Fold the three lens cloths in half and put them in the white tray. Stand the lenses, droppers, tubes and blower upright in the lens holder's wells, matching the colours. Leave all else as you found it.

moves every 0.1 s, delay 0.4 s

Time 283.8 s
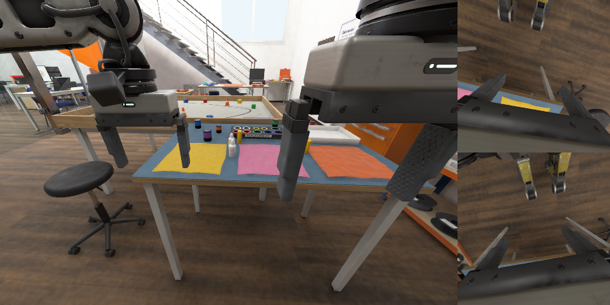C529 R530529281500600500400500499110e599488267 L465540312500600500400500499110e403496276 E500528

hold
R501500501500502500500 L499500500500498500500
R503500501500505500500 L498500500500495500500
R505501502500508500500 L496500499500492500500
R506501504500512500500 L494499499500488500500
R508501505500515500500 L493499499500485500500
R509501505500517500500 L492499499500483500500
R510502505500518500500e506500492 L491499499500482500500
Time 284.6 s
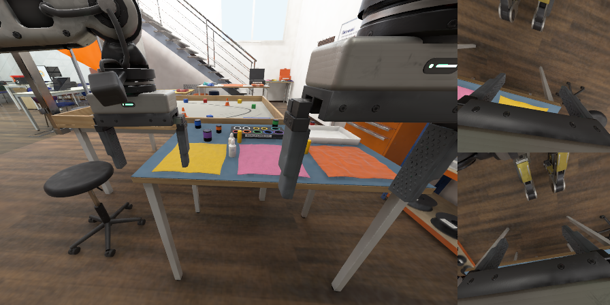C529 R531529281500600500400500504110e599488266 L464540312500600500400500494110e402496275 E500528

R510502505500519500500e506499491 L491499499500481500500
R510501505500519500500e505501493 L492499499500481500500
R509501506500518500500e505502494 L492499499500482500500
R509501506500518500500e505501494 L491500500500482500500
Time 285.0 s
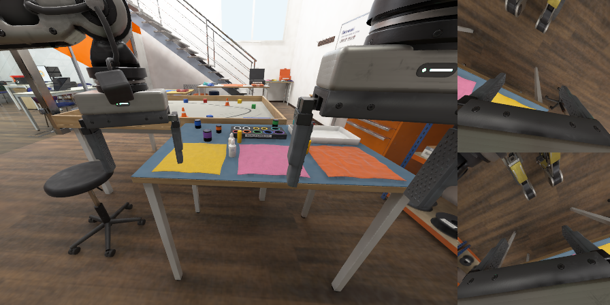C529 R534529283500600500404500528110e602489265 L461539311500600500404500471110e400496273 E500528

R510501505500518500500 L491499499500482500500
R510502505500518500500 L491499499500482500500
R510502506500518499500 L492499499500482500500e497497492
R510501506500518499500 L492499499500482500500e498496492
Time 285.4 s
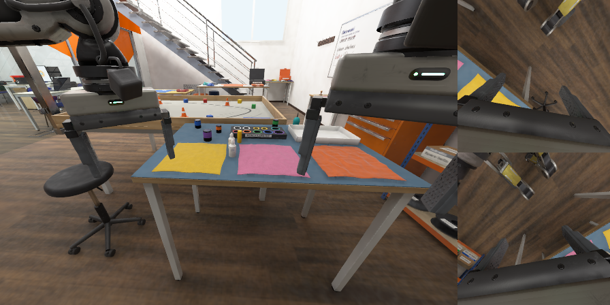C529 R538530285500600500414500550110e604489261 L457539311500600500414500448110e398495270 E500528

R510501505500519500500 L491499499500482500500
R509502505500519500500 L491500499500481500500
R509501506501518500500 L491500499500481501500
R510501506501518500500e503500493 L491499499500482501500
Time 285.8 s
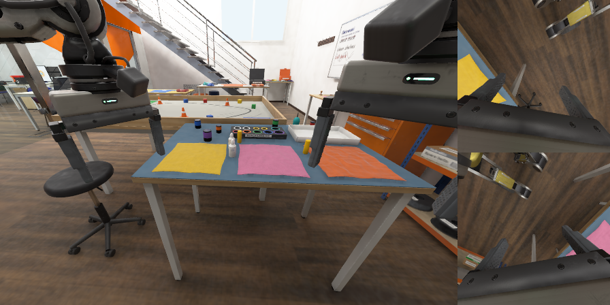C529 R542531288500600500431500572110e607490259 L454539310500600501432501427110e396495267 E500528

R510502505500518500500e503499493 L492499499500482500500
R509501505500518500500e503500495 L492499499500482500500
R510501506500518500500e503502496 L491499500500482500500
R510502506500518500500e503502495 L491499499500482500500
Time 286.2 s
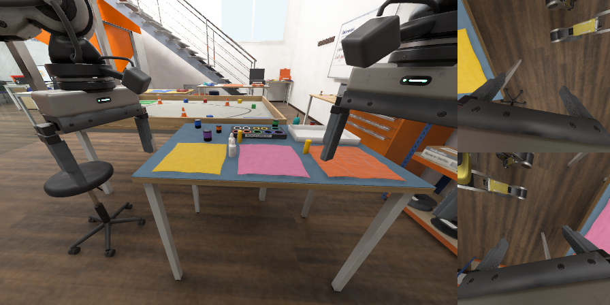C529 R547531291500600500457500590110e609491257 L449538310499600500459500409110e394494265 E500528

R510502505500518500500e503503497 L491499499500482500500
R510501505500518500500e505507502 L492499499500482500500
R510501506500519500500e505508503 L492499499500481500500
R509502506500519500500 L492500499500481500500
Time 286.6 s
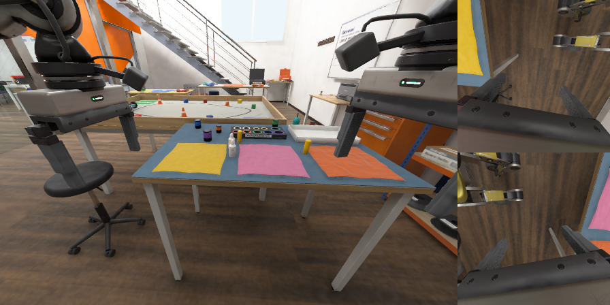C529 R551532293500600500484500599110e610492255 L445538310500600500485500401110e393494262 E500528

R509502505500518499500 L491499499500482500500
R510501505500518500500 L491499499500482500500
R510501506500518500500 L491499499500482500500
R510501506500518500500e504506501 L491499499500482500500e495505498
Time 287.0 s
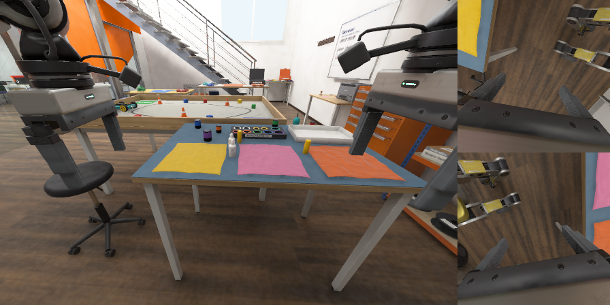C529 R555532295499600500509500600110e612494254 L442538309500600500510500401110e391494259 E500528

R509501505500518500500e504507501 L491499499500482500500
R510502505500518500500 L492500499500482500500
R510502505500518499500 L492499499500482501500
R509501506500518499500 L491499499499481501500
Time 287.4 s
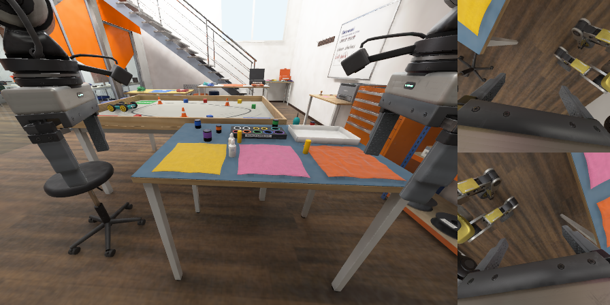C528 R559533298500600500536500593110e614495253 L438537309500600500537500407110e389495257 E500528

R509501506500519500500 L491499499500481500500e494507499
R510502505500519500500 L492499499500482500500
R510502505501518500500e505508501 L492500499500482500500
R510502506500518500500 L491500499500482500500
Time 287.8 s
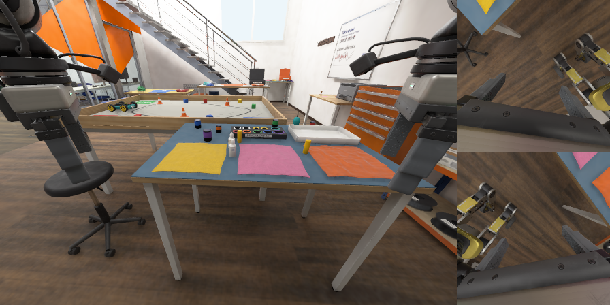C528 R564534300500600500563500578110e615497253 L434537308499600500564500423110e388496255 E500528

R510501506500518500500 L491499499500482500500
R509501505500518500500 L491499499500482500500
R510501505500518500500 L492499499500482500500e495507499
R510502506500518500500 L492500499500482500500e495508500
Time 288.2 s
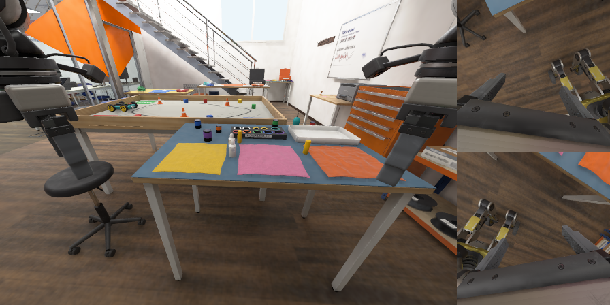C529 R568535303500600500582500557110e616499253 L430537308500600500583500445110e386498254 E500528

R510502506500518499500 L491500500500482500500e497504497
R509501505500517499500 L492499499500483501500
R508501504500515500500e502506502 L493499499500484500500
R506501503500512500500e503507502 L494499499500488500500
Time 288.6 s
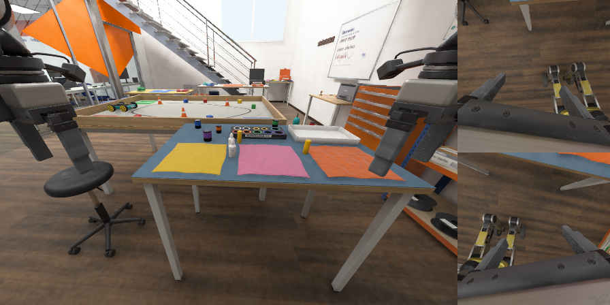C528 R573535305500600500595500532110e617501253 L427536307500600500595500470110e384500252 E500528

R505501503500509500500 L496499500500491500500
R503500502500505500500 L498500500500495500500
R501500501500502500500 L499500500
R500500500
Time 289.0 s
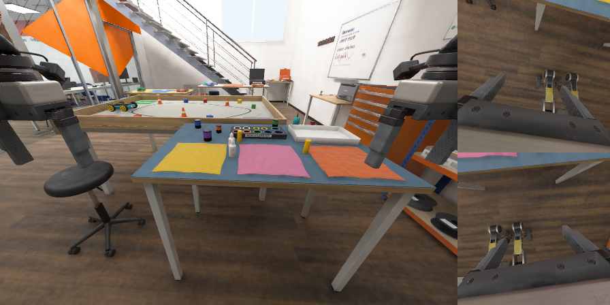C528 R576535307500600500600500507110e618502253 L423536307500600500600500494110e383501251 E500528

hold
hold
R500498500 L500498500
R500493500e500493500 L500494500e500493500
R500487500e501486500 L500487500e500485500
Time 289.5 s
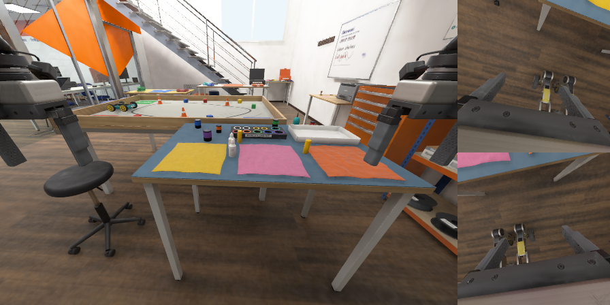C529 R577536308500600500600500501110e618503253 L422536307500600500600500501110e382501250 E500528

R500481500e501481500 L500481500e500480500
R500477500e500479500 L500476500e501478501
R500473500e499477500 L500473500e502477501
R500476500e499478500 L500476500e501478501
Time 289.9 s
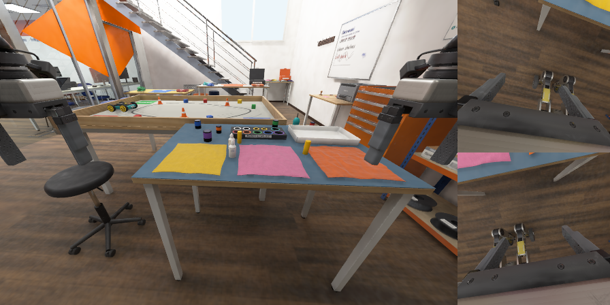C529 R577535308500600500600500501110e618503253 L422535307500600500600500500110e382502250 E500528

R499479500e500479500 L500480500e500479500
R499481500e500479500 L500481500e500480500
R500480500e500480499 L500480500e500480500
R500480500e500481500 L500480500e500480500
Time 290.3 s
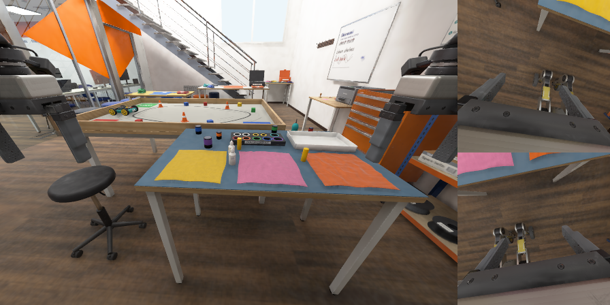C529 R577534308500600500600500501110e618503253 L422534307500600500600500500110e383502250 E500528

R500480500e500481500 L500480500e500480500
R500481500e500481499 L500481500e500481500
R500482500e501481499 L500482500e500482501
R500481500e501481500 L500481500e500480501
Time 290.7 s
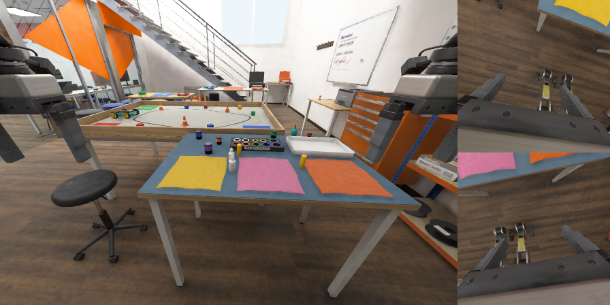C529 R577534308500600500600500501110e618502253 L422534307500600500600500500110e383501250 E500528

R500481500e501480500 L500481500e500479500
R500482500e501480499 L500482500e500480500
R500486500e502482499 L500486500e499482500
R500492500e502489499 L500493500e499489500
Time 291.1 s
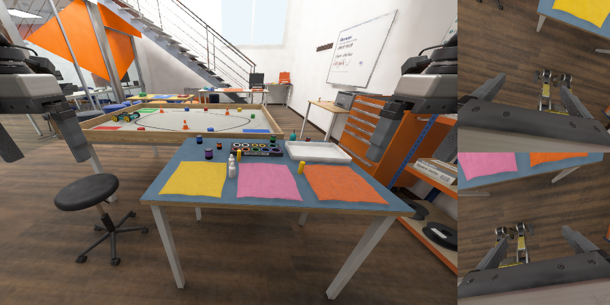C529 R577534308500600500600500501110e618503253 L422534307500600500600500500110e383502251 E500528

L500498500
hold
hold
hold
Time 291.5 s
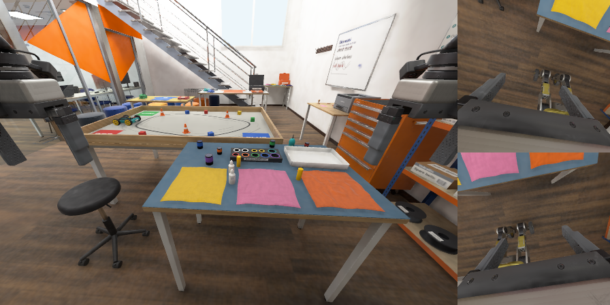C528 R577536308500600500600500501110e618504253 L422536307500600500600500500110e383502250 E500528

hold
E500509
E500532
E500562
E500582
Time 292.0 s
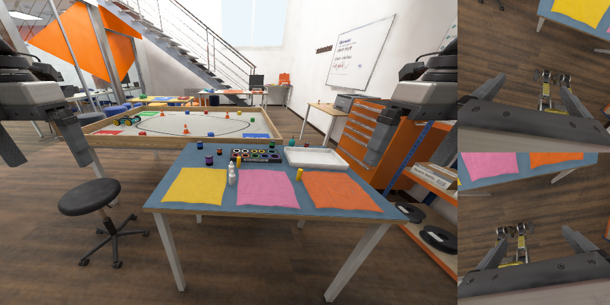C529 R577536308500600500600500501110e618503253 L422536307500600500600500500110e382502250 E500528

E500581
E500558
hold
hold
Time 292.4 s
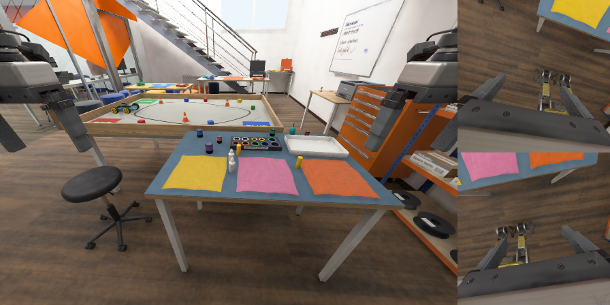C533 R577534308500600500600500501110e618501253 L422534307500600500600500500110e382500251 E500532

hold
hold
hold
hold
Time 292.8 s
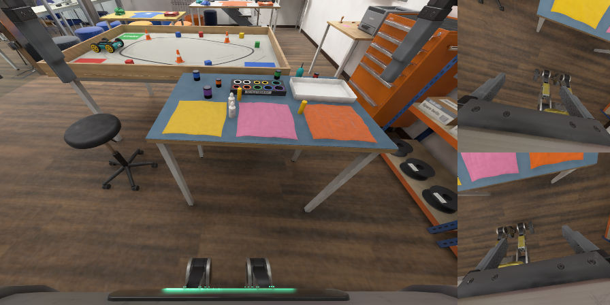C551 R577527312500600500600500501110e618494257 L422528311500600500600500501110e382493254 E500551

hold
B500500495
B500500484
B500500470
R501500499 B500500457
L501500500 B500500446
R501500500 B500500437
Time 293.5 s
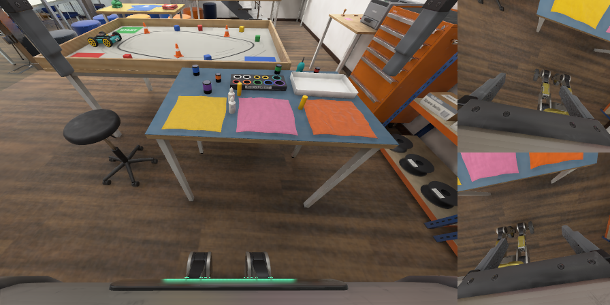C552 R577527312500600500600500501110e618494257 L422527311500600500600500501110e382493254 E500552

R501500500 L501500501 B500500431
B500500427
B500500426
B500500428
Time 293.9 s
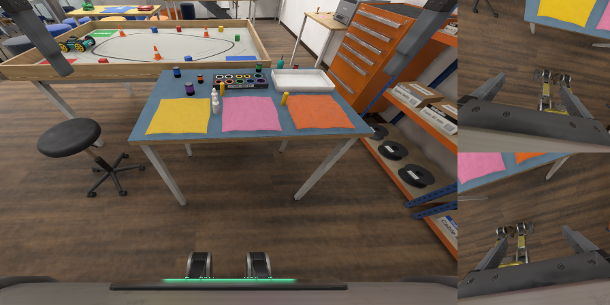C552 R577527312500600500600500501110e618494257 L422527311500600500600500501110e382493254 E500552

B500500432
B500500439
B500500448
B500500459
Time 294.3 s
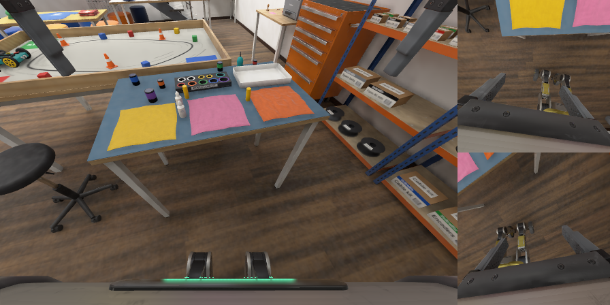C552 R577527312500600500600500501110e618494257 L422527311500600500600500501110e383493254 E500552

L499500499 B500500471
R499500500 B500500485
R498500501 L499500499 B503500496
B510500501
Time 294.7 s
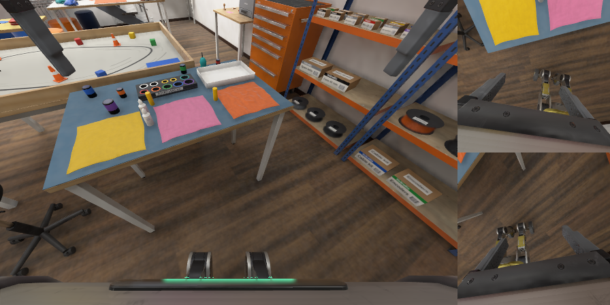C552 R577527312500600500600500501110e618494257 L422527311500600500600500501110e382493254 E500552

B521500501
B533500500
B544500500
B552500500
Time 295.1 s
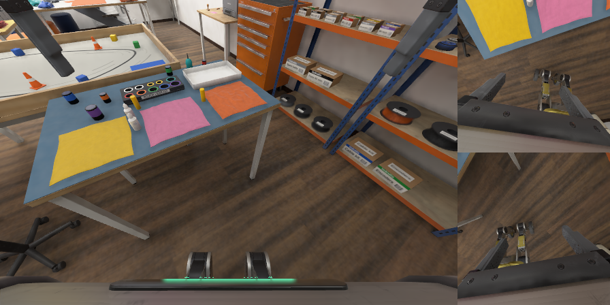C552 R577527312500600500600500501110e618494258 L422527311500600500600500501110e382493254 E500552

B558500500
B562500500
B565500500
B565500500
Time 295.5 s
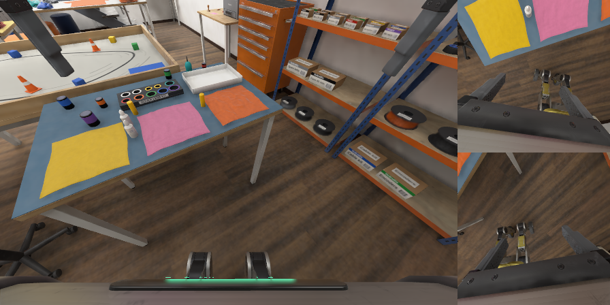C552 R577527312500600500600500501110e618494258 L422527311500600500600500501110e382493254 E500552

B564500500
B560500500
B555500500
B548500500
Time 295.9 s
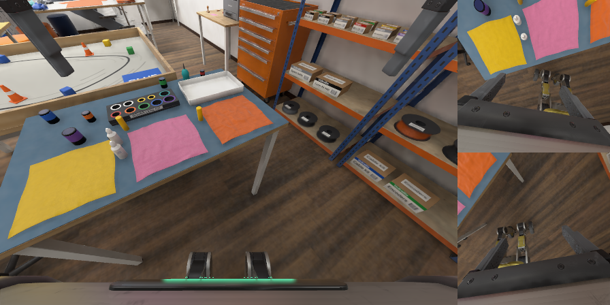C552 R577527312500600500600500501110e618494257 L422527311500600500600500501110e382493254 E500552

L500499499 B539500500
B529500500
B518500500
hold
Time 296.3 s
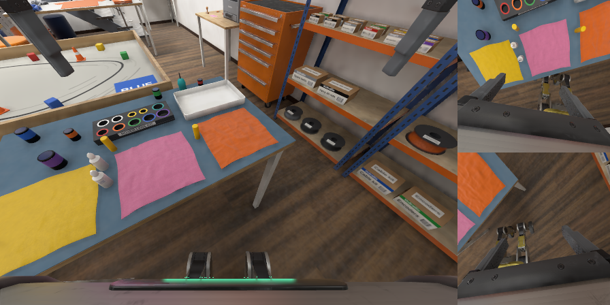C552 R577527312500600500600500501110e618494257 L422527311500600500600500501110e382493254 E500552

B501500500
hold
B502500500
B504500500
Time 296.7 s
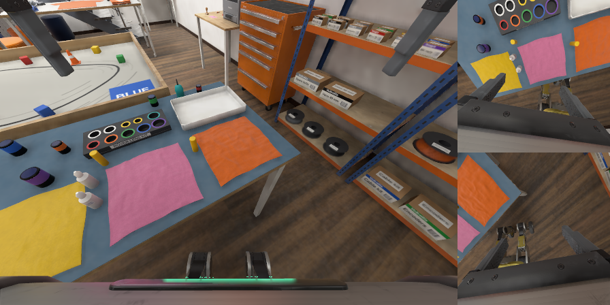C552 R577527312500600499600500501110e618494257 L422527311500600500600500501110e382493254 E500552

B505500500
B506500500
B506500500
B507500500
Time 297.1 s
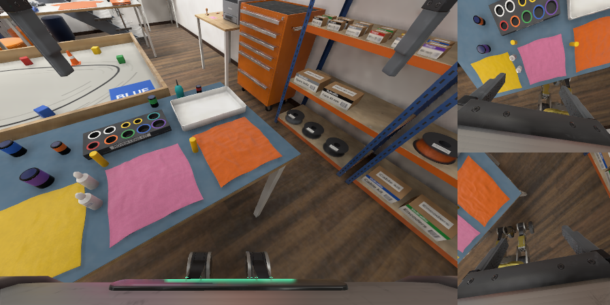C552 R577527312500600500600500501110e618494257 L422527311500600500600500501110e382493254 E500552

B507500500
B508500500
B509500500
B509500500
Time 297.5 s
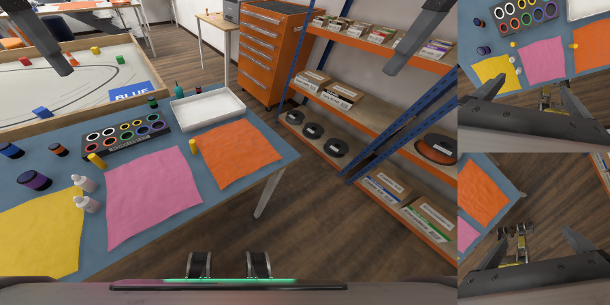C552 R577527312500600500600500501110e618494257 L422527311500600500600500501110e382493254 E500552

B509500500
B510500500
B510500500
B510500500
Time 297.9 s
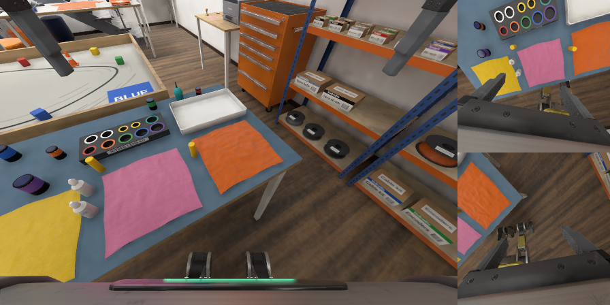C552 R577527312500600500600500501110e618494257 L422527311500600500600500501110e382493254 E500552

B511500500
B511500500
B511500500
B510500500
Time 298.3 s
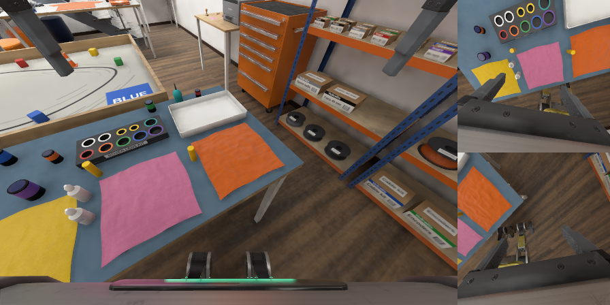C552 R577527312500600500600500501110e618494257 L422527311500600500600500501110e382493254 E500552

B510500500
B510500500
B510500500
B510500500
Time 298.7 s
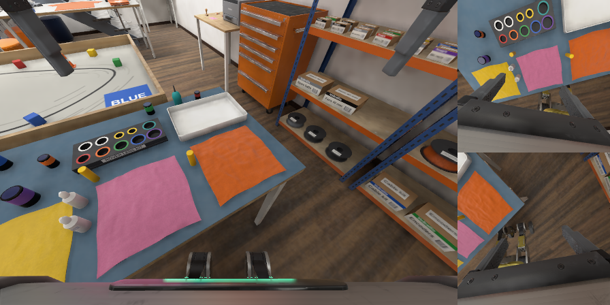C552 R577527312500600500600500501110e618494257 L422527311500600500600500501110e382493254 E500552

B509500500
B508500500
B508500500
B507500500
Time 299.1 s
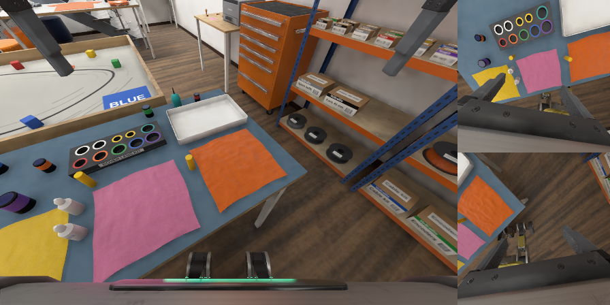C552 R577527312500600500600500501110e618494257 L422527311500600500600500501110e382493254 E500552

B506500500
B505500500
B505500500
B504500500
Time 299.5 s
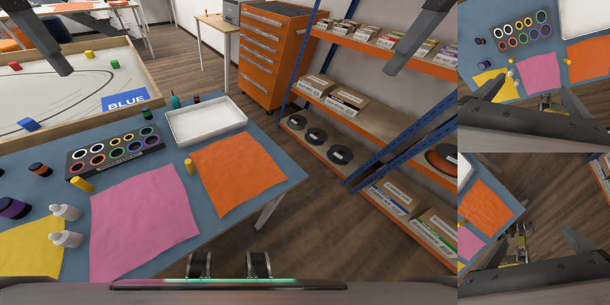C552 R577527312500600500600500501110e618494257 L422527311500600500600500501110e382493254 E500552

B503500500
hold
B501500500
hold
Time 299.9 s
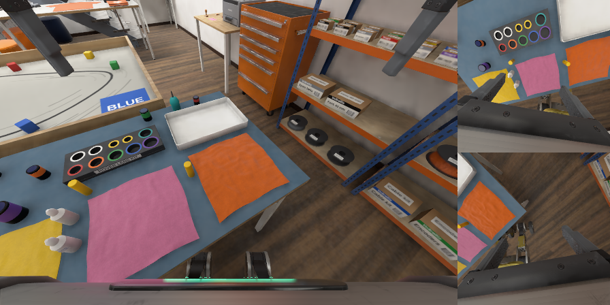C552 R577527312500600500600500501110e618494257 L422527311500600500600500501110e382493254 E500552

hold
hold
hold
hold
hold
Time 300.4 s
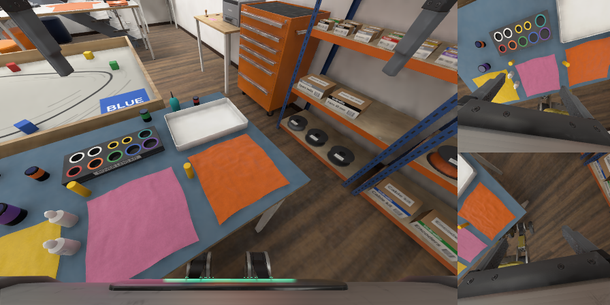C552 R577527312500600500600500501110e618494257 L422527311500600500600500501110e382493254 E500552

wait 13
B500500505
B500500514
B500500526
B500500537
R499500501 L499500499 B500500547
B500500555
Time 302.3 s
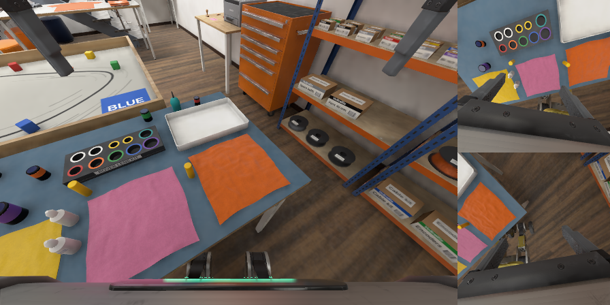C552 R577527312500600500600500501110e618494257 L422527311500600500600500501110e382493255 E500552

B500500562
B500500569
R499500500 B500500574
L499500500 B500500577
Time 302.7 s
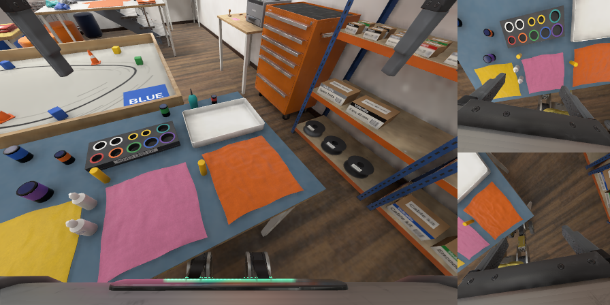C552 R577527312500600500600500501110e619494255 L422527310500600500600500501110e383493256 E500552

B500500578
B500500578
B500500576
B500500572
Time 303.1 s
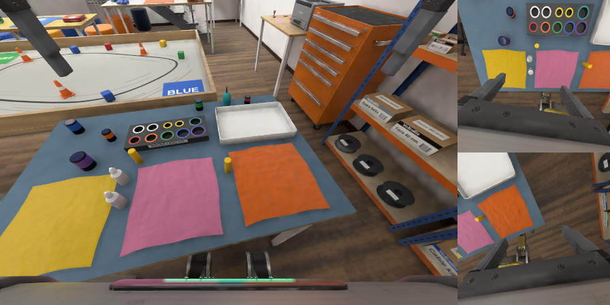C552 R577527313500600500600500501110e618494258 L422527310500600500600500501110e382493254 E500552

B500500567
B500500561
B500500553
R501500500 L501500500 B500500544
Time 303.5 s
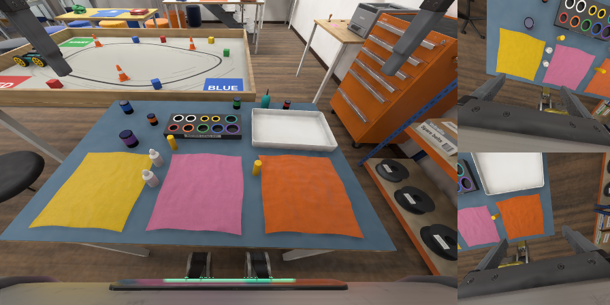C552 R577527313500600500600500501110e618494258 L422527310500600500600500501110e382493254 E500552

B500500534
R501500499 B500500523
B500500512
R501500499 L501500501
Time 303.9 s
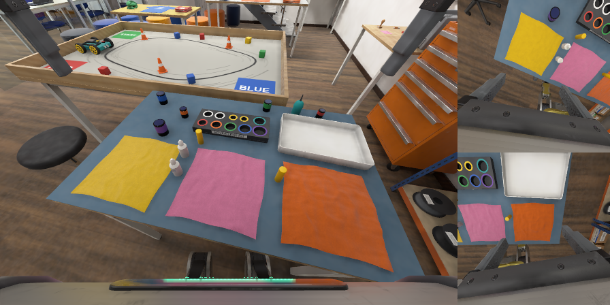C552 R577527312500600500600500501110e618494258 L422527310500600500600500501110e382493254 E500552

B500500501
B500500503
B500500505
B500500506
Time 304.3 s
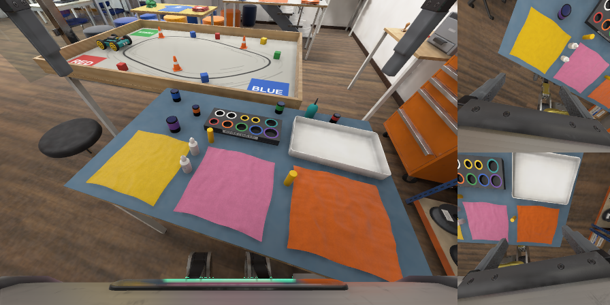C552 R577527312500600500600500501110e618494257 L422527310500600500600500501110e382493254 E500552

B500500507
B500500509
B500500510
B500500511
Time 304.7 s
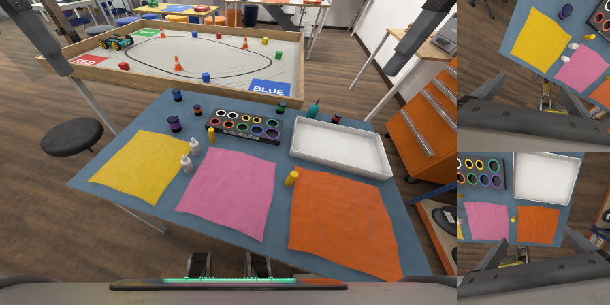C552 R577527312500600500600500501110e618494257 L422527311500600500600500501110e382493254 E500552

B500500513
B500500514
B500500514
B500500515
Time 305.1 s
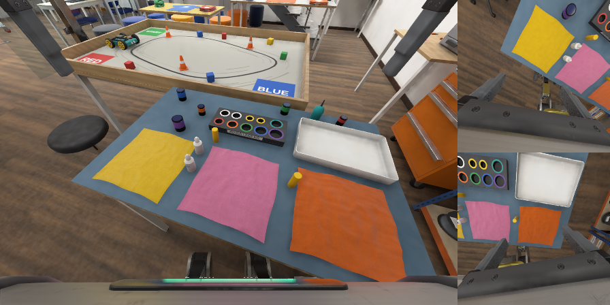C552 R577527312500600500600500501110e618494257 L422527311500600500600500501110e382493254 E500552

B500500516
B500500517
B500500517
B500500517
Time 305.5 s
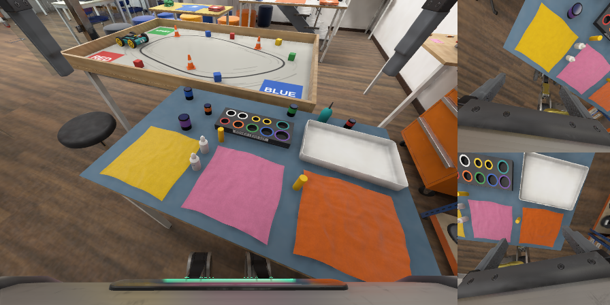C552 R577527312500600500600500501110e618494257 L422527311500600500600500501110e382493254 E500552

B500500517
B500500517
B500500518
B500500518
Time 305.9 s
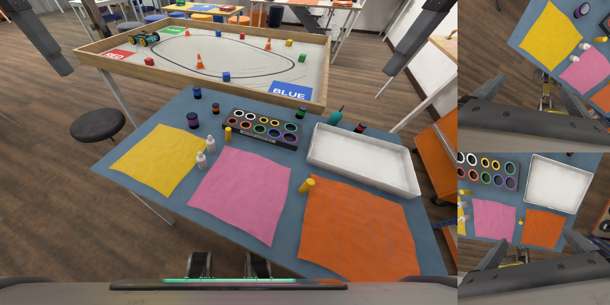C552 R577527312500600500600500501110e619494257 L422527311500600500600500501110e383493255 E500552

B500500517
B500500516
B500500515
B500500515
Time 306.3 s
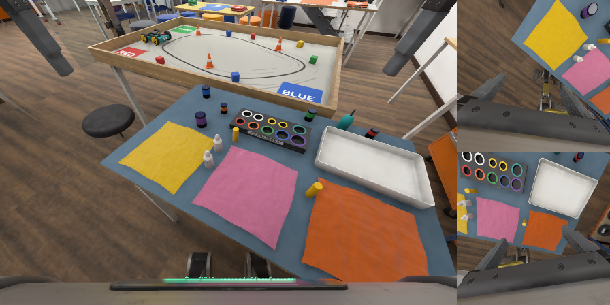C552 R577527312500600500600500501110e619494257 L422527311500600500600500501110e383493255 E500552

B500500514
B500500513
B500500512
B500500511
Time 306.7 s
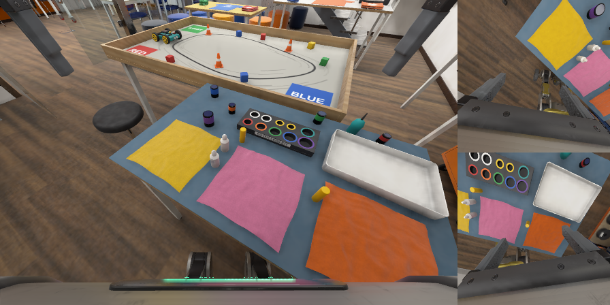C552 R577527312500600500600500501110e618494257 L422527311500600500600500501110e382493255 E500552

B500500510
B500500509
B500500507
B500500505
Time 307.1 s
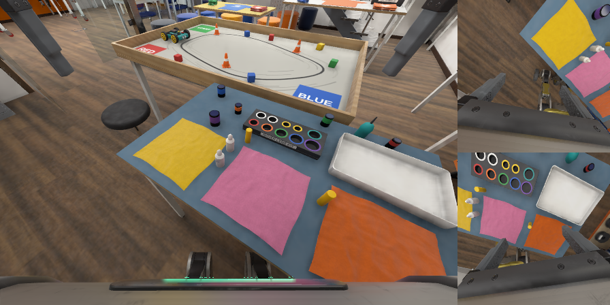C552 R577527312500600500600500501110e618494257 L422527311500600500600500501110e382493255 E500552

B500500504
B500500503
hold
hold
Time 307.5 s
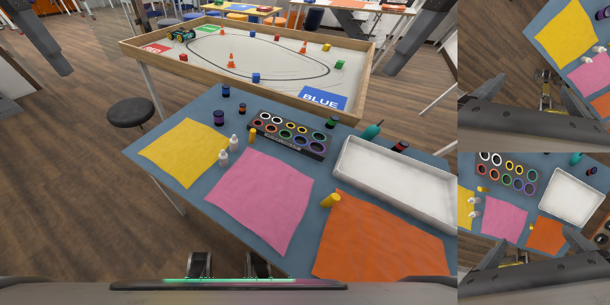C552 R577527312500600500600500501110e618494257 L422527311500600500600500501110e382493254 E500552

hold
hold
hold
hold
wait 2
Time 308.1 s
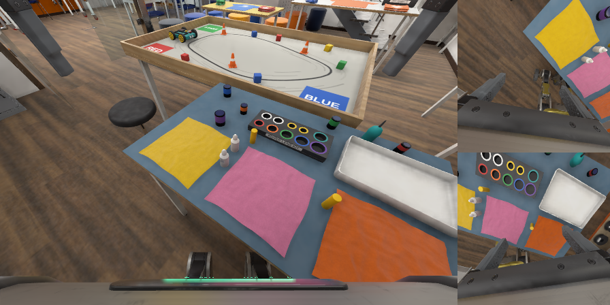C552 R577527312500600500600500501110e618494257 L422527311500600500600500501110e382493254 E500552

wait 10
R497500500500499500500 L501500502500502500500
R494500500500498500500 L501500504500504499500
R492500501500497500500 L501500505501506499500
R490500501500497500500 L502500506501508499500
R488501501500496500500 L503501507500510499500
R486501501500495500496 L503501509500511499496
R484500501501494500500 L503500510501512498500
R482500502501494501500 L504501510501513498496
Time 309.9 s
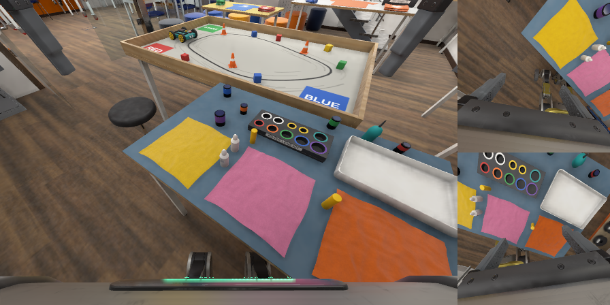C552 R575527312500600500600500503110e618493258 L422527312501600500600499497110e383493255 E500552

R481501502500494501500 L504501511501515498500
R480502502500493500496 L504502513502516498500
R477502502501492500500 L504502514502517498500
R476503502500492501500e488490509 L505502514501518498495
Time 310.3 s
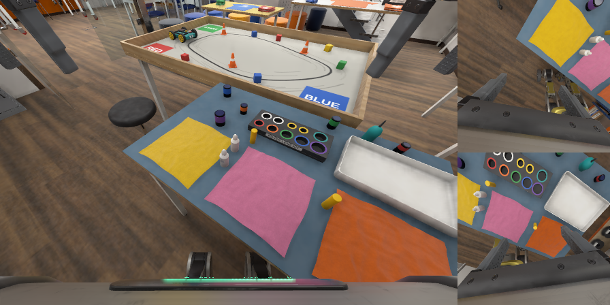C552 R570527313500600500600500510106e615491261 L424527315502600500598498481106e384493258 E500552

R476503502500492501500 L506503515501519498500
R476503503501492500495 L506504515501519497500e506499510
R476504502501492500500 L505504514502519497500
R476504502500492501500 L505504513502518498496
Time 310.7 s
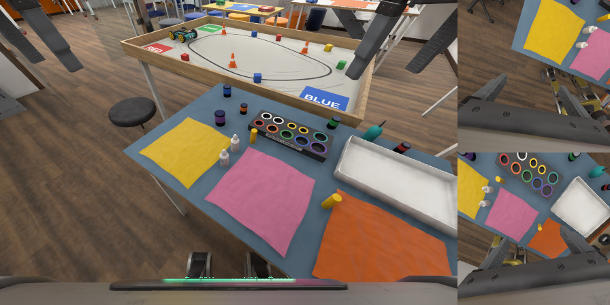C552 R561528313500600501598500520102e611489265 L425528320506600502591495459104e385493261 E500552

R477504502500492501500 L506504513501517498500
R477505503501492501496 L506504513501517498500
R478506503501493500500 L505505513501517498500
R479505503500493500500 L505506512501517498495
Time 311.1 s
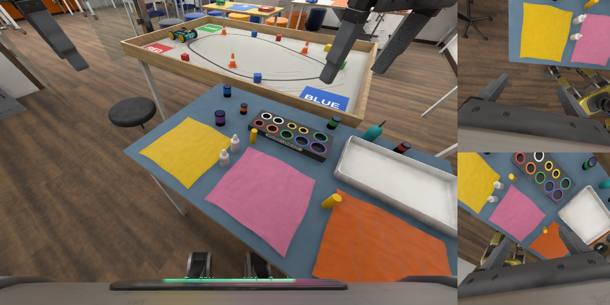C552 R549530314499600502594500533097e606485269 L428530328510599501573493432099e388493266 E500552

R479506503500493500500 L505506512502516498500
R479506503500493501495 L505506512502516497500
R479506502501493501500 L505507511501515498500
R480507502501493501500e486496508 L505507511501515498496
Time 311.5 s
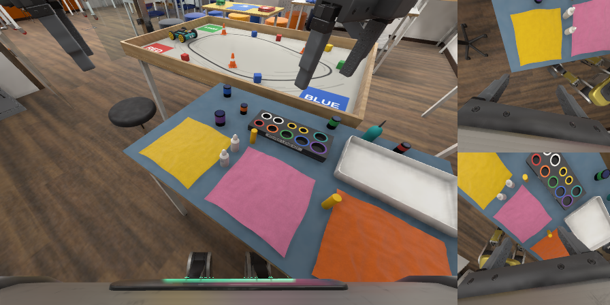C552 R539532315499600502590500544093e600483275 L430531333513599499552492415095e390494272 E500552

R481508503500494500500 L505507510501515498500
R481507503500494500496 L504507510501514498500
R481508503500494500500 L504508510501513498500e507501508
R482508503501494501500 L505508509501513498495
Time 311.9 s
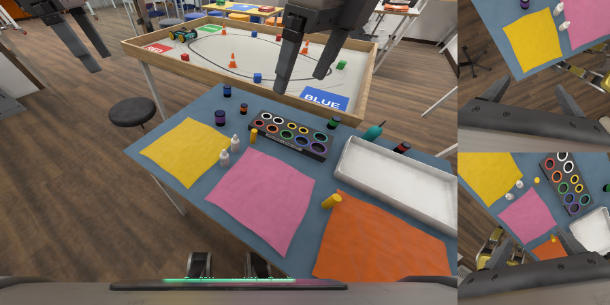C552 R530534316498600502584501554088e594483280 L432534338516599497530493405090e393496276 E500552

R483508502501494501497 L504508509501513499500
R483509503500495500495 L504509509501512499500
R483510503500495500500 L504509508501511499500
R483509503501495500500 L504509508501511498496
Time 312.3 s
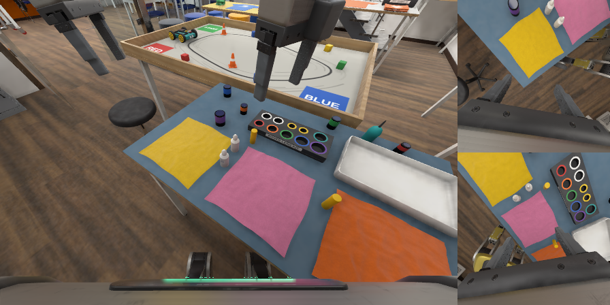C552 R521538318498600502579500562084e587482284 L434538343518598495508493401086e396498281 E500552

R484509503501495501500 L504510508501511498500
R485509503500496501500 L503509507501510499500
R491506502500497500500 L502506504500506500500
R498502500500499500497 L501502501500502500500
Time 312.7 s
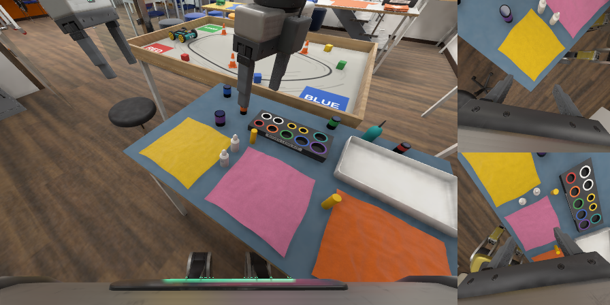C552 R514542319497600502573500568079e581483288 L436542347519598493490495401081e399499285 E500552

hold
hold
hold
hold
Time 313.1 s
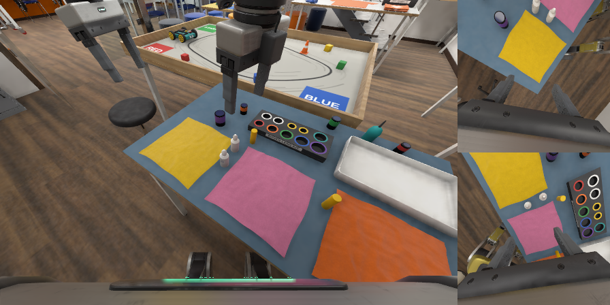C552 R508545320497600503569500572079e576484291 L438545350520598491476496403077e401502288 E500552

R494504502500498500500 L501504503500504499497
R487508503501496500496 L502508506501508499495
R484511504501496500500 L503511507501509499500
R486511503500497500500 L503511506501508499500
R487511503500497500500 L503511505501508499500
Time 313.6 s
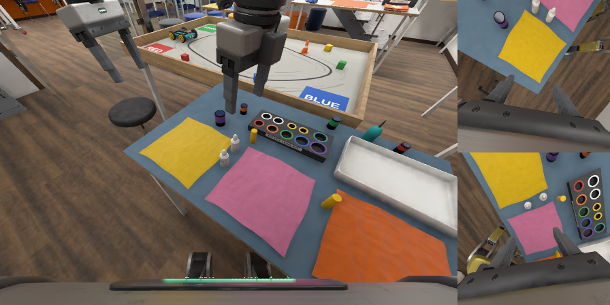C552 R508545320496600503569501572076e576484291 L438545350520598491476496403077e401502288 E500552

R487512504500496500496 L503511505501508499496
R487512503500497500500 L503512505500507499500
R488512503500497500500 L503512505500506499497
R489512504 L502512504500506499500
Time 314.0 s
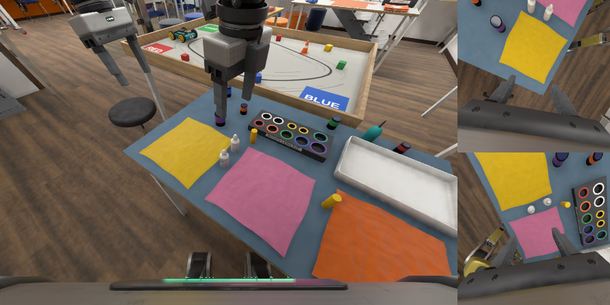C552 R502550321496600503565500576072e571486294 L439549352520597490464498407072e403504290 E500552

R489512504501498500495 L501511504501505500500
R489512503501498501500 L502512504501505500500
R490512503500498501500e490504503 L502512503500504499496
R491512504500498500500 L502513503500503499500
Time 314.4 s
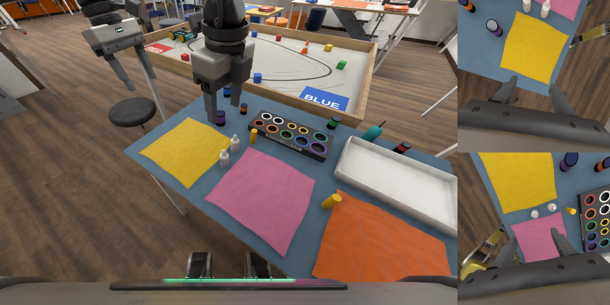C552 R497554322496600503562500579068e566489297 L440554354520597488455498411065e405507293 E500552

R491512504500498500496 L501513503500503500500
R491513503 L501512502500503500500
R492513504500499500497 L501513501500502500495
R492514504 L501513501501501500500
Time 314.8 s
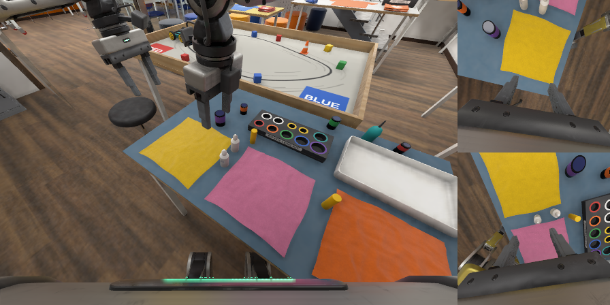C552 R492559324496600503559500581063e561491299 L441559356520597487448500415061e407510295 E500552

R492514504 L501514501501501500500
R493514504 L500515501
R494515504 L500516501e501504502
R494518504 L501518500e501503502
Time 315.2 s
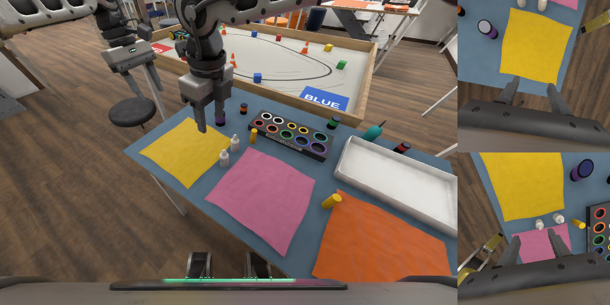C552 R488565325496600503557500582056e556494301 L441564357520597486444500417056e407512296 E500552

R494521503 L502520499e500506502
R495522504 L501522499
R495523504 L501523499
R496523503 L502523500
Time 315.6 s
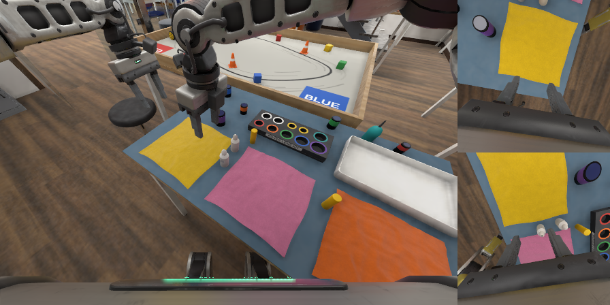C552 R485572327496600503557500582056e553498303 L441572357520597487443500418056e407515296 E500552

R497522503 L502522499
R497521502 L502521499
R497519502 L501519499
R498516503 L501517500
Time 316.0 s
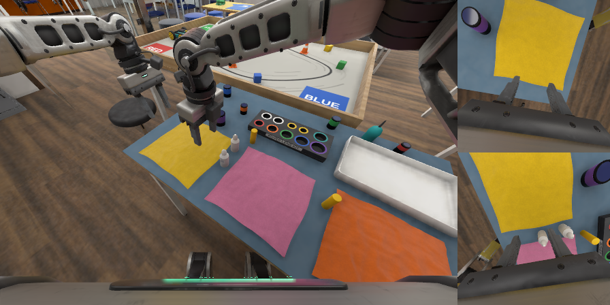C552 R483580329496600503557500582056e549504305 L442580357520597487443500418056e407518297 E500552

R499515502 L502514500
R499513502 L502512499
R499511501 L501510499
R499508501 L501509500
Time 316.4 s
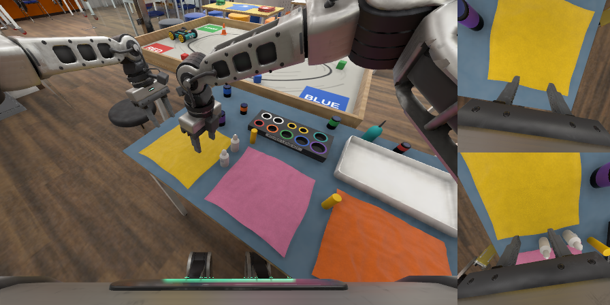C552 R481591330496600503557500582056e546509306 L443590357520597487443500418056e407523298 E500552

R500506501 L501507500
R500503501
hold
hold
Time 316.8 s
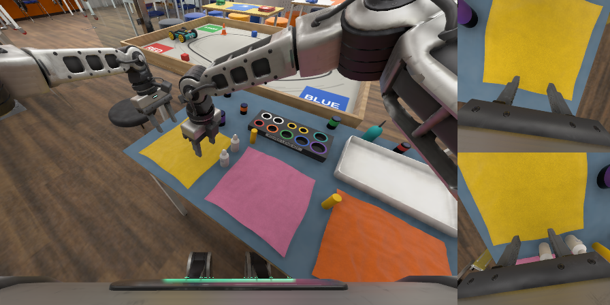C552 R480597331496600503557500582056e545513307 L444596356520597487443500418056e408525298 E500552

hold
R500505500 L499505500
R500510500 L499510500
R500514500 L500515500
R500515499 L500516500
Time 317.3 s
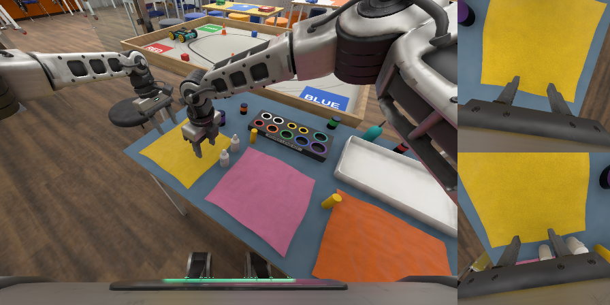C552 R480598331496600503557500582056e545514307 L444598356520597487443500418056e408526298 E500552

R500515499 L500515500
R500513500501500501500 L500513500499500500500
R500510500 L500510500
R501507500500500500500 L500507500
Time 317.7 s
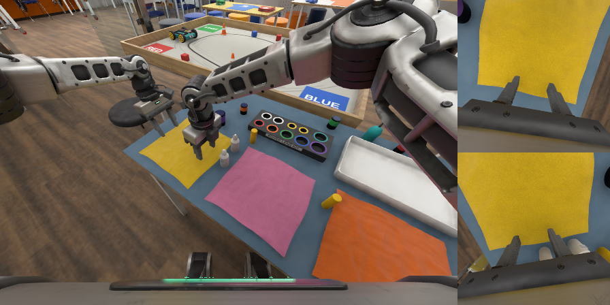C552 R480602331496600503557500582056e544516307 L444602356520597487443500418056e408528299 E500552

R500505500 L500505500
R500504500 L500504500
R500503500 L500503500
hold
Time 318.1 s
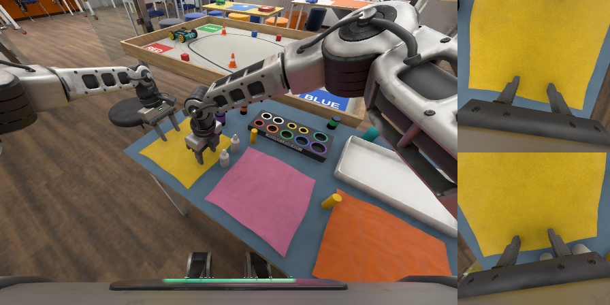C552 R480607331495600503557500582056e543520307 L444607356520597486443500418056e410532299 E500552

hold
R500502500500500500494 L500502500500500500494
hold
L500502500
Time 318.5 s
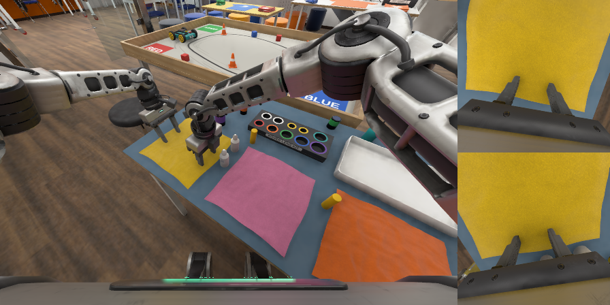C552 R480609331495600503557500582056e543521308 L444609356520597486443500418056e410533299 E500552

hold
R500502501500500500494 L500502500500500500494
hold
hold
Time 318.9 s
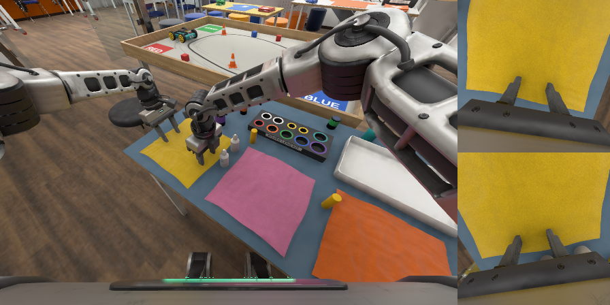C552 R480609331495600503557500582051e543521308 L444609357520597487443500418050e410533299 E500552

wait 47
R500502501500500500493 L500502500499500500493
hold
hold
hold
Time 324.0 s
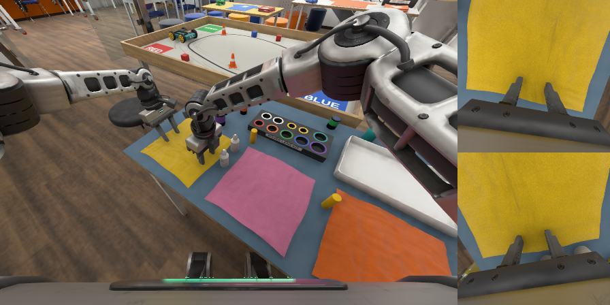C552 R480609331495600503557500582045e543521308 L444609357520597487443500418044e410533299 E500552

R500502500500500500494 L500502499500500500494
hold
hold
hold
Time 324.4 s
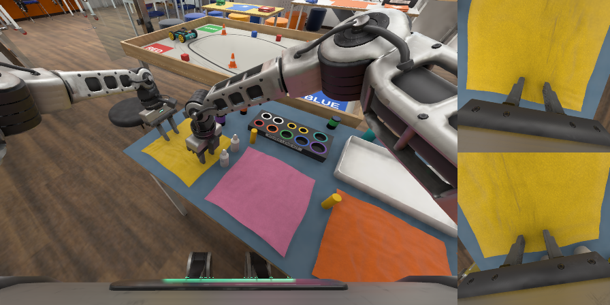C552 R480609331495600503557500582038e543521308 L444609357520597486443500418037e410533300 E500552

R500502500500500500494 L500502499500500500494
hold
hold
hold
R501502500500500500494 L500502500499500500494
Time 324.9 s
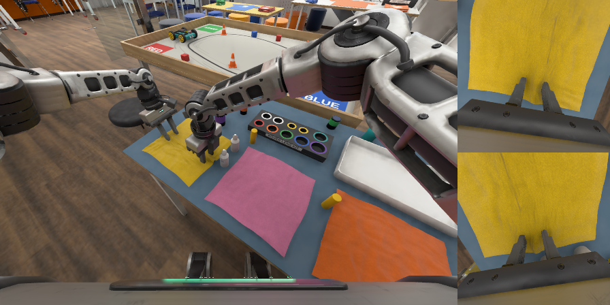C552 R480609331495600503557500582032e543521308 L444609357520597487444500417032e410533299 E500552

hold
hold
hold
R501502500500500500493 L500502500500500500494
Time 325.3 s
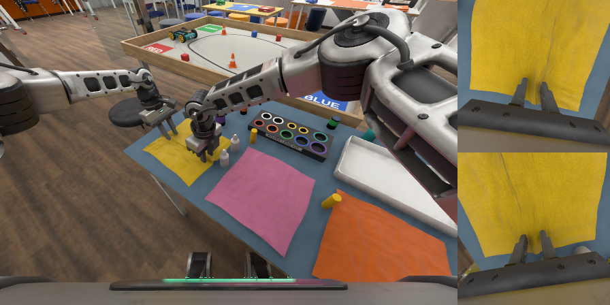C552 R480609331495600503557500582021e543521308 L444609357520597487444501417020e410532299 E500552

hold
hold
hold
hold
hold
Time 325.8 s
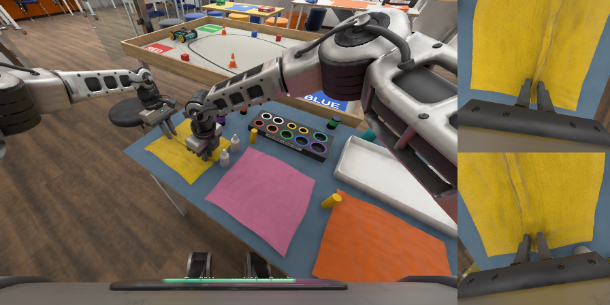C552 R480609331495600503557500582014e543521308 L444609357520597486444500417014e410533300 E500552

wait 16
R501502501500500499495 L499502499500500500494
hold
R500502500500500500497
L500502500
L500502500499500500495
hold
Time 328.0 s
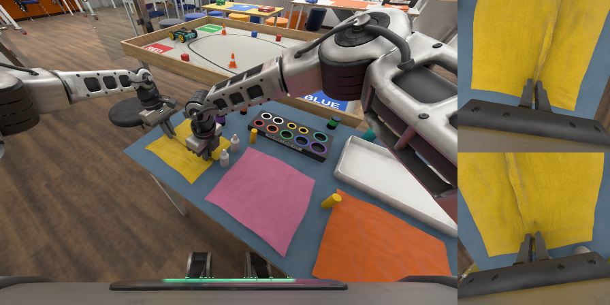C552 R480609331495600504557500582008e543521308 L444609357520597487444501417007e410533299 E500552

hold
hold
hold
hold
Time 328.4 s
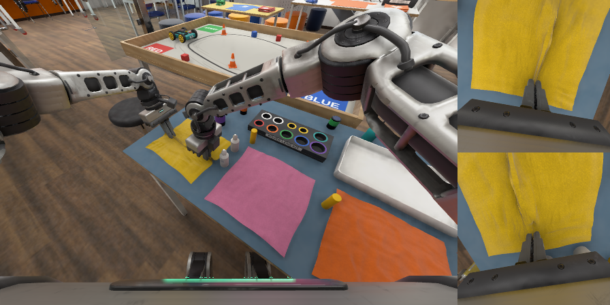C552 R480609331495600504557500582003e543521308 L444609357520597486444500417002e410533299 E500552

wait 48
L500500500
L500498500500500500512
L501497503
L503497505500500500514
L505499506
L504501506
L502501504
L501502502
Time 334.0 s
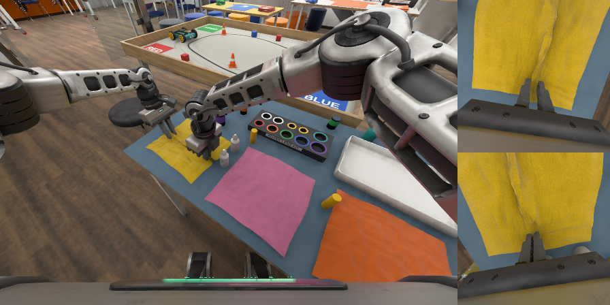C552 R480609331495600504557500582003e543521308 L444608357520597486444500417014e410532300 E500552

L500503501
L500504500
L500503500
L500503500
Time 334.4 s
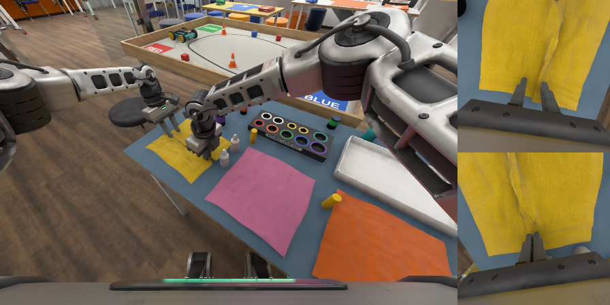C552 R480609331495600504557500582003e543521308 L445608359520597486444500417028e414533301 E500552

hold
hold
L499503499500501500496
L499503498500501500491
L498503498
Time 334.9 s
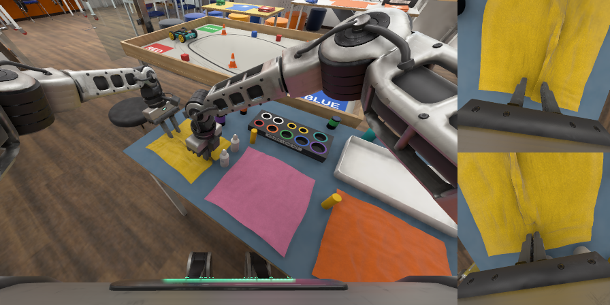C552 R480609331495600504557500582003e543521308 L446609359520597486444500417028e414534301 E500552

L498503498500500500496
L498503498
L498503498500500500496
L498503497
L498503497499500500496
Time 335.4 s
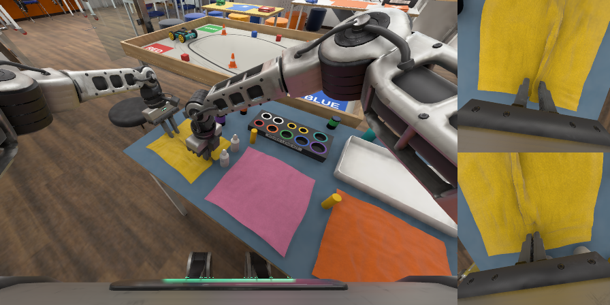C552 R480609331495600504557500582003e543521308 L445609359520597486443500418019e413534301 E500552

L498503497
L498503497500499500495
L497503496
hold
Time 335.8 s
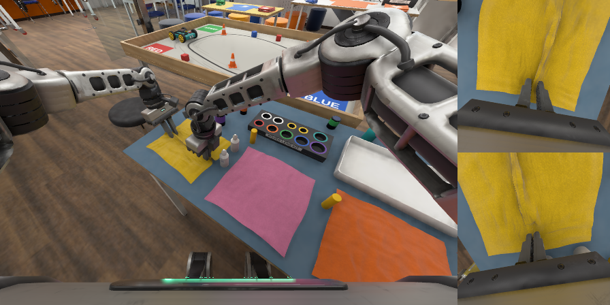C552 R480609331495600504557500582003e543521308 L445609358520597487443501418012e412533300 E500552

L498503497
hold
L498503498
hold
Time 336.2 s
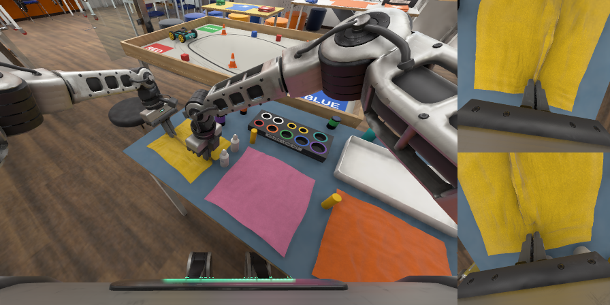C552 R480609331495600504557500582003e543521308 L444609357521597487443501418002e411533300 E500552

hold
L499500499499500501500
L499498500499500501512
L500497504500500501500
L502497507501500502512
L502498508502500504500
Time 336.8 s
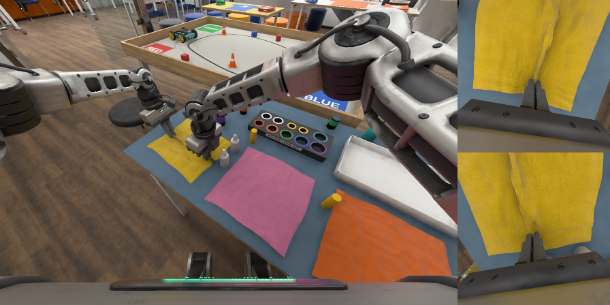C552 R480609331495600504557500582003e543521308 L444609357521597487443501418002e410533299 E500552

L501498508503500506500
L499499507503500506500
L498500504502500506500
L498502502502500506500
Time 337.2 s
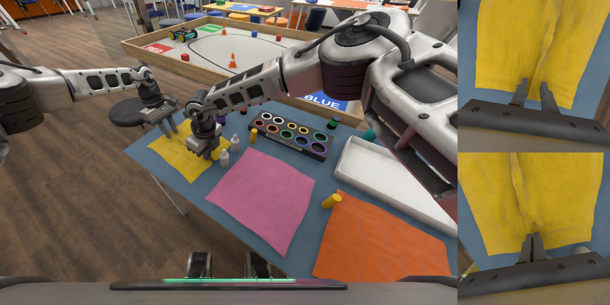C552 R480609331495600504557500582003e543521308 L444608358519597487443500418026e412532300 E500552

L499504501502501504500
L499504501502500502500
L499504500501500501500
L499503500
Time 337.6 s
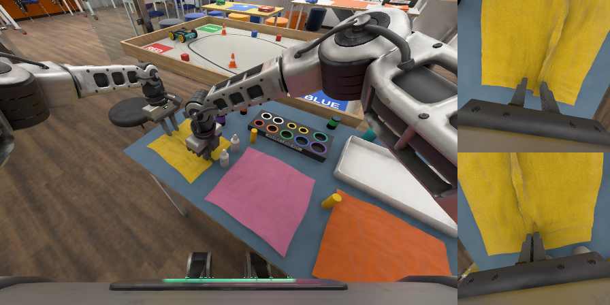C552 R480609331495600504557500582003e543521308 L444607361510599491444498417026e414531302 E500552

L500504500
hold
hold
L500503499499500500497e502499501
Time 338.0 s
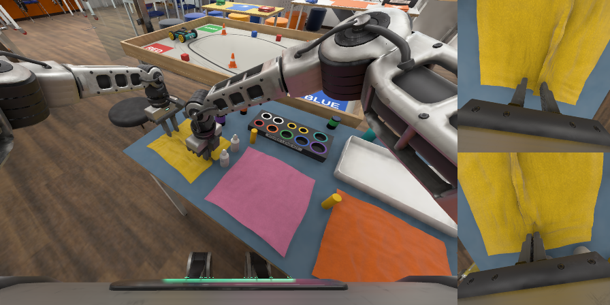C552 R480609331495600504557500582003e543521308 L444609361506600493443498418026e415531302 E500552

L499503498499500500492e500496499
L498503498e499499499
L498503497500500500496
L498503497
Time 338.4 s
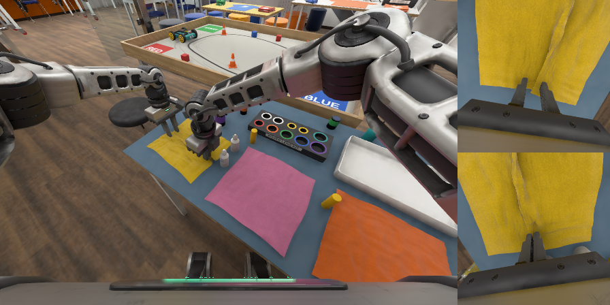C552 R480609331495600504557500582003e543521308 L444609361506600493443498418026e415531302 E500552

L498503497499500500496
L498503497
L497503496499500500497
L497503496
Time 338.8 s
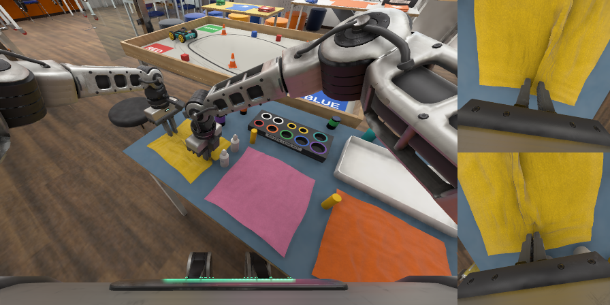C552 R480609331495600504557500582003e543521308 L443609361506600494443498418015e414530302 E500552

L497503496499500500495
L497503496
hold
L498503497
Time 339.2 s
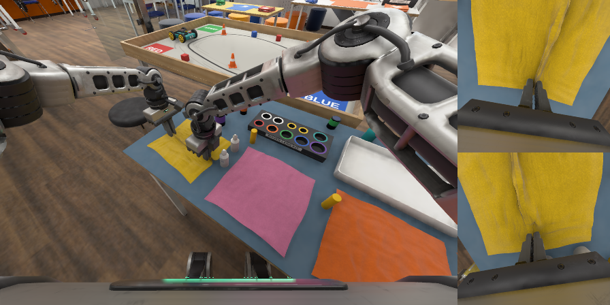C552 R480609331495600504557500582003e543521308 L443609360506600494443498418006e413529301 E500552

hold
hold
hold
R500499500 L498500498
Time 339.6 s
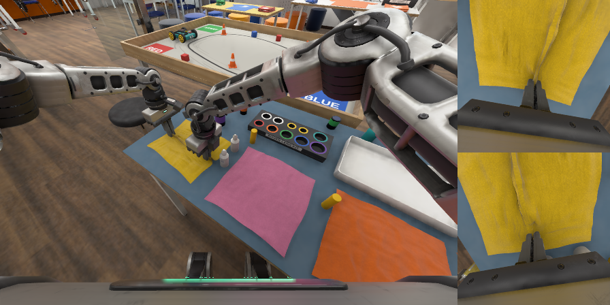C552 R480609331495600504557500582003e543521308 L442609359506600494443498418003e412529301 E500552

R500496500 L498497499
R499490501500501500500 L499491500500500500500
R499485501500502500500 L500486500
R499482501 L499482500501501500500
R499481500500501500500 L499481501
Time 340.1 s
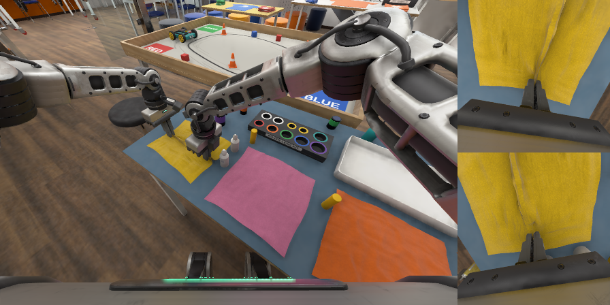C552 R480609331495600504557500582003e543521308 L442609358506600493443497418003e412529300 E500552

R498480500500501500500e499487498 L499480501500501499500
R498479501e500486497 L499480500
R499478501 L499478500
R499478501 L500477501501500499500
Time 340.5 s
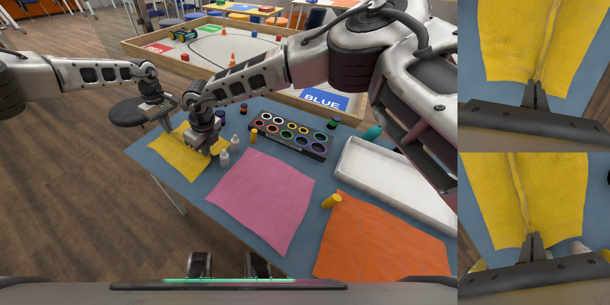C552 R480602331495600504558500581003e544517307 L441602359506600494442498419003e410526299 E500552

R499477501 L499477501
R498476501 L498477500
R499476501 L499476500
R499475501501501499500 L499475501501500499500
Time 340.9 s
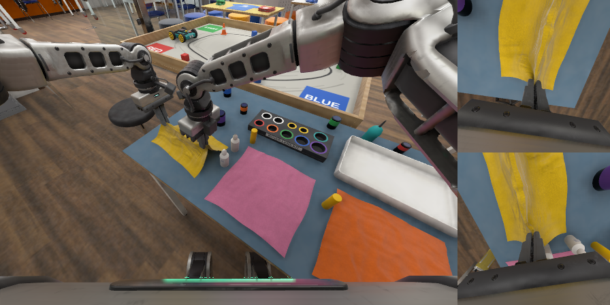C552 R479594332495600504559500581003e544511306 L441594359507600494441499419003e409522298 E500552

R499474501 L499474501
R498474500501500499500 L499473501501500499500e499486496
R499473501 L499473501e500486496
R499473501501500499500 L499473501500500499500e501488497
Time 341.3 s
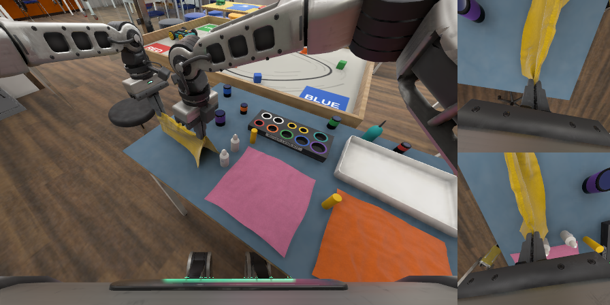C552 R479582332495600504559500581003e545506305 L441582359508600495441500419003e407517297 E500552

R499474501502500499500 L499474501500500498500
R498476500 L498476501
R499481500501500499500 L499481501501500499500
R500488500 L500487501
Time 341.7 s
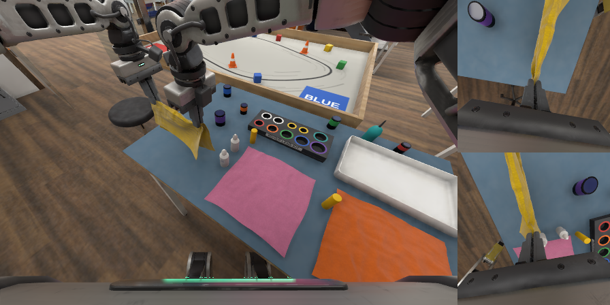C552 R478570332497600506559497580003e545501303 L440571359509600496441502419003e407512295 E500552

R500494500 L499494500
L500498500
R500500501
hold
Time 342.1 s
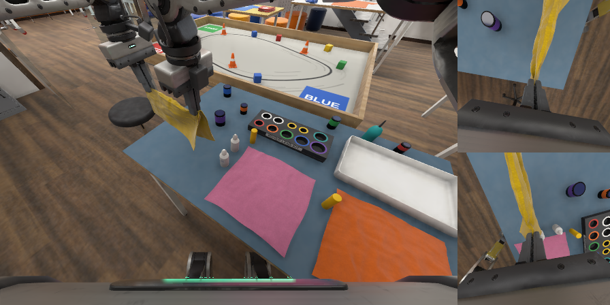C552 R478561333498600508559495580003e545496301 L440561360511599497441504419003e407508294 E500552

hold
hold
hold
hold
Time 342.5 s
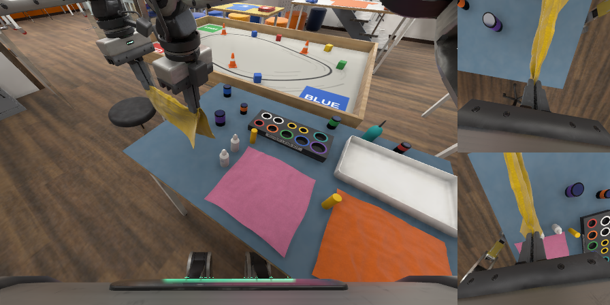C552 R478560333498600508559495580003e545495300 L439560360511599497441504419003e407507294 E500552

hold
hold
hold
R504499503501498500500 L502500501501498500500
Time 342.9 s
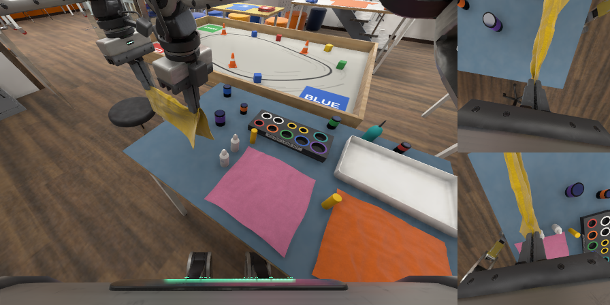C552 R478560333498600508559495580003e545495301 L439560360511599497441504419003e407507294 E500552

R508498506501497499500 L505499502501497499500
R513497510501495499500 L509497504502495499500
R517497513502494499500 L512496505502494499500
R521496517503492499500 L515495506503492498500
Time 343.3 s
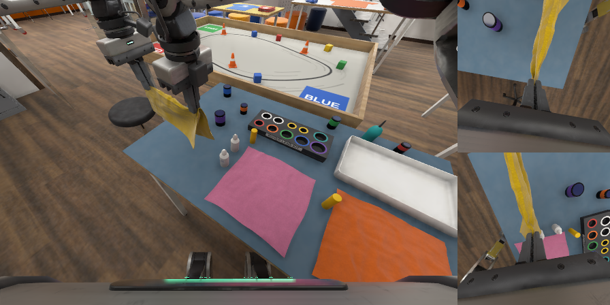C552 R478560333498600508559495581003e545495301 L440560360511599497441504419003e407507294 E500552

R524495519503491499500 L518494507504491498500
R526495520503491498500 L519494507504491498500
R526495521504491498500 L520495508503491498500
R526496521504491499500 L520496508503491498500
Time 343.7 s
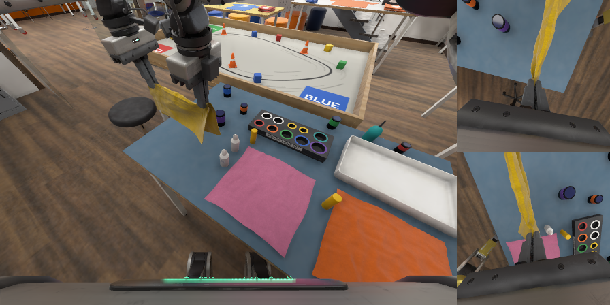C552 R484559338499599510552492585003e549495301 L444559362513599501448507415002e408507295 E500552

R526497521503490499500e517499499 L521496508504491499500
R526497521503490498500 L521496507504491499500
R525497521504491498500 L521497507504490499500
R525498521504492499500 L521499508504490498500
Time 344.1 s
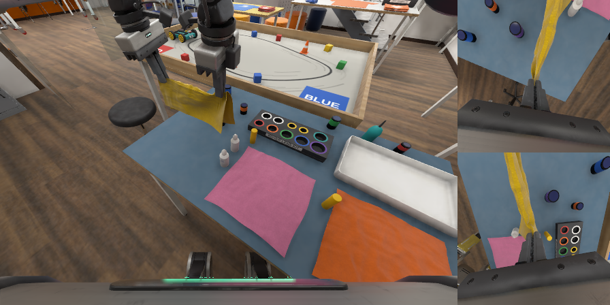C552 R495556347499599516540486591003e556495302 L452557365515599508461513409002e411505296 E500552

R525499521504491499500 L521499508504491498500
R525499521504491499500 L522499508504492499500
R525499521503491499500 L522499508504491499500e517494504
R526500521503492499500 L523500507503491499500
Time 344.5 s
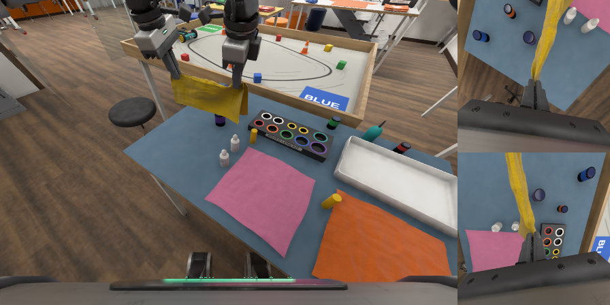C552 R506555356498598520526481595003e564496301 L462555368515598516474519405002e416504298 E500552

R525500521504492500500 L523500507504491499500
R525499522504491500500 L524500508504491500500
R525499522504491500500 L524499508504492500500
R525500521504492500500 L525499508504492500500
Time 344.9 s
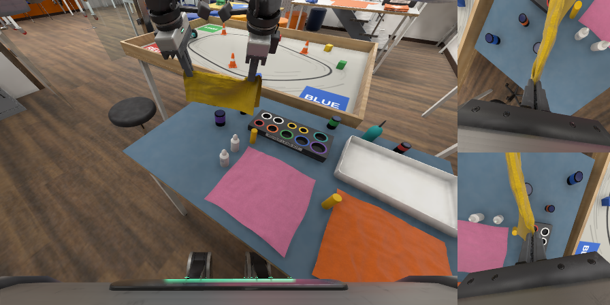C552 R517555365497597525512476596003e570498301 L471555372514596523488525404002e422502299 E500552

R525500521504492500500 L524499508504491500500
R524499521504491500500 L525500507504491500500
R524500521504492500500 L525500507504492500500
R521500518503493500500 L522500507503493501500
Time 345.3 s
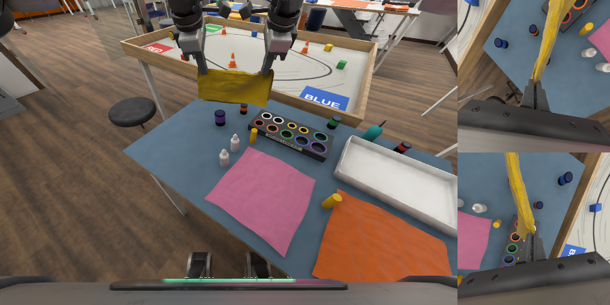C552 R528555375493595530500470595003e576502301 L482555375511595530500530405002e430501301 E500552

R517500515503494500500 L518499506503494501500
R512499511503496500500 L514500504502495500500
R509499508502497500500 L510500502502497500500
hold
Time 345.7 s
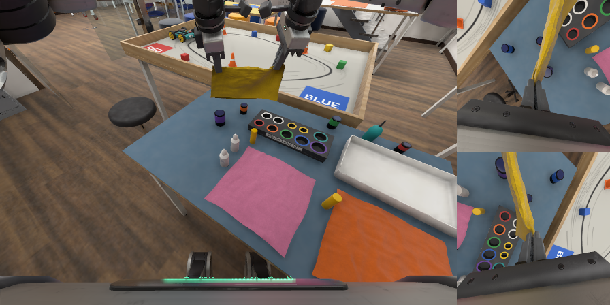C552 R539555384489593534489465593003e579506302 L493554378506593536512535407002e441501303 E500552

R501500501 L501499501
hold
hold
hold
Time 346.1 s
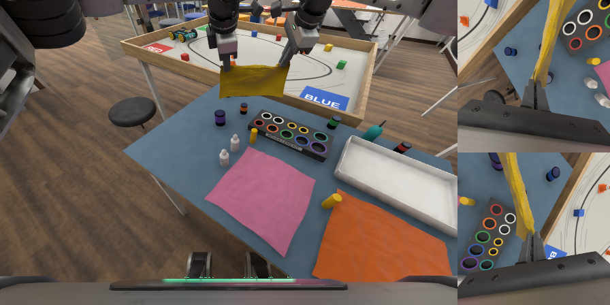C552 R544554388486592536483462591003e579508302 L498554380503592539517538409002e449503303 E500552

hold
B500500496
B500500487
B500500475
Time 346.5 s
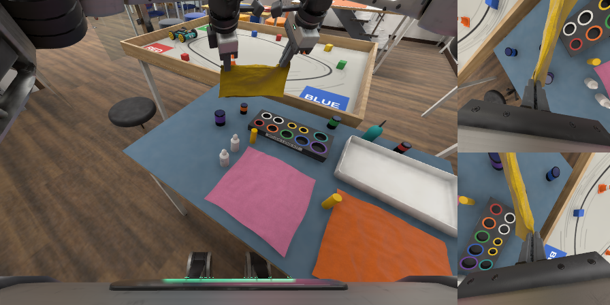C552 R544554389486592536483462591003e579508302 L498554380503592539517538409002e450503303 E500552

R502500500 L502500500 B500500464
B500500455
B500500446
L501500500 B500500439
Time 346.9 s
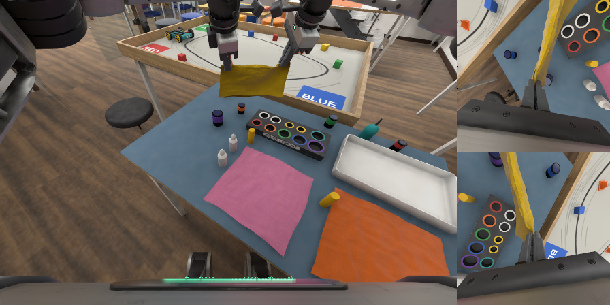C552 R544554389487592536483462591003e579508302 L498554380503592539517538409002e450503303 E500552

R501500499 B500500432
B500500427
B500500424
R500500500 B500500422
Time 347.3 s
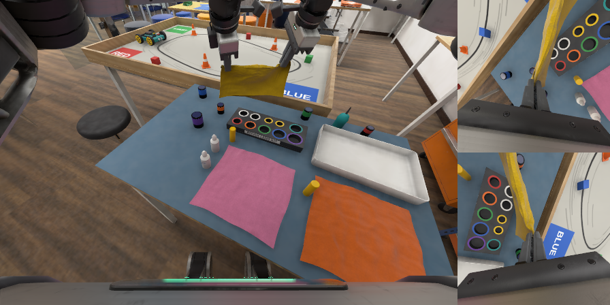C552 R544554389487592536483462591003e578508304 L498554380503592539517538409002e448503302 E500552

R500500500 B500500422
B500500423
B500500427
B500500431
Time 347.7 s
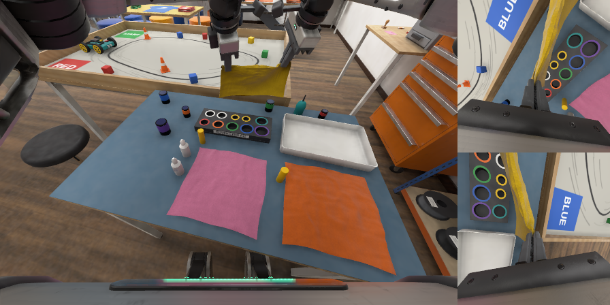C552 R544554388486592536483462591003e577508305 L499554380503592539517538409002e448503302 E500552

B500500438
B500500445
R499500500 B500500453
B500500463
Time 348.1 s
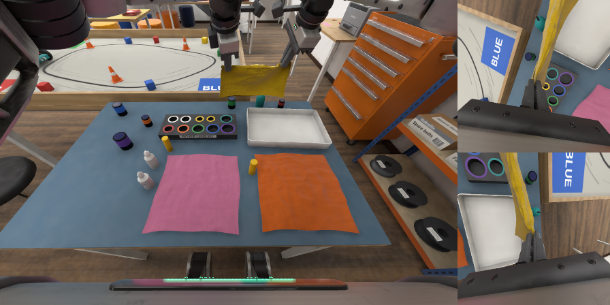C552 R545554389486592536483462591003e580508302 L499554380503592539517538409002e450503303 E500552

R499500500 L499500500 B500500474
R498500500 B500500485
R498500501 L498500500
hold
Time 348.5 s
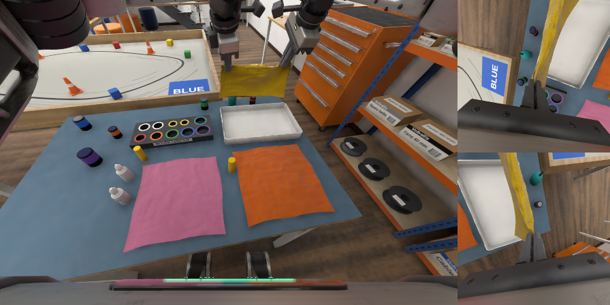C552 R544554389486592536483462591003e579508303 L499554380503592539517538409002e449503303 E500552

R499500500
L500500500
hold
hold
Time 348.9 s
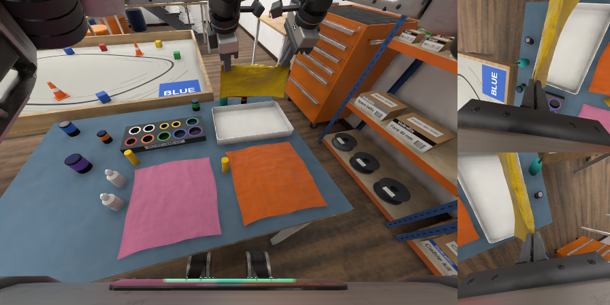C552 R544554389486592536483462591003e579508302 L498554380503592539517538409002e450503303 E500552

hold
R500500500
hold
hold
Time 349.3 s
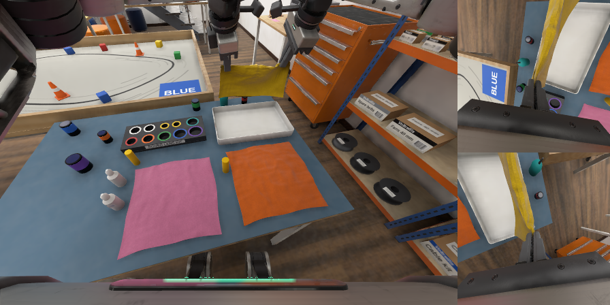C552 R544555389486592536483462591003e579508303 L498554380503592539517538409002e450503303 E500552

hold
hold
hold
hold
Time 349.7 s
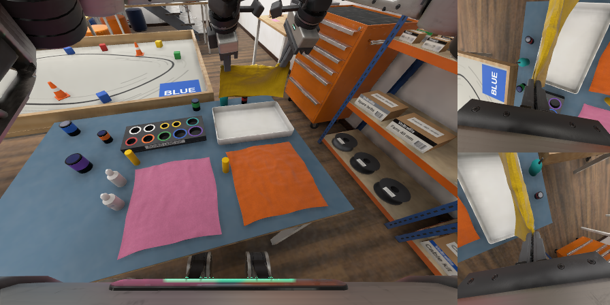C552 R544554389486592536483462591003e579508303 L498554380503592539517538409002e450503303 E500552

hold
R499504503 L499503503
R499508506501500500500 L499508506501500500500
R498512509502500501500 L498513509502500501500
R497515511503500501500 L497516511503500501500
R497519514504500500500 L497519513503500500500
R497522515504500500500 L496522514504501500500
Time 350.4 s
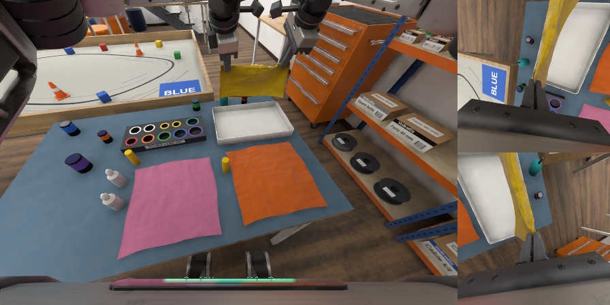C552 R544555389486592536483462591003e579509303 L498555381503592539517538409002e450503304 E500552

R497524514504500501500 L497524514504501501500
R497524513504500501500 L497524513504500501500
R498523512504500501500 L498523511504500501500
R498522510504500501500 L498522510504500501500
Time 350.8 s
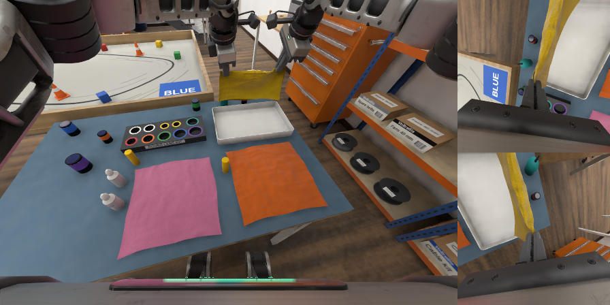C552 R542562394486591540483458589003e576513305 L497561385503590543517542411002e451508305 E500552

R499521508503500500500 L499521508503500501500
R500519504502500500500 L500519504502500500500
R500517495 L501516495502500500500
R502514487 L501514487
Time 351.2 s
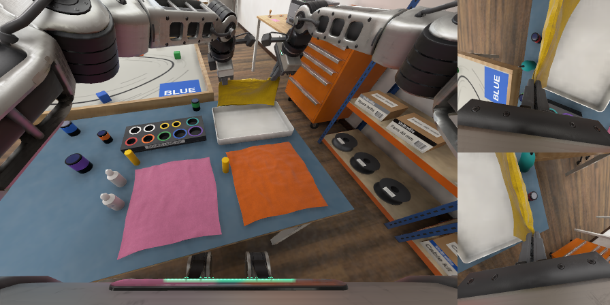C552 R541572400484588545484453587003e573520307 L495572391502588548516547413002e453515306 E500552

R504512481 L503512481
R505511477 L504512477
R505512476 L504512476
R504512477 L504513476499500500500
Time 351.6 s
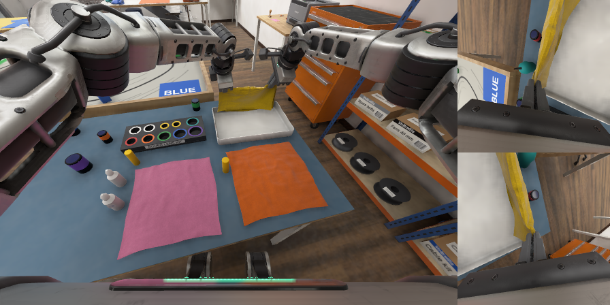C552 R541581401484587547484450585003e573525307 L495581392501586551516550415002e453519307 E500552

R504513477 L504513477e492498500
R504513477 L504512478e492500500
R504513478e514495492 L503513479
R503514480 L503514480
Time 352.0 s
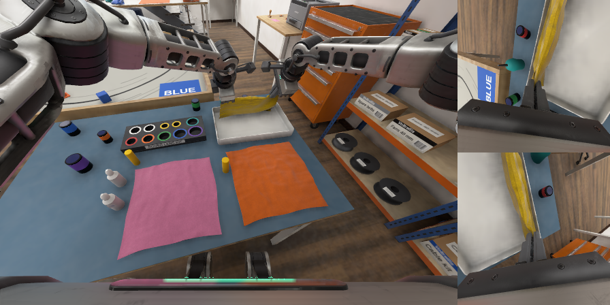C552 R543585393484586548484450585003e585523303 L497585384501586551516550415002e448514307 E500552

R503515481 L504516481e498504501
R503517482 L504516482e495510502
R503517484 L503516484
R502515487 L502515487
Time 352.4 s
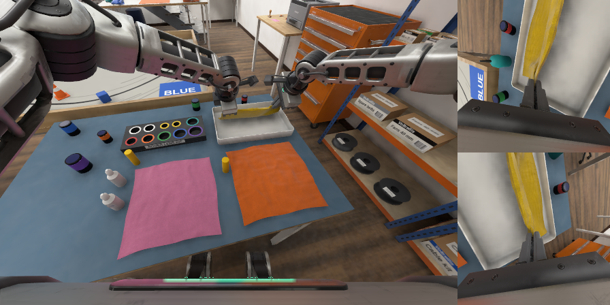C552 R545592382484586548484450585003e592521299 L499591373501586551516550415002e445513306 E500552

R503512489 L502513489
R502511490 L502511490
R501509493 L501509492
R501507495 L501507495
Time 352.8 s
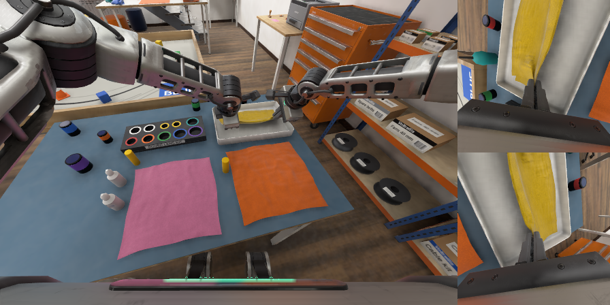C552 R546599374484587548484450585003e596522297 L500598365501586551516550415002e444516307 E500552

R501505497 L501505497
R501503498 L501503498
hold
hold
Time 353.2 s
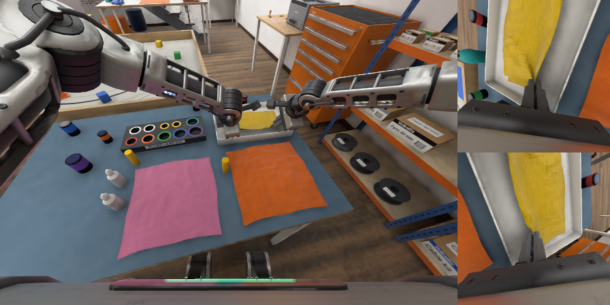C552 R547603370484587547484450585003e598523296 L501603361501586550516550415002e445518307 E500552

hold
R500500500501500500506 L500500500500500500510
L500500500501500500506
R500499499 L500499499
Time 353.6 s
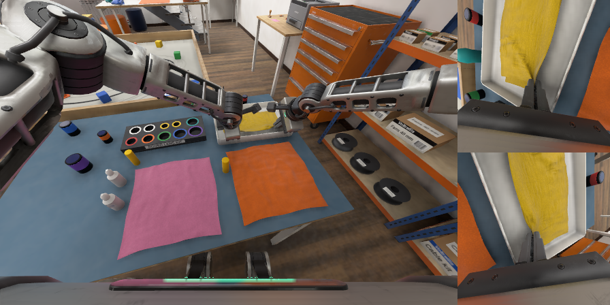C552 R547605369484587547484450585003e599524295 L501605360501586550516550415002e445519307 E500552

R499498499500500500507 L500498499500501501500
R500497499 L499497499500500501507
R500498499500500500507 L500497499500500500513
R500498499 L500497499
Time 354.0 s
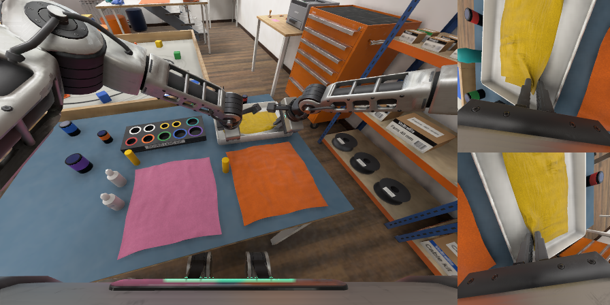C552 R547605369484586548484450585007e599524295 L501605360501586551516550415007e445519307 E500552

R500497498 L500497499500500500503
R501493497 L501494497
R501490496499500500504 L501490496
R501486494 L501486494499500500500
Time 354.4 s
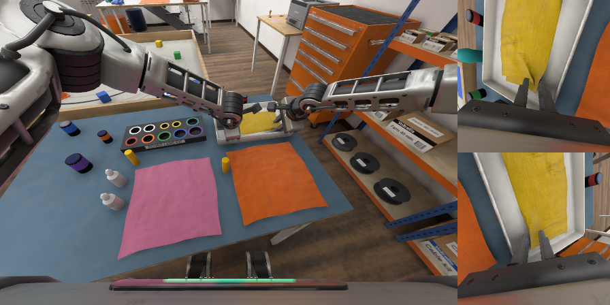C552 R547604368484586548484450585021e599523295 L501604359501586551516550415020e445518307 E500552

R501482492498500500505 L501483492497500500506
R502482488497500500500 L502482488496500499500
R504483485496500499506 L502483484496499499507
R507484477493499498500 L503484475494499500500
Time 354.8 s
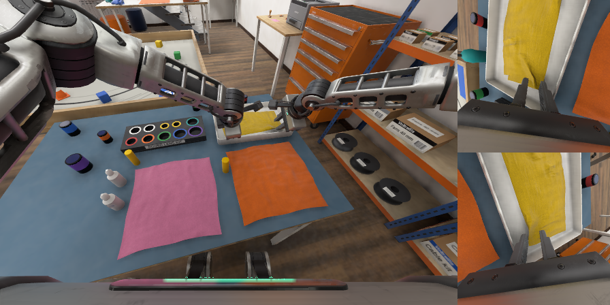C552 R547601367484587547484450585025e601522294 L502600358501586551516550415023e444516307 E500552

R510484468491499498507e513487485 L505485465491498500507
R512486462490499498500e515488482 L506486457489497500500
R513488458489499497507e515491481 L506487454488497500507
R512491458488498497500e512492483 L506491455487498500500
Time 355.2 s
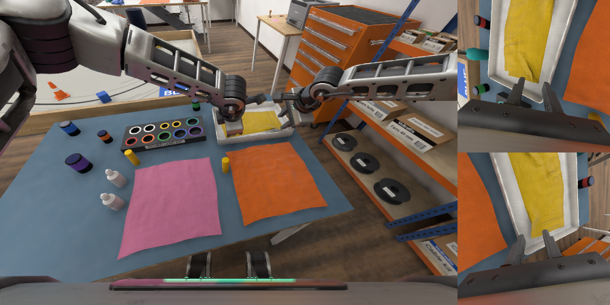C552 R549593361485589543483455588036e604518290 L503593352501589546517545412036e442511306 E500552

R512495461488499497500 L506494458488499500500
R510501465489499497500 L506500463489499499500e502497499
R508507468489500497504 L505507467489499499504
R506513471490500497500 L505514471490500499500
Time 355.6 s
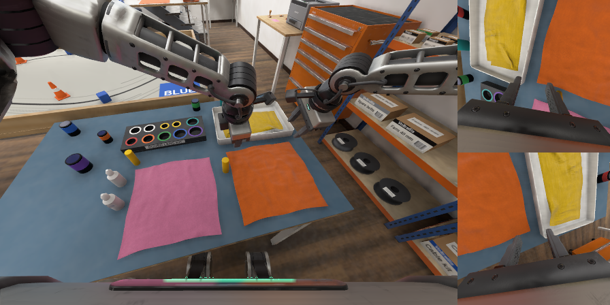C552 R553587346487594531481467592050e611513283 L505587336500594533520532407050e440505304 E500552

R505519474491500497500e504514499 L504519473491500499500
R504521478492500497500 L504521477492500499500
R503521482493500498500 L503521482493500499500
R501517487495500498500 L502517488495500499500
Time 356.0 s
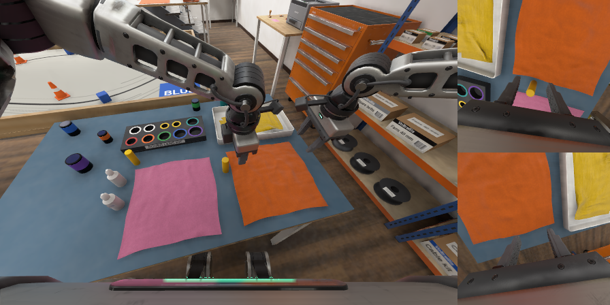C552 R558588329492599513478486597054e615512277 L508588317501599514522514403054e441504304 E500552

R500512491497500499503 L501512492497500499503
R500506495 L501506496498500500500
L500502499
L500500500
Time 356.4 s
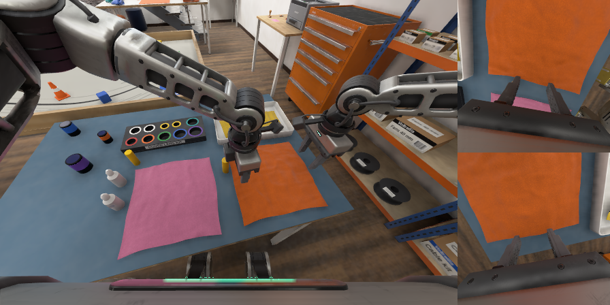C552 R560597320496600502478497597054e616517277 L509597308503600503522503402054e442510306 E500552

hold
hold
hold
R500505501500500499500 L500504500
R500510501 L500509501
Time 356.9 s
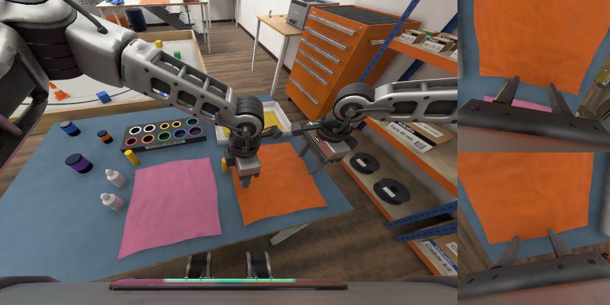C552 R560599318496600500478499597057e616518278 L509599307503600501521500402057e443513306 E500552

R500514501499500499500 L500514501500499501500
R500515501 L500515501
R500513501500500499500 L500513501
R500511500 L500511501499500501500
R500509500e499508502 L500509501
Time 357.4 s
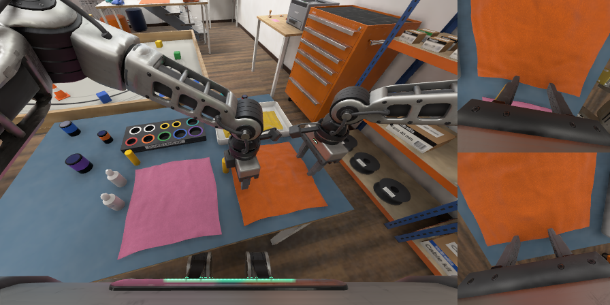C552 R560602318497600500478500597057e615518279 L509602307503600501522500402057e443514307 E500552

R500507500e502510499 L500507500500500500500
R500505500 L500505499
R500504500 L500504499
R500503500 L500503500
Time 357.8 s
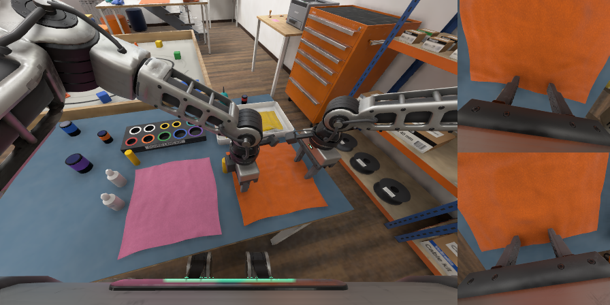C552 R560607319499600499478500597057e614521281 L510607307501600500522500403057e445518307 E500552

R500503500500500499497 L500502500500500500497
hold
hold
hold
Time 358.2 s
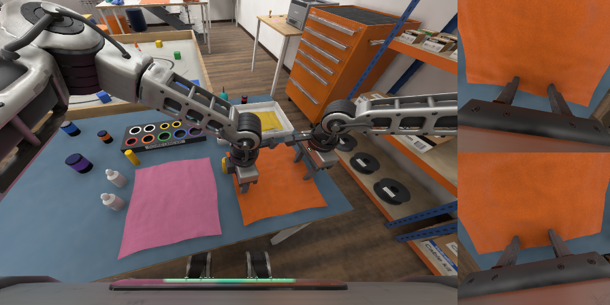C552 R560609319498600500478500598057e614523281 L510609307501600501522500403057e446519308 E500552

hold
hold
R500502500500500501497 L500503500500500500497
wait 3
R500503500499500500497 L500502501500500500496
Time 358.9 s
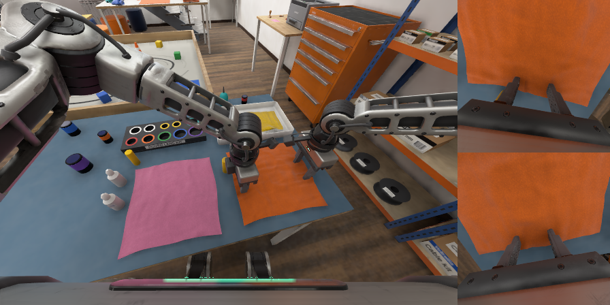C552 R560609319499600500478500598054e614523282 L510609307501600500522500403054e446519308 E500552

hold
R501502500500500500497
hold
hold
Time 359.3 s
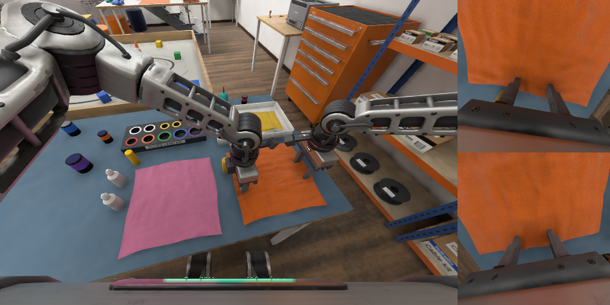C552 R560609319499600500478500598049e614523281 L510609307502600500522500403048e446519308 E500552

R500503499499500500497 L500503501500500500496
hold
R501503499500500500500
R501503499500500500497 L500503500500500500495
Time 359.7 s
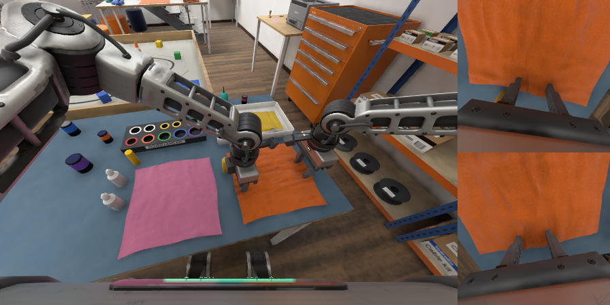C552 R560609319499600500478500598046e614523282 L510609307501600500522500403048e446519308 E500552

hold
R500503500499500500497
hold
hold
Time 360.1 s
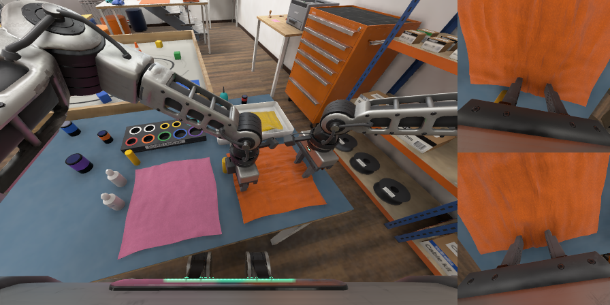C552 R560609319499600500478500598041e614523282 L510609307501600500522500403040e446519308 E500552

R500503500500500500497 L500503500500500500496
hold
hold
R501503499500500500497 L499503500500500500496
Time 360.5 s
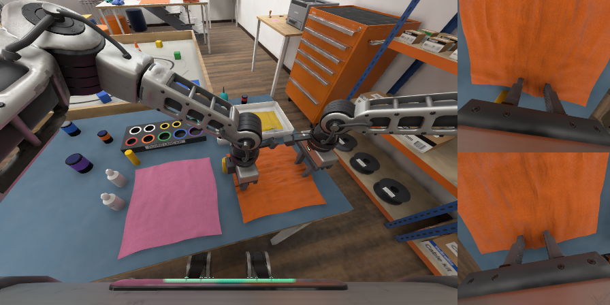C552 R560609319499600499478500598038e614523282 L510609307501600500522500403040e446519308 E500552

hold
R500503499499500500497 L499503501500500500497
hold
hold
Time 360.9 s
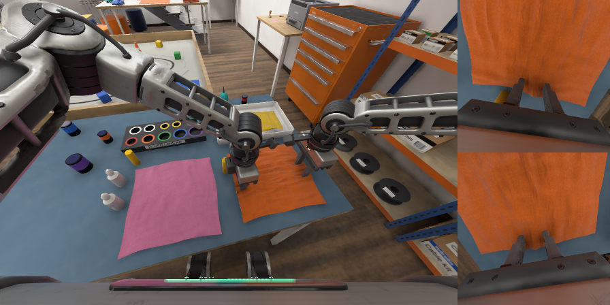C552 R560609319499600500478500598036e614523282 L510609307501600500522500403036e446519308 E500552

R500503500500500501497 L499503501500500500497
hold
hold
R501503499499500500496 L499503500500500500496
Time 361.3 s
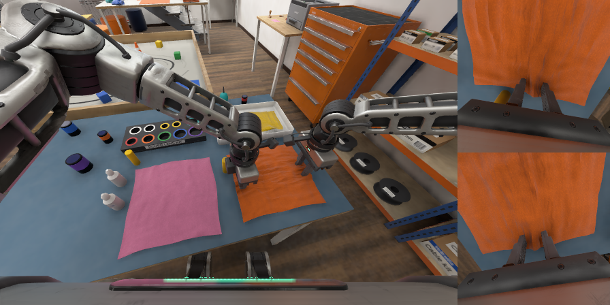C552 R560609319499600500478500598031e614523282 L510609307502600500522500403030e446519308 E500552

hold
hold
R500503499500500500496 L499503500500500501496
hold
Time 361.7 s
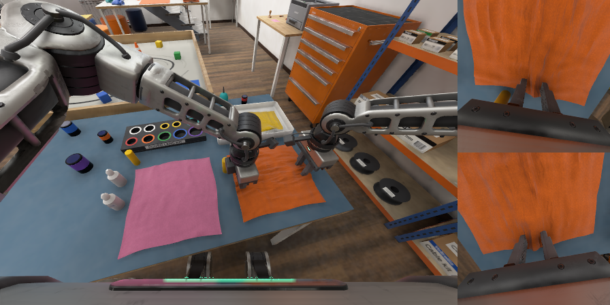C552 R560609319499600500478500598028e614523282 L510609307502600500522500403028e446519308 E500552

L499503501500500500497
hold
hold
R501503499499500500495 L499503500500500501497
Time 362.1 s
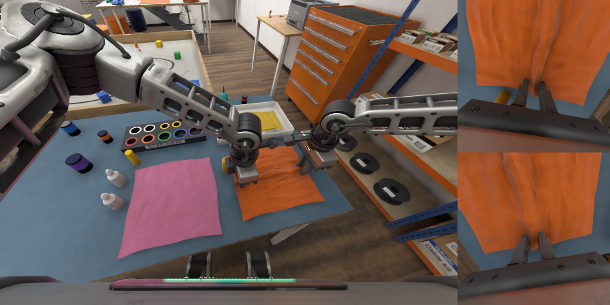C552 R560609319499600500478500598021e614523282 L510609307502600501522500403021e446519308 E500552

hold
hold
R500503500500500500496 L499503500500500500496
hold
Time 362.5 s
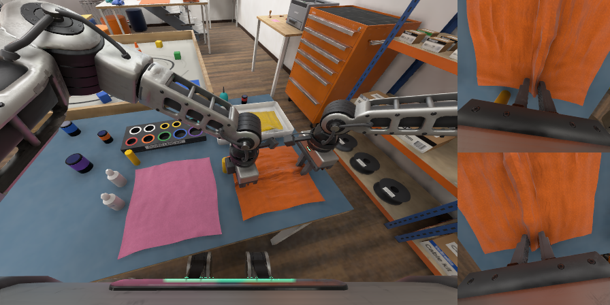C552 R560609319499600500478500597016e614523282 L510609307502600501522500403016e445519308 E500552

hold
R501503500500500500496 L499503501500500500496
hold
hold
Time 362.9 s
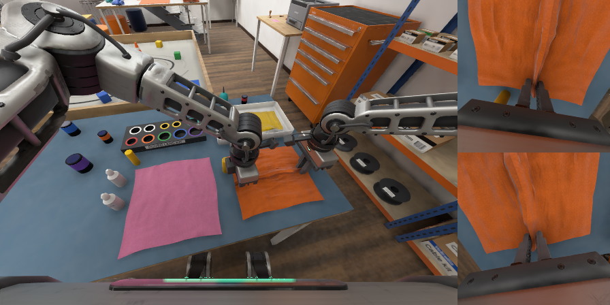C552 R560609319499600500478500597013e614523282 L510609307502600501522500403012e446519308 E500552

R500503500499500500495 L499503501500500500495
hold
hold
hold
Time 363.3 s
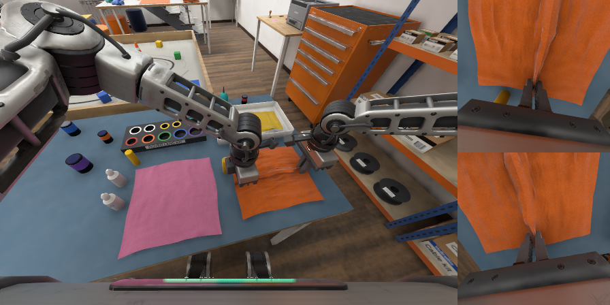C552 R560609319499600500478500597008e614523282 L510609307502600501522500403007e446519308 E500552

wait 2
R501501500 L500501501
R501499500 L500499501
R501496500 L501496501
R501492500500500501500 L501492500
R501489500 L502489499
R502487500 L503487500
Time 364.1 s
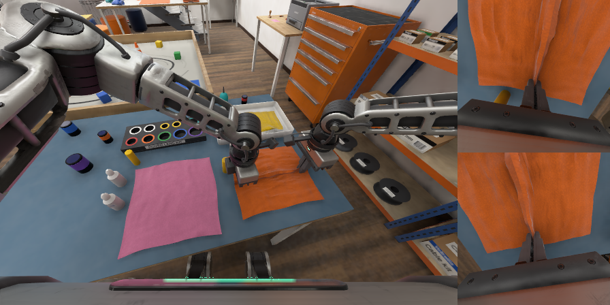C552 R560609319499600499478500597003e614523282 L510609307502600501522500403002e445519308 E500552

R502484500 L503485501499499500500
R502482500500500501500 L502483501
R502480500 L503480500
R503479500 L503478500
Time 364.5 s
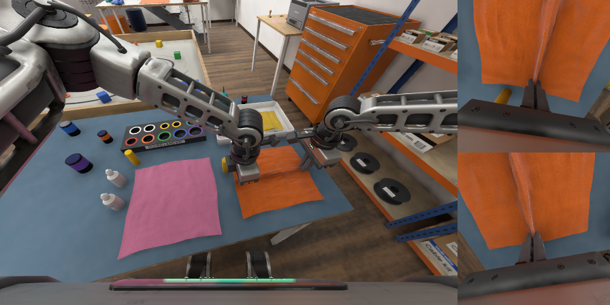C552 R560607319498600499478500597003e615522280 L510607307502600501522500403002e445517307 E500552

R503477501 L503476501501500500500
R503475501 L503475501
R503473502501500501500e503489492 L504473501
R503472502 L503473502501500500500e499483495
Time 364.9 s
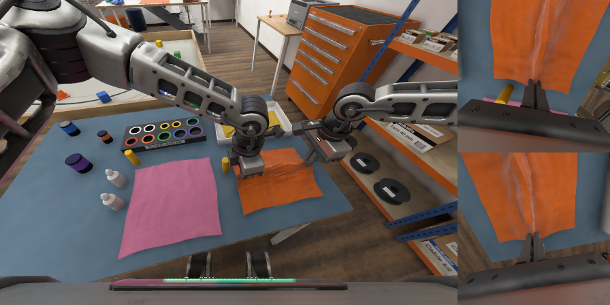C552 R561598319497600500478500597003e617520277 L511598307502600500523499403002e445514307 E500552

R503473501 L503473502
R503475501501500500500 L503474501501500500500
R502477502502500500500 L502477502502500500500
R501480503502500501500 L501480503502500500500
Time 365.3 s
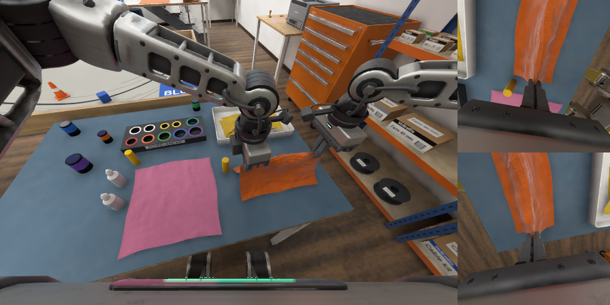C552 R563587319496600500478499597003e618516273 L513587308502600501523500403002e444508305 E500552

R499482508503500501500 L498482508503500500500
R496483515504500501500 L496483515504501501500
R493484522505500501500 L494484524505501501500
R492485529506501502500 L492485530506501501500
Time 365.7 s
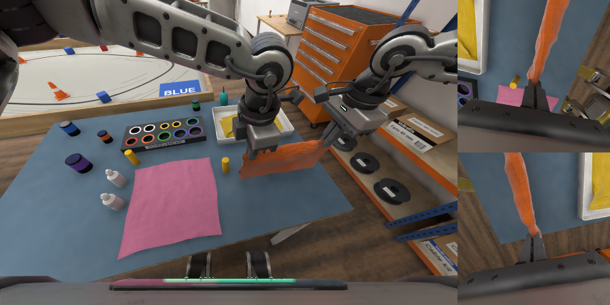C552 R564577320496600502478497597003e619513271 L514577308502600503523502403002e443501303 E500552

R491486534507501502500 L490486535507501501500
R490488537507501502500e486491516 L489488538508501501500
R489490537507501501500 L489490539508500501500
R489492537507501501500 L489492538507500502500
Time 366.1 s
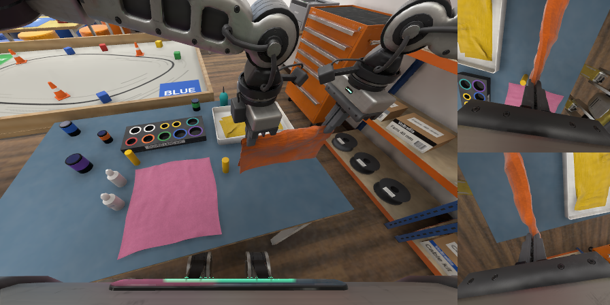C552 R562568326494600508478491597003e618511272 L512568315501600509522508403002e442498302 E500552

R491495534507501502500 L490495536506501502500
R492497532506500502500 L491498533506501501500
R492498531505500501500 L492499531505501500500e501501501
R492499531505501501500 L492499532505501501500
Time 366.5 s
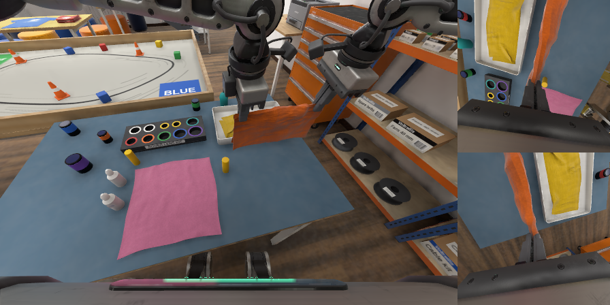C552 R558562341492598517480481596003e612507279 L508562331500598519521519404002e439497301 E500552

R492499531505501501500 L493498532505500501500
R493499531505500501500 L493499532504500501500
R492499531504500500500 L492499532504501500500
R492499532504501500500 L492499532504501500500
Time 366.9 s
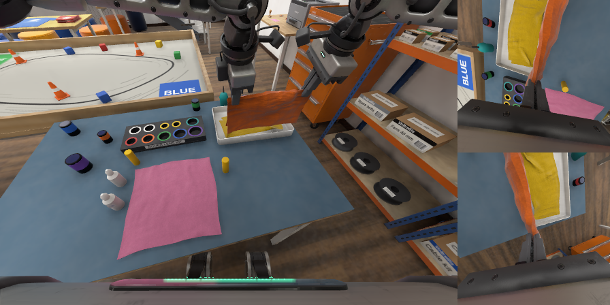C552 R554561356490596525481473594003e605507286 L503561346498596527519527406002e439498301 E500552

R492499531504501501500 L493499532505500501500
R494499530504500501500 L493500531504500501500
R494500528504500501500 L494499528503500501500
R494499525 L494499525503500500500
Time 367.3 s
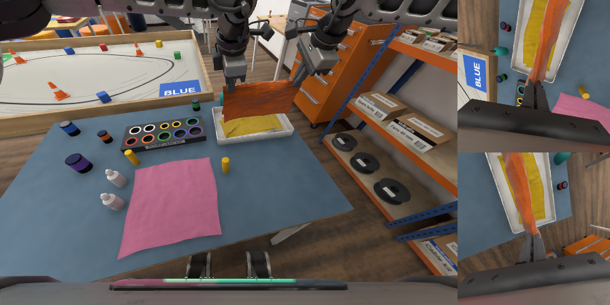C552 R551561368489594531482467593003e598509293 L500561358497595532519532407002e441501303 E500552

R496500521502500500500 L495499521503500500500
R496499517502500500500 L496500518
R497500513 L498500514
R498500509 L498499510501500501500
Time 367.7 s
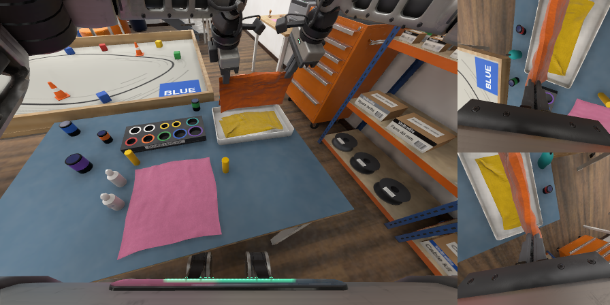C552 R547560383488592536483462591003e589511299 L497560373496593537518537409002e445505304 E500552

R499500505501500500500
L500500501501501500500
hold
hold
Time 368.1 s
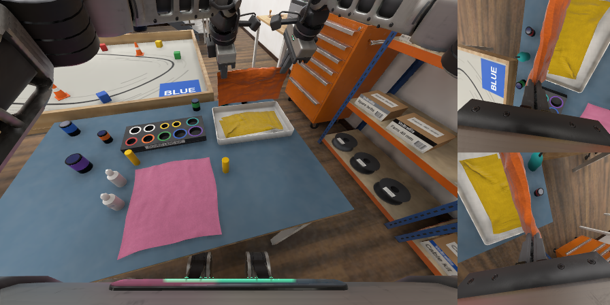C552 R545560390488592538483460590003e581513303 L495560381496592539518539410002e449508305 E500552

hold
hold
hold
hold
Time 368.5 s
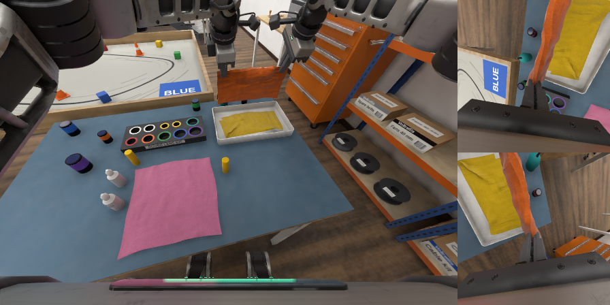C552 R545560392488591539483460590003e579513304 L495560382496591540517540410002e450509305 E500552

hold
hold
hold
R499502503501501500500 L499503503501500500500
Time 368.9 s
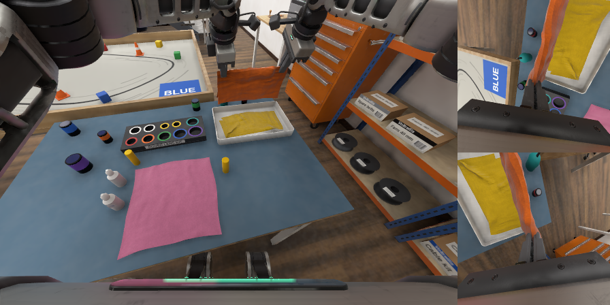C552 R545560392488591539483460590003e579513304 L495560382496591540517540410002e450509305 E500552

R499506507502501500500 L499506507502500500500
R498510511502500500500 L498510510502500500500
R497513513503500500500 L498513512503500500500
R496516513504500500500 L498517513504500500500
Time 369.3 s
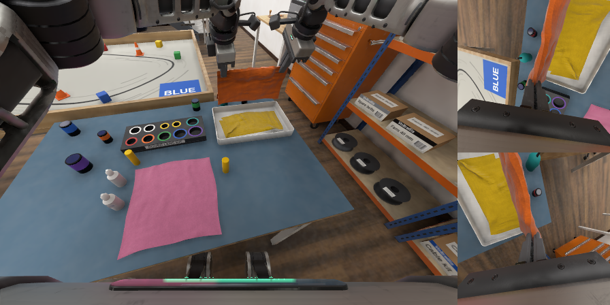C552 R545560392488591539483460590003e579513304 L495560382496591540517540410002e450509305 E500552

R497519513504500500500 L497519514504500501500
R498521513504500501500 L498521512504500501500
R498522511504500501500 L498522511504500501500
R498521508504500500500 L499521508503500500500
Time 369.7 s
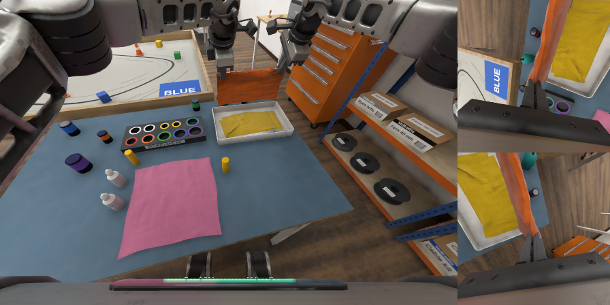C552 R544564396488590542484457589003e576516305 L494564386496590543517543411002e451512306 E500552

R499519504503500500500 L500519504502500500500
R501517496 L500516496
R503514488e519498494 L502515488501500500500
R504512482e524494492 L503512482
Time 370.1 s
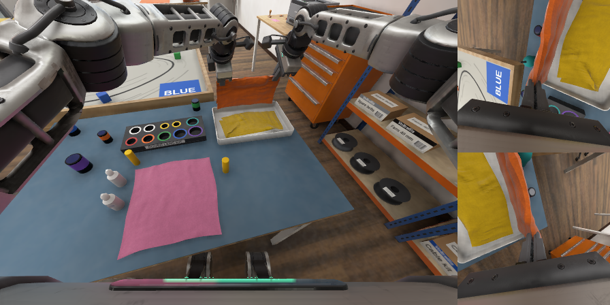C552 R543572400487588546484453587003e573522307 L493572391495588548517548414002e453518307 E500552

R504511478e526493490 L504511477
R504512476 L504512476
R504512477 L504512477
R504512477 L503512478
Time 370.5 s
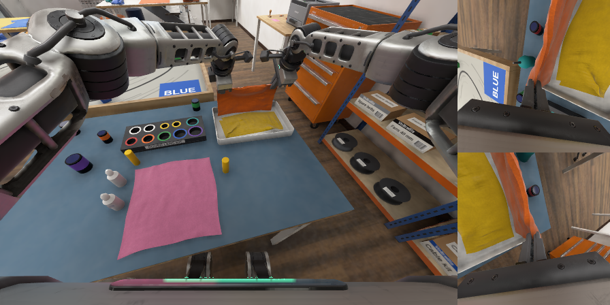C552 R543581400487586549484450585003e576524306 L493581390495586550516550415002e451520307 E500552

R504512478 L504512478e497492499
R504513479 L504513479e499496500
R504514480 L504514480e498499500
R503516482 L503516482
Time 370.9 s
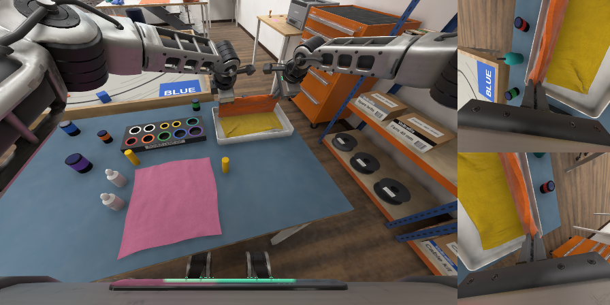C552 R545586390487586549484450585003e587522302 L495586380495586550517550415002e445517307 E500552

R503517483 L503517483
R503517485 L503517485
R503515487 L502515487
R502513489 L502513489
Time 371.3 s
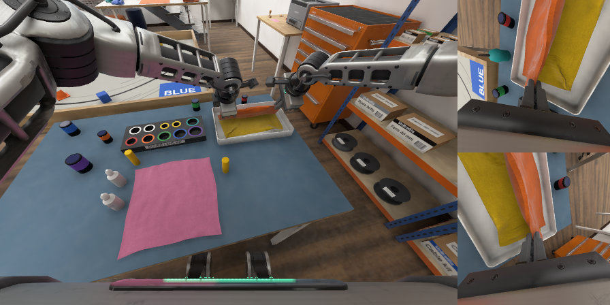C552 R547591382487586549484450585003e594521298 L497591372495586550517550415002e444515307 E500552

R502511490 L502511490
R502509492 L501509493
R501507495 L501507495
R500505497 L501505497
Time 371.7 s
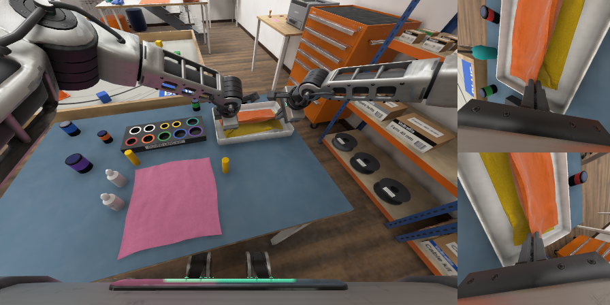C552 R548599374487586549484450585003e598523296 L498599364495586550517550415002e444517307 E500552

R500504498 L500503498
L500502499
hold
L500500500
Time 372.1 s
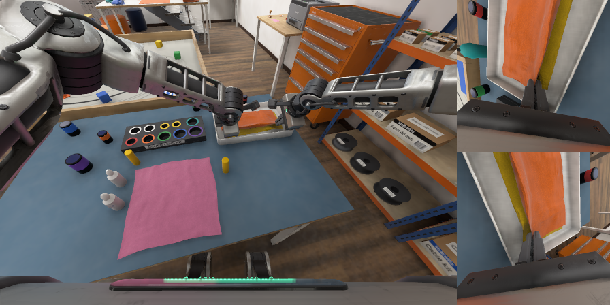C552 R549603370487586549484450585003e600525295 L499603361495586550517550415002e445519307 E500552

hold
R500500500500500500510 L500499500500500500510
R500499500500500500506 L500499500500500501506
hold
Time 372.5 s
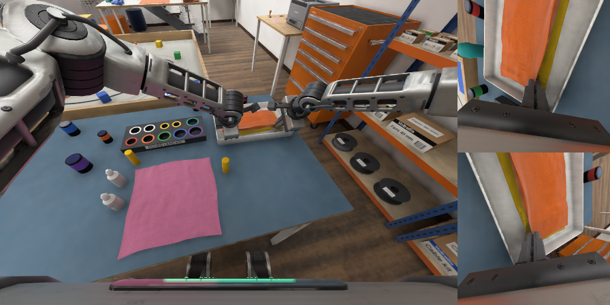C552 R549604370487586549484450585003e600525295 L499604360495587550517550415002e445519307 E500552

L500499500
R500499499500500500504 L500499499500500500504
L500498499
R500498499500500501506 L500498499500500500506
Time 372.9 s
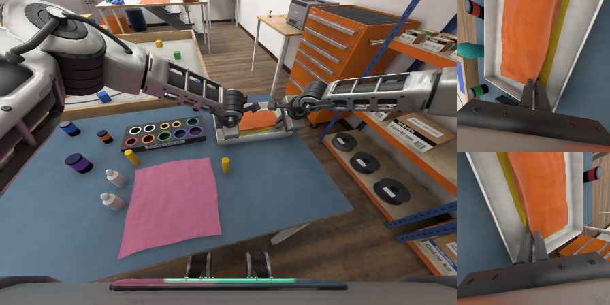C552 R549604370487586549484450585007e600525295 L499604360495587550516550415006e445519307 E500552

R500498499 L500498499
R500497499500500500506 L501497498500500500506
R500497498 L501496498
R501495497 L500495498
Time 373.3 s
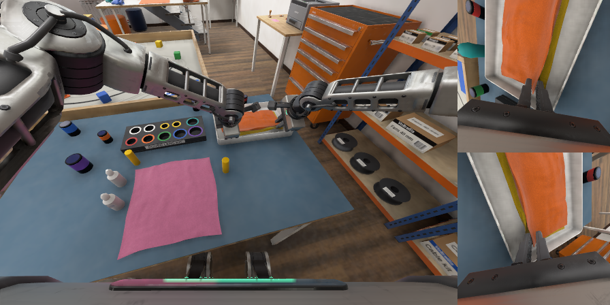C552 R549603370487586549484450585017e600525295 L499603360495586550516550415017e445519307 E500552

R502491496499500500500 L500491496499500500500
R501486494498500500503 L501486494499500500503
R501482492498500500500 L502483492498500500500
R501481489497500499504 L501481489497500500504
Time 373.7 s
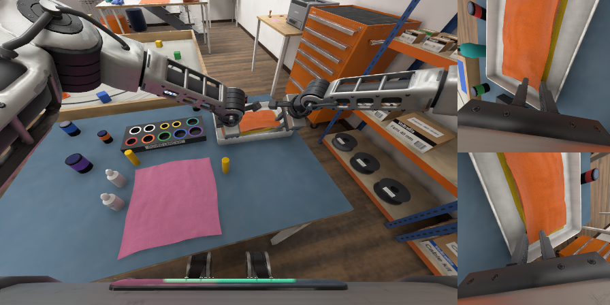C552 R549602369486586549484450585023e601525294 L499602359495587550516550415023e445518307 E500552

R499480485496500499500e504484494 L499480485496501499500
R496480479495500499504e505485493 L496480480495501499504
R492480471494501499500e506487492 L491480473494501499500
R487480464493502499504e504486493 L486480467492501499504
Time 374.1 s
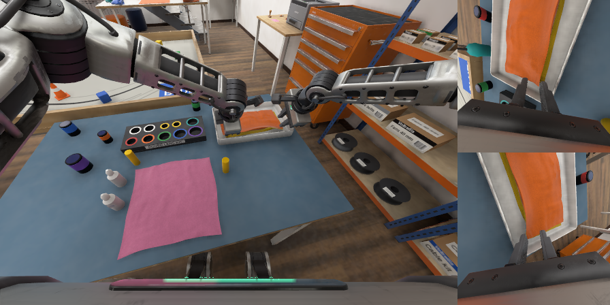C552 R550596366487588546484452586030e603522292 L499595356495588548516548414030e443514307 E500552

R483482460491503499500e500485496 L482482464491502499500e473481489
R481485459491503498503e496485499 L479485464491503499503
R480490461491503498500 L479490466491503499500
R479495464492503499503 L478495469492503499503
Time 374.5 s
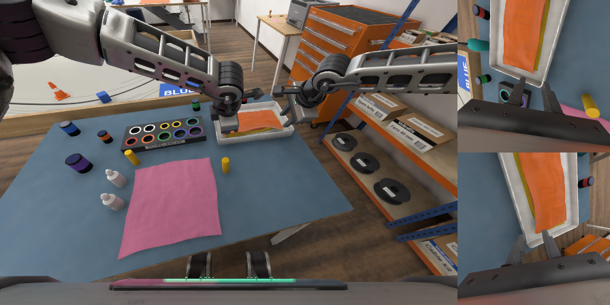C552 R547587355489591539485459590038e605516289 L497587346497591541515541410038e437507304 E500552

R477499466492503500500 L476499472492503499500
R476500467492503500504 L475500474492503500504
R474501468492503499500 L474501474492503500500
R473501468492503499503 L472502475492503500503
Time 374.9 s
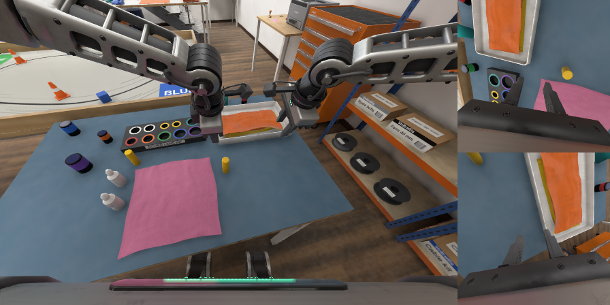C552 R539581338492596528488471595044e604509288 L488581331500596529512529405044e425500300 E500552

R470502469493504500500e475492514 L470502476492504500500
R469503469493504500500 L469502476493504500500
R469503470493504499500 L469503477493504500500
R470503473493504499504 L470504479493504500504
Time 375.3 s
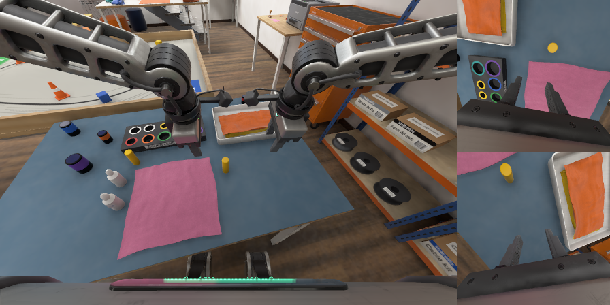C552 R528581323494598517492483598051e599507292 L477581319502598518508518402051e412500294 E500552

R473503477494504500500 L473503484494504501500e478506481
R477502481495503501500 L477502487495503501500e483503483
R482502487497502501500 L483502490496502500500
R487502491498502500500 L488502493498502500500
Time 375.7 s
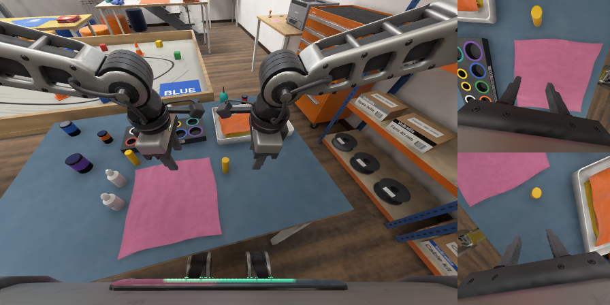C552 R517582311496600508498492600051e587505298 L465582310503600509502508400051e398503286 E500552

R493501495 L494502497
hold
L500500500
hold
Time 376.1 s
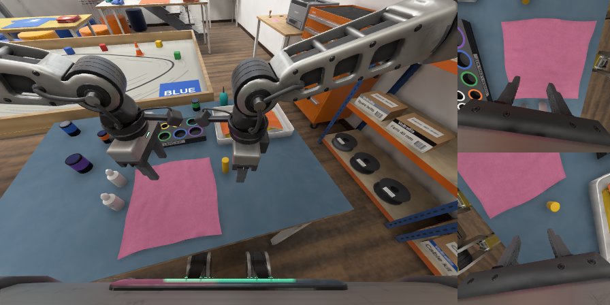C552 R506583302496600501503499600055e577505302 L454583303504600500497501400055e389506278 E500552

B500500501
B500500511
B500500527
R499500500 B500500544
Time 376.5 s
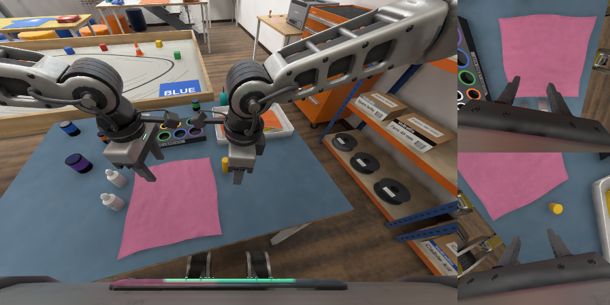C552 R505583301497600500504500600055e575505303 L453583303503600500497500400055e388506277 E500552

L499500500 B500500556
R499500500 B500500560
B500500556
B500500544
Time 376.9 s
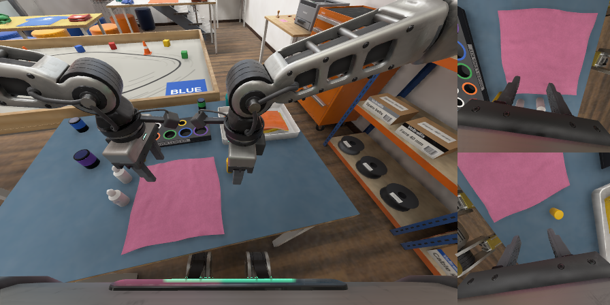C552 R505583301496600500504500600055e576505301 L453583303503600500497500400055e389506278 E500552

B500500528
R501500500
hold
R501500500
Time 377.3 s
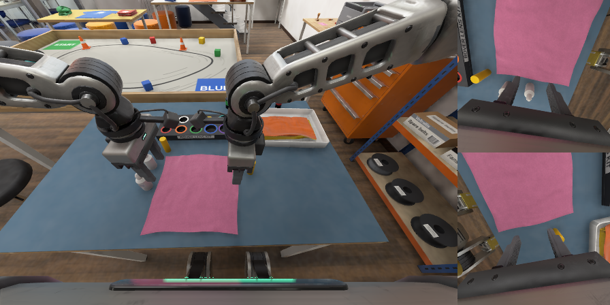C552 R505583301497600500503500600055e575505303 L453583303503600500497500400055e388506276 E500552

hold
L500500500
hold
hold
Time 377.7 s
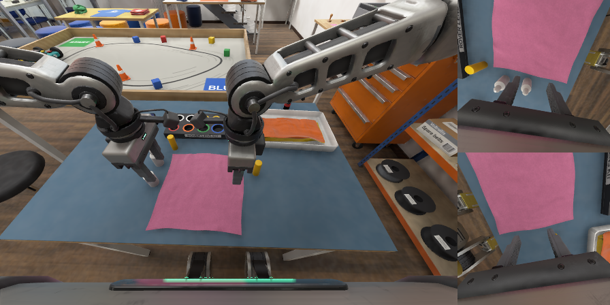C552 R505583301497600500504500600055e575505303 L453583303503600500497500400055e388506276 E500552

R500506500 L500506500
R500513500 L500513500
R500518500 L500518500
R500520500 L500520501
R500521500 L500522500
R500521500 L500521500
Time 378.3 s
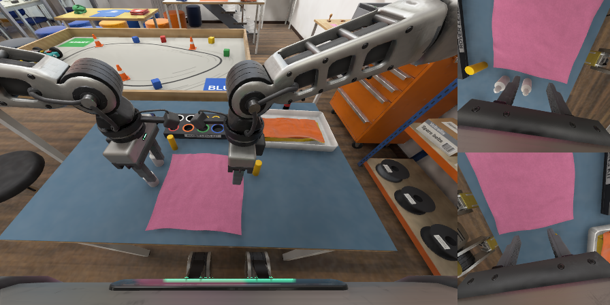C552 R505584301496600500504500600055e575506303 L453584303503600500497501400055e388507277 E500552

R500519500 L500518500e499516504
R500515500 L500515500
R500508501 L500509500
hold
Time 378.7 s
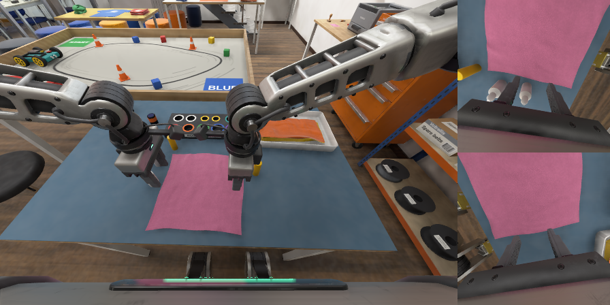C552 R505593301497600500504500600055e573510305 L453593303503600500497500400055e389511280 E500552

hold
hold
R500505499 L500504501
R501510499500501499500 L500509501
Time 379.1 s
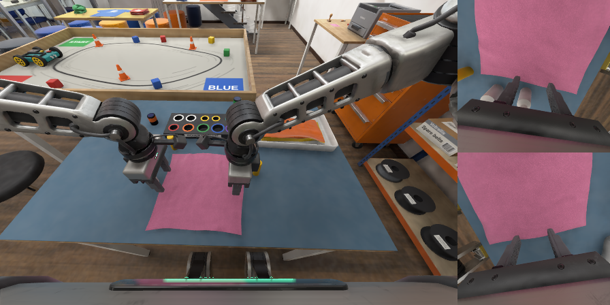C552 R505599301497600500503500600055e572514306 L453599303503600500497500400055e389515281 E500552

R501513499 L500513501499501501500
R500514499499501499500 L500515501
R500514499 L501514501500501501500
R500512500500500499500 L500511501
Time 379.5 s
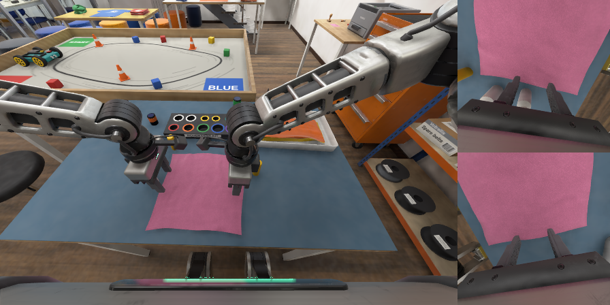C552 R505600301497600500504500600055e572514306 L453600303503600500497500400055e389516282 E500552

R500509500 L500508500
R500507500 L500507500e500508501
R500505500 L500506500e499509500
R500504500 L500504500e498508499
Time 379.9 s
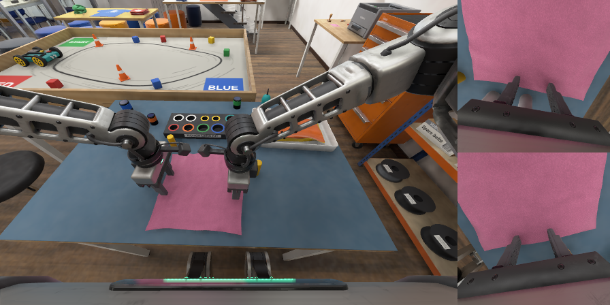C552 R505606301498600499505501600055e570518307 L454606304502600499495500400055e391518284 E500552

L500502500e499507499
R500502500 Le500503500
hold
hold
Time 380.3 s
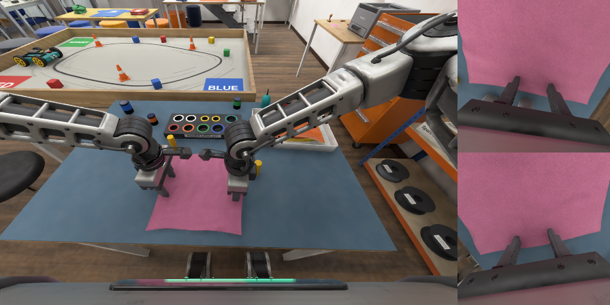C552 R505609301499600500505500600055e569520307 L454609304502600499495500400055e391522285 E500552

hold
R500502500500500500497 L500502500499500500497
hold
hold
hold
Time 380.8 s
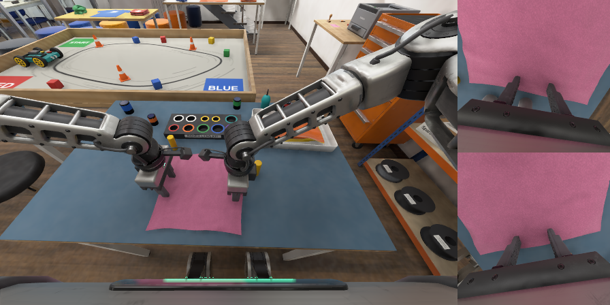C552 R505609301499600500505500600055e569520308 L454609304502600500495500400055e391523285 E500552

R500502500500500500496 L500502500500500500496
hold
hold
hold
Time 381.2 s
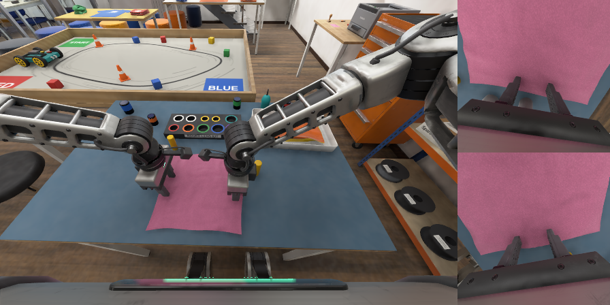C552 R505609301499600500505500600052e569520308 L454609304501600500495500400052e391523285 E500552

R500503500500500500496 L500502499499500500496
hold
R500503500499500500497 L500502499500500500497
hold
hold
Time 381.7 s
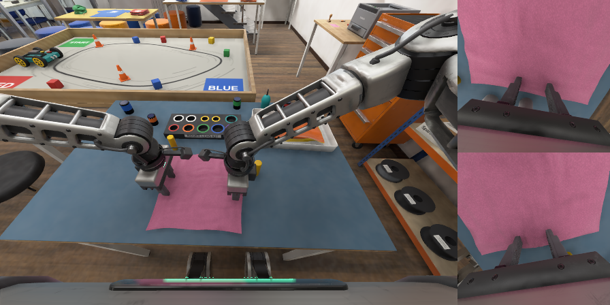C552 R505609301499600500505500600049e569520308 L454609304501600500495500400048e391523285 E500552

R500503500500500500497 L500502500499500499497
hold
hold
R500503500500500500496 L500502500500500500497
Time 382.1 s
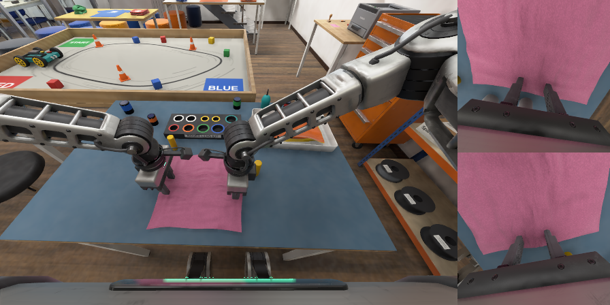C552 R505609301499600500505500600043e569520308 L454609304501600500495500400042e391523285 E500552

hold
hold
R500503500500500501496 L500502500499500500496
hold
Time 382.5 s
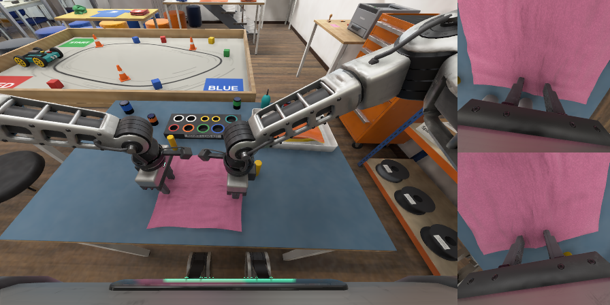C552 R505609301499600500505500600040e569520308 L454609304502600500495500400039e391523285 E500552

L499502500500500500497
hold
hold
R501503500499500500495 L500502499499500500497
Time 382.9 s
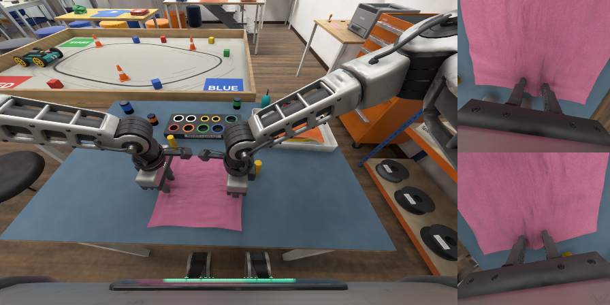C552 R505609301499600500505500600033e569520308 L454609304502600500495500400033e391523285 E500552

hold
hold
R500503500500501500496 L499502499500500500497
L499502499500500500497
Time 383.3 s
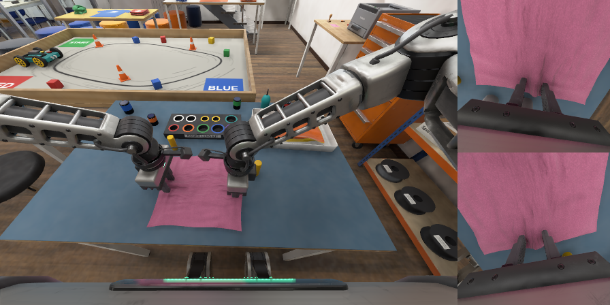C552 R505609301499600500505500600033e569520308 L454609304502600500495500400030e391523285 E500552

L500502499499500500497
hold
hold
R501503500500500500496 L500502500500500500497
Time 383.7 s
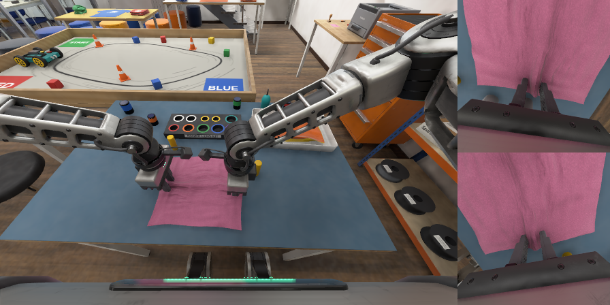C552 R505609301499600500505500600025e569520308 L454609304502600500495500400025e391523285 E500552

hold
R501503500500500500497
hold
R501503500499500500497 L499502500499500500497
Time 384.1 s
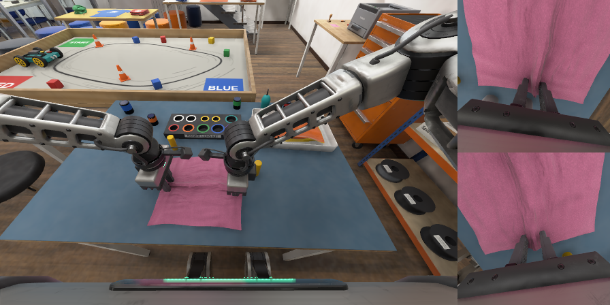C552 R505609301499600500505500600025e569520308 L454609304501600500495500400022e391523285 E500552

L499502500499500500497
L500502500500500500497
hold
hold
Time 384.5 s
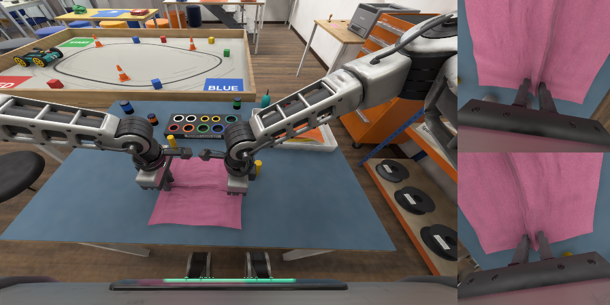C552 R505609301498600500505500600019e569520308 L454609304501600500495500400019e391523285 E500552

R501503500500500499496 L500502499499500500497
hold
R500503500500500500500
R501503500500500500496 L500502499500500500497
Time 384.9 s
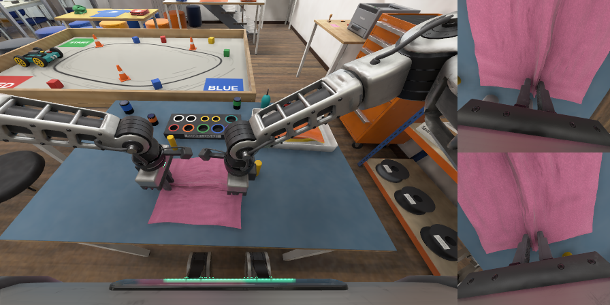C552 R505609301498600500505500600016e569521308 L454609304501600500495500400014e391523285 E500552

hold
hold
R501503500500500500495 L499502500499500500495
hold
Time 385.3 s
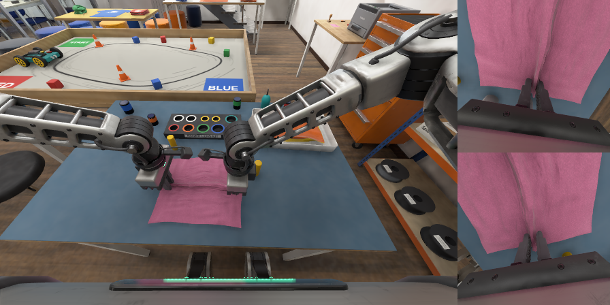C552 R505609301499600500505500600013e569520308 L454609304501600500495500400011e391523285 E500552

hold
L500502500500500500500
hold
hold
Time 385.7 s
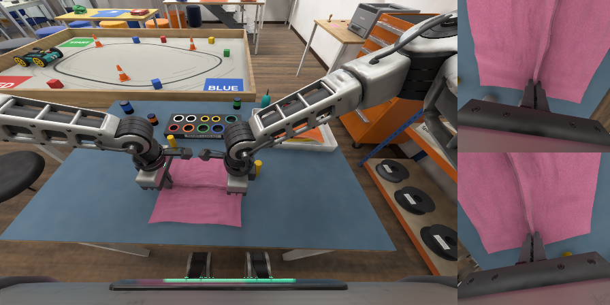C552 R505609301499600500505500600003e569520308 L454609304501600500495500400002e391523285 E500552

R501501500 L500501500
R501499499 L500499500
R501496499 L500496500500500499500
R501493500 L501493500
R501491500499500501500e503491498 L502491500
R501489500e504490498 L502489500
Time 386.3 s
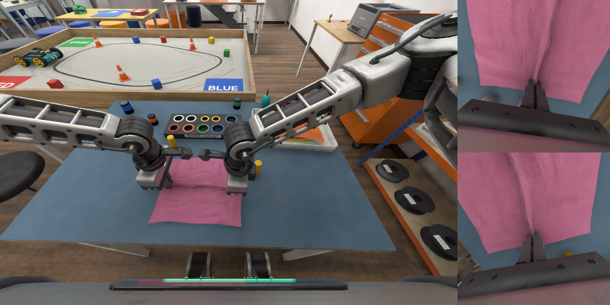C552 R505609301499600500505500600003e569520308 L454609304501600500495500400002e391523285 E500552

R501486500 L501486499
R501484500500501500500 L502484499500501499500
R502482500 L502482500
R502479500 L502479500
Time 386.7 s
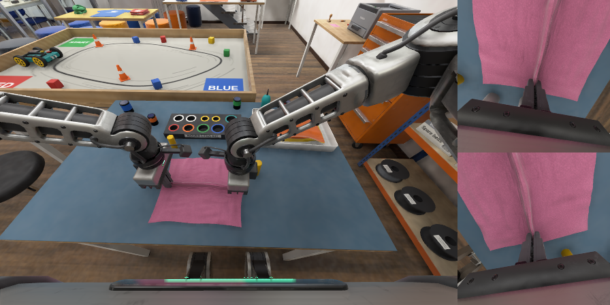C552 R505606301498600500505500600003e570518307 L454606304502600500495500400002e390522284 E500552

R501476500 L502476500
R501473500 L502474500
R501471500501500501500 L501471500501500499500
R502469500 L501469500e498486492
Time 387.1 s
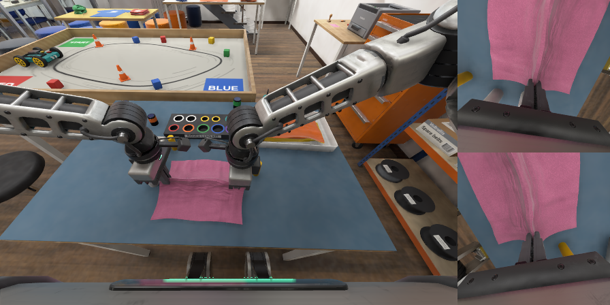C552 R506600301498600499506501600003e572514306 L455600304503600500494500400002e389519282 E500552

R502469500501500500500 L502468500e499484493
R502470500 L502469501501500500500e500486494
R501472500501500500500 L502472501
R501475501 L502476500501500500500
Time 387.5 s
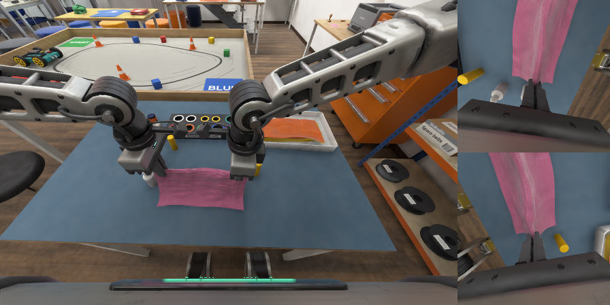C552 R507588301497600500506500600003e576508303 L456588304504600501494501400002e388515280 E500552

R503480502501500500500 L502480501501500500500
R504484504502500500500e505489493 L504484504502500500500
R507486510503499500500 L507486509503499500500
R510487518504498500500 L510487515504498500500
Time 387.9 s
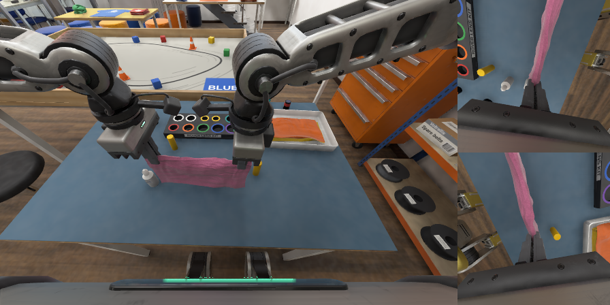C552 R507574301497600502506498600003e579501300 L456574304504600502494502400002e388508277 E500552

R513488527505497500500 L512488522505497499500
R515489532506497500500 L514489527505497499500
R516490536506497500500 L516490530506497500500e519489514
R517491540506496500500 L518492533507496500500
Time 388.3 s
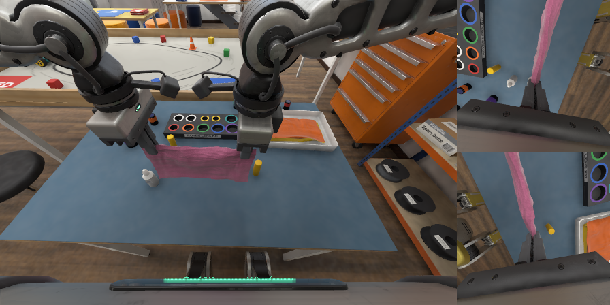C552 R509567302497600504505496600003e582497297 L458567305504600504494505400002e389505277 E500552

R518493540506496500500 L518493534507496500500
R517495540506496500500 L517494533506496499500
R516497537506497500500e507504498 L516496531505497499500
R515498534505497500500e506503498 L515499529505497500500
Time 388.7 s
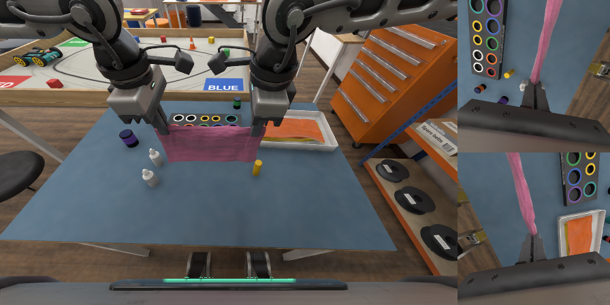C552 R514562314496599511501489599003e588497295 L463562315504599511499511401002e396501282 E500552

R514499533505497500500e504505500 L514500528505497500500
R514500532504498500500e503506501 L514500528505498500500
R514500532504498500500e502506501 L514500528504498500500
R514500532504498501500e501506502 L514500527504498500500
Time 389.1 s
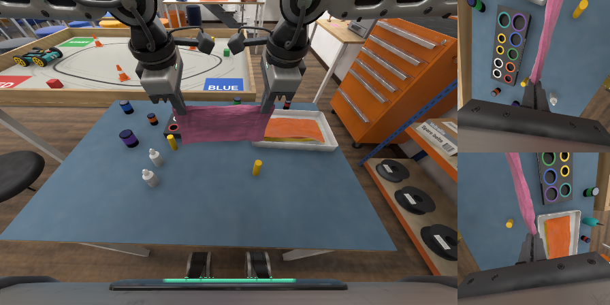C552 R523559334495598520495480598003e591500294 L472559331504598521505521402002e404499289 E500552

R514500532504498501500 L514499527504498500500
R513499532504498500500 L514499528504498500500
R513500532504498500500 L514500529504497500500
R513500532504498500500 L514500529504497501500
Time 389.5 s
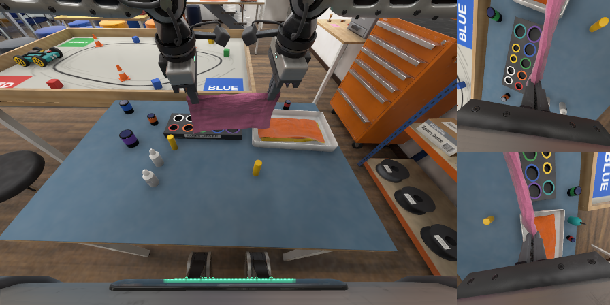C552 R528559346494597525492474596003e592502294 L477559342503596527508526404002e413499294 E500552

R513500532504498500500 L514500528504498501500
R513499532504498501500 L514500528504498500500
R512500530504498501500 L513500527504498500500
R512500528503498500500 L512500526
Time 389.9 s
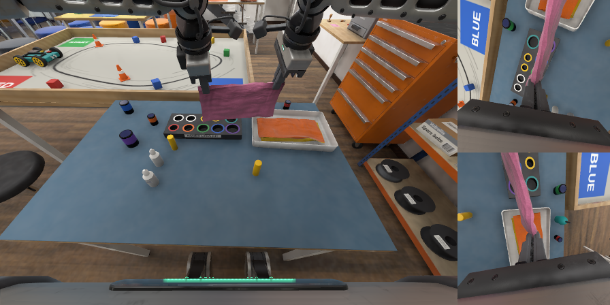C552 R534559360492595530489469595003e592505296 L483559354501595532511531406002e423501299 E500552

R510500525503498500500 L510499523503499501500
R509500523 L509500520
R507500519502499500500 L508500517502499500500
R506500516 L507500514502499500500
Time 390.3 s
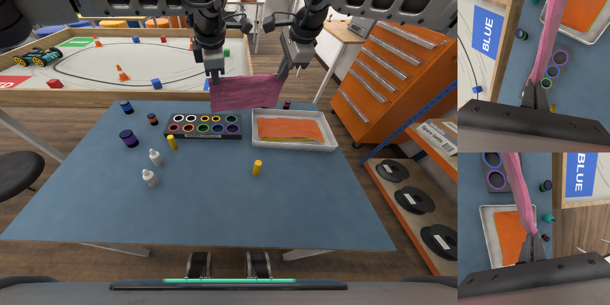C552 R540559374490593535487464592003e589509299 L489559367499593536514536408002e434504303 E500552

R505500512 L505500511
R504500508501500500500 L504500508
R502500504 L502500504
L500500501501499500500
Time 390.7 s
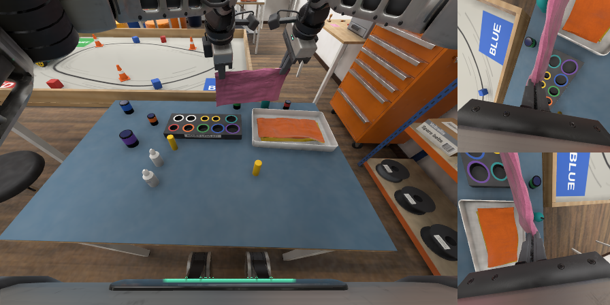C552 R544559385489592537485462591003e584512302 L494559376498592539515539409002e444507305 E500552

hold
hold
hold
B500500499
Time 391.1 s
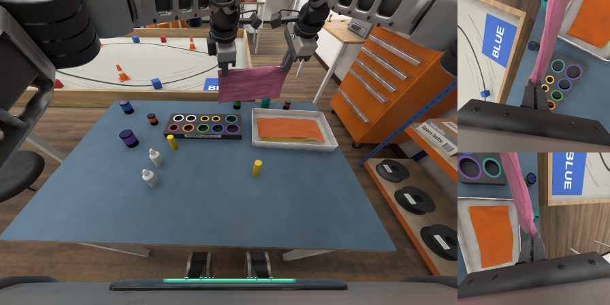C552 R546559390489592538484460590003e581513303 L496559381498591540516540410002e448509305 E500552

B500500491
B500500475
L502500500 B500500457
R502500500 L503500500 B500500445
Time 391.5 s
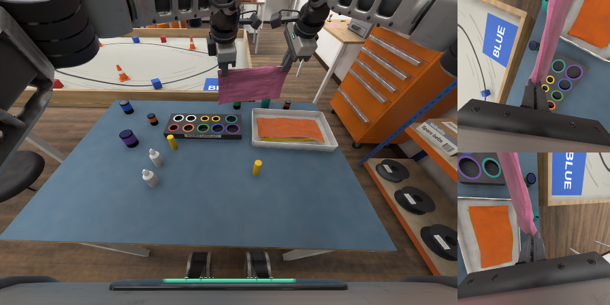C552 R546559390489592538484460590003e581513303 L496559381497591541516541410002e448508305 E500552

R502500500 B500500441
B500500445
L500500500500501500500 B500500456
B500500472
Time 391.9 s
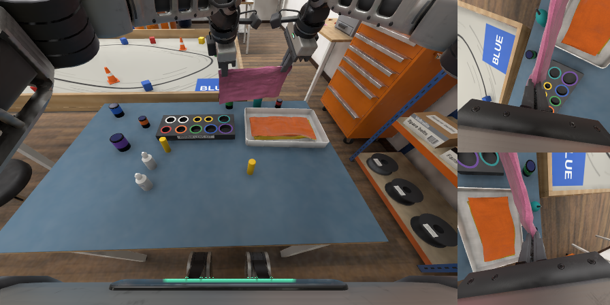C552 R546559390489592538484460590003e581513303 L496559381497591541517541410002e448509305 E500552

R498500500 L499500500
R497500501 L497500500
hold
R500500500
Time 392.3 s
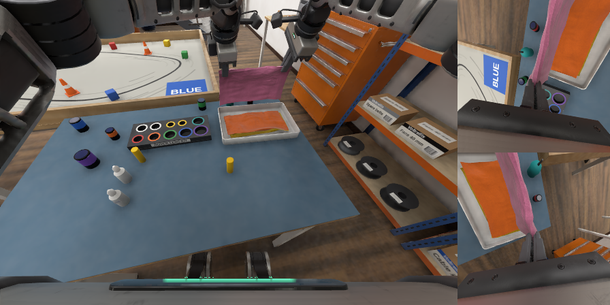C552 R546559390489592539484460590003e582513302 L496559381497591541516541410002e450509306 E500552

hold
hold
hold
R500500500
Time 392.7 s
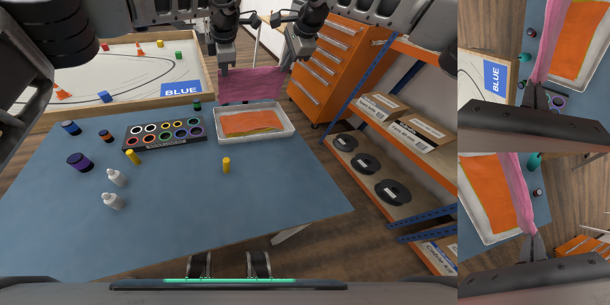C552 R546559390489592538484460590003e581513303 L495559381498591541516541410002e448509305 E500552

hold
hold
hold
hold
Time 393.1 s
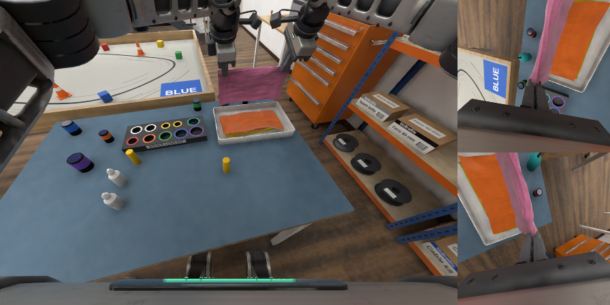C552 R546559390489592538484460590003e581513303 L496559381498591541516541410002e448509305 E500552

hold
hold
R500502503 L500502503
R499505507501500500500 L499505506501500500500
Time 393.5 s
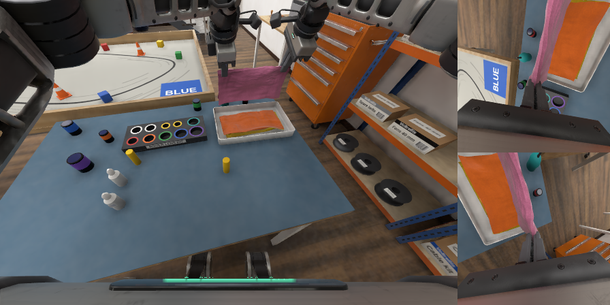C552 R546559390489592539484460590003e581513303 L496559381498591541516541410002e448509305 E500552

R498509510502500501500 L499509510502500501500
R498512512503500501500 L499512513502500501500
R499514514504500500500 L499515514503500501500
R498517515504500500500 L499517515503500501500
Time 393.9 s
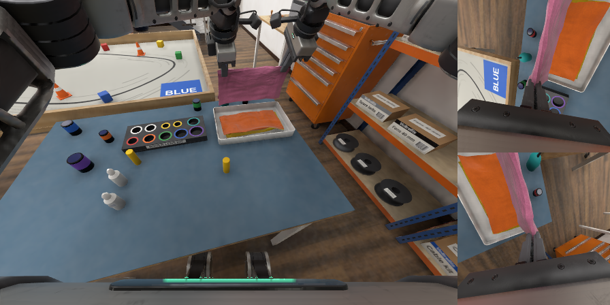C552 R546559391489592539484460590003e581513303 L495559381498591541516541410002e448509305 E500552

R498519514504500501500 L499519514503500501500
R498521512504500501500 L498521512504500500500
R498521510504500501500 L498521510504500500500
R498521508503500500500 L498521508503500501500
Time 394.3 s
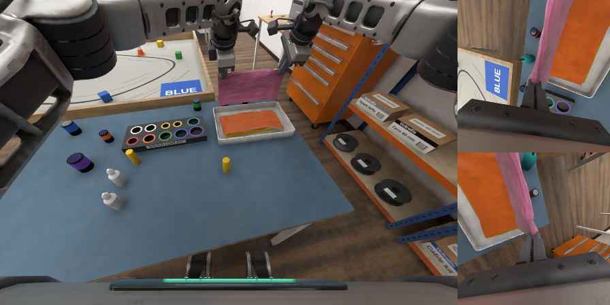C552 R545564396488590542484457589003e577517305 L495564387496590544516544411002e452513306 E500552

R500519504502500500500 L500518503503500501500
R501516498 L501516497
R502513489 L501513489
R503511481 L503512482
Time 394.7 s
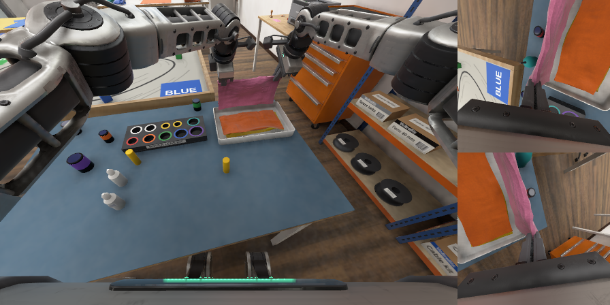C552 R544573401487587547484452586003e574523307 L494573392496588548516548414002e455520307 E500552

R505510478 L504511478
R504511478 L504511477
R504512477 L503511478
R503511477 L503511478
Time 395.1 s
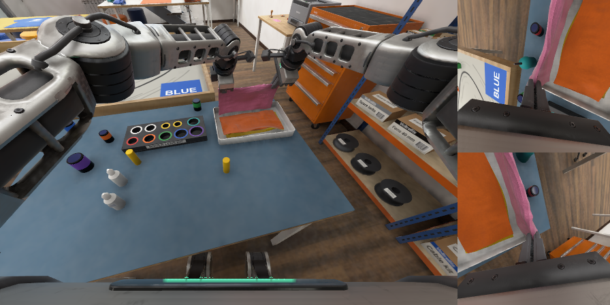C552 R544581400487587548484450585003e577526306 L494581391495586550515550415002e453522307 E500552

R504511478 L503511478
R504511479 L504511479
R503512480 L504512480
R503513481 L503514481
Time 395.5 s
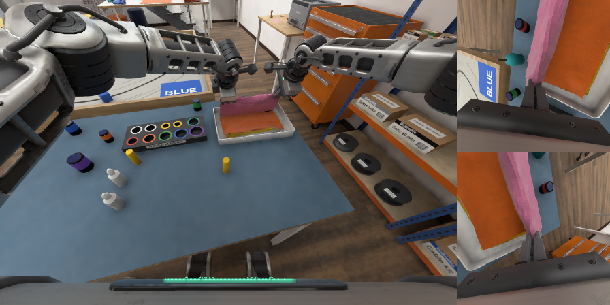C552 R546586390487586549484450585003e588525302 L496586381495586550515550415002e446519307 E500552

R503515481 L503515482
R503515482e510501493 L503515482
R503514485e508500494 L503514484
R503512487 L502513487
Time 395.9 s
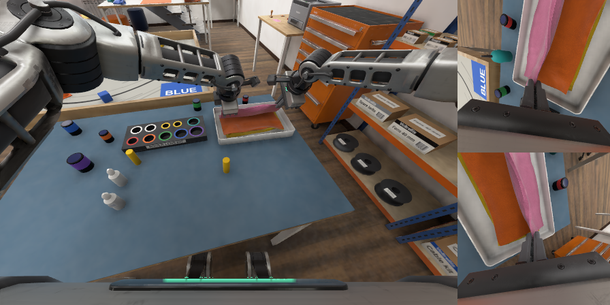C552 R548590381487586549484450585003e596525297 L498590372495586550515550415002e443518307 E500552

R502512489 L502511489
R501510490 L502509490
R501508493 L502508492
R501506495 L501506495
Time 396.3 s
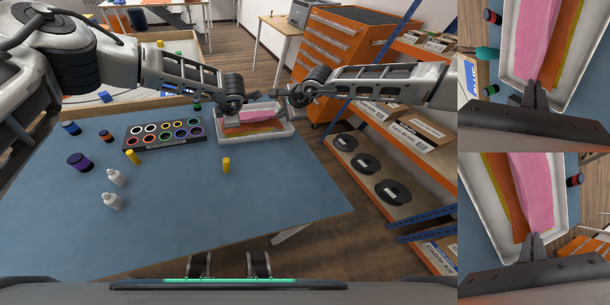C552 R549597373487586548484450585003e600525294 L499597364495586550515550415002e443519307 E500552

R501505497 L500505497
R501503498 L500503498
R500501499
hold
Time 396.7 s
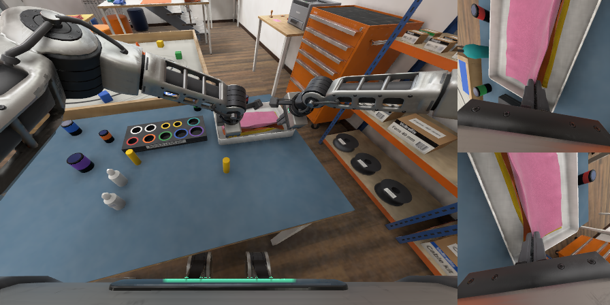C552 R550601369487587548484450585003e602527293 L500601360495586550515550415002e443521308 E500552

L500500500
hold
R500500500500500500510 L500500500500500500510
R500500500500500500506 L500500500500500500506
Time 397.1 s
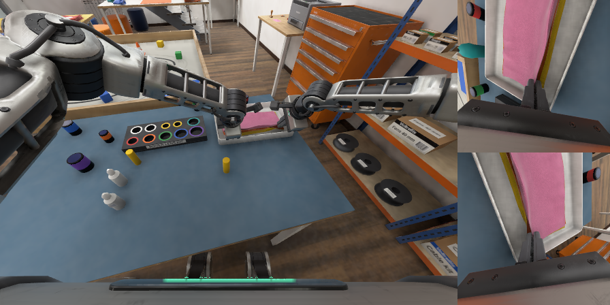C552 R550603368487587548484450585003e603527292 L500603359495586550515550415002e443521308 E500552

hold
hold
R500499500
L500499500
hold
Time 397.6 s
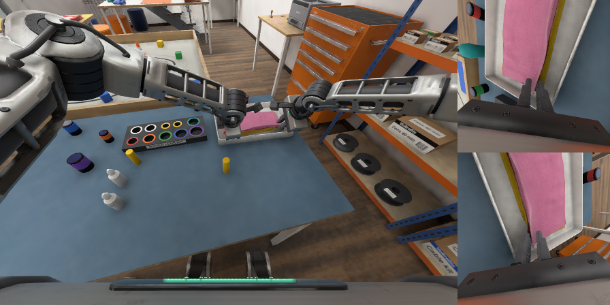C552 R550603368487587548484450585007e603527293 L500603359495587550515550415007e443521308 E500552

R500499500
R500498500500500501504 L501499500500500500504
L501498500
R500499500500500500505 L500498499500500500505
R500498499 L500499499
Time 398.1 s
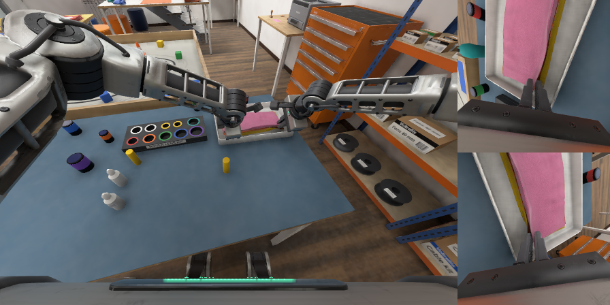C552 R550602368487587548484450585007e603527292 L500602359495586550515550415007e443521308 E500552

R500498499500500500505 L500499499500500500506
R501498499 L501498499
R501497498 L500497498e501493499
R500494497 L500494497e500492499
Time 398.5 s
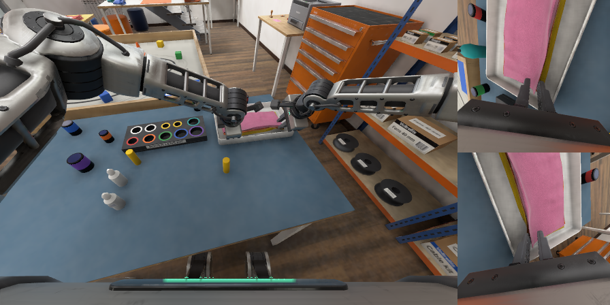C552 R550602368486586548485450585016e603527292 L500602359495586550515550415016e443521308 E500552

R500492496500500500504 L501491495499500500503
R501488494499500499500 L501488494498500500500
R502485493498500499500 L501486493498500499500
R501484492498500500500 L501483493498500499500
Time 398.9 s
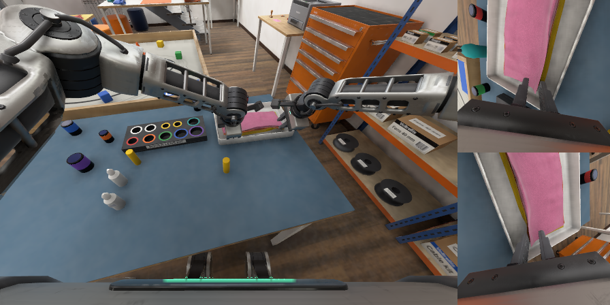C552 R550601367486587548485450585021e604527292 L500601358495586550515550415022e443519307 E500552

R502485492497500500504 L500482492498499499507
R505484491497502500500 L495482490498495498500
R507484491497504499503 L488480489499491497504
R509484490496505499500 L482479488500487496500
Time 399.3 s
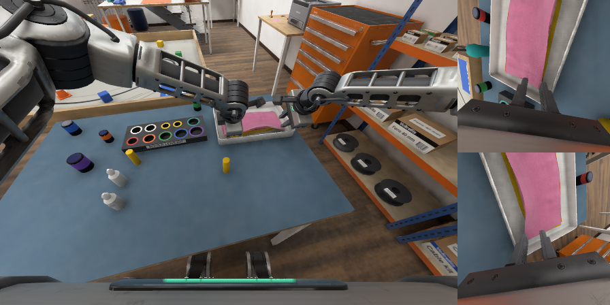C552 R551595365487587547484451586025e605524290 L501596355496587548515548414025e442516307 E500552

R511486490496507499500 L477480487500483494504
R512488490497508500500 L474484488500482494500
R511490491498509500503e505492493 L472489489500483494500
R511492491499509500500e505493493 L471495491501485495500
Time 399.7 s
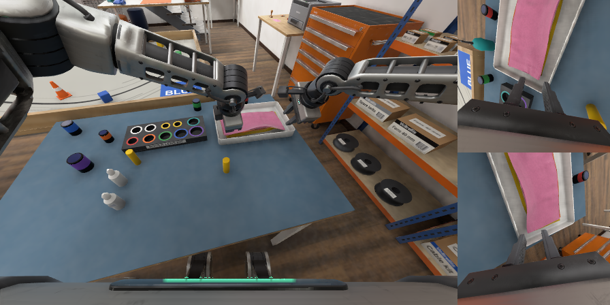C552 R552589361488589544486454588032e608521287 L499589352496589546521546414036e438511305 E500552

R511494492499509501500e506496492 L470498493501486495504
R511495492499510502500 L468499495501486495500
R510496492499511502503 L465499496501485495500e472497488
R510496492500512502500 L462499497502485495500
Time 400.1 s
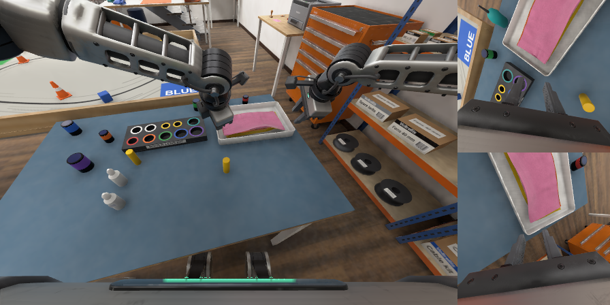C552 R557583357494591541497459591035e610518284 L488580346492589545548543423040e427506302 E500552

R511496491500513503500 L460499498502485495504
R511496491499514504500 L458500499502486495500
R510496493499513504500 L460500500502487495500
R506498496499508502500 L475500500501491497500
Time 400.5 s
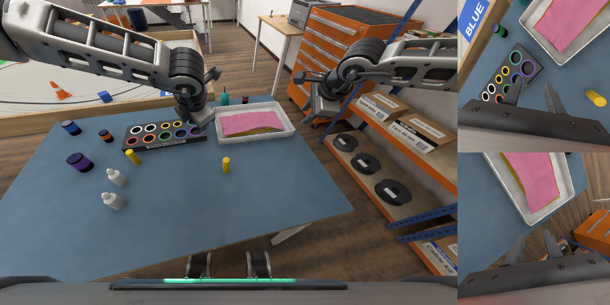C552 R562581353498592540512460591038e613516281 L473580343489589544567540437044e415505298 E500552

L492499501
L500500501
hold
R501500499500501501503 L497500500500499500500
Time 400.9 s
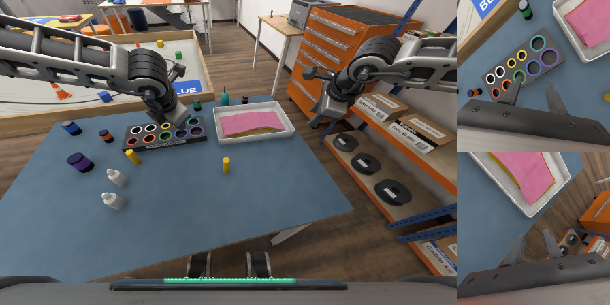C552 R567579350501592540532462587038e616517277 L456579343487588545582535454048e401507290 E500552

R505499496500506503500 L480500500500494498500e487500489
R509498492499512504500 L462499501501489496504e474503478
R510497491499515505500 L454499502502487494500e470507473
R510497492499516505500 L453500503502486494500
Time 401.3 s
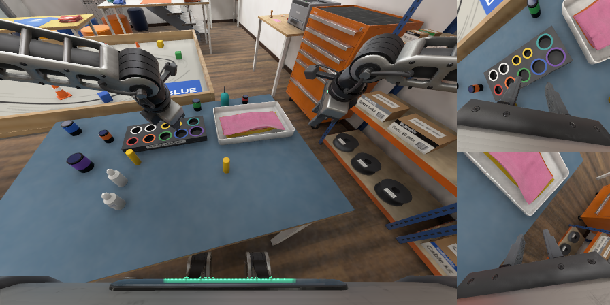C552 R567579349502592539534463586038e616516277 L453579343486588545583535457048e400507289 E500552

R511498492499516505500 L453500503502486495500
R510498492499516506504 L453500504502486495503
R510498492499516506500 L453500505502486495500
R510498493498516505503 L454500505502487495500
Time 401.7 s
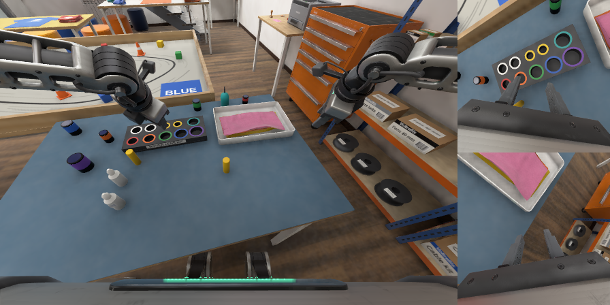C552 R571578346503592538549466580041e618517274 L440579343485589544590530469052e391508281 E500552

R509498493498516505500 L455500505502488495500
R508498492499516505500 L456500505502488496504
R508498492499515505500 L458500505502488496500
R508498493499514505500 L460499505502489496500
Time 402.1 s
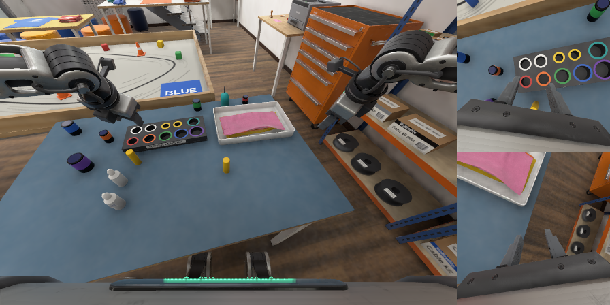C552 R575577343504593536570472566045e621518270 L419579345483589543597523490055e381514269 E500552

R507498493499514505503 L461499505502490496500
R506498493499514505500 L463500505502490497500
R506498493499514504500 L465502505502490497500
R506498493499514503500 L466504506502491497503
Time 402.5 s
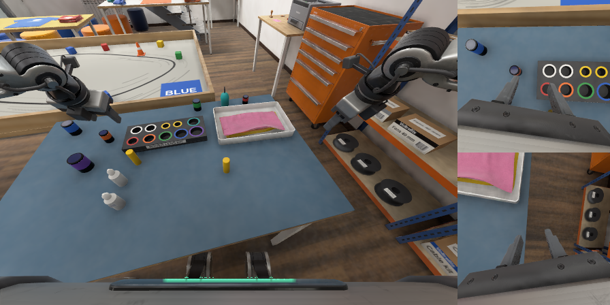C552 R579576340504594533585480548046e623519266 L400579347482589543598516509059e376518261 E500552

R506498494500513503500 L466505507502492497500
R506499494501513504500e503497491 L467507507502492498500
R506499494501513504500e503497491 L468509507502492498500
R505498494500513503500e502502495 L469510507502492498504
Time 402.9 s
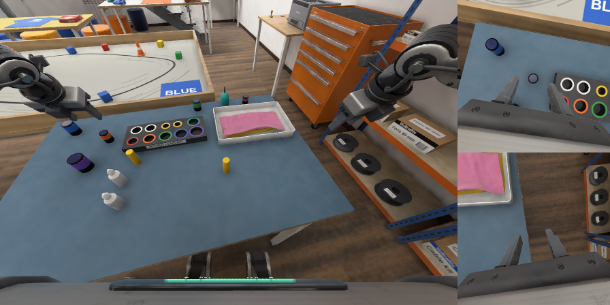C552 R582575337504595530595487529049e624520263 L383579349480588542597510524059e374521257 E500552

R504498494500513503500e502503495 L471510508502493499500
R504499495501512503500 L473511508502493499500
R504499496501511502500 L476510507502494499500
R503499496501510502500 L478509506502495499500
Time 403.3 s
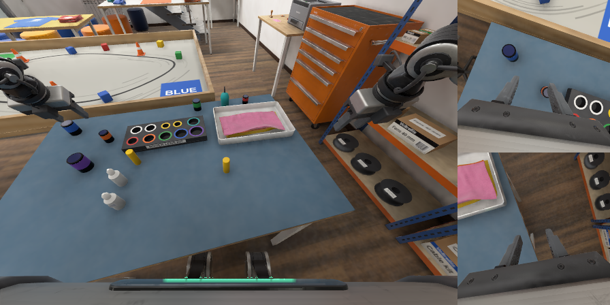C552 R585574334505595530599492509049e625519260 L369582352479588542593505536062e375522258 E500552

R502499496501508502500 L481508506501496500500
R502500496501507501500 L484507506501496500500
R502500497500506501500 L487506505501497500500
R502500498500505501500 L488506504501498500500
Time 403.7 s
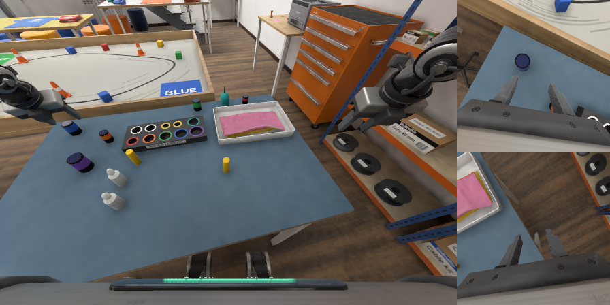C552 R586574332507595530599496490049e626520258 L357587355476587542589502546063e376523261 E500552

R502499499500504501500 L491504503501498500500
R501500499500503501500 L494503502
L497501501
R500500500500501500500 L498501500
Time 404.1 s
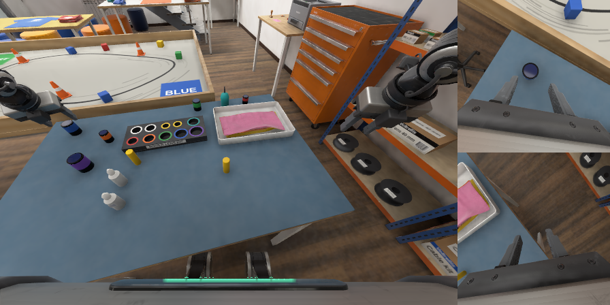C552 R587574330508595530598499479049e627521256 L349590357474587542586501551063e378525266 E500552

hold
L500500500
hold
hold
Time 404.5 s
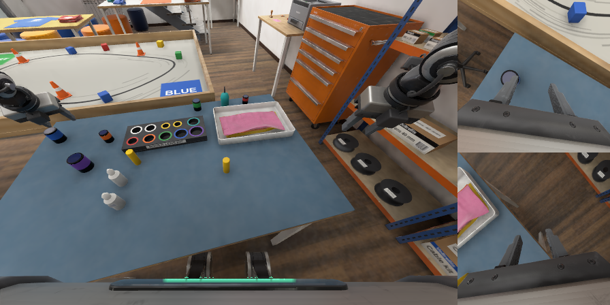C552 R588574330508595530597500474049e627521256 L346592358474587542585500552063e378526267 E500552

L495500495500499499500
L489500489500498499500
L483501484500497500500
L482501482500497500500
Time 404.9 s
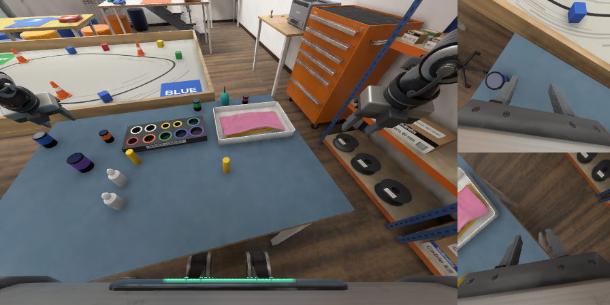C552 R588573330508595530597500474049e627521256 L346592358474587542585500552063e378526267 E500552

L482502484500497500500
L485502488501497500500
L491503493
L495505496
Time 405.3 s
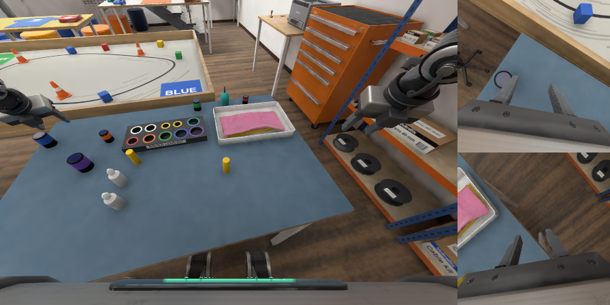C552 R588573330508595530597500474049e627521256 L342592354473587542584500554063e377526264 E500552

L497508500
L498511502
L498514503e503503510
L497518504e505503512
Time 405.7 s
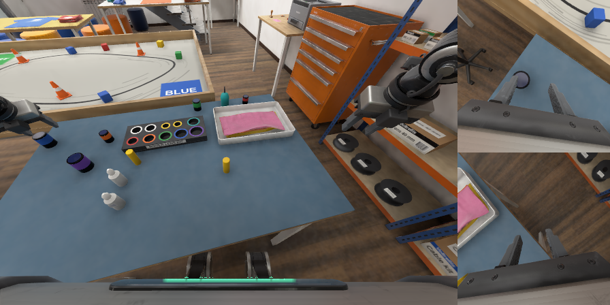C552 R588573330508595530597500474049e627521256 L336593349472586541582499558063e375527260 E500552

L497523506
L497526506
L498527505
hold
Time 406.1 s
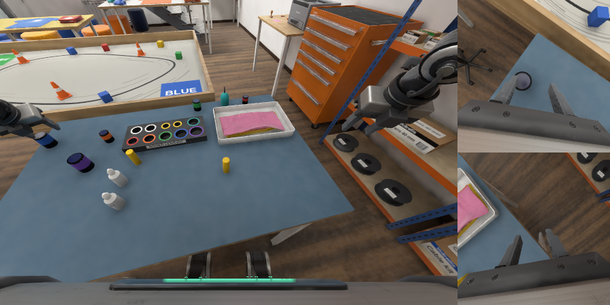C552 R588574330508595530597500474049e626521256 L334596349471586542582500558063e375528263 E500552

hold
hold
R496499503 L501522502
L501517502
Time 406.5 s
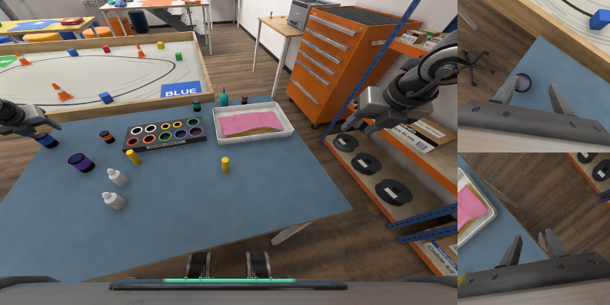C552 R587574330508595530597500474049e626521257 L332596351467585541581503559063e376528267 E500552

L501512503
L502508502
L502504501
L502499501
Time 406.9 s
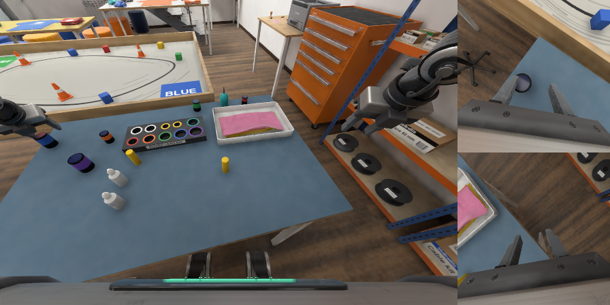C552 R587574330508595530597500474049e626521257 L332596351467585540580504559063e376528267 E500552

L501495501
L501491501
L500489500
L500489500
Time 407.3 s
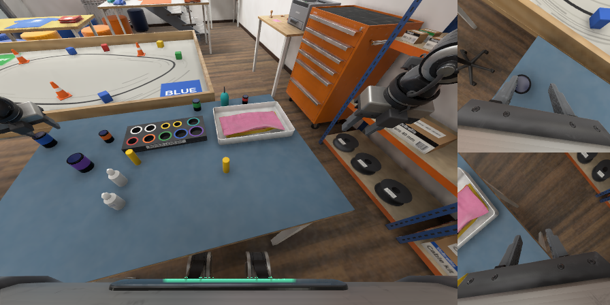C552 R588573330508595530597500474049e627521256 L333595351470586540581502558063e377527265 E500552

L500491500
L500493500
L500496500
hold
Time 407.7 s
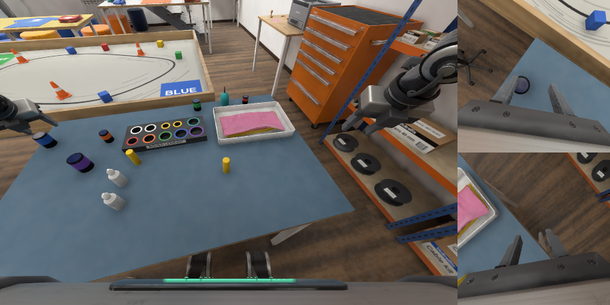C552 R588573330508595530597500474049e627521256 L334592351471586541582500558063e377526264 E500552

hold
L499503496499499500503
L497505492499498500505
L496505489500497500500
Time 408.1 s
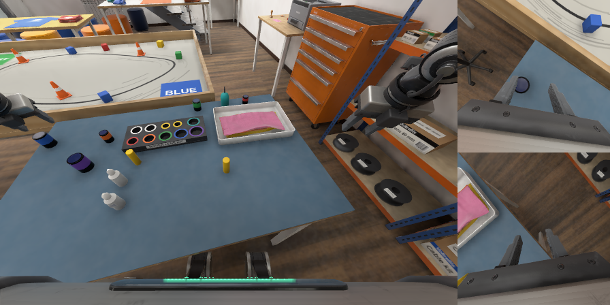C552 R588573330508595530597500474049e627521256 L334589351471586541582499557063e376526263 E500552

L496505489500497500500
L496505490500497500500
L497505491500497500500
L498503494
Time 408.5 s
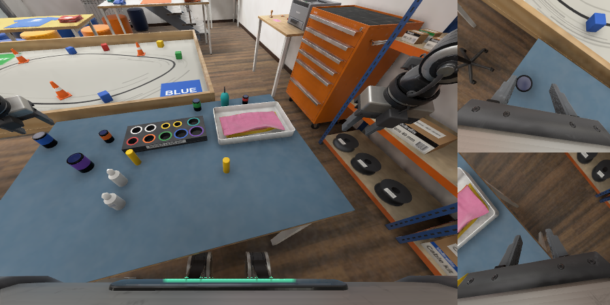C552 R588573329508595530597500474049e627521256 L333590349471587540581500559068e376526262 E500552

L499501498500500500503
hold
hold
hold
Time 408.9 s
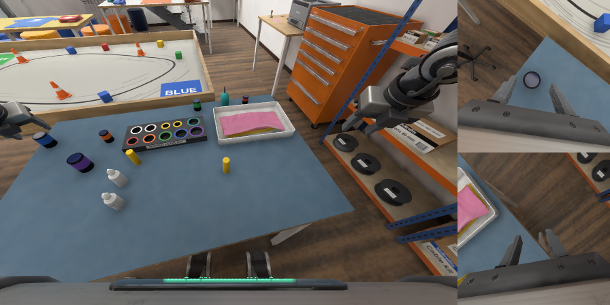C552 R588573329508595530597500474049e627521256 L332592344469587539578500563068e375526258 E500552

hold
L500505501499500500497
L499509502
L498512502500499500497
L497512502501499500494
L498513502
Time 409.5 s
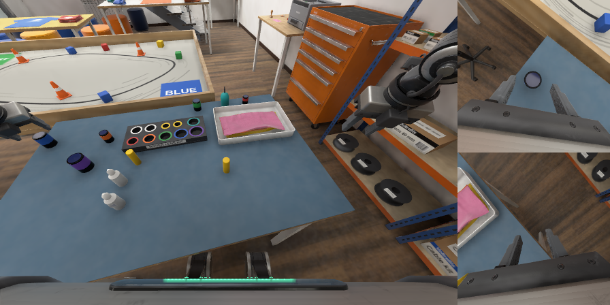C552 R588573329508595530597500474049e627521256 L331592344469587539578500562071e374526258 E500552

L498513503
L498512503
L498510502
hold
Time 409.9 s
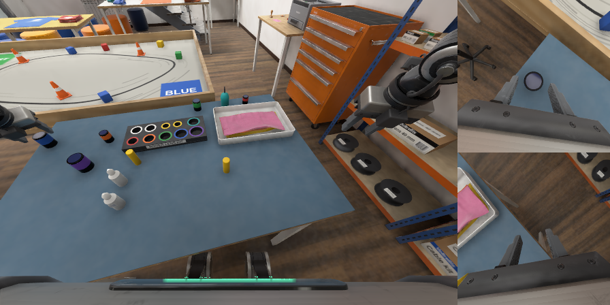C552 R588573329508595530597500474049e627521256 L331596345469587538578500563062e375528261 E500552

hold
hold
L500501500499500500497
hold
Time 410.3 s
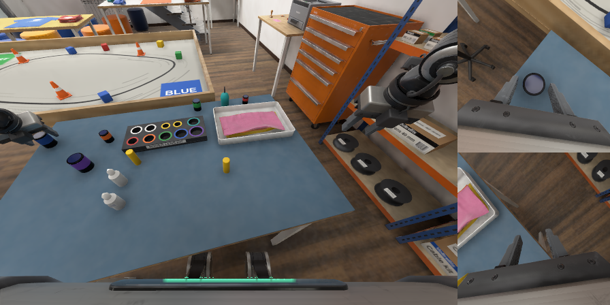C552 R588574329508595530597500474049e627521256 L330602346469587539578500563062e377530264 E500552

L500500500500500500497
hold
L500500500500500501497
hold
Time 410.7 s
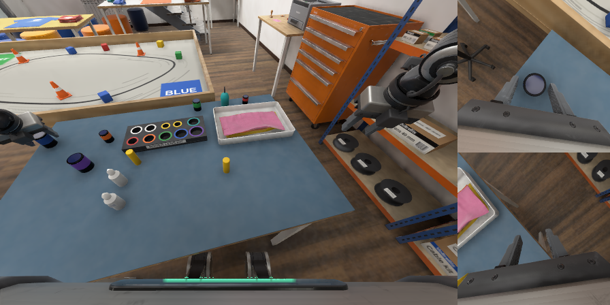C552 R588573329508595530597500474049e627521256 L330603346469587538578500563059e377530264 E500552

L500500500500500500497
hold
L500500500500500500497
hold
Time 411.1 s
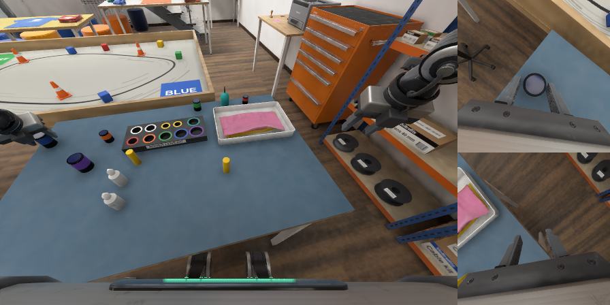C552 R588574329508595530597500474049e627521256 L330603346468587538578501563053e377530264 E500552

L500500500500500500497
hold
L500500500500500500497
hold
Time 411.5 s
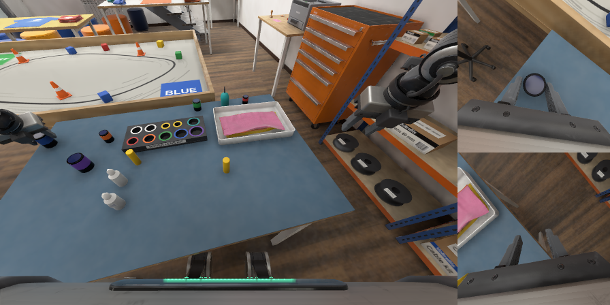C552 R588574329508595530597500474049e627521256 L330603346468587538578501563047e377530264 E500552

L500500500500500500497
hold
L500500500500500500497
hold
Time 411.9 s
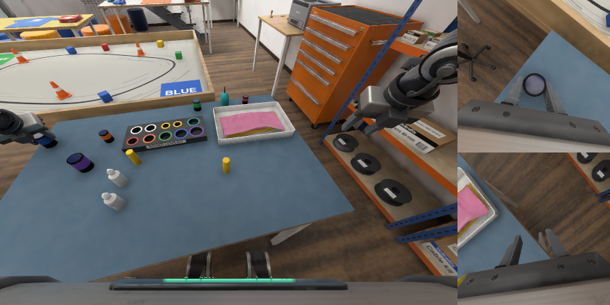C552 R588574329508595530597500474049e627521256 L330603346468587538578501563041e377530264 E500552

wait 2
L500498500
L501494500
L501490500
L501488500
L501485500
L504482500
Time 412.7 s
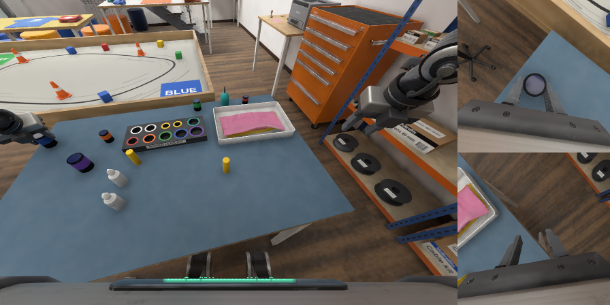C552 R588574329508595530597500474049e627521256 L330602346468587538578501563039e377530264 E500552

L509479500500501500500
L516477500500502500500
L525476501500504500500
L534478502500506500500
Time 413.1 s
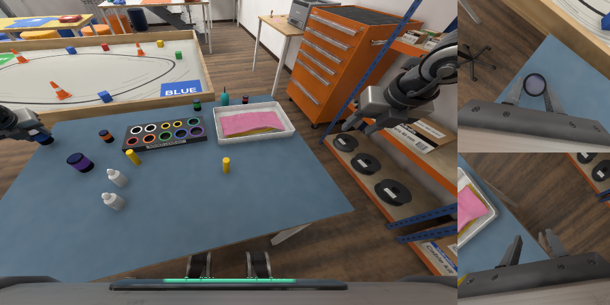C552 R588574329508595530597500474049e627521256 L330598346468587538578501563039e376528262 E500552

L538484502500507499500e497494489
L539492502500507499500e498495492
L541497503500508500500
L543500503500508500500
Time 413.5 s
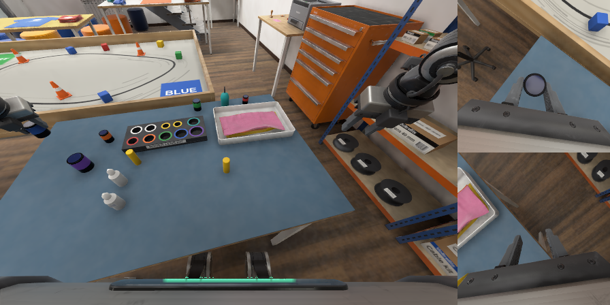C552 R588574329508595530597500474049e627521256 L335589346469587539579501561039e374525257 E500552

L546500503500508500500
L549500503500508500500
L551499503500509500500
L552500503500509500500
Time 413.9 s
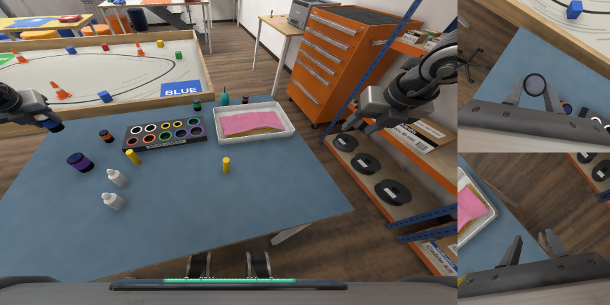C552 R588573329508595530597500474049e627521256 L354583347474587542586500551039e373523253 E500552

L554500503500509499500e505493513
L555500504500509499500e507492518
L554499504500509500500e508492519
L553500503500509500500
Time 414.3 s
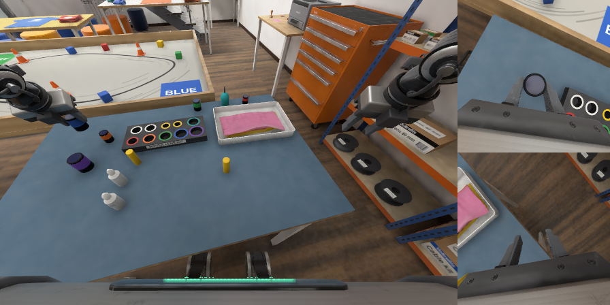C552 R588573329508595530597500474049e627521256 L376583349479587545592501540039e373523254 E500552

L552500503500509500500
L552500503500509500500
L550499504500509500500e515493525
L547500503500508499500e516493524
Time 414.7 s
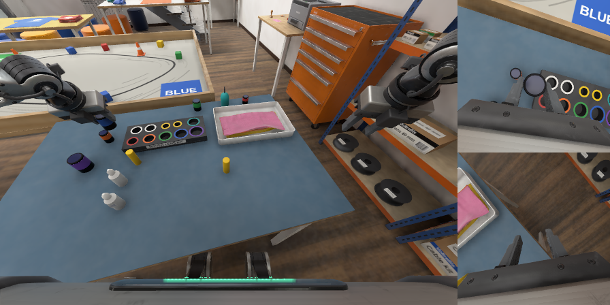C552 R588573330508595530597500474049e627521256 L399583351486587548596501527039e376520261 E500552

L544500503500508499500e516495522
L542501503500508500500e517497522
L541504503500507500500e520496523
L540509503500507500500
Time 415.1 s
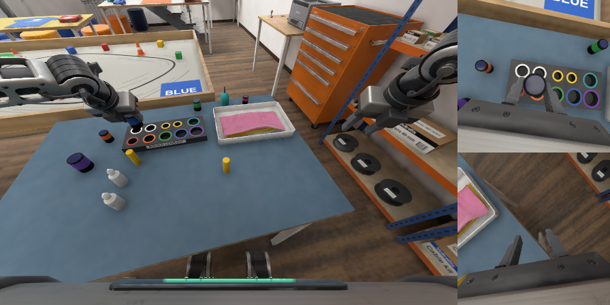C552 R588573329508595530597500474049e627521256 L419583352491587549599501516039e381518271 E500552

L535512503500507500500
L528514502500505499500
L517513501
L508511500500501500500
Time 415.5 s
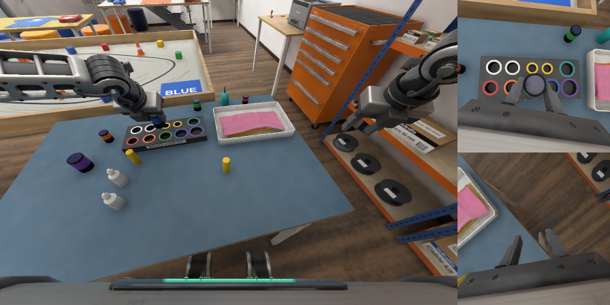C552 R588573329508595530597500474049e627521256 L439584354498587550600501504039e389516282 E500552

L503508500
L501507500
L500505500
L500504500
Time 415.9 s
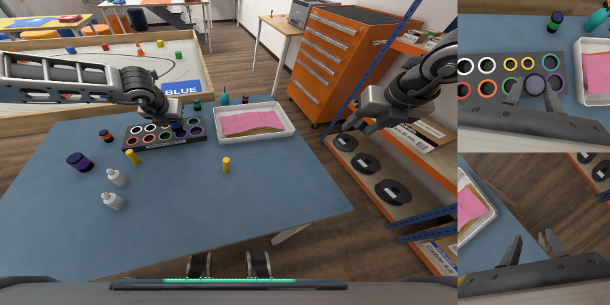C552 R588573329508595530597500474049e627521256 L453590355502587549600500496039e396518289 E500552

hold
hold
hold
L500500500
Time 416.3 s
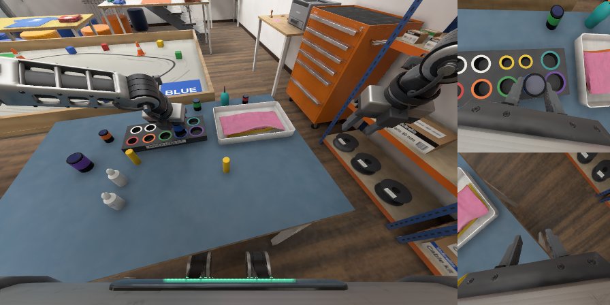C552 R588573329508595530597500474049e627521256 L454593355502587549600500495039e397519290 E500552

L500501501
L500502501
L500503500
L500504499
L500504500
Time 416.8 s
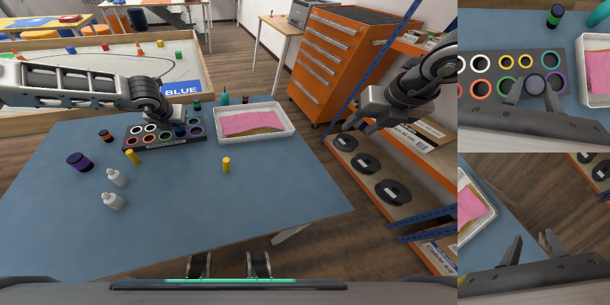C552 R588573329508595530597500474049e627521256 L454594355502587549600500495039e397520290 E500552

L500505500
L500506500
L500507500
L501506500
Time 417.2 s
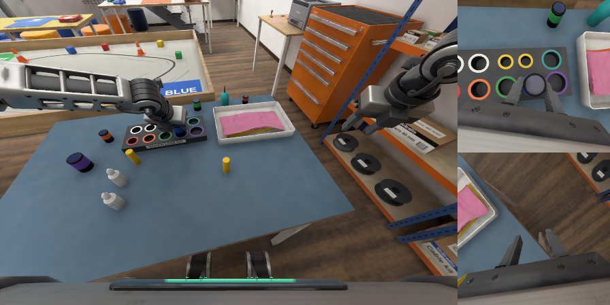C552 R588573329508595530597500474049e627521256 L454595355502587549600500495039e397520290 E500552

L501506500
L500506500
L499504499
L499505499
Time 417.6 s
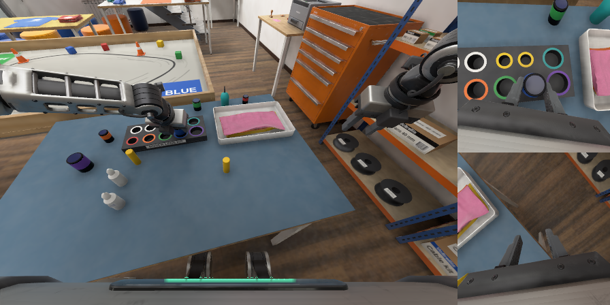C552 R588573329508595530597500474049e627521256 L454598355502587549600500495039e398522291 E500552

hold
hold
L499503499e503497502
L499501500499500500511
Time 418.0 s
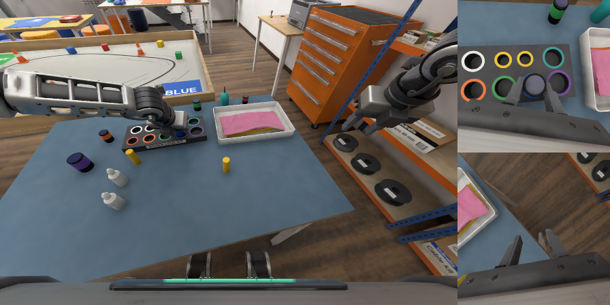C552 R588573330508595530597500474049e627521256 L454599355503587550600500495039e398523291 E500552

L500500500
L500500500500500501506
L500499500
L500499499500500500500
hold
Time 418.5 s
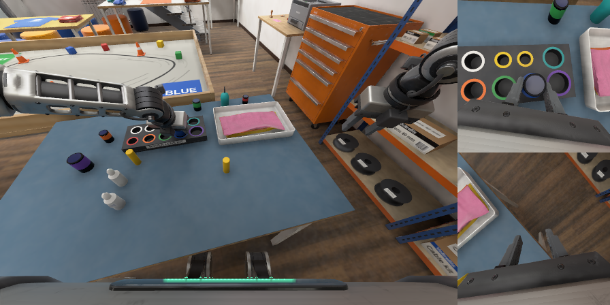C552 R588573330508595530597500474049e627521256 L454599355503587550600500495048e398522291 E500552

L500499500
hold
hold
hold
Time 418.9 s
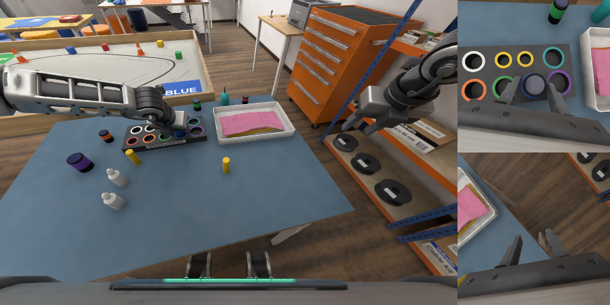C552 R588573329508595530597500474049e627521256 L454599355502587550600501495054e398522291 E500552

L500497500
L500493500
L500489500
L500487500
L499484499
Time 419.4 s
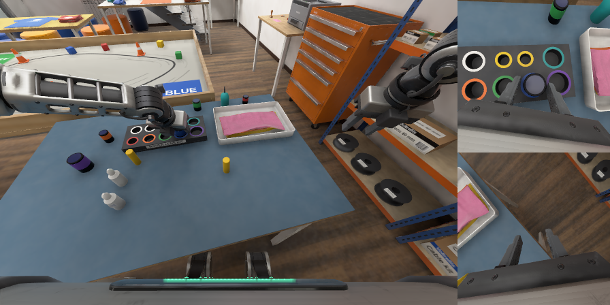C552 R588573329508595530597500474049e627521256 L454599355502587550600500495054e398522291 E500552

L497481498499499500504
L486478493497497500500
L474477486494495500504
L462479480492493500500e477489474
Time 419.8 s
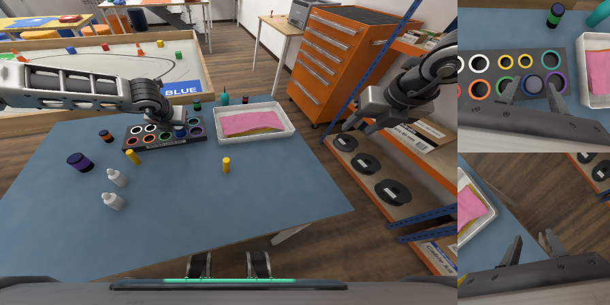C552 R588573329508595530597500474049e627521256 L454595355502587550600500495054e397520290 E500552

L456484477491491500500e475492470
L455491477492491499500e476499469
L455498478492492499503e478504469
L453501479493493499500
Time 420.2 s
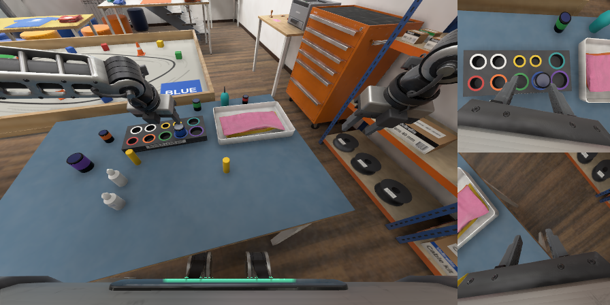C552 R588573330508595530597500474049e627521256 L446584351500590544600500501061e392516285 E500552

L451502479493493499500
L450502478493492499500
L449503478493492499500
L451503479494493499500
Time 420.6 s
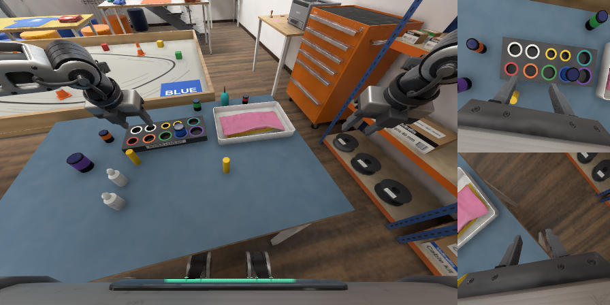C552 R588573329508595530597500474049e627521256 L426581341496594533599499513064e382515271 E500552

L455503481495493499504
L460503483495494500500
L465504485495495500500
L471508487496495500500
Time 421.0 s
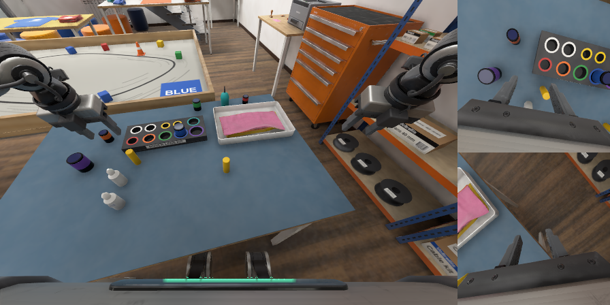C552 R588573330508595530597500474049e627521256 L407582332495597524597499523064e374520256 E500552

L476511489498496500500
L482513492498497500500
L487513494498498499500
L491511496
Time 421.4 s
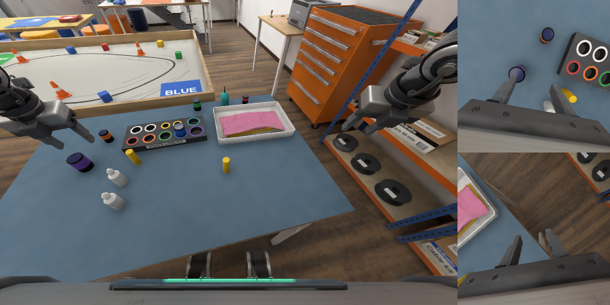C552 R588573329508595530597500474049e627521256 L389583324495598516595500532068e371525246 E500552

L494508497500499500500
hold
hold
hold
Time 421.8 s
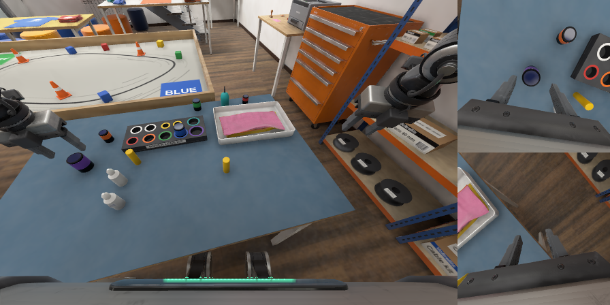C552 R588573329508595530597500474049e627521256 L380589320495599513593500536068e371527242 E500552

hold
L500502500506500502500
L500505500511500505500
L500508500514500506500
L501509501515500506500
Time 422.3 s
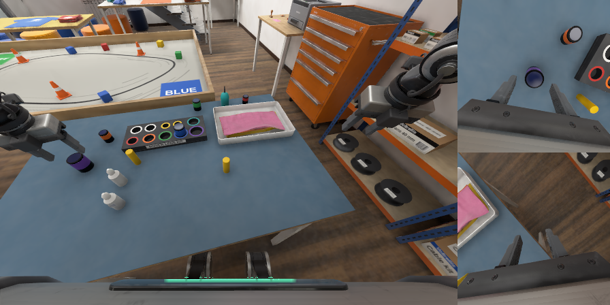C552 R588573329508595530597500474049e627521256 L379590319495599513593500537068e371527242 E500552

L500510501513500505500
L500511501510500503500
L500513501507500502500
L500514501505500502497
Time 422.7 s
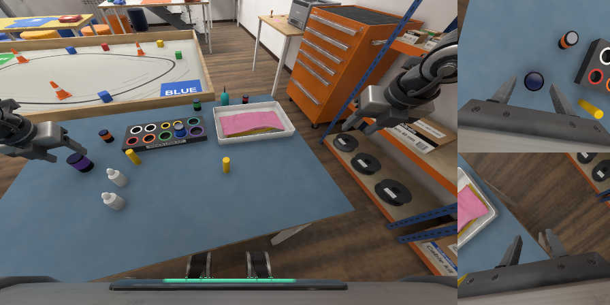C552 R588573329508595530597500474049e627521256 L379593320488595529593501537068e370530235 E500552

L500513501503500501500
L500510501
L499507500
hold
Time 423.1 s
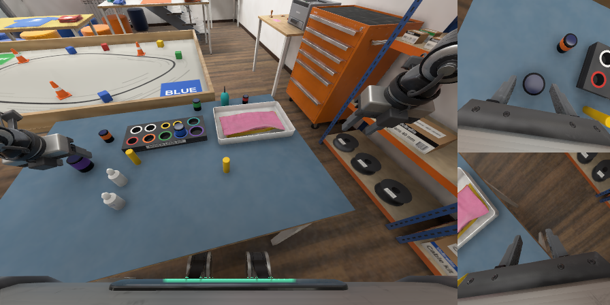C552 R588573329508595530597500474049e627521256 L379598320483589542593500537068e370532229 E500552

hold
hold
hold
hold
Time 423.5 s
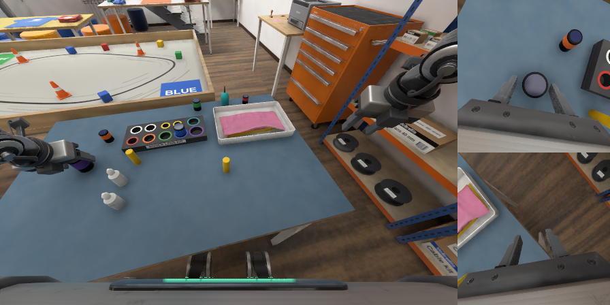C552 R588573329508595530597500474049e627521256 L379602320483588543593500537065e370532230 E500552

L500499500500500500497
hold
L500500500500500500497
hold
L500500500500500500497
hold
L500500500500500500497
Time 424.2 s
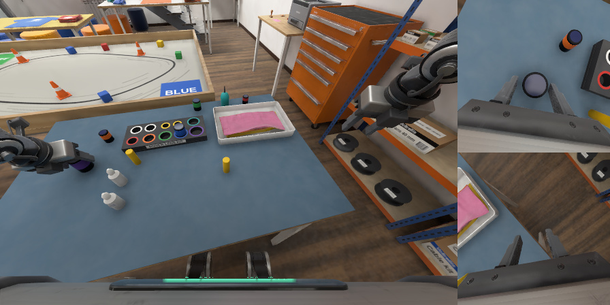C552 R588573329508595530597500474049e627521256 L379602320483588543593500537062e370532230 E500552

hold
L500500500500500500497
hold
L500500500500500500497
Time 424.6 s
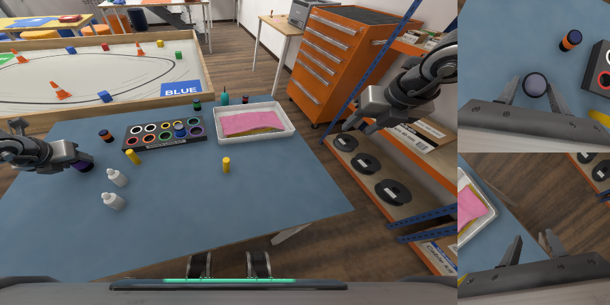C552 R588573329508595530597500474049e627521256 L379602320483588543593500537056e370532230 E500552

hold
L500500500500500500497
hold
L500500500500500500497
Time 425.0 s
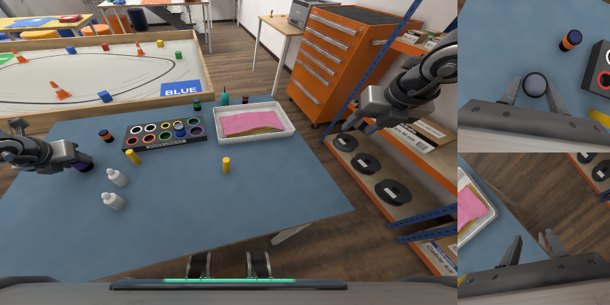C552 R588573329508595530597500474049e627521256 L379602320483588543593500537050e370532230 E500552

hold
L500500500500500500497
hold
hold
hold
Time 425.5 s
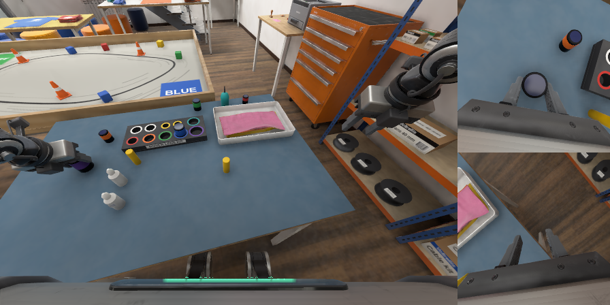C552 R588573329508595530597500474049e627521256 L379602320483588543593500537043e370532230 E500552

L500498500
L500495500
L500491501
L501488501
L501485500
L501482501
L503479503500502501500
L507477507500504500500
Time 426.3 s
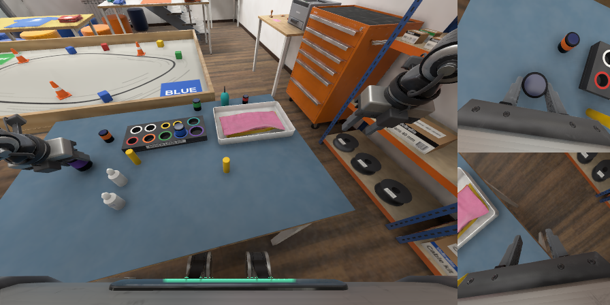C552 R588573329508595530597500474049e627521256 L379599321483588543593500537043e370532229 E500552

L515474514500509500500
L523474519501515500500
L528481520500517500500
L531489519500516500500
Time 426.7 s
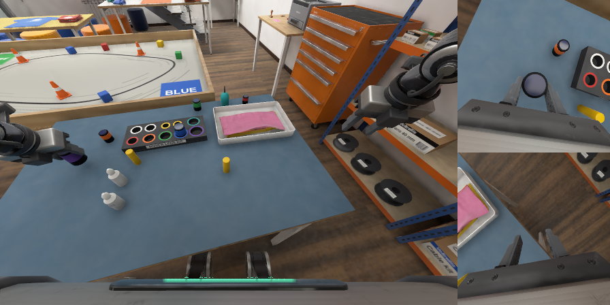C552 R588573329508595530597500474049e627521256 L380591321483588544594500535043e371532228 E500552

L533495517500516500500
L534499516500516500500
L536499516501516500500
L538499516501516500500e506490526
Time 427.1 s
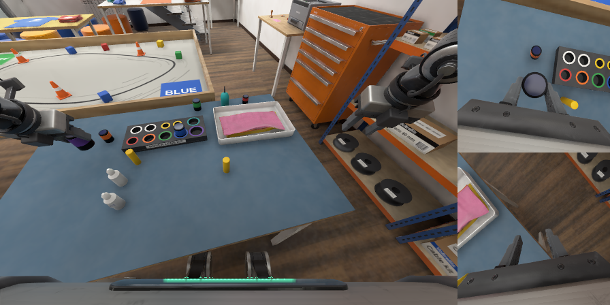C552 R588573329508595530597500474049e627521256 L390582329493588546599500515043e370529235 E500552

L540499515500516500500e507488529
L541498516500516500500
L542499516500516499500
L542500515500516499500
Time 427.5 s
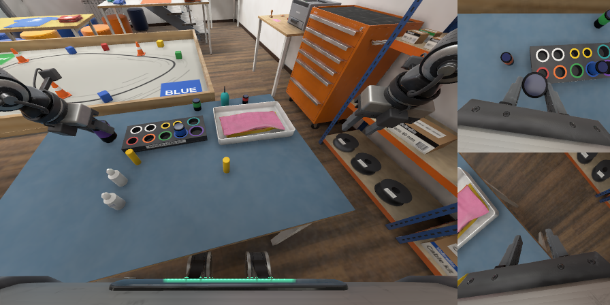C552 R588573329508595530597500474049e627521256 L406581337504588547600500490043e371526245 E500552

L543499514500516500500
L543499514500515500500
L541499514501514500500e518493530
L539499513501514500500e519493528
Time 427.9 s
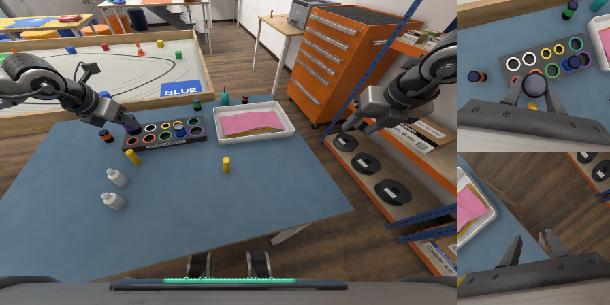C552 R588573329508595530597500474049e627521256 L424581344516588544594500466043e375522258 E500552

L537499512500514500500
L536500511500513499500
L536502511500513499500
L536504511500513500500
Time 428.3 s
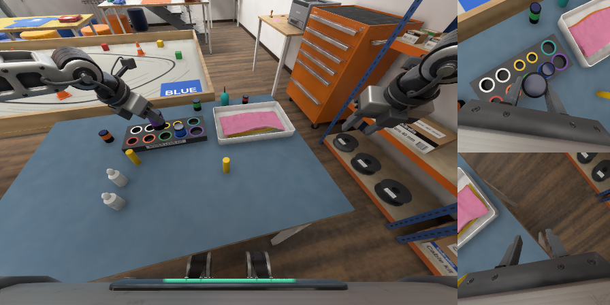C552 R588573329508595530597500474049e627521256 L442581350525588540584500446043e382519272 E500552

L533508509500511500500
L527510507501509500500
L516511504501505500500
L507511502500502500500
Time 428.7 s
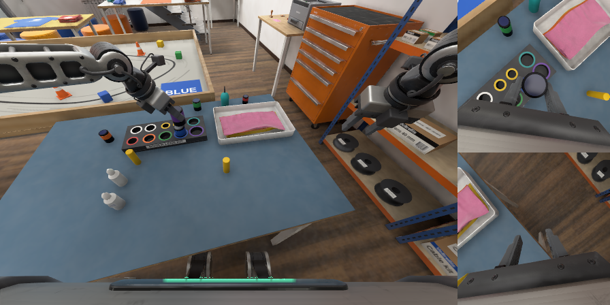C552 R588573329508595530597500474049e627521256 L459582355533588533571500430043e391519284 E500552

L502512501
L500512500
L499510500
L500508500
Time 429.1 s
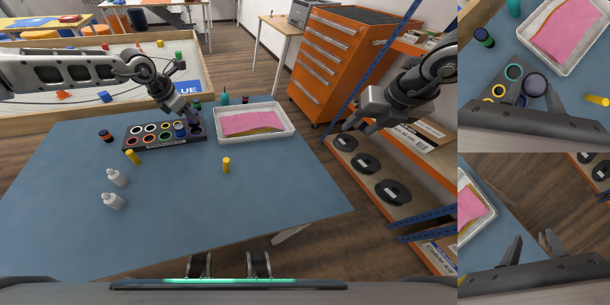C552 R588573329508595530597500474049e627521256 L468586358536588530563500422043e398522291 E500552

L500506500e501500501
L500504500e501500501
L500502500e500500500
Le500500500
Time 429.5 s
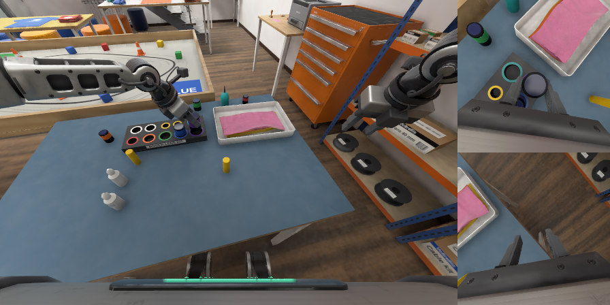C552 R588573329508595530597500474049e627521256 L469591358536588529563500422043e399524292 E500552

hold
hold
L500500499
L499501499
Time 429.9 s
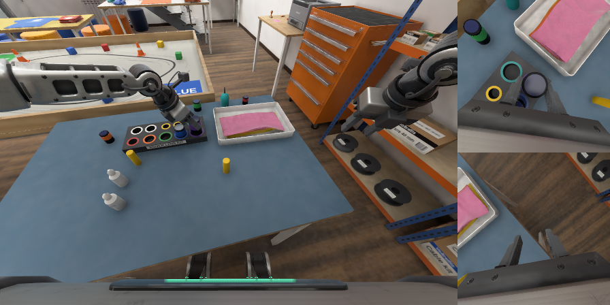C552 R588574329508595530597500474049e627521256 L469594358536588529563500422043e400525293 E500552

L499503499
L499503500
L500504500
L500504500
L500505500
L500505500
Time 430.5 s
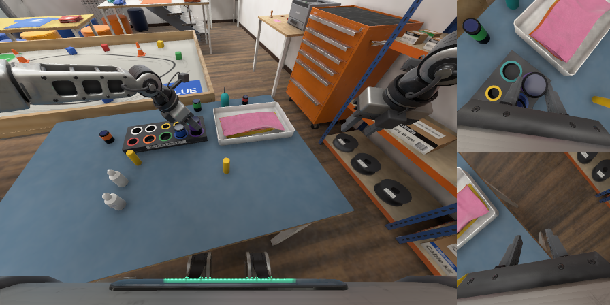C552 R588574329508595530597500474049e627521256 L468595358536588529563500422043e400525293 E500552

L500505500
L500505500
L500505500
L500505500
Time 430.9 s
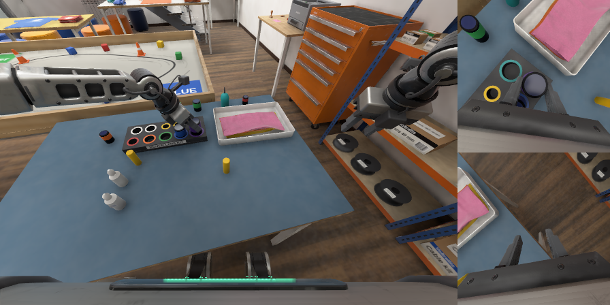C552 R588574329508595530597500474049e627521256 L468597358536588529563500422043e400526293 E500552

L500503500
L500502499
hold
hold
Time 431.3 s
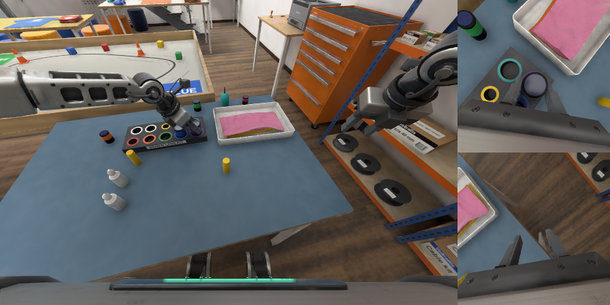C552 R588574329508595530597500474049e627521256 L468599358536588529563500422043e400528293 E500552

L500501499500500500510
L500500499
L500499500
hold
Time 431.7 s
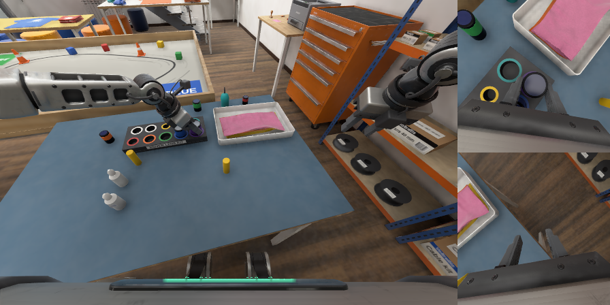C552 R588574330508595530597500474049e627521256 L469600358536588530563500422043e400528293 E500552

hold
L500499500
L500497500
L500495500
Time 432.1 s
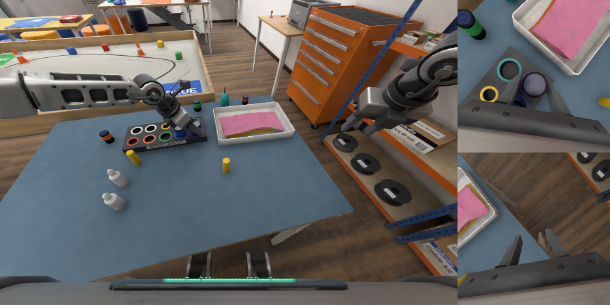C552 R588574329508595530597500474049e627521256 L469599358536588530563500422053e400528293 E500552

L500494500
L500493500
L500491500
L500489500
L500488500
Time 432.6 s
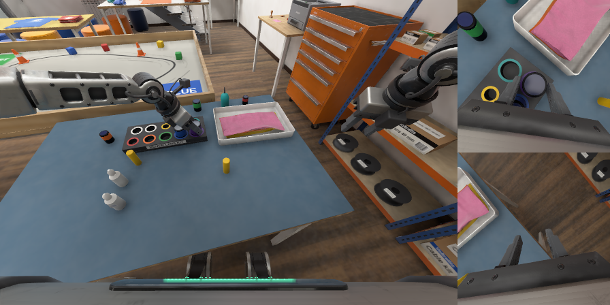C552 R588574329508595530597500474049e627521256 L469598358536588530563500422053e400527293 E500552

L499487500
L493486499500497500500
L486486499500493500500
L477486498500488500500e487487487
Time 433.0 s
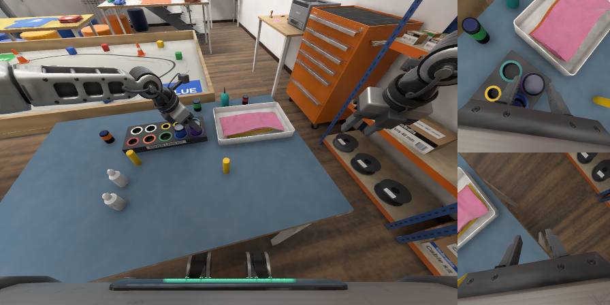C552 R588574329508595530597500474049e627521256 L469594358536588530563500422053e399526293 E500552

L469487497499484500500
L466490496499483500500
L466495496500483500500
L467499497500484500500
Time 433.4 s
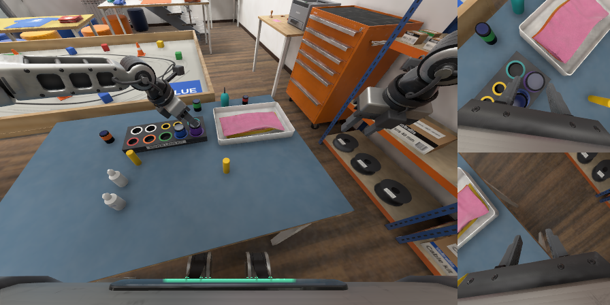C552 R588574330508595530597500474049e627521256 L466588358535588532567500426053e397523290 E500552

L468500498500485500503
L467500498500485500500
L466501497500484500500
L465501497500483501500
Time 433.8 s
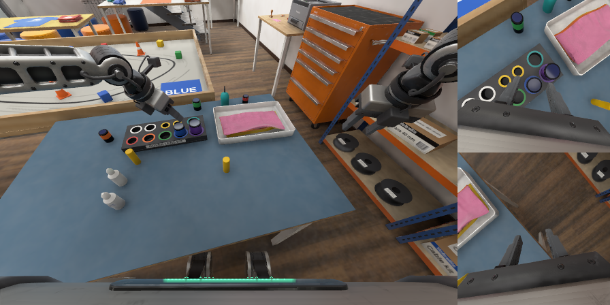C552 R588573330508595530597500474049e627521256 L451583356526588539583500444053e390518283 E500552

L465501497500484501500e490499485
L465501496500484500500e490499484
L465501497500484500500
L465501497499484500500
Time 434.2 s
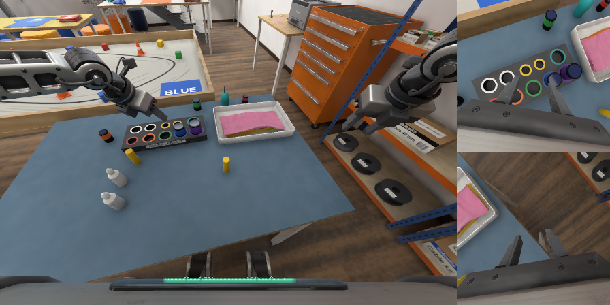C552 R588573330508595530597500474049e627521256 L439583355518588544593499463056e384519275 E500552

L465501497499485500500
L467501497500486500500
L468502497500487500500
L470502497500488501500
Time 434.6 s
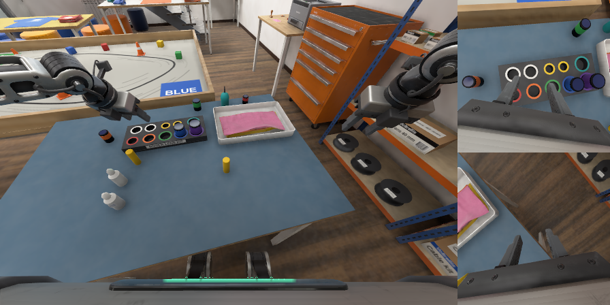C552 R588573330508595530597500474049e627521256 L421584353505588547599500490056e380519269 E500552

L472502497500489501500
L474502498500490500500
L476503498500491500500e498499495
L478506498500493500500
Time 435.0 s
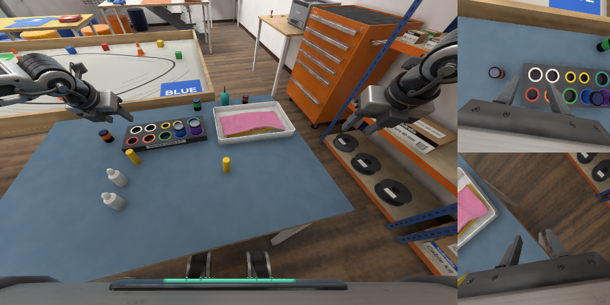C552 R588573329508595530597500474049e627521256 L407584352495588546599499511056e377521263 E500552

L480510499500494500500
L482513499500494500500
L485513499500496500500
L488511499500497501500
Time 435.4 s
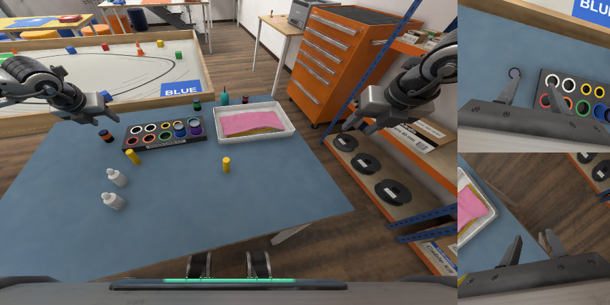C552 R588573330508595530597500474049e627521256 L396585351489588545597500525056e375522260 E500552

L491510499500498501500
L493508499500498500500
L495506499
L498503500
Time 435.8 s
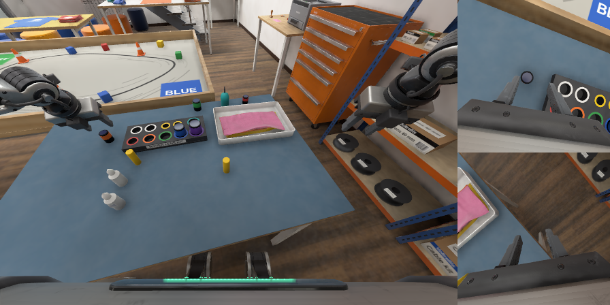C552 R588574329508595530597500474049e627521256 L388590350485588544594499534056e375523259 E500552

hold
hold
hold
L500503501
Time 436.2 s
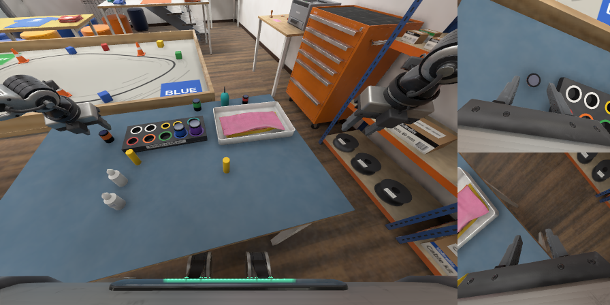C552 R588574329508595530597500474049e627521256 L384594350483588543593500537056e375524259 E500552

L500507502
L499511502
L499511503
L499512503
L499511503501500500497
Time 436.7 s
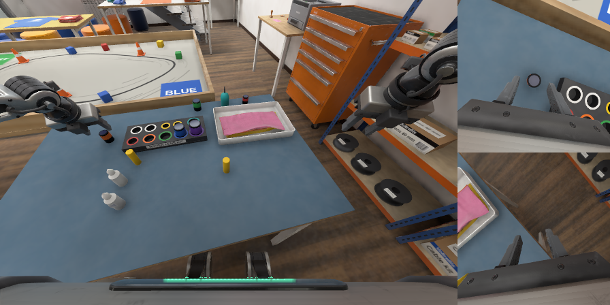C552 R588573329508595530597500474049e627521256 L384595350483588543593500537056e375525260 E500552

L499510502
L500508502
L500505502
hold
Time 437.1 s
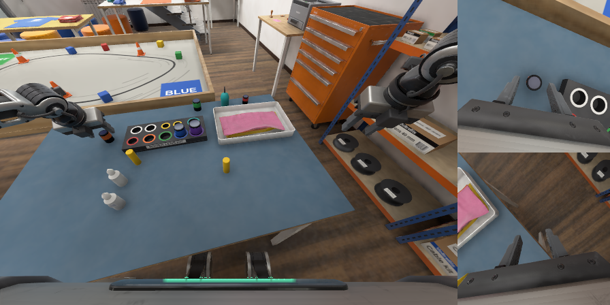C552 R588573329508595530597500474049e627521256 L383600351483588543593500537056e376526262 E500552

hold
hold
L500500500500500500497
hold
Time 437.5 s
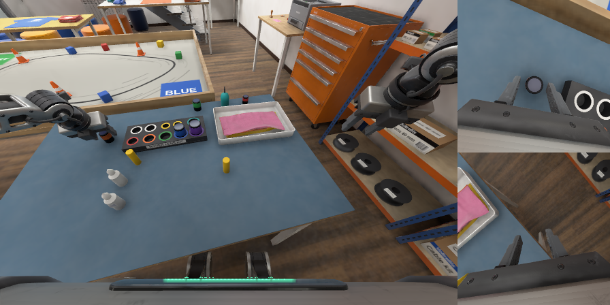C552 R588573329508595530597500474049e627521256 L383603352483588544593500537053e376527263 E500552

L500500500500500500497
hold
L500500500500500500497
hold
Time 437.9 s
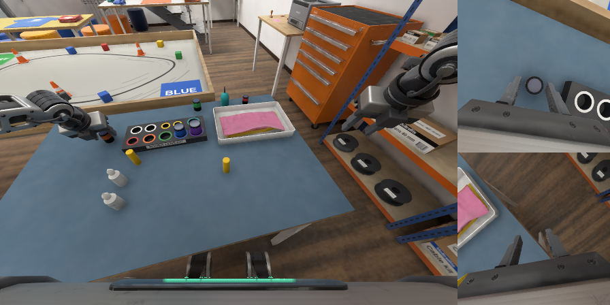C552 R588574329508595530597500474049e627521256 L383603352483588544593500537050e377527263 E500552

L500500500500500500497
hold
L500500500500500500497
hold
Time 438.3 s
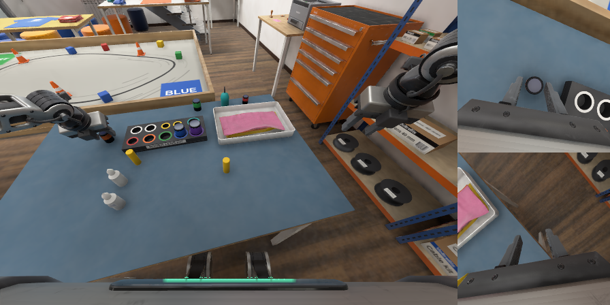C552 R588574329508595530597500474049e627521256 L383603352483588544593500537044e377527263 E500552

L500500500500500500497
hold
L500500500500500500497
hold
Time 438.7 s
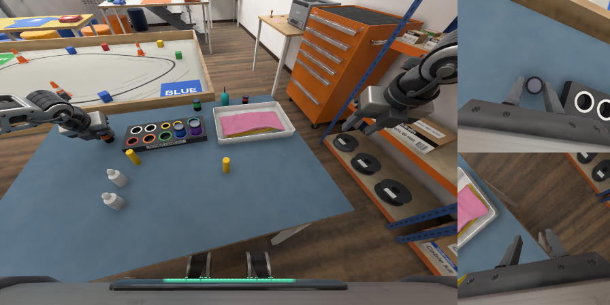C552 R588574329508595530597500474049e627521256 L383603352483588544593500537038e377527263 E500552

L500500500500500500497
hold
L500500500500500500497
hold
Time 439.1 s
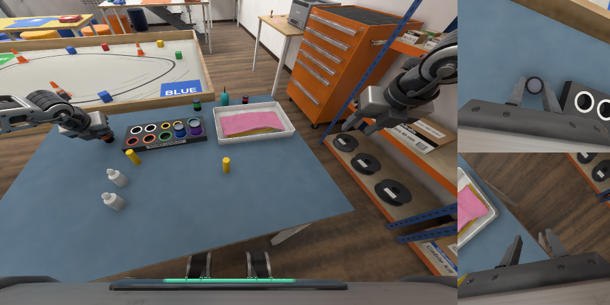C552 R588574329508595530597500474049e627521256 L383603352483588544593500537031e377527263 E500552

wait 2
L500496500
L500492500
L501487500
L502483499
L507479499
L513477498e500490498
L523480498500501500500e501490501
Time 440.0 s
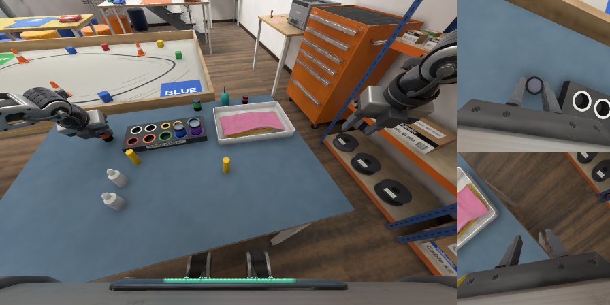C552 R588574329508595530597500474049e627521256 L383601352483588544593500537031e376526263 E500552

L531486497500502500500
L537493496500503500500
L541498496500503500500
L543500496500503500500
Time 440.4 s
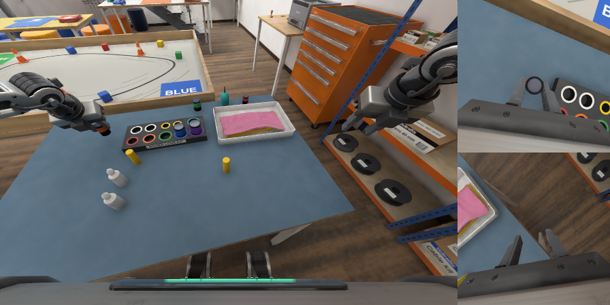C552 R588573329508595530597500474049e627521256 L387592351483588544593500537031e376524261 E500552

L543500496500504500500
L539500496
L532501497500502500500e510495516
L524502498
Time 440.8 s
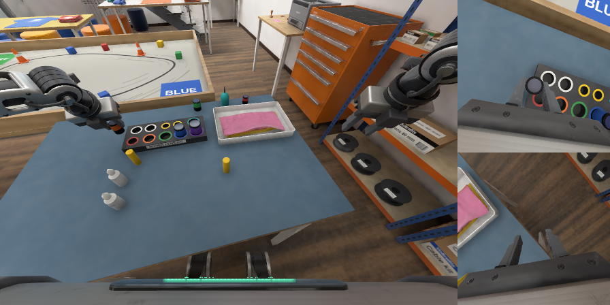C552 R588574329508595530597500474049e627521256 L404589350485588545594500533031e377522264 E500552

L518504499
L513508499
L509509499
L506507499
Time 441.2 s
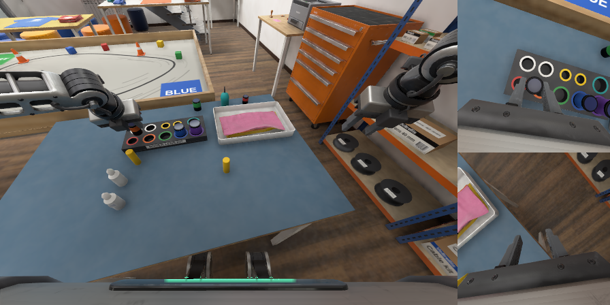C552 R588573329508595530597500474049e627521256 L420589349486588546596500529031e381520271 E500552

L503506500
hold
hold
hold
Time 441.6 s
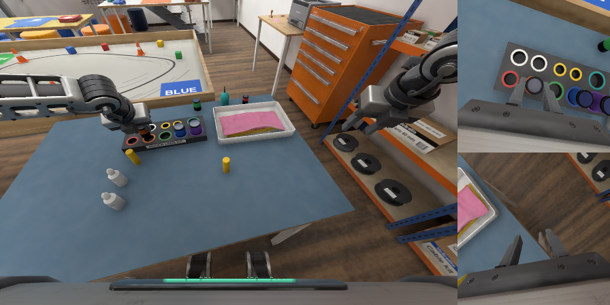C552 R588573329508595530597500474049e627521256 L425592348486588546596500529031e384521275 E500552

L500500500
L500502500
L501503500
L501503500
L500504500
L500505500
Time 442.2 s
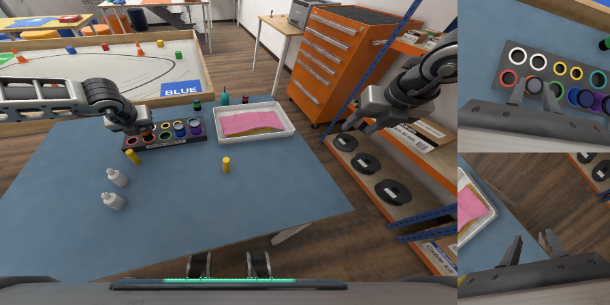C552 R588573329508595530597500474049e627521256 L426594348486588545596500529031e384521276 E500552

L500505500
L500506500
L499506500
L499506500
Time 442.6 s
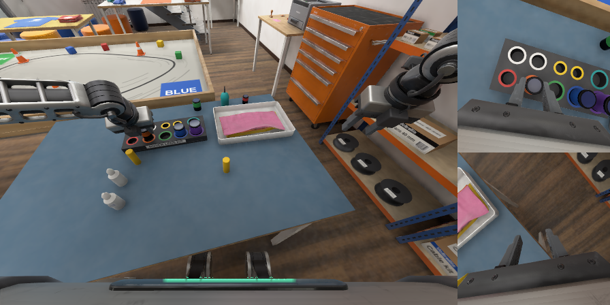C552 R588573329508595530597500474049e627521256 L426595348486588546596500529031e384522276 E500552

L500507500
L501507500
L500504500
L500502500
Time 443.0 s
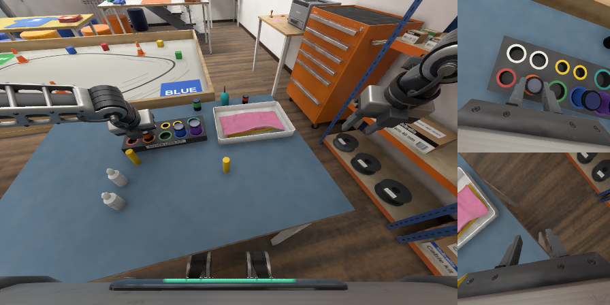C552 R588573329508595530597500474049e627521256 L426598348486588545596500529031e385523277 E500552

hold
hold
L500501500499500500513
L500500500
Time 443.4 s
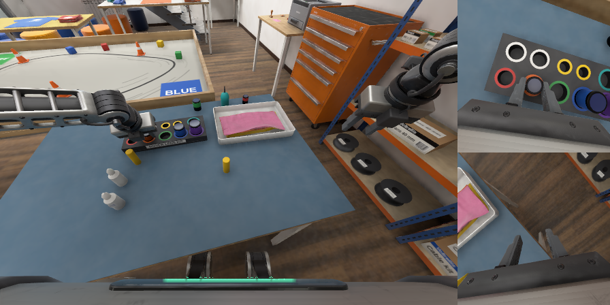C552 R588573330508595530597500474049e627521256 L426600349486588546596500529031e385524278 E500552

L500499500
L500498500
L500498500
L500498500
L500496500
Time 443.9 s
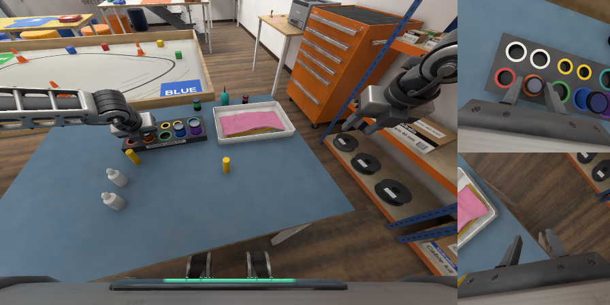C552 R588573329508595530597500474049e627521256 L426600348486588545596500529044e385524278 E500552

L500494500
L500490500
L500487500e499492498
L500484500
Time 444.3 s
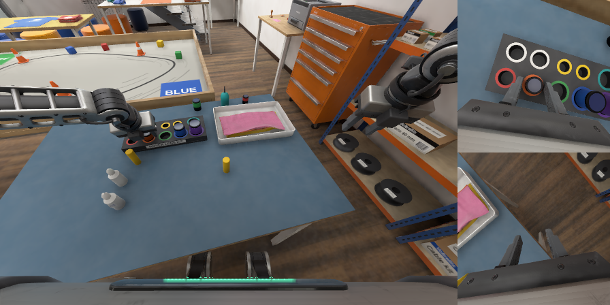C552 R588573329508595530597500474049e627521256 L426599348486588545596500529044e385524277 E500552

L500482499500500500503
L498481492499500500500
L495479484498500499500
L492478473497500499500
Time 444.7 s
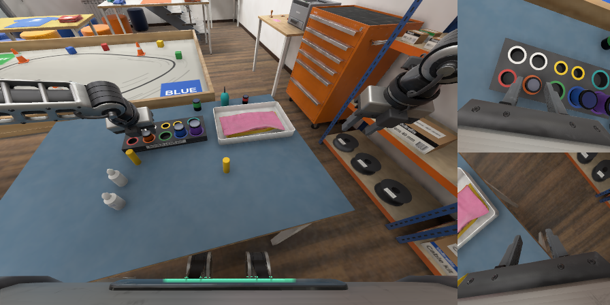C552 R588574330508595530597500474049e627521256 L426595348486588545596500529044e384522277 E500552

L490477465495500499500
L489478461494500499500
L488479459494500498506
L487481459494500498500
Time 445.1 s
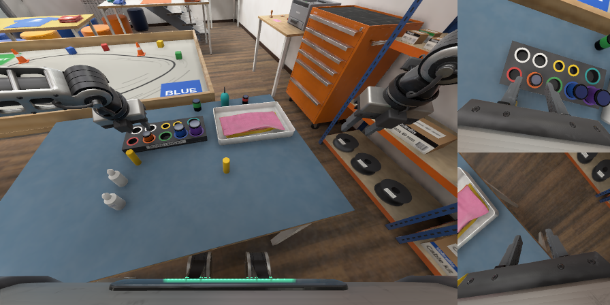C552 R588574329508595530597500474049e627521256 L424586343487589543596500529047e382520272 E500552

L486483460493501499509
L486484460493502499500
L485485458493503498503
L484487458492504498500
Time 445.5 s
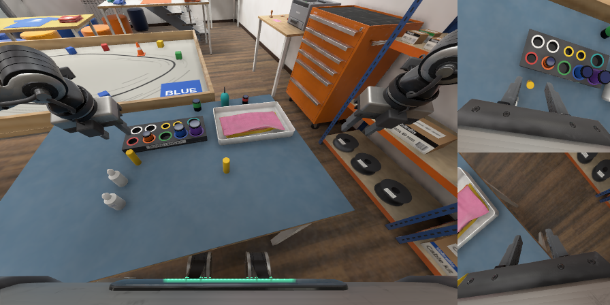C552 R588574329508595530597500474049e627521256 L419576326489593536596500529053e375520258 E500552

L485489461492504498500
L488491469494504499500e501516475
L491494479496503499500e501514483
L495498489e501508492
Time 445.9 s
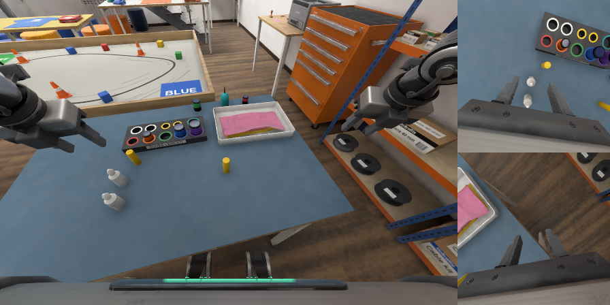C552 R588574330508595530597500474049e627521256 L413569308493596528597500526059e371525241 E500552

L499500496498500500500e500502499
hold
hold
B500500501
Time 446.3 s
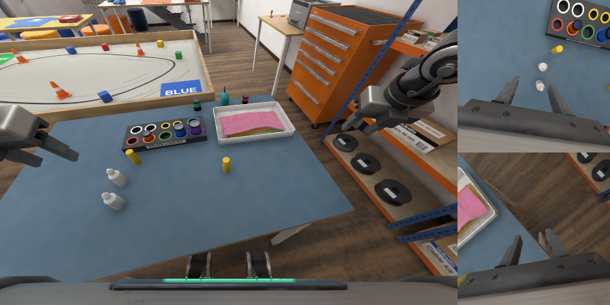C552 R588573329508595530597500474049e627521256 L409566296496598521598500521059e370532229 E500552

B500500507
B500500519
L499500500 B500500532
R499500501 B500500544
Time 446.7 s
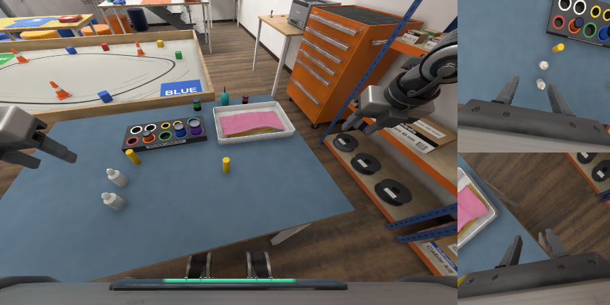C552 R588573330508595530597500474049e627521256 L409566296496598520598500521059e370533229 E500552

B500500555
B500500563
R499500500 L499500499 B500500569
B500500573
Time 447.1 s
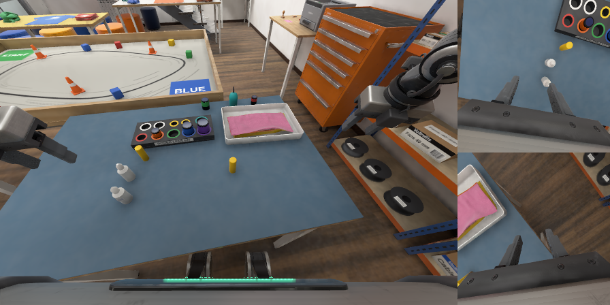C552 R588573330508595530597500474049e627521256 L409566296496598519598500521059e370533229 E500552

B500500575
B500500573
B500500569
B500500563
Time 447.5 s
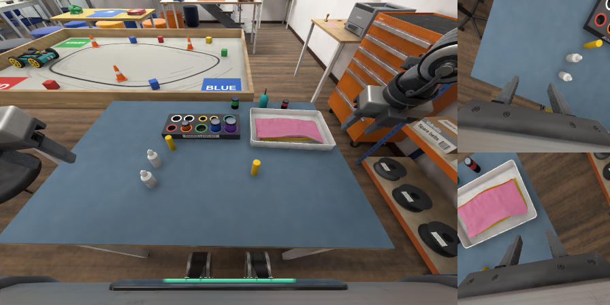C552 R587573330508595530597500474049e628521253 L408566295496598519598500521059e371533232 E500552

B500500555
B500500544
R501500500 L501500501 B500500532
B500500519
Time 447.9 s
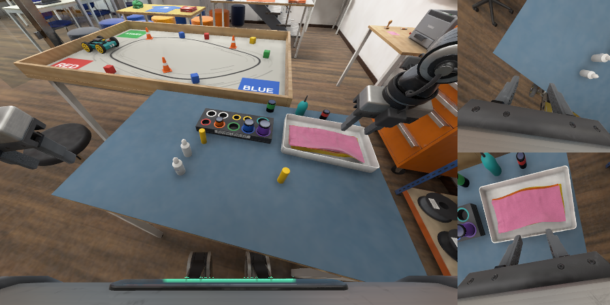C552 R587573330508595530597500474049e628521253 L408566296496598520598500521059e371533232 E500552

R501500499
R501500499
hold
hold
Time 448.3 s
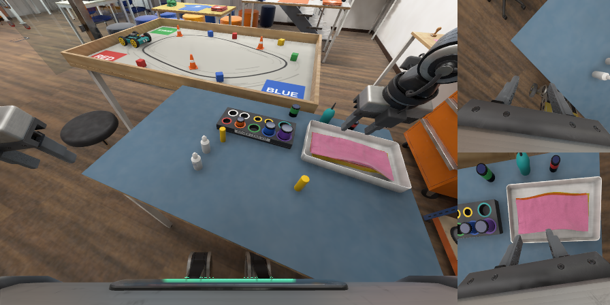C552 R588573330508595530597500474049e627521255 L409566296496598520598500521059e371533230 E500552

hold
R508502507501501500500
R518504515503502499503
R527506523504503498500
R534508529505503498500
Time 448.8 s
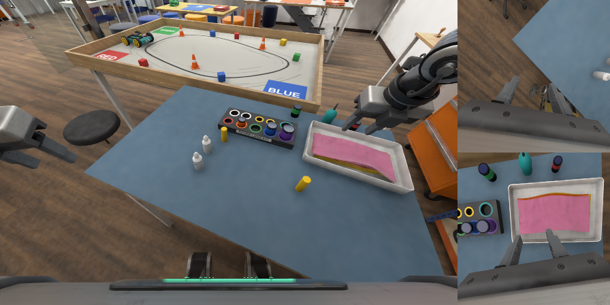C552 R588573330508595530597500474049e627521256 L409566296496598519598500521059e370533229 E500552

R536510532506503498500
R535511531506503498500
R532510529505503498500
R529511527504503499500
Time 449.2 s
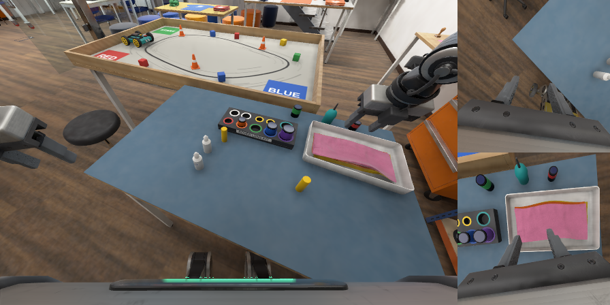C552 R595575336510594533596499471052e627522256 L408566296496598519598500521059e370533229 E500552

R525512524504503499500
R521512521503503499500
R517512519e494500514
R515513518501502500500e493500515
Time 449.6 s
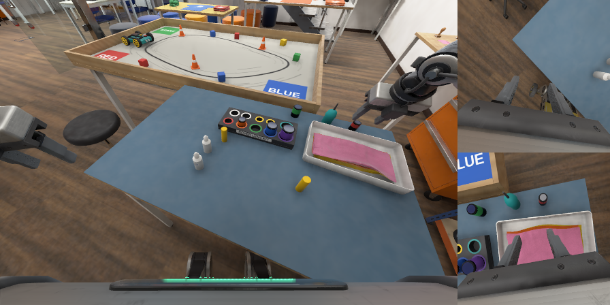C552 R608579348514591539595499467052e626523260 L408566296496598519598500521059e370533229 E500552

R514513516e493501514
R513513514501501499500
R510513512501501499500
R508513509501501500500
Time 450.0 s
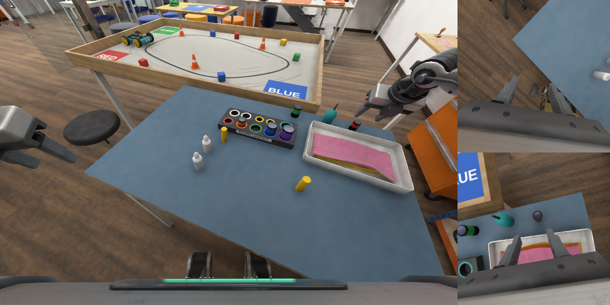C552 R619585359517589542593500463052e623524266 L408566296496598520598500521059e370533229 E500552

R505510507501501500500
R502507504
R500503502
hold
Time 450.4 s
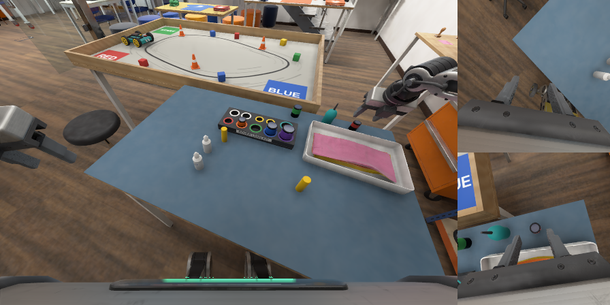C552 R625591365518589543592500461052e620525272 L408566296496598519598500521059e370533229 E500552

hold
R501504501
R501508502
R501511503
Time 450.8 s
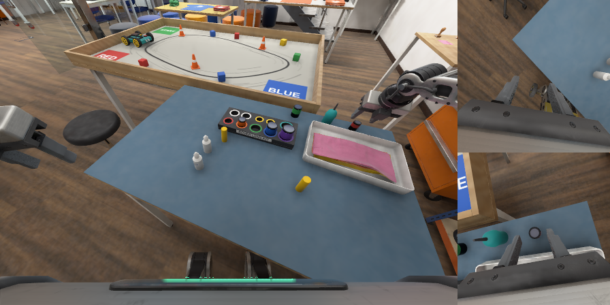C552 R626594367519588543592500461052e619526274 L408566296496598519598500521059e370533229 E500552

R501511504500500500497
R501512504
R502512504
R502511504
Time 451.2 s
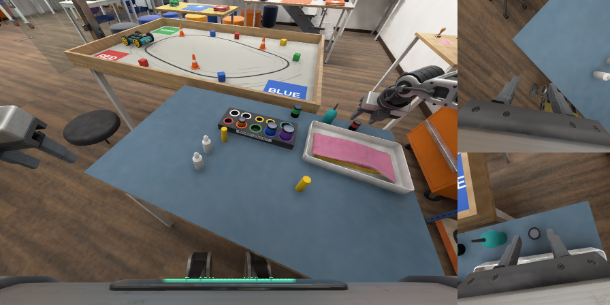C552 R627596368519588543592500461052e619527275 L409566296496598519598500521059e370533229 E500552

R501509503
hold
hold
hold
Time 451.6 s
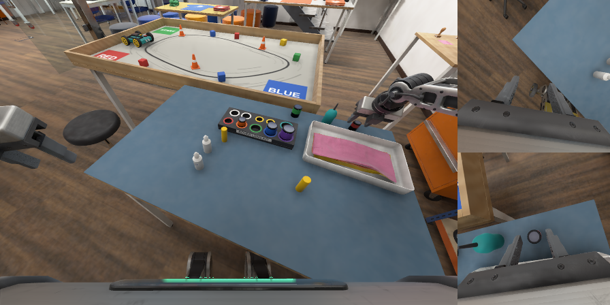C552 R627600369519588543592500461049e617529277 L409566296496598519598500521059e370533229 E500552

R500500500
R500500500500500500497
hold
R500500500500500500497
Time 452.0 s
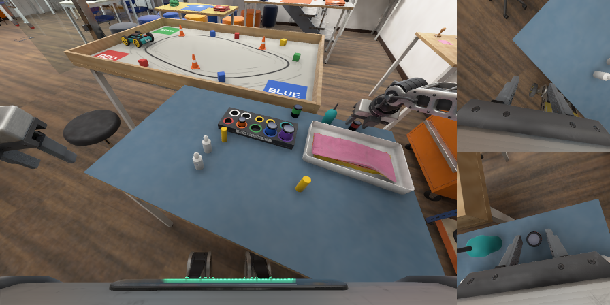C552 R627603370519588543592500461049e616530278 L409566296496598519598500521059e370533229 E500552

hold
R500500500500500500497
hold
R500500500500500500497
hold
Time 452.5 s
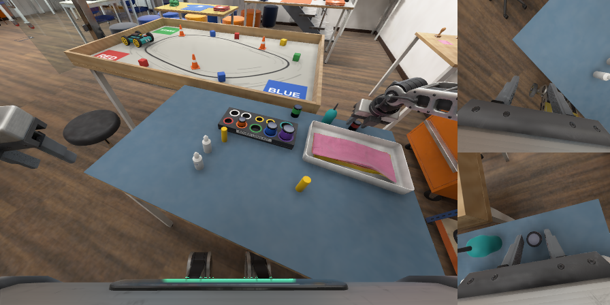C552 R627603370519588543592500461043e616530278 L408566296496598519598500521059e370533229 E500552

R500500500500500500497
hold
R500500500500500500497
hold
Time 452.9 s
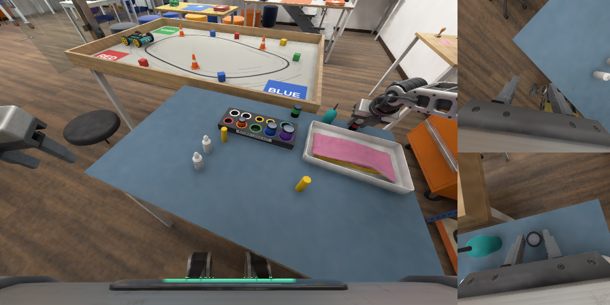C552 R627603370519588543592500461037e616530278 L409566296496598519598500521059e370533229 E500552

R500500500500500500497
hold
R500500501500500500497
hold
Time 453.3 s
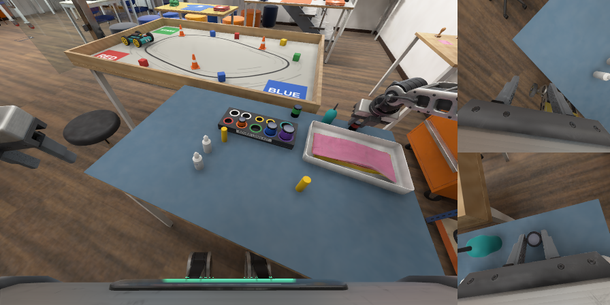C552 R627603370519588543592500461031e616530278 L408566296496598519598500521059e370533229 E500552

R500500500500500500497
hold
hold
R500497500
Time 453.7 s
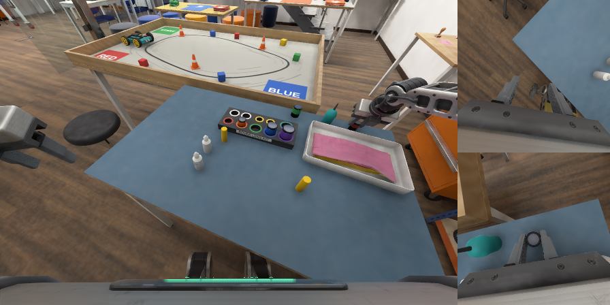C552 R627603370519588543592500461027e616530278 L409566296496598519598500521059e370533229 E500552

R500495500
R500491500
R500489500
R500487499
R499484499
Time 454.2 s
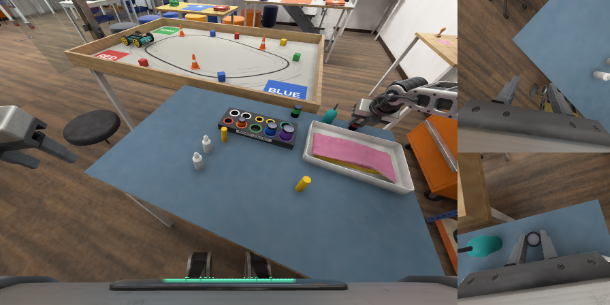C552 R627603370519588543592500461027e616530278 L408566296496598519598500521059e370533229 E500552

R498481499
R495479498500499500500
R486477493500497500500
R475475489500494500500
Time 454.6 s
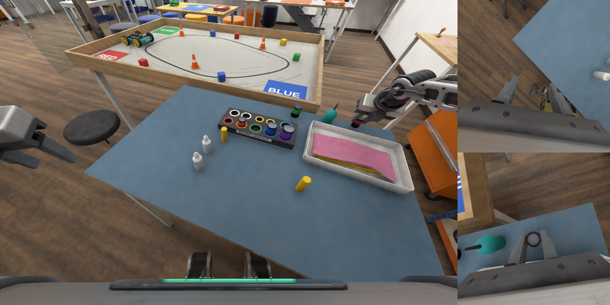C552 R627597370519588543592500461027e617529277 L408566296496598519598500521059e370533229 E500552

R467478488500492500500e506488489
R463483489499491500500
R462491492499491500500
R462497495500491500500
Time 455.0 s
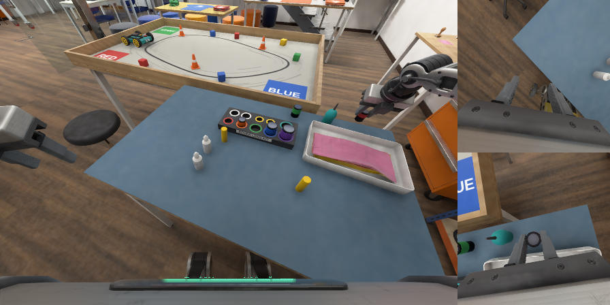C552 R623588368517588544593500464027e619525274 L408566296496598519598500521059e370533229 E500552

R459500497500491501500
R455500499500490501500
R452499500500489500500
R451500501500489500500
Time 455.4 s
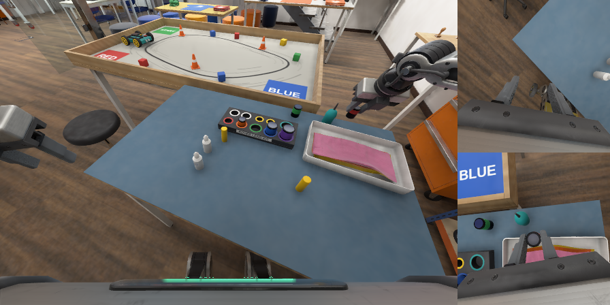C552 R607582363512588545597499476027e621521270 L408565296496598519598500521059e370533229 E500552

R448500502500489500500e487495519
R446500503500489500500e485493520
R445499503500488500500e481493523
R446500504499488501500
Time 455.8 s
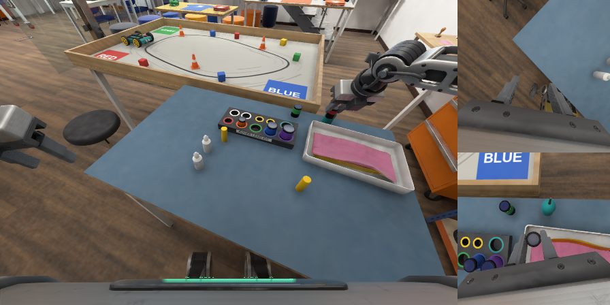C552 R587581363504588547600500492027e619521274 L408565296496598519598500521059e370533229 E500552

R446500505500489501500
R446500505500489500500
R447499506500489500500
R449499507500489500500
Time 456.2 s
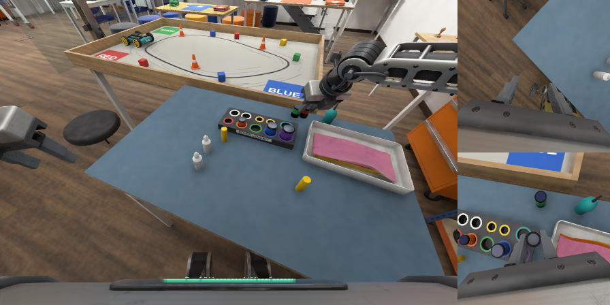C552 R563581364496588547600500509027e612519283 L409566296496598519598500521059e370533229 E500552

R451500507500489500500
R454500507500490500500e470499518
R457500508501490501500e471500516
R459500509501490501500
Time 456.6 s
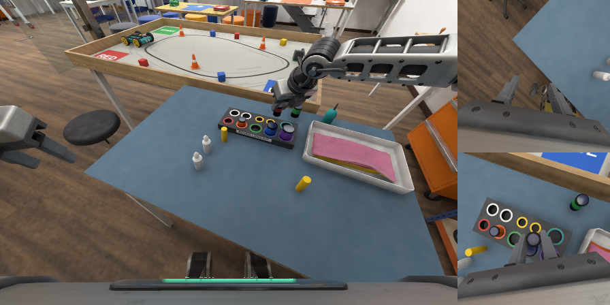C552 R543581366489589545597500524027e601519293 L409566296496598519598500521059e371533229 E500552

R458503509500490500500
R458506509500490500500
R462509508500491500500
R469510508501493500500
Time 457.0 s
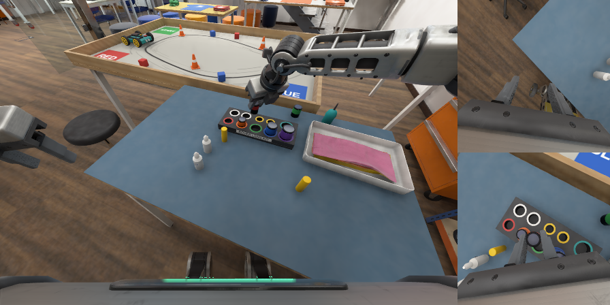C552 R522582369482588543592500539027e588519301 L409566296496598519598500521059e371533229 E500552

R479511505501496500500
R489511503500498500500
R496512501
R498511501
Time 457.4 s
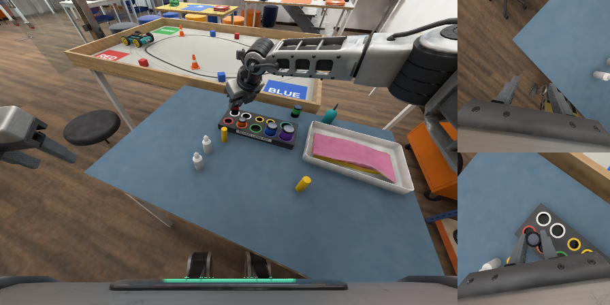C552 R503585373476589539585500553027e573523307 L409566296496598519598500521059e371533229 E500552

R499510500
R500509500
R500507501
R500505500
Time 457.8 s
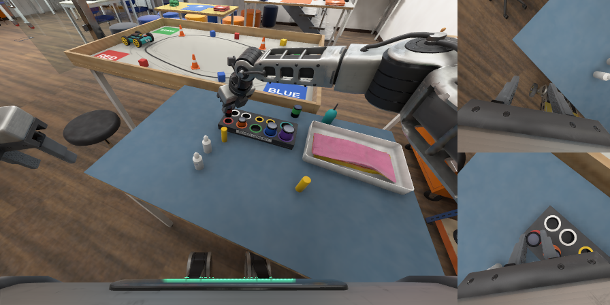C552 R498590374475589539583500555027e567527308 L409566296496598519598500521059e370533229 E500552

R500503500
hold
R500500500
hold
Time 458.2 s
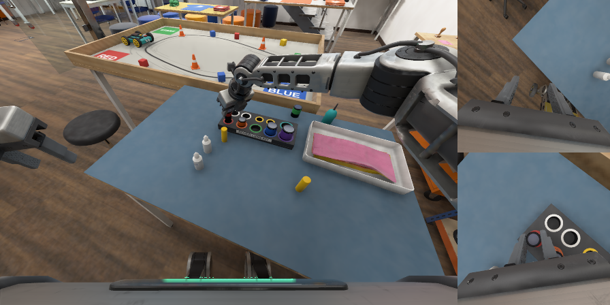C552 R498594375475589539583500555027e566529308 L408566296496598519598500521059e370533229 E500552

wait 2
R500501499
R500502499
R501503499
R501503499
R500504500
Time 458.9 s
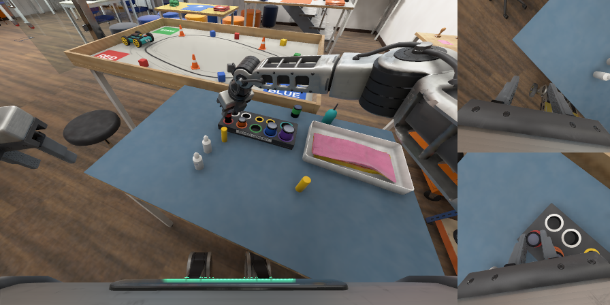C552 R498594374475589539583500555027e566529308 L408566296496598519598500521059e370533229 E500552

R499504500
R499505500
R500506500
R501507500
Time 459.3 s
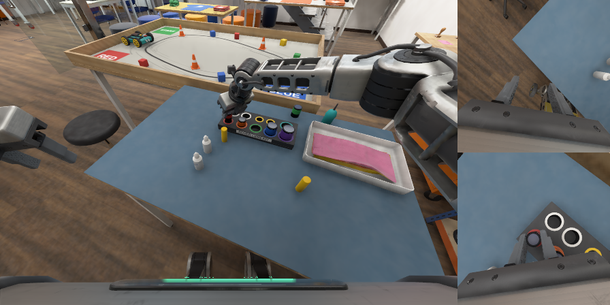C552 R498595374475589539583500555027e566530308 L408566296496598519598500521059e370533229 E500552

R500507500
R500506500
R500506500
R500504500
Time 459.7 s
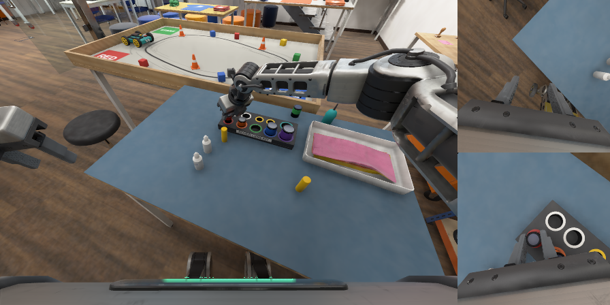C552 R498598374475589539583500555027e566531308 L409566296496598519598500521059e370533229 E500552

R500502500
hold
hold
R500501500500500500513
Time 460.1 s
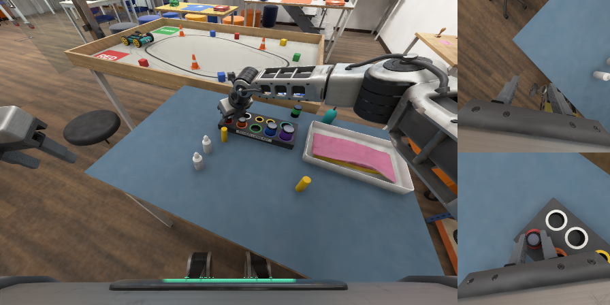C552 R498600374474588539583500555027e566533308 L408566296496598519598500521059e370533229 E500552

R500500500
R500499500
R500498500
R500498500
R500498500
R500496500
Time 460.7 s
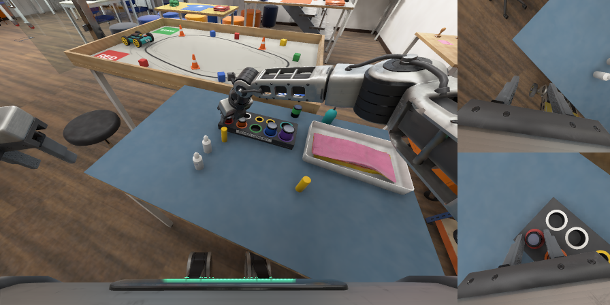C552 R498601374474588539583500555040e566533308 L409566296496598519598500521059e370533229 E500552

R500494500
R500492500
R500490500
R500488500
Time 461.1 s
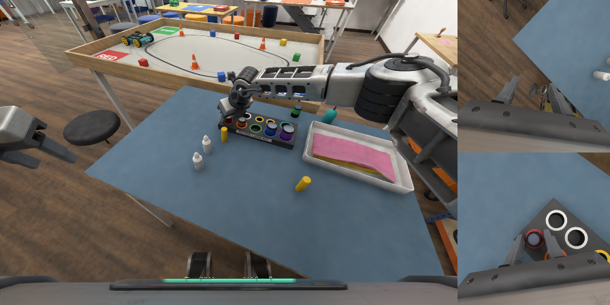C552 R498600374474588539583500555040e566532308 L408566296496598519598500521059e370533229 E500552

R500486500
R502485501
R506486501500501500504
R516486504500504500500
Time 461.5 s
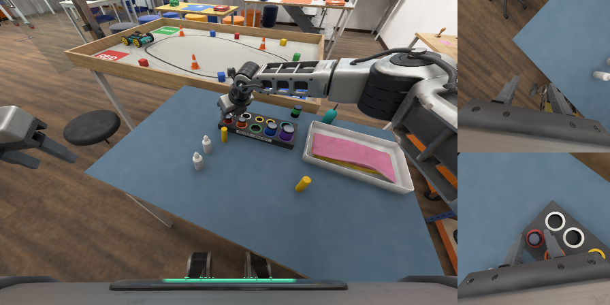C552 R498597374474588539583500555040e566531308 L408566296496598519598500521059e370533229 E500552

R527485507500507500505e515488497
R537486509500509501500e521487495
R543488510500511501500e524490493
R545493510500512500500e522494493
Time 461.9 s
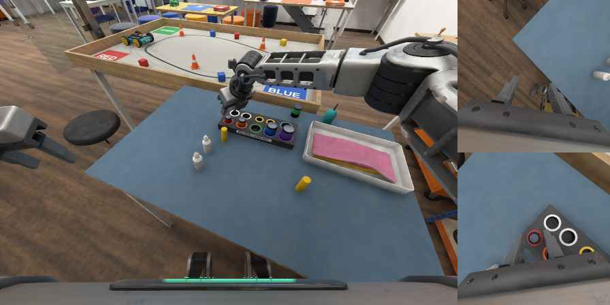C552 R499591374474588539583500555040e568527308 L409566296496598519598500521059e371533229 E500552

R545497509499512500505e521499493
R548499508499513500500e521498492
R552501508500514500500e523499490
R555501508500515500500
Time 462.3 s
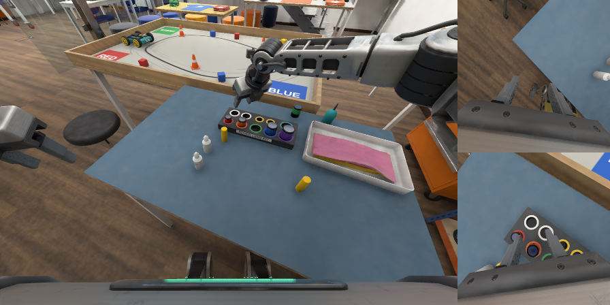C552 R514584378479588543590500543047e577522306 L408566296496598519598500521059e370533229 E500552

R556501507500516500505
R553502507500515499500
R548502507500514499500
R540503507500511500500
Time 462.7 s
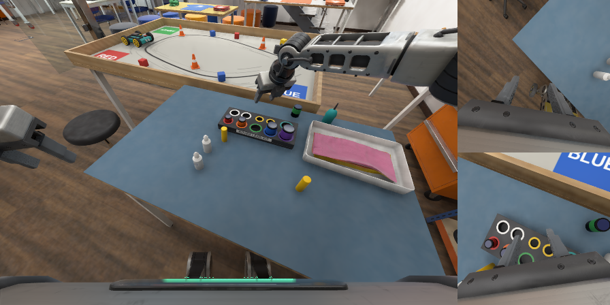C552 R532583381487588545596501527052e587521302 L408565296496598519598500521059e370532229 E500552

R532504507500508500500
R525508507500506500500
R520512506500505500500
R516514505500504499500
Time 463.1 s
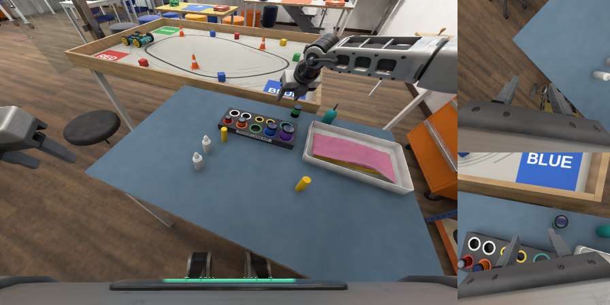C552 R558584385499588547600500502057e594522298 L409566296496598519598500521059e370533229 E500552

R511513504
R506511503500501500500
R503507502
hold
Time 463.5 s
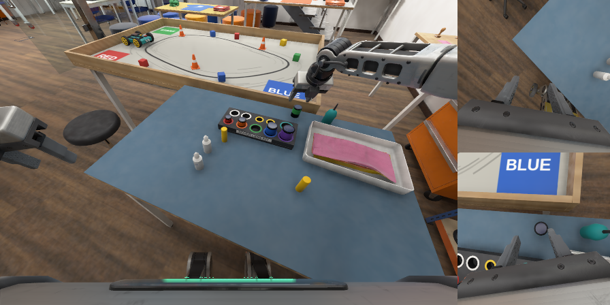C552 R569587388503588546600501493057e596525297 L409566296496598519598500521059e371533229 E500552

R500501500
hold
hold
R500504501
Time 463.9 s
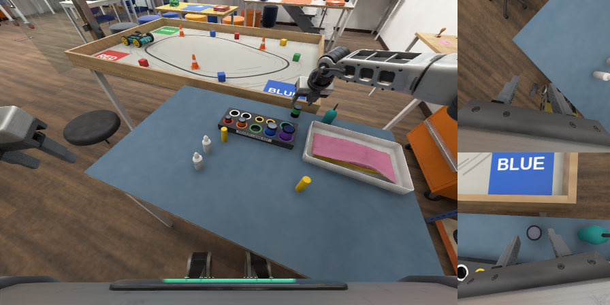C552 R574592390505589546599500489057e595528298 L408566296496598519598500521059e370533229 E500552

R500508502
R500511503
R500512503
R500513503501501500500
R499513503
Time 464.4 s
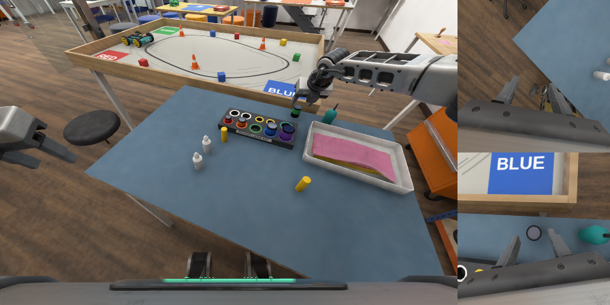C552 R574593390505588546599500489057e595528298 L409566296496598519598500521059e370533229 E500552

R500512503
R501509502
R500505502
hold
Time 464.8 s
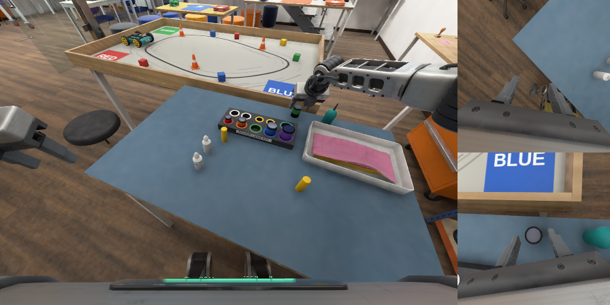C552 R574598391505588547599500489057e593531299 L408566296496598519598500521059e370533229 E500552

R500500500
hold
hold
hold
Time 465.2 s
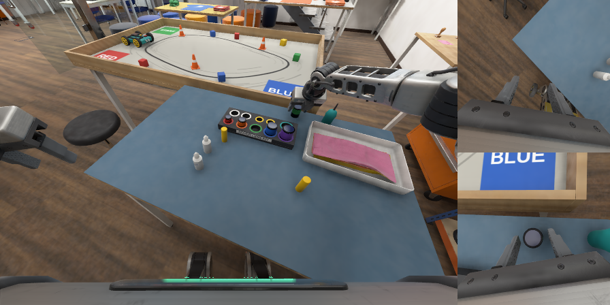C552 R574602392505588547599500489057e591534300 L409566296496598519598500521059e370533229 E500552

R500500500500500499497
hold
hold
hold
R500500500500500500497
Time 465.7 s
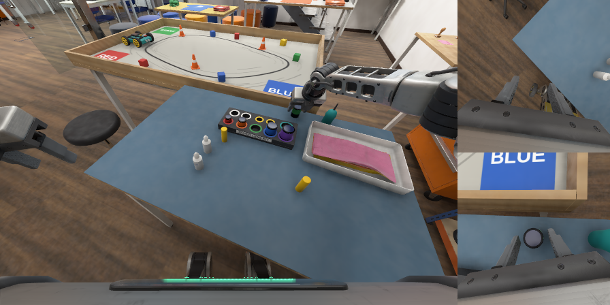C552 R574603392505588547599500489057e591534300 L409566296496598519598500521059e370533229 E500552

R500500500500500500497
R500500500500500500497
R500500500500500500497
R500500500500500500497
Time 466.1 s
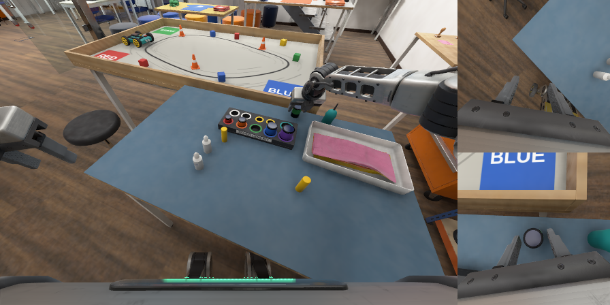C552 R574603392506588547599500489054e591534300 L408566296496598519598500521059e370533229 E500552

R500500500500500500497
R500500500500500500497
R500500500500500500497
R500500500500500500497
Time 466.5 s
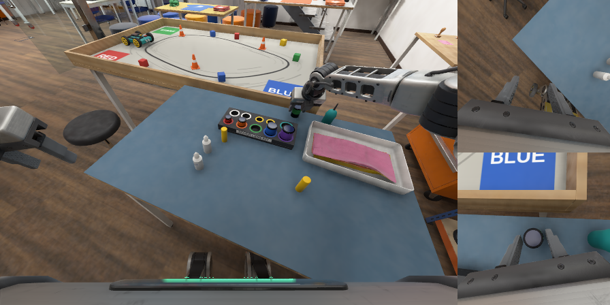C552 R574602392506588547599500489048e591533300 L408566296496598519598500521059e370533229 E500552

R500500500500500500497
R500500500500500500497
R500500500500500500497
R500500500500500500497
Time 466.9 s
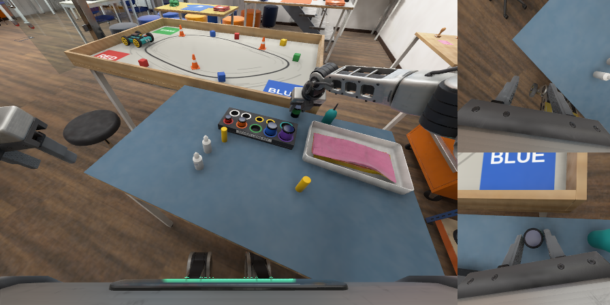C552 R574602392506588547599500489042e591533300 L409566296496598519598500521059e370533229 E500552

R499500500500500501497
hold
R500500500500500500497
hold
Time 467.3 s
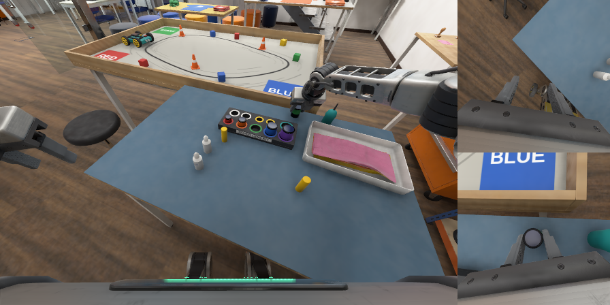C552 R574602392506588547599499489036e591534300 L408566296496598519598500521059e370533229 E500552

hold
R500497500
R500494500
R500489500
R500486500
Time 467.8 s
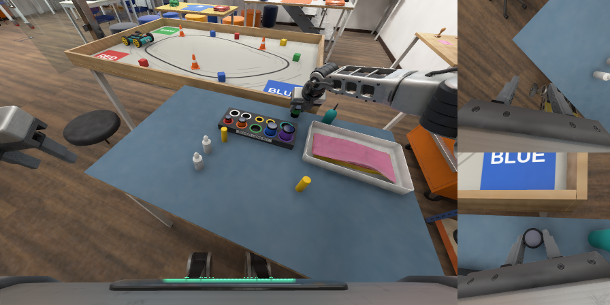C552 R574602392505588547599500489035e591534300 L409566296496598519598500521059e371533229 E500552

R500483500
R499481498500499500500
R493479495500496500500
R486477492500493500500e507485496
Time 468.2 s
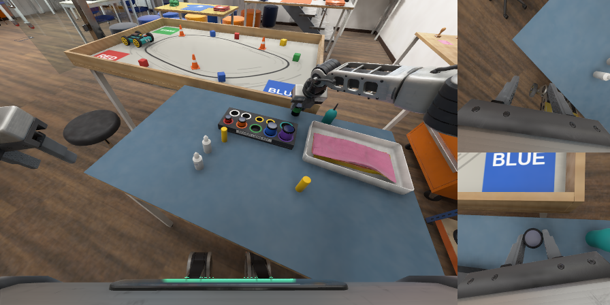C552 R573599392505588547599500489035e592532300 L408566296496598519598500521059e370533229 E500552

R477477488500488500500e508484495
R471479484500484500500
R469485484500483500500
R471491485500484500500
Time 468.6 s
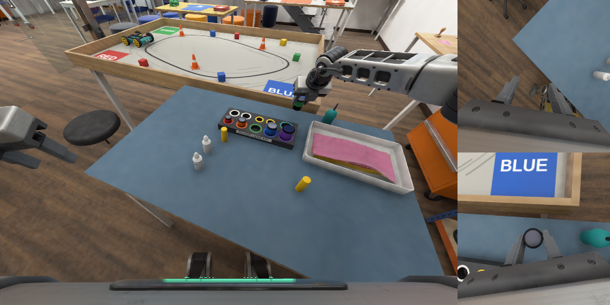C552 R571591391503588547600500493035e594528299 L408566296496598519598500521059e370533229 E500552

R472496487499484500500
R473498488500483500500
R472500489500483500500
R473500489500483501500
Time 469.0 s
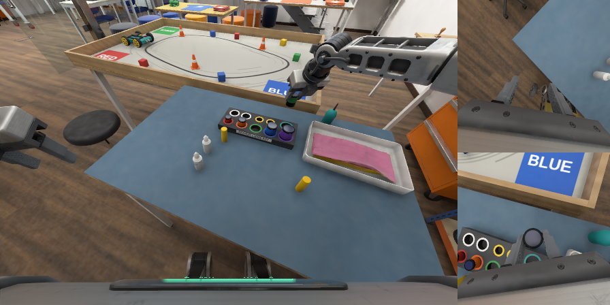C552 R561583385494588547599500513035e597523296 L408566296496598519598500521059e370533229 E500552

R473500489500483501500
R474499489500483500500
R475499489500483500500
R476500488500484500500
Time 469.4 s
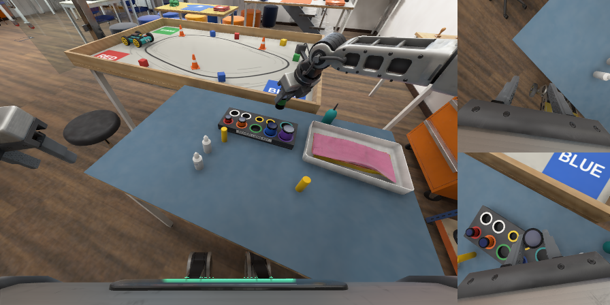C552 R547582379481588544592500540035e598523296 L408566296496598519598500521059e370533229 E500552

R478500487500485500500
R481500486500487500500
R484501485499489500500
R486503484500490500500e500498500
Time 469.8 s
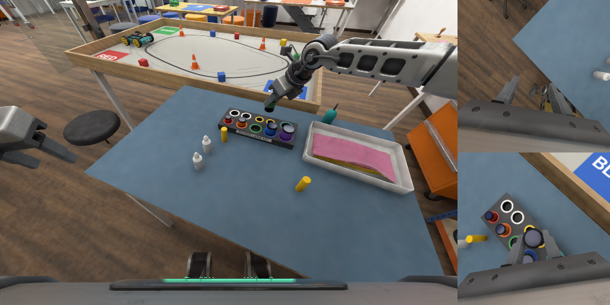C552 R536582374471588537578500562035e597524297 L409566296496598519598500521059e371533229 E500552

R488509485500492500500
R492514488500494500500
R496516493
R499515497
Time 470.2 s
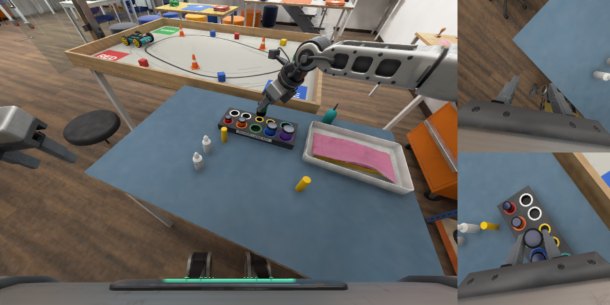C552 R528583367464588531565500576035e596525297 L408566296496598519598500521059e370533229 E500552

R500512499
R500510500
R500508500
R500505500
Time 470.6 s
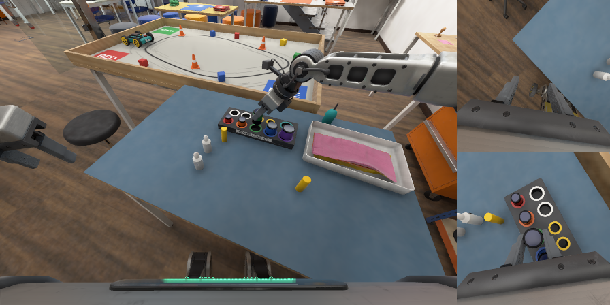C552 R525588363462588528559500580035e596526297 L408565296496598519598500521059e370533229 E500552

R500502500
hold
hold
R500501500
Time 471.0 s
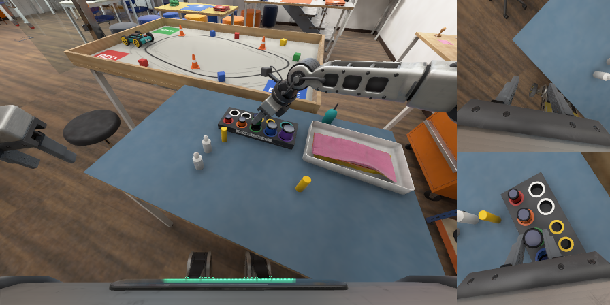C552 R525592363462588528559500580035e596528297 L408565296496598519598500521059e370533229 E500552

R501502500
R501503500
R501503499
R500504499
R500504500
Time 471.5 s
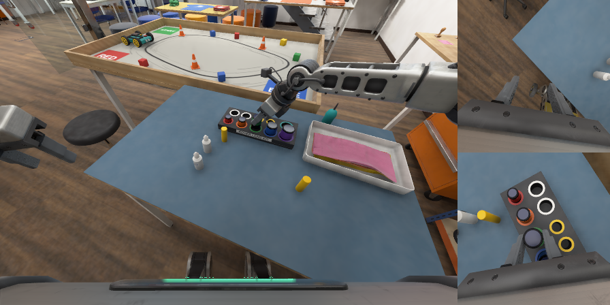C552 R525593363462588528560500580035e596529298 L409565296496598519598500521059e370533229 E500552

R500505500
R500506500
R500506500
R500506500
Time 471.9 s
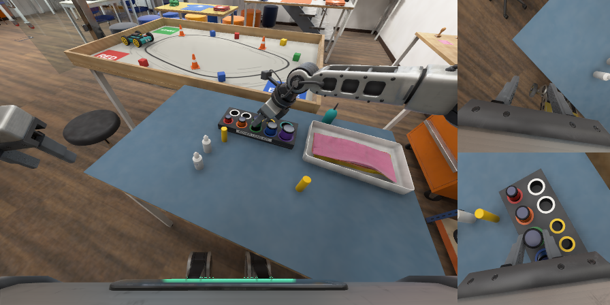C552 R525595363462588528560500580035e596530297 L408565296496598519598500521059e370533229 E500552

R500507500
R500507500
R500504500
R500503500
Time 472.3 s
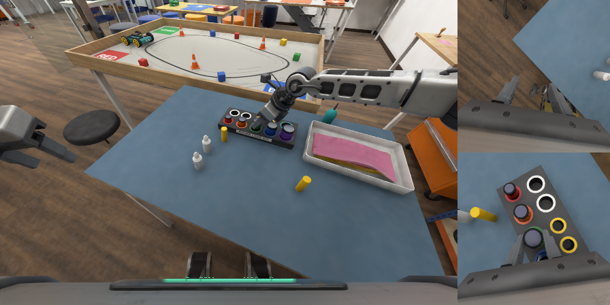C552 R525597363462588528560500580035e595531298 L408565296496598519598500521059e370533229 E500552

hold
hold
R500502500500500500511
R500500500
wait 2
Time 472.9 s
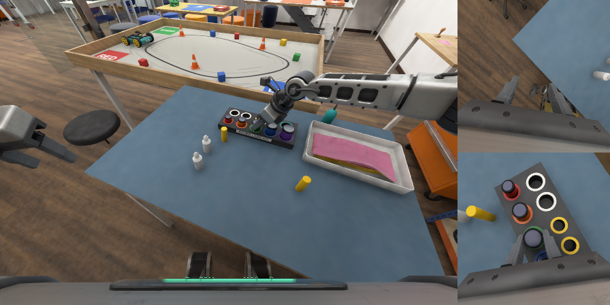C552 R525599363462588529559500580035e595532298 L409565296496598520598500521059e370533229 E500552

R500499500
R500498500
R500496500
R500494500
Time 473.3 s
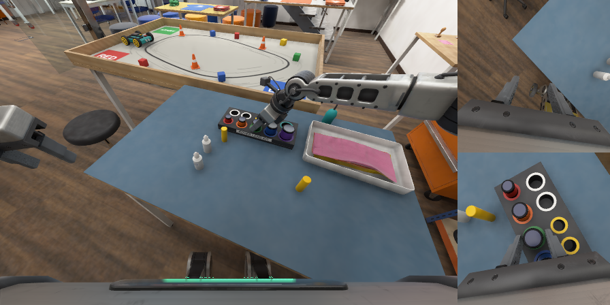C552 R525599363462588528559500580046e595532298 L408565296496598519598500521059e370533229 E500552

R500491500
R500489500
R500487500
R500485499
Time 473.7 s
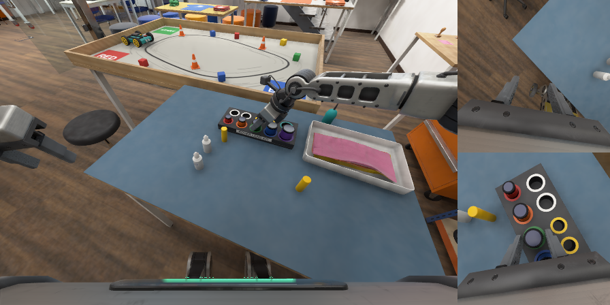C552 R525598363462588529559500580046e595532298 L408565296496598519598500521059e370533229 E500552

R497483497499501500500
R493482492499502500503
R487482484500505500500
R482482477500507500500
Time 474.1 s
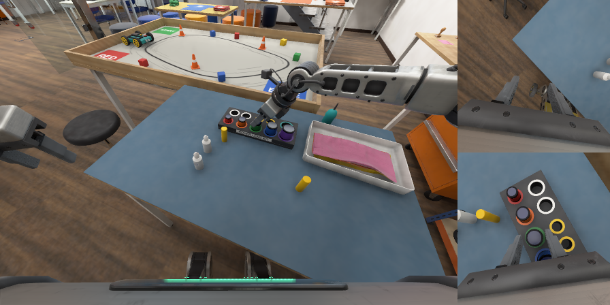C552 R525593363462588529559500580046e596530297 L409565296496598519598500521059e370533229 E500552

R477486473499508500500
R474491472499508499500e490484505
R471496471500508499500
R467498469500508500504
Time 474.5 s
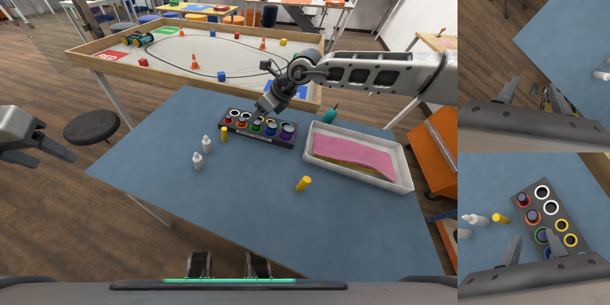C552 R522586359463588530563500578049e597525297 L408565296496598519598500521059e370533229 E500552

R463500467499508501500
R460500467500509501500
R460500467500509500500
R461500470500508500503e460495513
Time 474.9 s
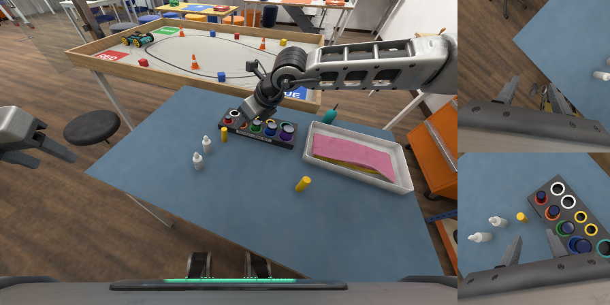C552 R509582345468589534573499569052e593519299 L409566296496598519598500521059e370533229 E500552

R466501475499506500500e463496510
R472502480499504500500e468499507
R477504484500503500500
R481507487500503500500
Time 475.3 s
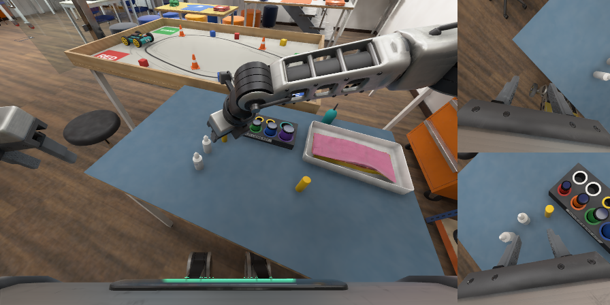C552 R494582332472588537580500560053e580518304 L409566296496598519598500521059e370533229 E500552

R485509491
R488510493500501501500
R492508496
R496506498500500500500
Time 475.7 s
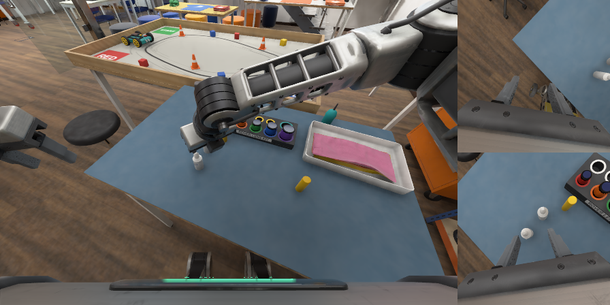C552 R481583322475589539584500554056e565517308 L409566296496598519598500521059e370533229 E500552

hold
R500501500
hold
hold
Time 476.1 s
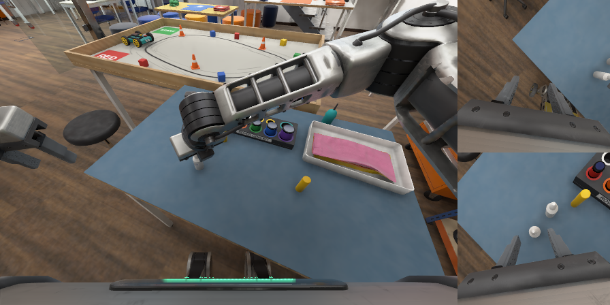C552 R476587319475588540585500553056e559519308 L409566296496598519598500521059e370533229 E500552

R499504501
R499507501500500500497
R499511502
R499513502
R498514502
R498514502
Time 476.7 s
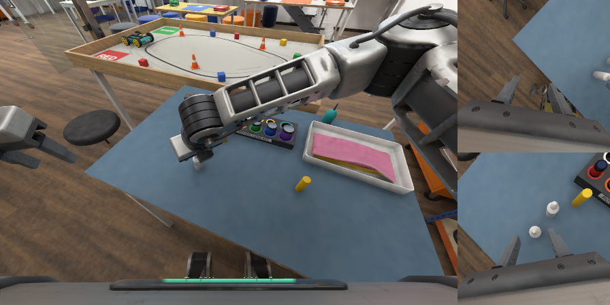C552 R476587319475588540585500553056e558520309 L409566296496598519598500521059e370533229 E500552

R499514503
R499514503500500500497
R499514502
R499514502e496505500
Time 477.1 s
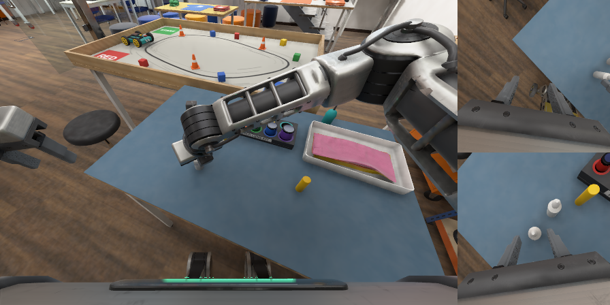C552 R475593320475588540585500553053e557524309 L408566296496598519598500521059e370533229 E500552

R499511502
R499507502
R500504501
R500502500
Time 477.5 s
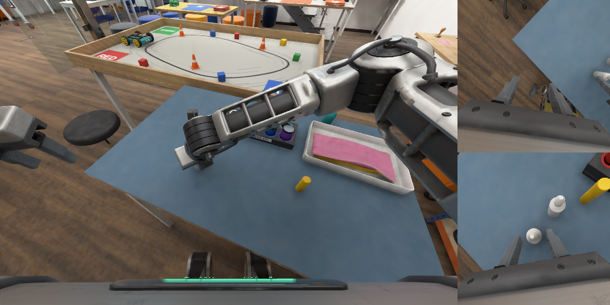C552 R475599321475588540585500553050e556528309 L408566296496598519598500521059e370533229 E500552

hold
hold
R500500500500500500497
R500500500500500500496
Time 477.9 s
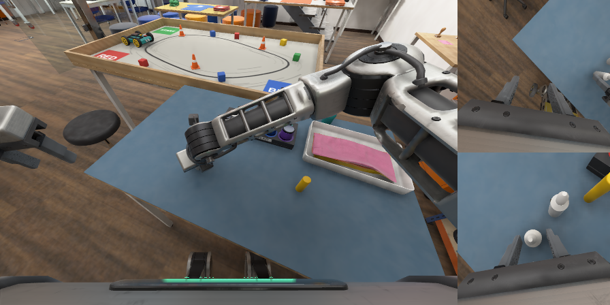C552 R474603322475588540585500553050e555529309 L408566296496598519598500521059e370533229 E500552

hold
R500500500500500500497
hold
R500499500500500500497
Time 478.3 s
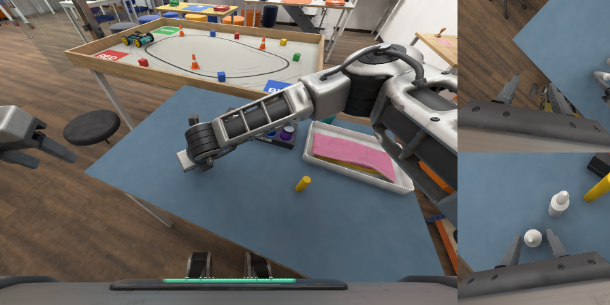C552 R474603322475588540585500553047e555529309 L408566296496598519598500521059e370533229 E500552

hold
R500500500500500500497
hold
R500500500500500500497
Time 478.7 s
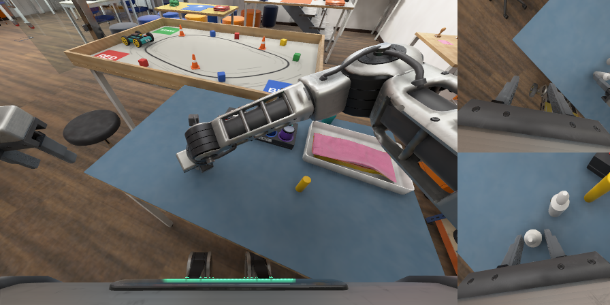C552 R474603322475588540585500553043e555529309 L409566296496598519598500521059e370533229 E500552

R500500500
R500500500500500500497
hold
R500500500500500500497
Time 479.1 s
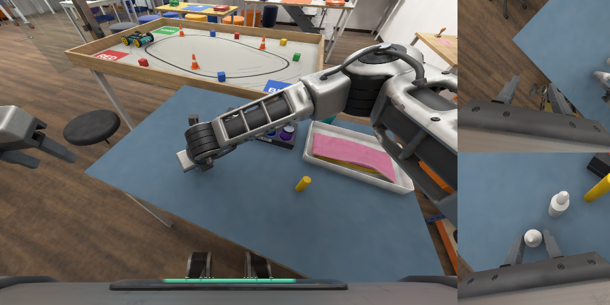C552 R474603322475588540585500553037e555529309 L409566296496598519598500521059e370533229 E500552

hold
hold
hold
hold
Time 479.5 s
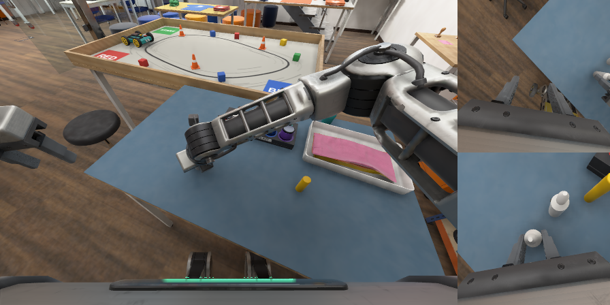C552 R474603322475588540585500553031e555529309 L408566296496598519598500521059e370533229 E500552

R500497500
R500493500
R500489500
R500486500
R501482500
R502480500
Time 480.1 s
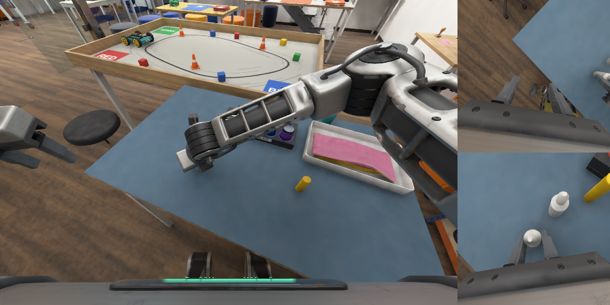C552 R474602322475588540585500553030e555529309 L408566296496598519598500521059e370533229 E500552

R505477502
R510475503500501500500
R518474507500502500500
R525476512500503500500e525481495
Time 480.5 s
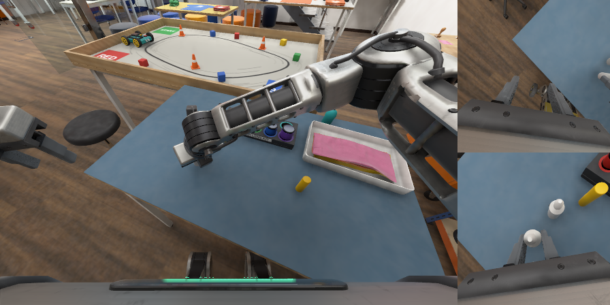C552 R474595322475588540585500553030e556526309 L409566296496598519598500521059e370533229 E500552

R525482517500504500500e524486495
R521490522500505500500
R519496530500507500500
R518500537500509500500
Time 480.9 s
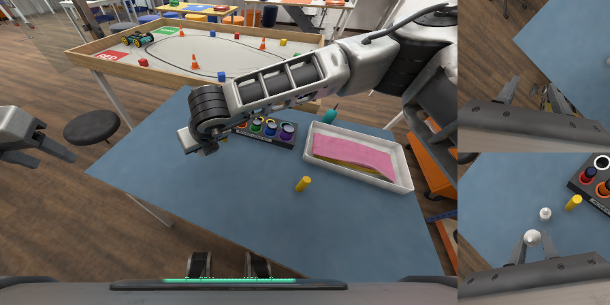C552 R480585324476588540586500551030e562519308 L409566296496598519598500521059e371533229 E500552

R519501544500511500500
R520501549500512500500
R521502551500513500500e497503501
R521502550501513500500
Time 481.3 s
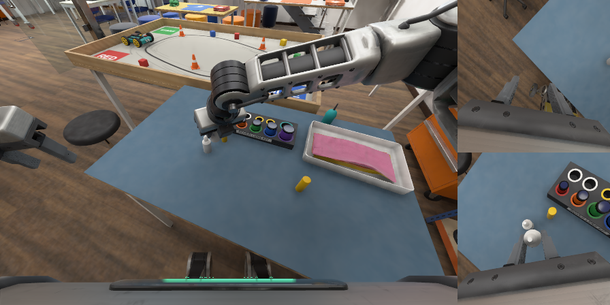C552 R490581336480588542590500543030e571516307 L409566296496598520598500521059e370533229 E500552

R519501547501512500500
R516502544500510500500
R512504540500508500500
R508507537501506499500
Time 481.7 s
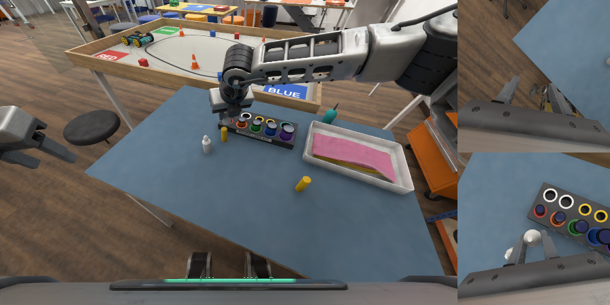C552 R498581357488589545597501525030e571518307 L408566296496598519598500521059e370533229 E500552

R504510533501505500500
R501513527501504500500
R500514517
R500514508
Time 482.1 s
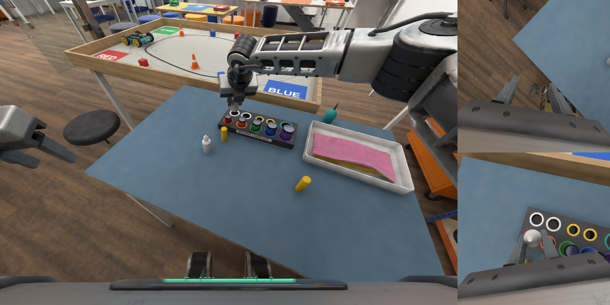C552 R505583376494589546599500511030e566522308 L408565296496598520598500521059e370533229 E500552

R500513503
R500511501
R499509500
R500506500
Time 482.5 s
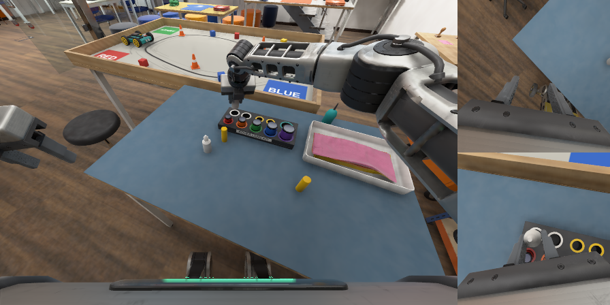C552 R506589386497588547600500507030e557527309 L409566296496598519598500521059e371533229 E500552

R500503500
hold
hold
R500501500
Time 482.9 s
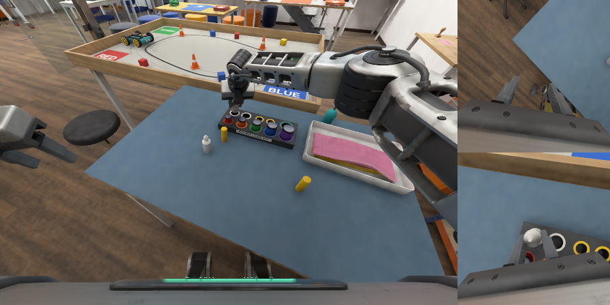C552 R506593386497588547600500507030e556530309 L409565296496598519598500521059e370533229 E500552

R500502500
R499503500
R499503500
R500503500
R500504500
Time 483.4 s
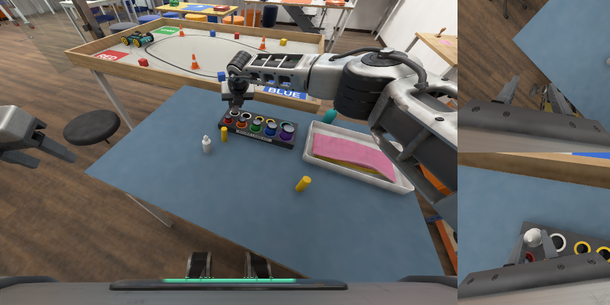C552 R506594386497588547600500507030e556531309 L409565296496598519598500521059e370533229 E500552

R500506500
R500506500
R500506500
R500506500
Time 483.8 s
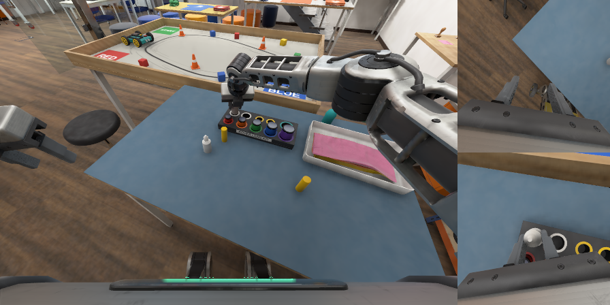C552 R506595386497588547600500507030e556532309 L409566296496598519598500521059e371533229 E500552

R500507500
R500506500
R500504500
R500502500
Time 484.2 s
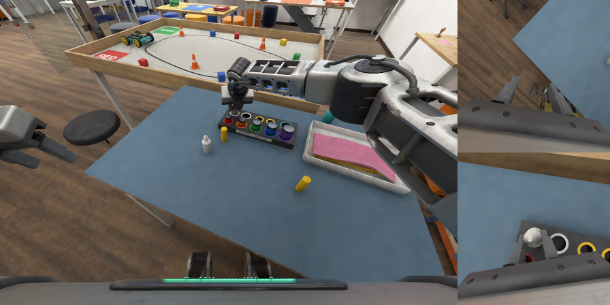C552 R506598387497588547600500507030e555533309 L408565296496598519598500521059e370533229 E500552

hold
hold
R500501500499501500513
R500500500
R500499500500500500500
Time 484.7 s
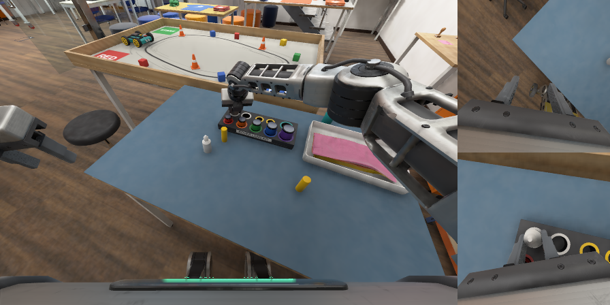C552 R506600387497588547600500507030e555535309 L408565296496598520598500521059e370533229 E500552

R500498500
R500498500
R500498500
R500496500
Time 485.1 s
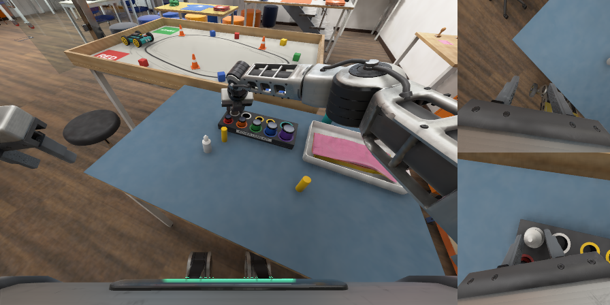C552 R506600386497588546600500506043e554535309 L409566296496598519598500521059e371533229 E500552

R500494500
R500491500
R500489500
R500486500
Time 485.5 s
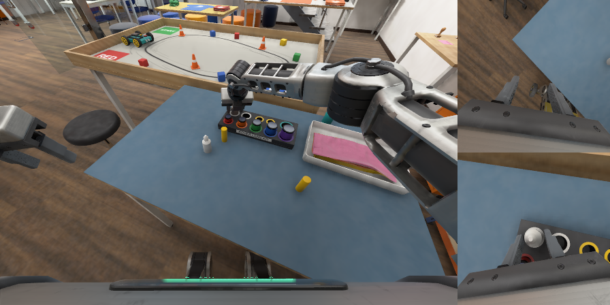C552 R506599386497588547600500506043e554534309 L409565296496598519598500521059e371533229 E500552

R500485500
R500485499
R500484497500500500503
R499483489500499500500
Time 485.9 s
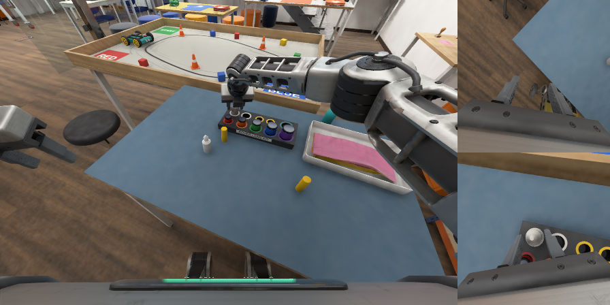C552 R506595386497588547600500506043e555532309 L408565296496598519598500521059e370533229 E500552

R498483479500497500500
R496484471500496500500
R494489466499495500505
R488495463499493500500e515488497
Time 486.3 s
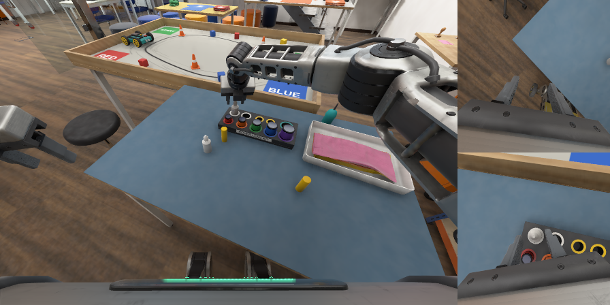C552 R506588385497588547600500506046e557528309 L409566296496598519598500521059e371533229 E500552

R483498461499491500500e511489497
R478500457499488500500e507493498
R474501454500486500505e503496499
R473502455500486500500e498497500
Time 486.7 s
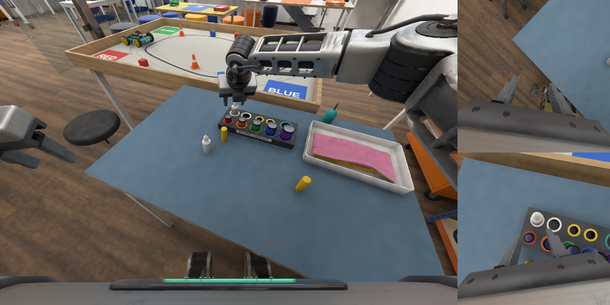C552 R503582372494588546599500513051e566522308 L408566296496598519598500521059e370533229 E500552

R474502459499486500500e496496500
R477503468499489500500
R481504476500492500500
R485507483500494500500
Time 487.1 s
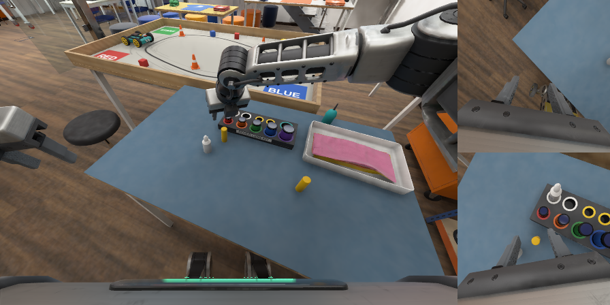C552 R495582355486588545596500529056e569519307 L408566296496598519598500521059e370533229 E500552

R489510489499495500500
R492509494
R495506497500498500500
hold
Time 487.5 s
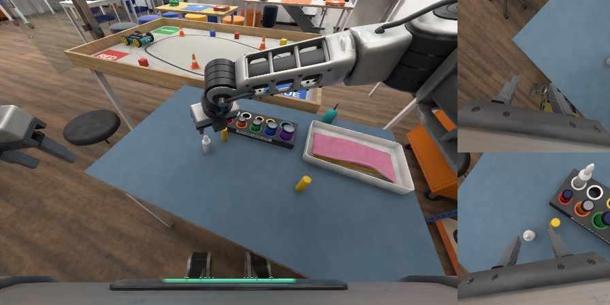C552 R485583341479588542590500544056e566518308 L408565296496598519598500521059e370533229 E500552

R500501500
hold
hold
R500504500
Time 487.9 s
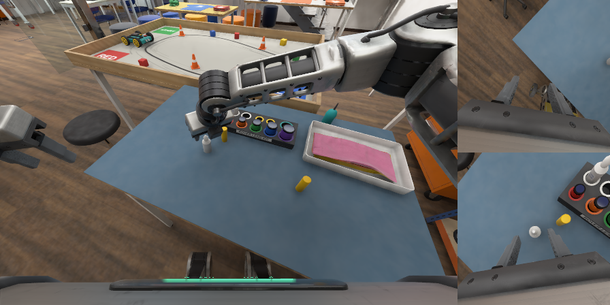C552 R481587337477589540587500549056e563520308 L409565296496598519598500521059e371533229 E500552

R500508501
R499511502
R498512503500500501497
R498514502501500501496
R499515502
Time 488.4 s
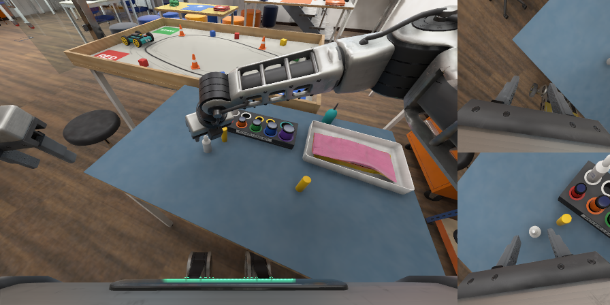C552 R481588337477589540587500549056e563520308 L409565296496598519598500521059e370533229 E500552

R499514502
R499514502
R499514503
R499514503
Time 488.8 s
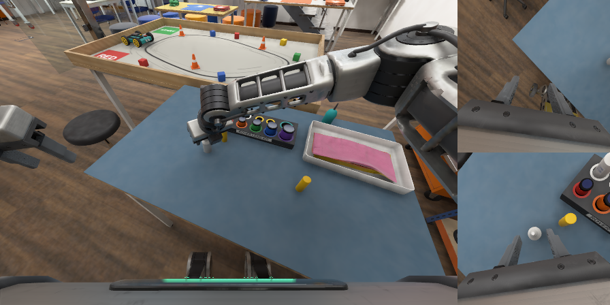C552 R481594338476588541587500549052e562524309 L408565296496598519598500521059e370533229 E500552

R499512502
R499508501
R500504500
R500501500
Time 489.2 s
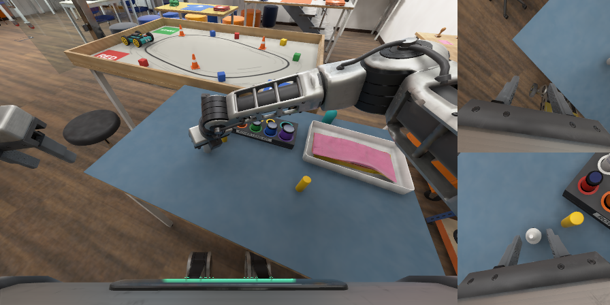C552 R480600339476588541587500549052e561528309 L408565296496598519598500521059e370533229 E500552

hold
hold
R500500500500500500497
R500500500500500500496
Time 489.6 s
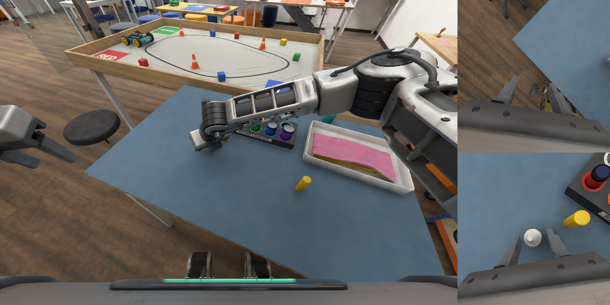C552 R480603340476588541587500549052e560530309 L408565296496598519598500521059e370533229 E500552

R500500500500500500497
hold
R500500500500500500497
hold
R500500500500500500497
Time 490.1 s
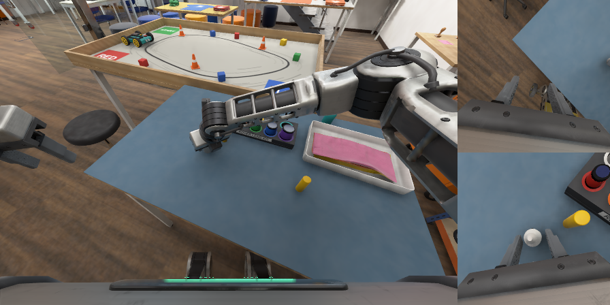C552 R480603340476588541587500549045e560530309 L408565296496598519598500521059e370533229 E500552

hold
R500500500500500500497
hold
R500500500500500500497
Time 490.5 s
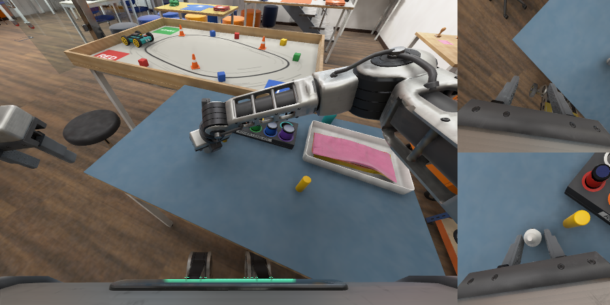C552 R480603340476588541587500549042e560530309 L409565296496598519598500521059e370533229 E500552

hold
R500500500500500500497
hold
R500500500500500500497
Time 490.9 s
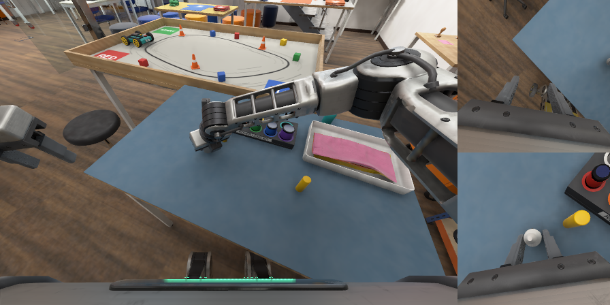C552 R480603340476588541587500549033e560530309 L408565296496598519598500521059e370533229 E500552

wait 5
R500497500
R500493500
R500488500
R500485500e500489500
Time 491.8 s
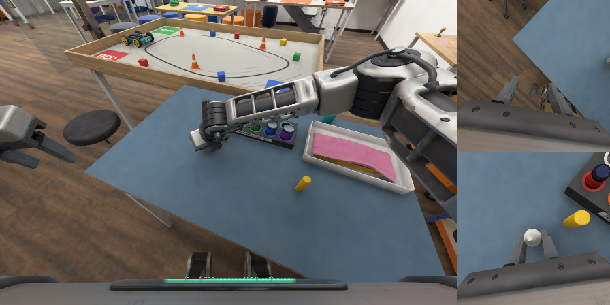C552 R480603340477588541587500549029e560530309 L408565296496598519598500521059e370533229 E500552

R501482500e500487500
R501479501e504485499
R504476503500501500500
R508473506
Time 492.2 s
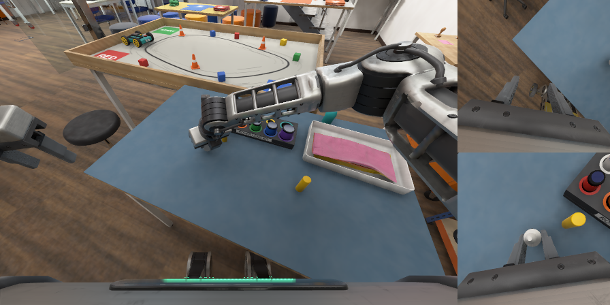C552 R480599340476588541587500549029e561529309 L408565296496598519598500521059e370533229 E500552

R515475512500502500500
R521480518500503500500
R525489523500504500500
R528497526500505500500
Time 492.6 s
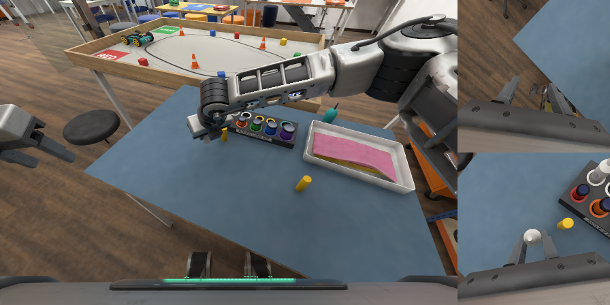C552 R481589341477588541587500549029e562522308 L408565296496598519598500521059e371533229 E500552

R532501530500506500500
R535501533500507500500
R535501535500507500500
R533502535500507500500
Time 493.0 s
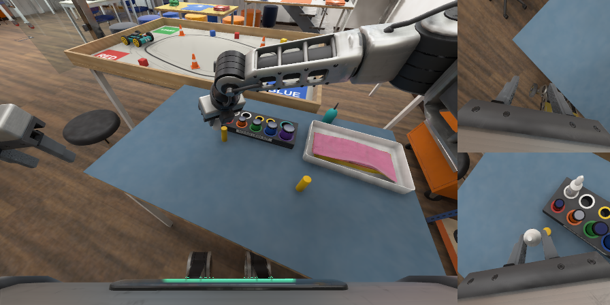C552 R491582349479588542590500544029e569518307 L408565296496598520598500521059e370532229 E500552

R529502533500506500500e505503499
R524503530500505500500e501503500
R520506528501504500500e497507502
R516511526500503500500e493509503
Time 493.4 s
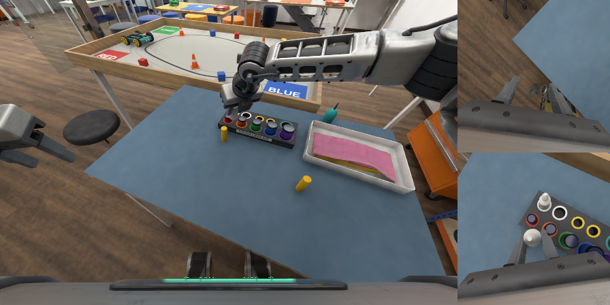C552 R504582362483588544593500536029e576520306 L408565296496598519598500521059e370532229 E500552

R510513519500502500500
R505513511
R502513504
R501512502
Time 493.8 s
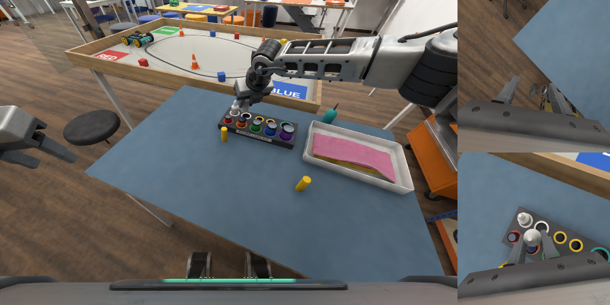C552 R515585377486588545596501528029e577523306 L409566296496598519598500521059e370533229 E500552

R500509500
R500506500500501500500
R500503500
hold
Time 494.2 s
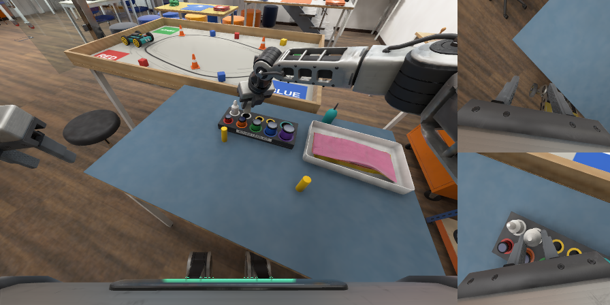C552 R518590381487588545596501527029e575527307 L408565296496598519598500521059e370533229 E500552

hold
R500501500
R500502500
R500503500
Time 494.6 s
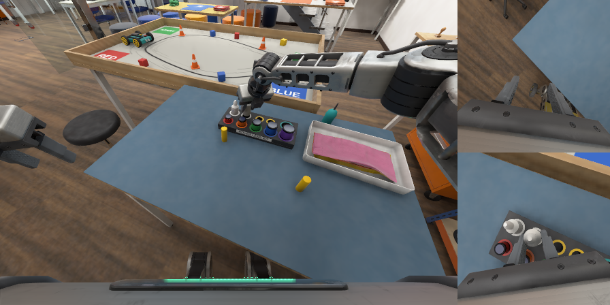C552 R518593381487588545596501526029e574528307 L408565296496598519598500521059e370533229 E500552

R500503500
R500504500
R499504500
R499505500
R500506500
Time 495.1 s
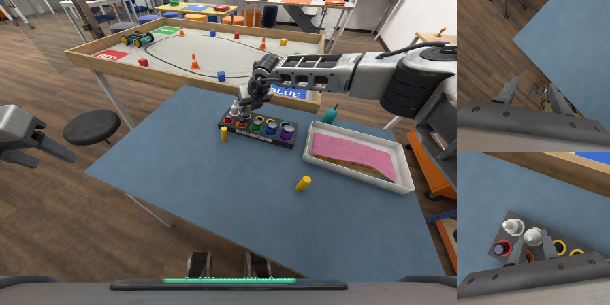C552 R518594381487588545596501526029e574529307 L409565296496598519598500521059e370533229 E500552

R500507500
R500506500
R500506500
R500506500
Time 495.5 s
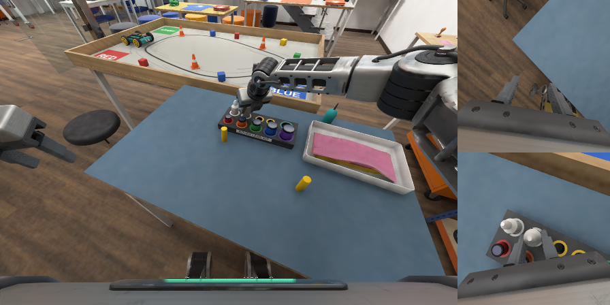C552 R517597382487588545596501526029e574530307 L409565296496598519598500521059e371533229 E500552

R500505500
hold
hold
R501501500500500500510
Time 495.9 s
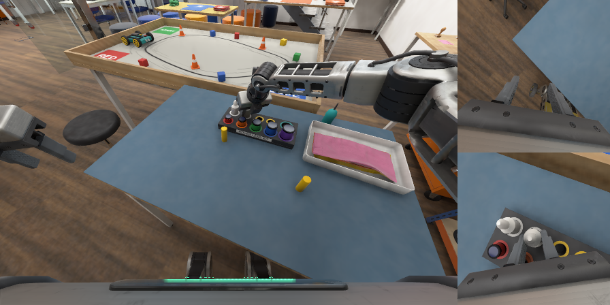C552 R517599382487588545596501526029e573531307 L408565296496598519598500521059e370533229 E500552

R501500500
R500499500
hold
hold
R500498500
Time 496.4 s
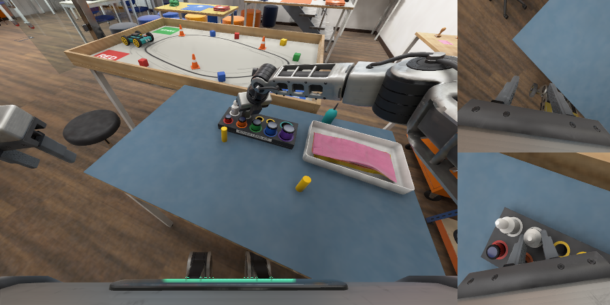C552 R517600382487588545596501527031e573532307 L409565296496598520598500521059e371533229 E500552

R500496500
R501493500
R500490500
R500487500
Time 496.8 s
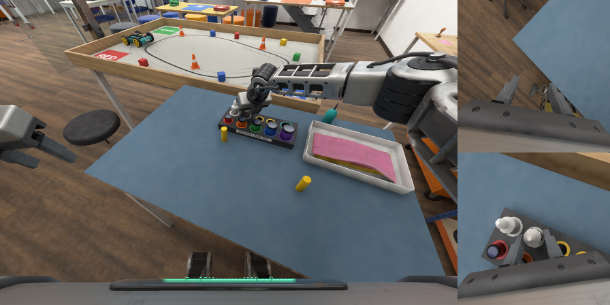C552 R517600382487588545596501526039e573532307 L409565296496598519598500521059e371533229 E500552

R500485500
R500485500
R500486499
R500487498
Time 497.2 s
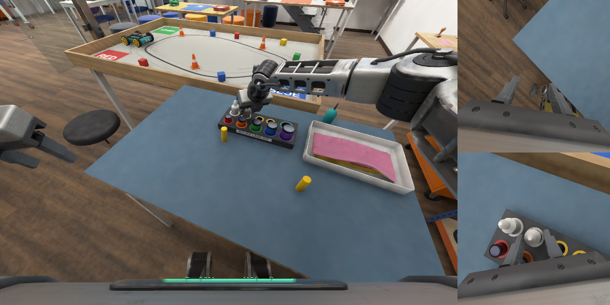C552 R518597382487588545596501526039e574530307 L408565296496598519598500521059e370533229 E500552

R498487491
R495487483500500499500
R493488476
R491492472500499500504
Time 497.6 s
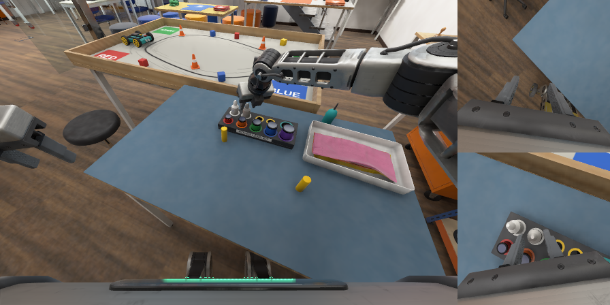C552 R517590381487588545596501526039e575527307 L408565296496598519598500521059e370533229 E500552

R487496471500499500500
R482500470499499500503
R474501470
R469502471500499500500e485493504
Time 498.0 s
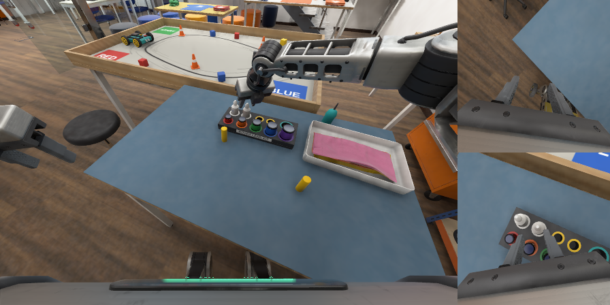C552 R516585375488588546596500527039e578523306 L409565296496598519598500521059e371533229 E500552

R471504474e482496505
R476505479e485500504
R484508484
R490510489
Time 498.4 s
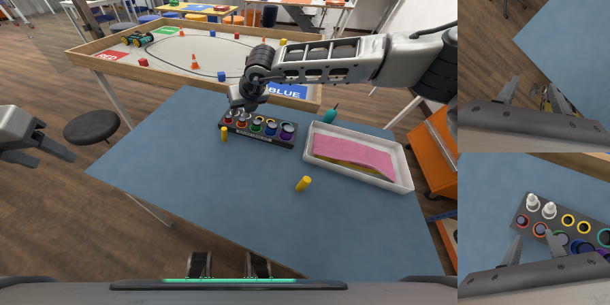C552 R508584361487588545596500528047e578520305 L408565296496598519598500521059e370533229 E500552

R494510494
R497508497
R499504499
hold
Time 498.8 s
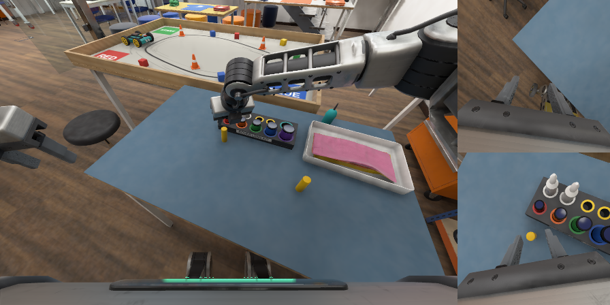C552 R497586352487588545596500528047e572520307 L409566296496598519598500521059e371533229 E500552

hold
R500504501
R500509502
R499512503
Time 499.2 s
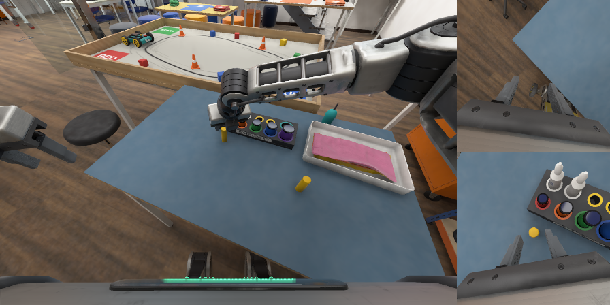C552 R496590350487588545596500528047e570522307 L409566296496598519598500521059e370533229 E500552

R499513503500499500497
R499514503
R499515503
R499513503
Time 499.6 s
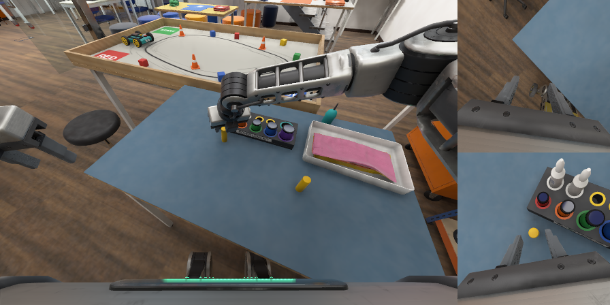C552 R496592350487588545596500529047e570523308 L408566296496598519598500521059e370533229 E500552

R499510502
hold
R500501501
hold
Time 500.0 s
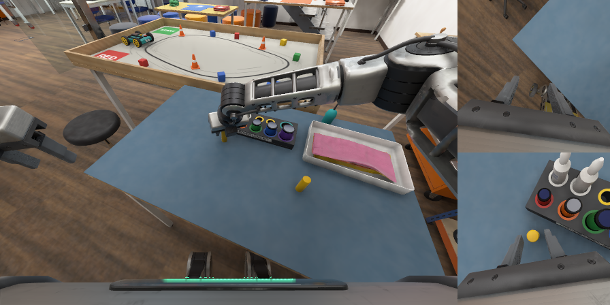C552 R495598352486588545596500529044e569527308 L408566296496598519598500521059e370533229 E500552

R500500500
R500500500500500500497
hold
R500500500499500500496
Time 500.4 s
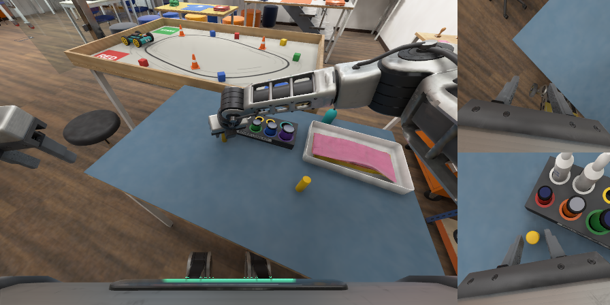C552 R495600352486588545596500529044e568528308 L408566296496598519598500521059e370533229 E500552

hold
R500500500500500500497
hold
R500500499500500500497
hold
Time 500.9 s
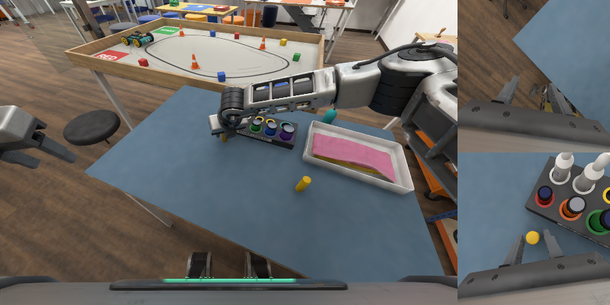C552 R495600352486588545596500529040e568528308 L408566296496598519598500521059e370533229 E500552

R500500500500500500497
hold
R500500501500500500497
hold
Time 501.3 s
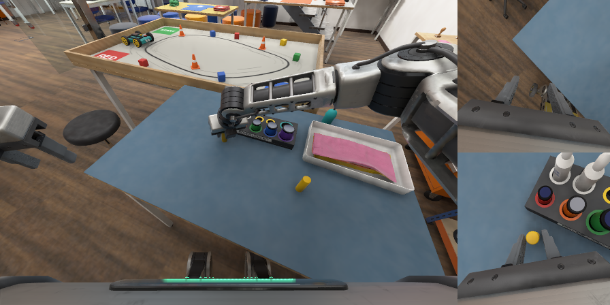C552 R495600352486588545596500529033e568528308 L409566296496598519598500521059e370533229 E500552

R500500500500500500497
hold
R500500499500500500497
hold
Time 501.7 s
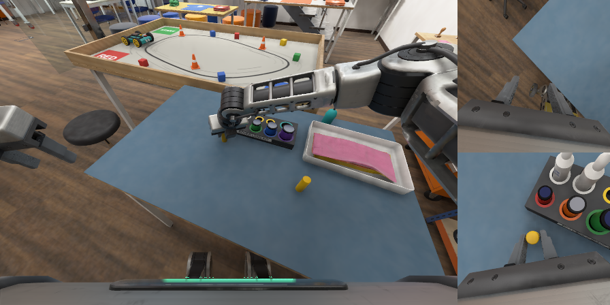C552 R495600352486588545596500529027e568528308 L408566296496598519598500521059e370533229 E500552

R500500500500500500497
hold
hold
R500500500500500500496
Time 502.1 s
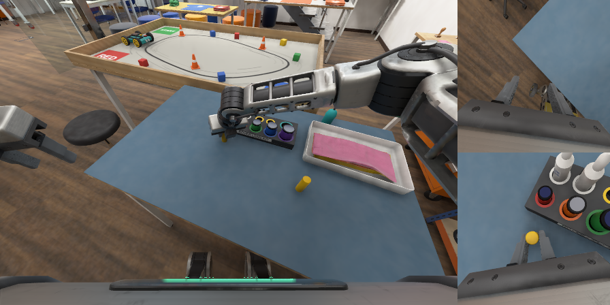C552 R495600352486588544596500529022e568528308 L408566296496598519598500521059e370533229 E500552

R500500500500500500508
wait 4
R500496500
R500492500
R500486500
R501483500
R501480500e502486499
R502477501
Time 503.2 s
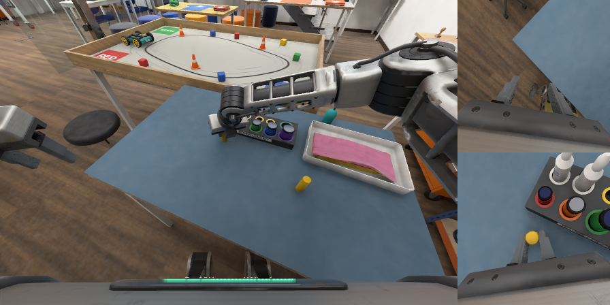C552 R495600352486589544596500529022e568528308 L408566296496598519598500521059e370533229 E500552

R509475505500501500500
R518474509500503500500
R527481513500504500500
R532490515500504500500
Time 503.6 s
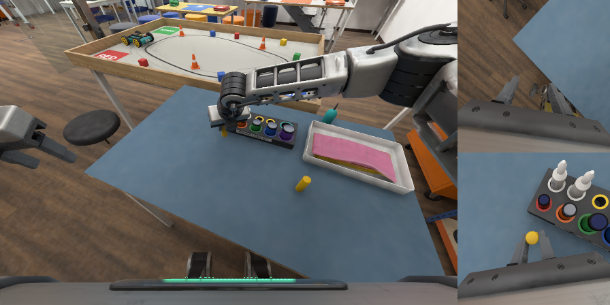C552 R495591352486588545596500529022e569524308 L408565296496598519598500521059e370533229 E500552

R540496518500506500500
R545499519500508500500
R544500520500508500500e522499491
R539501522500507499500e514500494
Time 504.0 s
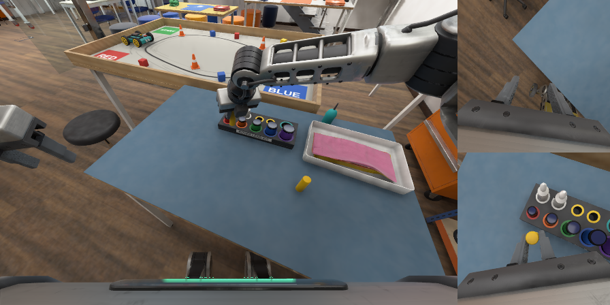C552 R504582357488588545597500525022e575518306 L408565296496598520598500521059e371533229 E500552

R529503524500506499500e505502498
R520508523500504500500
R512512519500503500500
R508514514
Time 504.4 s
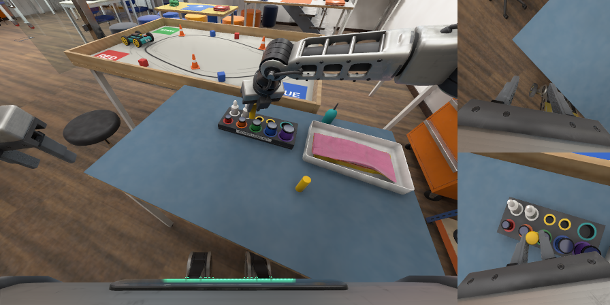C552 R523581365493588546599500515022e585519302 L408566296496598520598500521059e370533229 E500552

R504514508
R501512503501500500500
R500510500
R499507500
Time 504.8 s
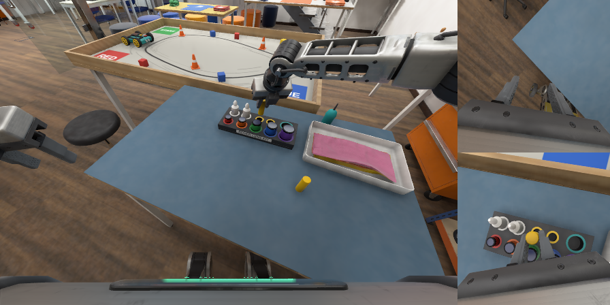C552 R531586375496589546600500509022e586521302 L408566296496598519598500521059e370533229 E500552

hold
R500501500
hold
hold
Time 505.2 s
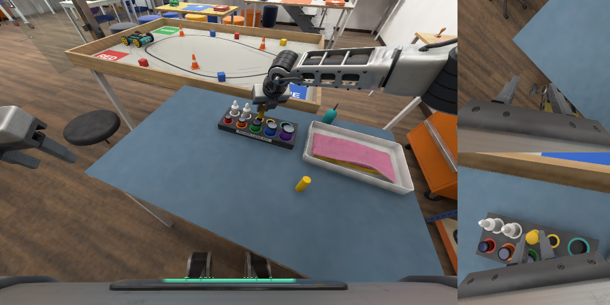C552 R531591376496588547600500509022e585524303 L408566296496598519598500521059e370533229 E500552

R500501500
R500502500
R499503500
R499504500
R500504500
R500504500
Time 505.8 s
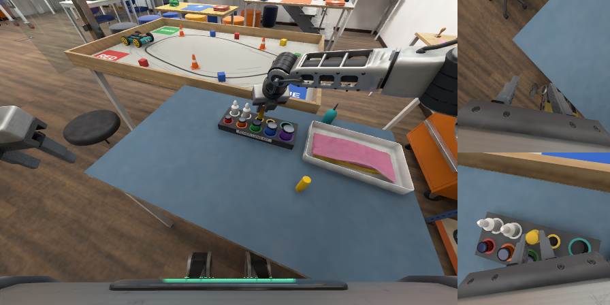C552 R531591376496588547600500509022e585525303 L408566296496598519598500521059e370533229 E500552

R500505500
R500506500
R500507500
R500507500
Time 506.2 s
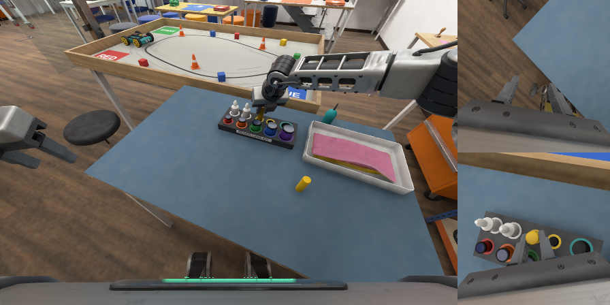C552 R531593376496588547600500509022e585526303 L409566296496598519598500521059e371533229 E500552

R500507500
R500506500
R501505500
hold
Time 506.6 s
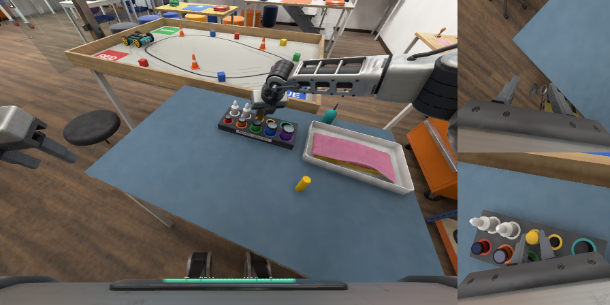C552 R531596376496588547600500509022e584527303 L409566296496598519598500521059e370533229 E500552

hold
hold
R500501500499500500511
hold
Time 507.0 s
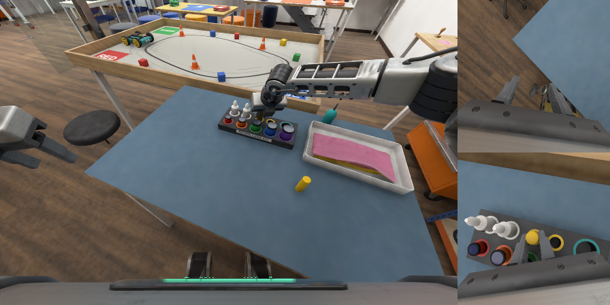C552 R531598376496588547600500509022e584528304 L409566296496598520598500521059e371533229 E500552

R500499500
hold
R500498500
R500498500
R500497500
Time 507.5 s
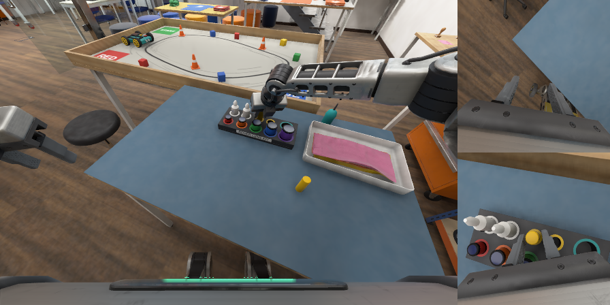C552 R531598376496589546600500509033e584528304 L409566296496598519598500521059e370533229 E500552

R500495500
R500493500
R500492500
R500490500
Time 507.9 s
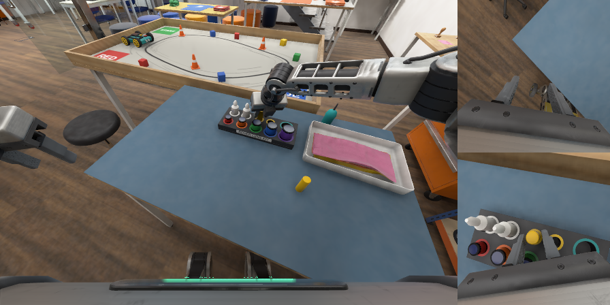C552 R531597376496589546600500509033e584528304 L408566296496598519598500521059e370533229 E500552

R500489500
R500488500
R500489500
R500491497500499500500
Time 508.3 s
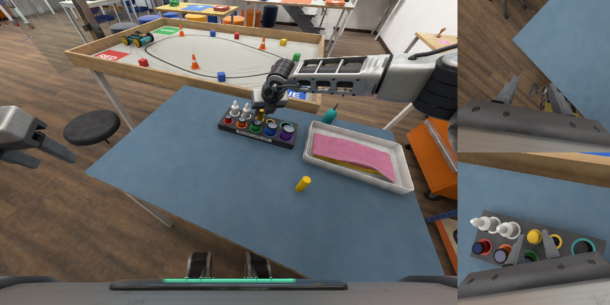C552 R531595376496589546600500509033e584527303 L408566296496598519598500521059e370533229 E500552

R501493493500497500503
R504493486500492500500
R506494478499488500500
R507495471498485500500e525492485
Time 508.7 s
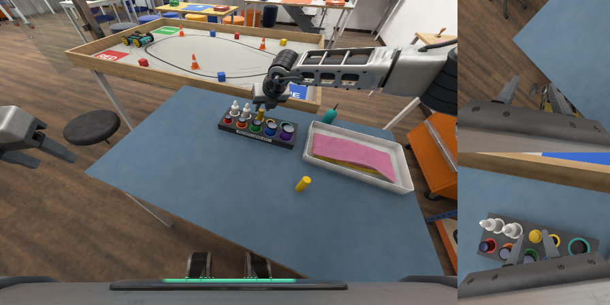C552 R531590376496589546600500509033e585524303 L408566296496598519598500521059e370533229 E500552

R507495467498483499500
R508496466499483499500
R509498466499483500503
R509499468498483500500
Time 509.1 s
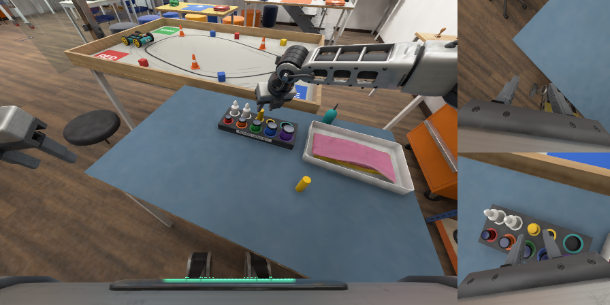C552 R532587372492589546599500517036e592523300 L409566296496598519598500521059e371533229 E500552

R509500470498485499503
R510501471498485499500
R511501470499485499500
R512500470499485499500
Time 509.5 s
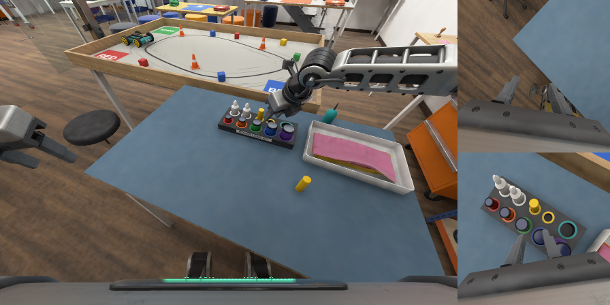C552 R536585357482589541591499541036e604520291 L408565296496598519598500521059e371533229 E500552

R512500470498485499503
R512501470498485499500e516499477
R513501470499485498500
R513501470499485498500
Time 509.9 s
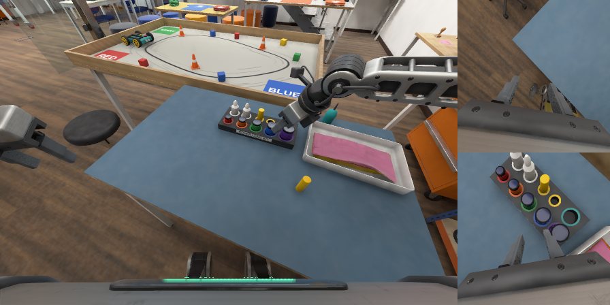C552 R541585342473591533577500564040e613521282 L408565296496598519598500521059e370533229 E500552

R512501470499486499503
R511501472499486499500
R511501473499486499500
R510501475499487499500
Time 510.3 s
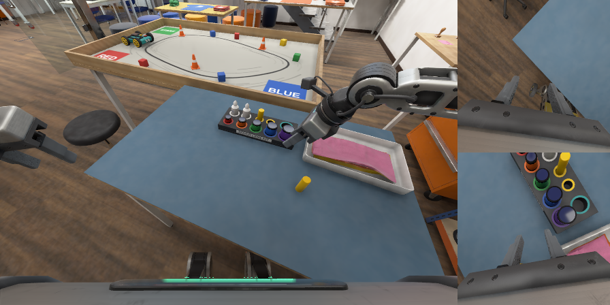C552 R546585329469592525561499579043e620522272 L409566296496598519598500521059e370533229 E500552

R508501477499488499500
R506502479499489499500
R504503481499490500503
R503505484499491500500
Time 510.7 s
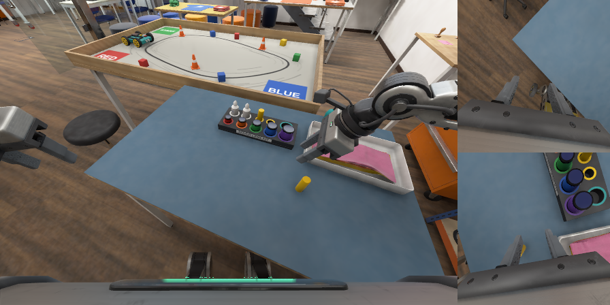C552 R551585318466592518544499590046e625524261 L409566296496598519598500521059e370533229 E500552

R502507487499492500500
R501507490500494500500
R501507493500496500500
R500506495500497500500
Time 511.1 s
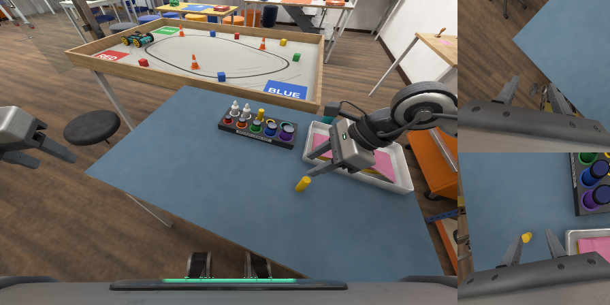C552 R555586307464593510526500597048e628526254 L408566296496598519598500521059e371533229 E500552

R500504496500498500500
hold
hold
hold
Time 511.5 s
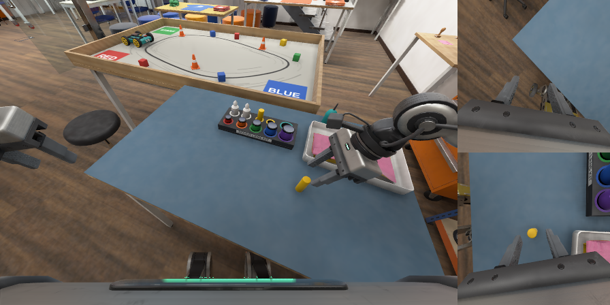C552 R555589302463593506517500599049e629527251 L408566296496598519598500521059e370533229 E500552

R499504501500500500497
R498509501
R498512500
R497513500500499500497
R497514501
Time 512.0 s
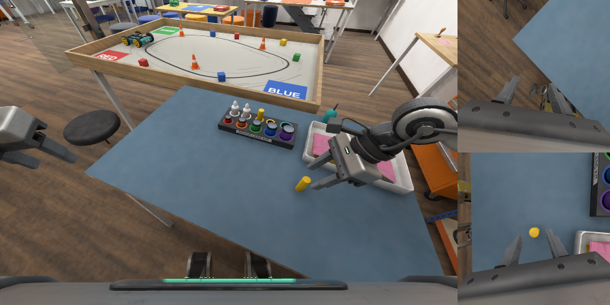C552 R555590301463593506515500599049e629527251 L408566296496598519598500521059e370533229 E500552

R497514500
R497512500
R498510500
hold
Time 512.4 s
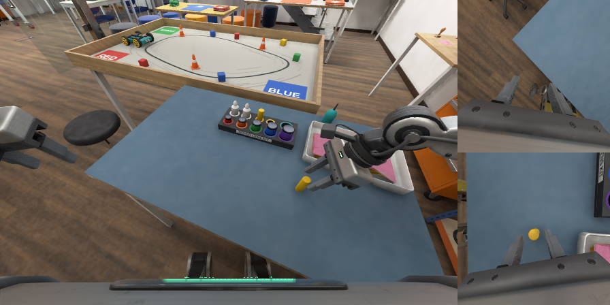C552 R555594301463593505515500599043e628528253 L409566296496598519598500521059e370533229 E500552

R500502500
hold
hold
R500500500500500500497
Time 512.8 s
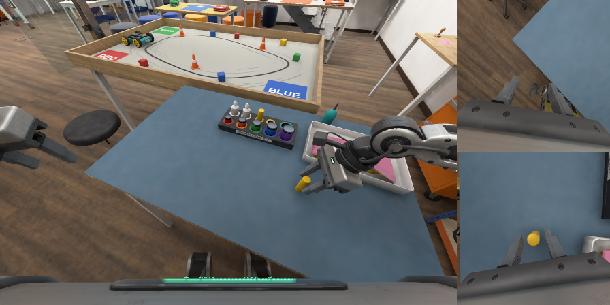C552 R553600302463593505514500599043e627529255 L409566296496598519598500521059e371533229 E500552

R500500500500500500496
hold
R500500500500500500497
hold
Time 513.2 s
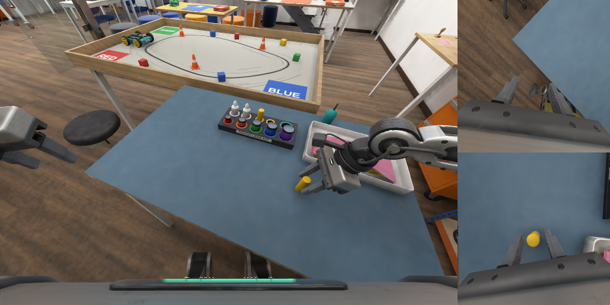C552 R553601302463593505514500599043e627529256 L409566296496598519598500521059e370533229 E500552

R500500500500500500497
hold
R500500500500500500497
hold
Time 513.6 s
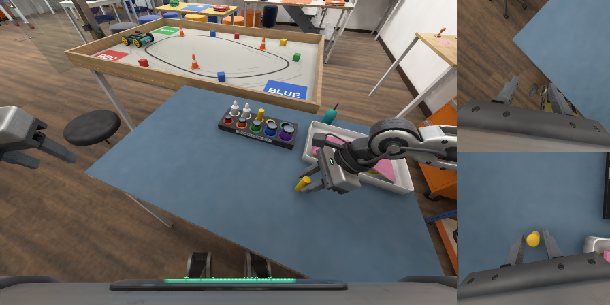C552 R553601302463593505514500599036e627529256 L408566296496598519598500521059e370533229 E500552

R500500500500500500497
hold
R500500500500500500497
hold
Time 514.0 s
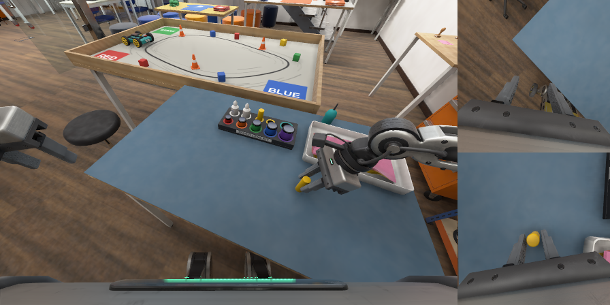C552 R553601302463593505514500599030e627529256 L409566296496598519598500521059e370533229 E500552

R500500500500500500497
hold
R500500500500500500497
hold
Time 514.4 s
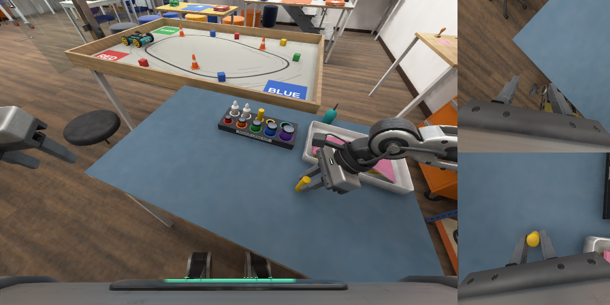C552 R553601302463593505514500599024e627529256 L408566296496598519598500521059e370533229 E500552

hold
R500500500500500500496
R500500500500500500508
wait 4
R500497500
R500493500
R500490501500501500500
R500488502
R499485504500502500500
R498483505500503500500
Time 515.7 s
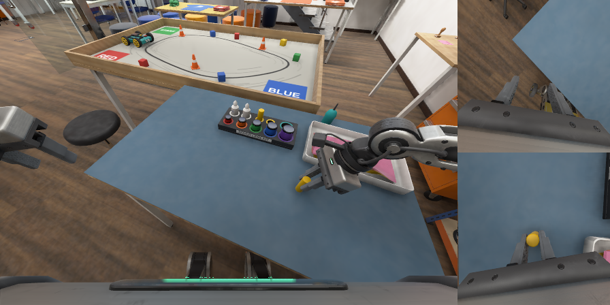C552 R553600302463593505514500599022e627529255 L408566296496598519598500521059e370533229 E500552

R497481510500505500500e498492505 Le500500501
R496480516500507500500
R495481524500510500500
R494482531500513500500
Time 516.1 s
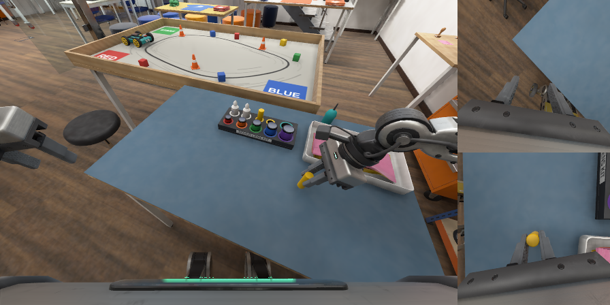C552 R553595303463593506516500599022e628528255 L408566296496598519598500521059e370533229 E500552

R493483536500515500500
R493485538500516500500
R494490537501516500500
R494494535501516500500e487490522
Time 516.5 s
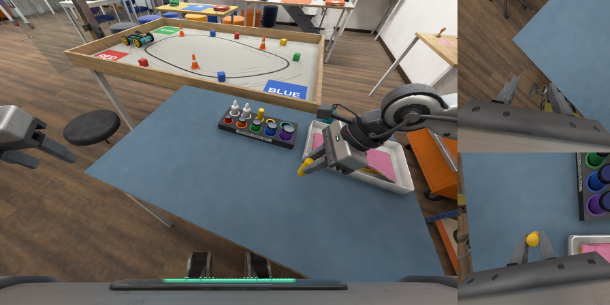C552 R551586309464593510526500596022e626525259 L409565296496598519598500521059e370532229 E500552

R494498532500517500500e487491521
R495499531500517500500
R495500530501518500500
R495500530501518500500
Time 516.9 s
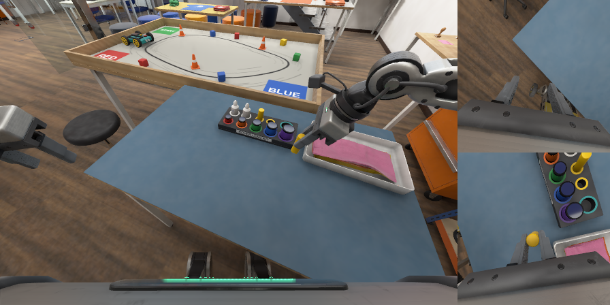C552 R548580325468593518548500588022e621521270 L409566296496598519598500521059e370532229 E500552

R495500530500518500500
R495500529500518500500
R495500528501517500500
R496500528501515500500
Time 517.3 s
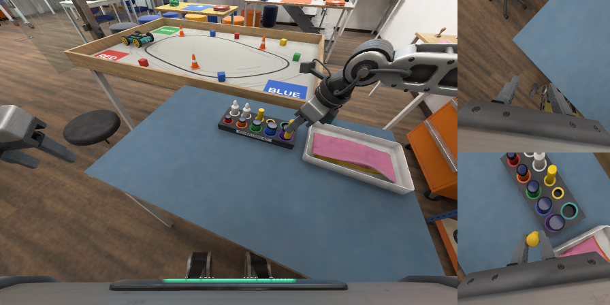C552 R546579339473593526569500572022e615518279 L408565296496598520598500521059e370532229 E500552

R497500527500512500500
R497500526500509500500
R497504526500506500500e482499514
R498508526501505500500
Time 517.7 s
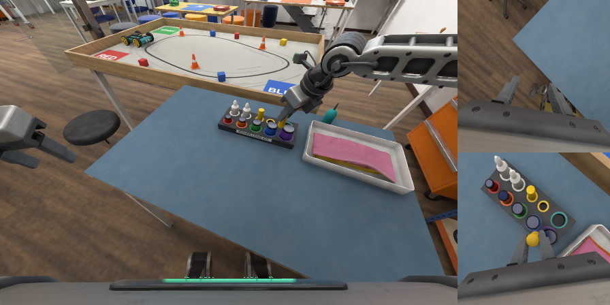C552 R544579351480593531584500554022e607517287 L409565296496598519598500521059e370532229 E500552

R499512523501504500500
R500515517
R500515509500501500500
R500513504
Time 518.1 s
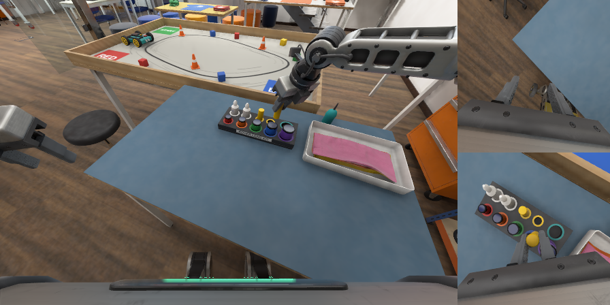C552 R542580364486593534593500538022e599517294 L408565296496598520598500521059e370532229 E500552

R500511501
R500509500
R500507500
R500505500
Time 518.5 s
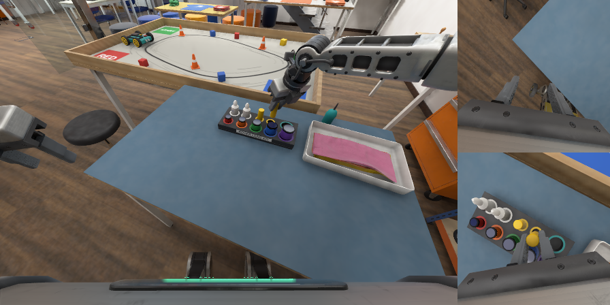C552 R541586371487593535594500534022e594521298 L409565296496598519598500521059e370532229 E500552

hold
hold
hold
R500501501
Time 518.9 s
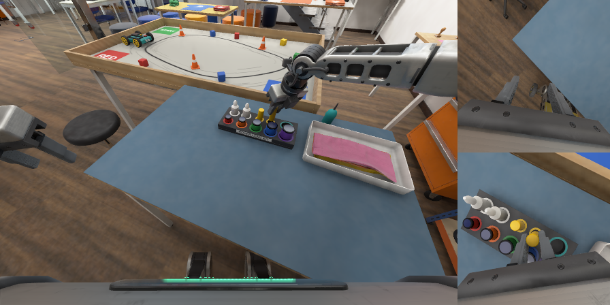C552 R541590372487593535594500534022e593523299 L408565296496598519598500521059e370532229 E500552

R500502502
R499503501
R499503500
R500504500
R500505500
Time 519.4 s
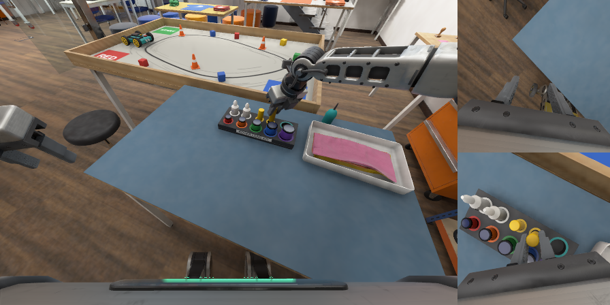C552 R542591372487593535594500534022e593523299 L408565296496598519598500521059e370532229 E500552

R500505500
R500506500
R500506500
R500506500
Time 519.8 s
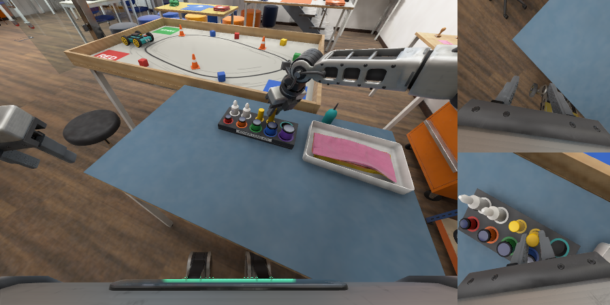C552 R541593372487593535594500534022e593524299 L409565296496598519598500521059e370532229 E500552

R500507500
R500507500
R501504500
R501502500
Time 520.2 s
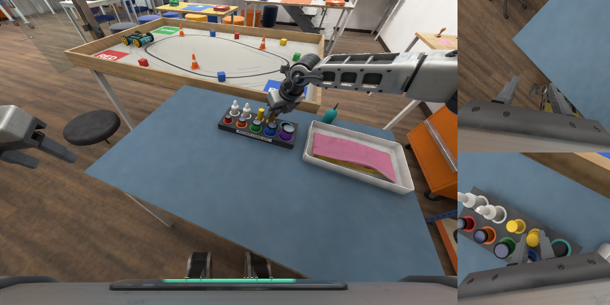C552 R541595372487593535594500534022e593525299 L409565296496598519598500521059e370532229 E500552

hold
R500502500
hold
hold
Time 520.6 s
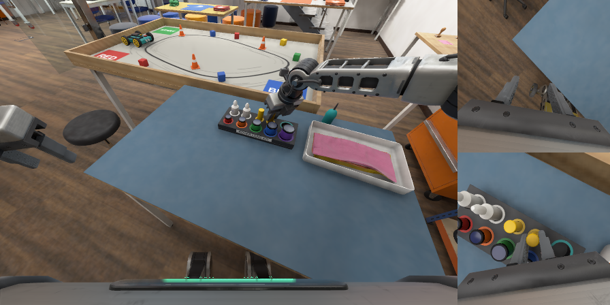C552 R541597372487593535594500534022e592526299 L409565296496598519598500521059e370532229 E500552

R500501500500500500510
R500500500
R500499500
R500498500
R500498500
R500498500
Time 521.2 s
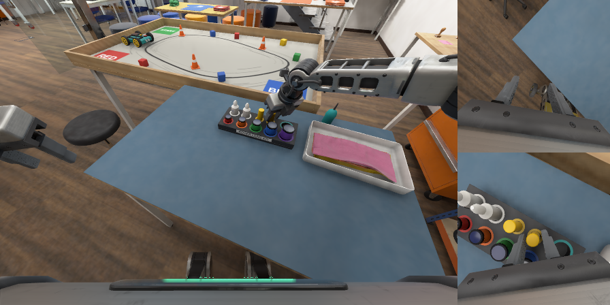C552 R541598372487593535594500534032e592526299 L409565296496598519598500521059e370532229 E500552

R500497500
R500495500
R500491500
R500489500
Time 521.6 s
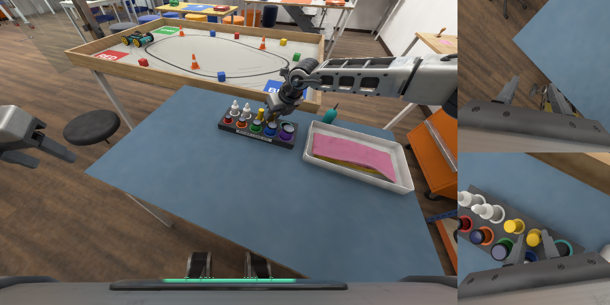C552 R541597372487593535594500534032e593526299 L408565296496598519598500521059e370532229 E500552

R500487500
R501484500500500500504
R506481500500503500500
R513481500500506500505
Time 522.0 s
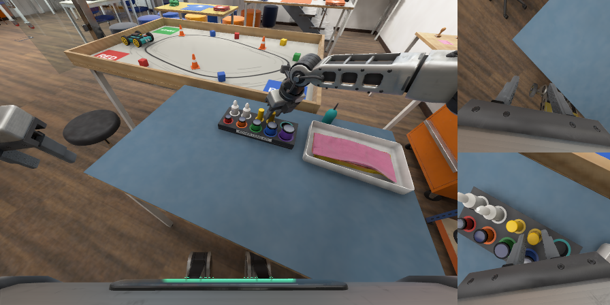C552 R541594372487593535594500534032e593525299 L408565296496598519598500521059e370532229 E500552

R525483501501510500500
R534488501501513500504
R537494501501512500500e514495490
R535498501501510500504e513496490
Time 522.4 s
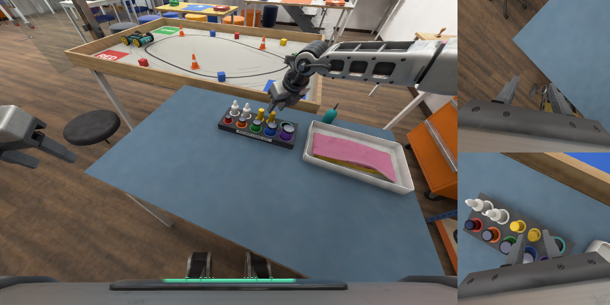C552 R543587372488593536595500531041e594522298 L409565296496598519598500521059e371532229 E500552

R535500502501510500500
R535501502500510500503
R537502502500509499500
R537501502500508499504
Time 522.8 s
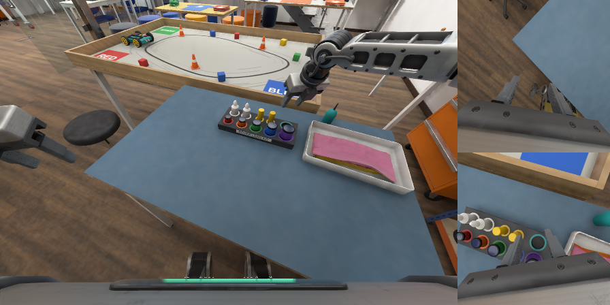C552 R557583373494592539599500514049e600519294 L408566296496598519598500521059e370533229 E500552

R538501502500507500500
R539502502501507500504
R540503503501507500500
R539503503500505500503
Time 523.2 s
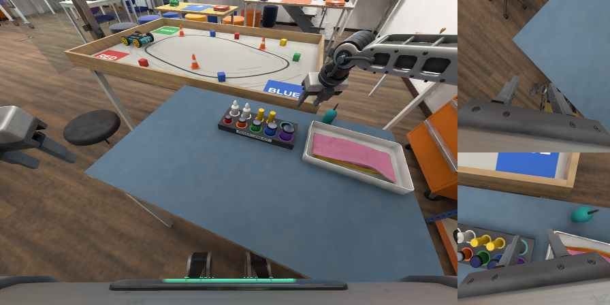C552 R573583374500592540600499500056e605520290 L409566296496598519598500521059e370533229 E500552

R537503503500504500500
R533503503500503500500
R526503502500502500500
R517503501
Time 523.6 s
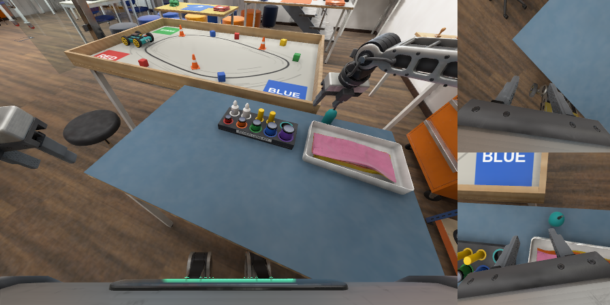C552 R590584375504592540599500490063e610521286 L408566296496598519598500521059e370533229 E500552

R509501501
hold
hold
hold
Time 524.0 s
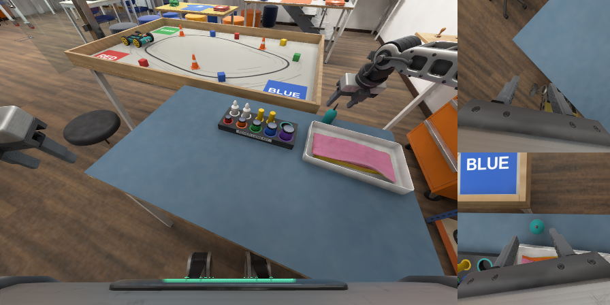C552 R603585376505592539599500486063e611523284 L408566296496598519598500521059e370533229 E500552

hold
R500503501
R500506501500501500500
R500510502
R500512503e496501504
R500513504
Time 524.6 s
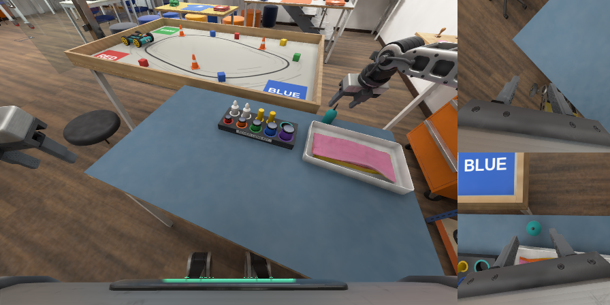C552 R605585376506592540599500486063e612524284 L408566296496598519598500521059e370533229 E500552

R500512504501500500497
R500514503501500500496
R501513504
R500513504
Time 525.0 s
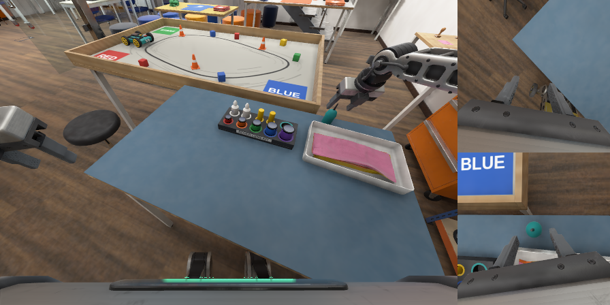C552 R605589377506592540599500485063e610525285 L409566296496598519598500521059e370533229 E500552

R500512504
R500513503
R501512503
R500510503
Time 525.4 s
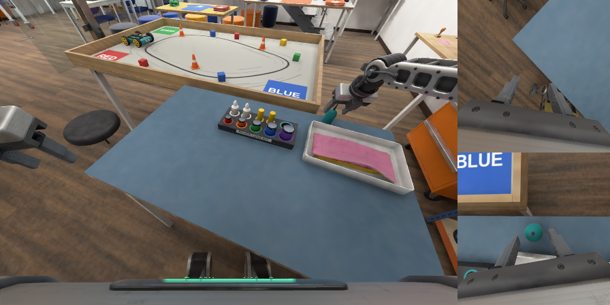C552 R605595379506591540599500485059e609527287 L408566296496598519598500521059e370532229 E500552

R500507502
hold
hold
hold
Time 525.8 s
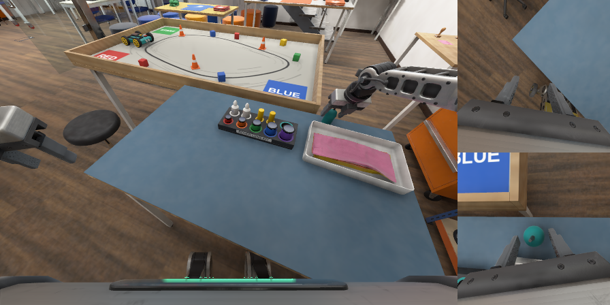C552 R605600380506591540599500485059e607530289 L409566296496598519598500521059e370532229 E500552

R500500501500500499497
R500500501500500499496
R500500500
R501500499500500500497
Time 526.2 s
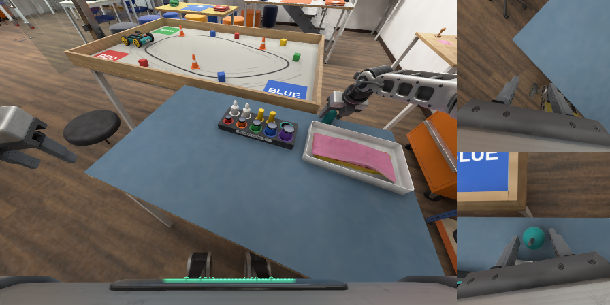C552 R605602381506591540599500485059e606531290 L408566296496598519598500521059e370532229 E500552

hold
R500500500500500501497
hold
R500500500500500500497
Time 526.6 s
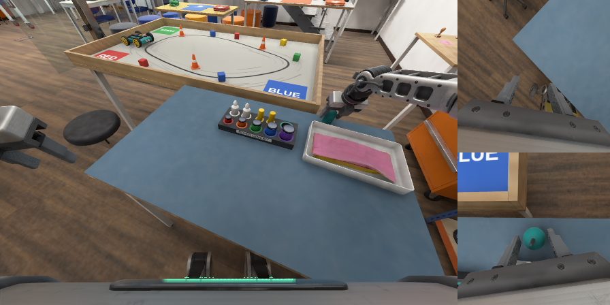C552 R605602381507591540599499485055e606531290 L409566296496598519598500521059e370532229 E500552

hold
R500500500500500500497
hold
R500500500500500500497
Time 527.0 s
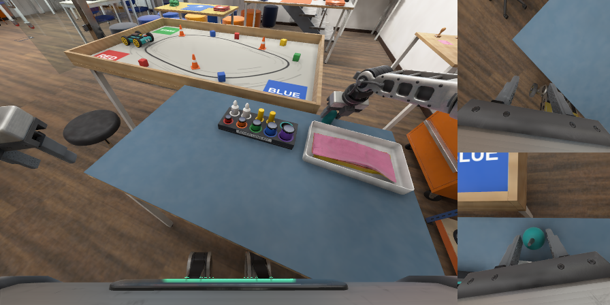C552 R605602381506591540599500485049e606531290 L409566296496598519598500521059e370532229 E500552

hold
hold
R500500500500500500497
hold
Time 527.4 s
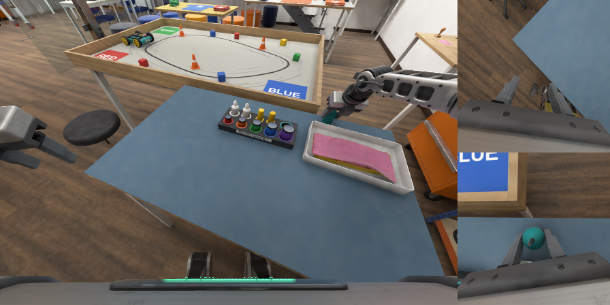C552 R605602381506591540599500485043e606531290 L409566296496598519598500521059e370532229 E500552

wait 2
R500496500
R500491500500500500497
R499485500500500500496
R498481500500500500508
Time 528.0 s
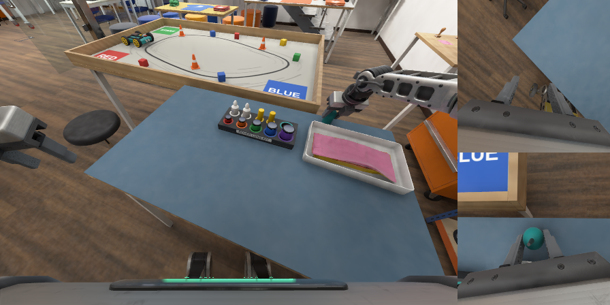C552 R605602381506591540599500485039e606531290 L408566296496598519598500521059e370532229 E500552

R497480499
R494482497
R482484494
R469485491
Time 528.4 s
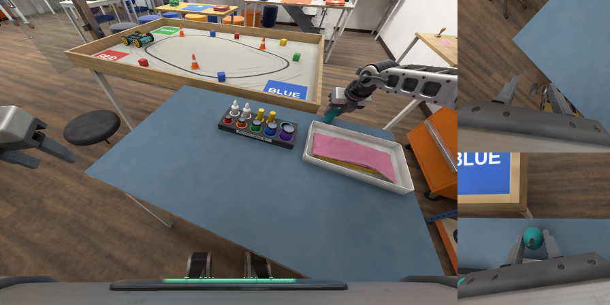C552 R605598381506591541599500485037e607530289 L408566296496598519598500521059e370532229 E500552

R459487489
R455490487
R455494487e495489504
R458498488
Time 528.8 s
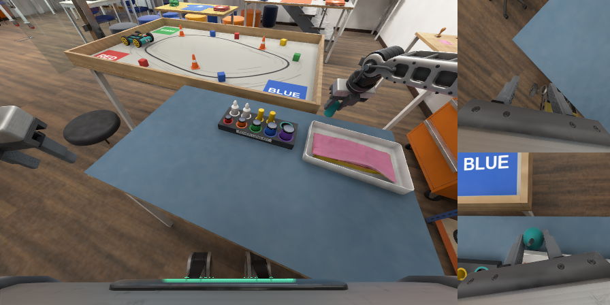C552 R599590379506591541599500485037e608526287 L408566296496598519598500521059e370532229 E500552

R459500489
R461502489
R463504489
R467505490
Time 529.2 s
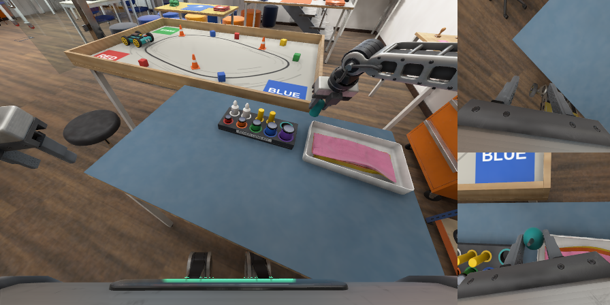C552 R580586373506591541599500485037e608521287 L408566296496598519598500521059e370533229 E500552

R476506493
R485507496
R491509497
R494510498
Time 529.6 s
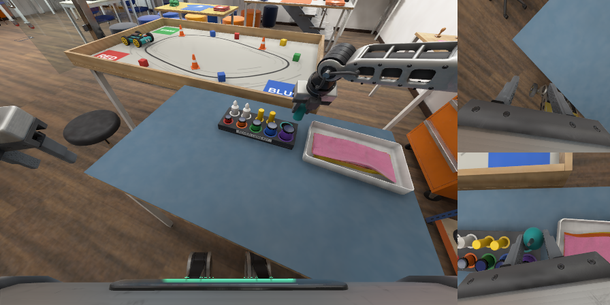C552 R565587369506591541599500485037e604519291 L409566296496598519598500521059e371532229 E500552

R497509499
R499506500
R500503500
Re498496501
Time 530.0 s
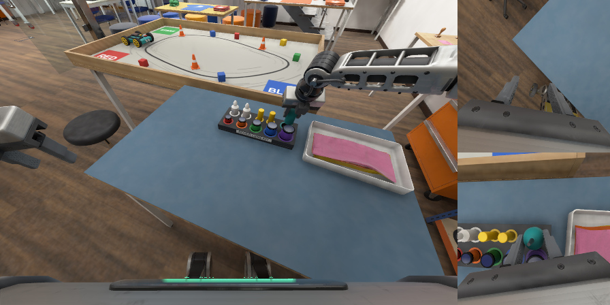C552 R557591367506591541599500485037e601520293 L409566296496598519598500521059e370532229 E500552

hold
hold
hold
R500501500
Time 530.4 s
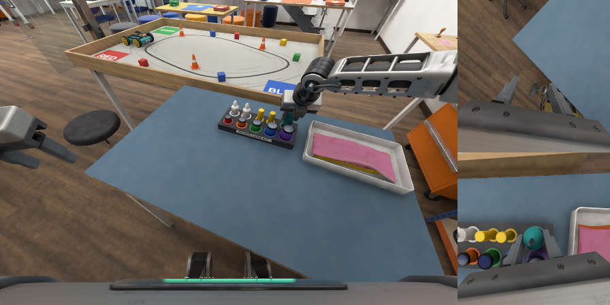C552 R557593366506591540599500485037e600522294 L408566296496598519598500521059e370532229 E500552

R500502500
R500503500
R500503500
R500504500
R500504500
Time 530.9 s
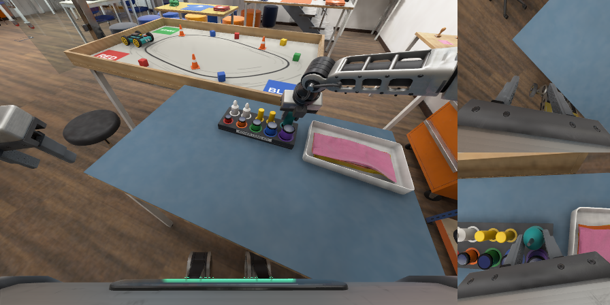C552 R556593366506591540599500485037e600520294 L408565296496598519598500521059e370532229 E500552

R500505500
R500506500
R500506500
R500506500
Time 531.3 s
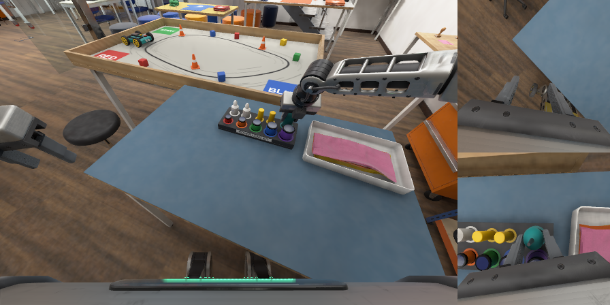C552 R556594366506591540599500485037e600521294 L408565296496598519598500521059e370532229 E500552

R500506500
R500506500
R500504500
R500502500
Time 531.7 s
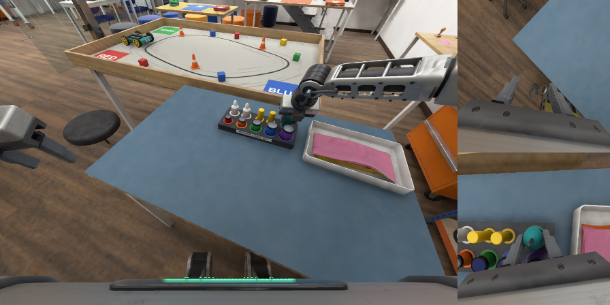C552 R556597366506591540599500485037e600522295 L409565296496598519598500521059e370532229 E500552

R500502500
hold
hold
R500501500500500500514
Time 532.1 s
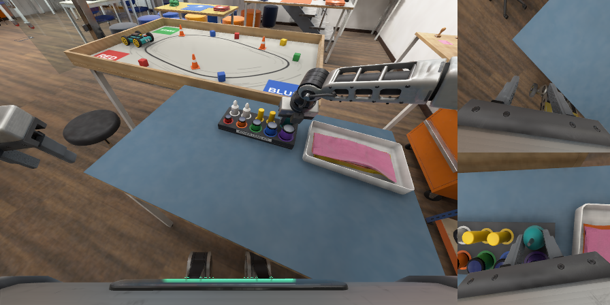C552 R557599367506591541599500485037e599523295 L409565296496598520598500521059e370532229 E500552

R500500500
R500499500
hold
R500498500
hold
R500497500
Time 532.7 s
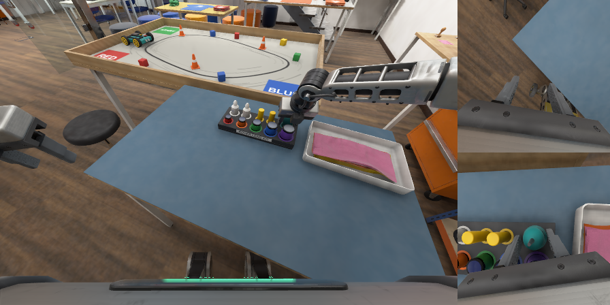C552 R557599366506591541599500485051e599523295 L408565296496598519598500521059e370532229 E500552

R500496500
R500493500
R500490500
R500485500
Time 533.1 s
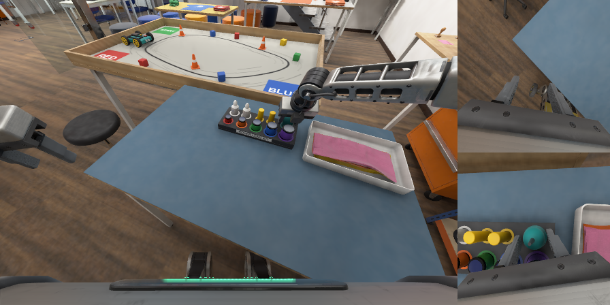C552 R557599366506591541599500485051e599523295 L408565296496598519598500521059e370532229 E500552

R500481500500500500504
R500478499
R500476498500500500507
R501469495
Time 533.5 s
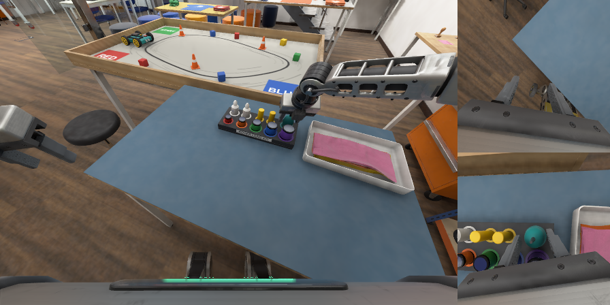C552 R556595366506591541599500485051e600522294 L408565296496598519598500521059e370532229 E500552

R501465492499500500509
R501468488
R502474485500500500509e508485489
R505478481
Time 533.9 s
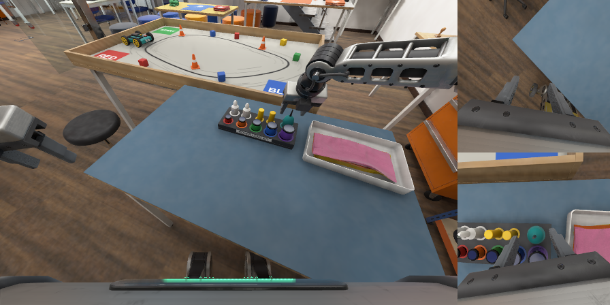C552 R557585366506591541599500485062e601518293 L408565296496598519598500521059e370532229 E500552

R507480476500500500510
R510483469
R512484464500500500509
R514485459
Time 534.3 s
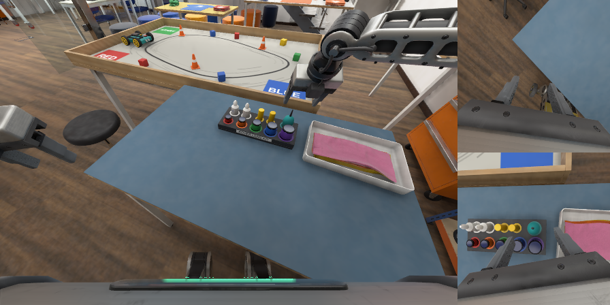C552 R558571360506591541599500485080e605512288 L409566296496598519598500521059e370532229 E500552

R516488455499501500508
R518492454
R517495456499500500503
R513497464
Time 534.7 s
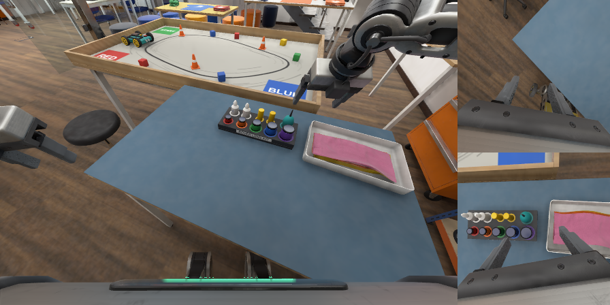C552 R562564346506591541599500486099e613510279 L409566296496598519598500521059e370532229 E500552

R509499474
R505500487
hold
hold
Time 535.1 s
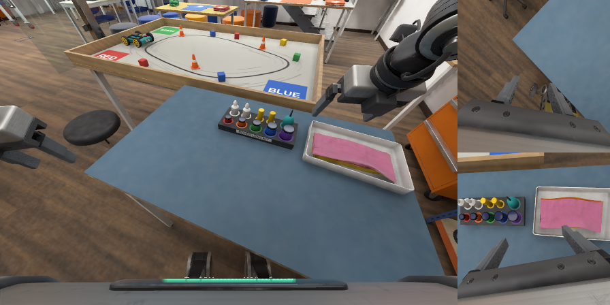C552 R569560326506591541599500485110e623514263 L408566296496598519598500521059e370532229 E500552

hold
hold
hold
hold
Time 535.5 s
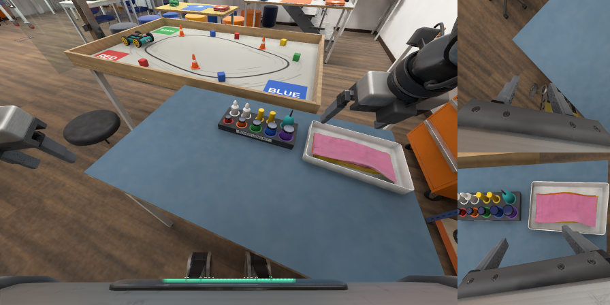C552 R571560322506591540599500485110e626516257 L408566296496598519598500521059e370532229 E500552

hold
hold
hold
hold
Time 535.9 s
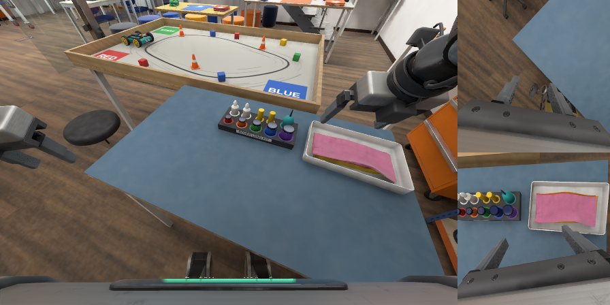C552 R571560322506591540599500485110e626516257 L409566296496598519598500521059e370532229 E500552

hold
hold
hold
hold
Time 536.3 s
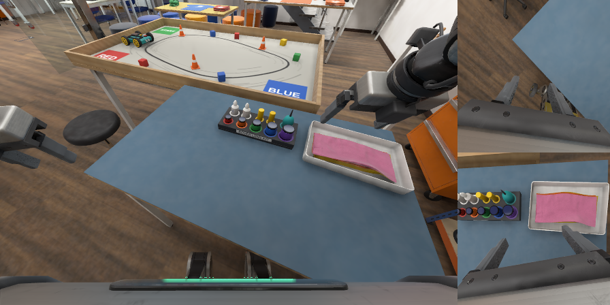C552 R571560322506591540599500485110e626516257 L409566296496598519598500521059e370532229 E500552

done
